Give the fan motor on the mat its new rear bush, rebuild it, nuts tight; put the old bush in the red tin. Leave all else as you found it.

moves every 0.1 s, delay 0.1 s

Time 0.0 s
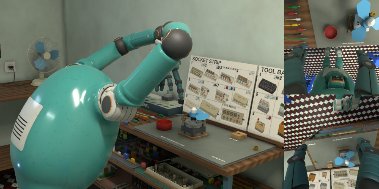C514 R524583614500600500450500586126t500425646i512574647m488574647e523530540 L520592680500600500550500413126t500575645i512426647m488426647e472553734

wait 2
R499500501501500501500
R497501501502499502500
R495502502503498504500e498500497
R493502504504497506500e497499497
R492502505505497507500e498501496
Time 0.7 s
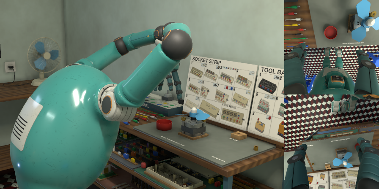C514 R521584615494600504448493585126t500425646i512574647m488574647e523530538 L520592680500600500550500413126t500575645i512426647m488426647e472552734

R490502506506497508500e498502494
R489501507508497509500e497502493
R488500509510497510500e497503491
R487498511513496511500e497504490
R487496513515497512500e497505489
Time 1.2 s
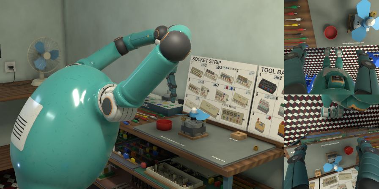C514 R515584620475595520446469578126t500425646i512574647m488574647e521532534 L520592680500600500550500413126t500575645i512426647m488426647e472553734

R487493515516498512500e497506489
R489490517518499512500e498507489
R492487518520500513500e498507488
R495484520522501512500e498508488
R500481521523504511500e498510487
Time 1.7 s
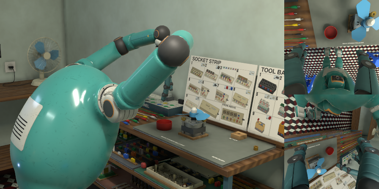C514 R509577630455573551456432559126t500425646i512574647m488574647e520535528 L520592680500600500550500413126t500575645i512426647m488426647e472553734

R506478521524507511500e499511487
R512476520525509510500e499511487
R519476518524512509500e500512487
R526477516523515509500e501514488
R533480514521517508500e502514489
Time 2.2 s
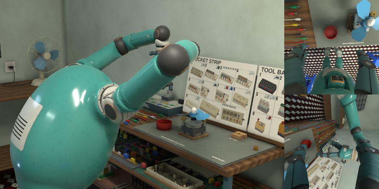C514 R517563642458533585480406527126t500425646i512574647m488574647e519541521 L520592680500600500550500413126t500575645i512426647m488426647e472553734

R539485510518520507500e503515490
R545492506515522507500e503515490
R548501502511523508500e504515492
R549511499506524508500e505515493
R549520497501524507500e506515494
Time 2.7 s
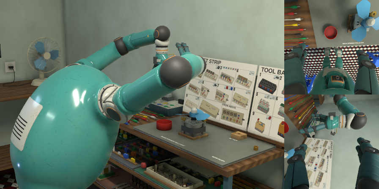C514 R543560645495507600502400507126t500425646i512574647m488574647e522550517 L520592680500600500550500413126t500575645i512426647m488426647e472553734

R549529494496525507500e508516496
R546535490491524506500e509516497
R541537488486521503500e510514499
R535534487482518501500e511513502
R527529487479514500500e511511503
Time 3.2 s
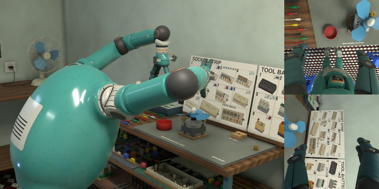C514 R567579640533527591515404523126t500425646i512574647m488574647e527558516 L520592680500600500550500413126t500575645i512426647m488426647e472553734

R519522486478509499500e511508505
R513518486477505498500
R506514486477501498500
R500513485476498499500
R494510485476494500500
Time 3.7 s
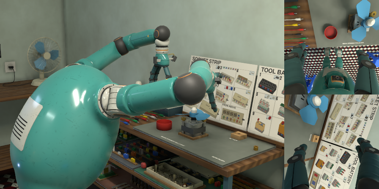C514 R573589633540557572515419556126t500425646i512574647m488574647e531560518 L520592680500600500550500413126t500575645i512426647m488426647e472553734

R489509485477491501500e509499510
R485506484477489502500e508495510
R482503483477488503500
R480501483479486503500
R479499482480485503500
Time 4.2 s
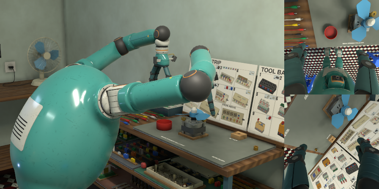C514 R564593623525586545499454589126t500425646i512574647m488574647e537559524 L520592680500600500550500413126t500575645i512426647m488426647e472553734

R479497481481484503500e505492509
R479494482483484504500e503490508
R480492482484485504500e503491508
R482493483485485504500e504493508
R484492483487486504500e503493508
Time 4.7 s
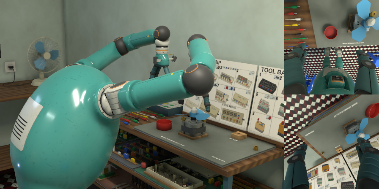C514 R552591612510597520472483595126t500425646i512574647m488574647e539555528 L520592680500600500550500413126t500575645i512426647m488426647e472553734

R486491484489488504500e502494506
R488491486490489503500e502495505
R490492488491490503500e501494505
R491493490493491503500
R493494492495493502500
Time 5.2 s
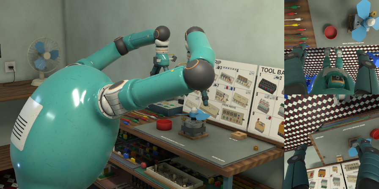C514 R545586604501600504453497588126t500425646i512574647m488574647e540552531 L520592680500600500550500413126t500575645i512426647m488426647e472553734

R495496494496496501500
R497498497497498501500
hold
hold
hold
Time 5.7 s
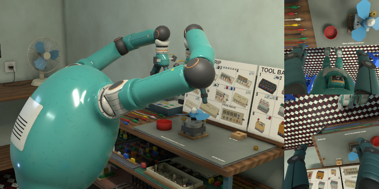C514 R544585602500600500450500586126t500425646i512574647m488574647e540551532 L520592680500600500550500413126t500575645i512426647m488426647e472553734

B500497504
B500489513
B500482522
B499478527
B499480524
B500487516
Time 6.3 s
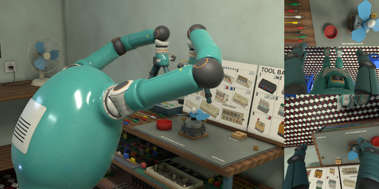C514 R549585603500600500444500583126t500425646i512574647m488574647e551551532 L520592679500600500556500417126t500575645i512426647m488426647e467553729

hold
R499499502500499500500
hold
R500500499
hold
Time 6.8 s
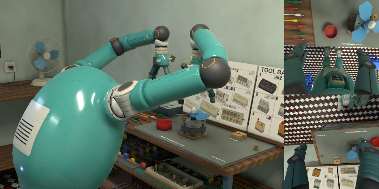C514 R550585603500600500442500581126t500425646i512574647m488574647e552552533 L519592679500600500557500418126t500575645i512426647m488426647e467553729

hold
hold
hold
hold
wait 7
R500495505500501500500 L490500511e484493508
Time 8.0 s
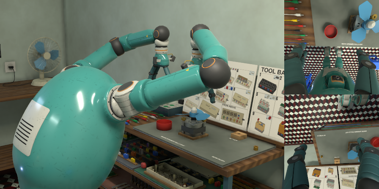C514 R550585603500600500442500581126t500425646i512574647m488574647e552552532 L520592679500600500557500418126t500575645i512426647m488426647e467553729

R501491511500503500500t500504500i500496500m500496500 L479500523e469491516
R501493521500506500500t500512500i500488500m500488500 L469500534
R501500528500508500500 L464500539
R502505533501510500500t500510499i500489499m500489499 L463500541
R503509535501511500500t500507499i500489499m500489499 L463500541
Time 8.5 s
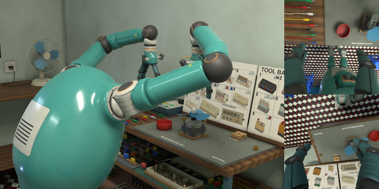C514 R551583615500600500452500588107t500437646i512561647m488561647e556548544 L503592697500600500557500418126t500575645i512426647m488426647e445553740

R503510535501512500500t500506500i500489500m500489500 L463500541e448506514
R502511534501513500500t500506500i500488500m500488500 L462500541e447504509
R502512533501514500500t500506500i500487500m500487500 L462500541
R502512532501514500500t500508500i500488500m500488500 L463500540
R502512532501514500500t500508500i500488500m500488500 L465500539
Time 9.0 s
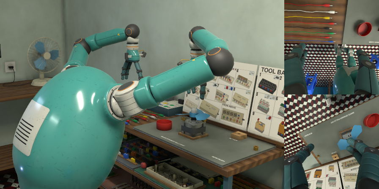C514 R552589634499600501476499597080t500447645i512543646m488543646e561547560 L483592720500600500557500418126t500575645i512426647m488426647e416557745

R502512532501514500500t500509500i500488500m500488500e502497527 L468500536
R502512533502513500500t500509500i500488500m500488500e501498527 L475500527
R502513532502512500500t500509500i500495500m500495500e501500528 L483500518
R503515530501511500500t500509500i500495500m500495500 L492500509
R502516527501510500500t500512500i500497500m500497500 L498500503
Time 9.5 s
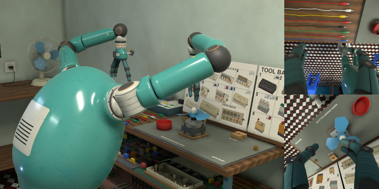C514 R553596651500600503500497600054t500460646i512531647m488531647e562546576 L471592733500600500557500418126t500575645i512426647m488426647e401558743

R501517521501508499500t500508500i500499500m500499500
R501515516500505499500t500511498i500490498m500490498
R501512510500503500500t500503500i500499500m500499500
R500509504501502500500t500510498i500493499m500493499
R500505501501501500500t500500501i500503501m500503501
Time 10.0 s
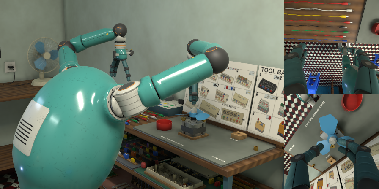C514 R554604659500600503510497599037t500471645i512525646m488525646e562549583 L471592733500600500557500418126t500575645i512426647m488426647e401558743

R500502500
hold
hold
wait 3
R502509501
R503517502
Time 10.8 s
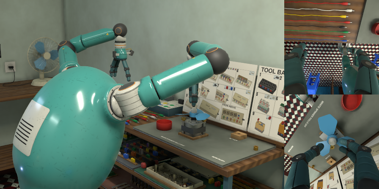C514 R554605659501600504510496599039t500471646i512527647m488527647e563550583 L471592733500600500557500418126t500575645i512426647m488426647e401558743

R502520501
R500518500e502505500
R500511500e500500500
R500503500500500500500e500500501
hold
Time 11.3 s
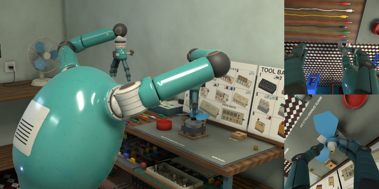C514 R555613660500600503511497599039t500471646i512527647m488527647e564552583 L471592733500600500557500418126t500575645i512426647m488426647e401558743

Rt500504500i500496500m500496500
Rt500505500i500495500m500495500
Rt500505500i500495500m500495500
Rt500505500i500495500m500495500
Rt500505500i500495500m500495500
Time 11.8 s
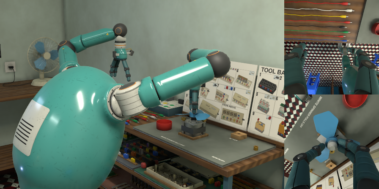C514 R555613660500600503511497599031t500475646i512523647m488523647e564552583 L471592733500600500557500418126t500575645i512426647m488426647e401558743

Rt500505500i500495500m500495500
Rt500505500i500495500m500495500
Rt500505500i500495500m500495500
Rt500501500i500495500m500495500
Rt500505498i500496499m500496499
Rt500516493i500489495m500489495
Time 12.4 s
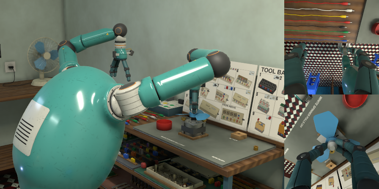C514 R555613660500600503511497599019t500481646i512517647m488517647e564552583 L471592733500600500557500418126t500575645i512426647m488426647e401558743

Rt500525488i500483492m500482492
Rt500527486i500481491m500481491
Rt500526487i500481492m500480492
Rm500480491
hold
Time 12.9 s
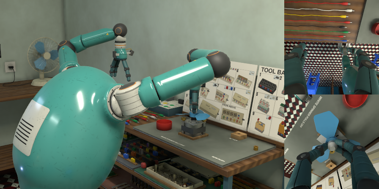C514 R555613660500600503511497599015t500483645i512515646m488516646e564553583 L471592733500600500557500418126t500575645i512426647m488426647e401558743

hold
R500497500
R500494500
R500492500
R500492501
R500492501
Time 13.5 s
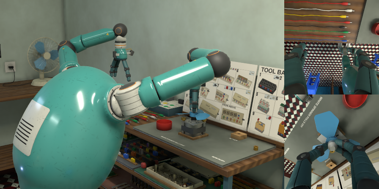C514 R555611660500600503511497599015t500483645i512515646m488516646e563552583 L471592733500600500557500418126t500575645i512426647m488426647e401558743

hold
hold
R502493509500498500500
R505486522500495500500
R509493539499490501500
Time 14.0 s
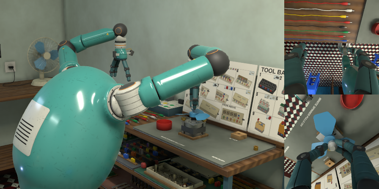C514 R556607664500600504507496600015t500483645i512515646m488516646e562551588 L471592733500600500557500418126t500575645i512426647m488426647e401558743

R512505551499486501500
R513514556500483501500e485516556
R512517554500481501500e479518558
R510522548500482500500
R509527541500484500500
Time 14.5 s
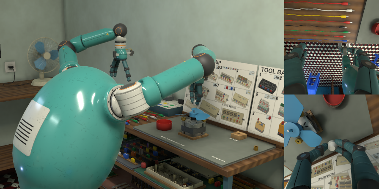C514 R562613693497600502476498597015t500484645i512515646m488516646e553561618 L471592733500600500557500418126t500575645i512426647m488426647e401559743

R509533534500486500500
R507544527500486500500
R504547518500488500500
R502542508500493500500
R501531503
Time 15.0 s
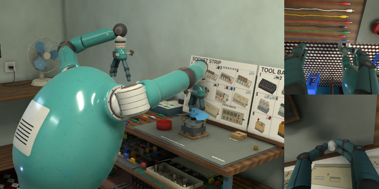C514 R565635706496600500455498589015t500484645i512515646m488516646e541578635 L471592733500600500557500418126t500575645i512426647m488426647e401559743

R501520501501499500500
R501510500t500513495i500490496m500489496
R500504500t500501500i500499500m500500501
Rt500499500i500501500m500502500
Rt500497500i500502500m500503500
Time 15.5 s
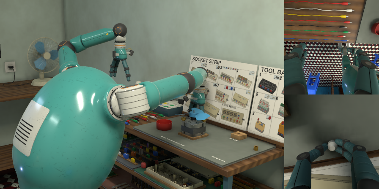C514 R565639706496600502454497589018t500482645i512517647m488517647e541580635 L471592733500600500557500418126t500575645i512426647m488426647e401558743

Rt500496500i500503500m500504500
Rt500492500i500508499m500508500
Rt500490501i500509500m500510501
Rt500488501i500506500m500511501
Rt500488502m500510501
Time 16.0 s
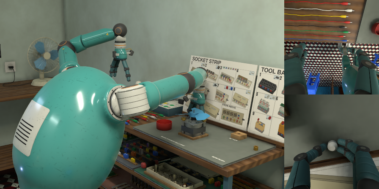C514 R565640706496600502454497589030t500477644i512525646m488523646e541581635 L471592733500600500557500418126t500575645i512426647m488426647e401559743

Rt500489502m500509501
Rt500491502
Rt500499501i500497500m500499501
Rt500510498i500491498m500489498
Rt500520493i500484495m500481495
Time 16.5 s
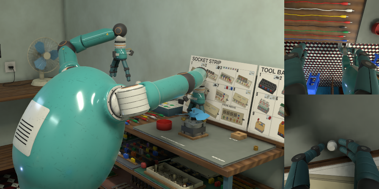C514 R565639706496600502454497589036t500473644i512525646m488529646e541581635 L471592733500600500557500418126t500575645i512426647m488426647e401559743

Rt500524491i500483494m500478494
R501494498499502500500t500512496i500492498m500489498
R501480498498506500500t500485506i500516505m500513505
R500464496498510500500t500457506i500538504m500539504
R498453492497515500500t500449503i500546502m500542501e500471496
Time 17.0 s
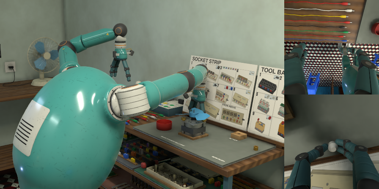C514 R565632705496600500461499592041t500472647i512528648m488531649e541577635 L471592733500600500557500418126t500575645i512426647m488426647e401559743

R498451485496519500500i500539499m500536498e506467489
R496454479495521501500t500480497
R495461471495522501500
R494467465496523501500i500503499
R493474459496523502500
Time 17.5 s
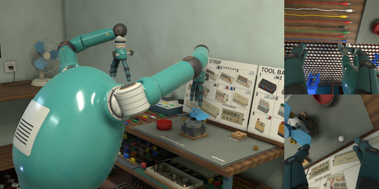C514 R563609691494600494501506600117t500432646i512567647m488566647e549560622 L471592733500600500557500418126t500575645i512426647m488426647e401558743

R491481455496522503500e524480454
R491490455497520503500e522485453
R492501457497517503500e519493455
R494511466497512502500e514500466
R496517482498508502500e508503482
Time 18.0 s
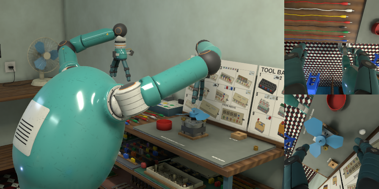C514 R558606668487599492534512593118t500432645i512567647m488566647e560554598 L471592733500600500557500418126t500575645i512426647m488426647e401558743

R498515494499505502500e504505493
R500508499
R500502500500500500500
R500499500
R500500500
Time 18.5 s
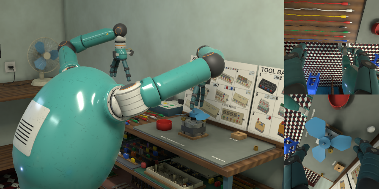C514 R557610666485599492537513592118t500432645i512567647m488566647e562555597 L471592733500600500557500418126t500575645i512426647m488426647e401559743

hold
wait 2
R501507501500502500500
R501515502500504500500
R500519502
R500518501
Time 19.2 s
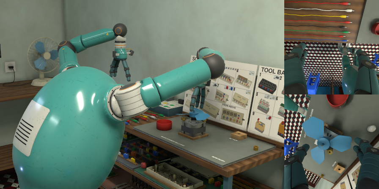C514 R558613667485599492540513591118t500432645i512567647m488566647e562557597 L471592733500600500557500418126t500575645i512426647m488426647e401559743

R500517500
R500515499
R500509500
hold
hold
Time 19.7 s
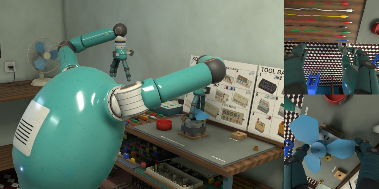C514 R558621667485599492541513590118t500432645i512567647m488566647e563561597 L471592733500600500557500418126t500575645i512426647m488426647e401559743

Rt500505500i500496500m500497500
Rt500506500m500496500
Ri500496500
Rt500503500i500496500m500496500
Ri500496500m500496500
Rt500502500i500496500
Rt500502500i500496500m500496500
Rt500503500i500496500m500496500
Rt500503500i500496500
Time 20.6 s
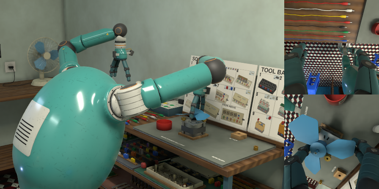C514 R558621667485599492541513590099t500441646i512557647m488557647e563561597 L471592733500600500557500418126t500575645i512426647m488426647e401559743

Rt500503500i500496500m500496500
Rt500503500i500496500m500496500
Rt500503500i500496500m500496500
Rt500503500i500496500m500496500
Rt500504500i500495500m500496500
Rt500499500m500496500
Ri500495500m500501500
Ri500495500
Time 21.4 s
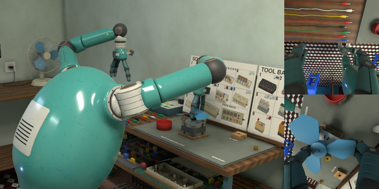C514 R558621667485599492541513590089t500443645i512548647m488551647e563561597 L471592733500600500557500418126t500575645i512426647m488426647e401559743

Ri500495500
Rt500507500i500498500m500497500
Rt500518500i500492500m500489500
Rt500528499i500484499m500481499
Rt500528498i500480498m500481499
Rt500529497i500479498m500480499
hold
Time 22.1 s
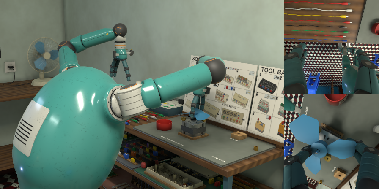C514 R558621667485599492541513590081t500447645i512543645m488547646e563561597 L471592733500600500557500418126t500575645i512426647m488426647e401559743

Ri500482499m500482500
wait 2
R501500500499500500500
R501500500498500500500
R500498500
R500496500
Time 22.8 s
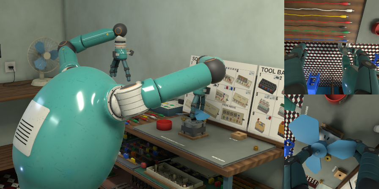C514 R558621667485598491541515590081t500447645i512544645m488547646e563561598 L471592733500600500557500418126t500575645i512426647m488426647e401559743

R500494500
R500493500
R500491500
R500490500
R500491500499500500500
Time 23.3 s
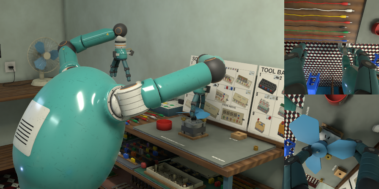C514 R558619667485598491541514590081t500447645i512544645m488547646e563560597 L471592733500600500557500418126t500575645i512426647m488426647e401559743

R500489501
R500489501
R500490500
R500491500
R500492500
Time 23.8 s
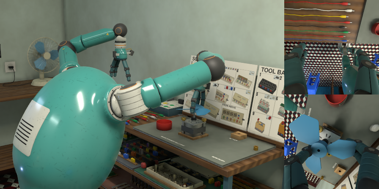C514 R558615667485599491541514590081t500447645i512544645m488547646e562558598 L471592733500600500557500418126t500575645i512426647m488426647e401559743

R500492500
R500492500e497493502
R500494500
R500496500
R500498500
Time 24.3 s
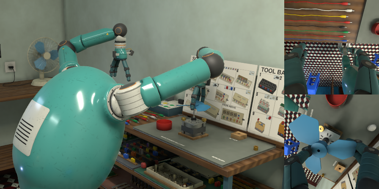C514 R558611667485598491541515590081t500447645i512544645m488547646e561556598 L471592733500600500557500418126t500575645i512426647m488426647e401558743

hold
R499502499
hold
hold
R507495491501499500500
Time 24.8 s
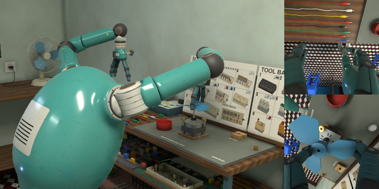C514 R558612667485598490541515590081t500447645i512544645m488547646e561556598 L471592733500600500557500418126t500575645i512426647m488426647e401558743

R515491480501498499500
R524499467503497498500
R529511458504495498500e511505454
R530522456505494498500e509508451
R528530460505494498500e506511454
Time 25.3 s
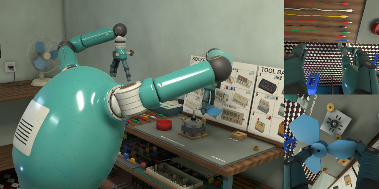C514 R571615649489599496534508594081t500447645i512544645m488547646e566557578 L471592733500600500557500418126t500575645i512426647m488426647e401558743

R522540468504494498500
R516545477504495498500
R509543486503496499500
R504535494502497499500
R501524499
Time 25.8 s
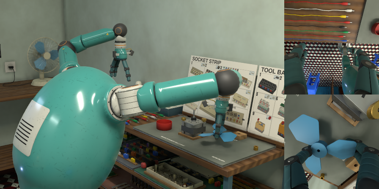C514 R578637639491600502526501597081t500447645i512544645m488547646e568567565 L471592733500600500557500418126t500575645i512426647m488426647e401559743

R500514500t500521499i500486500m500486500
R499506500t500507500i500495500m500495500
Rt500499500i500501500m500501500
Rt500499500i500502500m500502500
Rt500498500i500503500m500504500
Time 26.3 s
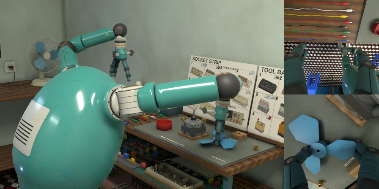C514 R578640638492600502526500597085t500444644i512545645m488548645e568568565 L471592733500600500557500418126t500575645i512426647m488426647e401559743

Rt500498500i500504500m500505500
Rt500491501i500516501m500514501
Rt500482499i500523500m500525500
Rt500485500i500521500m500526499
Rt500492500i500512500m500525496
Rt500499501m500506499
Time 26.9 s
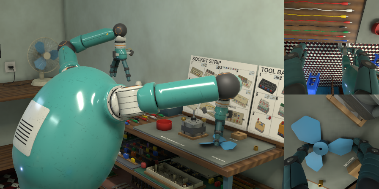C514 R578641639492600502526500597126t500427644i512569646m488573646e568568565 L471592733500600500557500418126t500575645i512426647m488426647e401559743

Rt500501501m500497502
Rm500492503
Rt500501500
hold
Rm500497500
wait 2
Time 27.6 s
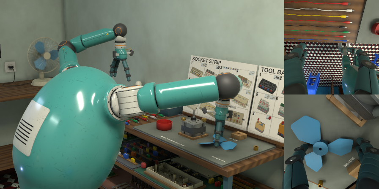C514 R578640639492600502526500597126t500428645i512571647m488571646e568568565 L471592733500600500557500418126t500575645i512426647m488426647e401559743

Rm500499500
R500499500
R500493500m500500501
R500484500
R499475501500499500500e497486500
R497469503500498499500t500505500i500496500m500496500
R493466507500498498500t500512500i500488500m500489500
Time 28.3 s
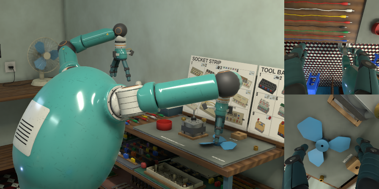C514 R578632639492600502525500597126t500428645i512571647m488571647e567563565 L471592733500600500557500418126t500575645i512426647m488426647e401558743

R489467511501498498500t500512500i500488500
R484470516501497498500t500509500i500489500m500490499
R479475519500497498500t500506500i500489500m500490499
R476481523500497497500t500504500i500488500m500489500
R474487525500496497500t500505500i500489500m500488500e497490522
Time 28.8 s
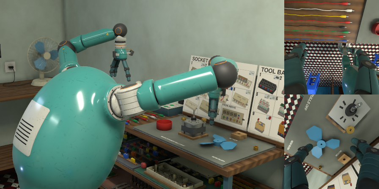C514 R569616646496600502520498598095t500443646i512554647m488555646e566557571 L471592733500600500557500418126t500575645i512426647m488426647e401558743

R474492524501497498500t500506500i500489500m500488500e496489523
R475495523501498499500t500508500i500488500m500488500
R479501519501498499500t500508500i500488500m500488500
R484506514t500509500i500488500m500488500
R491508508500499499500t500509500i500488500m500488500
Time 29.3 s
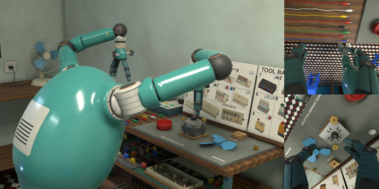C514 R557614658500600503515497599068t500452646i512537647m488538647e565555582 L471592733500600500557500418126t500575645i512426647m488426647e401558743

R497508504t500509500i500489500m500489500
R499506502t500511500i500494500m500495500
Rt500512500i500496500m500496500
Rt500512500
Rt500504499i500495499m500494499
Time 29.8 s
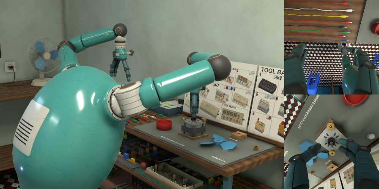C514 R555617660501600503514497599042t500467646i512526647m488527647e565555584 L471592733500600500557500418126t500575645i512426647m488426647e401558743

Rt500503500i500499500m500499500
Rt500506499i500496499m500496499
Rt500503500i500502500m500502500
hold
hold
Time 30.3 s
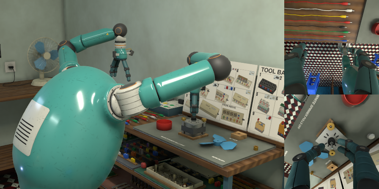C514 R555617660501600503514497599033t500474645i512524646m488525646e565555584 L471592733500600500557500418126t500575645i512426647m488426647e401558743

hold
R499506499
R499513499501500501500
R500515499
R500512499
R500506500
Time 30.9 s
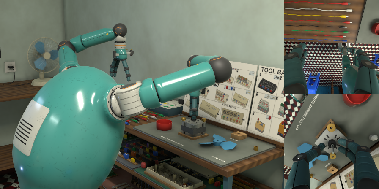C514 R555621660500600504515496599034t500474645i512525646m488525646e565558583 L471592733500600500557500418126t500575645i512426647m488426647e401558743

R500502500
hold
Rt500504500i500496500m500497500
Rm500496500
Rt500504500i500496500
Rt500504500i500496500m500496500
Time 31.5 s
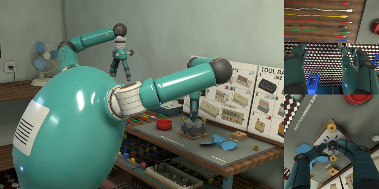C514 R555622659500600504515496599024t500479645i512520646m488521646e566558583 L471592733500600500557500418126t500575645i512426647m488426647e401558743

Rt500504500i500496500m500496500
Rt500504500i500496500m500496500
Rt500504500i500496500m500496500
Rt500504500i500496500m500496500
Rt500499500i500495500m500496500
Rt500501500i500499500m500499500
Rt500505498i500497499m500498499
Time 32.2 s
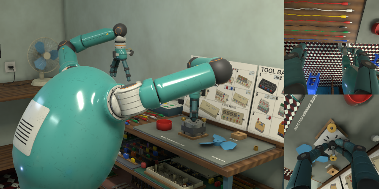C514 R555622659500600504515496599017t500482646i512517647m488517647e566558583 L471592733500600500557500418126t500575645i512426647m488426647e401558743

Rt500509497i500496498m500496498
Rt500510497i500494498m500495498
Rt500509497i500493498m500494498
hold
hold
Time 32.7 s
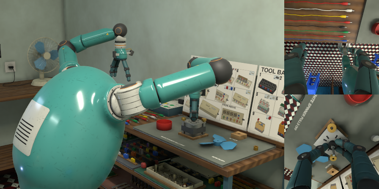C514 R555622659500600504515496599015t500484645i512516647m488517646e566558583 L471592733500600500557500418126t500575645i512426647m488426647e401558743

R500487500
R500473501
R500465500e494483499
R503465500500501500500
R516478502500505500500
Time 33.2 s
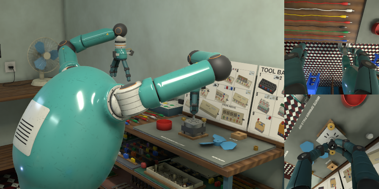C514 R555613660500600504514496599015t500484645i512516647m488517646e564554583 L471592733500600500557500418126t500575645i512426647m488426647e401558743

R530496504500510500500
R540514504499516500500
R545525504499521500500
R544531504500524499500e504515508
R542534504500525499500e503515510
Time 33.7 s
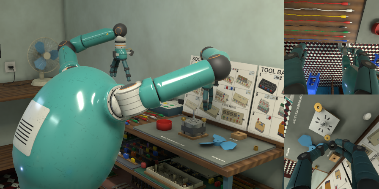C514 R574614662500600503542497591015t500484645i512516647m488517646e565558586 L471592733500600500557500418126t500575645i512426647m488426647e401558743

R538538504501523499500e503517511
R533541503501521499500
R523539502500517499500
R513534502500511499500
R504525501500505500500
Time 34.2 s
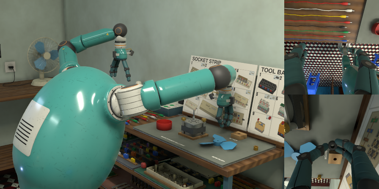C514 R591635664502600503573496569015t500484645i512516647m488517646e567569592 L471592733500600500557500418126t500575645i512426647m488426647e401559743

R501515500t500506498i500495498m500495499
R499507500t500502499i500498499m500498499
Rt500499500i500501500m500501500
Rt500497500i500502500m500502500
Rt500496501i500503500m500503500
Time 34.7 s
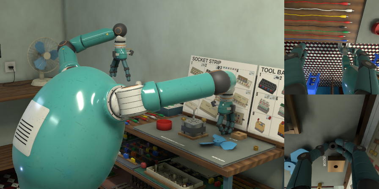C514 R592640664502600503575496566017t500484645i512517647m488518646e567571592 L471592733500600500557500418126t500575645i512426647m488426647e401558743

Rt500494501i500504500m500504500
Rt500489501i500509500m500507500
Rt500487501i500509500
R499502500500500500500t500486502i500508500m500503500
Rt500488502m500501500
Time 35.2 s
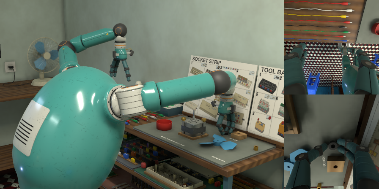C514 R592640664503600503575496566030t500478644i512525647m488525647e567571592 L471592733500600500557500418126t500575645i512426647m488426647e401559743

Rt500489502i500499500
Rt500490502
hold
Rt500491502
Ri500499500
R498500499t500492503
R497488499
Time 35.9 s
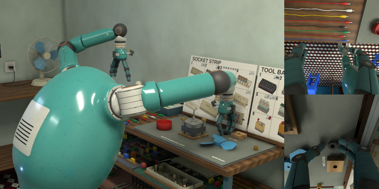C514 R592640664503600504575496566036t500473645i512526647m488525647e567571592 L471592733500600500557500418126t500575645i512426647m488426647e401559743

R494473499500500500500t500500501i500496500m500496500e498485496
R486458500500501500500t500507499e496476494
R476451500500502501500t500508498e494470493
R465456498499502501500t500508499i500498500e494473491
R457460499499502500500t500503499m500499500
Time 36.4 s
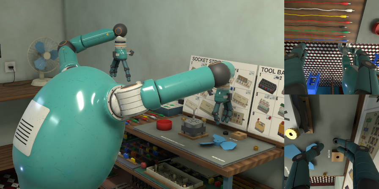C514 R584621664502600503576496565031t500473646i512522646m488522646e565558589 L471592733500600500557500418126t500575645i512426647m488426647e401558743

R451468498499502501500t500505499i500496499m500496499
R448472499499502501500t500501500i500499500m500499500
R446479499499502501500t500504499i500497499m500497499
R446489498500502501500t500501501i500501501m500502501e493484502
R455508498500502502500
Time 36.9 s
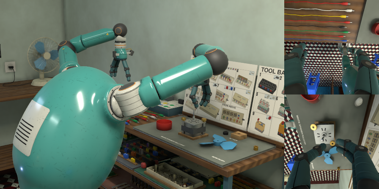C514 R559607662502600501578498562025t500478645i512520646m488519646e562550587 L471592733500600500557500418126t500575645i512426647m488426647e401558743

R467524499
R483528500499501501500i500501500m500501500
R494522500
R499512500
R500505499
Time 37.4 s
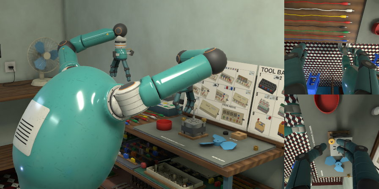C514 R543617662500600500580499560025t500478646i512521647m488521647e562551589 L471592733500600500557500418126t500575645i512426647m488426647e401558743

R500501500
hold
hold
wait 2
R501506500
R502512501
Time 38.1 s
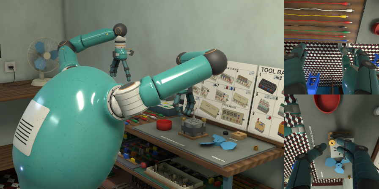C514 R543618662500600500580499560026t500478646i512521647m488521647e562551589 L471592733500600500557500418126t500575645i512426647m488426647e401558743

R502513501
R501511500
R500507500
R499502500
Re499497499
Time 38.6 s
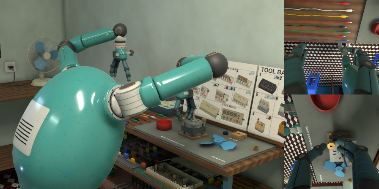C514 R544623662500600500580500560026t500478646i512521647m488521647e563554590 L471592733500600500557500418126t500575645i512426647m488426647e401558743

Rt500505500i500496500m500496500
Rt500506500i500495500m500495500
Rt500506500i500495500m500495500
Rt500501500i500495500m500495500
Rt500500499i500495500m500495500
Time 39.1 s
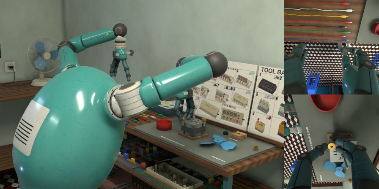C514 R544623662500600501580499560017t500482646i512516647m488517647e563554590 L471592733500600500557500418126t500575645i512426647m488426647e401558743

Ri500495500m500495500
Ri500495500m500495500
Ri500494500m500499500
Rt500504499i500498499m500497499
Rt500511496i500494497m500493497
Rt500514495i500493496m500491496
Rt500512495i500492496
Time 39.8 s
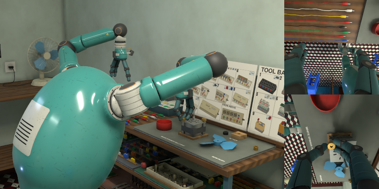C514 R544623662500600501580499560011t500483645i512511646m488512647e563554590 L471592733500600500557500418126t500575645i512426647m488426647e401558743

Rt500512496m500491497
Ri500492497
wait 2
R501500500500475500500
R501500500500450500500e503507499
R501500500500442500500t500512495m500490496
R500500500500442500500t500514494i500491496
R500500500500442500500t500515493i500490495m500489495e502507501
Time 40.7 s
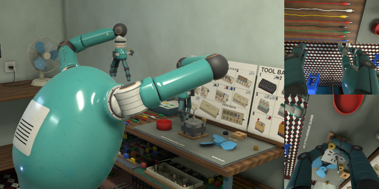C514 R544623662500600501522499597010t500483645i512510646m488511646e564558590 L471592733500600500557500418126t500575645i512426647m488426647e401558743

R500500500500441501500t500516493i500489495
R500500500499441500500
R500500500500445500500t500512496i500492497m500492497e502508501
R500500500500462500500t500504499i500497499m500497499
Rt500499500i500501500m500501500
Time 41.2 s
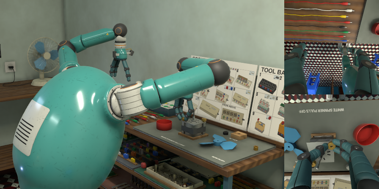C514 R544623662499600500427499568009t500484645i512510646m488510646e565561590 L471592733500600500557500418126t500575645i512426647m488426647e401558743

R500500500500517500500t500498500i500502500m500502500
R500500500500544500500t500497500i500503500m500503500e498493500
R500500500500556500500
R501500500500558500500i500502500m500502500e497490499
R501500500500558500500
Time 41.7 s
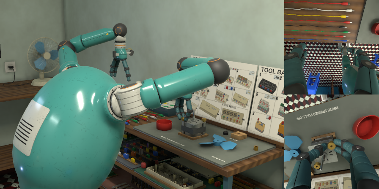C514 R544623662500600500476500597017t500480646i512514646m488514647e565558590 L471592733500600500557500418126t500575645i512426647m488426647e401558743

R500500500500559500500t500505500i500496500m500496500
R500500500500559500500m500495500e497491500
R500500500500555500500t500506500m500495500
R500499500500538500500t500500499i500501500m500494500
R500500500500519500500t500504498i500498499m500497499
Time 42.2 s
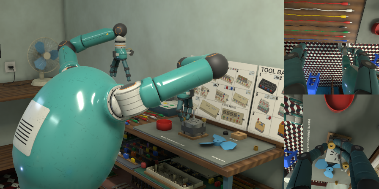C514 R544623662500600500572500569012t500483646i512512647m488511647e563554590 L471592733500600500557500418126t500575645i512426647m488426647e401558743

R500500500500507500500t500510496i500493497m500493497
R500500500500498500500t500514495i500490497m500492496
R500500500500476500500i500491497m500492496e501501498
R500500500500453500500m500492496
R500500501500443500500
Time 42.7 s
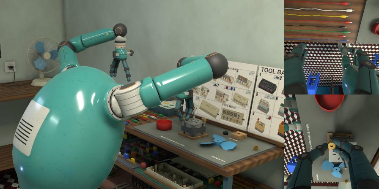C514 R544623662500600500561500579009t500484646i512511647m488510647e564556590 L471592733500600500557500418126t500575645i512426647m488426647e401558743

R500500500500442500500e503508499
R500500500500442500500
R500500500500442500500t500513495i500490496m500491496e502507501
R500500500500441501500t500515494i500488495m500489495
R500500500500444500500t500509496i500493497m500493497
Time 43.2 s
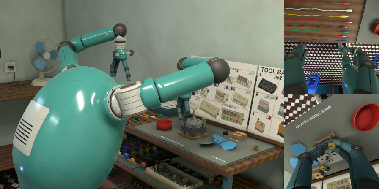C514 R544623662499600500457499590009t500484645i512511646m488510646e565560589 L471592733500600500557500418126t500575645i512426647m488426647e401558743

R500500500500462500500t500503499i500498499m500498499e500502502
Rt500499500i500501500m500501500
R500500500500517500500t500498500i500502500m500502500
R500500500500544500500t500497500i500503500m500503500
R500500500500557500500t500497500i500504500m500503500e498493499
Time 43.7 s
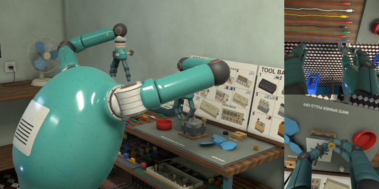C514 R544623662499600500437499578014t500482646i512513647m488512647e565560590 L471592733500600500557500418126t500575645i512426647m488426647e401558743

R500500500500559500500t500497500m500503500
R500499500500558500500t500499500i500503500m500503500e497490499
R500499500500558500500t500505500i500495500m500495500
R500500500500559500500i500495500m500495500
R500500500500555500500t500506500i500495500e497492501
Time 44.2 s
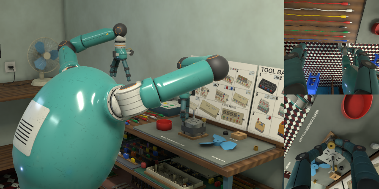C514 R544623662500600501541499591016t500481646i512515647m488514647e564556589 L471592733500600500557500418126t500575645i512426647m488426647e401558743

R500500500500538500500t500500499i500494500m500494500
R500500500500519500500i500499500m500494500
R500500500500507500500t500508497i500496498m500495498
R500500500500498500500t500515494i500492496m500492495
R499500500500476500500t500518494i500490496m500490495
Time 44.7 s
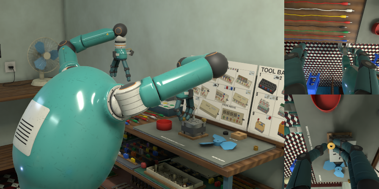C514 R544623662500600501579500561011t500482646i512511647m488510647e563554590 L471592733500600500557500418126t500575645i512426647m488426647e401558743

R500500500500453500500t500514495i500492497m500492496e502505499
R501500500500443500500t500512496
R501500500500442500500t500513495i500491496m500491496
R500500500500442500500t500514494i500490496m500489495e502507501
R500500500500441500500t500516493i500489495m500488494
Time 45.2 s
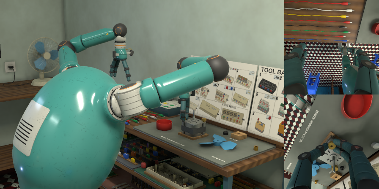C514 R544623662499600501500499600009t500484645i512511646m488510647e565558589 L471592733500600500557500418126t500575645i512426647m488426647e401558743

R500500500500441500500i500488495
R500500500499445500500t500512495i500491496m500490496e502507501
R500500500499462500500t500504499i500497499m500497499
R500500500500485500500t500499500i500501500m500501500
R500500500500517500500t500498500i500502500m500502500
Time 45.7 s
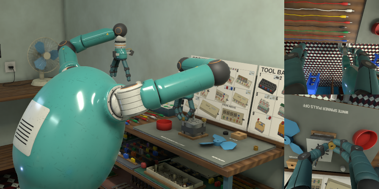C514 R544623662499600500422500563010t500484646i512512647m488511647e565561590 L471592733500600500557500418126t500575645i512426647m488426647e401558743

R500500500500544500500t500497500i500503500m500503500e498493500
R500500500500556500500t500496500i500504500m500503500
R500500500500559500500e497490499
R500500500500559500500
R500499500500558499500t500505500i500495500m500495500
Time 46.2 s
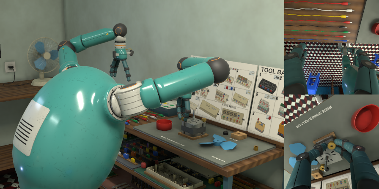C514 R544623662499600500499500600019t500479646i512516647m488515647e564557590 L471592733500600500557500418126t500575645i512426647m488426647e401558743

R500500500500558499500i500495500e497491500
R500500500500555500500t500506500i500495500m500494500
R500500500501538500500t500500499i500495500m500494500
R500500500500519500500t500504498i500497499m500497498
R500500500500508500500t500511496i500494497m500492496
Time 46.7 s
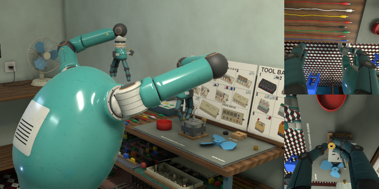C514 R544623662500600501577499564012t500482646i512511647m488510648e563554590 L471592733500600500557500418126t500575645i512426647m488426647e401558743

Rt500517493i500490495m500489494
Rt500518493i500489495m500487495
hold
R500500501500495500500t500515494m500488495
R500500501500475500500t500514494i500490496m500489495e500500500
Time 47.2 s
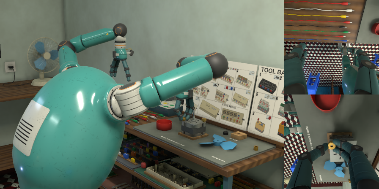C514 R544623662500600501580499561009t500484645i512511646m488510647e563554590 L471592733500600500557500418126t500575645i512426647m488426647e401558743

R500499501500454500500t500513494i500491496m500490495
R500499500500444500500t500513495m500491496
R500500500500442501500t500512495i500492497e503509500
R500500500500441500500
R500500500500441500500
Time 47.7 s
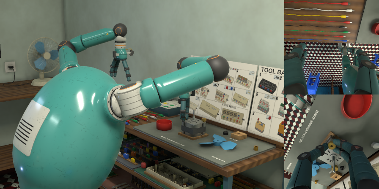C514 R544623662499600501500499600009t500484645i512511646m488510647e565558589 L471592733500600500557500418126t500575645i512426647m488426647e401559743

R500500500499441500500t500511496e502507501
R500500500499445500500t500508497i500494498m500493498
R500500500500462500500t500503499i500498499m500498499
R500500500t500499500i500501500m500501500
R500500500500517500500t500498500i500502500m500502500
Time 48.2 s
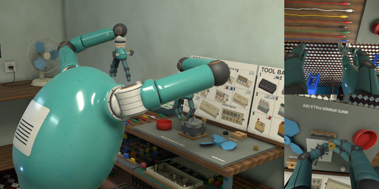C514 R544623662499600500422499563011t500483646i512512647m488510647e566562590 L471592733500600500557500418126t500575645i512426647m488426647e401559743

R500500500500544500500t500497500i500503500m500503500e498492499
R500500500500556500500t500497500i500503500m500503500
R500500500500559500500t500497500i500503500e497490500
R500500500500559500500t500499500i500503500m500503500
R500500500500559500500t500505500i500495500m500494500
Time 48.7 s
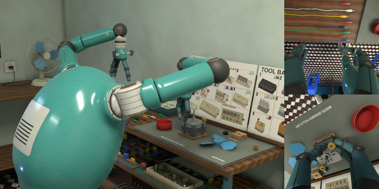C514 R544623662499600500487499599018t500480646i512515647m488514647e565558590 L471592733500600500557500418126t500575645i512426647m488426647e401558743

R500500499500558500500e496489500
R500500500500555500500t500506500
R499499500500538500500t500500499i500494500m500499499
R500500500500519500500t500505498i500497499m500495498
R500500500500507500500t500509496i500495497m500492496
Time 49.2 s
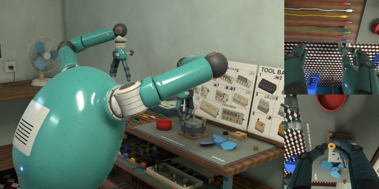C514 R544623662500600501575500566012t500482646i512512647m488511648e563554590 L471592733500600500557500418126t500575645i512426647m488426647e401558743

R500500500500498500500t500513495i500493496m500489495
R500500500500476500500t500510496i500494497m500491496
R500499500500453500500e502505499
R500499500500443500500
R500499500500442500500
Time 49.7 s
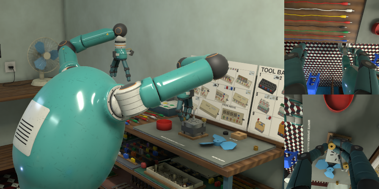C514 R544623662500600501552500585010t500484645i512511646m488510647e564555590 L471592733500600500557500418126t500575645i512426647m488426647e401558743

R500499500500442500500e503508499
R500500500500442500500t500511496i500493497m500491496
R500499500500441500500
R500499500500444500500t500508497i500495498m500493497e502507500
R500500500500462500500t500503499i500498499m500498499
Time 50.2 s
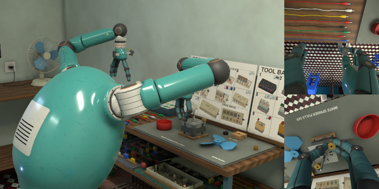C514 R544623662499600500447499585010t500484645i512511646m488510647e565561590 L471592733500600500557500418126t500575645i512426647m488426647e401558743

Rt500499500i500501500m500501500
R500499500500517500500t500498500i500502500m500502500
R500500500500544500500t500496500i500503500m500503500e498492499
R500500500500557500500i500503500m500503500
R500500500500559500500i500503500e497490500
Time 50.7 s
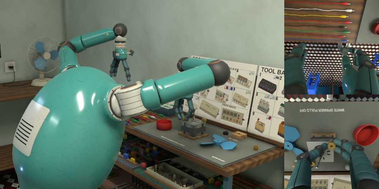C514 R544623662499600501455499589016t500480646i512514647m488514647e565559590 L471592733500600500557500418126t500575645i512426647m488426647e401558743

R500500500500558500500t500500499i500504500m500504500
R500500500500558500500t500504500i500496500m500494499
R500500500500559500500t500505500e497491500
R500500500500556500500m500494500
R500500500500538500500t500499500i500495500
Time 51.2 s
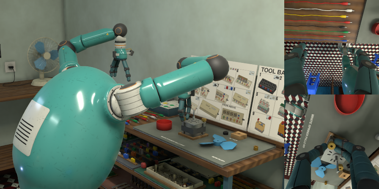C514 R544623662500600501560499580013t500482646i512513647m488511647e563555590 L471592733500600500557500418126t500575645i512426647m488426647e401558743

R500500500500519500500t500502499i500499499m500499499
R500500500500507500500t500506498i500497499m500495498
R500500500500498500500t500510497i500495498m500492497
R500500500500476500500t500509497i500496498m500493497e501502499
R500500500500453500500i500495498
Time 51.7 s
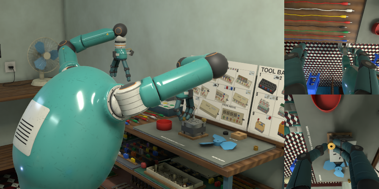C514 R544623662500600501575499566011t500483645i512511646m488510647e563555590 L471592733500600500557500418126t500575645i512426647m488426647e401558743

R500500500500443500500e503508499
R500500500500442500500
R500500500500441500500t500508497i500495498m500493497e502507501
R500500500500441500500t500510497i500494498m500492497
R500500500499442500500t500511496i500493497
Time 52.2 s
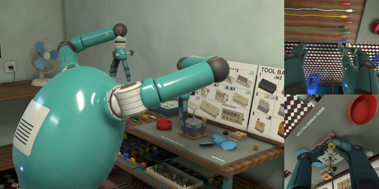C514 R544623662500600501477499597010t500483645i512511646m488510646e565559589 L471592733500600500557500418126t500575645i512426647m488426647e401558743

R501500500499445500500t500508497i500495498m500494497e502507500
R500500500500462500500t500502499i500498499m500498499
R500500500500485500500t500499500i500501500m500501500
R500500500500517500500t500497500i500502500m500502500
R500500500500544500500t500496500i500503500m500503500e498492499
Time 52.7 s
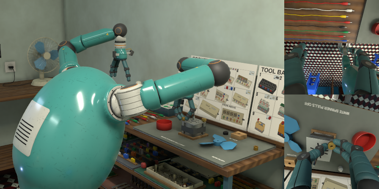C514 R544623662499600500425500566012t500483645i512512646m488512647e565561590 L471592733500600500557500418126t500575645i512426647m488426647e401559743

R500500500500556500500i500503500
R500500500500559500500
R500500500500559500500t500501500i500503500m500502500e497491500
R500500500500558500500t500504500i500496500m500496500
R500499500500558500500t500505500m500495500e497490499
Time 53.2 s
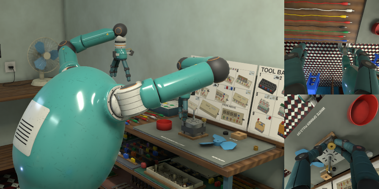C514 R544623662500600500520500598018t500480645i512516646m488515647e564557590 L471592733500600500557500418126t500575645i512426647m488426647e401558743

R500500500500555500500t500505500
R500500500500539500500t500499500i500495500m500500499
R500500500500520500500t500503499i500499500m500498499
R500500500t500507497i500496498m500494497
Rt500511496i500495497m500491497
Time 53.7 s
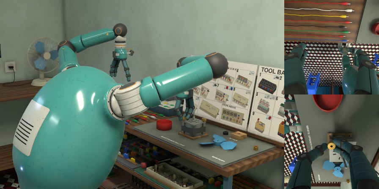C514 R544623662500600500579500561013t500482646i512511647m488512647e563554590 L471592733500600500557500418126t500575645i512426647m488426647e401558743

Rt500508497i500496498m500493498
hold
R500500500500496500500t500508497i500496498
R500500500500476500500i500495498e501502499
R500500500500454500500
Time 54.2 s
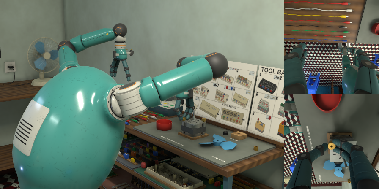C514 R544623662500600500574500567010t500483645i512511646m488511646e563555590 L471592733500600500557500418126t500575645i512426647m488426647e401558743

R500500500500444500500t500507498i500496499e503508499
R501500500500442500500
R501500500500441500500t500508497i500495498e502507501
R501500500500441500500t500510496i500494497m500493497
R500500500500442500500i500493497m500492497
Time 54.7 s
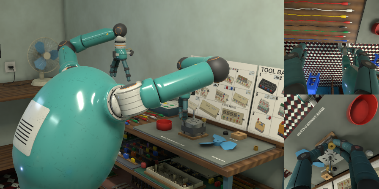C514 R544623662500600500478499597010t500484645i512511646m488510646e565559590 L471592733500600500557500418126t500575645i512426647m488426647e401558743

R500500500500445500500t500508497i500495498m500494498e502507500
R500500500499462500500t500502499i500498499m500498499
Rt500499500i500501500m500501500
R500500500500517500500t500497500i500502500m500502500
R500500500500544500500t500496500i500503500m500503500e498493500
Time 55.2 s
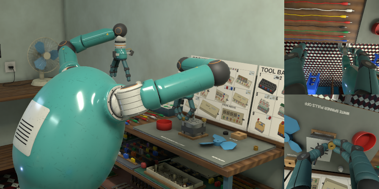C514 R544623662500600500425500566012t500482645i512512646m488512647e565561590 L471592733500600500557500418126t500575645i512426647m488426647e401558743

R500500500500556500500i500503500m500503500
R500500500500558500500
R500500499500559500500t500501500i500503500m500504500e497491500
R500500500500559500500t500504500i500497500m500495500
R500500500501558500500m500495500e497490498
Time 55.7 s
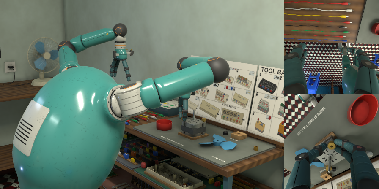C514 R544623662499600500520500598019t500480645i512516646m488516647e564557590 L471592733500600500557500418126t500575645i512426647m488426647e401558743

R500500500500555500500t500504500
R500499500500538500500t500499500i500496500m500494499
R500500500500519500500t500502499i500499500m500498499
R500500500500507500500t500506498i500497499m500495498
R500500500500498500500t500511496i500495497m500493496
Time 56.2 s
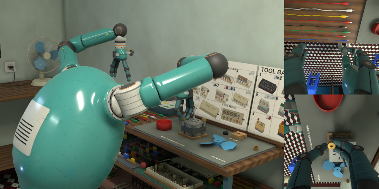C514 R544623662500600501579500562013t500482645i512512646m488511647e563554590 L471592733500600500557500418126t500575645i512426647m488426647e401558743

R500500500500476500500t500511496i500494497m500491496
R500500500500453500500i500494497e502506500
R500500500500443500500i500494498m500492497
R500499500500442500500t500507498i500497499m500494498e502506500
R500499500500442500500i500496499
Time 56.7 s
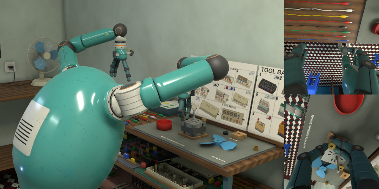C514 R544623662499600500522500598010t500484645i512511646m488510646e564557590 L471592733500600500557500418126t500575645i512426647m488426647e401558743

R500500500500441500500
R500500500500441500500t500508497e502508502
R500500500500445500500t500506498m500494498
R500500500500462500500t500502499i500499499m500498499
Rt500499500i500501500m500501500
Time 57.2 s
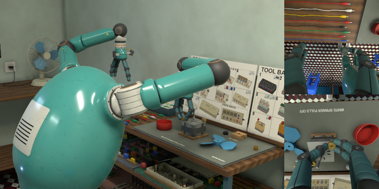C514 R544623662499600500426499568010t500484645i512512646m488511647e566562590 L471592733500600500557500418126t500575645i512426647m488426647e401558743

R500500500500517500500t500498500i500502500m500502500e499496499
R500500500500545500500t500497500i500503500m500503500
R500500500500557500500e497490500
R500500500500558500500t500498500i500502500
R500500500500558500500t500499500i500502500m500503500
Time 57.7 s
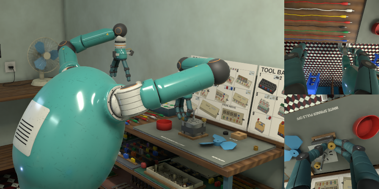C514 R544623662500600500476499597017t500480645i512515646m488514647e565558590 L471592733500600500557500418126t500575645i512426647m488426647e401558743

R500500500500559500500t500504500i500497501m500495500e497492501
R500499500500559500500
R500500500500555500500t500505500i500496500e496489500
R500500500500538500500t500499500i500494500
R500500500500519500500t500501499i500499499
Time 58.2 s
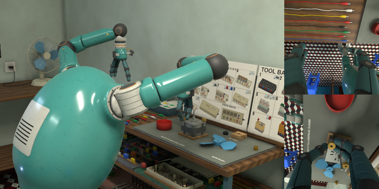C514 R544623662500600500572500569013t500483646i512513647m488511647e563554590 L471592733500600500557500418126t500575645i512426647m488426647e401558743

R500500500500507500500t500505498i500497499m500495498
R500500500500498500500t500511496i500495497m500492496
R500500500500476500500t500513496i500493497m500490496
R500500500500453500500
R500499500500443500500t500509497i500494498m500493497e503508500
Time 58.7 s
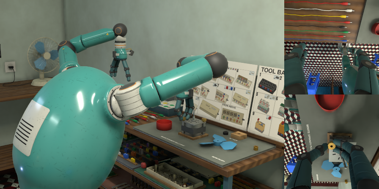C514 R544623662500600500561500579010t500484645i512511646m488510647e564556590 L471592733500600500557500418126t500575645i512426647m488426647e401558743

R500500500500442500500t500507498i500495499m500494498
R500500500500442500500t500508497i500494498m500493497
R500500500500441500500t500507497i500495498e502507500
R500500500500441501500t500508497
R500500500500445500500t500505498i500496499m500495498
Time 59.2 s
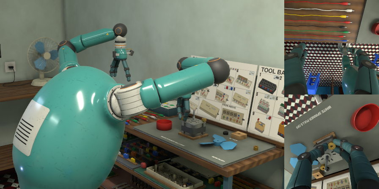C514 R544623662499600500457499590010t500484645i512511646m488510647e565560590 L471592733500600500557500418126t500575645i512426647m488426647e401559743

R500500500500462500500t500502500i500499500m500498500
Rt500499500i500501500m500501500
R500500500500517500500t500498500i500502500m500502500e498493500
R500500500500544500500t500497500i500503500m500503500
R500500500500556500500t500497500i500504500m500503500
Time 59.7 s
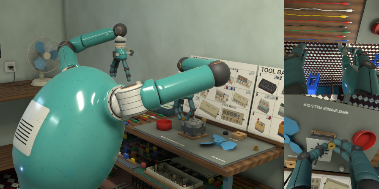C514 R544623662499600500430499571013t500482646i512513647m488512647e565561590 L471592733500600500557500418126t500575645i512426647m488426647e401558743

R500500500500559500500m500503500e498493500
R500500500500559500500i500503500
R500500500500559500500t500505500i500495500m500494500e497491500
R500500500500559500500t500506500
R500499500500555500500t500506500e496489500
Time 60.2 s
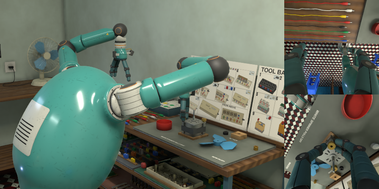C514 R544623662500600501542500591016t500481646i512515647m488513647e564556590 L471592733500600500557500418126t500575645i512426647m488426647e401558743

R500500500500538500500t500500499i500494499m500498499
R500500500500519500500t500504498i500498499m500496498
R500500500500507500500t500508497i500495498m500493497
Rt500511497i500495498m500491497
Rt500510497m500492497
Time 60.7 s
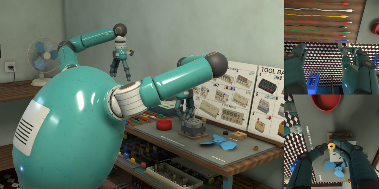C514 R544623662500600501579500561011t500483646i512511647m488511647e563554590 L471592733500600500557500418126t500575645i512426647m488426647e401558743

hold
R500500500500496500500i500494498m500492497
R500500500500475500500
R500500500500453500500
R500500500500444500500i500493497e503508499
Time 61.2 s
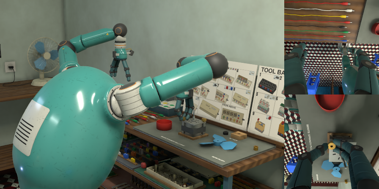C514 R544623662500600501568500573010t500484646i512511647m488510647e563555590 L471592733500600500557500418126t500575645i512426647m488426647e401558743

R500500500500442500500t500510496m500491496
R500500500500441500500e502507501
R500500500500441500500t500511496i500493497
R500500500500441500500t500512495i500492497m500490496
R500500500499445500500t500509496i500494497m500493497e502506500
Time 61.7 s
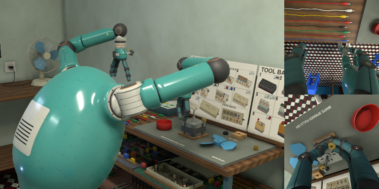C514 R544623662499600501456499590009t500484646i512511646m488510647e565561589 L471592733500600500557500418126t500575645i512426647m488426647e401558743

R500500500499462500500t500503499i500498499m500497499
Rt500499500i500501500m500501500
R500500500500517500500t500498500i500502500m500502500
R500500500500545500500t500497500i500503500m500503500e498493499
R500500500500557500500t500496500i500504500m500504500
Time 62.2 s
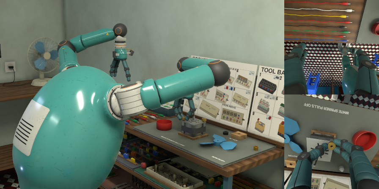C514 R544623662499600500437500578014t500482646i512513647m488513647e565560590 L471592733500600500557500418126t500575645i512426647m488426647e401558743

R500499500500558500500t500496500i500504500
R500499500500558500500t500498500m500503500e497490500
R500500499500559500500t500506499i500495500m500494499
R500500500501559499500i500495500
R500501500500555500500t500506500i500495500e497491499
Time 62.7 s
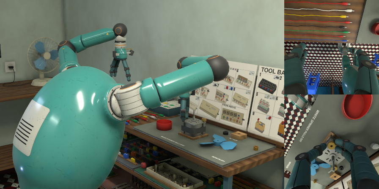C514 R544623662499600500531500595020t500479646i512516647m488515647e564557590 L471592733500600500557500418126t500575645i512426647m488426647e401558743

R500500501500538500500t500500501i500495500m500500499
R500499501500519500500t500503499i500498499m500498499
R500499500500507500500t500507497i500496498m500495498
R500500500500498500500t500512495i500494497m500491497
R500500500500476500500i500493497m500491497
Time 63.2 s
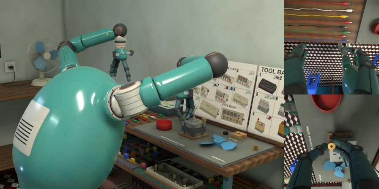C514 R544623662500600500579500562011t500483646i512512647m488511646e563554590 L471592733500600500557500418126t500575645i512426647m488426647e401558743

R500499500500453500500t500511495i500493497m500491497
R501499500500443500500e503507498
R501499500500442500500t500507497i500495498m500494498
R500499500500442500500t500508497
R500500500500441500500t500510496i500494498m500493497e502507501
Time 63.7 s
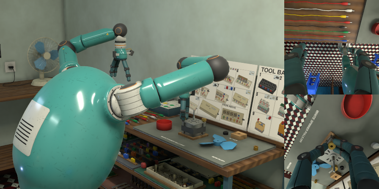C514 R544623662500600501500499600010t500484645i512511646m488510646e565559589 L471592733500600500557500418126t500575645i512426647m488426647e401558743

R500500500500441500500t500511496i500493498m500492497
R500499500500445500500t500508497i500495498m500494498
R500500500499462500500t500503499i500498499m500498499
Rt500499500i500501500m500501500
R500500500500517500500t500497500i500502500m500502500e498494501
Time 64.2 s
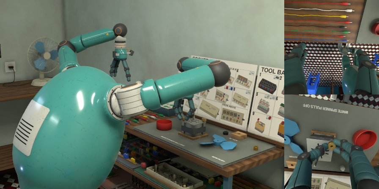C514 R544623662500600500422500563011t500484645i512512647m488511647e566562590 L471592733500600500557500418126t500575645i512426647m488426647e401558743

R500500500500544500500t500496500i500503500m500503500
R500500500500556500500m500503500
R500500500500559500500e498492498
R500500499500559500500t500501500i500503500m500503500
R500499500500559500500t500504500i500496500m500495500e497490499
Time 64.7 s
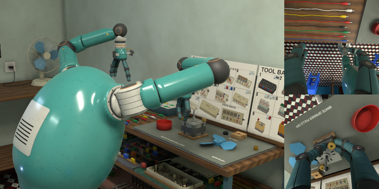C514 R544623662500600500498500600018t500479645i512515647m488515647e564558590 L471592733500600500557500418126t500575645i512426647m488426647e401559743

R500499500500558500500t500505500i500495500
R500500500500555500500t500505500e496489500
R500501500500538500500t500499500i500495500m500494500
R500500500500519500500t500504498i500498499m500496498
R500500500500507500500t500508497i500495498m500494497
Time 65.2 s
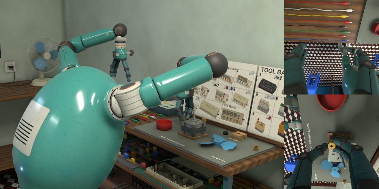C514 R544623662500600501577500564012t500482646i512511647m488511648e563554590 L471592733500600500557500418126t500575645i512426647m488426647e401559743

R500500500500498500500t500513495i500494497m500492496
R500500500500476500500t500512496
R500500500500453500500i500493497m500491497
R500500500500443500500t500509497i500494498m500493497e503508500
R500500500500442500500t500507497i500495498m500494497
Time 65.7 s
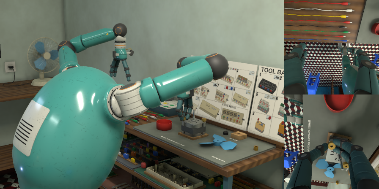C514 R544623662500600500552500585010t500484645i512511646m488510647e564556590 L471592733500600500557500418126t500575645i512426647m488426647e401558743

R500500500500441500500
R500500500500441500500m500494498e502507501
R500500500500442500500t500509497i500494498m500493498
R500500500500445500500t500507498i500495498m500494498
R500500500500462500500t500502499i500498499m500498499
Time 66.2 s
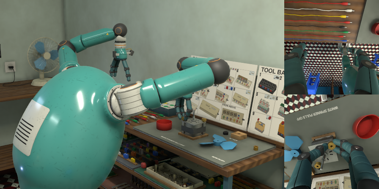C514 R544623662500600500439499579010t500484645i512511647m488511647e566562590 L471592733500600500557500418126t500575645i512426647m488426647e401558743

Rt500499500i500501500m500501500
R500500500500517500500t500498500i500502500m500502500e498494501
R500500500500544500500t500497500i500503500m500503500
R500500500500556500500t500497500i500503500
R501500500500558500500m500502499e498492498
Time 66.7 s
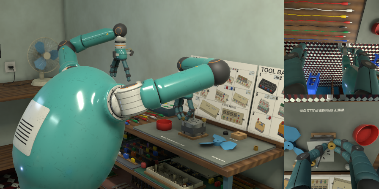C514 R544623662500600500455499589016t500481646i512514647m488514647e565560590 L471592733500600500557500418126t500575645i512426647m488426647e401558743

R501500500500559500500
R500499500500559500500t500505500i500495500m500495500e497491500
R499499500500558500500m500496500
R499500500500555500500t500505500i500495500m500495500e496489500
R500501500500538500500t500501500i500499500m500499500
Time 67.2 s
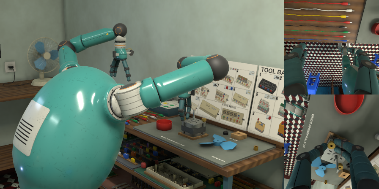C514 R544623662500600500559500581013t500482646i512512647m488512647e563555590 L471592733500600500557500418126t500575645i512426647m488426647e401558743

R500500500500519500500t500505498i500497498m500496498
R500500500500508500500t500509496i500494497m500493497
Rt500510496m500492497
Ri500494498
Rm500492497
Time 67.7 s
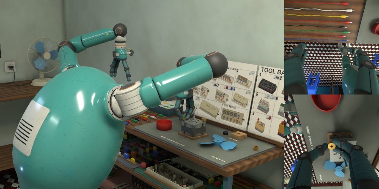C514 R544623662500600500579500561010t500484645i512511646m488511646e563554590 L471592733500600500557500418126t500575645i512426647m488426647e401559743

R500500500500496500500t500510496i500493497
R500500500500475500500
R501500500500453500500
R501500500500444500500m500492497e503507499
R500500500500442500500
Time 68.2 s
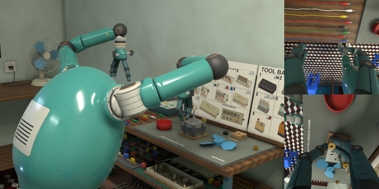C514 R544623662500600500542500591010t500484645i512511646m488510646e564557590 L471592733500600500557500418126t500575645i512426647m488426647e401558743

R500500500500441500500
R501500500500441501500e502507500
R501500500500442501500
R500499500500445500500t500508497i500494498m500494498
R500500500500462499500t500503499i500498499m500498499
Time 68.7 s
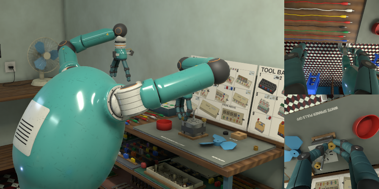C514 R544623662499600500439499579010t500484645i512511646m488510646e565561590 L471592733500600500557500418126t500575645i512426647m488426647e401558743

Rt500499500i500501500m500501500
R500500500500517500500t500498500i500502500m500502500
R500500500500545500500t500496500i500503500m500503500e498492499
R500500500500557500500
R500500500500558500500e497491501
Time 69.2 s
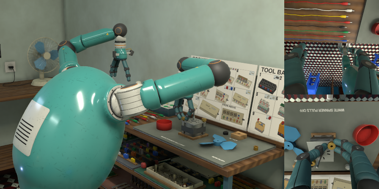C514 R544623662500600501456499590016t500481645i512514646m488514647e565560590 L471592733500600500557500418126t500575645i512426647m488426647e401558743

R500500500500558500500t500501500i500502500m500502500
R500499500500559500500t500504500i500496500m500496500e497490499
R500500500500559500500t500505500m500495500
R500500500500555500500t500505500
R500500500501538500500t500499500i500501500m500494500e498494499
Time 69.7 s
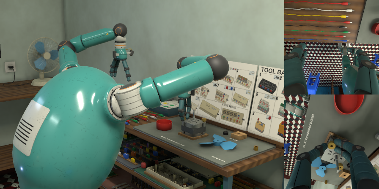C514 R544623662500600500551500586014t500482646i512513647m488512647e564556590 L471592733500600500557500418126t500575645i512426647m488426647e401558743

R500500500500519500500t500503499i500498500m500497499
R500500500500507500500t500507497i500495498m500495497
R500500500500498500500t500511496i500493497m500494496
R500500500500475500500t500508497i500495498m500495497
R500500500500453500500t500508497i500495498m500494498e502506500
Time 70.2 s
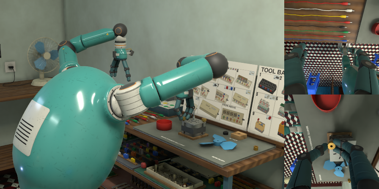C514 R544623662500600501575500566010t500483645i512511646m488510646e564555590 L471592733500600500557500418126t500575645i512426647m488426647e401558743

R500500500500444500500i500494498
R500499500500442500500t500508497
R500499500500441500500t500509497e503508499
R500500500500441500500i500493498m500493498
R500500500499442500500t500510496i500492497m500492497e502507501
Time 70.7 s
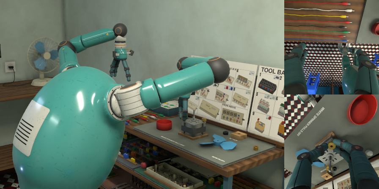C514 R544623662500600501478499597010t500484645i512511646m488511647e565560589 L471592733500600500557500418126t500575645i512426647m488426647e401558743

R500500500499445500500t500508497i500494497m500494497
R500500500500461500500t500502499i500498499m500498499
Rt500499500i500501500m500501500
R500500500500518500500t500498500i500502500m500502500e499495499
R500500500500545500500t500497500i500503500m500503500
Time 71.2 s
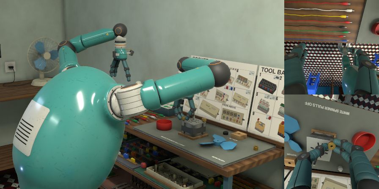C514 R544623662499600500422499562011t500483645i512512646m488511647e566562590 L471592733500600500557500418126t500575645i512426647m488426647e401558743

R500500500500556500500t500497500i500503500m500503500e497490500
R500500500500558500500
R500499500500559500500i500503500m500503500
R500500500500559500500t500504500i500496500m500495500e497491500
R500500500500558500500t500505500
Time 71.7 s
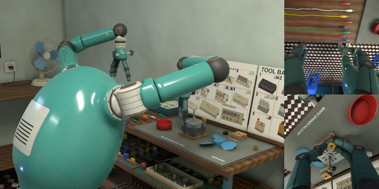C514 R544623662500600500520500598019t500480645i512516646m488515647e564557590 L471592733500600500557500418126t500575645i512426647m488426647e401558743

R500500500500555500500
R500500500500538500500t500499500i500495500m500494500e497492500
R500500500500519500500t500502499i500499500m500497499
R500500500500507500500t500507497i500497498m500495497
R500500500500498500500t500512496i500494497m500493496
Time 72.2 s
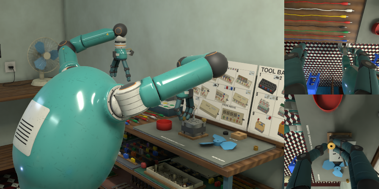C514 R544623662500600500578500562013t500481646i512511647m488511648e563554590 L471592733500600500557500418126t500575645i512426647m488426647e401558743

R500500500500476500500t500512496i500493497m500491496
R500500500500453500500
R500500500500443500500
R500500500500442500500e503508499
R500500500500442500500
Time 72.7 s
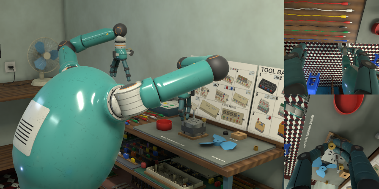C514 R544623662500600500522500598010t500484645i512511646m488510647e565558589 L471592733500600500557500418126t500575645i512426647m488426647e401558743

R500499500500441500500e502507500
R500500500500441501500
R500500500500445500500t500507497i500495498m500494497e502507500
R500500500500462500500t500502499i500498499m500498499
Rt500499500i500501500m500501500
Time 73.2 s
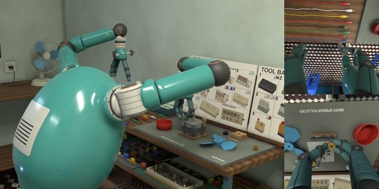C514 R544623662499600500426499568010t500484645i512511646m488510647e566562590 L471592733500600500557500418126t500575645i512426647m488426647e401559743

R500500500499517500500t500498500i500502500m500502500
R500500500500544500500t500497500i500503500m500503500e498492499
R500500500500556500500t500497500i500503500
R500500500500559500500m500502500
R500500500500559500500e497490499
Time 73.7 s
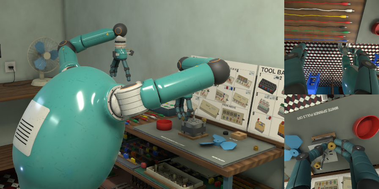C514 R544623662499600500465499594017t500480645i512514646m488514647e565560589 L471592733500600500557500418126t500575645i512426647m488426647e401558743

R500499500500559500500t500504500i500496500m500495500
R500499500500558499500
R500500500500555500500t500505500m500494500e497491500
R500500500500538500500t500499500m500499499
R500500500500519500500t500504498i500498499m500496498
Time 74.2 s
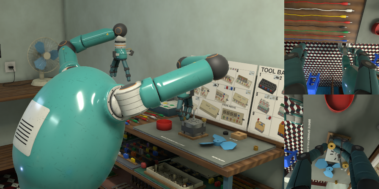C514 R544622662500600501572500569012t500482646i512512647m488511648e563554590 L471592733500600500557500418126t500575645i512426647m488426647e401558743

R500500500500507500500t500508497i500495498m500493497
R500500500500502500500t500512495i500493497m500491496
Rt500511496
hold
R500500500500496500500t500512495i500492497m500490496
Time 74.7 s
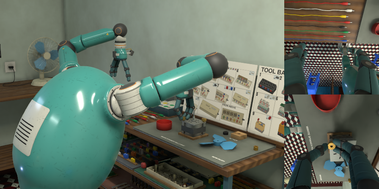C514 R544623662500600501579500561010t500484645i512511646m488510646e563554590 L471592733500600500557500418126t500575645i512426647m488426647e401558743

R500499500500475500500t500515494i500490496m500488495
R500499500500453500500
R500499500500444500500m500488495e502506500
R500499500500442500500
R500498500500441500500
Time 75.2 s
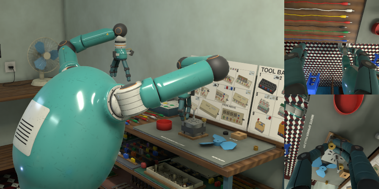C514 R544623662500600501522499598009t500484645i512511646m488510646e564558589 L471592733500600500557500418126t500575645i512426647m488426647e401558743

R501498500500441500500e502507501
R500499500500442500500
R500498500500445500500
R500499500499462500500
R500499500499481500500
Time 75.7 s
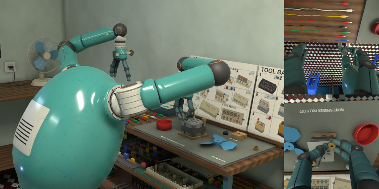C514 R544623662499600500426499567009t500484645i512511646m488510646e566562590 L471592733500600500557500418126t500575645i512426647m488426647e401558743

R500498500500493500500
R500499500500498500500
hold
hold
hold
R500498500
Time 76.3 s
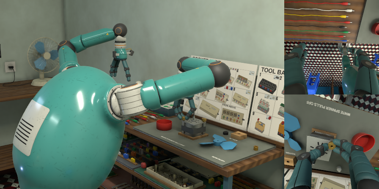C514 R544623662499600500419500559009t500484645i512511646m488510646e566563590 L471592733500600500557500418126t500575645i512426647m488426647e401558743

R500496500
R500495500
R500500500
hold
hold
hold
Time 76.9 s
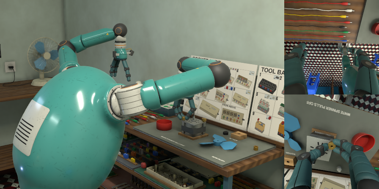C514 R544623662499600500419500559009t500484645i512511646m488510646e566563590 L471592733500600500557500418126t500575645i512426647m488426647e401558743

hold
hold
Rt500511496i500491497m500490496
Rt500504499i500497499m500496499
Rt500499500i500501500m500501500
Rt500498500i500502500m500502500
Rt500497500i500503500m500503500
hold
Rm500502500
Rt500501500i500501500
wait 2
R500500500500503500500i500502500m500503500
R500500500500522500500
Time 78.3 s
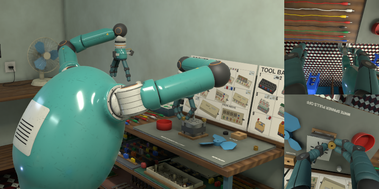C514 R544622662499600500421500561016t500482645i512515646m488515647e566563590 L471592733500600500557500418126t500575645i512426647m488426647e401558743

R500500500500544500500t500499500i500502500m500503500
R500500500500555500500e498491498
R499500500501558500500t500503500i500497500m500495500
R500500500500558499500t500505500i500495500
R500501500500556500500t500505500m500494500e498493499
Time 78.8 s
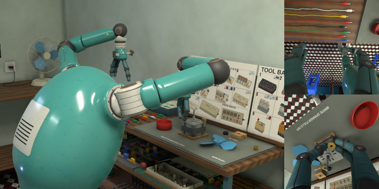C514 R544623662500600500506500600015t500483646i512515647m488514647e565560590 L471592733500600500557500418126t500575645i512426647m488426647e401558743

R500500500500539500500t500499500i500495500m500494500
R500500500500519500500i500501500m500496499
R500500501500507500500t500508497i500496498m500495497
Rt500515495i500492497m500492496
Rt500513495i500493497m500494497
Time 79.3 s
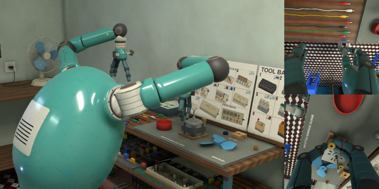C514 R544623662500600500543500590012t500483646i512513646m488511646e564558590 L471592733500600500557500418126t500575645i512426647m488426647e401558743

Rt500513495i500493497m500493497
R500499501501497500500t500514494i500490496m500491496
R500499501500477500500t500516494i500489496m500490496
R500499501500455500500t500517492i500488495m500489495e501504501
R500499501500444500500m500489496
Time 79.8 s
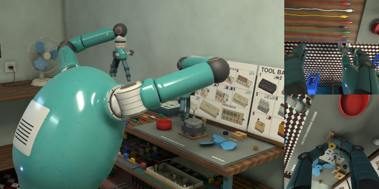C514 R544623662500600500511500599009t500485645i512512646m488510646e565559589 L471592733500600500557500418126t500575645i512426647m488426647e401558743

R500499500500442500500t500516493
R500499500500442500500e502508501
R500499501500444500500
R500499500500461500500
R500500500500481500500
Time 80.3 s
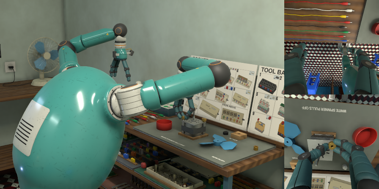C514 R544622662500600500423499564009t500485645i512512646m488511646e566563590 L471592733500600500557500418126t500575645i512426647m488426647e401558743

R500500500500493500500
hold
hold
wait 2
R500498500
R500496500
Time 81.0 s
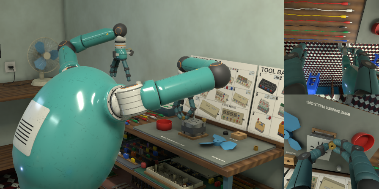C514 R544622662500600500419499559009t500485645i512512646m488511646e566563590 L471592733500600500557500418126t500575645i512426647m488426647e401558743

R500495500e499495499
R500495500e499495499
R500495500e499496500
hold
R500499500
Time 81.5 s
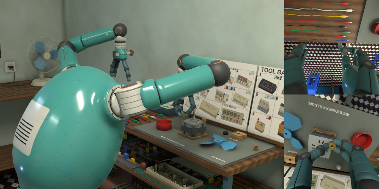C514 R544619662500600500419499559009t500485645i512512646m488511646e566561590 L471592733500600500557500418126t500575645i512426647m488426647e401558743

hold
hold
R494494497500505500500
R487492495500511500500
R479503492501519500500
R474519490501525500500
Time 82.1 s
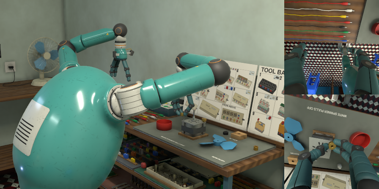C514 R540618660500600501427499568009t500485645i512512646m488511646e565560589 L471592733500600500557500418126t500575645i512426647m488426647e401558743

R477531491501528501500e501505501
R483535493501528501500
R490533496501522500500
R495530498500515500500
R498523499500508500500
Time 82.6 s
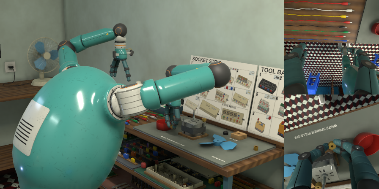C514 R531633656500600502463498593009t500485645i512512646m488511646e566564590 L471592733500600500557500418126t500575645i512426647m488426647e401558743

R499514500t500511495i500491496m500491496
R500506500t500504499i500497499m500497499
R500502500t500499500i500501500m500501500
Rt500498500i500502500m500502500
Rt500497500i500503500m500503500
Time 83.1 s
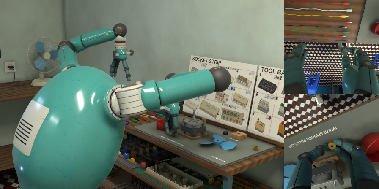C514 R530640656500600502469498595011t500484646i512513646m488512647e567567591 L471592733500600500557500418126t500575645i512426647m488426647e401558743

Rt500496500i500504500m500504500
Rt500493500i500508500m500510500
Rt500495500
Ri500505500
hold
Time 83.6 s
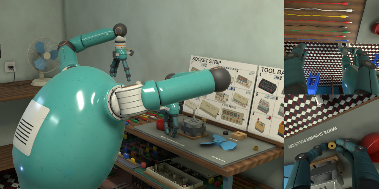C514 R530640656500600502469498595027t500476646i512521646m488521647e567568591 L471592733500600500557500418126t500575645i512426647m488426647e401558743

Rm500501500
hold
hold
R501486500500506500500
R502471500500512500500
R505461501500519500500e496477493
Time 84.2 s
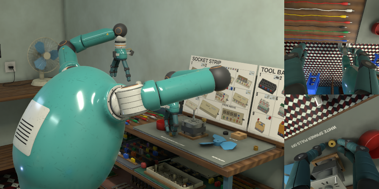C514 R531634656501600502478498597029t500476646i512522646m488523647e566564590 L471592733500600500557500418126t500575645i512426647m488426647e401558743

R509457501499526500500e494473493
R514457501499530501500e494475491
R519461501500531501500
R524466501500532500500
R529471502499532500500
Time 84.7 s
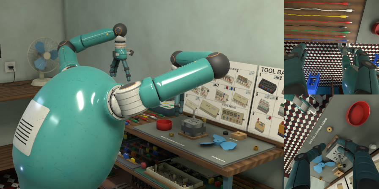C514 R539612657501600502533498594029t500476646i512522646m488523647e563553585 L471592733500600500557500418126t500575645i512426647m488426647e401558743

R534478502499532500500
R537484502499532500500
R540493502500531500500e499497498
R541503502500530500500e500500499
R533518502500527500500
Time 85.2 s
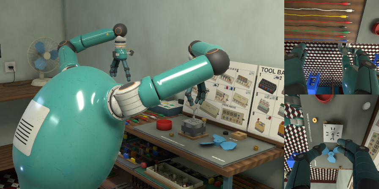C514 R560605658500600500581500559029t500476646i512522646m488523647e563551583 L471592733500600500557500418126t500575645i512426647m488426647e401558743

R522529501500522499500
R512528501500515499500
R504521500500509500500
R500512500500505500500
R499505500
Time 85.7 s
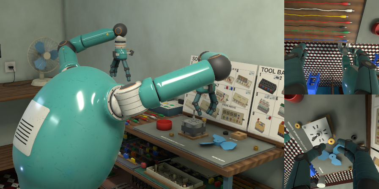C514 R566617659500600500594500535029t500476646i512522646m488523647e565556584 L471592733500600500557500418126t500575645i512426647m488426647e401558743

hold
R500500500
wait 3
R500506500501500499500
R500512500
R500514500
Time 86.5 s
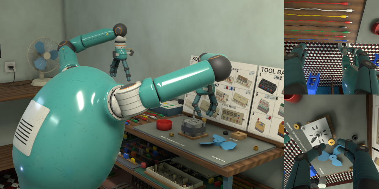C514 R566619659501600501594499535029t500476646i512522646m488523647e565557583 L471592733500600500557500418126t500575645i512426647m488426647e401558743

R500512500
R500507500
hold
hold
R500500500t500505500i500496500m500496500
Ri500495500m500495500
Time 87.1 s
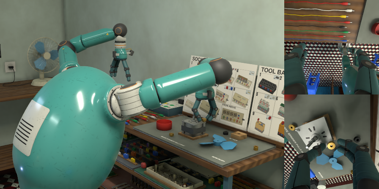C514 R566623659501600501594499535029t500476646i512522646m488523647e566558583 L471592733500600500557500418126t500575645i512426647m488426647e401558743

Rt500505500m500495500
Rt500505500i500495500m500495500
Rt500505500i500495500m500495500
Rt500501500i500495500m500495500
Ri500495500m500495500
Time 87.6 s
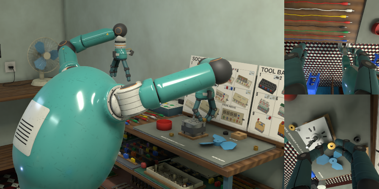C514 R566623659501600501594499535016t500483646i512515647m488515647e566558583 L471592733500600500557500418126t500575645i512426647m488426647e401558743

Ri500495500m500495500
Ri500495500m500495500
Ri500500499m500494500
Rt500505499i500498499m500498499
Rt500511496i500493497m500494497
Rt500514495i500490497m500492496
Rm500492496
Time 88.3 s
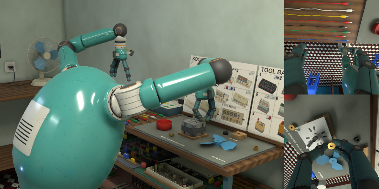C514 R566623659501600501594499535010t500483646i512511646m488510647e566559583 L471592733500600500557500418126t500575645i512426647m488426647e401558743

Rm500492496
hold
Ri500491496
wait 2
R500500500500475501500e500500500
R500500500500450501500
R500500500500442500500
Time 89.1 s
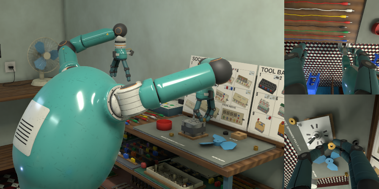C514 R566623659500600501575499567010t500484646i512511646m488510646e566559583 L471592733500600500557500418126t500575645i512426647m488426647e401558743

R500500500500441500500t500513495i500490496m500492497e502506499
R500500500500441500500m500491496
R500500500500441500500t500515494i500488496m500490496
R501500500499441500500t500516493i500487495m500488495e501505501
R500500500499445500500t500512495i500490496m500491496
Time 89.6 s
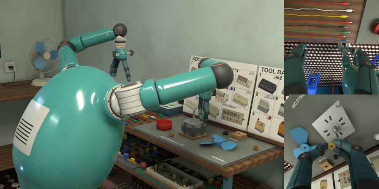C514 R566623659499600501473499596009t500484646i512511647m488510646e567563583 L471592733500600500557500418126t500575645i512426647m488426647e401558743

R500500500500462501500t500504499i500496499m500497499
Rt500499500i500501500m500501500
R500500500500517500500t500498500i500502500m500502500
R500500500500544499500t500496500i500503500m500503500e498492500
R500500500500556499500t500496500i500504500m500503500
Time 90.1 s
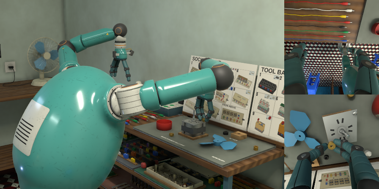C514 R566623659499600501471499596014t500481646i512513647m488512647e567563584 L471592733500600500557500418126t500575645i512426647m488426647e401558743

R500500500500559500500
R500500499500559500500t500499500e498493501
R500500500500558499500t500506500i500495500m500495500
R499499500500558499500
R500500500500555500500t500506500i500494500m500495500e498493500
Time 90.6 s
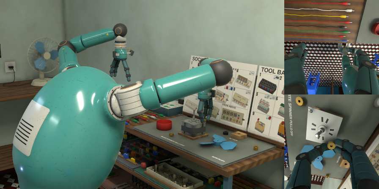C514 R566623659500600501573499569014t500482646i512513647m488512647e566560583 L471592733500600500557500418126t500575645i512426647m488426647e401558743

R500500500501538500500t500502499i500498499m500498499
R500500501500519500500t500508497i500495498m500495498
R500500500500507500500t500513494i500492496m500491496
R500500500500498500500
R500499500500476500500t500513495i500491497m500490496
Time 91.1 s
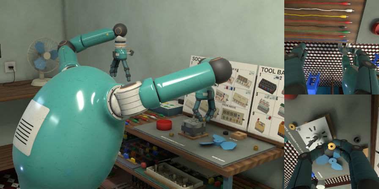C514 R566623659500600501593499538010t500484646i512511646m488510647e566558584 L471592733500600500557500418126t500575645i512426647m488426647e401558743

R501499500500453500500e501503499
R501499500500443500500
R500499500500442501500t500513495i500491496
R500500500500442501500t500515493i500489495m500489495
R500500500500441500500t500517493i500488495m500488495e501504501
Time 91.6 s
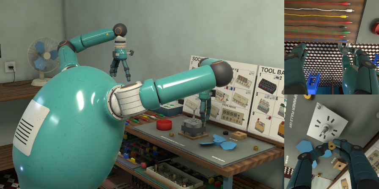C514 R566623659499600501517499599009t500484646i512511647m488510646e567562583 L471592733500600500557500418126t500575645i512426647m488426647e401558743

R500499500500441500500
R500499500500445500500t500513495i500491496m500491496
R500500500500462500500t500504499i500497499m500497499
Rt500499500i500501500m500501500
R500500500499517500500t500498500i500502500m500502500e499497502
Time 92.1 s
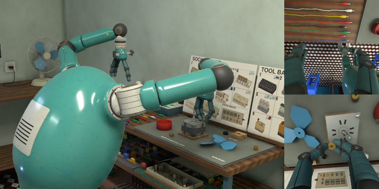C514 R566623659499600501442499582011t500483646i512512647m488511647e567564583 L471592733500600500557500418126t500575645i512426647m488426647e401558743

R500500500499545500500t500497500i500503500m500503500
R500500500500556500500t500496500i500504500m500503500e498492499
R500500500501558500500t500497499
R500499500500559499500
R500499500500559499500t500506500i500495500m500495500e498493501
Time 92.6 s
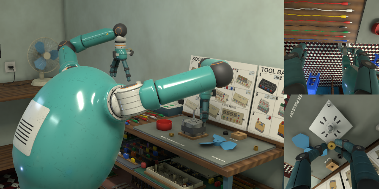C514 R566623659500600501536499593019t500479645i512516647m488515647e566561583 L471592733500600500557500418126t500575645i512426647m488426647e401558743

R500500500500559500500t500505500
R500500500500555500500i500494500m500494500e497491500
R500500500500538500500t500499500i500494500m500499500
R500500500500519500500t500507498i500496498m500495498
R500500500500507500500t500513495i500492496m500491496
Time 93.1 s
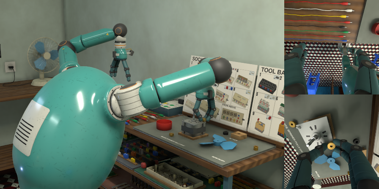C514 R566623659500600501592499538012t500482646i512510647m488511647e565558584 L471592733500600500557500418126t500575645i512426647m488426647e401558743

R500500500500498500500t500516493i500491495m500488494
R500500500500475500500t500512495i500493497m500491496
R500500500500453500500t500513495i500492497m500490496
R500499500500444500500e502506500
R500499500500442501500
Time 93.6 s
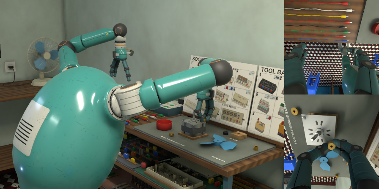C514 R566623659500600501566499575009t500484645i512510646m488510647e566560584 L471592733500600500557500418126t500575645i512426647m488426647e401558743

R501500500500441501500t500513495i500491496e501504500
R501500500500441500500t500514494i500490495m500489495
R500500500500442500500t500516494i500489495m500488495
R501500500500445500500t500512495i500491496m500490496
R501500500500462500500t500504499i500497499m500497499
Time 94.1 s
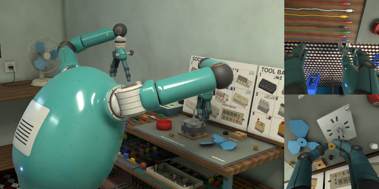C514 R566623659499600501463499593009t500484645i512510646m488510647e567563583 L471592733500600500557500418126t500575645i512426647m488426647e401559743

R500500500500485500500t500499500i500501500m500501500
R500500500500517500500t500497500i500502500m500502500e499495499
R501500500500544500500t500497500i500503500m500503500
R500500500500556500500t500497500i500503500m500503500e498492500
R500501500500559500500t500497500i500502500
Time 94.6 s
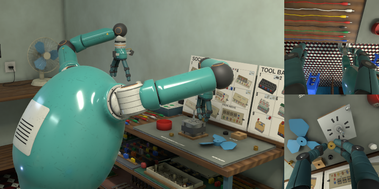C514 R566623659499600501481499598016t500481646i512514647m488513647e567563583 L471592733500600500557500418126t500575645i512426647m488426647e401558743

R500499500500559500500t500499500
R500499500500559500500t500505500i500496500m500495500e498493499
R500500500500558499500i500495500m500494500
R499500500500555499500t500505500i500495500m500494500e497491501
R499500500500538500500t500500499i500499500m500494500
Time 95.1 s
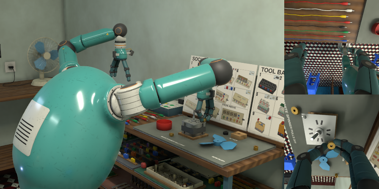C514 R566623659501600501585499553012t500482646i512512647m488511648e566558584 L471592733500600500557500418126t500575645i512426647m488426647e401558743

R500500500500519500500t500505498i500497499m500495498
R500500500500507500500t500511496i500493497m500491496
Rt500516494i500489495m500488494
Rt500513495i500492496m500490495
Ri500492497
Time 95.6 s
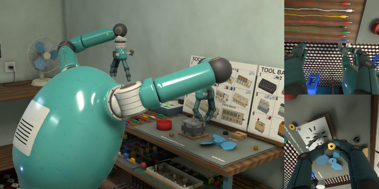C514 R566623659501600501593499537009t500484645i512510646m488510647e565558584 L471592733500600500557500418126t500575645i512426647m488426647e401558743

R500500500500496500500t500511496i500493497
R500499500500476500500m500491496
R500499500500454500500t500510496
R500500500500444501500i500493497e502506499
R500500500500442501500m500492496
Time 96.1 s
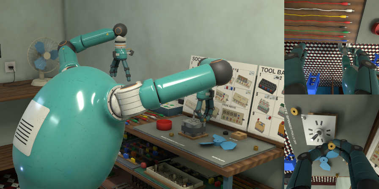C514 R566623659500600501558499582009t500484645i512511646m488510647e566560583 L471592733500600500557500418126t500575645i512426647m488426647e401558743

R500500500500441500500
R500500500500441500500e501504501
R500500500500441500500t500511496i500492497m500490496
R500499500500445500500t500508497i500494498m500493497
R500500500499462500500t500503499i500498499m500497499
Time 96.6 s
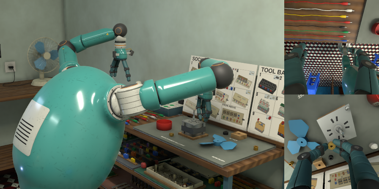C514 R566623659499600501454499589010t500484645i512511646m488510647e567564583 L471592733500600500557500418126t500575645i512426647m488426647e401558743

R500500500t500499500i500501500m500501500
R500500500500517500500t500498500i500502500m500502500
R500500500500545500500t500497500i500503500m500503500e498492498
R500500499500557500500t500497500i500503500m500503500
R500499500500559500500i500503500
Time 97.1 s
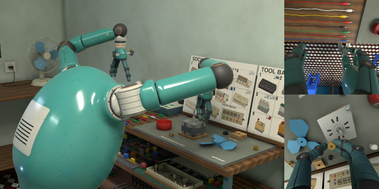C514 R566623659499600500482499598016t500480646i512514647m488513647e567563584 L471592733500600500557500418126t500575645i512426647m488426647e401558743

R500500500500558499500t500499500e498493500
R500500500500558499500t500505500i500496500m500495500
R500500500501559500500i500495500m500494500
R500500500501555500500t500506500i500495500m500494500e498493500
R500500500500538500500t500500499i500495500m500499499
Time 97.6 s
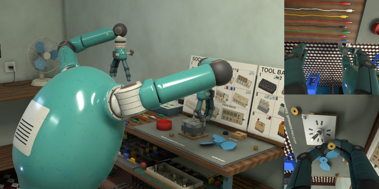C514 R566623659500600501585499552012t500482646i512512647m488511648e566559583 L471592733500600500557500418126t500575645i512426647m488426647e401558743

R500500500500519500500t500505498i500497499m500496498
R500500500500507500500t500509496i500495497m500493496
R500499500500498500500t500511496i500494497m500491496
R500499500500476500500t500509497i500496498m500493497
R500499500500453500500e501503501
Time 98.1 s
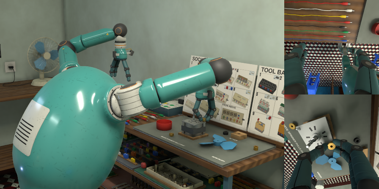C514 R566623659500600501586499550010t500483645i512511646m488510647e566559583 L471592733500600500557500418126t500575645i512426647m488426647e401558743

R500499500500443500500i500495498
R500499500500442500500i500494498
R500499500500442500500t500510496i500493497m500492497
R500500500500441500500t500511496i500492497m500491497e501504502
R500499500500441501500
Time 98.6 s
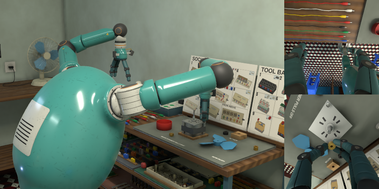C514 R566623659499600501495499600010t500484645i512511646m488510647e567562583 L471592733500600500557500418126t500575645i512426647m488426647e401558743

R500499500499445501500t500508497i500494498m500493498
R500500500500462500500t500503499i500498499m500498499
Rt500499500i500501500m500501500
R500500500500517500500t500498500i500502500m500502500
R500500500499544500500t500497500i500503500m500503500e498493501
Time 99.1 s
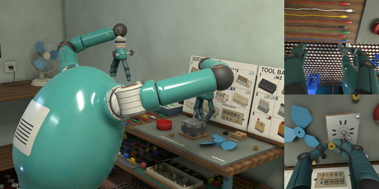C514 R566623659499600501452499588013t500482646i512512647m488512647e567564583 L471592733500600500557500418126t500575645i512426647m488426647e401558743

R500500500500556500500t500497500i500503500m500503500
R500499500500559499500i500503500m500502499
R500500499500559499500e498492499
R500500500500559500500t500505500i500496500m500494500
R500500500500559500500i500495500m500495500e498493500
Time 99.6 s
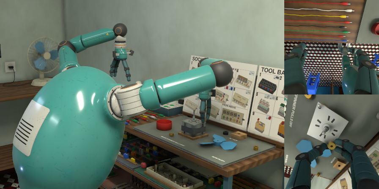C514 R566623659500600501556499583018t500480646i512515647m488514647e566560583 L471592733500600500557500418126t500575645i512426647m488426647e401558743

R500501500500555500500t500506500i500495500m500495500
R500500500500538499500t500501500i500499500m500498500
R500500500500519500500t500505498i500498499m500496498
R500500500500507500500t500509496i500495498m500493497
R500500500500498500500t500512495i500492497m500490496
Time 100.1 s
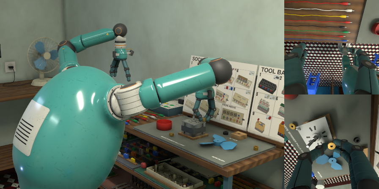C514 R566623659500600501593500537011t500483646i512512647m488511647e566559584 L471592733500600500557500418126t500575645i512426647m488426647e401558743

R500499500500475500500t500509496i500494497m500493497e500500500
R500499500500453500500t500507497i500495498m500494498
R500499500500443500500
R500499500500442501500e502506499
R500500500500442501500t500508497
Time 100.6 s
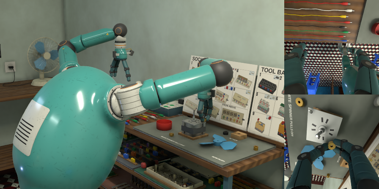C514 R566623659500600501548499588010t500484645i512512646m488510647e566561583 L471592733500600500557500418126t500575645i512426647m488426647e401558743

R500500500500441500500t500509497i500494498m500493497e501504501
R500500500500441500500t500508497m500494497
R500499500500445501500t500506498i500496498m500495498
R500499500500462501500t500502499i500498499m500498499
Rt500499500i500501500m500501500
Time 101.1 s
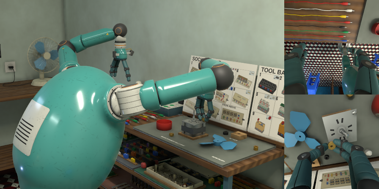C514 R566623659498600501445498583011t500484645i512512646m488511647e567564583 L471592733500600500557500418126t500575645i512426647m488426647e401558743

R500500500499517499500t500498500i500502500m500502500e498494501
R500500500499544499500t500497500i500503500m500503500
R500499500500557500500t500497500i500503500m500503500
R500499500501559500500i500503500m500502500e499494499
R500501499500559499500m500502500
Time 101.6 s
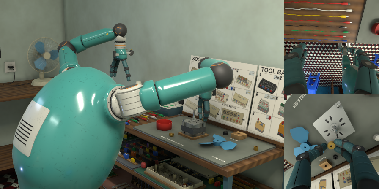C514 R566623659499600501515499599018t500480646i512516647m488514647e567562583 L471592733500600500557500418126t500575645i512426647m488426647e401559743

R500500500500558499500t500505500i500496500m500495500e498492499
R499501500500558500500
R499499500500555500500t500505500i500495500m500494500e497491501
R500500500500538500500t500499500i500495500m500499500
R500500501500519500500t500503498i500498499m500497498
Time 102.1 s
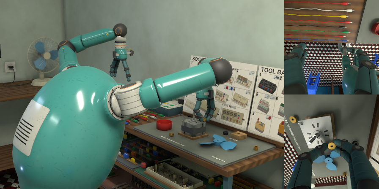C514 R566623659500600501590499543012t500482646i512512647m488512648e565558584 L471592733500600500557500418126t500575645i512426647m488426647e401558743

R500500500500507500500t500508497i500496498m500493497
Rt500513495i500494497m500490496
hold
hold
R500499500500476500500
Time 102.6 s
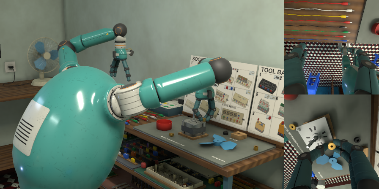C514 R566623659500600501593500537010t500484645i512511646m488511647e565558584 L471592733500600500557500418126t500575645i512426647m488426647e401558743

R500499500500451500500
R501500500500442500500i500493497e502506499
R501499500500442501500
R500499500500442501500t500509497i500494498m500492497
R500500500500441500500t500511496m500491496e501504500
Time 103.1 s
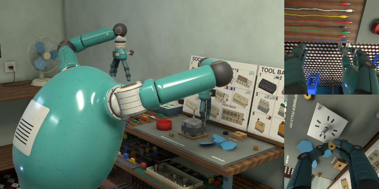C514 R566623659499600501517499599010t500484645i512511646m488511647e567562583 L471592733500600500557500418126t500575645i512426647m488426647e401558743

R500500500500441500500
R500500500500445500500t500508497i500495498m500493497
R500500500500462501500t500502499i500498499m500498499
Rt500499500i500501500m500501500
R500500500500517500500t500498500i500502500m500502500e499496501
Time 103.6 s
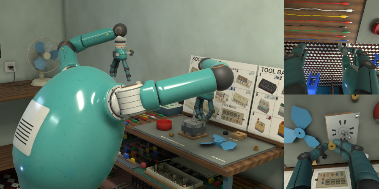C514 R566623659498600501443499582012t500483645i512512646m488511647e567564583 L471592733500600500557500418126t500575645i512426647m488426647e401558743

R500500500500545499500t500497500i500503500m500503500
R500500500500557499500t500497500i500503500m500503500
R500500500500558500500i500503500e498492499
R500499500500558500500i500503500m500503500
R500499500500559500500t500504500i500496500m500495500
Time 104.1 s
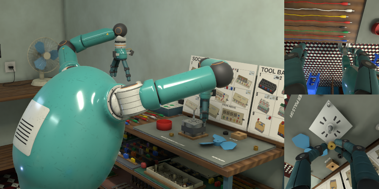C514 R566623659500600501537499593019t500480646i512516646m488515647e566561583 L471592733500600500557500418126t500575645i512426647m488426647e401558743

R499500500500559500500t500505500e498494502
R500500500500555500500t500505500
R500500500500538499500t500499500i500495500m500496499
R500500500500519499500t500503499i500499500
R500500500500507500500t500508497i500496498m500494497e499497501
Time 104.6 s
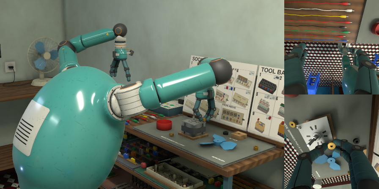C514 R566623659501600501593499538013t500482646i512512647m488512647e566559584 L471592733500600500557500418126t500575645i512426647m488426647e401558743

R500500500500498500500t500510497i500496498m500493497
R500500500500475500500t500509497
R500500500500453501500i500495498e502506499
R501500500500444501500m500493498
R500500500500442500500e502506498
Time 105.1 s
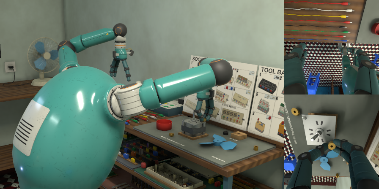C514 R566623659500600501558499582010t500484646i512511646m488511647e566560583 L471592733500600500557500418126t500575645i512426647m488426647e401558743

R500500500500441500500t500509497
R500500500500441501500t500509496i500494498m500492497e501504500
R500500500500442501500t500510496
R500500500500445500500t500508497m500493497
R500500500500462500500t500503499i500498499m500498499
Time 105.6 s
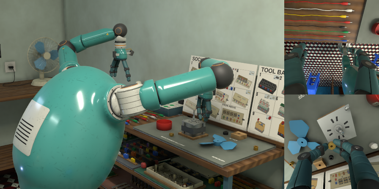C514 R566623659499600501454499589010t500484645i512511646m488511647e567564583 L471592733500600500557500418126t500575645i512426647m488426647e401558743

Rt500499500i500501500m500501500
R500500500499517500500t500498500i500502500m500502500
R500500500499544500500t500496500i500503500m500503500e498493501
R500500500500556499500t500496500i500504500m500503500
R500500500500559499500m500503500
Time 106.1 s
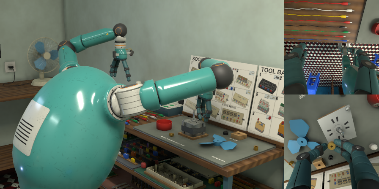C514 R566623659499600500493499600017t500480646i512515647m488514647e567562584 L471592733500600500557500418126t500575645i512426647m488426647e401558743

R500500500500559500500t500500499i500503500e498492498
R500500500500558500500t500505500i500496500m500494499
R500499500501558499500
R499501500500555499500m500493499e498494500
R500500500500538500500t500499500i500495500m500499500
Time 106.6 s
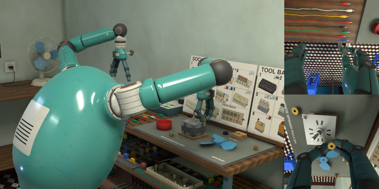C514 R566623659500600501585499552013t500482646i512513647m488511647e566559583 L471592733500600500557500418126t500575645i512426647m488426647e401558743

R500499501500519500500t500503499i500499499m500498499
R500500500500507500500t500508497i500497498m500494497
R500500500500498500500t500512495i500495497m500491496
R500500500500476500500t500512495i500494497m500490496
R500499500500453500500t500509496i500495498m500492497e501503500
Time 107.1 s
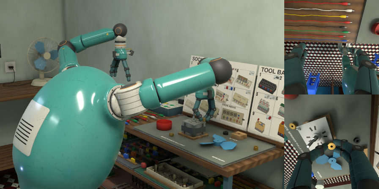C514 R566623659500600501590499543010t500484645i512511646m488511646e566558584 L471592733500600500557500418126t500575645i512426647m488426647e401558743

R500499500500443500500t500507498i500496499m500494498
R500499500500442501500m500493497
R501499500500442501500e502507500
R500500500500441500500t500509497i500495498m500492497
R500500500500441500500t500510496i500494498m500492497e501504501
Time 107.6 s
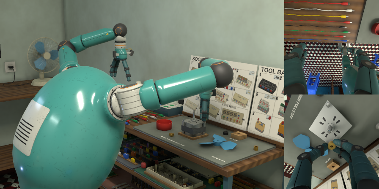C514 R566623659499600501495499600010t500484645i512512646m488511646e567563583 L471592733500600500557500418126t500575645i512426647m488426647e401558743

R500500500500445501500t500508497i500495498m500494498
R500500500500462500500t500502499i500498499m500498499
Rt500499500i500501500m500501500
R500500500500517500500t500497500i500502500m500502500
R500500500500545500500t500496500i500504500m500503500e498493501
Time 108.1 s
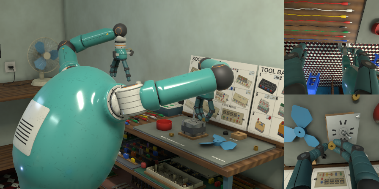C514 R566623659499600501452499588013t500482646i512513646m488512647e567564583 L471592733500600500557500418126t500575645i512426647m488426647e401558743

R500500500500557500500
R500499500500558500500m500502500
R500499500500558500500t500501500i500502500m500502500e498492500
R500500500500559500500t500504500i500497501m500495500
R499500500500559499500t500505500
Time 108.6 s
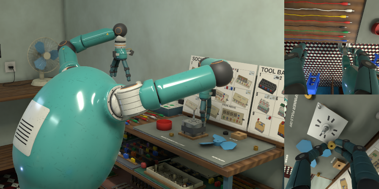C514 R566622659500600501557499582018t500480646i512516646m488515647e566560583 L471591733500600500557500418126t500575645i512426647m488426647e401558743

R499501500500555500500t500502500i500496500e498494501
R500500500500538500500t500499500i500494500m500499500
R500500500500519500500i500494500
R500500500500507500500t500503499i500499500m500496499
Rt500508497i500498498m500493497
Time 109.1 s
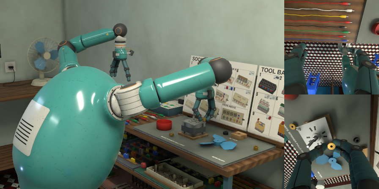C514 R566623659500600501593499536014t500481646i512511648m488512647e566558584 L471592733500600500557500418126t500575645i512426647m488426647e401558743

Rt500510497i500496497m500492497
hold
R500500500500496500500
R500499500500475500500i500495498
R500499500500453500500m500492497
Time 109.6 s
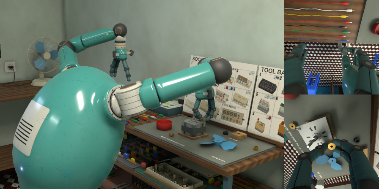C514 R566623659500600501586499551010t500484645i512511646m488511647e566559583 L471592733500600500557500418126t500575645i512426647m488426647e401558743

R500500500500444500500t500508497e502506498
R500500500500442500500
R500500500500442501500t500509497i500494498m500492497e501504500
R500500500500442501500t500510496i500493497m500491496
R500500500500441500500
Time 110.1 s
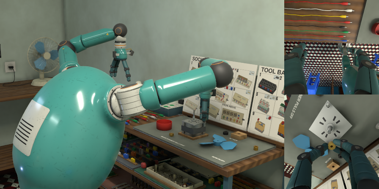C514 R566623659499600501507499600010t500484645i512511646m488511647e567561583 L471592733500600500557500418126t500575645i512426647m488426647e401558743

R500500500500444500500t500508497i500495498m500493497
R500500500500462500500t500502499i500498499m500498499e500500500
Rt500499500i500501500m500501500
R500500500499517500500t500498500i500502500m500502500
R500500500499545500500t500497500i500503500m500503500
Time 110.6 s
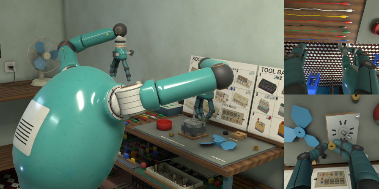C514 R566623659499600500453499588013t500482645i512512646m488512647e567563584 L471592733500600500557500418126t500575645i512426647m488426647e401558743

R500500500500557500500t500497500i500504500m500503500
R500500499501558499500e498492499
R500499500500558499500t500499500
R500499500500559500500t500504500i500496500m500495499
R500500500500559500500t500505500m500494499e498493501
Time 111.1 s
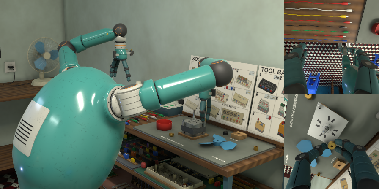C514 R566623659500600501557499582018t500480645i512516646m488515647e566560583 L471592733500600500557500418126t500575645i512426647m488426647e401559743

R500500500500555500500
R500500500500538499500t500499500i500496500m500495500
R500501500500519499500t500504498i500498499m500498499
R500500500500507500500t500508497i500496498m500495498
R500500500500498500500t500512495i500494497m500493496
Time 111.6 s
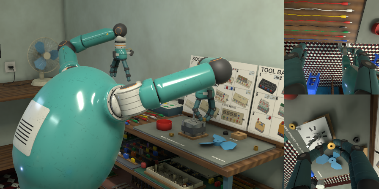C514 R566623659501600501593499536011t500483645i512512646m488511647e566558584 L471592733500600500557500418126t500575645i512426647m488426647e401558743

R500500500500476500500t500511496e500500500
R500500500500453501500i500494498m500492497
R500500500500443501500
R500500500500441500500e502506499
R500500500500441500500m500493497
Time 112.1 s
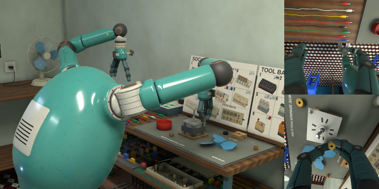C514 R566623659500600501538499592010t500484645i512512646m488510646e566561583 L471592733500600500557500418126t500575645i512426647m488426647e401558743

R500500500500442501500
R500500500500442501500e501504500
R500500500500445500500t500507498i500495498m500494498
R500500500500462500500t500502499i500498499m500498499
Rt500499500i500501500m500501500
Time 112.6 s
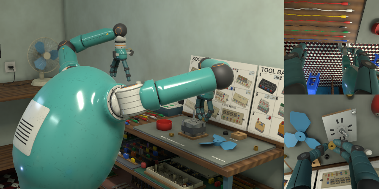C514 R566623659499600501445499584010t500484645i512512646m488510646e567564583 L471592733500600500557500418126t500575645i512426647m488426647e401558743

R500500500499517500500t500498500i500502500m500502500
R500500500499544500500t500497500i500503500m500503500
R500500500500556499500e498492499
R500500499500559499500
R500499500501559500500t500501500
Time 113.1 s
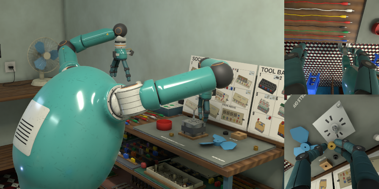C514 R566623659500600501516500599017t500480645i512515646m488514646e567562583 L471592733500600500557500418126t500575645i512426647m488426647e401558743

R500500500501558500500t500503500i500497500m500496500e498492498
R500500500500558499500t500504500i500496500
R499500500500555500500t500499500m500496500
R499500501500538500500i500501500m500495500
R500500500500519500500t500503499i500499500m500497499
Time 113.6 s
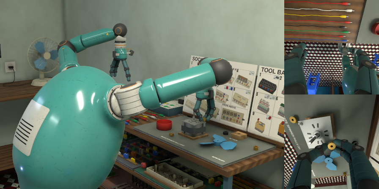C514 R566623659500600501591499542014t500481645i512512646m488512647e566559583 L471592733500600500557500418126t500575645i512426647m488426647e401558743

R500500500500507500500t500508498i500496499m500495498
R500500500500498500500t500509497i500495498m500494497
R500500500500476500500t500506498m500495497e500500500
R500500500500453500500t500507498m500494497
R500499500500443500500
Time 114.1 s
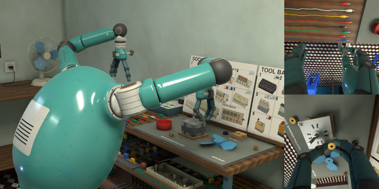C514 R566623659500600501574499567011t500483645i512512646m488511646e566560583 L471592733500600500557500418126t500575645i512426647m488426647e401558743

R500499500500442501500t500507498i500496499e501504500
R500500500500442501500t500508497i500495498m500493497
R500500500500441500500t500509497i500494498
R500500500500441500500m500492497
R500500500500445500500t500507497i500495498m500494498e501504502
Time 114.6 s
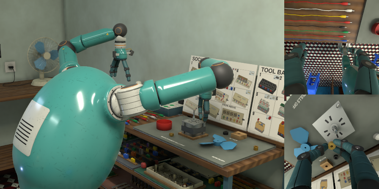C514 R566623659499600501473499596010t500484645i512512646m488511646e567564583 L471592733500600500557500418126t500575645i512426647m488426647e401558743

R500500500500462500500t500502499i500498499m500498499
Rt500499500i500501500m500501500
R500500500500517500500t500498500i500502500m500502500
R500500500500545500500t500497500i500503500m500503500
R500500500500557500500e498492500
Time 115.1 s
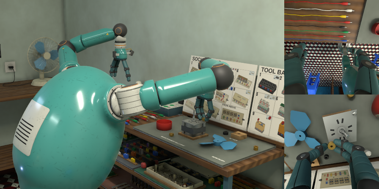C514 R566623659499600501472499596015t500481645i512514646m488513647e567564583 L471592733500600500557500418126t500575645i512426647m488426647e401558743

R500500500500558500500
R500499500500558500500t500501500i500502500m500502500
R500500499500559500500t500503500i500497500m500496500e498493500
R500500500500559499500t500504500
R500500500500555499500t500502500
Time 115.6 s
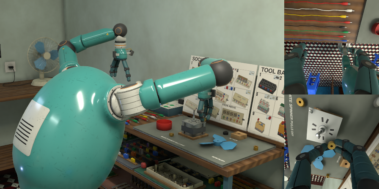C514 R566623659500600501573499568014t500482645i512514646m488512647e566560583 L471592733500600500557500418126t500575645i512426647m488426647e401558743

R500499500500538500500t500499500i500496501m500495500e498493500
R500500500500519500500t500502499i500500501m500498499
R500500500500507500500t500507498i500497499m500496498
Rt500509497m500495497
R500500500i500496498
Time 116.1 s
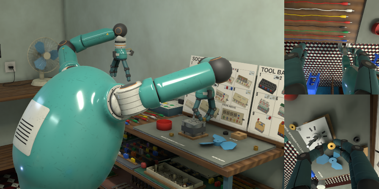C514 R566623659500600501593499536011t500483645i512512647m488511646e565558583 L471592733500600500557500418126t500575645i512426647m488426647e401558743

Ri500495498m500494498
R500500500500496500500t500508498
R500500500500476500500
R500500500500454500500
R501500500500443500500
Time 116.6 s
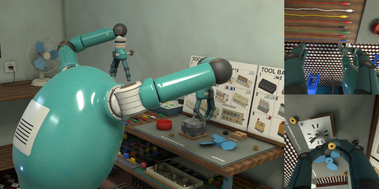C514 R566623659500600501574499567010t500484645i512512646m488511646e566560583 L471592733500600500557500418126t500575645i512426647m488426647e401558743

R500500500500442501500e501504501
R500500501500442501500
R500500501500441500500t500508497i500493497m500493497
R500500500500441500500m500492497
R500500500500445500500t500507497i500495498m500494498e501504501
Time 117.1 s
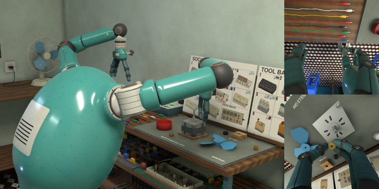C514 R566622659499600501473499596010t500484645i512512646m488511646e567563583 L471592733500600500557500418126t500575645i512426647m488426647e401558743

R500500500500462500500t500502499i500498499m500498499
Rt500499500i500501500m500501500
R500500500500517500500t500498500i500503500m500502500
R500500500500545500500t500497500i500504500m500504500e499496500
R499500500500557500500t500497500
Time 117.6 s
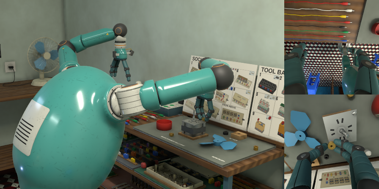C514 R566623659499600501472499596016t500481646i512515646m488513647e567563583 L471592733500600500557500418126t500575645i512426647m488426647e401558743

R499500500500558500500e498492500
R500500500500558500500t500499500i500502500m500502500
R501500499500559500500t500505500i500497500m500496500
R500500500500559499500i500496500m500495500e498494501
R500500500500555499500t500505500
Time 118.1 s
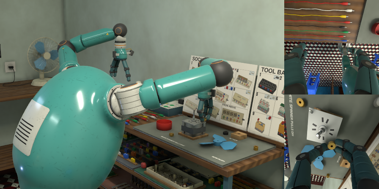C514 R566623659500600501574499568014t500482646i512515646m488513647e566560583 L471592733500600500557500418126t500575645i512426647m488426647e401558743

R499500500500538500500t500500499i500496501m500495500e498494502
R500499500500519500500t500502499i500501500m500499499
R500500500500507500500t500506498i500497499m500496498
R500500500500498500500t500511496i500495497m500493496
R500500500500476500500t500512496i500493497m500491497
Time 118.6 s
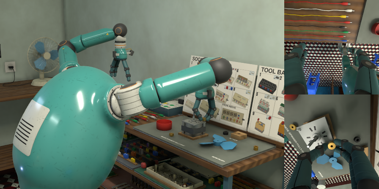C514 R566623659500600501593499538011t500484645i512513646m488512647e566558584 L471592733500600500557500418126t500575645i512426647m488426647e401558743

R501500500500453500500i500493497m500491497
R501500500500443501500e502506498
R501500500500442501500
R500500501500442500500
R500500501500441500500e501505502
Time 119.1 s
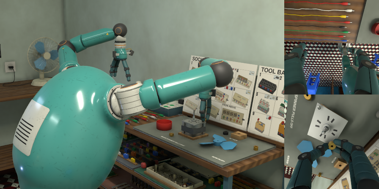C514 R566623659499600501529499596010t500485645i512512646m488511647e567561583 L471592733500600500557500418126t500575645i512426647m488426647e401558743

R500500500500441501500
R500500500500445501500t500508497i500495498m500494497
R500500500500462500500t500503499i500498499m500498499
Rt500499500i500501500m500501500
R499500500500517500500t500498500i500502500m500502500e499495499
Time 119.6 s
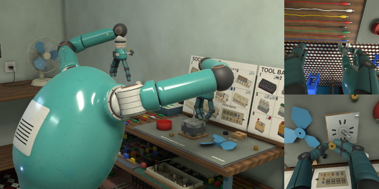C514 R566622659499600500443499582011t500484646i512513646m488512647e567565583 L471592733500600500557500418126t500575645i512426647m488426647e401558743

R499500500500544500500t500496500i500503500m500503500
R500500500500556500500i500503500e498492500
R500501500500559500500m500502500
R500499500500559499500t500501500
R500499500500558499500t500505500i500497501m500495500e498493500
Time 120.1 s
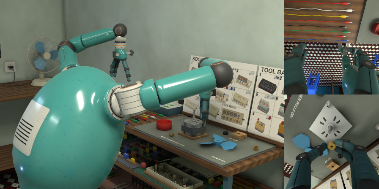C514 R566623659500600501537499593018t500480646i512516646m488515647e567561583 L471592733500600500557500418126t500575645i512426647m488426647e401558743

R500500500500558500500
R500500500500556500500t500501500i500496501m500494500e498493499
R500500500500539500500i500495500m500499500
R500500501500519500500t500503499i500498499m500498499
R500500500500507500500t500508497i500496498m500495498
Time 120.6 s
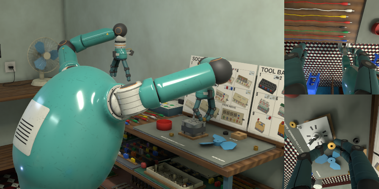C514 R566622659500600501593500537013t500482646i512513647m488512647e566558584 L471592733500600500557500418126t500575645i512426647m488426647e401558743

R500500500500498500500t500513495i500494497m500491496
R500500500500475500500t500513495i500493497m500490496
R500500500500453500500e501503498
R501499500500444500500t500510497i500494498m500492497
R501499500500442500500t500508497i500495498m500493497
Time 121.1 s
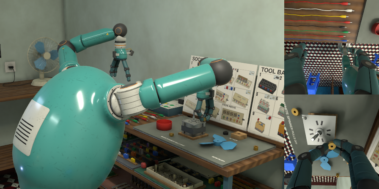C514 R566623659500600501558499581010t500484645i512512646m488511647e566560583 L471592733500600500557500418126t500575645i512426647m488426647e401558743

R500500500500441501500e502507499
R500500500500441501500t500510496i500494498
R500500500500441500500t500511496m500492497
R500500500500445500500t500508497i500495498m500493497e501505502
R500500500500462500500t500503499i500498499m500498499
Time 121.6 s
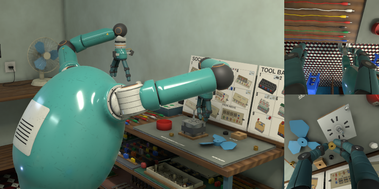C514 R566623659499600501455499589010t500485645i512512646m488511647e567564583 L471592733500600500557500418126t500575645i512426647m488426647e401558743

Rt500499500i500501500m500501500
R500500500500517500500t500497500i500502500m500502500
R500500500500545500500t500496500i500503500m500503500e499495500
R500500500500557500500i500503500m500503500
R500500500500558500500t500498500i500503500e498492499
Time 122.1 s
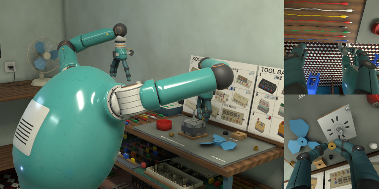C514 R566622659499600501494499600017t500480646i512515647m488514647e567563583 L471591733500600500557500418126t500575645i512426647m488426647e401558743

R499501500500558500500t500501500m500504500
R499499500500559500500t500505500i500496500m500495500e498493499
R500499500500559500500
R500499500500555499500t500506500i500495500e497491501
R500500500500538499500t500500499i500495500m500494500
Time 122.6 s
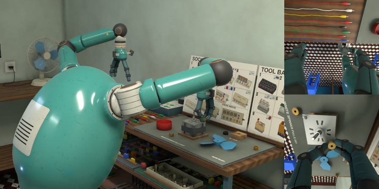C514 R566622659500600501586499552012t500483646i512513647m488512647e566559583 L471592733500600500557500418126t500575645i512426647m488426647e401558743

R500500500500519500500t500503499i500499500m500497499
R500500500500507500500t500507497i500496498m500494497
R500500500t500512496i500493497m500492496
R500500500500500500500t500513495i500492496m500491496
Rt500510496i500494497m500493497
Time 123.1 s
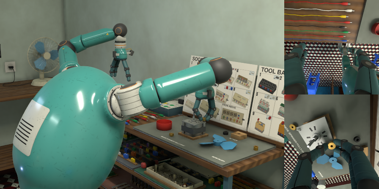C514 R566622659501600501593499536010t500484646i512512647m488511647e566558583 L471592733500600500557500418126t500575645i512426647m488426647e401558743

R500500500500496500500
R501499500500475500500t500511495i500492497m500491496
R501499500500453501500
R501499501500444501500e501504500
R500499500500442500500t500513495i500491497m500490496
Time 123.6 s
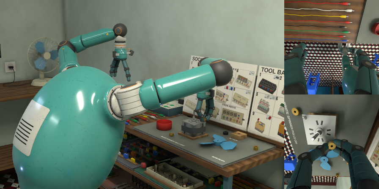C514 R566622659499600501558500581010t500484645i512512646m488510646e566560583 L471592733500600500557500418126t500575645i512426647m488426647e401558743

R500498500500441500500t500515494i500490496
R500498500500441501500t500516493i500489495m500488495
R500498501500441501500i500488495e501504501
R500499501500445500500
R499499500500462500500
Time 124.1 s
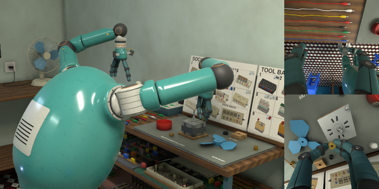C514 R566622659499600501455499589009t500485645i512512646m488510647e567563583 L471591733500600500557500418126t500575645i512426647m488426647e401558743

R500501499500481500500
R500500500500493500500t500513494i500490496m500489495
Rt500511496i500492497m500491496
hold
hold
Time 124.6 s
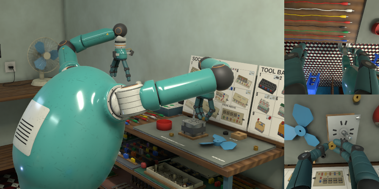C514 R566622659499600500440499580009t500485645i512512646m488510647e567564584 L471592733500600500557500418126t500575645i512426647m488426647e401558743

hold
R500499500
R500497500
R500496500
R500495500
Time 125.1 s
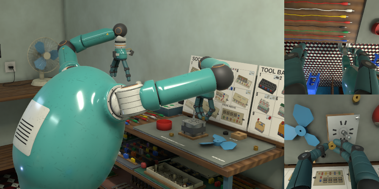C514 R566621659499600500440499580009t500485645i512512646m488510647e567564584 L471592733500600500557500418126t500575645i512426647m488426647e401558743

R500494500
R500495500
hold
hold
hold
R499486499500501500500
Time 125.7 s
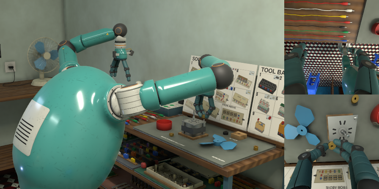C514 R566619659499600500440499580009t500485645i512512646m488510647e567563584 L471592733500600500557500418126t500575645i512426647m488426647e401558743

R495471497500502500500e496484497
R484464489500504500500
R471468481500506500500
R461486475500508500500
R457508473500508500500t500512495i500491497e499494476
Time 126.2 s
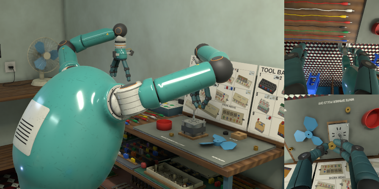C514 R557605653499600501446499584009t500485645i512512646m488510647e565555577 L471592733500600500557500418126t500575645i512426647m488426647e401558743

R461528475500508501500t500514494i500490496m500490496
R468541480500508501500t500515493i500489495m500488495
R478550486500507501500t500513494i500490496m500490496
R487553492501507501500t500515494i500489496m500488495
R494546496501505501500t500515493i500488495e505519501
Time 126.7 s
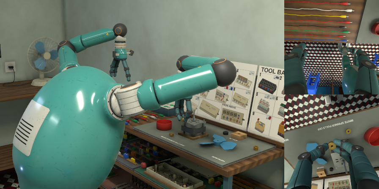C514 R540625641499600501459499591009t500485645i512512646m488510647e567562571 L471592733500600500557500418126t500575645i512426647m488426647e401558743

R497536498500503500500e503513505
R499524499
R500514500t500510496i500492497m500492497
R500506500t500503499i500497499m500497499
Rt500499500i500501500m500501500
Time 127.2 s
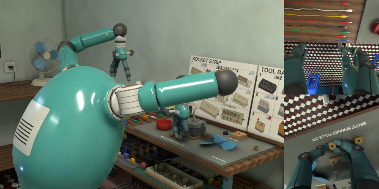C514 R539640641499600501463498593009t500485645i512512646m488511647e568567572 L471592733500600500557500418126t500575645i512426647m488426647e401558743

R500500500t500498500i500502500m500502500
Rt500497500i500503500m500503500
Rt500496500i500504500m500504500
Rt500493500i500508500m500511500
Rt500495500m500509500
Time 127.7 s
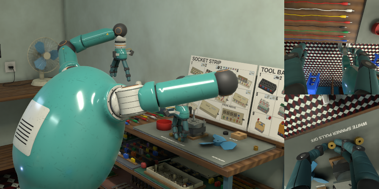C514 R539640641499600501463498593018t500480645i512516646m488515647e569567572 L471592733500600500557500418126t500575645i512426647m488426647e401558743

Rt500498500m500506500
hold
hold
hold
R501487501500498500500
R502473502500496500500t500496500i500504500m500504500
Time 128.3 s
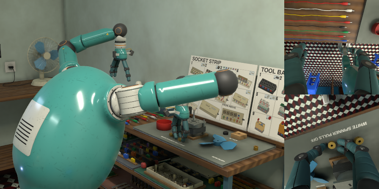C514 R539639641499600501463498593028t500477646i512522647m488522647e568566572 L471592733500600500557500418126t500575645i512426647m488426647e401558743

R506462507500494500500t500487500i500512500m500512500
R512457514499491500500t500480500i500520500m500520500
R520462524499489500500t500475500i500525500m500526500
R526472531499489500500t500477500i500523500m500524500e497492523
R527485532499490500500m500516499e497496526
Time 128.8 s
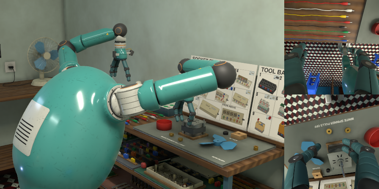C514 R546619649499600501449499586071t500455646i512543647m488544648e566559578 L471592733500600500557500418126t500575645i512426647m488426647e401558743

R525496529500492500500e498501523
R517506519500495500500
R509511510500497499500
R504509504i500501500
R501504501
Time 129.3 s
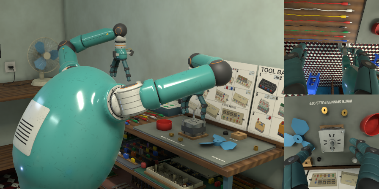C514 R555619660498600500440499580093t500444646i512554647m488555647e566561586 L471592733500600500557500418126t500575645i512426647m488426647e401558743

R500501500
hold
hold
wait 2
R499509500
R499517500
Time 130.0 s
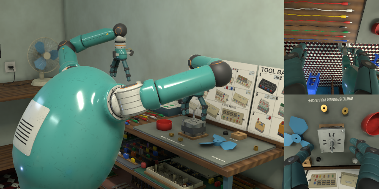C514 R555620660499600500439499580094t500444646i512555647m488555647e566562586 L471592733500600500557500418126t500575645i512426647m488426647e401558743

R500520500
R500517500
R500511500
hold
hold
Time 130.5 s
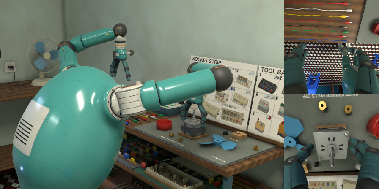C514 R555629660499600500439500580094t500444646i512555647m488555647e567566586 L471592733500600500557500418126t500575645i512426647m488426647e401558743

Rt500504500i500497500m500496500
Rt500505500i500496500m500495500
Ri500496500m500495500
Rt500503500i500496500m500495500
Ri500496500m500495500
Rt500502500i500496500m500495500
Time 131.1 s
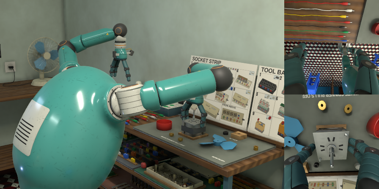C514 R555628660499600500439499580083t500449646i512550647m488549646e567566586 L471592733500600500557500418126t500575645i512426647m488426647e401558743

Rt500502500i500496500m500495500
Rt500503500i500495500m500495500
Rt500503500i500495500m500495500
Rt500504500i500495500m500495500
Ri500495500m500495500
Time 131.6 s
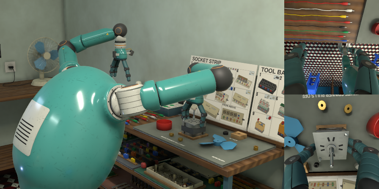C514 R555628660499600500439499580073t500453646i512543647m488542646e567566586 L471592733500600500557500418126t500575645i512426647m488426647e401558743

Rt500503500i500495500m500501500
Rt500502500i500498500m500498500
Rt500508500i500494500m500493500
Rt500514499i500490499m500487499
Rt500516499i500488499m500487499
Rt500517498i500487498m500486498
Ri500486498m500486498
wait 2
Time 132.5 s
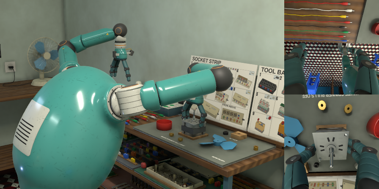C514 R555629660499600500439499580068t500456646i512540646m488540646e567566586 L471592733500600500557500418126t500575645i512426647m488426647e401558743

R500489500
R500478500
R500470500
R500466500e495482500
R500462500e494480501
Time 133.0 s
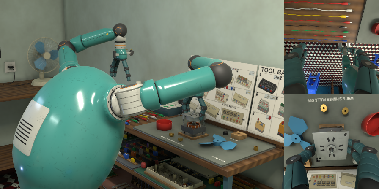C514 R555619660499600500439499580068t500456646i512540646m488540646e566562586 L471592733500600500557500418126t500575645i512426647m488426647e401558743

R500463502e494483504
R497474516500500501500
R494489532
R491502547
R490511555
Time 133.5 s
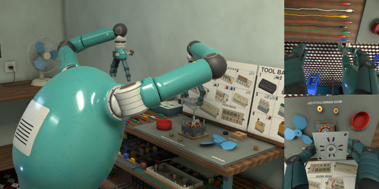C514 R553605670498600500439499580068t500455646i512540646m488540646e563556593 L471592733500600500557500418126t500575645i512426647m488426647e401558743

R490524552e481511550
R492537544500501499500
R494548531
R496555519
R499550509
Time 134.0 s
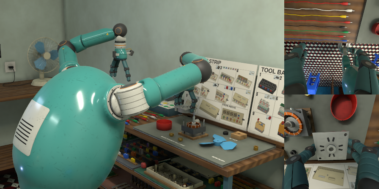C514 R549627694499600499440500580068t500456646i512540646m488540646e554568619 L471592733500600500557500418126t500575645i512426647m488426647e401558743

R499540503e501518504
R499527501500500500500
R499516500t500512499i500490499m500489499
Rt500504500i500497500m500496500
R501501500t500499500i500501500m500501500
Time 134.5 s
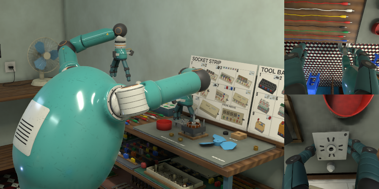C514 R549640695499600499440500580068t500455646i512540647m488540646e554574621 L471592733500600500557500418126t500575645i512426647m488426647e401558743

R501500500t500498500i500502500m500502500
Rt500497500i500503500m500503500
Rt500496500i500504500m500504500
Rt500493500i500509500m500509500
Rt500496500i500507500
hold
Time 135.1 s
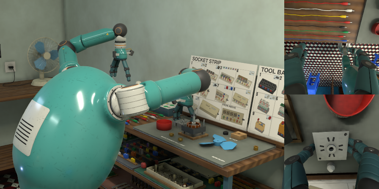C514 R549640695499600499440500580084t500448646i512549647m488549647e554574621 L471592733500600500557500418126t500575645i512426647m488426647e401558743

Rm500502500
hold
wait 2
R500486499t500497500i500504500m500504500
R500470498t500496500i500505500
R502457493m500504500
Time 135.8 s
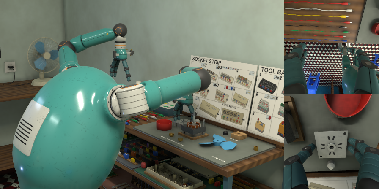C514 R549633694499600499440500580090t500446646i512553647m488553647e554571620 L471592733500600500557500418126t500575645i512426647m488426647e401558743

R503451486e504472485 Le499500500
R506455473
R507466460500500500500
R509483451
R510499448e519495448
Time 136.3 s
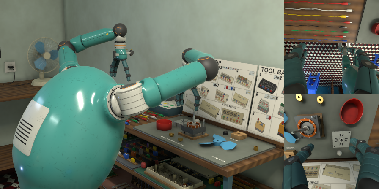C514 R552614677499600500440500580094t500444646i512555647m488555647e561560603 L471592733500600500557500418126t500575645i512426647m488426647e401558743

R508515453500499501500e516503453
R506524463e512509463
R504524478e507509479
R502519492
R500511499
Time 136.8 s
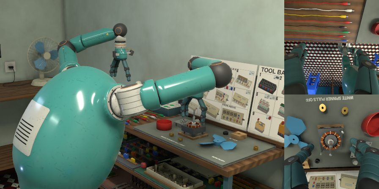C514 R555624661498600500439499580094t500444646i512555647m488555647e567563586 L471592733500600500557500418126t500575645i512426647m488426647e401558743

R500505499
hold
R500500500
hold
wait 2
R500508500
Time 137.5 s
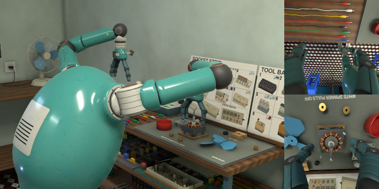C514 R555625660498600500439499580094t500444646i512555647m488555647e567564586 L471592733500600500557500418126t500575645i512426647m488426647e401558743

R500516501
R500519500
R500516500
R499510500
hold
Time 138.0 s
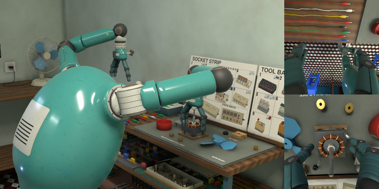C514 R555633660498600500440499580094t500444646i512555647m488555647e568568587 L471592733500600500557500418126t500575645i512426647m488426647e401558743

hold
Rt500507500i500496500m500496500
Rt500508500i500495500m500495500
Rt500506500
Rt500502500i500495500m500495500
Ri500495500m500495500
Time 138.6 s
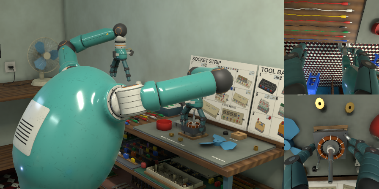C514 R555633660498600500439499580083t500451646i512551647m488550647e568568587 L471592733500600500557500418126t500575645i512426647m488426647e401558743

Ri500495500m500495500
Rt500502500i500495500m500495500
Rt500503500i500495500m500495500
Rt500504500i500495500m500495500
Rt500499500i500499500m500499500
Rt500512499i500491499m500491499
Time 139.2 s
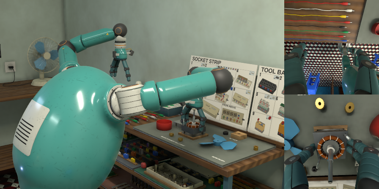C514 R555633661498600500439499580074t500453646i512544646m488543646e568568587 L471592733500600500557500418126t500575645i512426647m488426647e401558743

Rt500526497i500481498m500481498
Rt500535493i500473496m500473496
hold
Rt500536492i500471495m500472495
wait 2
R500489500
R500477500
R501465501
R500456500e495479499
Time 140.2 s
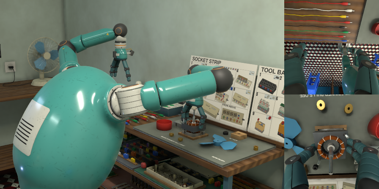C514 R555627660498600500439499580071t500454645i512543646m488543646e567565586 L471592733500600500557500418126t500575645i512426647m488426647e401558743

R500445500e493474499
R501440501e491472501
R502446502
R506460505500501500500
R518487515
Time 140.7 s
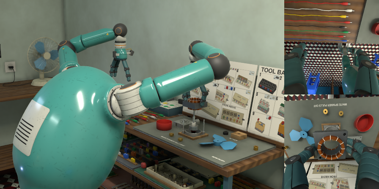C514 R556600661498600500439499580071t500454645i512543646m488543646e563553587 L471592733500600500557500418126t500575645i512426647m488426647e401558743

R530513524
R535533528499500500500
R534542527e499524529
R527550522500500500500e499525525
R519554516500500500500e499526518
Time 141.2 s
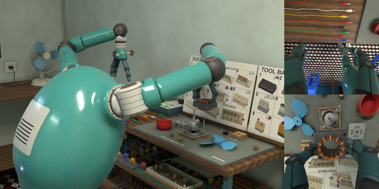C514 R572613674498600499440499580071t500454645i512543646m488543646e562563602 L471592733500600500557500418126t500575645i512426647m488426647e401558743

R511551508e501525509
R505541504
R501526502
R499519499t500527495i500478497m500478497
R500506500t500509500i500493500m500493500
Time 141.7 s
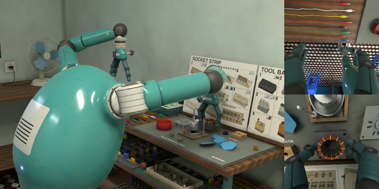C514 R576636678497600499440499580071t500454645i512543646m488543646e563574605 L471592733500600500557500418126t500575645i512426647m488426647e401557743

Rt500499500i500501500m500501500
Rt500498500i500502500m500502500
Rt500497500i500503500m500503500
Rt500497500i500504500m500504500
Rt500493500i500508500m500508500
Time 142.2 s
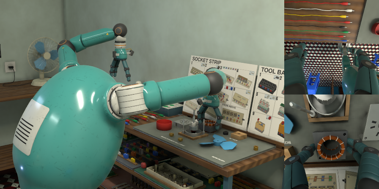C514 R576636678498600500440499580077t500451645i512545647m488545646e563574605 L471592733500600500557500418126t500575645i512426647m488426647e401557743

Rt500496500
hold
Ri500502500m500502500
hold
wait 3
R500490500500502500500
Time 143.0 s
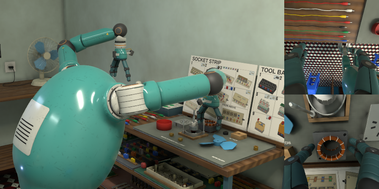C514 R576636678498600499440499580089t500446645i512553647m488553647e563574605 L471592733500600500557500418126t500575645i512426647m488426647e401557743

R499478499500505500500t500505500i500496500m500496500
R494469495500511500500t500513500i500488500m500488500
R487467489500518500500m500488500e503478486
R480470483500523499500i500488500m500488500e503476478
R474477479500525499500t500504500i500495500m500495500e504481475
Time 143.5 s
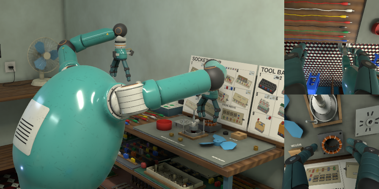C514 R572623674498600500458499591068t500457646i512543647m488542647e564565599 L471592733500600500557500418126t500575645i512426647m488426647e401558743

R471485477500527500500t500503500i500495500m500495500e504485472
R470493476500527500500t500503500i500496500m500496500e503487474
R474505479500523500500t500504500i500496500e503494479
R479515483500519500500t500508499i500494499m500494499e503500484
R488518490500513500500t500502500i500499500m500499500
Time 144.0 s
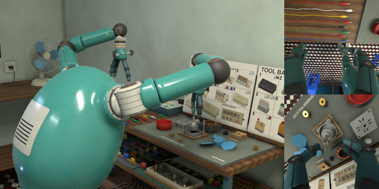C514 R557620662499600501503499600057t500462646i512536647m488536647e566560586 L471592733500600500557500418126t500575645i512426647m488426647e401558743

R495516496500508501500t500509498i500492499m500492499
R499510499500504501500t500498500i500501500m500501500
R500504500
hold
hold
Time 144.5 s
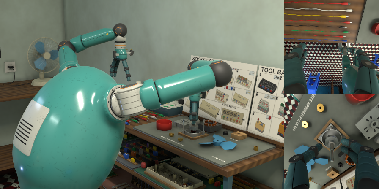C514 R555626660499600501514499599051t500465645i512533646m488533646e566561585 L471592733500600500557500418126t500575645i512426647m488426647e401558743

hold
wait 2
R500507500
R501514500
R501516499
R500513499
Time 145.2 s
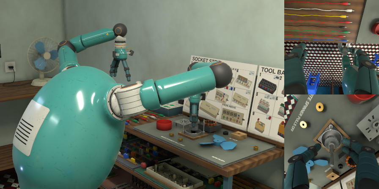C514 R555629660499600501514499599053t500464645i512534646m488534646e567563586 L471592733500600500557500418126t500575645i512426647m488426647e401558743

R499507500
hold
R500501500
Rt500504500i500496500m500496500
hold
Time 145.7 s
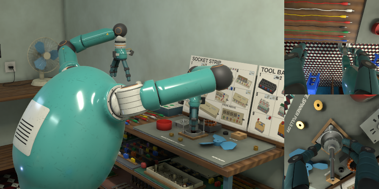C514 R555632660499600501514499599053t500464645i512534646m488534646e567565586 L471592733500600500557500418126t500575645i512426647m488426647e401558743

Rt500505500i500495500m500496500
Rt500504500i500496500m500496500
Rt500504500i500496500m500496500
Rt500504500i500496500m500496500
Rt500504500i500496500m500496500
Rt500504500i500496500m500496500
Rt500499500i500496500m500496500
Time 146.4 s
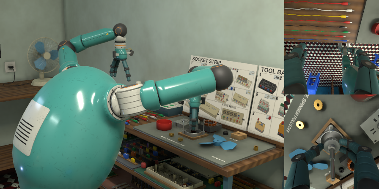C514 R555632660499600501514499599037t500472645i512526646m488526646e567565586 L471592733500600500557500418126t500575645i512426647m488426647e401558743

Rt500501500i500501500m500501500
Rt500507498i500496499m500496499
Rt500514496i500492498m500492498
Rt500517495i500488497m500488497
Rm500488497
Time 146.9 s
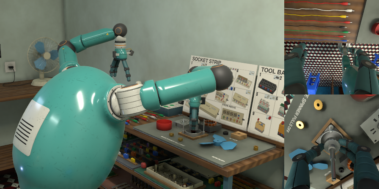C514 R555632660499600501514499599033t500474645i512525646m488525646e567565586 L471592733500600500557500418126t500575645i512426647m488426647e401558743

Ri500487497m500487497
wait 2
R500490500
R501479500
R502465500e495481499
R506455500500498500500
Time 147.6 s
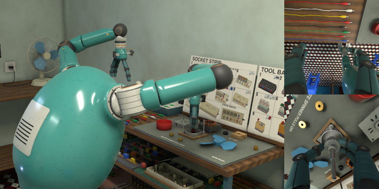C514 R555627660498600501514499599033t500474645i512524647m488525646e566561585 L471592733500600500557500418126t500575645i512426647m488426647e401558743

R522454497500495500500
R541462493500493501500
R555480490500492501500
R561499489501492501500
R562512488501491501500
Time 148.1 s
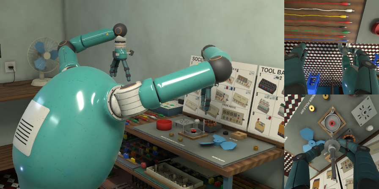C514 R575609657497600502503498600033t500474645i512524647m488525647e566559582 L471592733500600500557500418126t500575645i512426647m488426647e401558743

R560518488500491500500e503514505
R552527490500492500500e503515511
R541534493500494500500
R524533496500496500500
R509525499
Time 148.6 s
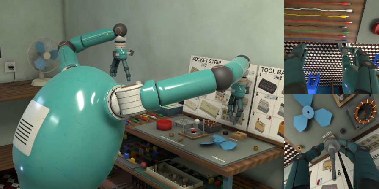C514 R603622652495600502489497599033t500474645i512524647m488525647e568569586 L471592733500600500557500418126t500575645i512426647m488426647e401558743

R501513500
R499504500
R500500500
hold
hold
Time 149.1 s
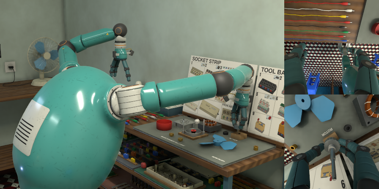C514 R604628652495600502489497599033t500474645i512524647m488525647e568570586 L471592733500600500557500418126t500575645i512426647m488426647e401558743

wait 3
R501499501500500499500
hold
R501499501
hold
hold
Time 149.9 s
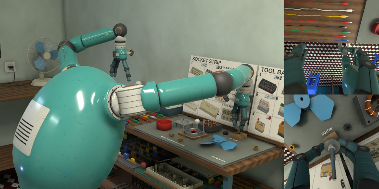C514 R604628652496600502489497599033t500474645i512524647m488525647e568570587 L471592733500600500557500418126t500575645i512426647m488426647e401558743

hold
R500500500
R500501500
R500502500
R500502500
R500502500
R500503500
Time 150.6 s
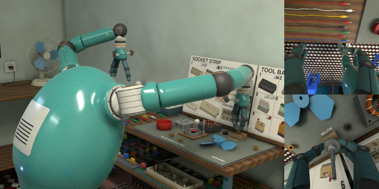C514 R605629652496600503489497599033t500474645i512524647m488525646e568571587 L471592733500600500557500418126t500575645i512426647m488426647e401558743

R500499500
hold
hold
hold
hold
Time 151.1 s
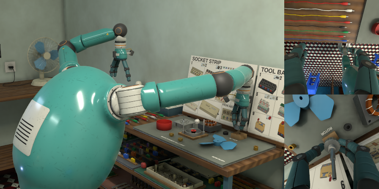C514 R605628652496600502488497599033t500474645i512524647m488525646e568571587 L471592733500600500557500418126t500575645i512426647m488426647e401558743

hold
R500498500
R500496500
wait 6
R500499501
R500499501500499499500
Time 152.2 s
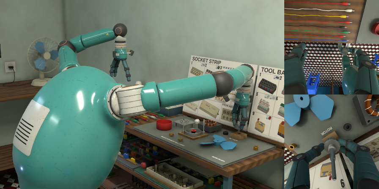C514 R605628652496600502489497599033t500474645i512524647m488525647e568571587 L471592733500600500557500418126t500575645i512426647m488426647e401558743

R501499501
R501500501
R500501501
R500501500
R500501500
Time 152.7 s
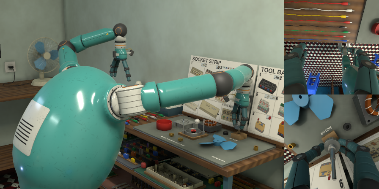C514 R605628653497600502488497599033t500474645i512524647m488525647e568571587 L471592733500600500557500418126t500575645i512426647m488426647e401558743

R500502500
hold
R500502500
R500504500
R499505500
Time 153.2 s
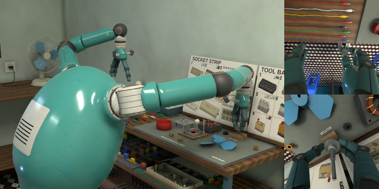C514 R605630653497600502488497599033t500474645i512524647m488525647e568572587 L471592733500600500557500418126t500575645i512426647m488426647e401558743

R499504499
R500504499
R500504500
R500503500
R500502500
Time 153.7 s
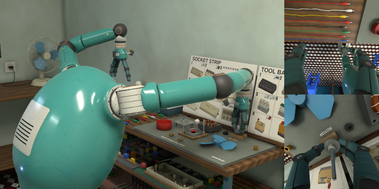C514 R605633653497600502488497599033t500474645i512524647m488525647e568573587 L471592733500600500557500418126t500575645i512426647m488426647e401558743

hold
hold
R500501500t500507498i500493498m500493498
Rt500499500i500499500m500499500
Rt500499500i500502500m500502500
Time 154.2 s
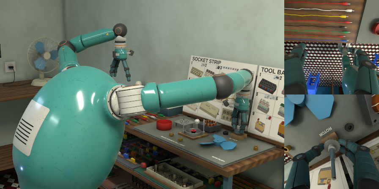C514 R605633653497600503488497599034t500474645i512524647m488525646e568573587 L471592733500600500557500418126t500575645i512426647m488426647e401558743

Rt500498500i500503500m500503500
Rt500497500i500504500m500504500
Rt500493500i500508500m500508500
hold
Rm500505500
Rm500502500
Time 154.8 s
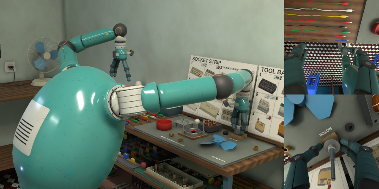C514 R605633653497600502488497599048t500467645i512532647m488532647e568573587 L471592733500600500557500418126t500575645i512426647m488426647e401558743

hold
R494495501500501500500
R482485503501503499500
R466481506501505499500t500508500i500492500m500492500
R450485508501507500500t500502500i500498500m500499500e499484486 Le500500500
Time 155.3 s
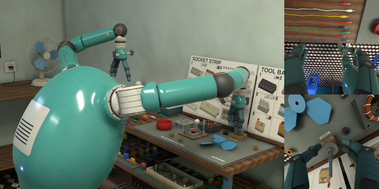C514 R597628654498600503492496600050t500466645i512533647m488533647e568570583 L471592733500600500557500418126t500575645i512426647m488426647e401558743

R440491509501509500500t500507499i500494499m500495499e499486489
R436495510500511500500t500505500i500495500m500495500e498489494
R438499510501511500500t500504500m500495500e498491501
R442504509501509500500t500503501i500496501e498494506
R454508507501507500500i500499500
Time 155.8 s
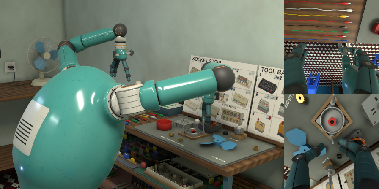C514 R563627659500600505510495599035t500473645i512526647m488526646e567564581 L471592733500600500557500418126t500575645i512426647m488426647e401558743

R471513504500504501500t500506499i500495499m500495499
R485512503500502501500t500502500i500497500m500497500
R494507501t500505499i500496499m500497499
R499502500t500510497i500492498m500493498
Rt500499500i500501500m500500501
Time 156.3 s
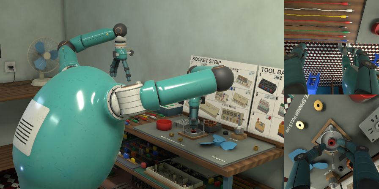C514 R555632660500600505514495599024t500480644i512520646m488522645e567565584 L471592733500600500557500418126t500575645i512426647m488426647e401558743

Ri500502501m500501501
Rt500494502
hold
hold
R500507500
R501513500
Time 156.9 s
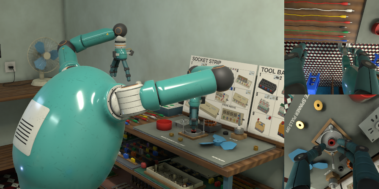C514 R555632660499600505514495599029t500476645i512522647m488522646e568566584 L471592733500600500557500418126t500575645i512426647m488426647e401558743

R501514499
R500512499
R499507500
hold
hold
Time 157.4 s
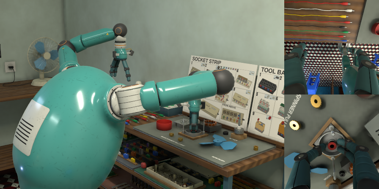C514 R555637660499600505514495599028t500477645i512522647m488522646e568568584 L471592733500600500557500418126t500575645i512426647m488426647e401558743

Rt500504500i500496500m500496500
Ri500495500
Rt500505500i500495500m500495500
Rt500505500i500495500m500495500
Rt500504500i500495500m500495500
Rt500499500i500495500m500498500
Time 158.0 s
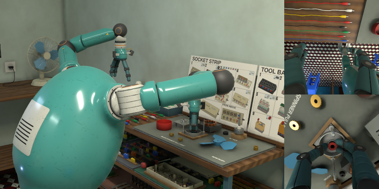C514 R555637660499600505514495599017t500483646i512516647m488517647e568568584 L471592733500600500557500418126t500575645i512426647m488426647e401558743

Rt500502499i500498499
Rt500506497i500497498m500497498
Rt500506498i500499499m500498499
Rt500506498i500497499m500497499
Rt500505499
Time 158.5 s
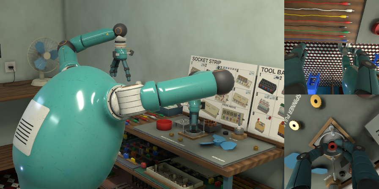C514 R555637660499600505514495599016t500483645i512516647m488517646e568568584 L471592733500600500557500418126t500575645i512426647m488426647e401558743

hold
Rt500504499m500496499
R500497500
R500482500500499500500
R498464500500497500500e496481498
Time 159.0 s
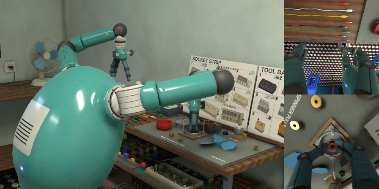C514 R555634660499600505514495599016t500483645i512516647m488517647e568567583 L471592733500600500557500418126t500575645i512426647m488426647e401558743

R491450499500494500500e494474498
R480448497500491500500
R464470495500489500500
R452501493500489500500
R454525494501490500500i500496499
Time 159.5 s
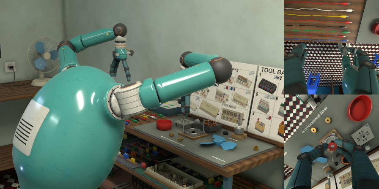C514 R540617657499600505497495600016t500483645i512516647m488517647e565558584 L471592733500600500557500418126t500575645i512426647m488426647e401558743

R464539495501492501500t500505498m500495498e502512510
R479538497500495501500i500495498
R492528498t500506498
R499515499500499500500
R500506500
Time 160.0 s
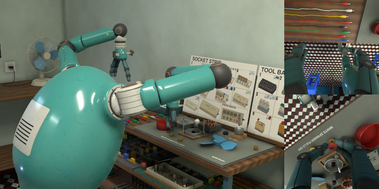C514 R530633656498600505489495599015t500483645i512515646m488516646e567564588 L471592733500600500557500418126t500575645i512426647m488426647e401558743

hold
Rt500504498i500497499m500497499
hold
hold
Rt500505499
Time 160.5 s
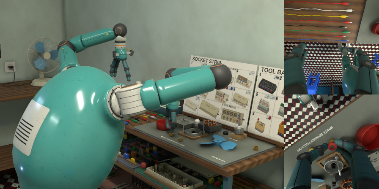C514 R530634656498600505488495599016t500483645i512515646m488516646e567564588 L471592733500600500557500418126t500575645i512426647m488426647e401558743

hold
hold
R500505500
R500511500499500500500
R500513500
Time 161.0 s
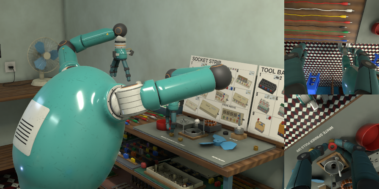C514 R530636656498600505488495599016t500483645i512515646m488517646e567565588 L471592733500600500557500418126t500575645i512426647m488426647e401558743

R500511500t500503499i500498500
R500507500t500501500i500499500m500499500
Rt500499500i500501500m500501500
Rt500498500i500502500m500502500
Rt500497500i500503500m500504500
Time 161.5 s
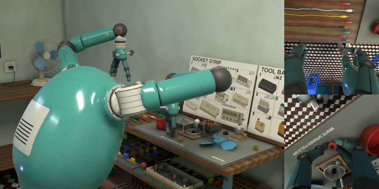C514 R530639656498600504488496599018t500482646i512516647m488517646e567567589 L471592733500600500557500418126t500575645i512426647m488426647e401558743

Rt500496500i500504500m500505500
Rt500496500i500505500m500504500
hold
hold
Rt500499500
hold
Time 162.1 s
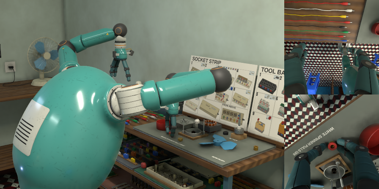C514 R530639656498600504488495599029t500477646i512522647m488522646e567567589 L471592733500600500557500418126t500575645i512426647m488426647e401558743

hold
R501483500500501499500
R503465501500503500500t500504500i500496500m500496500
R513453502500506500500t500504499i500497499m500498500e496474488
R525451503500508500500t500507498i500495499m500496499
R541466506500510500500t500502500i500499500m500499500
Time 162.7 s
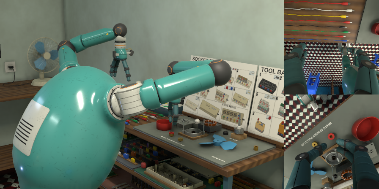C514 R534623656499600505495495600023t500480645i512520646m488520646e566560586 L471592733500600500557500418126t500575645i512426647m488426647e401558743

R552490508500511501500t500503499i500497499m500497499
R545519506501510501500t500499501i500500501m500499501
R529538504501508499500t500502500i500498500m500499500
R514537502500506499500t500499501i500500501m500500501e503513502
R504526501e502509501
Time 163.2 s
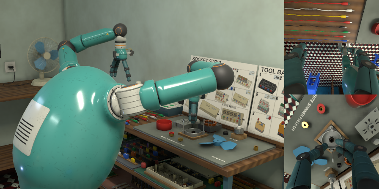C514 R555629660499600506513494599018t500483645i512518647m488518646e567564583 L471592733500600500557500418126t500575645i512426647m488426647e401558743

R500514500501501499500e501505501
R500506500t500499500
R500501500500500500500
hold
hold
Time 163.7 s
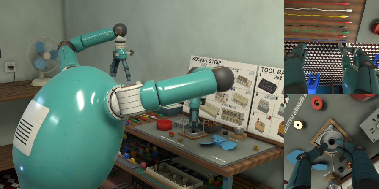C514 R555633660499600506514494599020t500481646i512518647m488518647e568566583 L471592733500600500557500418126t500575645i512426647m488426647e401558743

hold
hold
R500506499
R500512499
R500514500
R499511500
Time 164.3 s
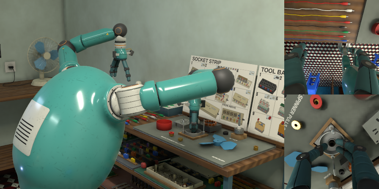C514 R555637660499600506514494599020t500481646i512518647m488518647e568568583 L471592733500600500557500418126t500575645i512426647m488426647e401558743

R500506500
hold
hold
Rt500504500i500495500m500495500
Rt500505500i500494500m500494500
Rt500505500i500494500
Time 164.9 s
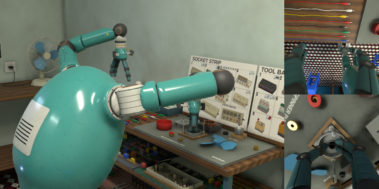C514 R555639660499600506514494599014t500484646i512515647m488515647e568568583 L471592733500600500557500418126t500575645i512426647m488426647e401558743

Rt500505500i500494500m500494500
Rt500500499i500494500m500499500
Rt500499499i500493499
Rt500505498i500497498m500496498
R500501499t500508498i500496498m500494498
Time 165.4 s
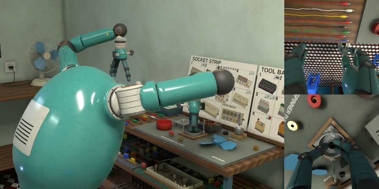C514 R555638660499600507514494599011t500484645i512511648m488513647e568568583 L471592733500600500557500418126t500575645i512426647m488426647e401558743

Ri500495497m500494498
Rt500504499i500495498m500496499
Ri500494497m500495498
Rt500504499m500494498
Rt500505498i500493497
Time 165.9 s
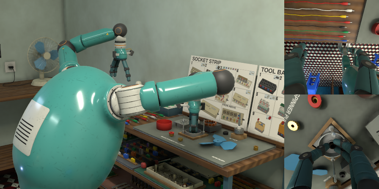C514 R555638660499600506514494599008t500487645i512512647m488513647e568568583 L471592733500600500557500418126t500575645i512426647m488426647e401558743

Ri500494498
R500499500i500493497
R500491500
R500480501
R496463504
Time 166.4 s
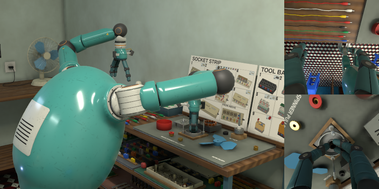C514 R555634660499600506514494599007t500487645i512510646m488512647e568567583 L471592733500600500557500418126t500575645i512426647m488426647e401558743

R489453509i500496499
R475459520501500501500e491478519
R462473531e488482534
R454489537e486491544
R452504538501500501500e485499545
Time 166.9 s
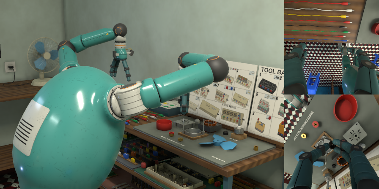C514 R539617672499600507514493599007t500487645i512511647m488512647e563557596 L471592733500600500557500418126t500575645i512426647m488426647e401558743

R455515535
R461520530
R475521519
R489520508
R498512502
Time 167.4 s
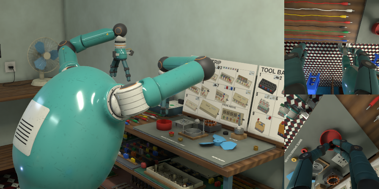C514 R522627685498600507514493599007t500487645i512510647m488512647e556562613 L471592733500600500557500418126t500575645i512426647m488426647e401558743

R500505500501500500500
hold
hold
hold
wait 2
R502508499
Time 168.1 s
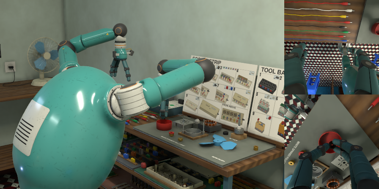C514 R522628685498600508514492599007t500487645i512510647m488512647e557563613 L471592733500600500557500418126t500575645i512426647m488426647e401558743

R503516498500500501500
R503520498e504509498
R501518499t500504498i500497499m500496498e501507501
R499511500t500501500i500499500m500499500e500502501
Rt500499500i500501500m500501500e500501500
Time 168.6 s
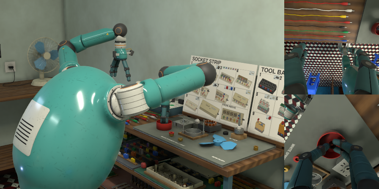C514 R523637684497600508514492599008t500486645i512511647m488512647e558567613 L471592733500600500557500418126t500575645i512426647m488426647e401558743

R500499500t500498500i500502500m500502500
Rt500497500i500503500m500503500
hold
hold
Rt500499500m500502500
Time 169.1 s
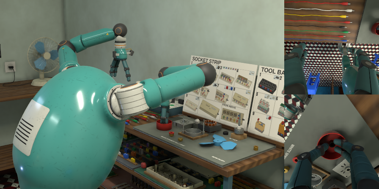C514 R523637684498600508514492599014t500484645i512514647m488515647e558567613 L471592733500600500557500418126t500575645i512426647m488426647e401558743

hold
Rm500502500
hold
Rt500499500
hold
R500498500
R501484500
R502468499t500495500i500506500m500505500
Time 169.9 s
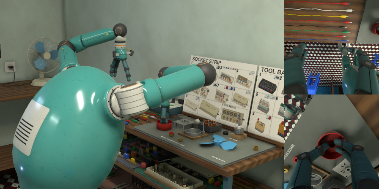C514 R523636684497600508514492599015t500483645i512514647m488516647e558565613 L471592733500600500557500418126t500575645i512426647m488426647e401558743

R510456493t500495500i500508500m500506500
R520453485m500505500e505476476
R533465475m500502500e510482466
R543481467499500499500
R548495462t500499500
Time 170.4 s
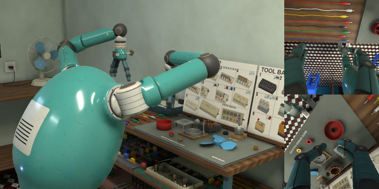C514 R534615676498600509514492599026t500478645i512521647m488522647e562557598 L471592733500600500557500418126t500575645i512426647m488426647e401558743

R549503461
R550506462e510505455
R549506462499500499500
R548506462
R549506461
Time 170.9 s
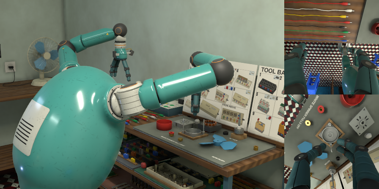C514 R561616655498600508514492599027t500477645i512522647m488522647e567560573 L471592733500600500557500418126t500575645i512426647m488426647e401558743

R549506462499500500500
R548506462e498503471
R548506462499500499500
R548506461
R548508461499500499500
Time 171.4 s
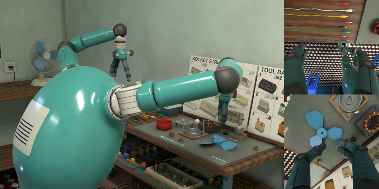C514 R585619636499600508514493599027t500477645i512522647m488522647e566563560 L471592733500600500557500418126t500575645i512426647m488426647e401558743

R547511463
R542518467499500500500e500507493
R534525473
R521525483499500499500
R509521492
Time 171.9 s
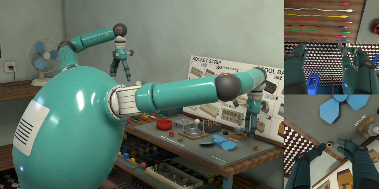C514 R611629617499600507514493599027t500477645i512522647m488522647e566569553 L471592733500600500557500418126t500575645i512426647m488426647e401558743

R503512498
R500505500
hold
hold
hold
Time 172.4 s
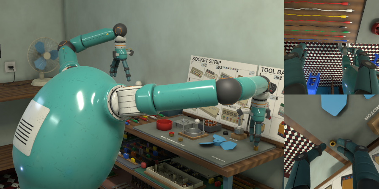C514 R612634616500600506514494599027t500477645i512522647m488522647e566570553 L471592733500600500557500418126t500575645i512426647m488426647e401558743

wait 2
R503505501
R505511501
R504514501
R501513500
R500508499
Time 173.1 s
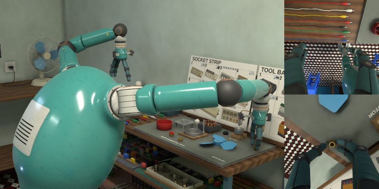C514 R613638616499600506514494599027t500477645i512522647m488522647e567572554 L471592733500600500557500418126t500575645i512426647m488426647e401558743

hold
R500500500
Rt500504500i500495499m500495499
Ri500494499m500494499
Rt500504500m500495500
Rt500504500i500495500m500496500
Rt500504500i500496500m500496500
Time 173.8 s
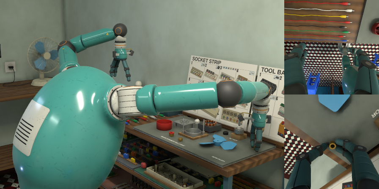C514 R613640616500600506514494599017t500482645i512516646m488516647e567572554 L471592733500600500557500418126t500575645i512426647m488426647e401558743

Rt500504500i500496500m500495500
Rt500504500i500495500m500495500
Rt500504500m500495500
Rt500499500i500495500m500501500
Rt500502499i500499499m500498499
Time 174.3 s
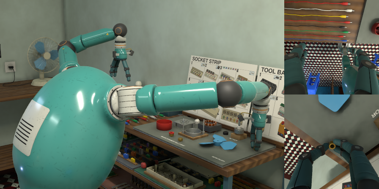C514 R613639616500600506514494599009t500485646i512511647m488512647e567572554 L471592733500600500557500418126t500575645i512426647m488426647e401558743

Rt500506497i500497498m500496498
Ri500498498
Rt500505498i500498499m500497499
Rm500496499
hold
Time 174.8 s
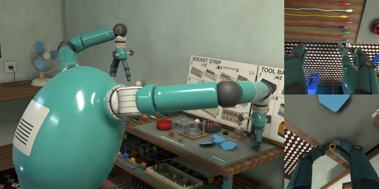C514 R613639616500600506514494599008t500486645i512511646m488512646e567572554 L471592733500600500557500418126t500575645i512426647m488426647e401558743

Rt500504499
hold
R500497501i500497499
R498483502
R493467506
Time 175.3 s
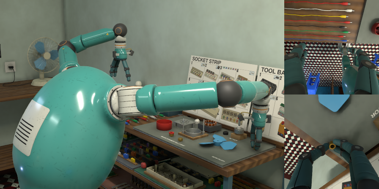C514 R613637617500600506514494599008t500486645i512511646m488512647e567571554 L471592733500600500557500418126t500575645i512426647m488426647e401558743

R481458515e497481502
R468457525t500505498m500495498e497480505
R458468533e498484508
R452481538501500500500
R449489539
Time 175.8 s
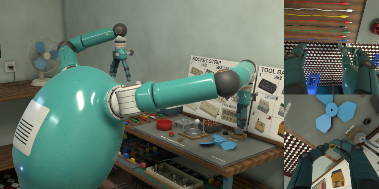C514 R594618630500600507514493599008t500486645i512511646m488511646e566563557 L471592733500600500557500418126t500575645i512426647m488426647e401558743

R448491540
R448492540e501491527
R448495540e500490532
R449504539
R452516537501500501500
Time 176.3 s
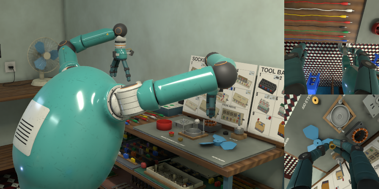C514 R566616652500600506514494599008t500486645i512511646m488511646e567559573 L471592733500600500557500418126t500575645i512426647m488426647e401558743

R465533526
R479545516e503517518
R490541507e503516509
R497528501e502511503
R500515499
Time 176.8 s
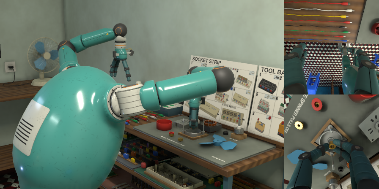C514 R555635660499600507514494599008t500486645i512511646m488511646e568567583 L471592733500600500557500418126t500575645i512426647m488426647e401558743

hold
hold
R500500500
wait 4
R500500499500500499500
R500501499
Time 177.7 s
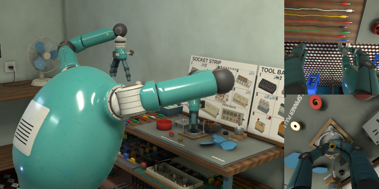C514 R555636660499600507514493599008t500486645i512511646m488511646e568567583 L471592733500600500557500418126t500575645i512426647m488426647e401558743

R500502500
R500502500
R500502500
R500502500
R500503500
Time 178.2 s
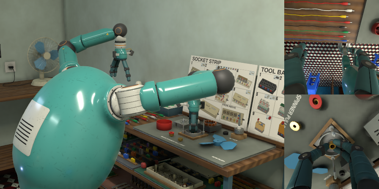C514 R555637660500600507514493599008t500487645i512511646m488511646e568568583 L471592733500600500557500418126t500575645i512426647m488426647e401558743

R500503500
R500500500
hold
hold
hold
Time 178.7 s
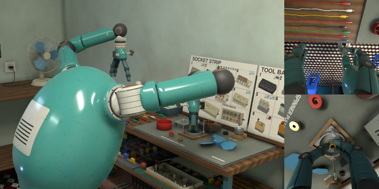C514 R555637660500600507514493599007t500487645i512511646m488511646e568568583 L471592733500600500557500418126t500575645i512426647m488426647e401558743

hold
hold
R500498500
R500497500
hold
hold
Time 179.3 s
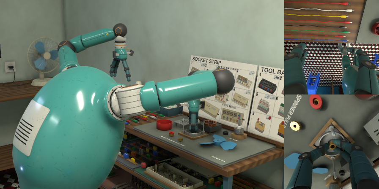C514 R555637660500600507514493599007t500487645i512511646m488511646e568568583 L471592733500600500557500418126t500575645i512426647m488426647e401558743

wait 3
R500500500500500499500
R500500500500500497500
R500500500499500497500
R499500500499500497500
R500500500500500497500
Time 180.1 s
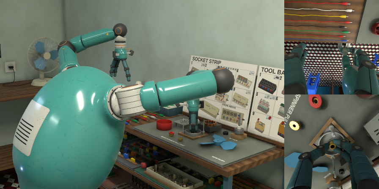C514 R555637660504600506514493599007t500487645i512511646m488511646e568567584 L471592733500600500557500418126t500575645i512426647m488426647e401558743

R500501500
R500502500
R500503500
R500503500
R500502500
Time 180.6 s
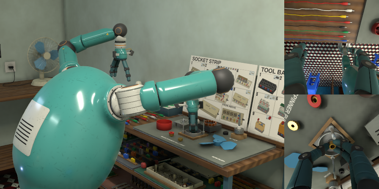C514 R555637660506600506514493599007t500487645i512511646m488511646e568567584 L471592733500600500557500418126t500575645i512426647m488426647e401558743

R500503500
R500500500
hold
hold
hold
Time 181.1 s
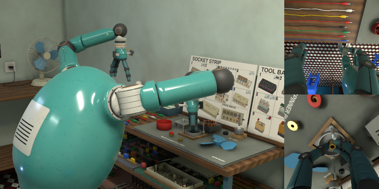C514 R555638660506600506514493599007t500487645i512511646m488511646e568567584 L471592733500600500557500418126t500575645i512426647m488426647e401558743

hold
hold
R500498500
R500497500
hold
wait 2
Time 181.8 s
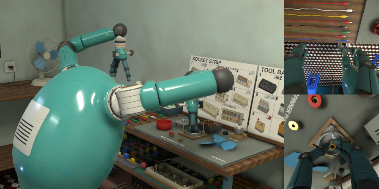C514 R555637660506600506514493599007t500487645i512511646m488511646e568567584 L471592733500600500557500418126t500575645i512426647m488426647e401558743

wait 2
R500500500499500500500
R500500500498501499500
R499500501497501498500
R499500501497500498500
R499500500497500498500
R500501500499500499500
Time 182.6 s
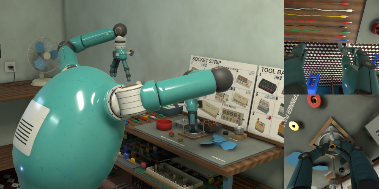C514 R555637660508600502515497599007t500487645i512511646m488511646e567566587 L471592733500600500557500418126t500575645i512426647m488426647e401558743

R500502500
R500502500m500494498
R500502500
R500502500
R500503500
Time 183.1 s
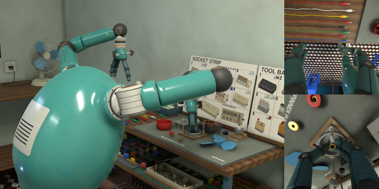C514 R555638660509600501515497599007t500487645i512511646m488511646e567567587 L471592733500600500557500418126t500575645i512426647m488426647e401558743

R500504500
R500500500
hold
R500500500
hold
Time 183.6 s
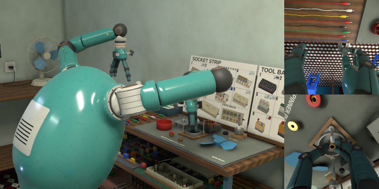C514 R555638660509600502514497599007t500486645i512511646m488511646e567567587 L471592733500600500557500418126t500575645i512426647m488426647e401558743

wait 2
R500498500
R500497500
hold
R500499500
hold
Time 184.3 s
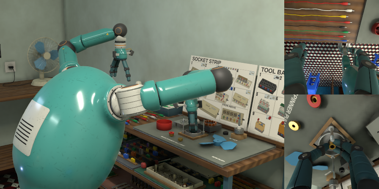C514 R555637660509600501514497599007t500486645i512511646m488511646e567567587 L471592733500600500557500418126t500575645i512426647m488426647e401558743

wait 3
R501500500
R501500500499500499500
R501500500
R501500500
hold
R500501500
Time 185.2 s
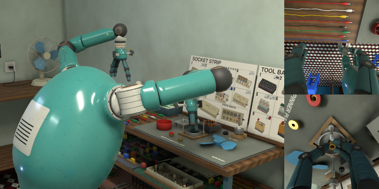C514 R555637660510600501514498599007t500486645i512511646m488511646e567567587 L471592733500600500557500418126t500575645i512426647m488426647e401558743

R500502500
R500502500
R500502500
R500504500
R500500500
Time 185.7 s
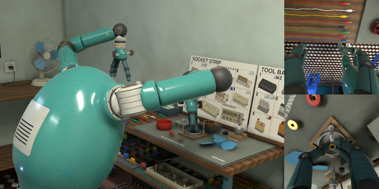C514 R555638660510600501514498599007t500486645i512511646m488511646e567567587 L471592733500600500557500418126t500575645i512426647m488426647e401558743

hold
hold
hold
hold
hold
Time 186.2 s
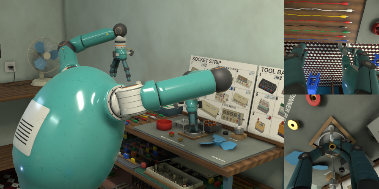C514 R555638660510600501514498599007t500486645i512511646m488511646e567567587 L471592733500600500557500418126t500575645i512426647m488426647e401558743

R500499500500500501500
R500499500500500502500
R500499500501500504500
R500499500501500504500
R500500499500500503500
hold
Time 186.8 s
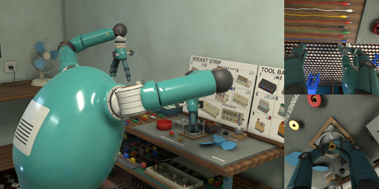C514 R555637660505600501515498599007t500486645i512511646m488511646e568568586 L471592733500600500557500418126t500575645i512426647m488426647e401558743

hold
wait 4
R499501500
hold
hold
R500501501
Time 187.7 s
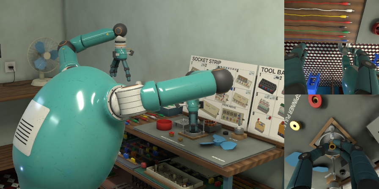C514 R555637659504600501515498599007t500486645i512511646m488511646e568568586 L471592733500600500557500418126t500575645i512426647m488426647e401558743

hold
R500502500
hold
R500500500
hold
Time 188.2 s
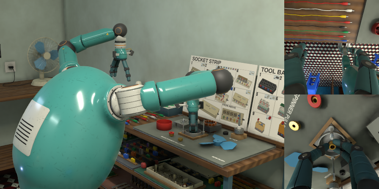C514 R555638660504600501515498599007t500487645i512511646m488511646e568568586 L471592733500600500557500418126t500575645i512426647m488426647e401558743

R500500500
hold
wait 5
R501500500
hold
hold
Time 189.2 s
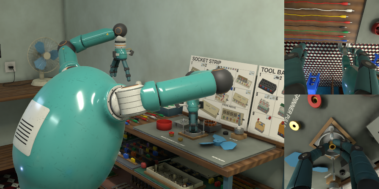C514 R555638660504600501515498599007t500486645i512511646m488511646e568568586 L471592733500600500557500418126t500575645i512426647m488426647e401558743

R500501500
hold
R500501500
hold
R500502500
hold
R500500500
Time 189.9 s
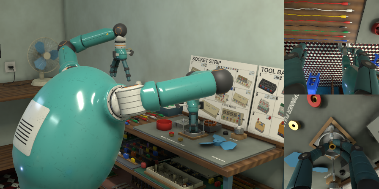C514 R555638660504600501515498599007t500486645i512511646m488511646e568568586 L471592733500600500557500418126t500575645i512426647m488426647e401558743

hold
hold
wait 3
Ri500498500
Rt500502499i500499500m500498499
Rt500499500i500501500m500501500
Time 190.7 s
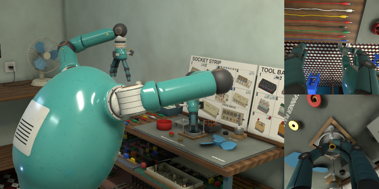C514 R555638660504600501515498599007t500486645i512511646m488511646e568568586 L471592733500600500557500418126t500575645i512426647m488426647e401558743

Rt500498500i500502500m500502500
Rm500502500
Rt500499500i500502500
hold
hold
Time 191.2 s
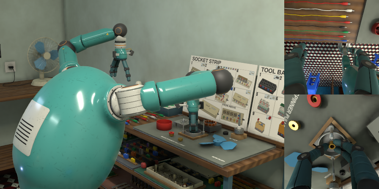C514 R555638660504600501515498599012t500484645i512512646m488513646e568568586 L471592733500600500557500418126t500575645i512426647m488426647e401558743

Rt500501500i500501500
Ri500501500
hold
hold
Rt500499500i500502500m500502500
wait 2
Rt500498500i500502501m500503500
R500495500500499500500i500502501
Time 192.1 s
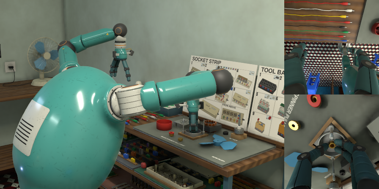C514 R555638660504600501515498599014t500483645i512515646m488515646e568568586 L471592733500600500557500418126t500575645i512426647m488426647e401558743

R499480499
R496464499500497500500t500494500i500507500m500506500
R486453498501494501500m500506500
R472453497501491502500
R456472494501489503500e495483500
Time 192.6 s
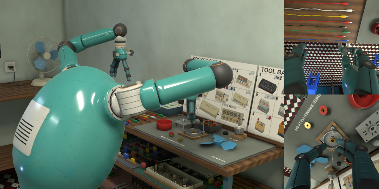C514 R550621659503600503507497600026t500478645i512521646m488521646e567562585 L471592733500600500557500418126t500575645i512426647m488426647e401558743

R449498493501489503500e497493505
R460524495501490502500e501507508
R475539497501492502500e504517507
R489536498500495502500
R496524499
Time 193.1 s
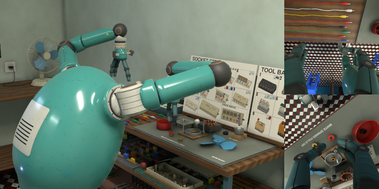C514 R530630656498600504489496599029t500477645i512523646m488523646e566564588 L471592733500600500557500418126t500575645i512426647m488426647e401558743

R499512500500499500500
hold
hold
hold
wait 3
R500507500
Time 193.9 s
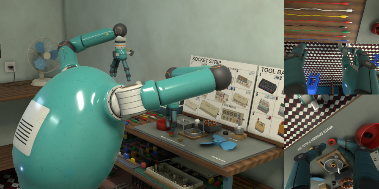C514 R530633656498600504488496599029t500477645i512523646m488523646e567565588 L471592733500600500557500418126t500575645i512426647m488426647e401558743

R499513500
R499514499
R500512500
R500507500
R500502500
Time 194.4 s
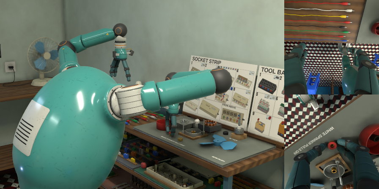C514 R530639656498600504488496599029t500477645i512523646m488523646e567568589 L471592733500600500557500418126t500575645i512426647m488426647e401558743

hold
Rt500504500i500496500m500495500
hold
Rt500504500i500496500
Rt500504500i500496500m500495500
Rt500504500i500496500m500495500
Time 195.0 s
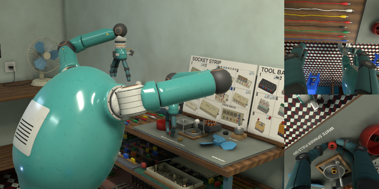C514 R530639656498600504488496599021t500481645i512519646m488518646e567569589 L471592733500600500557500418126t500575645i512426647m488426647e401558743

Rt500504500i500496500
Rt500499500i500496500m500501500
Rt500502499i500499499m500498499
Rt500505498i500497499m500495498
Ri500499499m500495499
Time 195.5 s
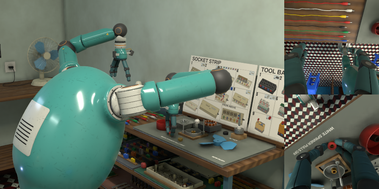C514 R530639656498600504488496599017t500482645i512516646m488516647e567569589 L471592733500600500557500418126t500575645i512426647m488426647e401558743

Ri500498499m500496499
hold
Ri500497499
hold
hold
R500485500500501500500
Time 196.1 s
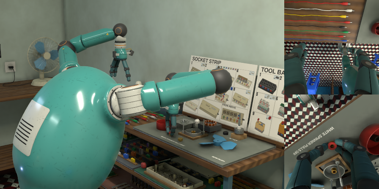C514 R530639656498600504488496599016t500483645i512516646m488516647e567569589 L471592733500600500557500418126t500575645i512426647m488426647e401558743

R502469501500503500500
R506455501500505500500t500505498e495474493
R513449502500507500500
R526457504500508499500m500496498
R539474505500508499500i500496499m500495498
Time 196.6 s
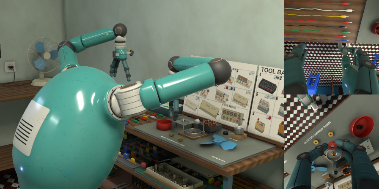C514 R536617657499600505499495600016t500483645i512516646m488516647e565558585 L471592733500600500557500418126t500575645i512426647m488426647e401558743

R544501505500508500500
R542526505500509500500t500505499
R530542504500508499500e505518500
R516545502500505499500t500506498
R506536501500503499500
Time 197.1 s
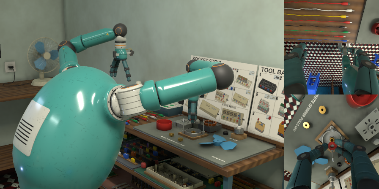C514 R554629659500600505513495599015t500483645i512516646m488515646e568565583 L471592733500600500557500418126t500575645i512426647m488426647e401559743

R501524500
R500512500
R500505500
hold
hold
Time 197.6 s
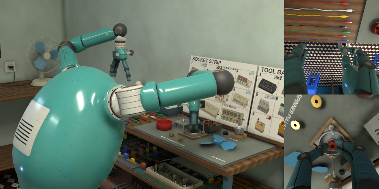C514 R555636660501600505514495599015t500484645i512516646m488515646e568569584 L471592733500600500557500418126t500575645i512426647m488426647e401559743

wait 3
R499500500500501500500
hold
R500501500
R500502500
hold
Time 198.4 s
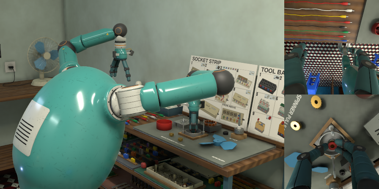C514 R555637660501600505515495599015t500484645i512516646m488515646e568569584 L471592733500600500557500418126t500575645i512426647m488426647e401559743

R500502500
hold
hold
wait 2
Rt500503499i500498499m500498499
Rt500501500i500499500m500499500
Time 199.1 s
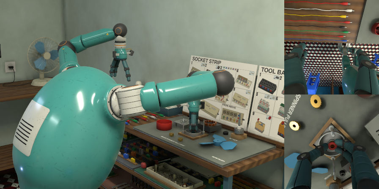C514 R555637660501600505515495599015t500484645i512516646m488515646e568569584 L471592733500600500557500418126t500575645i512426647m488426647e401559743

Rt500498500i500502500m500502500
Rt500497500i500503500m500503500
Rt500496500i500504500m500504500
hold
Rm500503500
Rt500498500
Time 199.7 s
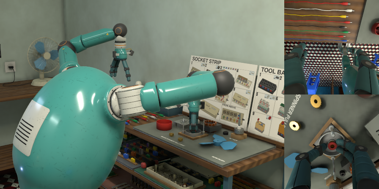C514 R555637660501600505515495599024t500479645i512520646m488520647e568569584 L471592733500600500557500418126t500575645i512426647m488426647e401559743

R502493499i500501500
R505480499499499501500
R518472498499497501500t500492500i500509500m500508500
R535472495499494500500t500486500i500514500m500514500
R548479493499492500500e499492493
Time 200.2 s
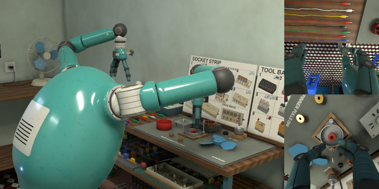C514 R563627658500600504510496599038t500472645i512527647m488527647e568566581 L471592733500600500557500418126t500575645i512426647m488426647e401559743

R554487493499491501500
R556492492498491501500
R557497492498491500500
R554500492499492500500
R548505493499493500500
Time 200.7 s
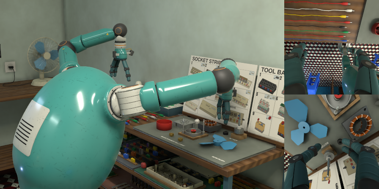C514 R593623654498600502494498600054t500464645i512535646m488535647e568568583 L471592733500600500557500418126t500575645i512426647m488426647e401559743

R537509495499495499500
R522512497499497499500
R511510498
R505505499
R501502500
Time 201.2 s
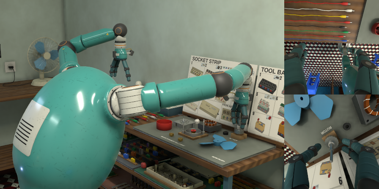C514 R605627653498600501488499599054t500464645i512535646m488535647e568572588 L471592733500600500557500418126t500575645i512426647m488426647e401559743

hold
hold
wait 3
R500507500
R500513500
R500515500e500503499
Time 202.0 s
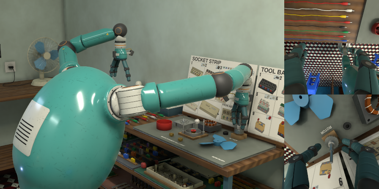C514 R605629653499600500489499599054t500464645i512535646m488535647e568573588 L471592733500600500557500418126t500575645i512426647m488426647e401559743

R500513500
R500508500
hold
hold
Rt500504500i500496500m500496500
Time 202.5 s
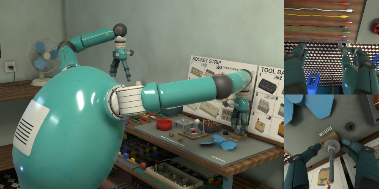C514 R605634653498600501489499599054t500464645i512535646m488535647e568574588 L471592733500600500557500418126t500575645i512426647m488426647e401558743

Rt500505500i500495500m500495500
hold
Rt500505500i500495500m500495500
Rt500505500i500495500m500495500
Rt500505500i500495500m500495500
Rt500505500i500495500m500495500
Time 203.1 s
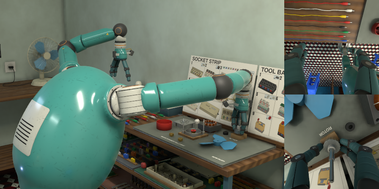C514 R605634653498600501489499599039t500471645i512528647m488528647e568574588 L471592733500600500557500418126t500575645i512426647m488426647e401558743

Rt500500501i500495500m500495500
Rt500499500i500501500m500495500
Rt500506498i500496499m500496499
Rt500514496i500492498m500493498
Rt500516495i500489497m500491497
Rt500512497i500491498m500492498
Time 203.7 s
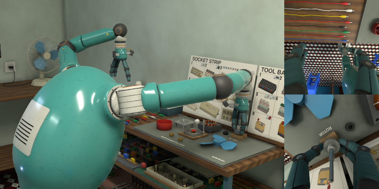C514 R605634653498600501489499599034t500474645i512525647m488525647e568574588 L471592733500600500557500418126t500575645i512426647m488426647e401558743

Rt500512496i500490497m500491497
hold
Rt500513496m500490497
hold
R500498500i500490497
R500489500t500514496i500489497m500490497
R498477501
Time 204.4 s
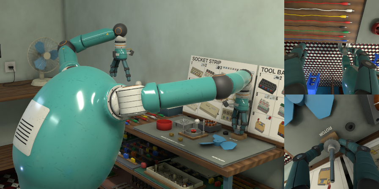C514 R605632653498600500489499599034t500474645i512525646m488524646e568573588 L471592733500600500557500418126t500575645i512426647m488426647e401558743

R489465502500502500500t500516495i500488497m500488497
R477459504500504500500t500517495i500487497
R462463506501505500500
R449471508501507501500t500516495m500487496e497479488
R443478509500508501500
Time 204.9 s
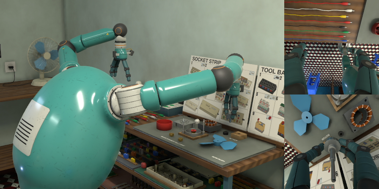C514 R589614655498600501496498600033t500475645i512525647m488525647e567563583 L471592733500600500557500418126t500575645i512426647m488426647e401558743

R441484510500508501500
R440494510500508501500
R443505508500508501500
R455522507500507502500e500502505
R470535505501505502500
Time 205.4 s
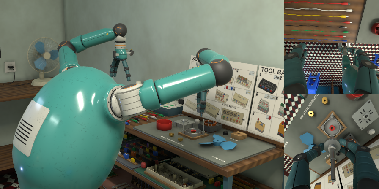C514 R559615659497600501511499599033t500475645i512525647m488525647e566560584 L471592733500600500557500418126t500575645i512426647m488426647e401558743

R485535502501503501500
R496525500
R499512500500501500500
R500504500
R500500500
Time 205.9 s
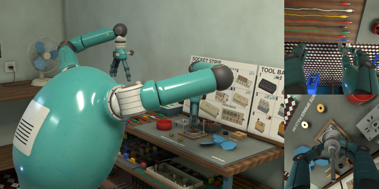C514 R555627660497600502515499599033t500475645i512525647m488525647e567565585 L471592733500600500557500418126t500575645i512426647m488426647e401558743

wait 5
R500500500
hold
R500501499
R500501499
R500502500
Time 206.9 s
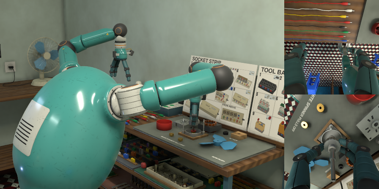C514 R555628660497600502515499599033t500475645i512525647m488525647e567565584 L471592733500600500557500418126t500575645i512426647m488426647e401558743

hold
R500501500
R500501500
R500502500
R500502500
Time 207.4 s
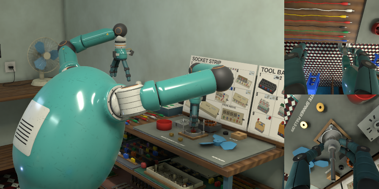C514 R555629660497600502515499599033t500475645i512525647m488525647e567565584 L471592733500600500557500418126t500575645i512426647m488426647e401558743

R500501500
R500502500
R500503500
R499504500
R499505500
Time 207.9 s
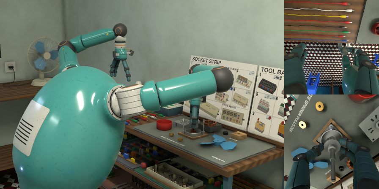C514 R555631660497600502515499599033t500475645i512525647m488525647e568567585 L471592733500600500557500418126t500575645i512426647m488426647e401558743

R500505500
R500503500
hold
hold
hold
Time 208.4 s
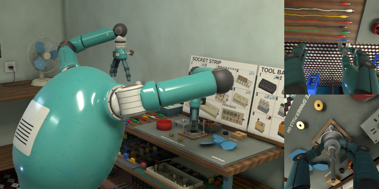C514 R555633660497600502515499599033t500475645i512525647m488525647e568567585 L471592733500600500557500418126t500575645i512426647m488426647e401558743

R500500500t500508498i500493498m500493498
Rt500501500i500499500m500499500
Rt500499500i500502500m500502500
Rt500498500i500503500m500503500
Rt500497500i500504500m500504500
Rt500492500i500507500m500508500
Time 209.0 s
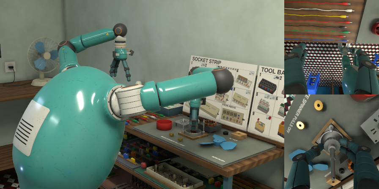C514 R555633660497600502515499599039t500471646i512528647m488528647e568567585 L471592733500600500557500418126t500575645i512426647m488426647e401558743

hold
Rt500495500m500505500
hold
hold
R501493500500498500500t500492500i500508500m500508500
R501481500500496500500t500484500i500516500m500516500
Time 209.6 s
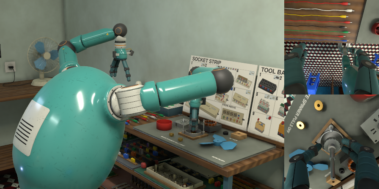C514 R555632660497600502514499599052t500465646i512534647m488534647e568567585 L471592733500600500557500418126t500575645i512426647m488426647e401558743

R507473506500490500500t500480500i500520500m500520500e496486505
R517472515500479500500
R526480522499472500500
R531493526499469499500i500503499
R532505526500469499500
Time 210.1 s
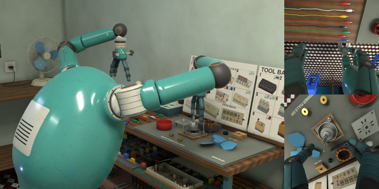C514 R564620667497600500480499598092t500445646i512554647m488554647e565565594 L471592733500600500557500418126t500575645i512426647m488426647e401559743

R531512525501471499500
R524516520501476499500
R515517512500484499500
R507513506500492499500
R503508502500497499500
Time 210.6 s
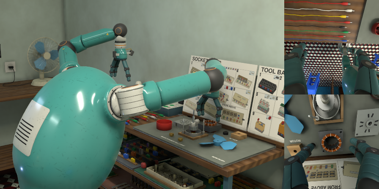C514 R576627678498600499441499581093t500444646i512555646m488555647e563572605 L471592733500600500557500418126t500575645i512426647m488426647e401559743

hold
hold
hold
hold
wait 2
R499508500
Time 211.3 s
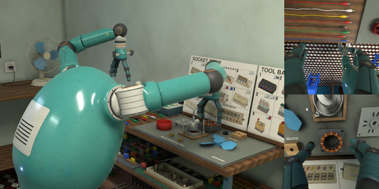C514 R577628678498600500440499580093t500444646i512555646m488555647e563572605 L471592733500600500557500418126t500575645i512426647m488426647e401559743

R499516500e501505500
R500519499e501505499
R500515499
R500509500
hold
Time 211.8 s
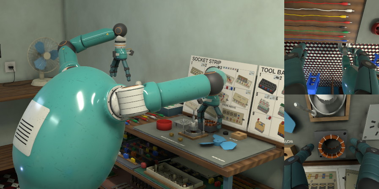C514 R577636678498600499440499580093t500444646i512555646m488555647e563575604 L471592733500600500557500418126t500575645i512426647m488426647e401559743

hold
Rt500506500i500495500m500497500
Rt500507500m500496500
Ri500494500m500496500
Rt500502500i500494500m500496500
Ri500495500m500496500
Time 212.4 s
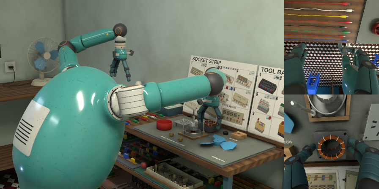C514 R577636678498600500440499580082t500450646i512549646m488551647e563575605 L471592733500600500557500418126t500575645i512426647m488426647e401559743

Ri500494500m500496500
Rt500502500i500495500m500496500
Rt500503500i500499500m500495500
Rt500504500m500495500
Rt500504500m500495500
Rt500504500i500495500
Rt500517498i500485499m500486499
Rt500530495i500475497m500477497
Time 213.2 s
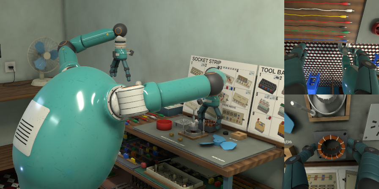C514 R577636678498600500440499580072t500454646i512544646m488544647e563575605 L471592733500600500557500418126t500575645i512426647m488426647e401559743

Rt500534493i500473496m500473496
Rt500535492i500471495m500472495
Rt500535492i500471495m500472495
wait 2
R499485500
R499468499
R496450497
R491441493
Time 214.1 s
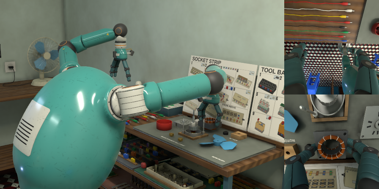C514 R576627677498600500440499580071t500455645i512543646m488543647e563570603 L471592733500600500557500418126t500575645i512426647m488426647e401559743

R483440489e497469488
R477447482499499501500e498470483
R469459475e501477476
R464472471e503483471
R467491474e504492474
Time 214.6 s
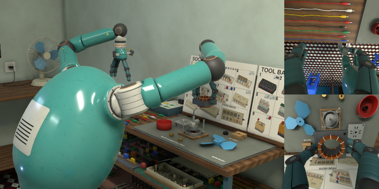C514 R564601667498600499439500579071t500455645i512543646m488543647e563556593 L471592733500600500557500418126t500575645i512426647m488426647e401558743

R475508482e504500481
R487529490e506512490
R496539497e506516496
R500534500
R500522500
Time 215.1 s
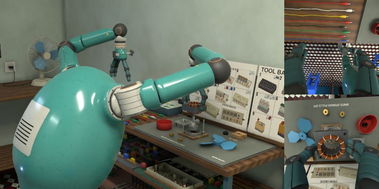C514 R555611660498600498439500579071t500455645i512543646m488543647e565560587 L471592733500600500557500418126t500575645i512426647m488426647e401558743

R499510500
R499502500
hold
R500498500
hold
hold
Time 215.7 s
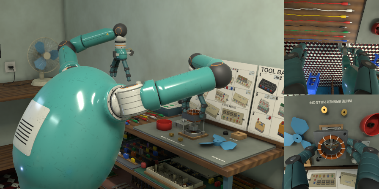C514 R555618660497600498439500579071t500455645i512543646m488543647e566563587 L471592733500600500557500418126t500575645i512426647m488426647e401558743

hold
R499497500501499500500
R499498499501499499500
R500498498
hold
R500498500
R500499500
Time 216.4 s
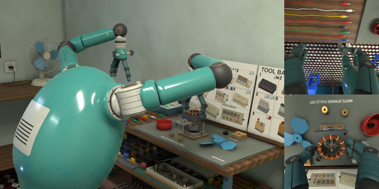C514 R555618660498600499438500579071t500455645i512543646m488543647e567563586 L471592733500600500557500418126t500575645i512426647m488426647e401558743

R500500500
R500500500
R499500500
R499500500
R500501500
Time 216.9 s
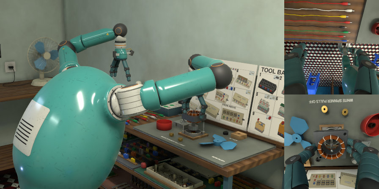C514 R555619660498600499438500579071t500455645i512543646m488543647e567564586 L471592733500600500557500418126t500575645i512426647m488426647e401558743

R500502500
R500503500
R499504500
R499504499
R500503499
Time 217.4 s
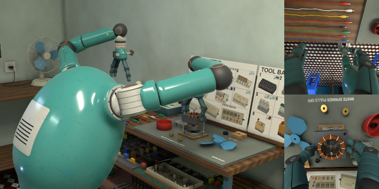C514 R555622660498600499438500579071t500455645i512543646m488543647e567565586 L471592733500600500557500418126t500575645i512426647m488426647e401558743

R500503500
R500503500
R500503500
R500503500
R499504500
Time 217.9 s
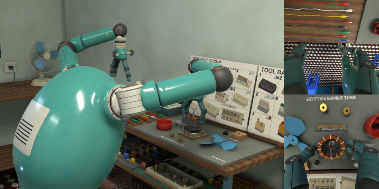C514 R555625660498600499438499579071t500455645i512543646m488543647e567567586 L471592733500600500557500418126t500575645i512426647m488426647e401558743

R499504499
R500503499
R500503500
R500503500
R500503500
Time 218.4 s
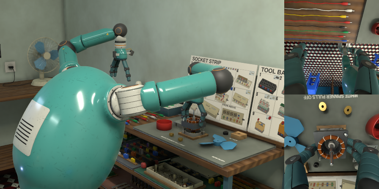C514 R555628660498600499438499579071t500455645i512543646m488543647e568568586 L471592733500600500557500418126t500575645i512426647m488426647e401558743

R500503500
R500504500
R499504500e500499500
R499504499e500499500
R500502500e500500499
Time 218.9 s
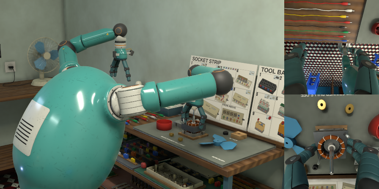C514 R555632660498600499438500579071t500455645i512543646m488543647e568569587 L471592733500600500557500418126t500575645i512426647m488426647e401558743

R500502500e500501501
hold
hold
R500498500
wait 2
R500500500t500518498i500485499m500485499
Rt500499500i500499500m500499500
Rt500498500i500501500m500501500
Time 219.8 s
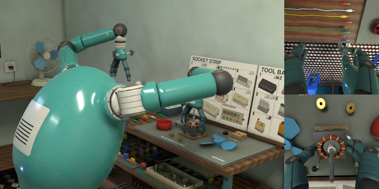C514 R555633660498600499438499579074t500453645i512544647m488544647e568570587 L471592733500600500557500418126t500575645i512426647m488426647e401558743

Rt500498500i500503500m500503500
R500500499t500497500i500504500m500504500
Rt500493500i500508500m500508500
hold
Rt500496500
Ri500502500
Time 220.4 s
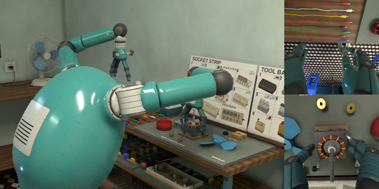C514 R555633660498600499438499579090t500446645i512553647m488553647e568570587 L471592733500600500557500418126t500575645i512426647m488426647e401558743

hold
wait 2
R499491502t500498500i500502500m500502500
R499473505
R498460516
R495457533501501500500
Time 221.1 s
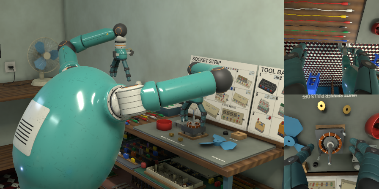C514 R554623663498600499438499579093t500444646i512555647m488554647e567566590 L471592733500600500557500418126t500575645i512426647m488426647e401558743

R491469549e482484547
R489488560500501500500
R490511557
R492532544500501500500
R495541528
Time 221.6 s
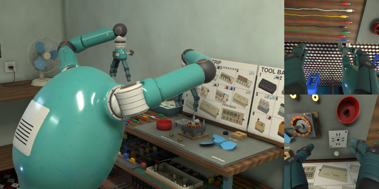C514 R550618689498600499440499580093t500444646i512555647m488555647e557564612 L471592733500600500557500418126t500575645i512426647m488426647e401559743

R498536513
R500523504
R500510500
R500503500
hold
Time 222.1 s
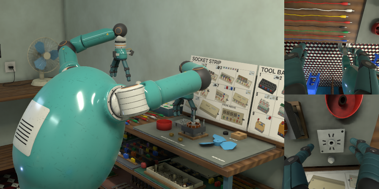C514 R549631695498600500440499580093t500444646i512555647m488555647e554573620 L471592733500600500557500418126t500575645i512426647m488426647e401559743

hold
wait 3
R499508500
R499516500e500505501
R499519499e501506499
R500516500
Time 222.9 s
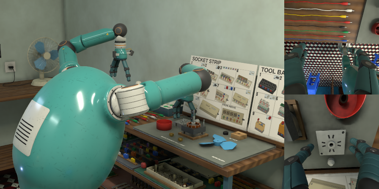C514 R549636695498600500440499580093t500444646i512555647m488555647e555574620 L471591733500600500557500418126t500575645i512426647m488426647e401558743

R500511500
hold
hold
Rt500506500i500496500m500497500
Ri500495500m500496500
Rm500496500
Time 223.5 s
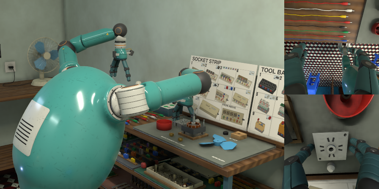C514 R549640695498600500440499580090t500447646i512553647m488554647e555576620 L471592733500600500557500418126t500575645i512426647m488426647e401558743

Ri500495500m500496500
Ri500495500m500496500
Rt500501500i500495500m500496500
Rt500502500i500495500m500495500
Rt500503500i500495500m500495500
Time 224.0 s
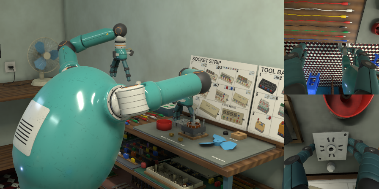C514 R549640695498600500440499580080t500450646i512546647m488548647e555576620 L471592733500600500557500418126t500575645i512426647m488426647e401558743

Rt500504500i500495500m500495500
Ri500495500m500495500
Rt500503500i500499500m500495500
Rt500498500m500495500
Rt500501500i500499500m500499500
Rt500507500i500494500m500496500
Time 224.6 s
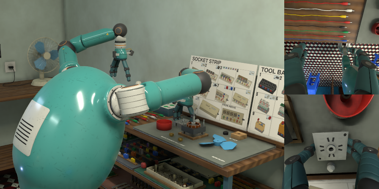C514 R549640695498600500440499580073t500452645i512542647m488541647e555576620 L471592733500600500557500418126t500575645i512426647m488426647e401558743

Rt500514499i500490499m500492499
Rt500517499i500487499m500489499
Rm500488499
Rt500517498i500486498m500486498
hold
hold
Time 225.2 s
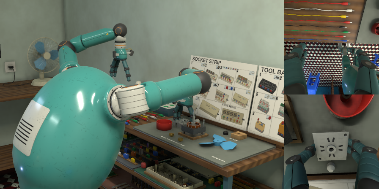C514 R549640695498600500440499580068t500456645i512540646m488540647e555576620 L471592733500600500557500418126t500575645i512426647m488426647e401558743

R501483499
R501465498
R501450495
R502444488e502469489
R505445475e507468477
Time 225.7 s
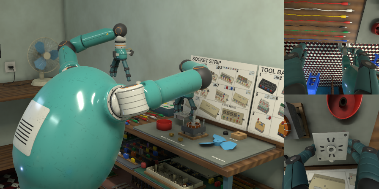C514 R549623693498600500440499580067t500456645i512540646m488540647e555566617 L471592733500600500557500418126t500575645i512426647m488426647e401558743

R507453463e512472466
R510468451
R510481445500499500500
R509500448
R507512459
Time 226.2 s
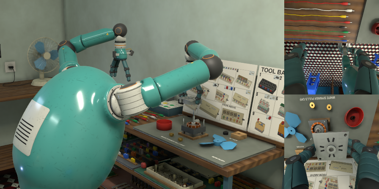C514 R553605669499600500439499580067t500456645i512540646m488540647e564558592 L471592733500600500557500418126t500575645i512426647m488426647e401558743

R504519477499500501500
R501520493e503506493
R500514500
R500505500
R500501500
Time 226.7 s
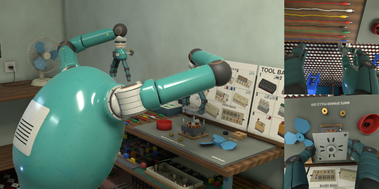C514 R555614660498600500439499580067t500456645i512540646m488540646e566561586 L471592733500600500557500418126t500575645i512426647m488426647e401558743

hold
hold
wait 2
R500500500500500499500
R500500500501500498500
R500501500501500498500
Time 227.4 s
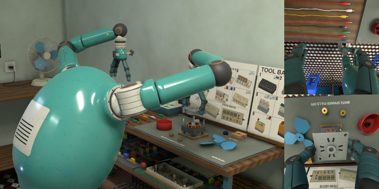C514 R555614660499600500439499580067t500456645i512540646m488540646e566561586 L471592733500600500557500418126t500575645i512426647m488426647e401558743

R500501500
R500502500
R500502500
R500502500
R500502500
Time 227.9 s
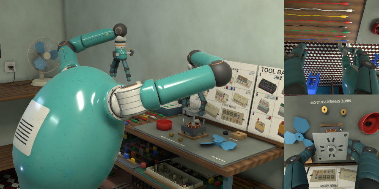C514 R555615660500600500439500580067t500456645i512540646m488540646e566561586 L471592733500600500557500418126t500575645i512426647m488426647e401558743

R500503500
R500505499
R500505499
R500505500
R499505500
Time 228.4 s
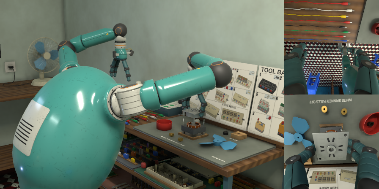C514 R555617660500600500440500580067t500456645i512540646m488540646e567562586 L471592733500600500557500418126t500575645i512426647m488426647e401558743

R499506500
R500505500
R500504500
R500502500
hold
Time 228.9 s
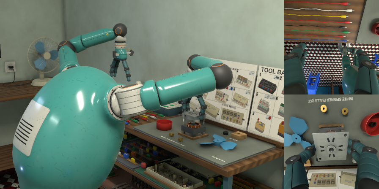C514 R555620660500600500439500580067t500456645i512540646m488540646e567564586 L471592733500600500557500418126t500575645i512426647m488426647e401558743

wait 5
R499500500
hold
hold
R500500500
R500501500
R500502500
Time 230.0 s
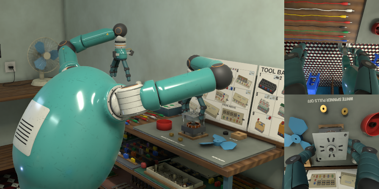C514 R555620660500600500439500580067t500456645i512540646m488540646e567564586 L471592733500600500557500418126t500575645i512426647m488426647e401558743

R500502500
R500502500
R500502500
R500502500
R500502500
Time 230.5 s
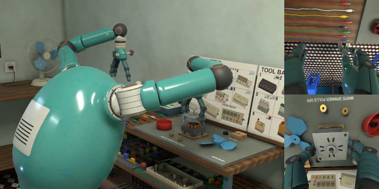C514 R555622660500600500439500580067t500456645i512540646m488540646e567565586 L471592733500600500557500418126t500575645i512426647m488426647e401558743

R500502500
R500502500
R500503500
R500505500
R500499500
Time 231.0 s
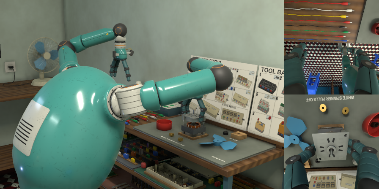C514 R555623660500600501439499580067t500456645i512540646m488540646e567565586 L471592733500600500557500418126t500575645i512426647m488426647e401558743

hold
hold
hold
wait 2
R500497500
R500495500
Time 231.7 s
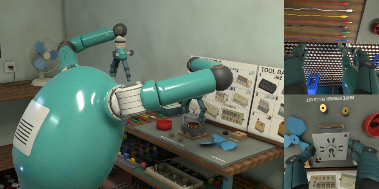C514 R555622660500600500439500580067t500456645i512540646m488540646e567565586 L471592733500600500557500418126t500575645i512426647m488426647e401558743

hold
hold
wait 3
R500500500501500499500
R499499500503499497500
R499500499504499497500
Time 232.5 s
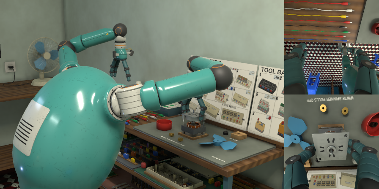C514 R555621660501600502439499579067t500456645i512540646m488540646e567564585 L471592733500600500557500418126t500575645i512426647m488426647e401558743

hold
R500502500
R500502500
R500502500
R500502500
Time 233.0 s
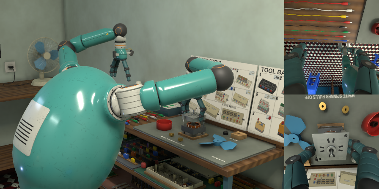C514 R554622660503600504439498579067t500456645i512540646m488540646e567565584 L471592733500600500557500418126t500575645i512426647m488426647e401558743

R500502500
R500502500
R500503500
R500504500
R500505500
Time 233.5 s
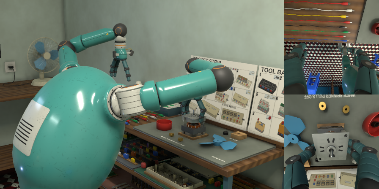C514 R555623660503600504439498579067t500456645i512540646m488540646e567565584 L471592733500600500557500418126t500575645i512426647m488426647e401558743

R500506500
R500506500
R499505500
R499505500
R500505500
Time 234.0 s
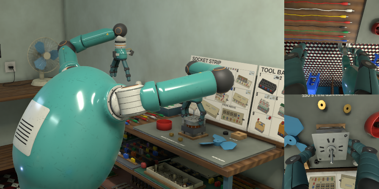C514 R554627660503600504439498579067t500456645i512540646m488540646e568567584 L471592733500600500557500418126t500575645i512426647m488426647e401558743

R500505500
R500505500
R500504500
hold
hold
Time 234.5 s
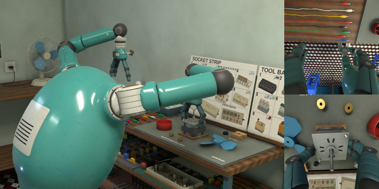C514 R554629660503600505439498579068t500455645i512540646m488541646e568568584 L471592733500600500557500418126t500575645i512426647m488426647e401558743

hold
Rt500512499i500491499m500490499
Rt500504500i500497500m500497500
Rt500499500i500501500m500501500
Rt500498500i500502500m500502500
Rt500497500i500503500m500503500
Rt500496500i500504500m500504500
Rt500491500i500511500m500510500
Rt500495500i500509500
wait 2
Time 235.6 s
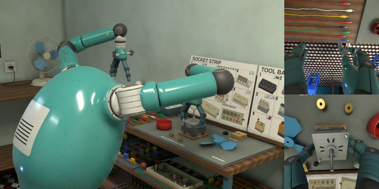C514 R554629660503600504439498579087t500447645i512551646m488550647e568568584 L471592733500600500557500418126t500575645i512426647m488426647e401558743

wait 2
R500499500
R500492500500501500500
R499483499500502501500t500508500i500495500m500496500
R497474496500504501500t500516500i500487500m500488500
R494470491499506501500t500514500m500488500e497483493
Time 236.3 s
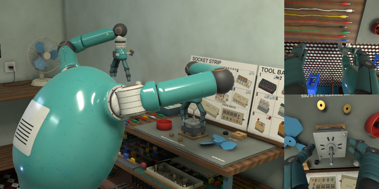C514 R554624660502600504441498580082t500450645i512550646m488550646e568565583 L471592733500600500557500418126t500575645i512426647m488426647e401558743

R488477484500506502500t500508500i500487500m500488500e497483487
R482489478500507502500i500488500m500488500e499490482
R479503474500508502500t500503500i500488500m500488500
R478514473500508502500t500511500i500488500m500488500
R481523475500508502500t500512500i500495500m500489500
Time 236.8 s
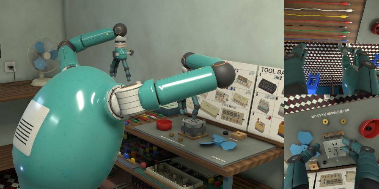C514 R545618649500600504452496588052t500462646i512531646m488532647e567562573 L471592733500600500557500418126t500575645i512426647m488426647e401558743

R484527480500507502500t500512500i500495500m500495500
R489527486500506502500t500505500i500496500m500496500
R493524492500504502500i500499500m500499500
R497518496500502501500t500506498i500495499m500494499
R499512499t500503500i500498500m500498500
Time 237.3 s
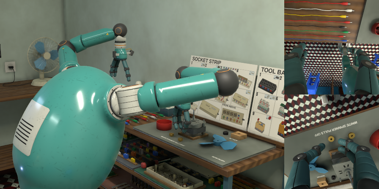C514 R539632640497600505462495592033t500474646i512524646m488524647e568567568 L471592733500600500557500418126t500575645i512426647m488426647e401558743

R500507500499501500500t500508498i500494499m500494499e500499502
R500503500t500498501i500501501m500502501
hold
Rt500496501
hold
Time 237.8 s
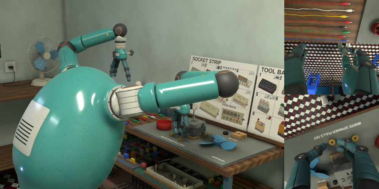C514 R539634640497600504463496593028t500477645i512522647m488522647e568567569 L471592733500600500557500418126t500575645i512426647m488426647e401559743

hold
hold
R500506500
R499512500
R499514500
R500512499
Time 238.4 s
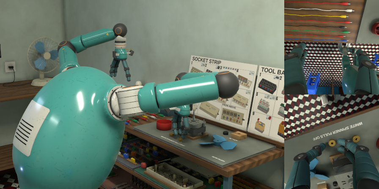C514 R538637640497600504463495593030t500476645i512523647m488523647e569569570 L471592733500600500557500418126t500575645i512426647m488426647e401559743

hold
R500502500
hold
Rt500505500i500494500m500494500
hold
Rt500505500m500494500
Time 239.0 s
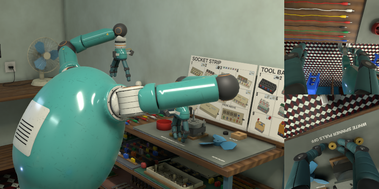C514 R538640640497600504463495593026t500478645i512521647m488521647e569570570 L471592733500600500557500418126t500575645i512426647m488426647e401559743

Rt500505500i500494499m500494499
Rt500505500i500494500m500494500
Rt500505500m500494500
Rt500505500i500495500m500494500
Rt500501500i500499500m500498499
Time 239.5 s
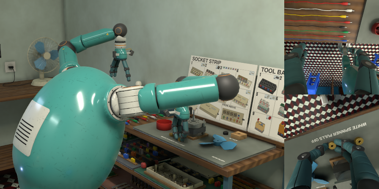C514 R538640640497600504463495593012t500484646i512513647m488514648e569570570 L471592733500600500557500418126t500575645i512426647m488426647e401559743

Rt500505498i500496498m500495498
Rt500510495i500492496m500492496
Rt500514494i500490496m500489496
hold
Rt500511495i500492497m500490496
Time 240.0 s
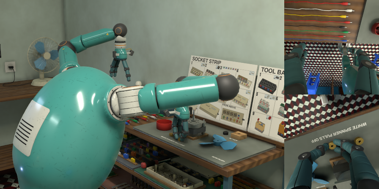C514 R538640640497600504463495593009t500486645i512512646m488513647e569570570 L471592733500600500557500418126t500575645i512426647m488426647e401559743

Rt500509497i500494498m500492497
hold
hold
R501482501501498500500
R504462502501496500500
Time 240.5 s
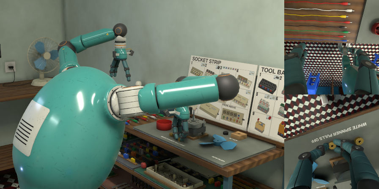C514 R538639640497600504463495593010t500485646i512512646m488513647e569569569 L471592733500600500557500418126t500575645i512426647m488426647e401559743

R510447506500493500500
R517443511500491500500e494476503
R531451520500489500500t500510496i500493498
R543465527500489500500i500493497m500491496
R548483531499490500500t500512495i500491497m500490496
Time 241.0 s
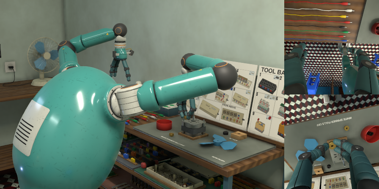C514 R547614646497600505450494587010t500485646i512512646m488513647e567560570 L471592733500600500557500418126t500575645i512426647m488426647e401558743

R547498530500492499500t500513494i500491496m500489496
R532512520500495499500e501508518
R515519508e501506507
R505515502
R501506501501500499500t500510496i500492497m500490496
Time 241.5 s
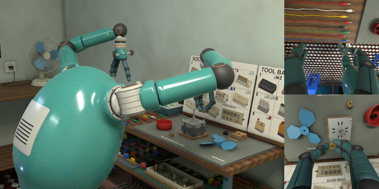C514 R566614658496600504440495580009t500486645i512512646m488513647e567563581 L471592733500600500557500418126t500575645i512426647m488426647e401558743

R500501501t500508497i500494498m500492497
hold
hold
hold
hold
R500501500500500499500
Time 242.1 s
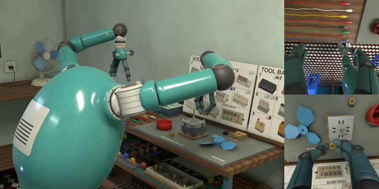C514 R566615658497600505440494580010t500486645i512512646m488513647e567564581 L471592733500600500557500418126t500575645i512426647m488426647e401558743

R500503500
R500504500501499499500
R500505500
R499506500
R499506500
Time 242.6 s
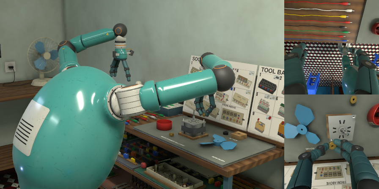C514 R566617658498600506439494579010t500486645i512512646m488513647e568565580 L471592733500600500557500418126t500575645i512426647m488426647e401558743

R500506500
R500506500
R500505500
R500503500
R500502500
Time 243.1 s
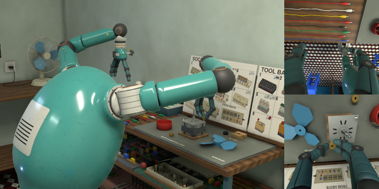C514 R566620658498600506439495579010t500486645i512512646m488513647e568566580 L471592733500600500557500418126t500575645i512426647m488426647e401558743

R500502500
R500502500
R500502500
R500503500
R500504500
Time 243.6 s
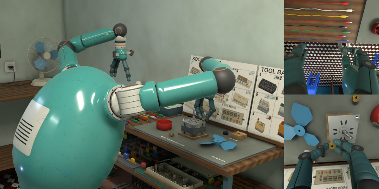C514 R566621658498600506439494579010t500486645i512512646m488513647e568567580 L471592733500600500557500418126t500575645i512426647m488426647e401558743

R500503500
R500502500
R500500500t500510496i500493498
Rt500509497
hold
Rt500509496
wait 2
R500500500500525500500
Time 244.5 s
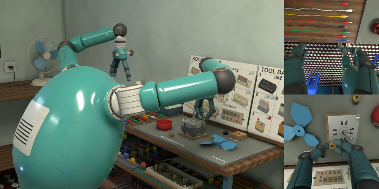C514 R566622658498600506439494579010t500486645i512512647m488513647e568567580 L471592733500600500557500418126t500575645i512426647m488426647e401558743

R499500500500550499500t500508497i500494498
R499500500500558499500m500493497e498491500
R499500500500559500500t500509497m500492497
R498500500500559500500t500510496i500493497m500491497
R498500500500559500500t500511495i500492496m500490496e498494504
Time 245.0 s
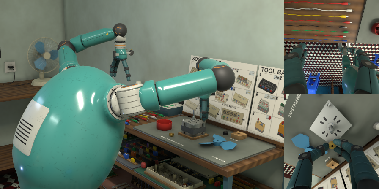C514 R566622658504600504537495593010t500486645i512512647m488513647e568564581 L471592733500600500557500418126t500575645i512426647m488426647e401558743

R498500501500559500500
R499500501500555500500t500508497i500494498m500493497e497492507
R499500500500538499500t500502499i500498499m500497499
R499500500t500499500i500501500m500501500
R500500500500483501500t500497500i500502500m500502500
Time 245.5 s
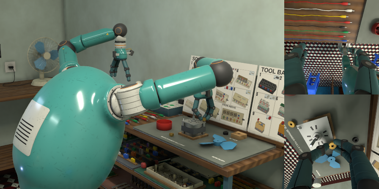C514 R565622658506600500592494540011t500485645i512513647m488514647e566561584 L471592733500600500557500418126t500575645i512426647m488426647e401558743

R500501500500456502500t500496500i500503500m500503500
R501501500500444502500t500496500i500503500m500503500
R501501500499441502500m500503500e502507498
R501501500499442502500t500499500i500502500m500503499
R501501501499442502500t500504500i500495500m500494499
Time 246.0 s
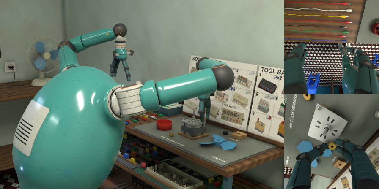C514 R565622658501600503518497598020t500481645i512517647m488518647e568565582 L471592733500600500557500418126t500575645i512426647m488426647e401558743

R501501501498441501500e501506503
R501501501498444501500t500504500m500495500
R501500501499462501500t500499500i500495500m500495500
R500501500500481500500i500495500m500499500
R500500500500493500500i500497500
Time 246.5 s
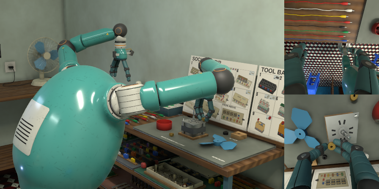C514 R566623659498600500443499582013t500482646i512512647m488512647e568568583 L471592733500600500557500418126t500575645i512426647m488426647e401558743

R500500500500502500500t500507498i500498499m500498499
R500500500500524500500t500511496i500495497m500495498e499495500 Le500500499
R500501499500547499500
R499500500500557499500t500509497m500494498
R499500500500558500500i500495498e499494498
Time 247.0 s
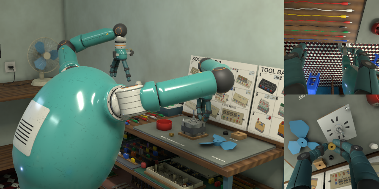C514 R566623659499600501494499600010t500484645i512511646m488512646e568566583 L471592733500600500557500418126t500575645i512426647m488426647e401558742

R500500500500558500500i500494498 Le500502501
R500500500500559500500t500509497m500493497e498492501
R499500500500559500500t500508498m500494498
R499500500500555499500t500506498i500495498m500495498
R500500500500538500500t500502499i500498499m500498499
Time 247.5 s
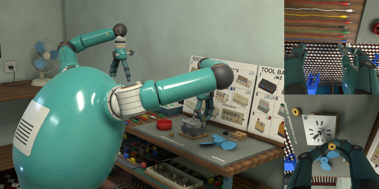C514 R566623659500600501586499551010t500484645i512511647m488512647e567563583 L471592733500600500557500418126t500575645i512426647m488426647e401558743

Rt500499500i500501500m500501500
R500500500500483500500t500498500i500502500m500502500e500500500
R500500500500456500500t500496500i500503500m500503500
R500500500500444500500m500503500e501504500
R500500500500441501500
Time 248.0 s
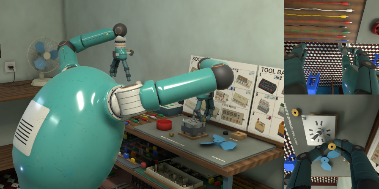C514 R566623659500600501567499574016t500481646i512514647m488515647e567563583 L471592733500600500557500418126t500575645i512426647m488426647e401558743

R500499500500441501500t500501500i500502500m500502500
R500500500500442500500t500505500i500495500m500495500e501505501
R500500500500442500500
R500500500500445500500t500501500
R500500500500462500500t500499500i500494500m500499500
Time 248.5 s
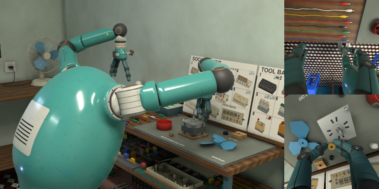C514 R566623659499600500455499589012t500482646i512511647m488513647e568567583 L471592733500600500557500418126t500575645i512426647m488426647e401558743

R500500500500481500500t500504499i500498499m500498499e500500501
R500501500500493500500t500509497i500495498m500495498
R500501500500502500500t500511496i500495497m500494497
R500500500500524500500m500494498
R500500500500547500500t500509497i500494498e499495499
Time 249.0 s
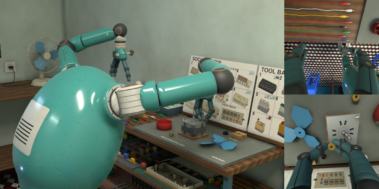C514 R566623659499600500453499588010t500484645i512510647m488512646e568567583 L471592733500600500557500418126t500575645i512426647m488426647e401558743

R500500500500557500500
R500500500500558500500i500494498m500493498e499494498
R500500500500558500500 Le501503501
R500500500500559499500e498492500
R500500500500559499500
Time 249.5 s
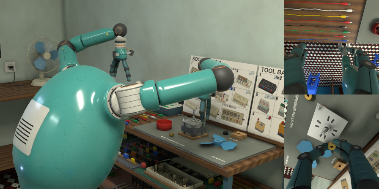C514 R566623659499600501548499588010t500484645i512510647m488512647e568565583 L471592733500600500557500418126t500575645i512426647m488426647e401558743

R500500500500555500500t500506498i500495498m500495498
R500500500500538500500t500502499i500498499m500498499
Rt500499500i500501500m500501500
R500500500500483500500t500498500i500502500m500502500e499497500
R500500500500456500500t500497500i500503500m500503500
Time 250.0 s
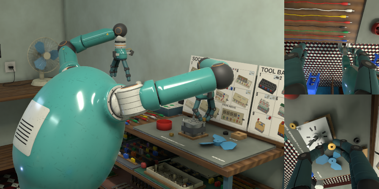C514 R566623659500600501587499550013t500482646i512512647m488513647e567562583 L471592733500600500557500418126t500575645i512426647m488426647e401559743

R500500500500444501500t500496500i500504500m500504500
R500500500500441501500
R500500500500441500500t500499500i500503500m500503500e501504500
R500500500500442500500t500505500i500494500m500494500
R500500500500441500500
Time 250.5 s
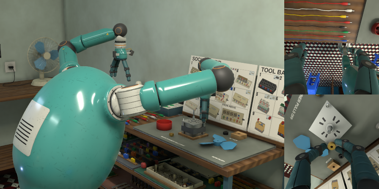C514 R566623659499600501507499600020t500479646i512516647m488517647e568565583 L471591733500600500557500418126t500575645i512426647m488426647e401559743

R500501500500445500500t500506500
R500500500500462500500t500500499i500493499m500493499
R500500500500481500500t500505498i500496498m500497498e499497501
R500500500499493500500t500509496i500493497m500494497
Rt500513495i500492496m500493496
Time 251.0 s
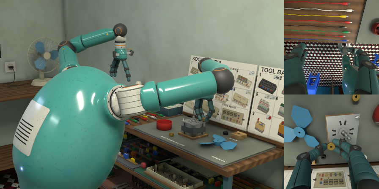C514 R566623659499600500441499580011t500483646i512510647m488511647e568567584 L471592733500600500557500418126t500575645i512426647m488426647e401559743

hold
Rm500492497
R500499500501504500500
R500499500501524500500
R500499500500546500500
R500499500500556500500
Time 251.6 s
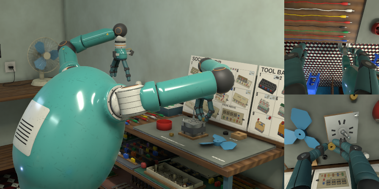C514 R566623659498600501462499593010t500484645i512509647m488511647e568567583 L471592733500600500557500418126t500575645i512426647m488426647e401559743

R500499500500559500500e499494498
R500499500500559499500t500508498i500494498m500494498
R500499500500559499500t500509497i500493497e498492501
R500499500500559500500t500510496m500493497
R500499500500555500500t500508497i500494498m500494498e498492499
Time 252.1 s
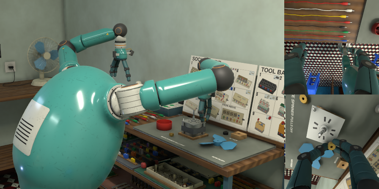C514 R566623659500600501566499575010t500484646i512510647m488511647e567564583 L471592733500600500557500418126t500575645i512426647m488426647e401559743

R500499500500538500500t500502499i500498499m500498499
Rt500499500i500501500m500501500
R500500500500483500500t500498500i500502500m500502500
R500500500500455500500t500497500i500503500m500503500
R500500500500443500500t500496500i500503500m500504500
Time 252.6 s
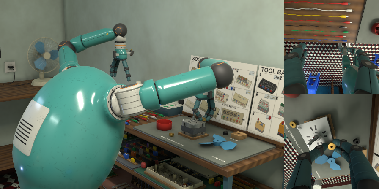C514 R566623659500600502582499558014t500482646i512512647m488513647e567563583 L471592733500600500557500418126t500575645i512426647m488426647e401558743

R500500500500442501500i500503500e501505501
R500500499499442501500i500504500m500504500
R500500500500441500500t500505500i500494499m500494500
R500500500500441500500e501505500
R500501499500445500500t500506499
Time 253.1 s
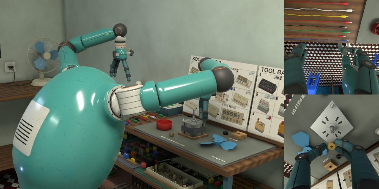C514 R566623659499600501485499599017t500480646i512513647m488515647e568567583 L471592733500600500557500418126t500575645i512426647m488426647e401559743

R500500500500462500500t500501499i500499499
R500501500500481500500t500504498i500496498m500497498
R500500500500493500500t500508497i500494497m500494497
R500500500500502500500
R500500500500524500500i500494498e499496501
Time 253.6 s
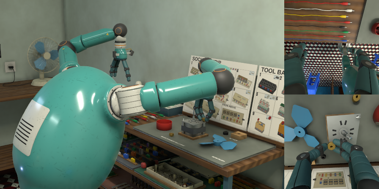C514 R566623659499600500441499580011t500483645i512511647m488511647e568568583 L471592733500600500557500418126t500575645i512426647m488426647e401559743

R500500500500547500500i500494498
R500499500500557500500e499494497
R500499500500558500500i500494498
R500500500500559500500e498491500
R500500500500559499500
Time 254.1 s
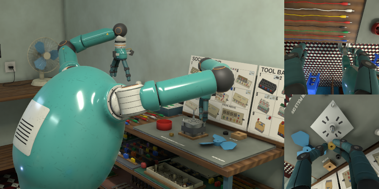C514 R566623659499600501527499596010t500483645i512510646m488511647e567565583 L471592733500600500557500418126t500575645i512426647m488426647e401558743

R500499500500558499500t500508498m500494498
R500500500500555500500t500507498i500495498m500495498
R500500500500538500500t500502499i500498499m500498499e499496499
Rt500499500i500501500m500501500
R499500500500483500500t500498500i500502500m500502500
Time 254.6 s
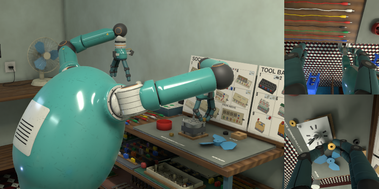C514 R566623659500600501592499540011t500483645i512510647m488511647e567562583 L471592733500600500557500418126t500575645i512426647m488426647e401558743

R500500500500456500500t500497500i500503500m500503500
R500500500500444500500t500497500e501504499
R500500500500442501500i500501500m500502500
R500500500500441501500
R500500500500441500500t500504500i500496500m500495500e501505501
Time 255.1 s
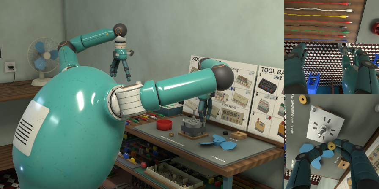C514 R566623659499600501529499596018t500479645i512514647m488515647e568566583 L471592733500600500557500418126t500575645i512426647m488426647e401559743

R500500500500442500500t500505500i500495500
R500500500500445500500t500505500i500494500m500494500
R500501500500462500500t500501499i500498499m500499499
R500500500499481500500t500504498i500496498m500497498
R500500499499492500500t500509496i500494496m500494497
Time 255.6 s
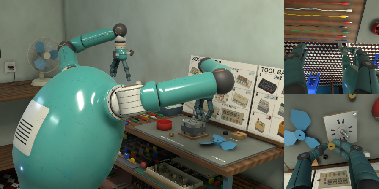C514 R566623659499600500444499583012t500482646i512511647m488511647e568568584 L471592733500600500557500418126t500575645i512426647m488426647e401558743

R500500500500502500500t500511496i500492496m500492497e499496498
R500500500500525500500e499495499
R500499500500547500500
R500499500500556500500t500506498i500495498m500495498e499494497
R500500500500558499500
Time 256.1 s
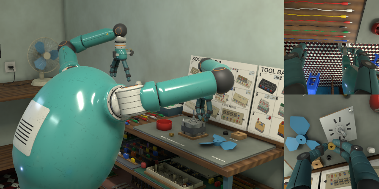C514 R566623659498600500483499599010t500483645i512510646m488510646e568566583 L471592733500600500557500418126t500575645i512426647m488426647e401558743

R500500500500559499500
R500499500500559500500t500508497i500494498m500494498e499495497
R500499500501559500500t500509497m500493498
R499500500500555499500t500505498i500496498m500496498e498492499
R499500500500538499500t500502499i500499499m500499499
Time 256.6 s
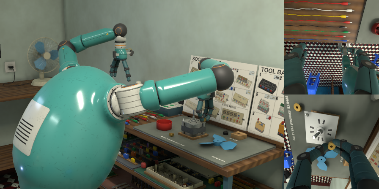C514 R566623659500600502581499559010t500483645i512510646m488511647e567563583 L471592733500600500557500418126t500575645i512426647m488426647e401558743

Rt500499500i500501500m500501500
R500499500500483501500t500497500i500502500m500502500
R500499500500455501500t500496500i500503500m500502500
R500500500500443500500m500502500e501504499
R500501500500442500500t500499500
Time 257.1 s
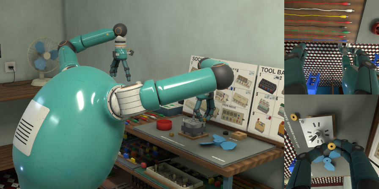C514 R566623659500600502575499566015t500481645i512513647m488513647e567564583 L471592733500600500557500418126t500575645i512426647m488426647e401558743

R500500500500442500500t500502500
R500500500500441500500t500503500i500496500m500496500
R500500500499442501500t500504500m500495500e500503503
R500501500499445501500t500504500i500496500m500495500
R500500500500462500500t500501500i500499500m500499499
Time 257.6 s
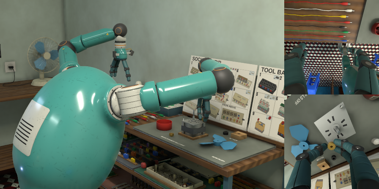C514 R566623659498600500465499594013t500482645i512512647m488512647e568567584 L471592733500600500557500418126t500575645i512426647m488426647e401559743

R500500500500481500500t500504498i500497498m500497498
R500500500500493500500t500508497i500494497m500494497
R500500500500498500500t500509496i500493497m500493497
Rt500509496i500493497m500492497
Rt500509497
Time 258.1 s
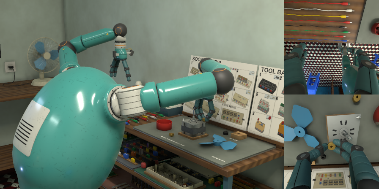C514 R566623659498600500440499580010t500483645i512511646m488511646e568568584 L471592733500600500557500418126t500575645i512426647m488426647e401559743

R500499500500504500500t500507498i500494498m500494498
R500499500500525500500t500505499i500495499m500495499
R500499500500547499500t500506498e499494498
R500499500500556499500m500495498
R500500500500558500500e499494497
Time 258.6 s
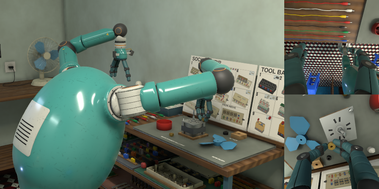C514 R566623659499600500484499599011t500483645i512511646m488511647e568566583 L471591733500600500557500418126t500575645i512426647m488426647e401558743

R500500500500558500500
R499500500500558499500e498492500
R499500500500559499500i500496498
R500499500501555500500t500505498m500496498
R500499500501538500500t500501500i500499500m500498500
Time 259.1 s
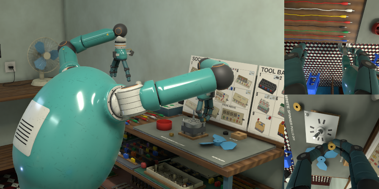C514 R566623659500600501580499559010t500483645i512511646m488511646e567563583 L471592733500600500557500418126t500575645i512426647m488426647e401559743

Rt500499500i500501500m500501500
R500500500499483500500t500498500i500502500m500502500e500500500
R500500500499455500500t500497500i500503500m500503500
R500500500500443500500e501504500
R500501500500442501500t500498500m500502500
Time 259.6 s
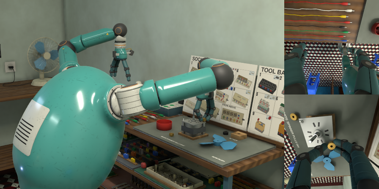C514 R566623659500600501575499567015t500481645i512513647m488513647e567564583 L471592733500600500557500418126t500575645i512426647m488426647e401558743

R500500500500442501500t500500499
R500500500500441500500t500504500i500495500m500495500e501505501
R500500500500441500500
R500500500500445500500i500495500m500494500
R500501500500462500500t500501500i500498499m500499499
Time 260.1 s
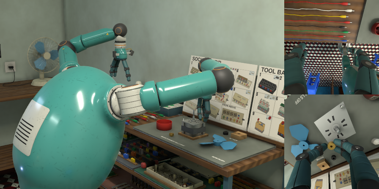C514 R566623659499600501464499593013t500482645i512511647m488512647e568568583 L471592733500600500557500418126t500575645i512426647m488426647e401558743

R500500500499481500500t500504498i500496498m500497498
R500500499499493500500t500508497i500493497m500495497
R500500500500502500500t500510496i500491496m500493497e499497500
R500500500500524500500m500493497e499495499
R500499499500547500500m500492498
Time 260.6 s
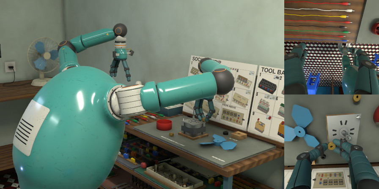C514 R566623659499600500446499584010t500483645i512510646m488510646e568567584 L471592733500600500557500418126t500575645i512426647m488426647e401559743

R500499500500557500500t500506498i500495498m500495498e499494497
R500500500500558499500
R500500500500559499500m500495498
R500499500501559500500e499494497
R499499500501558500500t500508497i500494498m500494498
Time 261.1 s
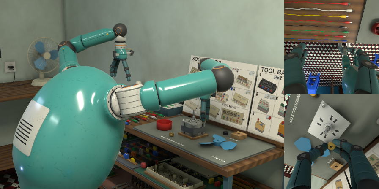C514 R566623659499600501548499588010t500483645i512510646m488510646e567564583 L471592733500600500557500418126t500575645i512426647m488426647e401558743

R499499500500555499500t500506498i500495499m500495499e498492500
R500500500500538500500t500502499i500498499m500498499
R500500500500515500500t500499500i500501500m500501500
R500500500500483500500t500497500i500502499m500502499
R500500500500456500500t500497500i500503500m500503500
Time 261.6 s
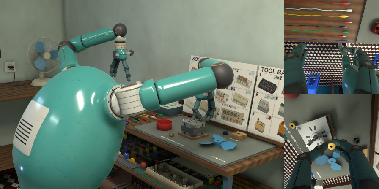C514 R566623659500600502590499543012t500482645i512511647m488511647e567563583 L471592733500600500557500418126t500575645i512426647m488426647e401558743

R500500500500444500500e501504500
R499500500500441501500i500501500m500502500
R500500500499441501500t500501500
R501500500499442500500t500503500i500496500m500496500
R500500500500442500500t500504500i500495500e500502502
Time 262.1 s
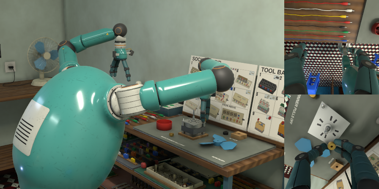C514 R566623659499600501507499600017t500480645i512514647m488514646e568567583 L471592733500600500557500418126t500575645i512426647m488426647e401558743

R500500500500445500500t500504500i500495500m500495500
R500500500500462500500t500501500i500499499m500499500
R500500500500480501500t500503499i500496498m500497499
Rt500508497i500493497m500495497
R500500500500502500500m500494497
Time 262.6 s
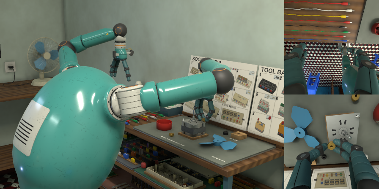C514 R566623659498600500440499580012t500482645i512512647m488511647e568568584 L471592733500600500557500418126t500575645i512426647m488426647e401559743

R500500500500525499500t500506498i500494498m500496498
R500500500500547499500e499495499
R500500499500556500500
R500499499500558500500e499494498
R500500500500559500500
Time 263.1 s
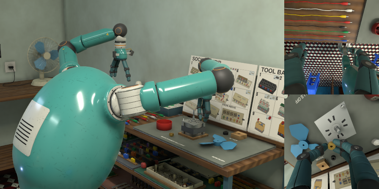C514 R566623659499600501505499600010t500483645i512511647m488511646e568566583 L471592733500600500557500418126t500575645i512426647m488426647e401559743

R499500500500559499500t500507497i500494497m500494498e498491499
R499499500500559499500t500508497i500493497
R500500500500555500500t500506498i500495498m500495498
R500499500501538500500t500502499i500498499m500498499
Rt500499500i500501500m500501500
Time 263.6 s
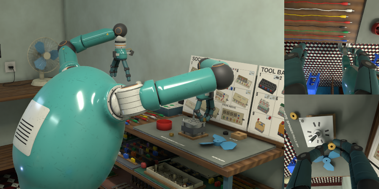C514 R566623659500600501589500545010t500483645i512511646m488511646e567563583 L471592733500600500557500418126t500575645i512426647m488426647e401558743

R500500500500483500500t500498500i500502500m500502500
R500500500499455500500t500497500i500503500m500503500e500501502
R500500500500443500500
R500500501500442501500t500498500m500502500
R500500500500442500500t500500501i500502500m500503500
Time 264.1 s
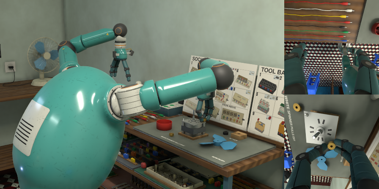C514 R566623659499600502549499587017t500480645i512514647m488514646e568565583 L471592733500600500557500418126t500575645i512426647m488426647e401559743

R500500500500441500500t500503500i500496500m500496500e501505501
R500501500500441500500t500504500i500495500
R500500500500445501500t500505500
R500500500499462500500t500499500i500494500m500495500
R500500500500481500500t500502499i500498499m500499499e499498501
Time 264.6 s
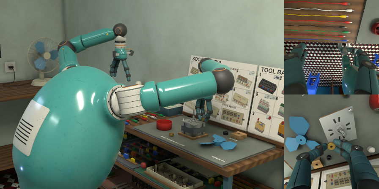C514 R566623659498600500449499586012t500482646i512512647m488511647e568568584 L471592733500600500557500418126t500575645i512426647m488426647e401558743

R500500500500493500500t500506497i500495497m500496498
Rt500511496i500493496m500495497
Rt500511496i500492496m500493497
R500500500500500500500
R500500500500504500500t500506498i500494498m500496499
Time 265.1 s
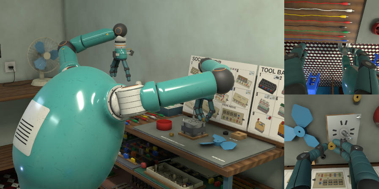C514 R566623659498600500440499580010t500483645i512511646m488510646e568567584 L471592733500600500557500418126t500575645i512426647m488426647e401559743

R500500500500525500500
R500500500500547500500
R500500500500556499500e499495499
R500500500500558499500
R500499500500559500500e498491498
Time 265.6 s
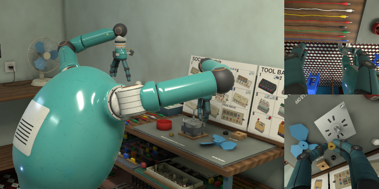C514 R566623659499600501505499600010t500483645i512510646m488511646e568566583 L471592733500600500557500418126t500575645i512426647m488426647e401559743

R500500500500559500500
R500499500500559499500t500508497m500494497
R500499500500555499500t500507498i500495498m500495498
R500500500501538500500t500502499i500498499m500498499e499495499
Rt500499500i500501500m500501500
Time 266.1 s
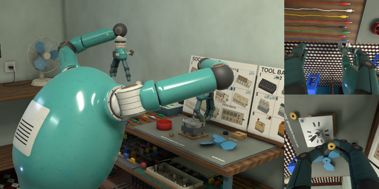C514 R566623659500600501589499545010t500483645i512510646m488510646e567563583 L471592733500600500557500418126t500575645i512426647m488426647e401559743

R500500500500483500500t500498500i500502500m500503500
R500500500499455500500t500497500i500503500m500504500
R500500500500443501500m500503500
R500500500500442501500i500502500e501504500
R500500499500442500500t500501500i500504500m500504500
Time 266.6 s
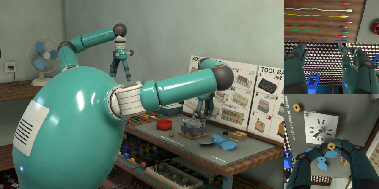C514 R566623659499600502549499587017t500479645i512514647m488514646e568565583 L471592733500600500557500418126t500575645i512426647m488426647e401558743

R500500500500441500500t500504500i500496500m500497500
R500501500500441500500m500496500e501506503
R500500500500445500500t500505500
R500500500500462500500t500499500i500499500m500495500
R500500500500481500500t500501500i500498499m500499500
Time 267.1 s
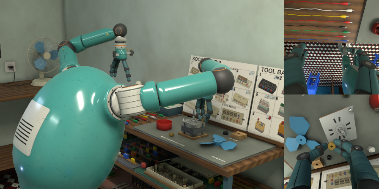C514 R566623659499600500449499586012t500483646i512512647m488512647e568568583 L471592733500600500557500418126t500575645i512426647m488426647e401558743

R500500500499493500500t500505498i500494498m500497499
R500500500499502500500t500509497i500493497m500496498
R500500500500525500500e499496500
R500500499500547500500i500493497m500496498
R500500500500556499500m500495498e499494496
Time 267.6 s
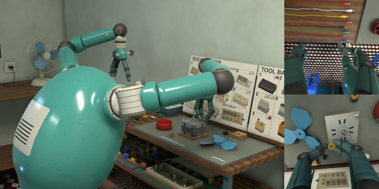C514 R566623659498600500463499593010t500484645i512511647m488511646e568567583 L471592733500600500557500418126t500575645i512426647m488426647e401559743

R500500500500558499500
R500499500501559500500t500508497i500493498e499494498
R500500500501559500500t500509497m500494498
R500500500500559499500t500510496i500491497m500493497e498492500
R500499500500555499500t500508497i500493497m500495498
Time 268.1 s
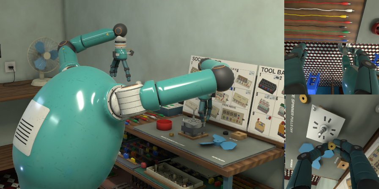C514 R566623659500600502566499575010t500484645i512511647m488511646e567564583 L471592733500600500557500418126t500575645i512426647m488426647e401558743

R500500500500538500500t500503499i500498499m500498499
Rt500499500i500501500m500501500
R500499500500483500500t500498500i500502500m500503500
R500500500500455500500t500497500i500504500m500504500e501504499
R500500500500443501500t500497500
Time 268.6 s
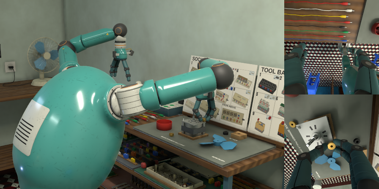C514 R566623659500600501587499549013t500482645i512512647m488512646e567563583 L471592733500600500557500418126t500575645i512426647m488426647e401558743

R500500500500442501500
R500500500500442500500t500501500i500502500m500503500e501505501
R500500500500441500500t500505500i500495500m500497501
R500500500500441500500e501504502
R500501500500445500500t500505500i500494500
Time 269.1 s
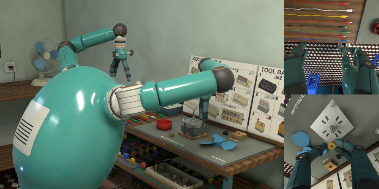C514 R566623659499600501485499599016t500482646i512514647m488515647e568567583 L471592733500600500557500418126t500575645i512426647m488426647e401558743

R500500500500462500500t500499500i500499500m500494500
R500501500499481500500t500502499i500498499m500498499
R500501500499493500500t500506498i500495498m500496498
R500501500500502500500t500510497i500492497m500494497
R500500500500524500500e499495499 Le500500499
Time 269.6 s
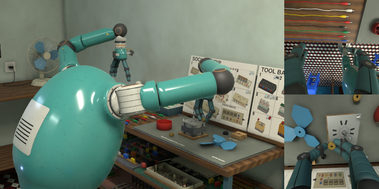C514 R566623659499600500441499581012t500483646i512512647m488512647e568568584 L471592733500600500557500418126t500575645i512426647m488426647e401558743

R500500500500547500500
R500500500500557500500t500508497
R500500500501558499500e499494499
R500500500500558499500t500509496i500492497m500493497
R500500500500559500500t500510496e498492500
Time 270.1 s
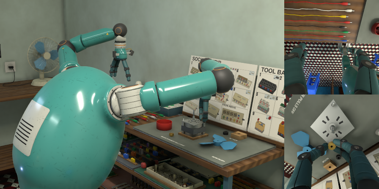C514 R566623659499600501527499596010t500484646i512511647m488511647e568565583 L471592733500600500557500418126t500575645i512426647m488426647e401558743

R500500501500559500500t500509497
R500499500500555499500t500507497i500494497m500495498
R500499500501538499500t500503499i500498499m500498499
Rt500499500i500501500m500501500
R500500500500483500500t500498500i500502500m500503500
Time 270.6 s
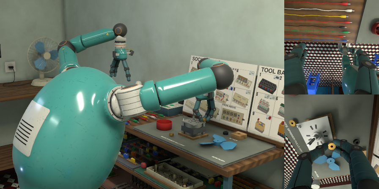C514 R566623659501600502591499541010t500484646i512511647m488511646e567563583 L471592733500600500557500418126t500575645i512426647m488426647e401558743

R500500500499456501500t500497500i500504500m500504500e501503500
R500500500499444501500t500497500m500504500 Le500500501
R500500501500441500500i500502500
R500502500500441500500i500503500m500503500e501505499
R500499500500441501500t500505500i500495500m500496500
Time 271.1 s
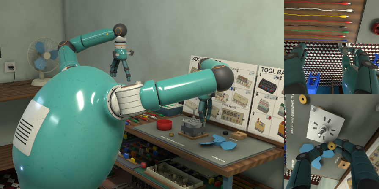C514 R566623659499600501529499596019t500480646i512515647m488516646e568565583 L471592733500600500557500418126t500575645i512426647m488426647e401558743

R501500499500442501500t500506500
R500501500500445500500t500506500
R500500500500462500500t500500499m500495500
R500500500500481500500t500503499i500497499m500499500
R500500500500493500500t500508497i500494497m500496498
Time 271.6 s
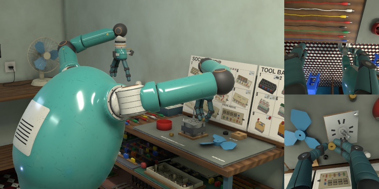C514 R566623659498600500443499582013t500483646i512512647m488512647e568568583 L471592733500600500557500418126t500575645i512426647m488426647e401558743

R500500500t500510497i500493497m500496498
hold
Rm500495498
R500500500500504500500i500493497e499497501
R500500500500524500500t500509496e499495499
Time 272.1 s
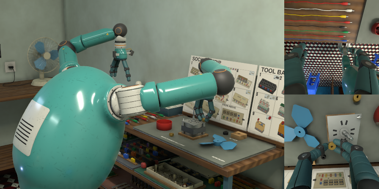C514 R566623659498600500441499581010t500484646i512512647m488512646e568568583 L471592733500600500557500418126t500575645i512426647m488426647e401558743

R500500500500546500500
R500500500500556500500e499495500
R500500501500558499500t500509497m500494498
R500499501500559499500e498492500
R500499500500559500500t500511496i500492497 Le499497499
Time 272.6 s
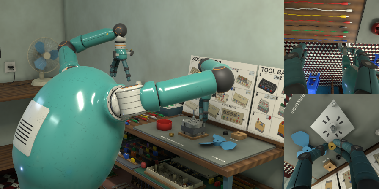C514 R566623659499600501527499596010t500484645i512511646m488512646e567565583 L471592733500600500557500418126t500575645i512426647m488426647e401559743

R500499500500559500500t500512495m500494497
R500500501500555499500t500509497i500494498m500495498
R500500501500538499500t500503499i500498499m500498499
Rt500499500i500501500m500501500
R501500500501483500500t500498500i500502500m500502500
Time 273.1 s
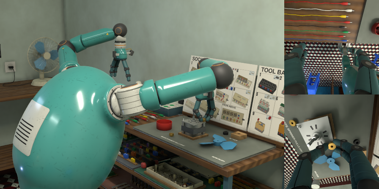C514 R566623659500600501591499541010t500484646i512511647m488512646e567563583 L471592733500600500557500418126t500575645i512426647m488426647e401558743

R501500500500455501500t500497500i500504500m500504500
R500500500500443501500t500497500e501504499
R500500500500442500500m500503500
R500500499500442500500
R500501500499441500500t500506500i500495500m500497501
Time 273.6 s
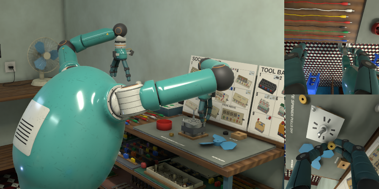C514 R566623659499600501529499596019t500480646i512515647m488516646e568566583 L471592733500600500557500418126t500575645i512426647m488426647e401558743

R500501500500441500500e501505501
R500500500500445501500t500506500i500495500m500496501
R500500500500462501500t500500499i500499500m500494500
R500500501500481500500t500503499i500498499m500498499
R500500500500493499500t500508497i500495498m500496498
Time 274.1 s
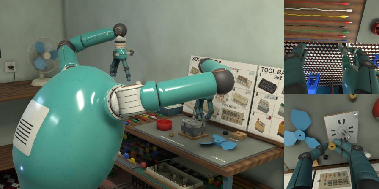C514 R566623659498600500445499584012t500483647i512512647m488513647e568568583 L471592733500600500557500418126t500575645i512426647m488426647e401558743

R500500500500502500500t500512496i500493497m500495497
R500500500500524500500e499496500 Le500501500
R500500500500547500500i500493497
R500500501500557500500m500494498e499495499
R500500501500558500500
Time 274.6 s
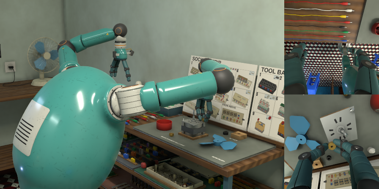C514 R566623658498600501483499599010t500485646i512511647m488512646e568567583 L471592733500600500557500418126t500575645i512426647m488426647e401558743

R500499500500559499500t500511496i500492498e499494498
R500499500500559499500t500512495i500492497m500493497 Le501502501
R500500501500558500500i500491497m500492497e498492500
R500500501500555500500t500508497i500494498m500495498
R500499501500538499500t500503499i500498499m500499499
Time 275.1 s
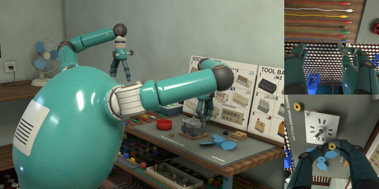C514 R566623659499600501574500568009t500485646i512511647m488512646e567564583 L471592733500600500557500418126t500575645i512426647m488426647e401559743

Rt500499500i500501500m500501500
R501500500500483500500t500498500i500503500m500502500
R501500500500456501500t500497500i500504500m500503500e501504500
R500500500500444501500t500496500i500504500m500505500
R500500500500441500500i500503500
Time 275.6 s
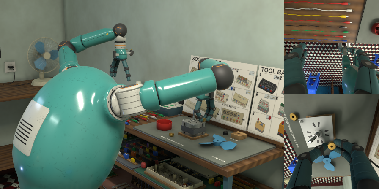C514 R566623659499600501567499574016t500481646i512515647m488514646e567565583 L471592733500600500557500418126t500575645i512426647m488426647e401559743

R500501499500441500500i500504500e501504499
R500500500500442501500t500507499i500494499m500496500
R500500500500442501500t500507499
R500501500500445500500t500507499i500494499m500495500
R500500500500462500500t500500499i500495500m500495500e499500501
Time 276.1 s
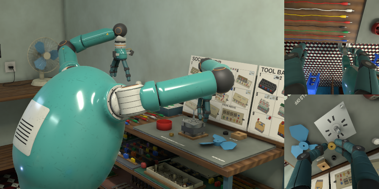C514 R566623659498600501464499593013t500483646i512512647m488514647e568568583 L471592733500600500557500418126t500575645i512426647m488426647e401558743

R500500500500481500500t500503499i500499500m500499500
R500500500500492500500t500507497i500496498m500497498
R500500500500502500500t500512496i500494497m500495497
R500500500500525500500t500511496
R500500500500547500500m500494498
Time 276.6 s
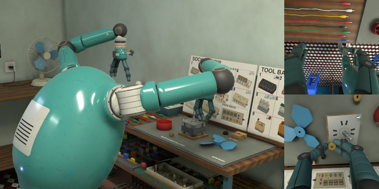C514 R566623659498600500442499582011t500484645i512511646m488513646e568567583 L471592733500600500557500418126t500575645i512426647m488426647e401559743

R500500501500556499500i500494498e499495499
R500500501500558499500
R500499500500559500500i500493497m500494498e499494498
R500500500500559500500t500511496m500493498
R500500500500559499500e498492500
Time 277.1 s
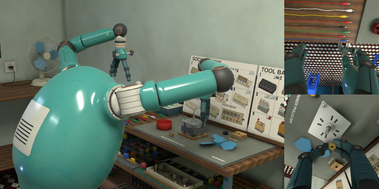C514 R566623659499600501548499588010t500485645i512511646m488513646e568565583 L471591733500600500557500418126t500575645i512426647m488426647e401558743

R500500500500555499500t500508497i500494498m500495498
R501499500500538500500t500502499i500498499m500498499
Rt500499500i500501500m500501500
R501500500500483500500t500498500i500502500m500502500
R500500500500455500500t500497500i500504500m500504500e501504500
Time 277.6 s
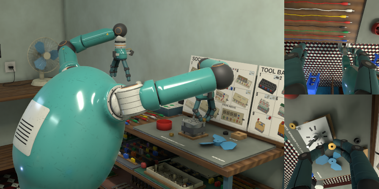C514 R566623659500600501590499543012t500483646i512512646m488513646e567564583 L471592733500600500557500418126t500575645i512426647m488426647e401558743

R500500500500443500500
R500500500500442501500e501505501
R500501500500442501500i500502500
R500500500500441500500t500505500i500496500m500496500
R500500500500441500500e501504501
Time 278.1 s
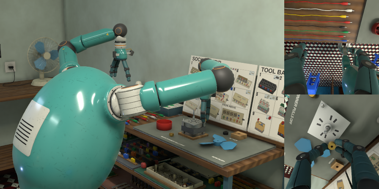C514 R566623659499600501507499600018t500481646i512516646m488517646e568567583 L471592733500600500557500418126t500575645i512426647m488426647e401559743

R500500500500445501500t500505500m500496500
R500500500500462500500t500499499i500495500m500495500
R500501500500481500500t500503499i500499500m500499500
R500501500500493500500t500507498i500497499m500497499
Rt500512496i500495498m500495498
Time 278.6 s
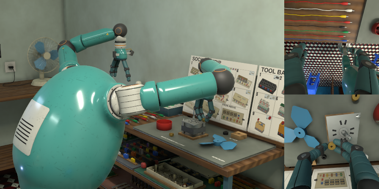C514 R566623659499600500442499581013t500483646i512512647m488513647e568568583 L471592733500600500557500418126t500575645i512426647m488426647e401558743

Rt500513495i500493497m500493497
Ri500492497
R499500500500504500500t500510496i500493497
R499500500500524500500t500508497i500494498m500495498e499495500 Le500501500
R499500501500546500500t500509497m500494498
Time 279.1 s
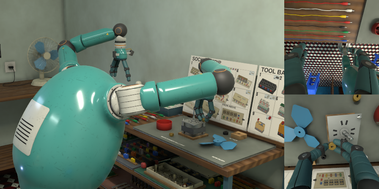C514 R566623659499600500447499585010t500485646i512511646m488513646e568567583 L471592733500600500557500418126t500575645i512426647m488426647e401558743

R500500501500556500500t500511496i500493497m500493497
R500500500500558500500t500512495m500492497e499495499
R500500500500559499500
R500500501500559499500t500510496i500494498m500494498e498492501
R500500501500558500500t500511496i500493498m500493498
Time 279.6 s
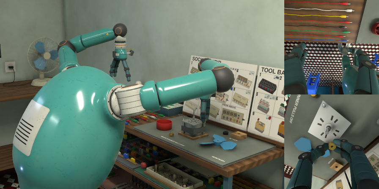C514 R566623659500600501548499588009t500485645i512511646m488512646e567564583 L471592733500600500557500418126t500575645i512426647m488426647e401558743

R501500501500555500500t500509497i500494498m500494498
R501500500500538500500t500503499i500498499m500498499
Rt500499500i500501500m500501500
R501500500500483500500t500498500i500502500m500502500e500499500
R501500500500456500500t500497500i500503500m500503500
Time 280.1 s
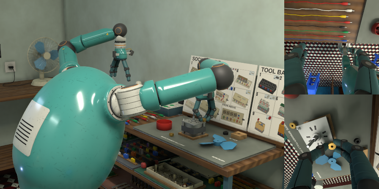C514 R566623659500600501590500543012t500484646i512512647m488513646e567563583 L471592733500600500557500418126t500575645i512426647m488426647e401558743

R500500500500444500500i500503500m500503500
R500501500500442500500t500499499e501505500
R500500500500441501500
R500500499500441501500t500505500i500496500m500496500
R500500500500441500500t500505500i500495500e501505500
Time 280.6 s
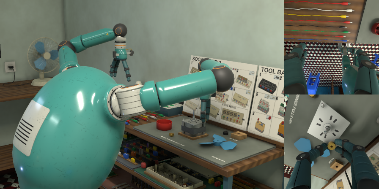C514 R566623659499600501507499600018t500481645i512516647m488516646e568567583 L471592733500600500557500418126t500575645i512426647m488426647e401558743

R500500500500445500500t500505500i500495500m500495500
R500500500500462500500t500499500i500495500m500500501
R500501500500481500500t500504498i500498499m500498499
R500501500500493500500t500508497i500495498m500495498
R500500500500502500500t500513495i500493496m500492496
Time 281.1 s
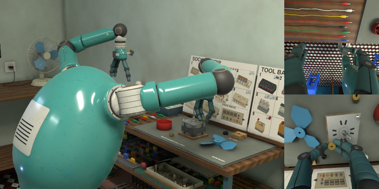C514 R566623659499600500440499580012t500483646i512512647m488513647e568568583 L471592733500600500557500418126t500575645i512426647m488426647e401558743

R500500500500524500500e498494500
R500500500500547500500i500493497m500492497
R500499501500557500500t500510497i500494498m500494498
R500499501500558500500t500508497i500495498m500495498e499495500
R500499500500559499500
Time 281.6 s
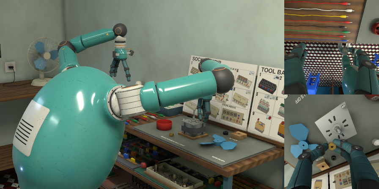C514 R566623659499600501505499600010t500485646i512511646m488512646e568566583 L471592733500600500557500418126t500575645i512426647m488426647e401558743

R500500500500559499500t500509496m500494498e499494499
R500500500500559500500t500508497m500495498
R500500500500555500500t500506498i500496499m500496499e498492499
R501500500500538500500t500502500i500499500m500499500
Rt500499500i500501500m500501500
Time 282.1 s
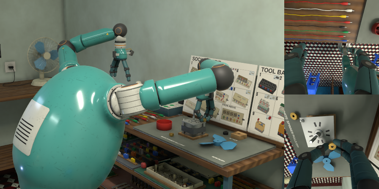C514 R566623659500600501589500546010t500485645i512511646m488513646e567563583 L471592733500600500557500418126t500575645i512426647m488426647e401558743

R501500500500483500500t500498500i500502500m500502500
R501500500500458500500t500497500i500504500m500503500
R500500500500460500500m500503500
R500500500500473500500
R500500500500479500500
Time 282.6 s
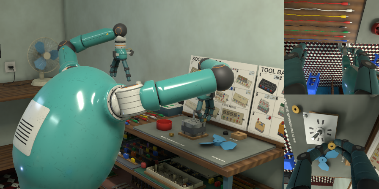C514 R566623659499600501563499578017t500481646i512515647m488516647e568565583 L471592733500600500557500418126t500575645i512426647m488426647e401558743

R500500500500481500500i500502500e500500499
R499500500500481500500t500500499i500502500
R499500500500478500500
R500500500500465501500m500501500
R500501500500450501500t500505500i500496500m500496500e501504501
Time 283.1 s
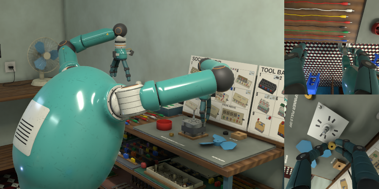C514 R566623659499600501525499597019t500481645i512517647m488517647e568566583 L471592733500600500557500418126t500575645i512426647m488426647e401558743

R500501500500443500500i500495500m500495500
R500500500500445500500i500495500
R501501500500462500500t500499500i500495500m500495500
R500500501500481500500i500495500m500500499
R499500500500492500500t500503499i500499499m500499499
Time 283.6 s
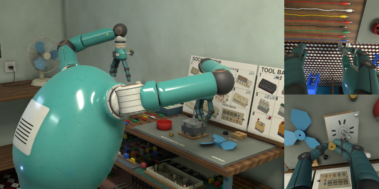C514 R566623659499600500445499584013t500483646i512513647m488513647e568568583 L471592733500600500557500418126t500575645i512426647m488426647e401557743

R500500500500502500500t500509497i500497498m500497499e500497501
R500500500500525500500t500513495i500496497m500494498e500495499
R500499500500547500500t500513495i500493497m500492497
R500499500500557500500m500491497e498493498
R500499501500558499500
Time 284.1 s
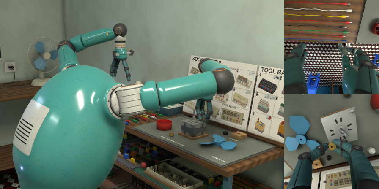C514 R566623659498600501483499599010t500485645i512511646m488513646e568566583 L471592733500600500557500418126t500575645i512426647m488426647e401558743

R500499501500559499500
R500499500500559500500e499495498
R500499500501559500500
R501500500500480500500i500497499m500488496
Ri500499500m500486495
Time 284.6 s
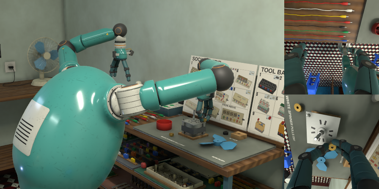C514 R565623659500600502573499569008t500486645i512507645m488515647e568565583 L471592733500600500557500418126t500575645i512426647m488426647e401558743

R502500499
hold
hold
R500500500500500500500
hold
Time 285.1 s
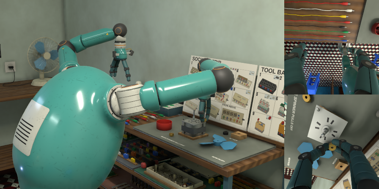C514 R565623659499600501542499591009t500486645i512508646m488514647e568566583 L471592733500600500557500418126t500575645i512426647m488426647e401558743

Ri500498499m500489496
hold
Rt500507497i500499499m500492497
Rt500502499i500499500m500498499
Rt500499500i500501500m500501500
Rt500498500i500503500m500502500
Rt500497500i500504500m500503500
Rt500495500i500508501m500505500
Rt500493500i500511501m500505499
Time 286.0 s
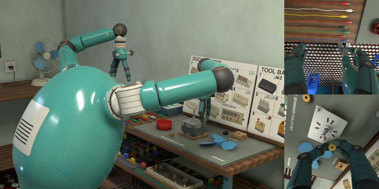C514 R565623659499600501542499591015t500482645i512511645m488517648e568566583 L471592733500600500557500418126t500575645i512426647m488426647e401558743

Rt500496500
Rm500501499
hold
hold
R501500500
R502500499
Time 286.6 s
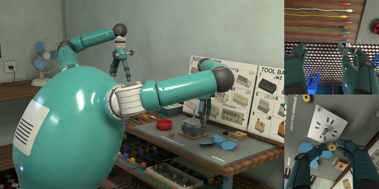C514 R565623659499600501542499591026t500477645i512521646m488521646e568566583 L471592733500600500557500418126t500575645i512426647m488426647e401558743

hold
hold
hold
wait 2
R500500501500483499500
R501500501499466499500t500504500i500496500m500496500
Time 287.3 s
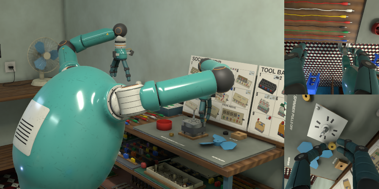C514 R566623659499600501539499592026t500477645i512521646m488521646e568566583 L471592733500600500557500418126t500575645i512426647m488426647e401558743

R501500500499461500500t500505500i500495500m500495500
R501500500500464500500t500505500
R500501500500476500500t500505500i500495500m500495500e501500500
R500500500500489500500t500502500i500495500m500495500
R500500501t500499500i500495500m500495500
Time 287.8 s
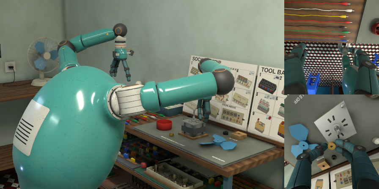C514 R566623659500600500481500598016t500483646i512515647m488515647e568567583 L471591733500600500557500418126t500575645i512426647m488426647e401558743

Ri500495500m500495500
Ri500495500m500501500
Rt500506498i500498499m500498499
R500500499500501500500t500513495i500495497m500494497
R500500500500507500500t500517494i500492496m500490496
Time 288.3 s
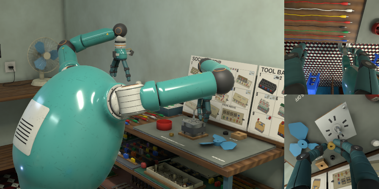C514 R566623659500600501481499598012t500483645i512512647m488513646e568568583 L471592733500600500557500418126t500575645i512426647m488426647e401558743

R500500500500513499500t500512496i500492497m500492497
R500499501500515499500t500511496i500492497m500492497
R500499501500516500500t500511495i500491496m500492497
R500500501500516500500t500512495
R500500501500516500500t500513494i500491496m500491496
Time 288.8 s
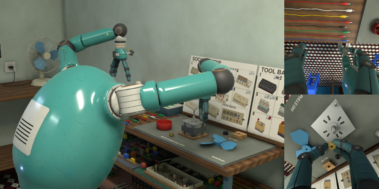C514 R566623659500600500508500600009t500484645i512511646m488511646e568568584 L471592733500600500557500418126t500575645i512426647m488426647e401558743

R500499501500516500500t500515494i500490496m500490496e499495500 Le500501500
R501499501500516500500m500489496
R501499500500512500500i500492497
R501499500500508500500
R501499500500506500500
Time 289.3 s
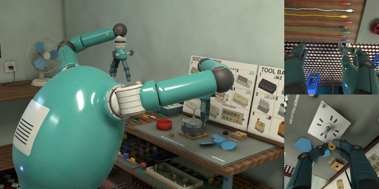C514 R566623659500600500532500595009t500485645i512510646m488512646e568566584 L471592733500600500557500418126t500575645i512426647m488426647e401558743

R501500500500506499500
R501500500500506499500
R501499500500505500500
R501499500500505500500
R501500500500506500500
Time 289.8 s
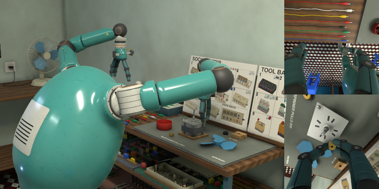C514 R566623659500600500541500591009t500485645i512510646m488512646e568566584 L471592733500600500557500418126t500575645i512426647m488426647e401558743

R501500500500506500500
R501499500500506500500
R501499500500506500500
R500500500500499500500
hold
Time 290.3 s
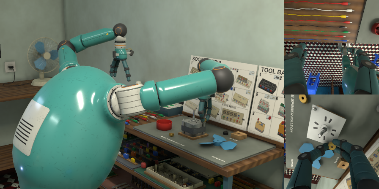C514 R566623659500600500546500589009t500485645i512510646m488512646e568566584 L471592733500600500557500418126t500575645i512426647m488426647e401558743

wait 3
Rt500510496i500494498m500491497
Rt500503499i500498499m500497499
Rt500499500i500501500m500501500
Rt500498500i500502500m500502500
Rt500497500i500504500m500503500
Rt500496500i500506500m500505500
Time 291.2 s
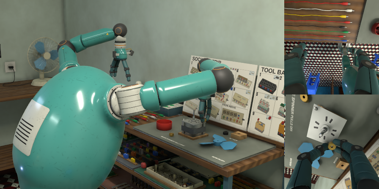C514 R566623659500600500545500589013t500482646i512512646m488514647e568566584 L471592733500600500557500418126t500575645i512426647m488426647e401558743

Rt500494500i500509500m500507500
Rt500497500i500509500
Ri500505501
hold
R500497500500499500500
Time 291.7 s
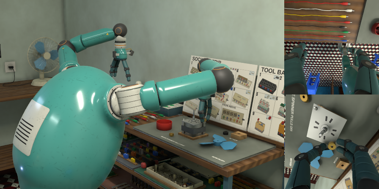C514 R566623659500600500546500589026t500478646i512521646m488521647e568566584 L471592733500600500557500418126t500575645i512426647m488426647e401558743

R497482500500496500500
R491466500501491500500t500498500i500502500m500502500
R476460499501485500500
R460464497501480500500
R449481496501477500500e496486500
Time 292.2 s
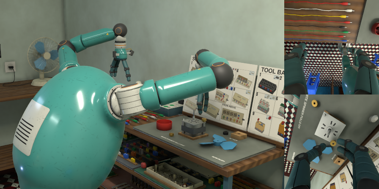C514 R558609658500600501529499596029t500476646i512523647m488522647e566560583 L471592733500600500557500418126t500575645i512426647m488426647e401558743

R445501496501476500500
R450522496501476501500
R460539497501477501500
R474549498501479501500
R485549499501483501500e505523505
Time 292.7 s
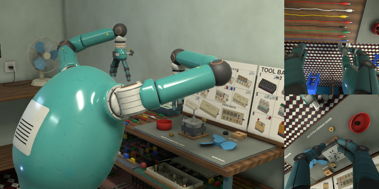C514 R533619656500600503485497599030t500476646i512523647m488523647e567565587 L471592733500600500557500418126t500575645i512426647m488426647e401558743

R493539499501489501500
R497526500501493501500
R499514500
R500505500
hold
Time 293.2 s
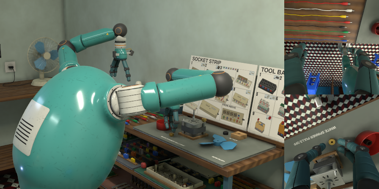C514 R530634656498600504470495595030t500476646i512523647m488523647e568571588 L471592733500600500557500418126t500575645i512426647m488426647e401558743

hold
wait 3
R500506500
R500512500
R500514500
R500512500
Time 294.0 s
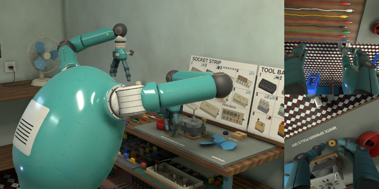C514 R530637656498600504470495595030t500476646i512523647m488523647e568574588 L471592733500600500557500418126t500575645i512426647m488426647e401558743

R500507500
hold
hold
Rt500504500i500495500m500495500
Rt500505500i500494500
Rt500505500m500495500
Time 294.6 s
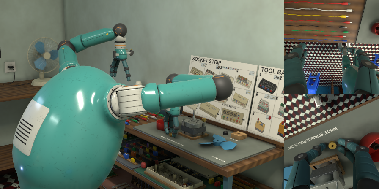C514 R530640656498600504470495595027t500477646i512522647m488521647e568575588 L471592733500600500557500418126t500575645i512426647m488426647e401558743

Rt500505500i500494500m500495500
Rt500505500i500494500m500495500
Rt500505500i500494500m500495500
Rt500505500i500494500m500494500
Rt500501500i500498500m500494500
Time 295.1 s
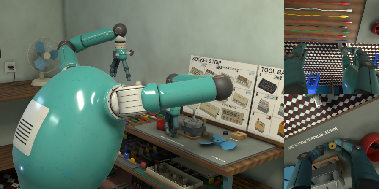C514 R530640656498600504470495595013t500484646i512514647m488515647e568575588 L471592733500600500557500418126t500575645i512426647m488426647e401558743

Rt500504498i500496498m500497498
Rt500509496i500493497m500495497
Rt500513494i500491496m500493496
Rt500510496i500493497m500494498
Ri500492497
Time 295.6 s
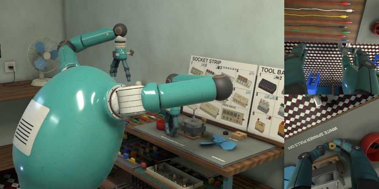C514 R530640656498600504470495595010t500486645i512512647m488513646e568575588 L471592733500600500557500418126t500575645i512426647m488426647e401558743

Rm500493498
hold
Rm500492497
Rt500510496
R500498500500499500500i500491497
R500486500500495500500i500491496
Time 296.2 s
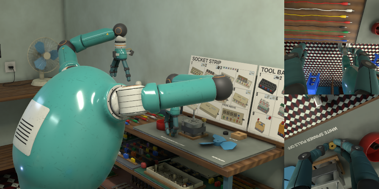C514 R530640656498600504470495595010t500486645i512512647m488513647e568575588 L471592733500600500557500418126t500575645i512426647m488426647e401558743

R502472501500491500500t500511496
R505461502500484499500m500492497
R509456503500477500500
R516456506501474500500
R521461509501475500500t500512495i500490496m500491496e497484498
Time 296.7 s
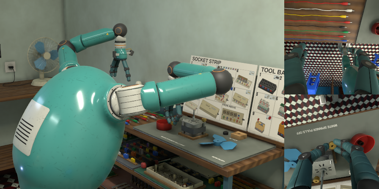C514 R533622657497600504443495582009t500486645i512512647m488513647e567566587 L471592733500600500557500418126t500575645i512426647m488426647e401558743

R525472510500479500500
R525484510500484500500
R516501507500489500500
R507512503500494499500
R502512500
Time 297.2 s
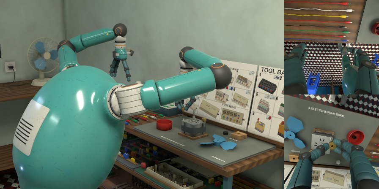C514 R544613661495600503421494561009t500486645i512512647m488512646e567565588 L471592733500600500557500418126t500575645i512426647m488426647e401558743

hold
R500501500
hold
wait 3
R500501500
R500503500
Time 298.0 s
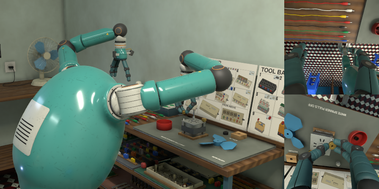C514 R544615661496600504420495560009t500486645i512512647m488512646e567566588 L471592733500600500557500418126t500575645i512426647m488426647e401558743

R500504500
R500505500
R500506500
R500506500
R500506500
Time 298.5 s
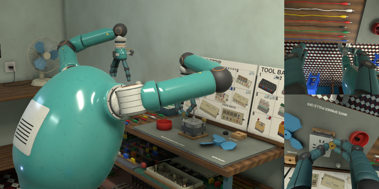C514 R544618662496600504420495560009t500486645i512512647m488512646e567568587 L471592733500600500557500418126t500575645i512426647m488426647e401558743

R500505500
R500504500
R500503500
R500503500
R500503500
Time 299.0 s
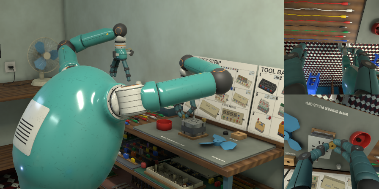C514 R544620662496600504420495560009t500486645i512512647m488512646e568569587 L471592733500600500557500418126t500575645i512426647m488426647e401558743

R500502500
R500502500
R500503500
R500505500
R500504500
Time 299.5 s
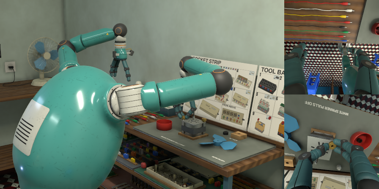C514 R544622662496600504420495560009t500486645i512512647m488512646e568570588 L471592733500600500557500418126t500575645i512426647m488426647e401558743

hold
R500500500
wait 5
R500500500500524500500
R499500500500549500500
R499500500500557500500e500492497
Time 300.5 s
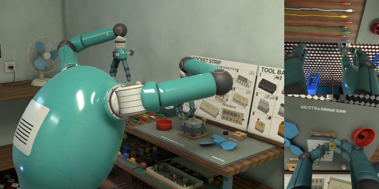C514 R544622661498600505447495584009t500486645i512512646m488512646e568569587 L471592733500600500557500418126t500575645i512426647m488426647e401558743

R499500500500557500500t500511495i500491497m500492497
R499500500500558500500
R499500500501559500500e498492501
R499500501501559500500
R499500501500555500500t500508497i500494498m500495498
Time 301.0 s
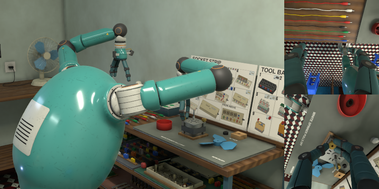C514 R544622661502600505541494591009t500486645i512512647m488512646e567566587 L471592733500600500557500418126t500575645i512426647m488426647e401558743

R499500501500538500500t500503499i500498499m500498499e498493503
Rt500499500i500501500m500501500
R500500500499482500500t500498500i500502500m500502500
R501501500499455501500t500497500i500503500m500503500
R501501500499444502500i500503500
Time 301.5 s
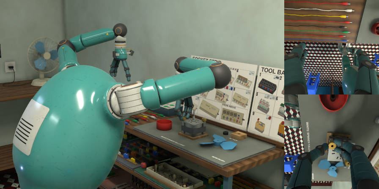C514 R543622662503600504552495586015t500483645i512514647m488515646e567565588 L471592733500600500557500418126t500575645i512426647m488426647e401557743

R501500500498442501500t500498500m500502500
R500500501498441500500e501505503
R500501501498441500500t500504500i500495500m500496500
R500500500498441500500t500505500i500494500
R500500501499445500500t500501500m500495500e500505504
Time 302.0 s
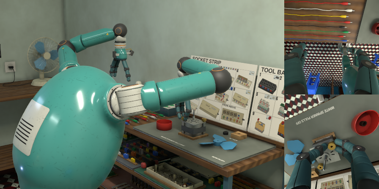C514 R544622662499600501446499584014t500483646i512513647m488514647e567569590 L471592733500600500557500418126t500575645i512426647m488426647e401558743

R500500501499462500500t500499500i500494500m500495500
R500500501499481500500t500502499i500498499m500499500
R500500500500493500500t500507498i500496498m500499499
R500500499500502499500t500512496i500494497m500497498
R500501500500524499500t500514495i500492496m500494497
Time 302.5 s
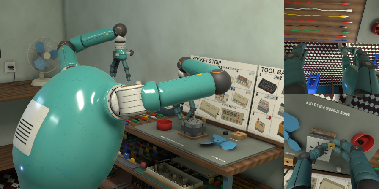C514 R544623662499600500420500561011t500483646i512511647m488512646e567570591 L471592733500600500557500418126t500575645i512426647m488426647e401558743

R500501500500546500500i500491496m500493497e499494500
R500500500500557500500
R500500501500559500500t500510496i500493497m500494498
R500500501501559500500t500509497i500494498m500495499e500494498
R500500500501558500500t500510496i500493497m500495498
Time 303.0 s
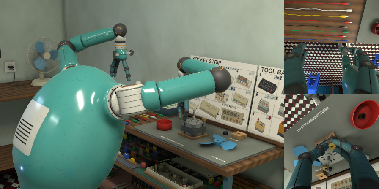C514 R544623662499600500509500600010t500484646i512511646m488512646e567567590 L471592733500600500557500418126t500575645i512426647m488426647e401557743

R500500500500558500500t500511496i500492497m500494498e498491499
R500500501500556500500t500509497i500494498m500495498
R500500501500539500500t500503499i500498499m500498499
R500500500500515500500t500499500i500501500m500501500
R500500500500482500500t500498500i500502500m500502500
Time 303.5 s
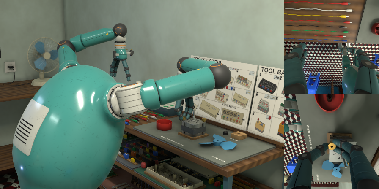C514 R544623662500600501576500565011t500484646i512511647m488513646e566564590 L471592733500600500557500418126t500575645i512426647m488426647e401557743

R500500500500455500500t500497500i500503500m500503500
R500500500500444500500t500497500i500503500m500504500e501506500
R500500500500442500500t500497500
R500500500500441500500t500499500i500504500
R500500500500441500500t500506500i500495500m500496501e500504503
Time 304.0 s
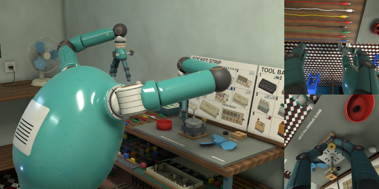C514 R544623662499600501488499599020t500479646i512515647m488517646e567568590 L471592733500600500557500418126t500575645i512426647m488426647e401558743

R500500500500441500500m500496500
R500500500500445500500t500506500m500495500
R500500500500462500500t500500499i500494500m500494500
R500500501500481500500t500504498i500498499m500498499
R500500500500493500500t500509496i500495497m500496498
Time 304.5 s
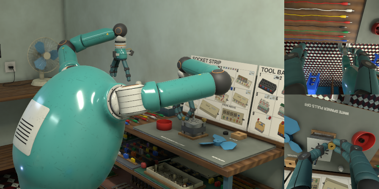C514 R544623662499600500420499560012t500482646i512511648m488512647e567570590 L471592733500600500557500418126t500575645i512426647m488426647e401558743

R500500500500502500500t500514495i500493496m500495497
R500500500500524500500t500514495i500492496m500493497e499494500
R500500500500547500500
R499500501500557500500i500492497
R500500501500558500500e499493500
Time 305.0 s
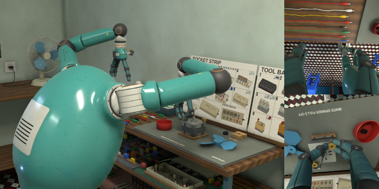C514 R544623662499600500465499594009t500485646i512510646m488512646e567569590 L471592733500600500557500418126t500575645i512426647m488426647e401557743

R500500501500558500500
R500500501500559500500
R500500500500559500500e498491499
R500500500500555499500t500509497i500494498m500495498
R500500500500538500500t500503499i500498499m500498499
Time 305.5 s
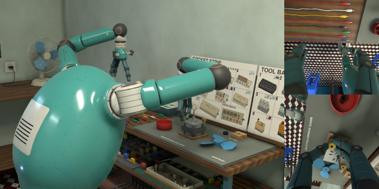C514 R544623662500600501567499575010t500485646i512511647m488512646e566564590 L471592733500600500557500418126t500575645i512426647m488426647e401557743

Rt500499500i500501500m500501500
R501500500500483500500t500498500i500502500m500502500
R500500500500456500500t500497500i500503500m500503500
R500500500500444500500t500497500i500503500m500504500
R500500500500442500500e502505501
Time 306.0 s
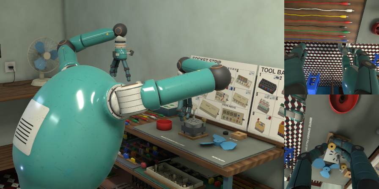C514 R544623662499600501532499595017t500481646i512514647m488515646e567567590 L471592733500600500557500418126t500575645i512426647m488426647e401557743

R500500500500441500500i500503500
R500500500500441500500t500506499i500495500m500496500
R500500500500442500500e500504503
R500500500500445500500t500506500m500495500
R500499501500462500500t500499500i500494500m500495500
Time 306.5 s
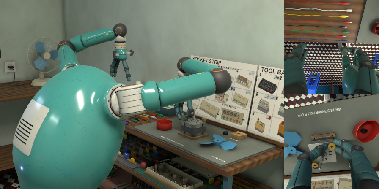C514 R544623662499600500431499572012t500483646i512512647m488514647e567569590 L471592733500600500557500418126t500575645i512426647m488426647e401558743

R500500501500481500500t500503499i500497499m500499500
R500500500500492500500t500508496i500495497m500497498
Rt500513495i500493496m500495497
R500500500t500510496i500494497m500496498
hold
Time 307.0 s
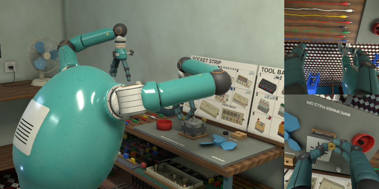C514 R544623662499600500419499558010t500484645i512511647m488512646e567570590 L471592733500600500557500418126t500575645i512426647m488426647e401558743

Rt500508497
hold
R500500500500514500500
R500500500500537500500e499494500
R500499501500553500500
R500499501500558500500
R500500500500558500500e500494499
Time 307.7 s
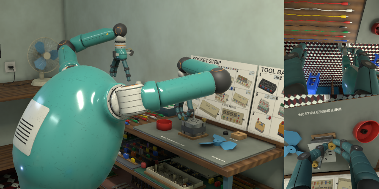C514 R544623662499600500465499594010t500484645i512511647m488512646e567568590 L471592733500600500557500418126t500575645i512426647m488426647e401558743

R500499500500558500500t500510496i500493497m500495498
R500499501500559500500t500511496i500492497m500494498e498492500
R500499500500559499500t500510496i500493497m500495498
R500499500500548499500t500505498i500497499m500498499
R500499500500528500500t500499500i500501500m500501500
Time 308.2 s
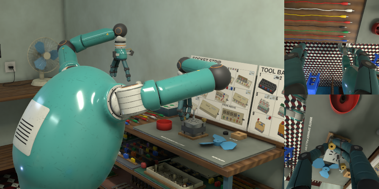C514 R544623662500600501567499575010t500484645i512511647m488512646e566565590 L471592733500600500557500418126t500575645i512426647m488426647e401558743

R501500500500499500500t500498500i500502500m500502500
R501500500500467500500t500497500i500503500m500503500e500500500
R500500500500448500500t500497500i500503500m500503500
R500500500500442501500
R500501500500441501500
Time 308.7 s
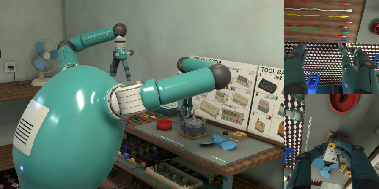C514 R544623662500600501532499595017t500480646i512514647m488515646e567566590 L471592733500600500557500418126t500575645i512426647m488426647e401558743

R500500500500441500500t500501500i500504500m500502500e501505501
R500500500500442500500t500506500i500494500m500496501
R500500500500442500500i500494500
R500501500500452500500t500506500i500494500
R500500500500472500500t500499499i500499499m500494499
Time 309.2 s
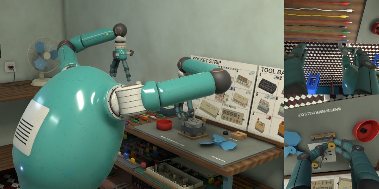C514 R544623662499600500431499572013t500483646i512512647m488514647e567570590 L471592733500600500557500418126t500575645i512426647m488426647e401558743

R500500500500488500500t500504499i500497499m500498499
Rt500508497i500493497m500495498
R500500500500512500500t500511496i500492497m500495497e499494500
R500500500500537500500
R500500500500553500500m500495498
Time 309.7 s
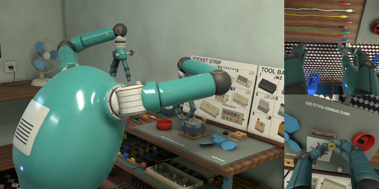C514 R544623662499600500429499570010t500484646i512511647m488512646e567569590 L471592733500600500557500418126t500575645i512426647m488426647e401558743

R500499500500558500500t500509497
R500499500500559500500e500493499
R500500501500558500500i500492497m500493498
R500500501500558499500t500510496e498491500
R500499500500559499500t500511496i500491497
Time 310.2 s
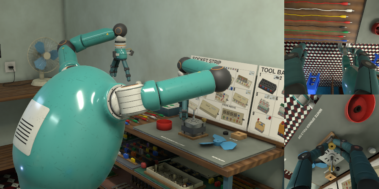C514 R544623662499600501530500595010t500484646i512511647m488511646e567566590 L471592733500600500557500418126t500575645i512426647m488426647e401557743

R500500500500548500500t500506498i500496499m500497499
R500500500500528500500t500499500i500500499m500500499
R500499500500499500500t500498500i500502500m500502500
R500500500500467500500t500497500i500503500m500503500e500502501
R500500500500448501500t500497500i500504500m500504500
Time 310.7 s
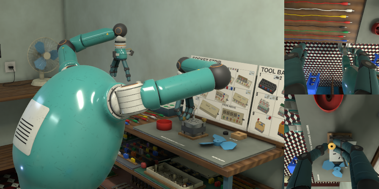C514 R544623662500600501573499568013t500483646i512512647m488513646e566565590 L471592733500600500557500418126t500575645i512426647m488426647e401557743

R500500500500442501500t500497500
R500500500500442500500e501505501
R500501500500441500500t500501500i500503500m500502500
R500500500500441500500t500506499i500494499m500495500
R500500500500442500500i500494500m500495500e500504503
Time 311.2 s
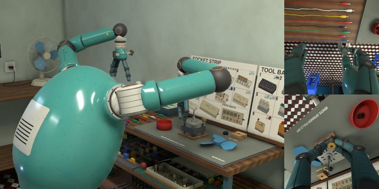C514 R544623662499600500466499594020t500480646i512517647m488517647e567569590 L471592733500600500557500418126t500575645i512426647m488426647e401558743

R500500500500453500500t500506500
R500500500500472500500t500500499i500495500m500495500
R500500500500487500500t500503499i500498499m500498499
Rt500508497i500495498m500495498
R500500500500513500500t500512495i500493496m500493496
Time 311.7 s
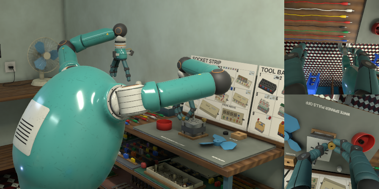C514 R544623662499600500419499559012t500482646i512512647m488512647e567570590 L471592733500600500557500418126t500575645i512426647m488426647e401558743

R500500500500537500500t500512495m500493497
R500500500500553500500i500492497m500492497e499492499
R500499500500558500500t500511496
R500499500500559500500
R500500501500558500500
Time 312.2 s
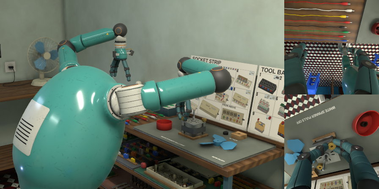C514 R544623662499600500486500599010t500485645i512511646m488512646e567567590 L471592733500600500557500418126t500575645i512426647m488426647e401558743

R500500501500558499500e498492500
R500499500500559499500
R500499500500548500500t500506498i500496499m500496499
R500500500500528500500t500499500i500499500m500499500
R500500500500499500500t500498500i500501500m500501500e499496500
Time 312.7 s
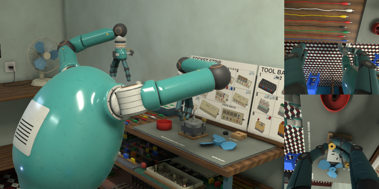C514 R544623662500600501575500567010t500484645i512511647m488512647e566565590 L471592733500600500557500418126t500575645i512426647m488426647e401558743

R500500500500467500500t500497500i500503500m500503500
R500500500500448501500t500497500i500504500m500504500
R500501500500442501500
R500500500500441500500
R500500500500441500500t500501500i500503500m500502500e501504500
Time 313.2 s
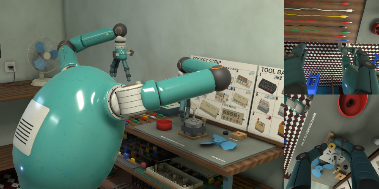C514 R544623662499600501510499600018t500480646i512515647m488515647e567568590 L471592733500600500557500418126t500575645i512426647m488426647e401558743

R500500500500442500500t500506500i500494500m500495500
R500500500500442500500
R500500500500453500500t500506500
R500500500500472500500t500499499i500493499m500499499
R500500500500487500500t500505498i500496498m500497499
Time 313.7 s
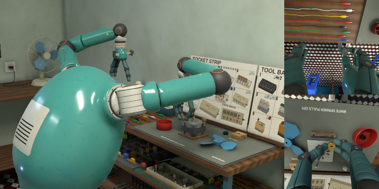C514 R544623662499600500426499567012t500483646i512512648m488513647e567570590 L471592733500600500557500418126t500575645i512426647m488426647e401558743

Rt500510496i500493497m500494498
Rt500512496m500493498
Rt500509497m500495498
hold
R500500500500513500500e499494500
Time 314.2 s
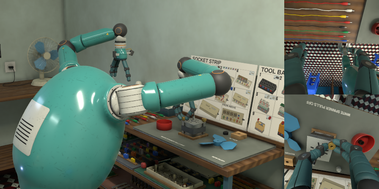C514 R544623662499600500419499559010t500484646i512511647m488512647e567571590 L471592733500600500557500418126t500575645i512426647m488426647e401558743

R500500500500537500500
R500500500500553500500
R500500501500558500500
R500500501500559500500e500493500
R500500500500559499500
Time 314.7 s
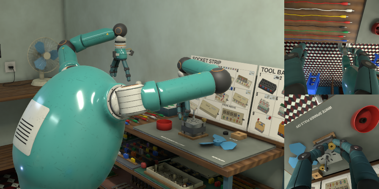C514 R544623662499600500486499599010t500484646i512510647m488512646e567569590 L471592733500600500557500418126t500575645i512426647m488426647e401558743

R500500500500559500500t500510496i500493497m500493498e498491499
R501499500500558500500t500511495i500492496m500493497
R501499500500547500500t500506498i500496498m500496499
R500500500500528500500t500500501i500500501m500501500
R500500500500499500500t500498500i500502500m500502500
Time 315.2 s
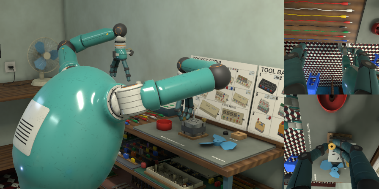C514 R544623662500600501576500565011t500483646i512511647m488512647e566565590 L471592733500600500557500418126t500575645i512426647m488426647e401558743

R500500500500467500500t500497500i500503500m500503500
R500500500500448500500t500496499i500504499m500504499e501504500
R500500500500442500500m500504500
R500500500500442500500i500502500
R500501500500442500500t500501500i500504500m500502500
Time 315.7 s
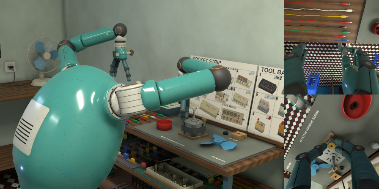C514 R544623662499600501510499600019t500479646i512515647m488516646e567566590 L471592733500600500557500418126t500575645i512426647m488426647e401557743

R500500500500441500500t500505500i500495500m500496500e501504500
R500500500499441500500
R500500500499453500500t500505500
R500500500500472500500t500501500i500494500m500495500
R500500500500488500500i500499499m500501500
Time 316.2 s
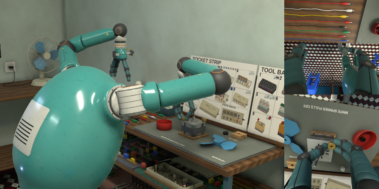C514 R544623662499600500421500562013t500483646i512512647m488513647e567570591 L471592733500600500557500418126t500575645i512426647m488426647e401558743

R500500500500496500500t500505498i500496498m500498499
R500500500500512500500t500510496i500493497m500495498
R500500500500537500500t500513495i500491496m500492497e499493499
R500500500500553500500
R500500500500558500500t500511496
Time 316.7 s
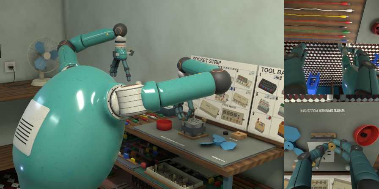C514 R544623662499600500455500589010t500484645i512510646m488512646e567568590 L471591733500600500557500418126t500575645i512426647m488426647e401557743

R500500500500559500500e500495498
R500499500500559499500
R500499500500559499500e498492500
R500499501501558500500
R500499500501547500500t500505498i500496499m500497499
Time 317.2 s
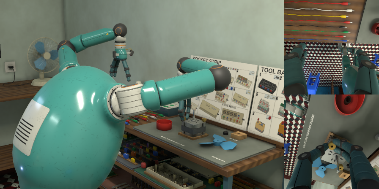C514 R544623662500600500551500586010t500485645i512511646m488512646e567566590 L471592733500600500557500418126t500575645i512426647m488426647e401558743

R501499500500528500500t500501500i500500501m500500501
R501500500500499500500t500499500i500501500m500502500e499497501
R500500500500467500500t500498500i500503500m500503500
R500500500500448500500t500497499i500503499m500504499
R500501500500443500500i500502499
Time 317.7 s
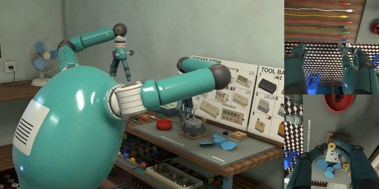C514 R544623662500600501542499591016t500481646i512514647m488515646e567566590 L471592733500600500557500418126t500575645i512426647m488426647e401558743

R500501500500442500500i500501499e501505501
R500500500499441500500t500501500i500504500
R500500500499441500500t500504501i500496501m500497501
R500500500500441500500
R500500500500453500500t500505500i500495500e501503499
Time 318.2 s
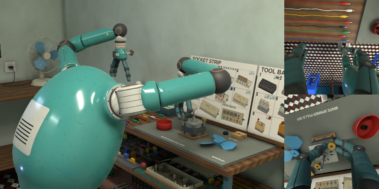C514 R544623662499600500437500578015t500482646i512513647m488515647e567570590 L471592733500600500557500418126t500575645i512426647m488426647e401558743

R500500500500472500500t500501499i500493499m500495500
R500500500500488500500t500500499i500498499m500498500
R500500500500496500500t500505498i500495498m500497499
R500500500500513500500t500511496i500493497m500495497
R500500500500537500500t500514495i500491496m500493496
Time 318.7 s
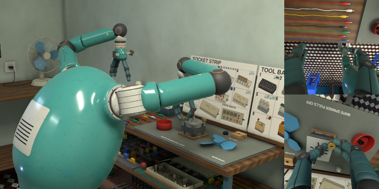C514 R544623662499600500420500561012t500483645i512511647m488513647e567570590 L471592733500600500557500418126t500575645i512426647m488426647e401558743

R500500500500553500500m500493497e499493499
R500499500500558500500t500511496
R500499501500558500500
R500499501500558500500e500494499
R500499500500559500500
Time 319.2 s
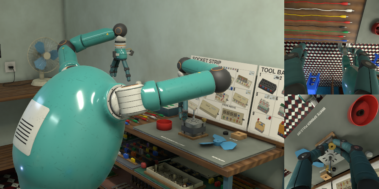C514 R544623662499600500519500598010t500485645i512511647m488512646e567567590 L471592733500600500557500418126t500575645i512426647m488426647e401557743

R500499500500559499500e498491499
R500499500500548499500t500506498i500496498m500497499
R501499500500528500500t500499500i500499500m500499500
R501499500500499500500t500498500i500501500m500501500
R500500500500467500500t500497500i500503500m500503500
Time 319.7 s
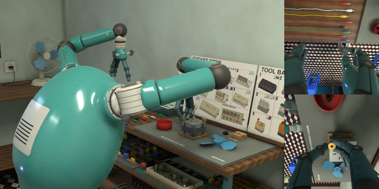C514 R544623662500600501576500565012t500483646i512511647m488512646e566565590 L471592733500600500557500418126t500575645i512426647m488426647e401558743

R500500500500448500500t500498500i500504500m500504500e501504500
R500500500500442501500
R500501500500442500500
R500501500500442500500t500501500i500503500m500502500
R500500500500441500500t500506500i500494500m500496501e501504500
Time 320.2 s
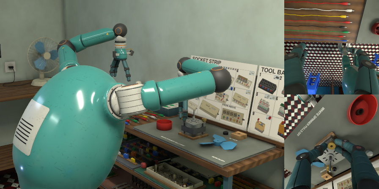C514 R544623662499600501488499599018t500480646i512515647m488516646e567568590 L471592733500600500557500418126t500575645i512426647m488426647e401557743

R500500500500441500500
R500500500500453500500t500501499m500495500
R500500500500472500500t500499499i500498499m500494499
R500500500500487500500t500506498i500496498m500497499
Rt500511497i500493497m500496498
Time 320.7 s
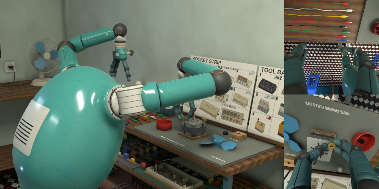C514 R544623662499600500419499559013t500482646i512512647m488512647e567570590 L471592733500600500557500418126t500575645i512426647m488426647e401558743

Rt500512496m500496498
Rt500510497m500495498
Ri500492497
R499500500500513500500m500494498
R500500500500537500500e499494500
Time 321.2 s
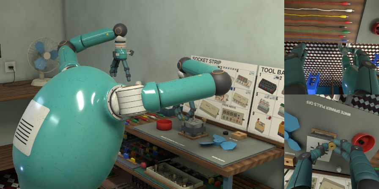C514 R544623662499600500421499561010t500484646i512512647m488512647e567570590 L471592733500600500557500418126t500575645i512426647m488426647e401558743

R500500501500553500500t500510496
R500500501500558500500m500494497
R500500500500558500500t500511496i500492497e500493499
R500500500500558500500t500512495i500491496m500493497
R500500501500559500500i500490496
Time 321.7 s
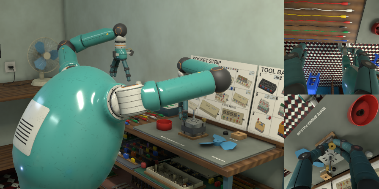C514 R544623662499600500519500598010t500485646i512511647m488512646e567567590 L471592733500600500557500418126t500575645i512426647m488426647e401558743

R500499501500559500500e498492500
R501499501500547500500t500506498i500495498m500496499
R501500500500528500500t500500501i500501500m500501500
R501499500500499499500t500499500i500502500m500502500
R501500500500467500500t500498500i500503500m500503500
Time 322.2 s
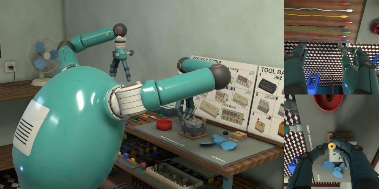C514 R544623662500600501573500569013t500483647i512513647m488513646e566565590 L471592733500600500557500418126t500575645i512426647m488426647e401558743

R500501500500448500500t500497499i500504500m500504500e501504500
R500500500500442500500t500497499m500504500
R500500500500442500500
R500501500500442501500t500500499i500503500
R500500500500441500500t500506499i500494499m500496500e501505500
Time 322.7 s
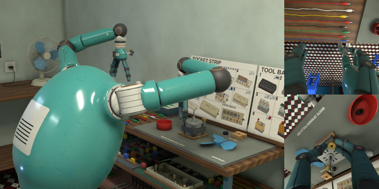C514 R544623662499600500488499599020t500479646i512516647m488517646e567568590 L471592733500600500557500418126t500575645i512426647m488426647e401558743

R500500500500441500500t500505500
R500500500500452500500t500504500
R500500500500472500500t500499500i500499500m500495500
R500500500500488500500t500502499i500498499m500499499
Rt500507497i500495498m500497498
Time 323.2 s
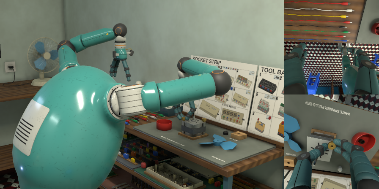C514 R544623662499600500419499559013t500482646i512513647m488513647e567571590 L471592733500600500557500418126t500575645i512426647m488426647e401558743

R500500500500513500500t500509497i500494498m500496498
R500500500500537500500e499492499
R500500500500553500500
R500500500500558500500i500494498
R500500500500558500500
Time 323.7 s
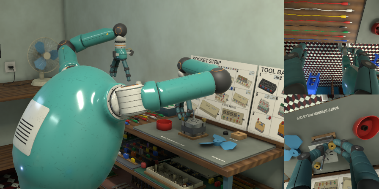C514 R544623662499600500475499597010t500484645i512512646m488512646e567568590 L471592733500600500557500418126t500575645i512426647m488426647e401558743

R500500500500558500500t500508497i500493497m500495498e500493499
R500500500500559500500
R500500501500559500500t500509497e498491499
R500499501500548500500t500504499i500497499m500498500
R500499500500528500500t500501500i500501500m500501500
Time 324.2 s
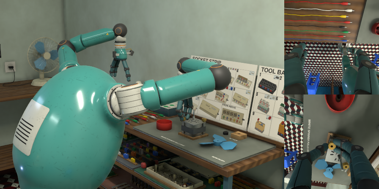C514 R544623662499600501566500575010t500484645i512511646m488512646e566565589 L471592733500600500557500418126t500575645i512426647m488426647e401558743

R500500500500499500500t500499500i500502500m500502500
R501500500500467500500t500497500i500503500m500503500
R501500500500448500500
R500500500500442500500e501505501
R500500500500442500500t500500499
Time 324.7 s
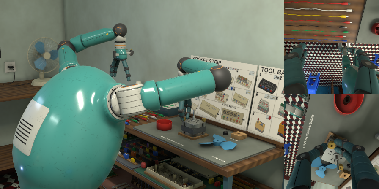C514 R544623662499600501520499598017t500481645i512515646m488515646e567567590 L471592733500600500557500418126t500575645i512426647m488426647e401558743

R500500500500442500500t500501500i500501500m500501500
R500501500500441500500t500505500i500496500m500496500
R500500500500441500500t500504500e500504503
R500500500500453500500t500505500i500495500
R500500500500472500500t500501500i500499500m500501500
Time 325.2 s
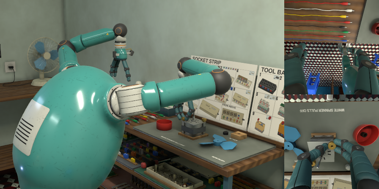C514 R544623662499600500426499567012t500483646i512513647m488513646e567570590 L471592733500600500557500418126t500575645i512426647m488426647e401558743

R500500500500487500500t500505498i500497498m500498499
Rt500509496i500494497m500495498
R500500500500513500500t500511495i500492496m500493497
R499500500500537500500i500492497e499494500
R499500500500553500500m500493497
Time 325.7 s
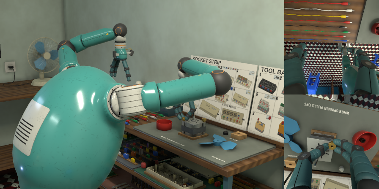C514 R544623662499600500436499577010t500485645i512512646m488512646e567569590 L471592733500600500557500418126t500575645i512426647m488426647e401558743

R499499500500558500500m500493498
R500499500500559500500e500493499
R500499501500559500500
R500499501500558500500
R500500501500558500500e498493501
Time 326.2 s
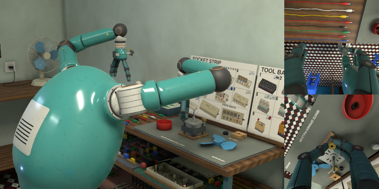C514 R544623662499600501540500592010t500485645i512512646m488512646e567567590 L471592733500600500557500418126t500575645i512426647m488426647e401558743

R500500500500548499500t500505498i500497499m500497499
R501499500500529500500t500501500i500501500m500501500
R501499500500499500500t500499500i500502500m500502500
R501500500500467500500t500498500i500503500m500503500
R500500500500448500500t500498500e501505501
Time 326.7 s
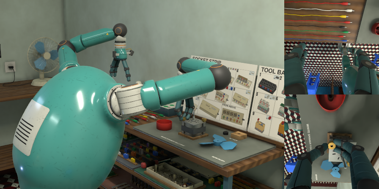C514 R544623662500600501560499580014t500482646i512514646m488513646e567566590 L471592733500600500557500418126t500575645i512426647m488426647e401558743

R500501500500442500500
R500501500500441500500t500500499
R500501500500441500500i500502500m500502500e501504500
R500500500500442500500t500505500i500496500m500496500
R500499500499442500500t500504500
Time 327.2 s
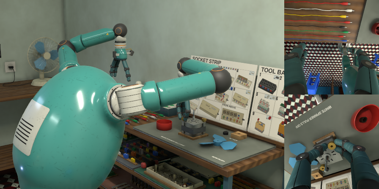C514 R544623662499600501456499590016t500482645i512515646m488515646e567569590 L471592733500600500557500418126t500575645i512426647m488426647e401558743

R500500500499452500500
R500500500500472500500t500498500i500498500m500501500
R500500500500488500500t500504498i500498499m500498499
R500500500500496500500t500509497i500495498m500495498
Rt500512496i500493497m500492497
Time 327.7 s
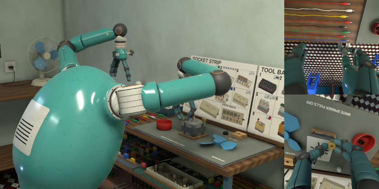C514 R544623662499600500419500558012t500484645i512513646m488513646e567571591 L471592733500600500557500418126t500575645i512426647m488426647e401558743

Ri500493497
Rt500507498i500495498m500495499
R499500500500513500500
R499500500500537500500e499494500
R500500500500553500500m500495498
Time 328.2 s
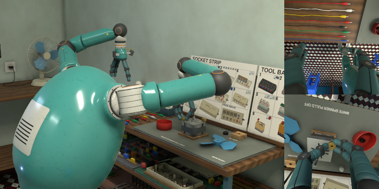C514 R544623662499600500436500577010t500485645i512512646m488512647e567570590 L471592733500600500557500418126t500575645i512426647m488426647e401558743

R500500500500558500500e499492499
R500500500500559500500
R500500500500559500500
R500500501500559500500t500509497i500494498m500494498e498493500
R500500501500559500500t500510496m500494497
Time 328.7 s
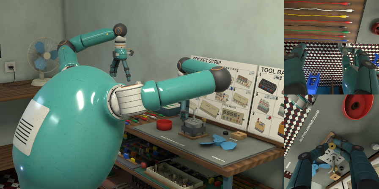C514 R544623662499600500540500591010t500485645i512512646m488512646e567566590 L471592733500600500557500418126t500575645i512426647m488426647e401558743

R500500500501547499500t500505498i500497499m500497499
R500500500501528500500t500500499i500501500m500501500
R501500500500499500500t500498500i500502500m500502500
R501500500500467500500t500497500i500503500m500503500e500503502
R500500500500448500500t500497500i500503500m500503500
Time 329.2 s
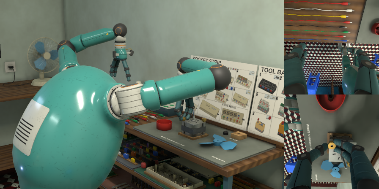C514 R544623662500600501560499580015t500482645i512514646m488514646e567566589 L471592733500600500557500418126t500575645i512426647m488426647e401558743

R500500500500442500500
R500500500500441500500e500504503
R500500500499441500500t500501500i500502500m500502500
R500500500500442500500t500505500i500496500m500496500
R500501500500442500500
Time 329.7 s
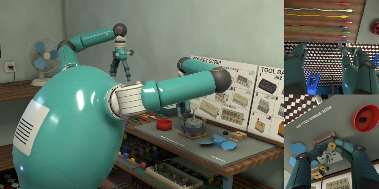C514 R544623662499600500456499590017t500481645i512516646m488516646e567569590 L471592733500600500557500418126t500575645i512426647m488426647e401558743

R500500500500452500500t500505500e500503502
R500500501500472500500t500499500i500495500m500501500
R500500500500488500500t500502499i500499499m500499499
R500501500500496500500t500507497i500496498m500496498
R500500500500512500500t500510497i500496498m500494498
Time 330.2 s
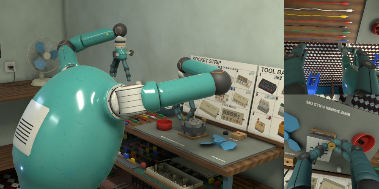C514 R544623662499600500419499558012t500483645i512512646m488513646e567570590 L471592733500600500557500418126t500575645i512426647m488426647e401558743

R500500500500537500500i500495498
R500500500500553500500t500508497e499492499
R499500500500558500500t500507497
R499500501500559500500
R500500501500559500500i500495498m500494498
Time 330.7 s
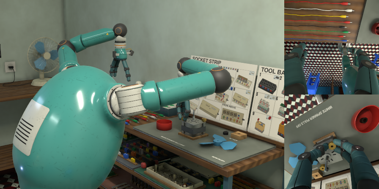C514 R544623662499600500497500600010t500485645i512512646m488512646e567568590 L471592733500600500557500418126t500575645i512426647m488426647e401558743

R500499501500558500500t500509497i500494498e500493499
R500499500500558500500t500510496m500494498
R500500500500548500500t500505498i500497499m500497499e498493500
R501500500500529500500t500499500i500500499m500499500
R501499500500499500500t500498500i500502500m500502500
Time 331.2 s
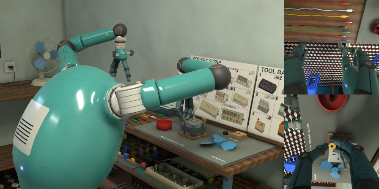C514 R544623662499600501576500564011t500484645i512512646m488512646e566565590 L471592733500600500557500418126t500575645i512426647m488426647e401558743

R500500500500467500500t500497500i500503500m500503500
R500500500500448500500i500503500m500503500e501505501
R500500500500442500500
R500500500500441500500
R500501500500441500500i500502500m500502500e501504500
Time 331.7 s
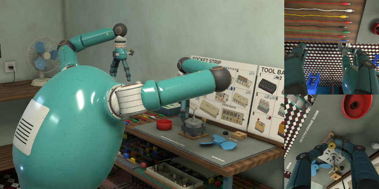C514 R544623662499600500498500600017t500481645i512515646m488515646e567568590 L471592733500600500557500418126t500575645i512426647m488426647e401558743

R500501500500442500500t500505500i500497501m500496501
R500500500500442500500
R500500500500452500500t500505500
R500500500500472500500t500499500i500495500m500499500
R500500500500488500500i500494499
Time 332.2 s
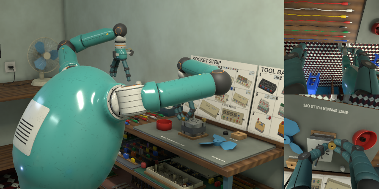C514 R544623662499600500421499561013t500483646i512513647m488513648e567570590 L471592733500600500557500418126t500575645i512426647m488426647e401558743

Rt500504499i500498499m500496499
R500500500500512500500t500510497i500496498m500493498
R500500500500537500500t500511496i500496498m500492497e499494500
R500500500500553500500i500495498
R500500500500558500500
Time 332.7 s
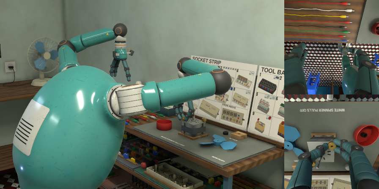C514 R544623662499600500445499584010t500485646i512512647m488512647e567570590 L471592733500600500557500418126t500575645i512426647m488426647e401558743

R500500500500559500500e499493500
R500500500500559500500
R500499501500558500500t500510496i500493497m500492497
R500499501500559500500t500509497i500494498e498492500
R500500500500548500500t500505499i500497499m500496499
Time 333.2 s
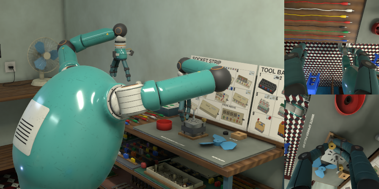C514 R544623662499600501560500580010t500484646i512511646m488511647e567566590 L471592733500600500557500418126t500575645i512426647m488426647e401558743

R500500500500528500500t500501500i500501500m500501500
R500499500500499500500t500499500i500502500m500502500
R500500500500467500500t500497499i500503500m500503500
R500500500500448500500t500496499i500504500m500504500e501504500
R500500500500442500500
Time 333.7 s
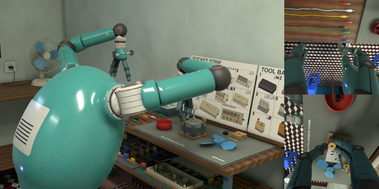C514 R544623662499600501542500591017t500481646i512515647m488515647e567566590 L471592733500600500557500418126t500575645i512426647m488426647e401558743

R500500500500441500500
R500501500500441500500t500501500i500502500m500503500
R500501500500442500500t500505500i500494500m500493499e501505500
R501500500500442500500i500494500m500493499
R501500500500452500500t500505500
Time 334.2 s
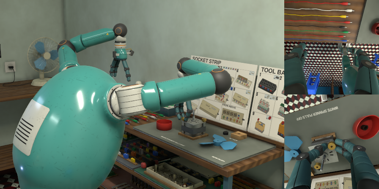C514 R544623662499600500446499584016t500482645i512515647m488515647e567569590 L471592733500600500557500418126t500575645i512426647m488426647e401558743

R500500500500472500500t500500501i500494500m500499500
R500500500499488500500t500503499i500497499m500498499
Rt500507497i500494497m500494498
R500500500500499500500t500510495i500493496m500492497
Rt500508497i500494497m500494498
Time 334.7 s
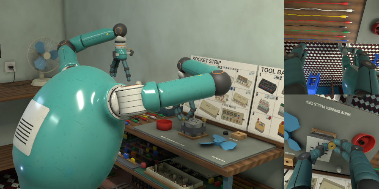C514 R544623662499600499419500558010t500484645i512512647m488511647e567571591 L471592733500600500557500418126t500575645i512426647m488426647e401558743

hold
R499500500500514500500
R499500500500537500500e499492499
R500500500500553500500
R500500500500558500500
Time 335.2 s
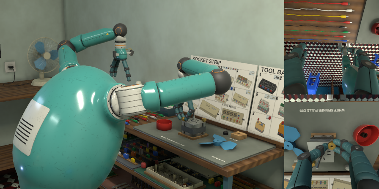C514 R544623662499600500455500589010t500484645i512511646m488511647e567569590 L471592733500600500557500418126t500575645i512426647m488426647e401558743

R499499500500558500500
R499499500500559500500e500493499
R499500500500559500500
R500500500500559500500e498491499
R500499500500548500500t500504499i500497499m500497499
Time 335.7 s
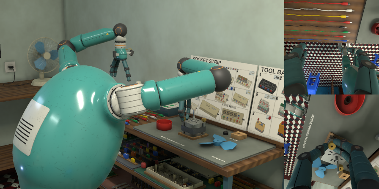C514 R544623662499600501560500580010t500484645i512511646m488511647e567565590 L471592733500600500557500418126t500575645i512426647m488426647e401558743

R500499500500528500500t500499500i500499500m500499500
R500500500500499500500t500498500i500502500m500502500
R500500500500467500500t500497500i500503500m500503500
R500500500500448500500t500497500i500504500m500504500
R500500500500442500500e501505501
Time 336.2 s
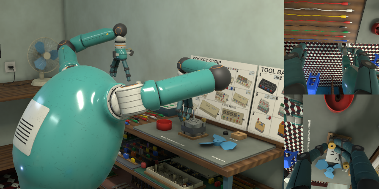C514 R544623662499600501552500586016t500481646i512514647m488514647e567566590 L471592733500600500557500418126t500575645i512426647m488426647e401558743

R500500500500442500500t500499500
R500500500500442500500t500501500i500502500m500503500
R500501500500441500500t500506500i500494500m500494500
R500500500500441500500i500494500e500503502
R500500500500453500500t500506500
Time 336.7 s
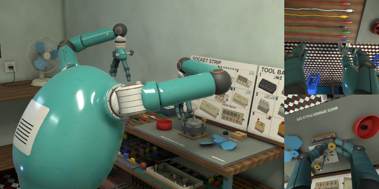C514 R544623662499600500437500578013t500483646i512513647m488513647e567570590 L471592733500600500557500418126t500575645i512426647m488426647e401557743

R500500501500472500500t500500499i500494499m500498499
R500500500500487500500t500505498i500497498m500496498
R500500500t500509496i500495497m500493497
R500500500500513500500t500511496
R500500500500537500500i500494498
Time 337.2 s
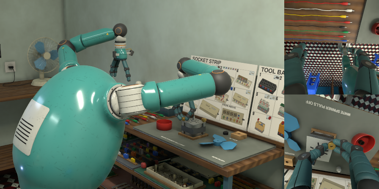C514 R544623662499600500424499565010t500484646i512511646m488512647e567570590 L471592733500600500557500418126t500575645i512426647m488426647e401557743

R500499500500553500500t500509497e499492499
R500499500500558500500
R500500500500559500500m500493497
R500500500500559500500e500494499
R500499500500559500500
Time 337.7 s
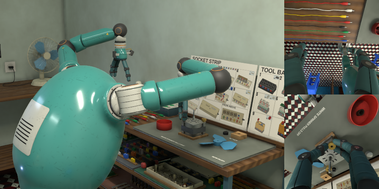C514 R544623662499600500509500600010t500484646i512511646m488512647e567568590 L471592733500600500557500418126t500575645i512426647m488426647e401558743

R500499500500558500500e498492500
R500499500500547500500t500504499i500497499m500496499
R500500500500528500500t500499500i500499500m500499500
R500500500500500500500t500498500i500502500m500501500
R501500500500468500500t500497500i500503500m500502500
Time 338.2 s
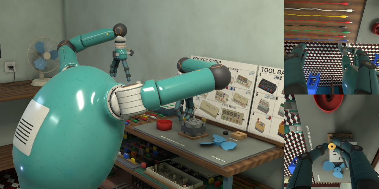C514 R544623662500600501573500568013t500482646i512511647m488513647e566565590 L471592733500600500557500418126t500575645i512426647m488426647e401558743

R501500500500457500500t500497500i500505500m500504500
R500500500500466500500m500504500e500502500
R500500500500476500500
R500500500500480500500t500501500i500503500m500503500
R500500500500481500500t500501499m500502499
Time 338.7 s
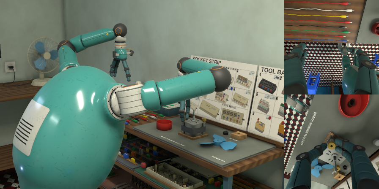C514 R544623662499600501522500597020t500480646i512516647m488517647e567567590 L471592733500600500557500418126t500575645i512426647m488426647e401558743

R500500500500481500500
R500500500500472500500
R500500500500457500500e500501501
R500500500500446500500t500504500i500495500m500495500
R500500500500442500500m500496500
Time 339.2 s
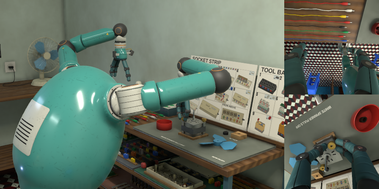C514 R544623662499600500456499590019t500481645i512517647m488518646e567569590 L471592733500600500557500418126t500575645i512426647m488426647e401558743

R500501500500452500500t500504500i500495500m500495500
R500500500500472500500t500498500i500495500m500495500
R500500500500488500500t500498500i500494500
Rt500502500i500499500m500500499
R500500500500513500500t500507498i500497498m500498498
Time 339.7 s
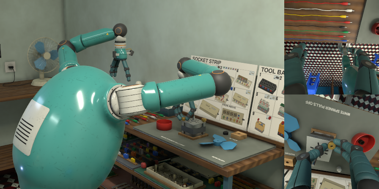C514 R544623662499600500419499559013t500482646i512512647m488512647e567571591 L471592733500600500557500418126t500575645i512426647m488426647e401558743

R500500500500537500500t500511497i500494497m500495498e499494500
R500500500500553500500t500511495i500492496m500492497
R500500500500558500500
R500500500500558500500t500510496e499492499
R500499500500558500500
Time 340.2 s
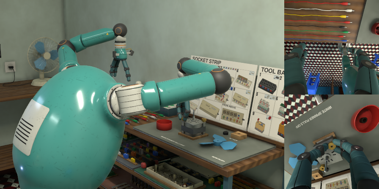C514 R544623662499600500486499599010t500484645i512511646m488512646e567569590 L471592733500600500557500418126t500575645i512426647m488426647e401557743

R500500500500495500500
hold
hold
hold
hold
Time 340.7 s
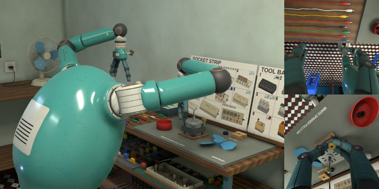C514 R544623662499600500493500600010t500484645i512511646m488512646e567568590 L471592733500600500557500418126t500575645i512426647m488426647e401557743

R500500500500507500500
R500500500500514500500t500512495i500492497m500492497
R500500500500516500500t500510496i500494498m500493498
R500500500500516500500t500511496i500493498m500491497
R501500500500516500500t500513495i500492497m500489496
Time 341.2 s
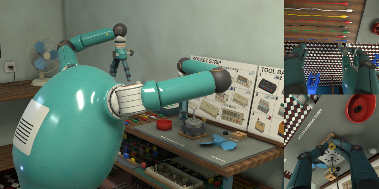C514 R543623662499600500515500599010t500484645i512510646m488513646e567568590 L471592733500600500557500418126t500575645i512426647m488426647e401557743

R501500500500515500500t500515494m500487495
R501500500500512500500t500516493i500492496
R501500500500508500500i500493497m500486494
R502500500500506500500m500485494e500496499
R502500500500505500500
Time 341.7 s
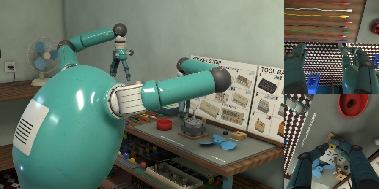C514 R543623662499600501534500594009t500485645i512508645m488514646e567567590 L471592733500600500557500418126t500575645i512426647m488426647e401557743

R502500499500505500500
R502500499500506500500
R502500500500510500500
R502500500500514500500i500496498
R502500499500512499500
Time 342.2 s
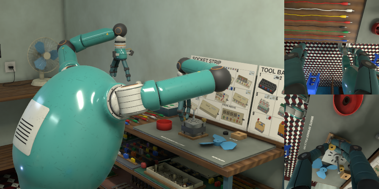C514 R543623662499600501549500587008t500485645i512507645m488514646e567567590 L471592733500600500557500418126t500575645i512426647m488426647e401558743

R502500499500508499500
R502500499500506500500
R502500499500506500500m500484493
R502500499499506500500
R502500499499505500500
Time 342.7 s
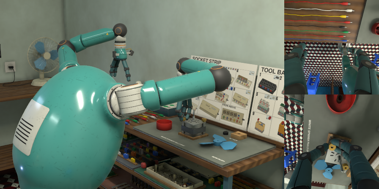C514 R543623662499600501559500581008t500485645i512507645m488514646e567567590 L471592733500600500557500418126t500575645i512426647m488426647e401558743

R502500499500505500500
R503500499500506500500
R500500500500500500500i500497499m500483493
hold
hold
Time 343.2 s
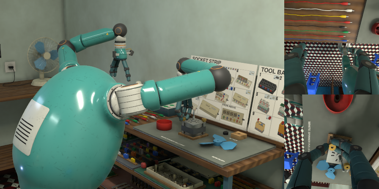C514 R543623662499600501562500579008t500485645i512507645m488514646e567567590 L471592733500600500557500418126t500575645i512426647m488426647e401558743

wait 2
Rt500514494i500497499m500485493
Rt500506498i500499500m500493498
Rt500499500i500501500m500501500
Rt500498500i500502500m500501500
Rt500497500i500503500m500502500
Rt500497500i500504500m500503500
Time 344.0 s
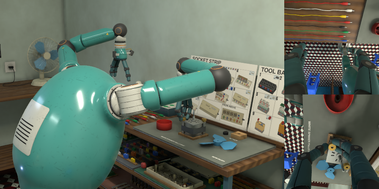C514 R543623662499600501562500579013t500483645i512510646m488516647e567567590 L471592733500600500557500418126t500575645i512426647m488426647e401558743

Rt500494500i500511500m500506500
Rt500495500i500512500
Rt500498500i500509501m500503500
Ri500504501
hold
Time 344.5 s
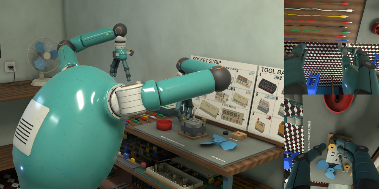C514 R543623662499600501562500579026t500478645i512521646m488521647e567567590 L471592733500600500557500418126t500575645i512426647m488426647e401558743

R501489500
R502474500t500498500i500501500m500502500
R513464500500502500500t500495500i500503500m500504500
R528462500500503500500t500496500
R543475501500504499500i500503500
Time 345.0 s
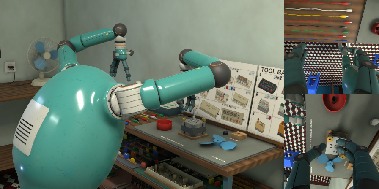C514 R549609662499600501564499577032t500475645i512523647m488524647e566561589 L471592733500600500557500418126t500575645i512426647m488426647e401558743

R554494502500505499500e500498496
R558509501500505499500
R557516501501505499500
R553525501501505499500
R549532501500505499500
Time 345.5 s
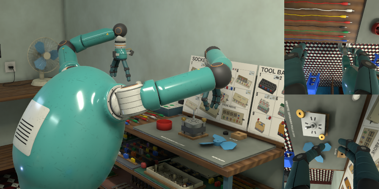C514 R579613663500600503571498571034t500474645i512525647m488525647e567565588 L471592733500600500557500418126t500575645i512426647m488426647e401558743

R539539501500504498500
R527544501501503498500
R515538500e502516502
R506527500500501499500
R501515501
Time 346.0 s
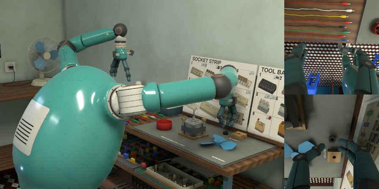C514 R593633664502600503574497567034t500474645i512525647m488525647e568575591 L471591733500600500557500418126t500575645i512426647m488426647e401557743

R499508500
hold
hold
hold
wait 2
R500506500
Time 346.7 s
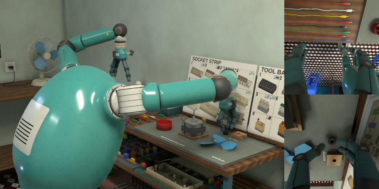C514 R593635664502600503574496567034t500474645i512525647m488525647e568576591 L471592733500600500557500418126t500575645i512426647m488426647e401557743

R500512501
R499514501
R500511500
R500507500
hold
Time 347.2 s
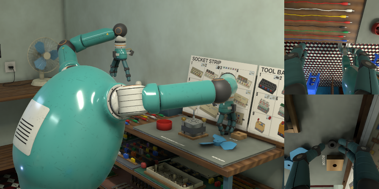C514 R593640664502600503574496567034t500474645i512525647m488525647e568579591 L471592733500600500557500418126t500575645i512426647m488426647e401557743

hold
Rt500503501i500495500m500495500
Rt500504501m500494500
Ri500495500
Rt500505500i500495500m500494500
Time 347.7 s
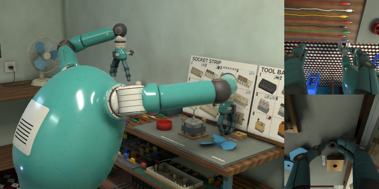C514 R593640664502600503574497567028t500476646i512521647m488520647e568579591 L471592733500600500557500418126t500575645i512426647m488426647e401557743

Rt500506500i500495500m500494500
Rt500507500i500495500m500494500
Rt500507499i500495500m500494500
R501504501t500508499i500495500m500494500
Rt500508499i500495500m500494500
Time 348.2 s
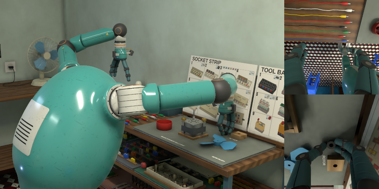C514 R592640664502600502574497567018t500479646i512515647m488513647e568579591 L471592733500600500557500418126t500575645i512426647m488426647e401558743

Rt500503499i500497500m500494500
Rt500506498i500497499m500497499
Rt500509496i500495497m500496497
Rt500512496i500494497m500495497
hold
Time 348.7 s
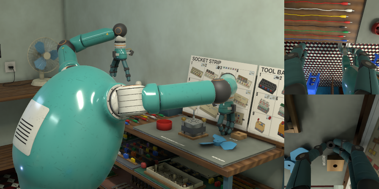C514 R592640664502600502574497567014t500479646i512513646m488509646e568579591 L471592733500600500557500418126t500575645i512426647m488426647e401558743

Ri500494498
hold
hold
R498489501501497500500
R493474500501492500500
R483461499501486500500
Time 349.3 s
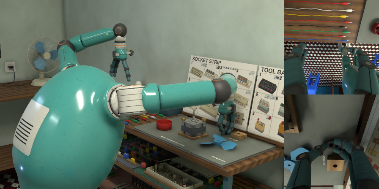C514 R592636664502600503572497569014t500481646i512514647m488509646e568576590 L471592733500600500557500418126t500575645i512426647m488426647e401558743

R472456498501482500500t500507498i500494498m500498499e499475489
R465458498500479500500
R461463498500477501500i500493497m500496498
R459467497500476501500t500508497i500492497
R458468497500478501500t500509497m500495498
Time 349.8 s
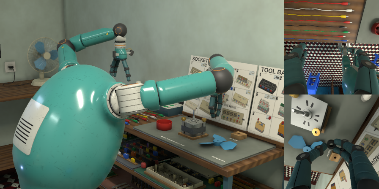C514 R574615663500600504541496591014t500481646i512514647m488510646e567565585 L471592733500600500557500418126t500575645i512426647m488426647e401557743

R459474497500482502500
R463482497500486502500
R476498498500491501500
R489510499e500500499
R496510500500499501500e500500499
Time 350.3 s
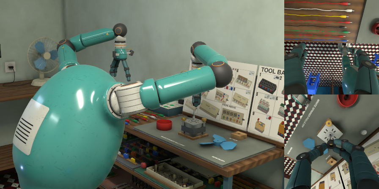C514 R556606661498600504515496599014t500481646i512514647m488510646e567562585 L471592733500600500557500418126t500575645i512426647m488426647e401557743

R499504501e500500499
Re500500500
hold
R500500500
hold
hold
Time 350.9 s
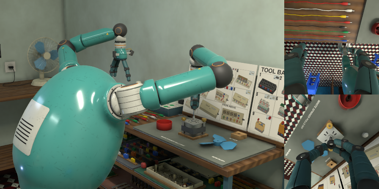C514 R555609661497600504515496599014t500481646i512514647m488510646e567562585 L471592733500600500557500418126t500575645i512426647m488426647e401557743

hold
R500500499501500501500
hold
R500501499501500500500
hold
R500502500
R500502500
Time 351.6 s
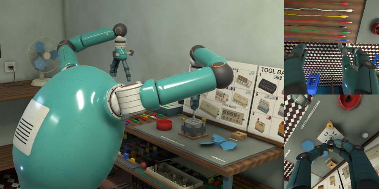C514 R555609661497600506515495599014t500481646i512514647m488510646e567563583 L471592733500600500557500418126t500575645i512426647m488426647e401557743

R500502500
R500502500
R500503500
R500503500
R500504500
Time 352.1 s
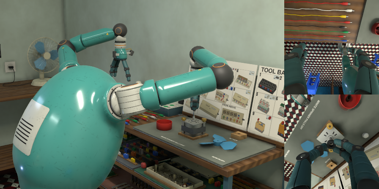C514 R555610661497600506515495599014t500481646i512514647m488510646e567563583 L471592733500600500557500418126t500575645i512426647m488426647e401557743

R500506500
R500506500
R500506500
R500506500i500491497m500496499
R500505500
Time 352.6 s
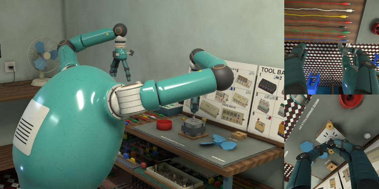C514 R555613661497600506515495599014t500481646i512514647m488510646e567565583 L471592733500600500557500418126t500575645i512426647m488426647e401557743

R500505500
R500505500
R500504500
R500502500
hold
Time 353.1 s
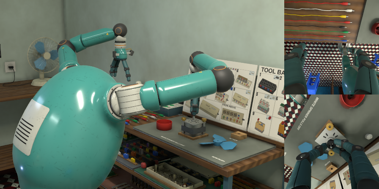C514 R555616661497600506515495599014t500481646i512514647m488510647e568566583 L471592733500600500557500418126t500575645i512426647m488426647e401557743

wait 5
R500501500
R500502499501500500500
R500503499
R500502500
R500502501
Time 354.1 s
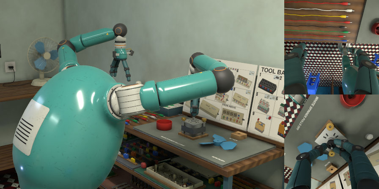C514 R555617660497600507515494599014t500481646i512513647m488510647e568566582 L471592733500600500557500418126t500575645i512426647m488426647e401557743

R500502500
R500502500
R500503500
R500505500
R500500500
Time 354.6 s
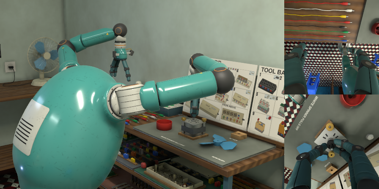C514 R555618661497600507515494599013t500481646i512514647m488510646e568567582 L471592733500600500557500418126t500575645i512426647m488426647e401557743

hold
hold
hold
hold
hold
hold
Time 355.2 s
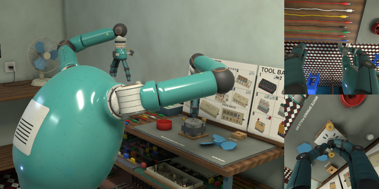C514 R555618661497600507515494599013t500481646i512514647m488510647e568567583 L471592733500600500557500418126t500575645i512426647m488426647e401557743

R501500500i500490496
R501500499
R501501499
R500502500
R500504500
R500506500
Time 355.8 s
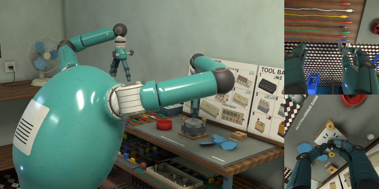C514 R555618660497600507515494599013t500481646i512514647m488510647e568567582 L471592733500600500557500418126t500575645i512426647m488426647e401557743

R500506500
R500506500
R500505500
R500505500
hold
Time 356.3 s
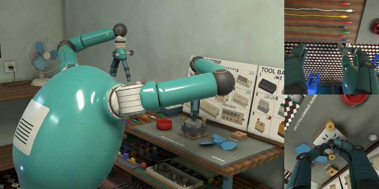C514 R556621660497600507515494599013t500481646i512514647m488510647e568569582 L471592733500600500557500418126t500575645i512426647m488426647e401557743

R500501500
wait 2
Rt500506498i500493497m500499499
Rt500492504i500507503m500513504
Rt500469506i500523505m500532506
Rt500456503i500552502m500556502
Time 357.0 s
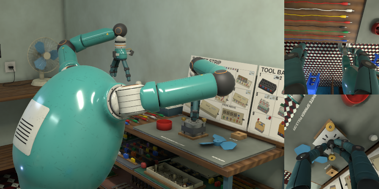C514 R556622660497600507515494599016t500480646i512514647m488512647e568569582 L471592733500600500557500418126t500575645i512426647m488426647e401557743

Rt500455497i500550499m500545499
Rt500472496i500537496
Rt500484496i500519495m500518495
Rt500492497
Rt500494497
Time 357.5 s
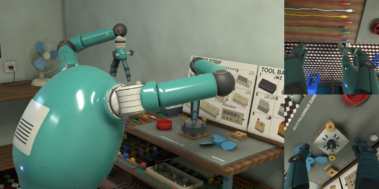C514 R556622660497600507515494599124t500429647i512571648m488568649e568569582 L471592733500600500557500418126t500575645i512426647m488426647e401557743

R501498499500501500500t500496498
R502493497500504500500t500499499
R505490494500508500500t500508500i500493499m500493499
R509492488499511499500t500513501i500489500m500489500
R512495484499515499500t500513500i500489499m500489499
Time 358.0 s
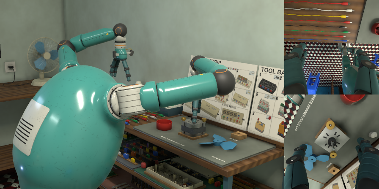C514 R557619658497600507523494597123t500429646i512569647m488569647e568567579 L471592733500600500557500418126t500575645i512426647m488426647e401557743

R514499482499518500500t500509500i500489500m500490500
R514502482499519500500t500507500i500489500m500489500
R513503482499520500500t500505500i500488500m500489500
R512503483499520500500t500505500i500488500m500489500e499497484
R512504484499520500500t500506499i500488497m500489498e499497486
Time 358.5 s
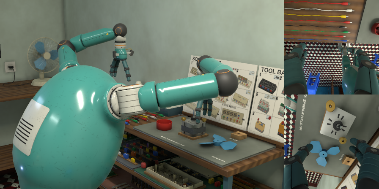C514 R564619649500600505555496583092t500443646i512552647m488552647e568567570 L471592733500600500557500418126t500575645i512426647m488426647e401558743

R512504485499521500500t500507500i500488492m500489494e499499487
R512505485499521500500t500508500i500487487m500488489e499499489
R511507484498520500500t500509499i500488487m500487486e499501488
R511507485499520500500t500509495i500496493m500490489e499501489
R511510485499520501500t500509492i500497496m500497494e499503489
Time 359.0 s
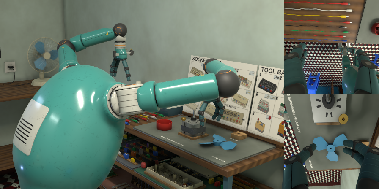C514 R570621641501600503581497559065t500452646i512533635m488535637e568566564 L471592733500600500557500418126t500575645i512426647m488426647e401557743

R511510486499520501500t500510488i500498498m500498498e498500487
R510513486499519500500t500511490i500501500
R508514488499517500500t500506499i500499499m500497499
R506516491500515500500t500499500m500499500
R505516495500512500500t500500496
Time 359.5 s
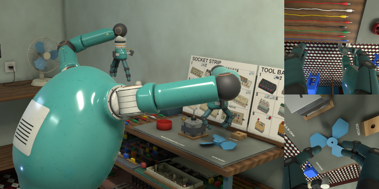C514 R576628633500600501597499526046t500468633i512531631m488530631e567568558 L471592733500600500557500418126t500575645i512426647m488426647e401558743

R503514496500508500500t500502495i500499500
R501510499500505500500t500500498i500499500
R500506499500503500500t500501500i500497499m500498499
R500504500t500499500i500499500m500500499
Rt500502499i500498500m500498500
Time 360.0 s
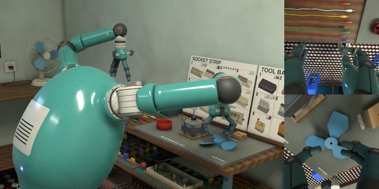C514 R577635632500600501599500511044t500468631i512529630m488529630e567570557 L471592733500600500557500418126t500575645i512426647m488426647e401558743

Rt500504498i500497499m500497499
Rt500501499i500501500m500501500
hold
Rt500499500m500503501
hold
hold
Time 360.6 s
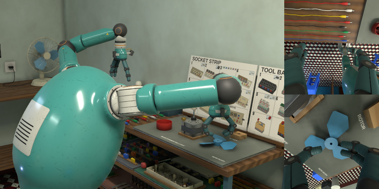C514 R577635632500600501599499511043t500469629i512529630m488529631e567570557 L471592733500600500557500418126t500575645i512426647m488426647e401558743

R500506500
R501513500
R500515500
R500512499
R500507500
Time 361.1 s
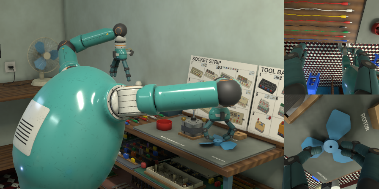C514 R578641632500600501599500511043t500469629i512529630m488530631e568573557 L471592733500600500557500418126t500575645i512426647m488426647e401558743

hold
hold
Rt500506500i500496500m500496500
Rt500507500m500495500
Rt500506500i500495500
Rt500498500i500496501m500496501
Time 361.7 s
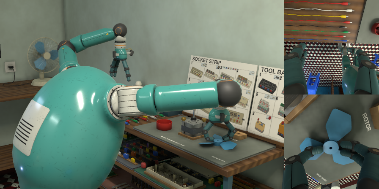C514 R577641632501600501599499511035t500474630i512526630m488526630e568573557 L471592733500600500557500418126t500575645i512426647m488426647e401558743

Ri500496501m500496501
Ri500495500m500496500
Rt500499500i500495500m500500501
Ri500495500m500501500
Ri500495500
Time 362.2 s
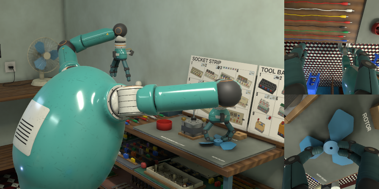C514 R578641632500600501599499511033t500471630i512520631m488522631e568573557 L471592733500600500557500418126t500575645i512426647m488426647e401558743

Rt500504499i500499499m500498499
Rt500506498i500498498m500496499
Ri500499498
Rt500505499i500496498m500496499
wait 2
R499486500
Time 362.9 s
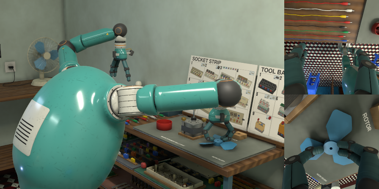C514 R577641632500600501599500511031t500473629i512520631m488522630e568573557 L471592733500600500557500418126t500575645i512426647m488426647e401558743

R499469502
R496454507500501500500e498482506
R491447512e498479511
R485448521e499480521
R479455529e499481529
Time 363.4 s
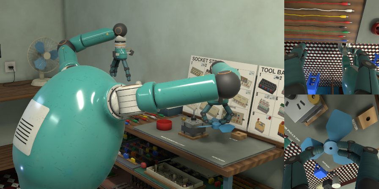C514 R573617637500600501599499511031t500473630i512520631m488521631e567564562 L471592733500600500557500418126t500575645i512426647m488426647e401558743

R473465537t500506498
R468476542m500495498
R468487543t500507497i500495498
R471497539t500505498i500496499m500496499
R482508524
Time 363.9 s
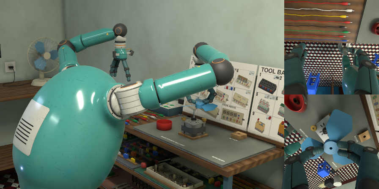C514 R557606658501600500599499511031t500473630i512520631m488522631e566559584 L471592733500600500557500418126t500575645i512426647m488426647e401558743

R492514510
R498511502m500496498
R500505501
hold
hold
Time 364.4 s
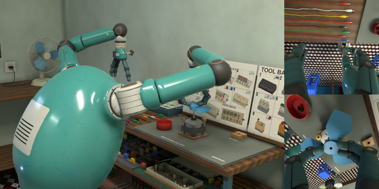C514 R555610661501600501599499511031t500473630i512520631m488521631e566561587 L471592733500600500557500418126t500575645i512426647m488426647e401558743

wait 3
R500500499
R501500499499499502500
hold
R500501500
R499502500
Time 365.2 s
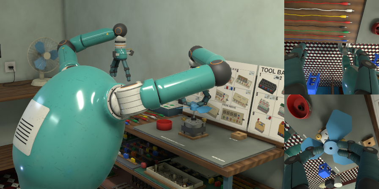C514 R556610661499600500599501511031t500473630i512520631m488521631e566561587 L471592733500600500557500418126t500575645i512426647m488426647e401558743

R500503500
hold
Ri500497499
R500500500t500506497i500496498m500495498
hold
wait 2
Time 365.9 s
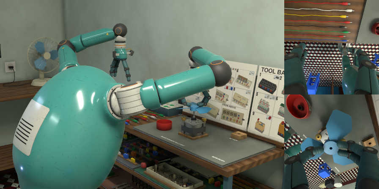C514 R555611661499600500599501511031t500473630i512520631m488522631e566561587 L471592733500600500557500418126t500575645i512426647m488426647e401558743

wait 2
R500501500t500508496i500494497m500493497
R500502500t500513494i500491496m500490495
R500504500t500515493i500489495m500488495
R500506500t500516492i500488494m500487494
R500508499t500518491i500486494m500485493
R501509499t500520490i500485493m500484493
R501510500
R501512500
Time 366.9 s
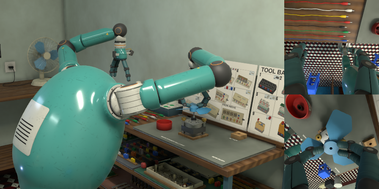C514 R555612661499600500599501512030t500473630i512520631m488522630e566562587 L471592733500600500557500418126t500575645i512426647m488426647e401558743

R501514499m500484492
R501515499
R501516499
R501517499
R501518499
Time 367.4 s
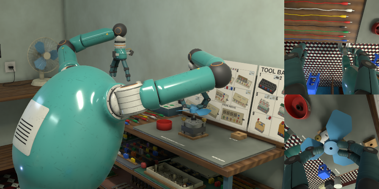C514 R555614661499600501599501512031t500473630i512520631m488522630e567563587 L471592733500600500557500418126t500575645i512426647m488426647e401558743

R501517499
R501517499
R501517499
R501517499
R501516499
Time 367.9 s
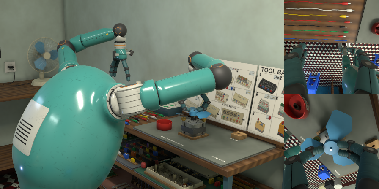C514 R555617661499600500599501511031t500473630i512520631m488522630e567564587 L471592733500600500557500418126t500575645i512426647m488426647e401558743

hold
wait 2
R501509499
R501506499t500515493i500488494m500488495
Rt500505498i500496499m500496499
Rt500499500i500501500m500501500
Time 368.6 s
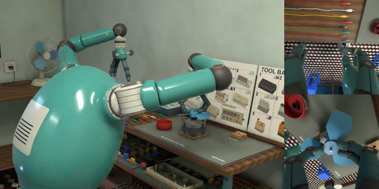C514 R555618661499600500599501512031t500473630i512520631m488522630e567565587 L471592733500600500557500418126t500575645i512426647m488426647e401558743

Rt500498500i500502500m500502500
Rt500496500i500504500m500504500
R500505499t500495500i500505500m500506501
Rt500495501i500508500m500508502
Rt500496501m500509503
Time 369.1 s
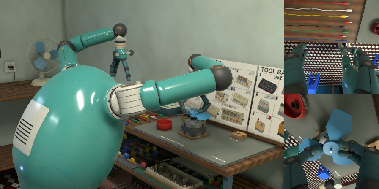C514 R555619661499600500599501512037t500470629i512524631m488523628e567565587 L471592733500600500557500418126t500575645i512426647m488426647e401558743

Rm500509503
Rm500509503
Rt500499502i500499499m500503502
Rt500505500i500495498m500497500
Rt500511498i500490496m500492498
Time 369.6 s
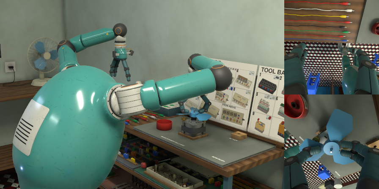C514 R555619661499600500599501511043t500468630i512528630m488527629e567565587 L471592733500600500557500418126t500575645i512426647m488426647e401558743

Rt500515496i500488496m500489497
R500501500t500509497i500491498m500491499
R501490500t500505498i500496500m500494500
R502479502500498501500t500503498i500498500m500496500
R503476513500491500500t500502499i500497500m500497500
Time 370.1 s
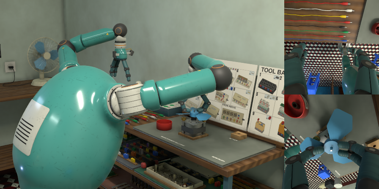C514 R556615661498600500599502513025t500477627i512519628m488519628e567564587 L471592733500600500557500418126t500575645i512426647m488426647e401558743

R505484525500482500500t500493502i500510502m500510502
R507495534500474500500
R508503538500468500500e489505537
R508507537500465500500e487505536
R507508536501464500500e486506535
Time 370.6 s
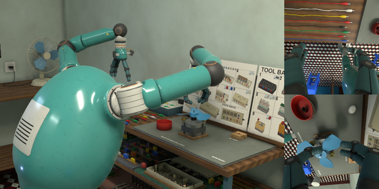C514 R559611677499600499585502553041t500470629i512528630m488528630e563564601 L471592733500600500557500418126t500575645i512426647m488426647e401558743

R507509534501463500500
R507511533501463500500
R506514531501463500500
R506518530501463500500
R506522528501463500500
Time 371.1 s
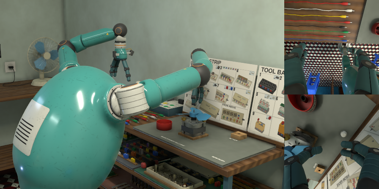C514 R563617695499600499530501595042t500470629i512529630m488529630e553569620 L471592733500600500557500418126t500575645i512426647m488426647e401558743

R505527525501464500500
R504532520501468500500
R503534514501472500500
R502529507501479501500
R502520503500487500500
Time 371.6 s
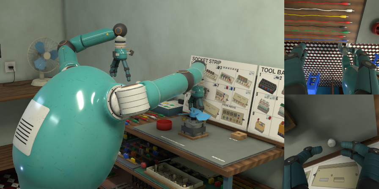C514 R565634707499600500469499595042t500470629i512529630m488529630e539580637 L471592733500600500557500418126t500575645i512426647m488426647e401558743

R501511501500494500500
R499504501
hold
hold
hold
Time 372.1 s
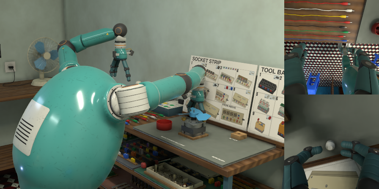C514 R565637707499600500464499593042t500470629i512529630m488529630e538582638 L471592733500600500557500418126t500575645i512426647m488426647e401558743

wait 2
R504506499
R507513498
R504516498
R501515500
R500509500
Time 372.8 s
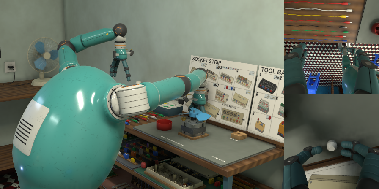C514 R567642707499600500464499593042t500470629i512529630m488529630e537585638 L471592733500600500557500418126t500575645i512426647m488426647e401558743

hold
hold
R500501500t500507500i500496500m500497501
Rt500508500i500495500m500496501
Rm500496501
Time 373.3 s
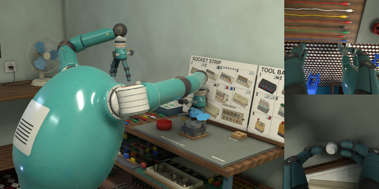C514 R567643707499600500464499593038t500473629i512528630m488528630e537585638 L471592733500600500557500418126t500575645i512426647m488426647e401558743

Rt500503500i500495500m500495500
Ri500495500m500495500
Rm500495500
Rt500501500i500495500m500495500
Rt500502500i500496500
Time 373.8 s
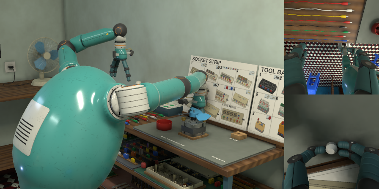C514 R567644707499600500464499593028t500478629i512521630m488523630e537585638 L471592733500600500557500418126t500575645i512426647m488426647e401558743

Rt500503500i500496500m500496500
Rt500503500i500495500m500496500
Rt500504500m500496501
Rt500499500i500501500m500496501
Ri500501500m500496501
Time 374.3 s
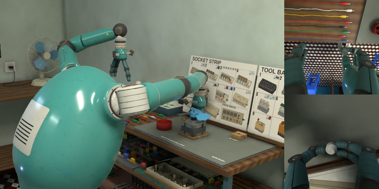C514 R567643707499600500464500593020t500480630i512516631m488517630e537585638 L471592733500600500557500418126t500575645i512426647m488426647e401558743

Rm500495500
Rm500495500
Rm500495500
Rm500495500
Rt500502500m500499500
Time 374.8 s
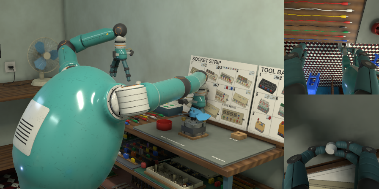C514 R567643707499600500464499593019t500478630i512517631m488512631e537585638 L471592733500600500557500418126t500575645i512426647m488426647e401558743

Rt500505498i500497499m500499499
Rt500508497i500495498m500497498
Rt500509496i500493497m500494497
hold
Ri500493497m500493497
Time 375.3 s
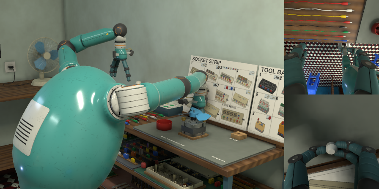C514 R567644707499600500464499593016t500481629i512517631m488513630e537585638 L471592733500600500557500418126t500575645i512426647m488426647e401558743

hold
hold
R500483498
R499464495e515478488
R498455488e525472477
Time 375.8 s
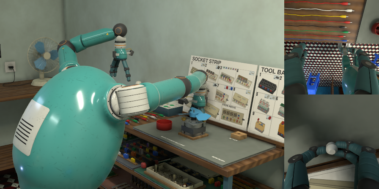C514 R567639706499600500464499593016t500482628i512517631m488512631e540581636 L471592733500600500557500418126t500575645i512426647m488426647e401558743

R495456479e531473469
R494458472
R491459464
R488462456
R487464449
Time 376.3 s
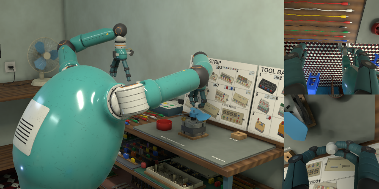C514 R563616690499600500464500593016t500482628i512517631m488512631e558568614 L471592733500600500557500418126t500575645i512426647m488426647e401557743

R486466446e521482448 Le501500500
R486472447500500501500e516484449
R487481452e511488457
R492498469e507498472
R496510485
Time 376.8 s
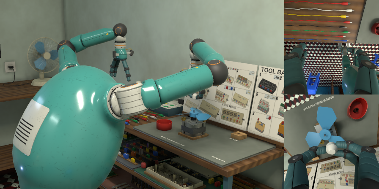C514 R556602665499600500464500593016t500482628i512517631m488512631e565561592 L471592733500600500557500418126t500575645i512426647m488426647e401558743

R498510495t500506498i500492496m500493496
R500504499
hold
hold
hold
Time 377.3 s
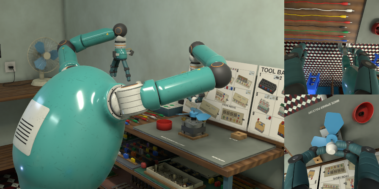C514 R555606660498600500464500593016t500482629i512517631m488512631e566563588 L471592733500600500557500418126t500575645i512426647m488426647e401558743

hold
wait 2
R500502501503499500500
R500504501505499501500
R501504500505500502500
R501504500505500502500
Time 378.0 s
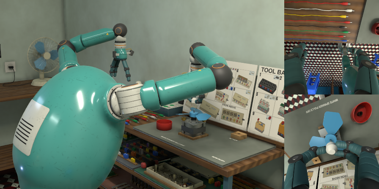C514 R555607661496600505463494593016t500482629i512517631m488512631e567564585 L471592733500600500557500418126t500575645i512426647m488426647e401558743

R500505500
R500506500
R500506500
R500506500
R500506500
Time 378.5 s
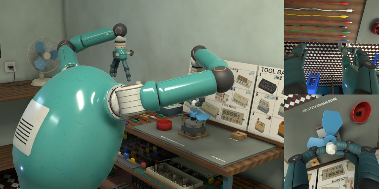C514 R555610661495600508463491593016t500482629i512517631m488512631e568566583 L471592733500600500557500418126t500575645i512426647m488426647e401558743

R500506500
R500505500
R500505500
R500506500
R500506500t500506499m500492495
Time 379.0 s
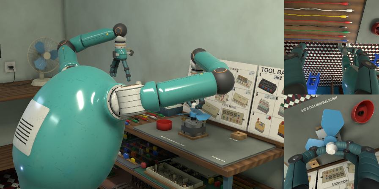C514 R555613661495600508463491593016t500482629i512517631m488512631e568568583 L471592733500600500557500418126t500575645i512426647m488426647e401558743

R500505500
R500504500
R500503500
R500502500
R500502500
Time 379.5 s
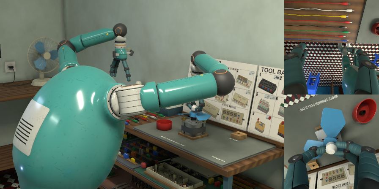C514 R555615661495600508463491593016t500481630i512516631m488512631e568569583 L471592733500600500557500418126t500575645i512426647m488426647e401558743

R500503500
R500504500
R500505500
R500505500
R500504500
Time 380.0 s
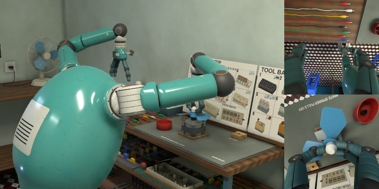C514 R555617661495600508463491593016t500481630i512516631m488512630e569570583 L471592733500600500557500418126t500575645i512426647m488426647e401558743

hold
hold
R500500500
hold
hold
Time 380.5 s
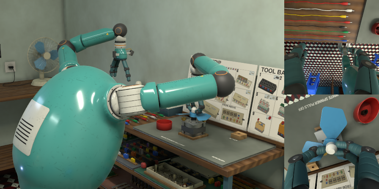C514 R555617661495600508463491593016t500481630i512516631m488512630e569570583 L471592733500600500557500418126t500575645i512426647m488426647e401558743

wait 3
Rt500504499i500495498m500495498
Rt500501500i500499500m500499500
Rt500499500i500501500m500501500
Rt500497500i500503500m500503500
Rt500496500i500504500m500504500
hold
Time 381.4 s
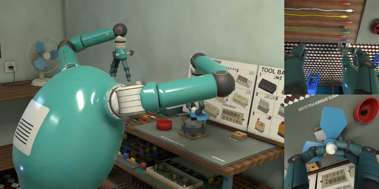C514 R555617661495600508463491593020t500479630i512518631m488514631e569570583 L471592733500600500557500418126t500575645i512426647m488426647e401558743

Ri500501500
hold
R500498499499500499500t500499500
R499493497495500497500
R498488497493500497500t500507500i500494499m500494499
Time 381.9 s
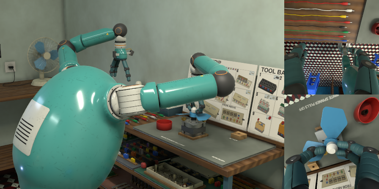C514 R555616660497600504463495593025t500476629i512520631m488516631e568569584 L471592733500600500557500418126t500575645i512426647m488426647e401558743

R499484499495500498500t500507500
R500485500m500499500
Rt500504500i500500499m500502500
Rt500503500i500501500m500503500
R500503500t500503500
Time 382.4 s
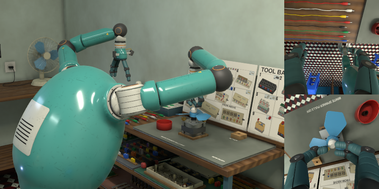C514 R555611660499600500463500593014t500484630i512516630m488515631e567566587 L471592733500600500557500418126t500575645i512426647m488426647e401558743

R500505500t500504500
R500506500t500504500
R500506500t500504500
R500506500t500504500
R500506500t500499500i500499500m500499500
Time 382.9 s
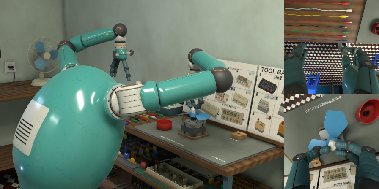C514 R555613660499600500463500593010t500489629i512516630m488516631e567567587 L471592733500600500557500418126t500575645i512426647m488426647e401558743

R500508500t500501499i500497499m500496499
R500510500
Rt500502499m500497500
Rm500498500
hold
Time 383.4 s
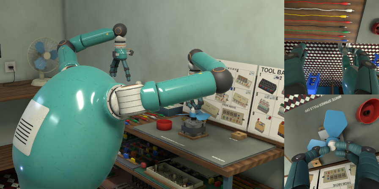C514 R555614660499600501463499593011t500487628i512515629m488515629e568568586 L471592733500600500557500418126t500575645i512426647m488426647e401558743

hold
R501506500
R501504500
R500502500
R500498500t500502500i500499501
R500482500t500501500i500499500m500499500
R500465500t500498500i500501500m500501500
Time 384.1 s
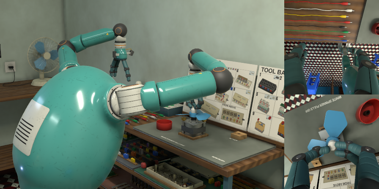C514 R555612660499600500463500593009t500489628i512515630m488514630e568567587 L471592733500600500557500418126t500575645i512426647m488426647e401558743

R500453500t500488501i500510500m500510500e493474503
R500450500t500479501i500519503m500519502e489464503
R500457500t500479507i500525515m500525513e489468502
R500469500t500480513i500521515m500518514e490474501
R500483500t500485513e494485500
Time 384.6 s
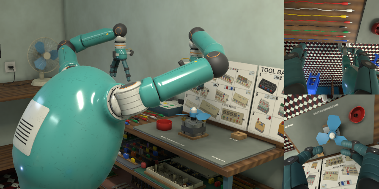C514 R555587660499600500463500593055t500466635i512539642m488537640e562551588 L471592733500600500557500418126t500575645i512426647m488426647e401558743

Rm500506505e498495500
hold
hold
hold
hold
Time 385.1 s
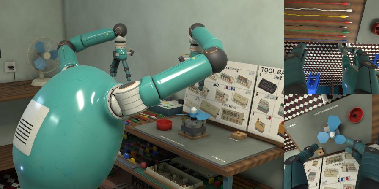C514 R555586660499600500463500593070t500456644i512543645m488543645e562549588 L471592733500600500557500418126t500575645i512426647m488426647e401558743

hold
hold
hold
hold
hold
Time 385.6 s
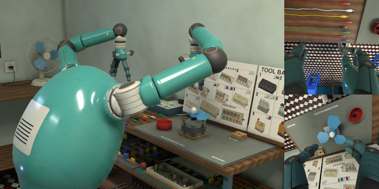C514 R555586660499600500463500593070t500456644i512543645m488543645e562550588 L471592733500600500557500418126t500575645i512426647m488426647e401558743

hold
hold
hold
hold
hold
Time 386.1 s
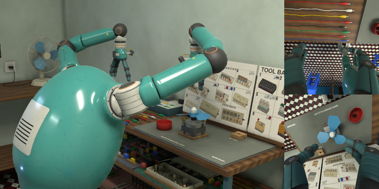C514 R555586660499600500463500593070t500456644i512543645m488543645e562550588 L471592733500600500557500418126t500575645i512426647m488426647e401558743

done
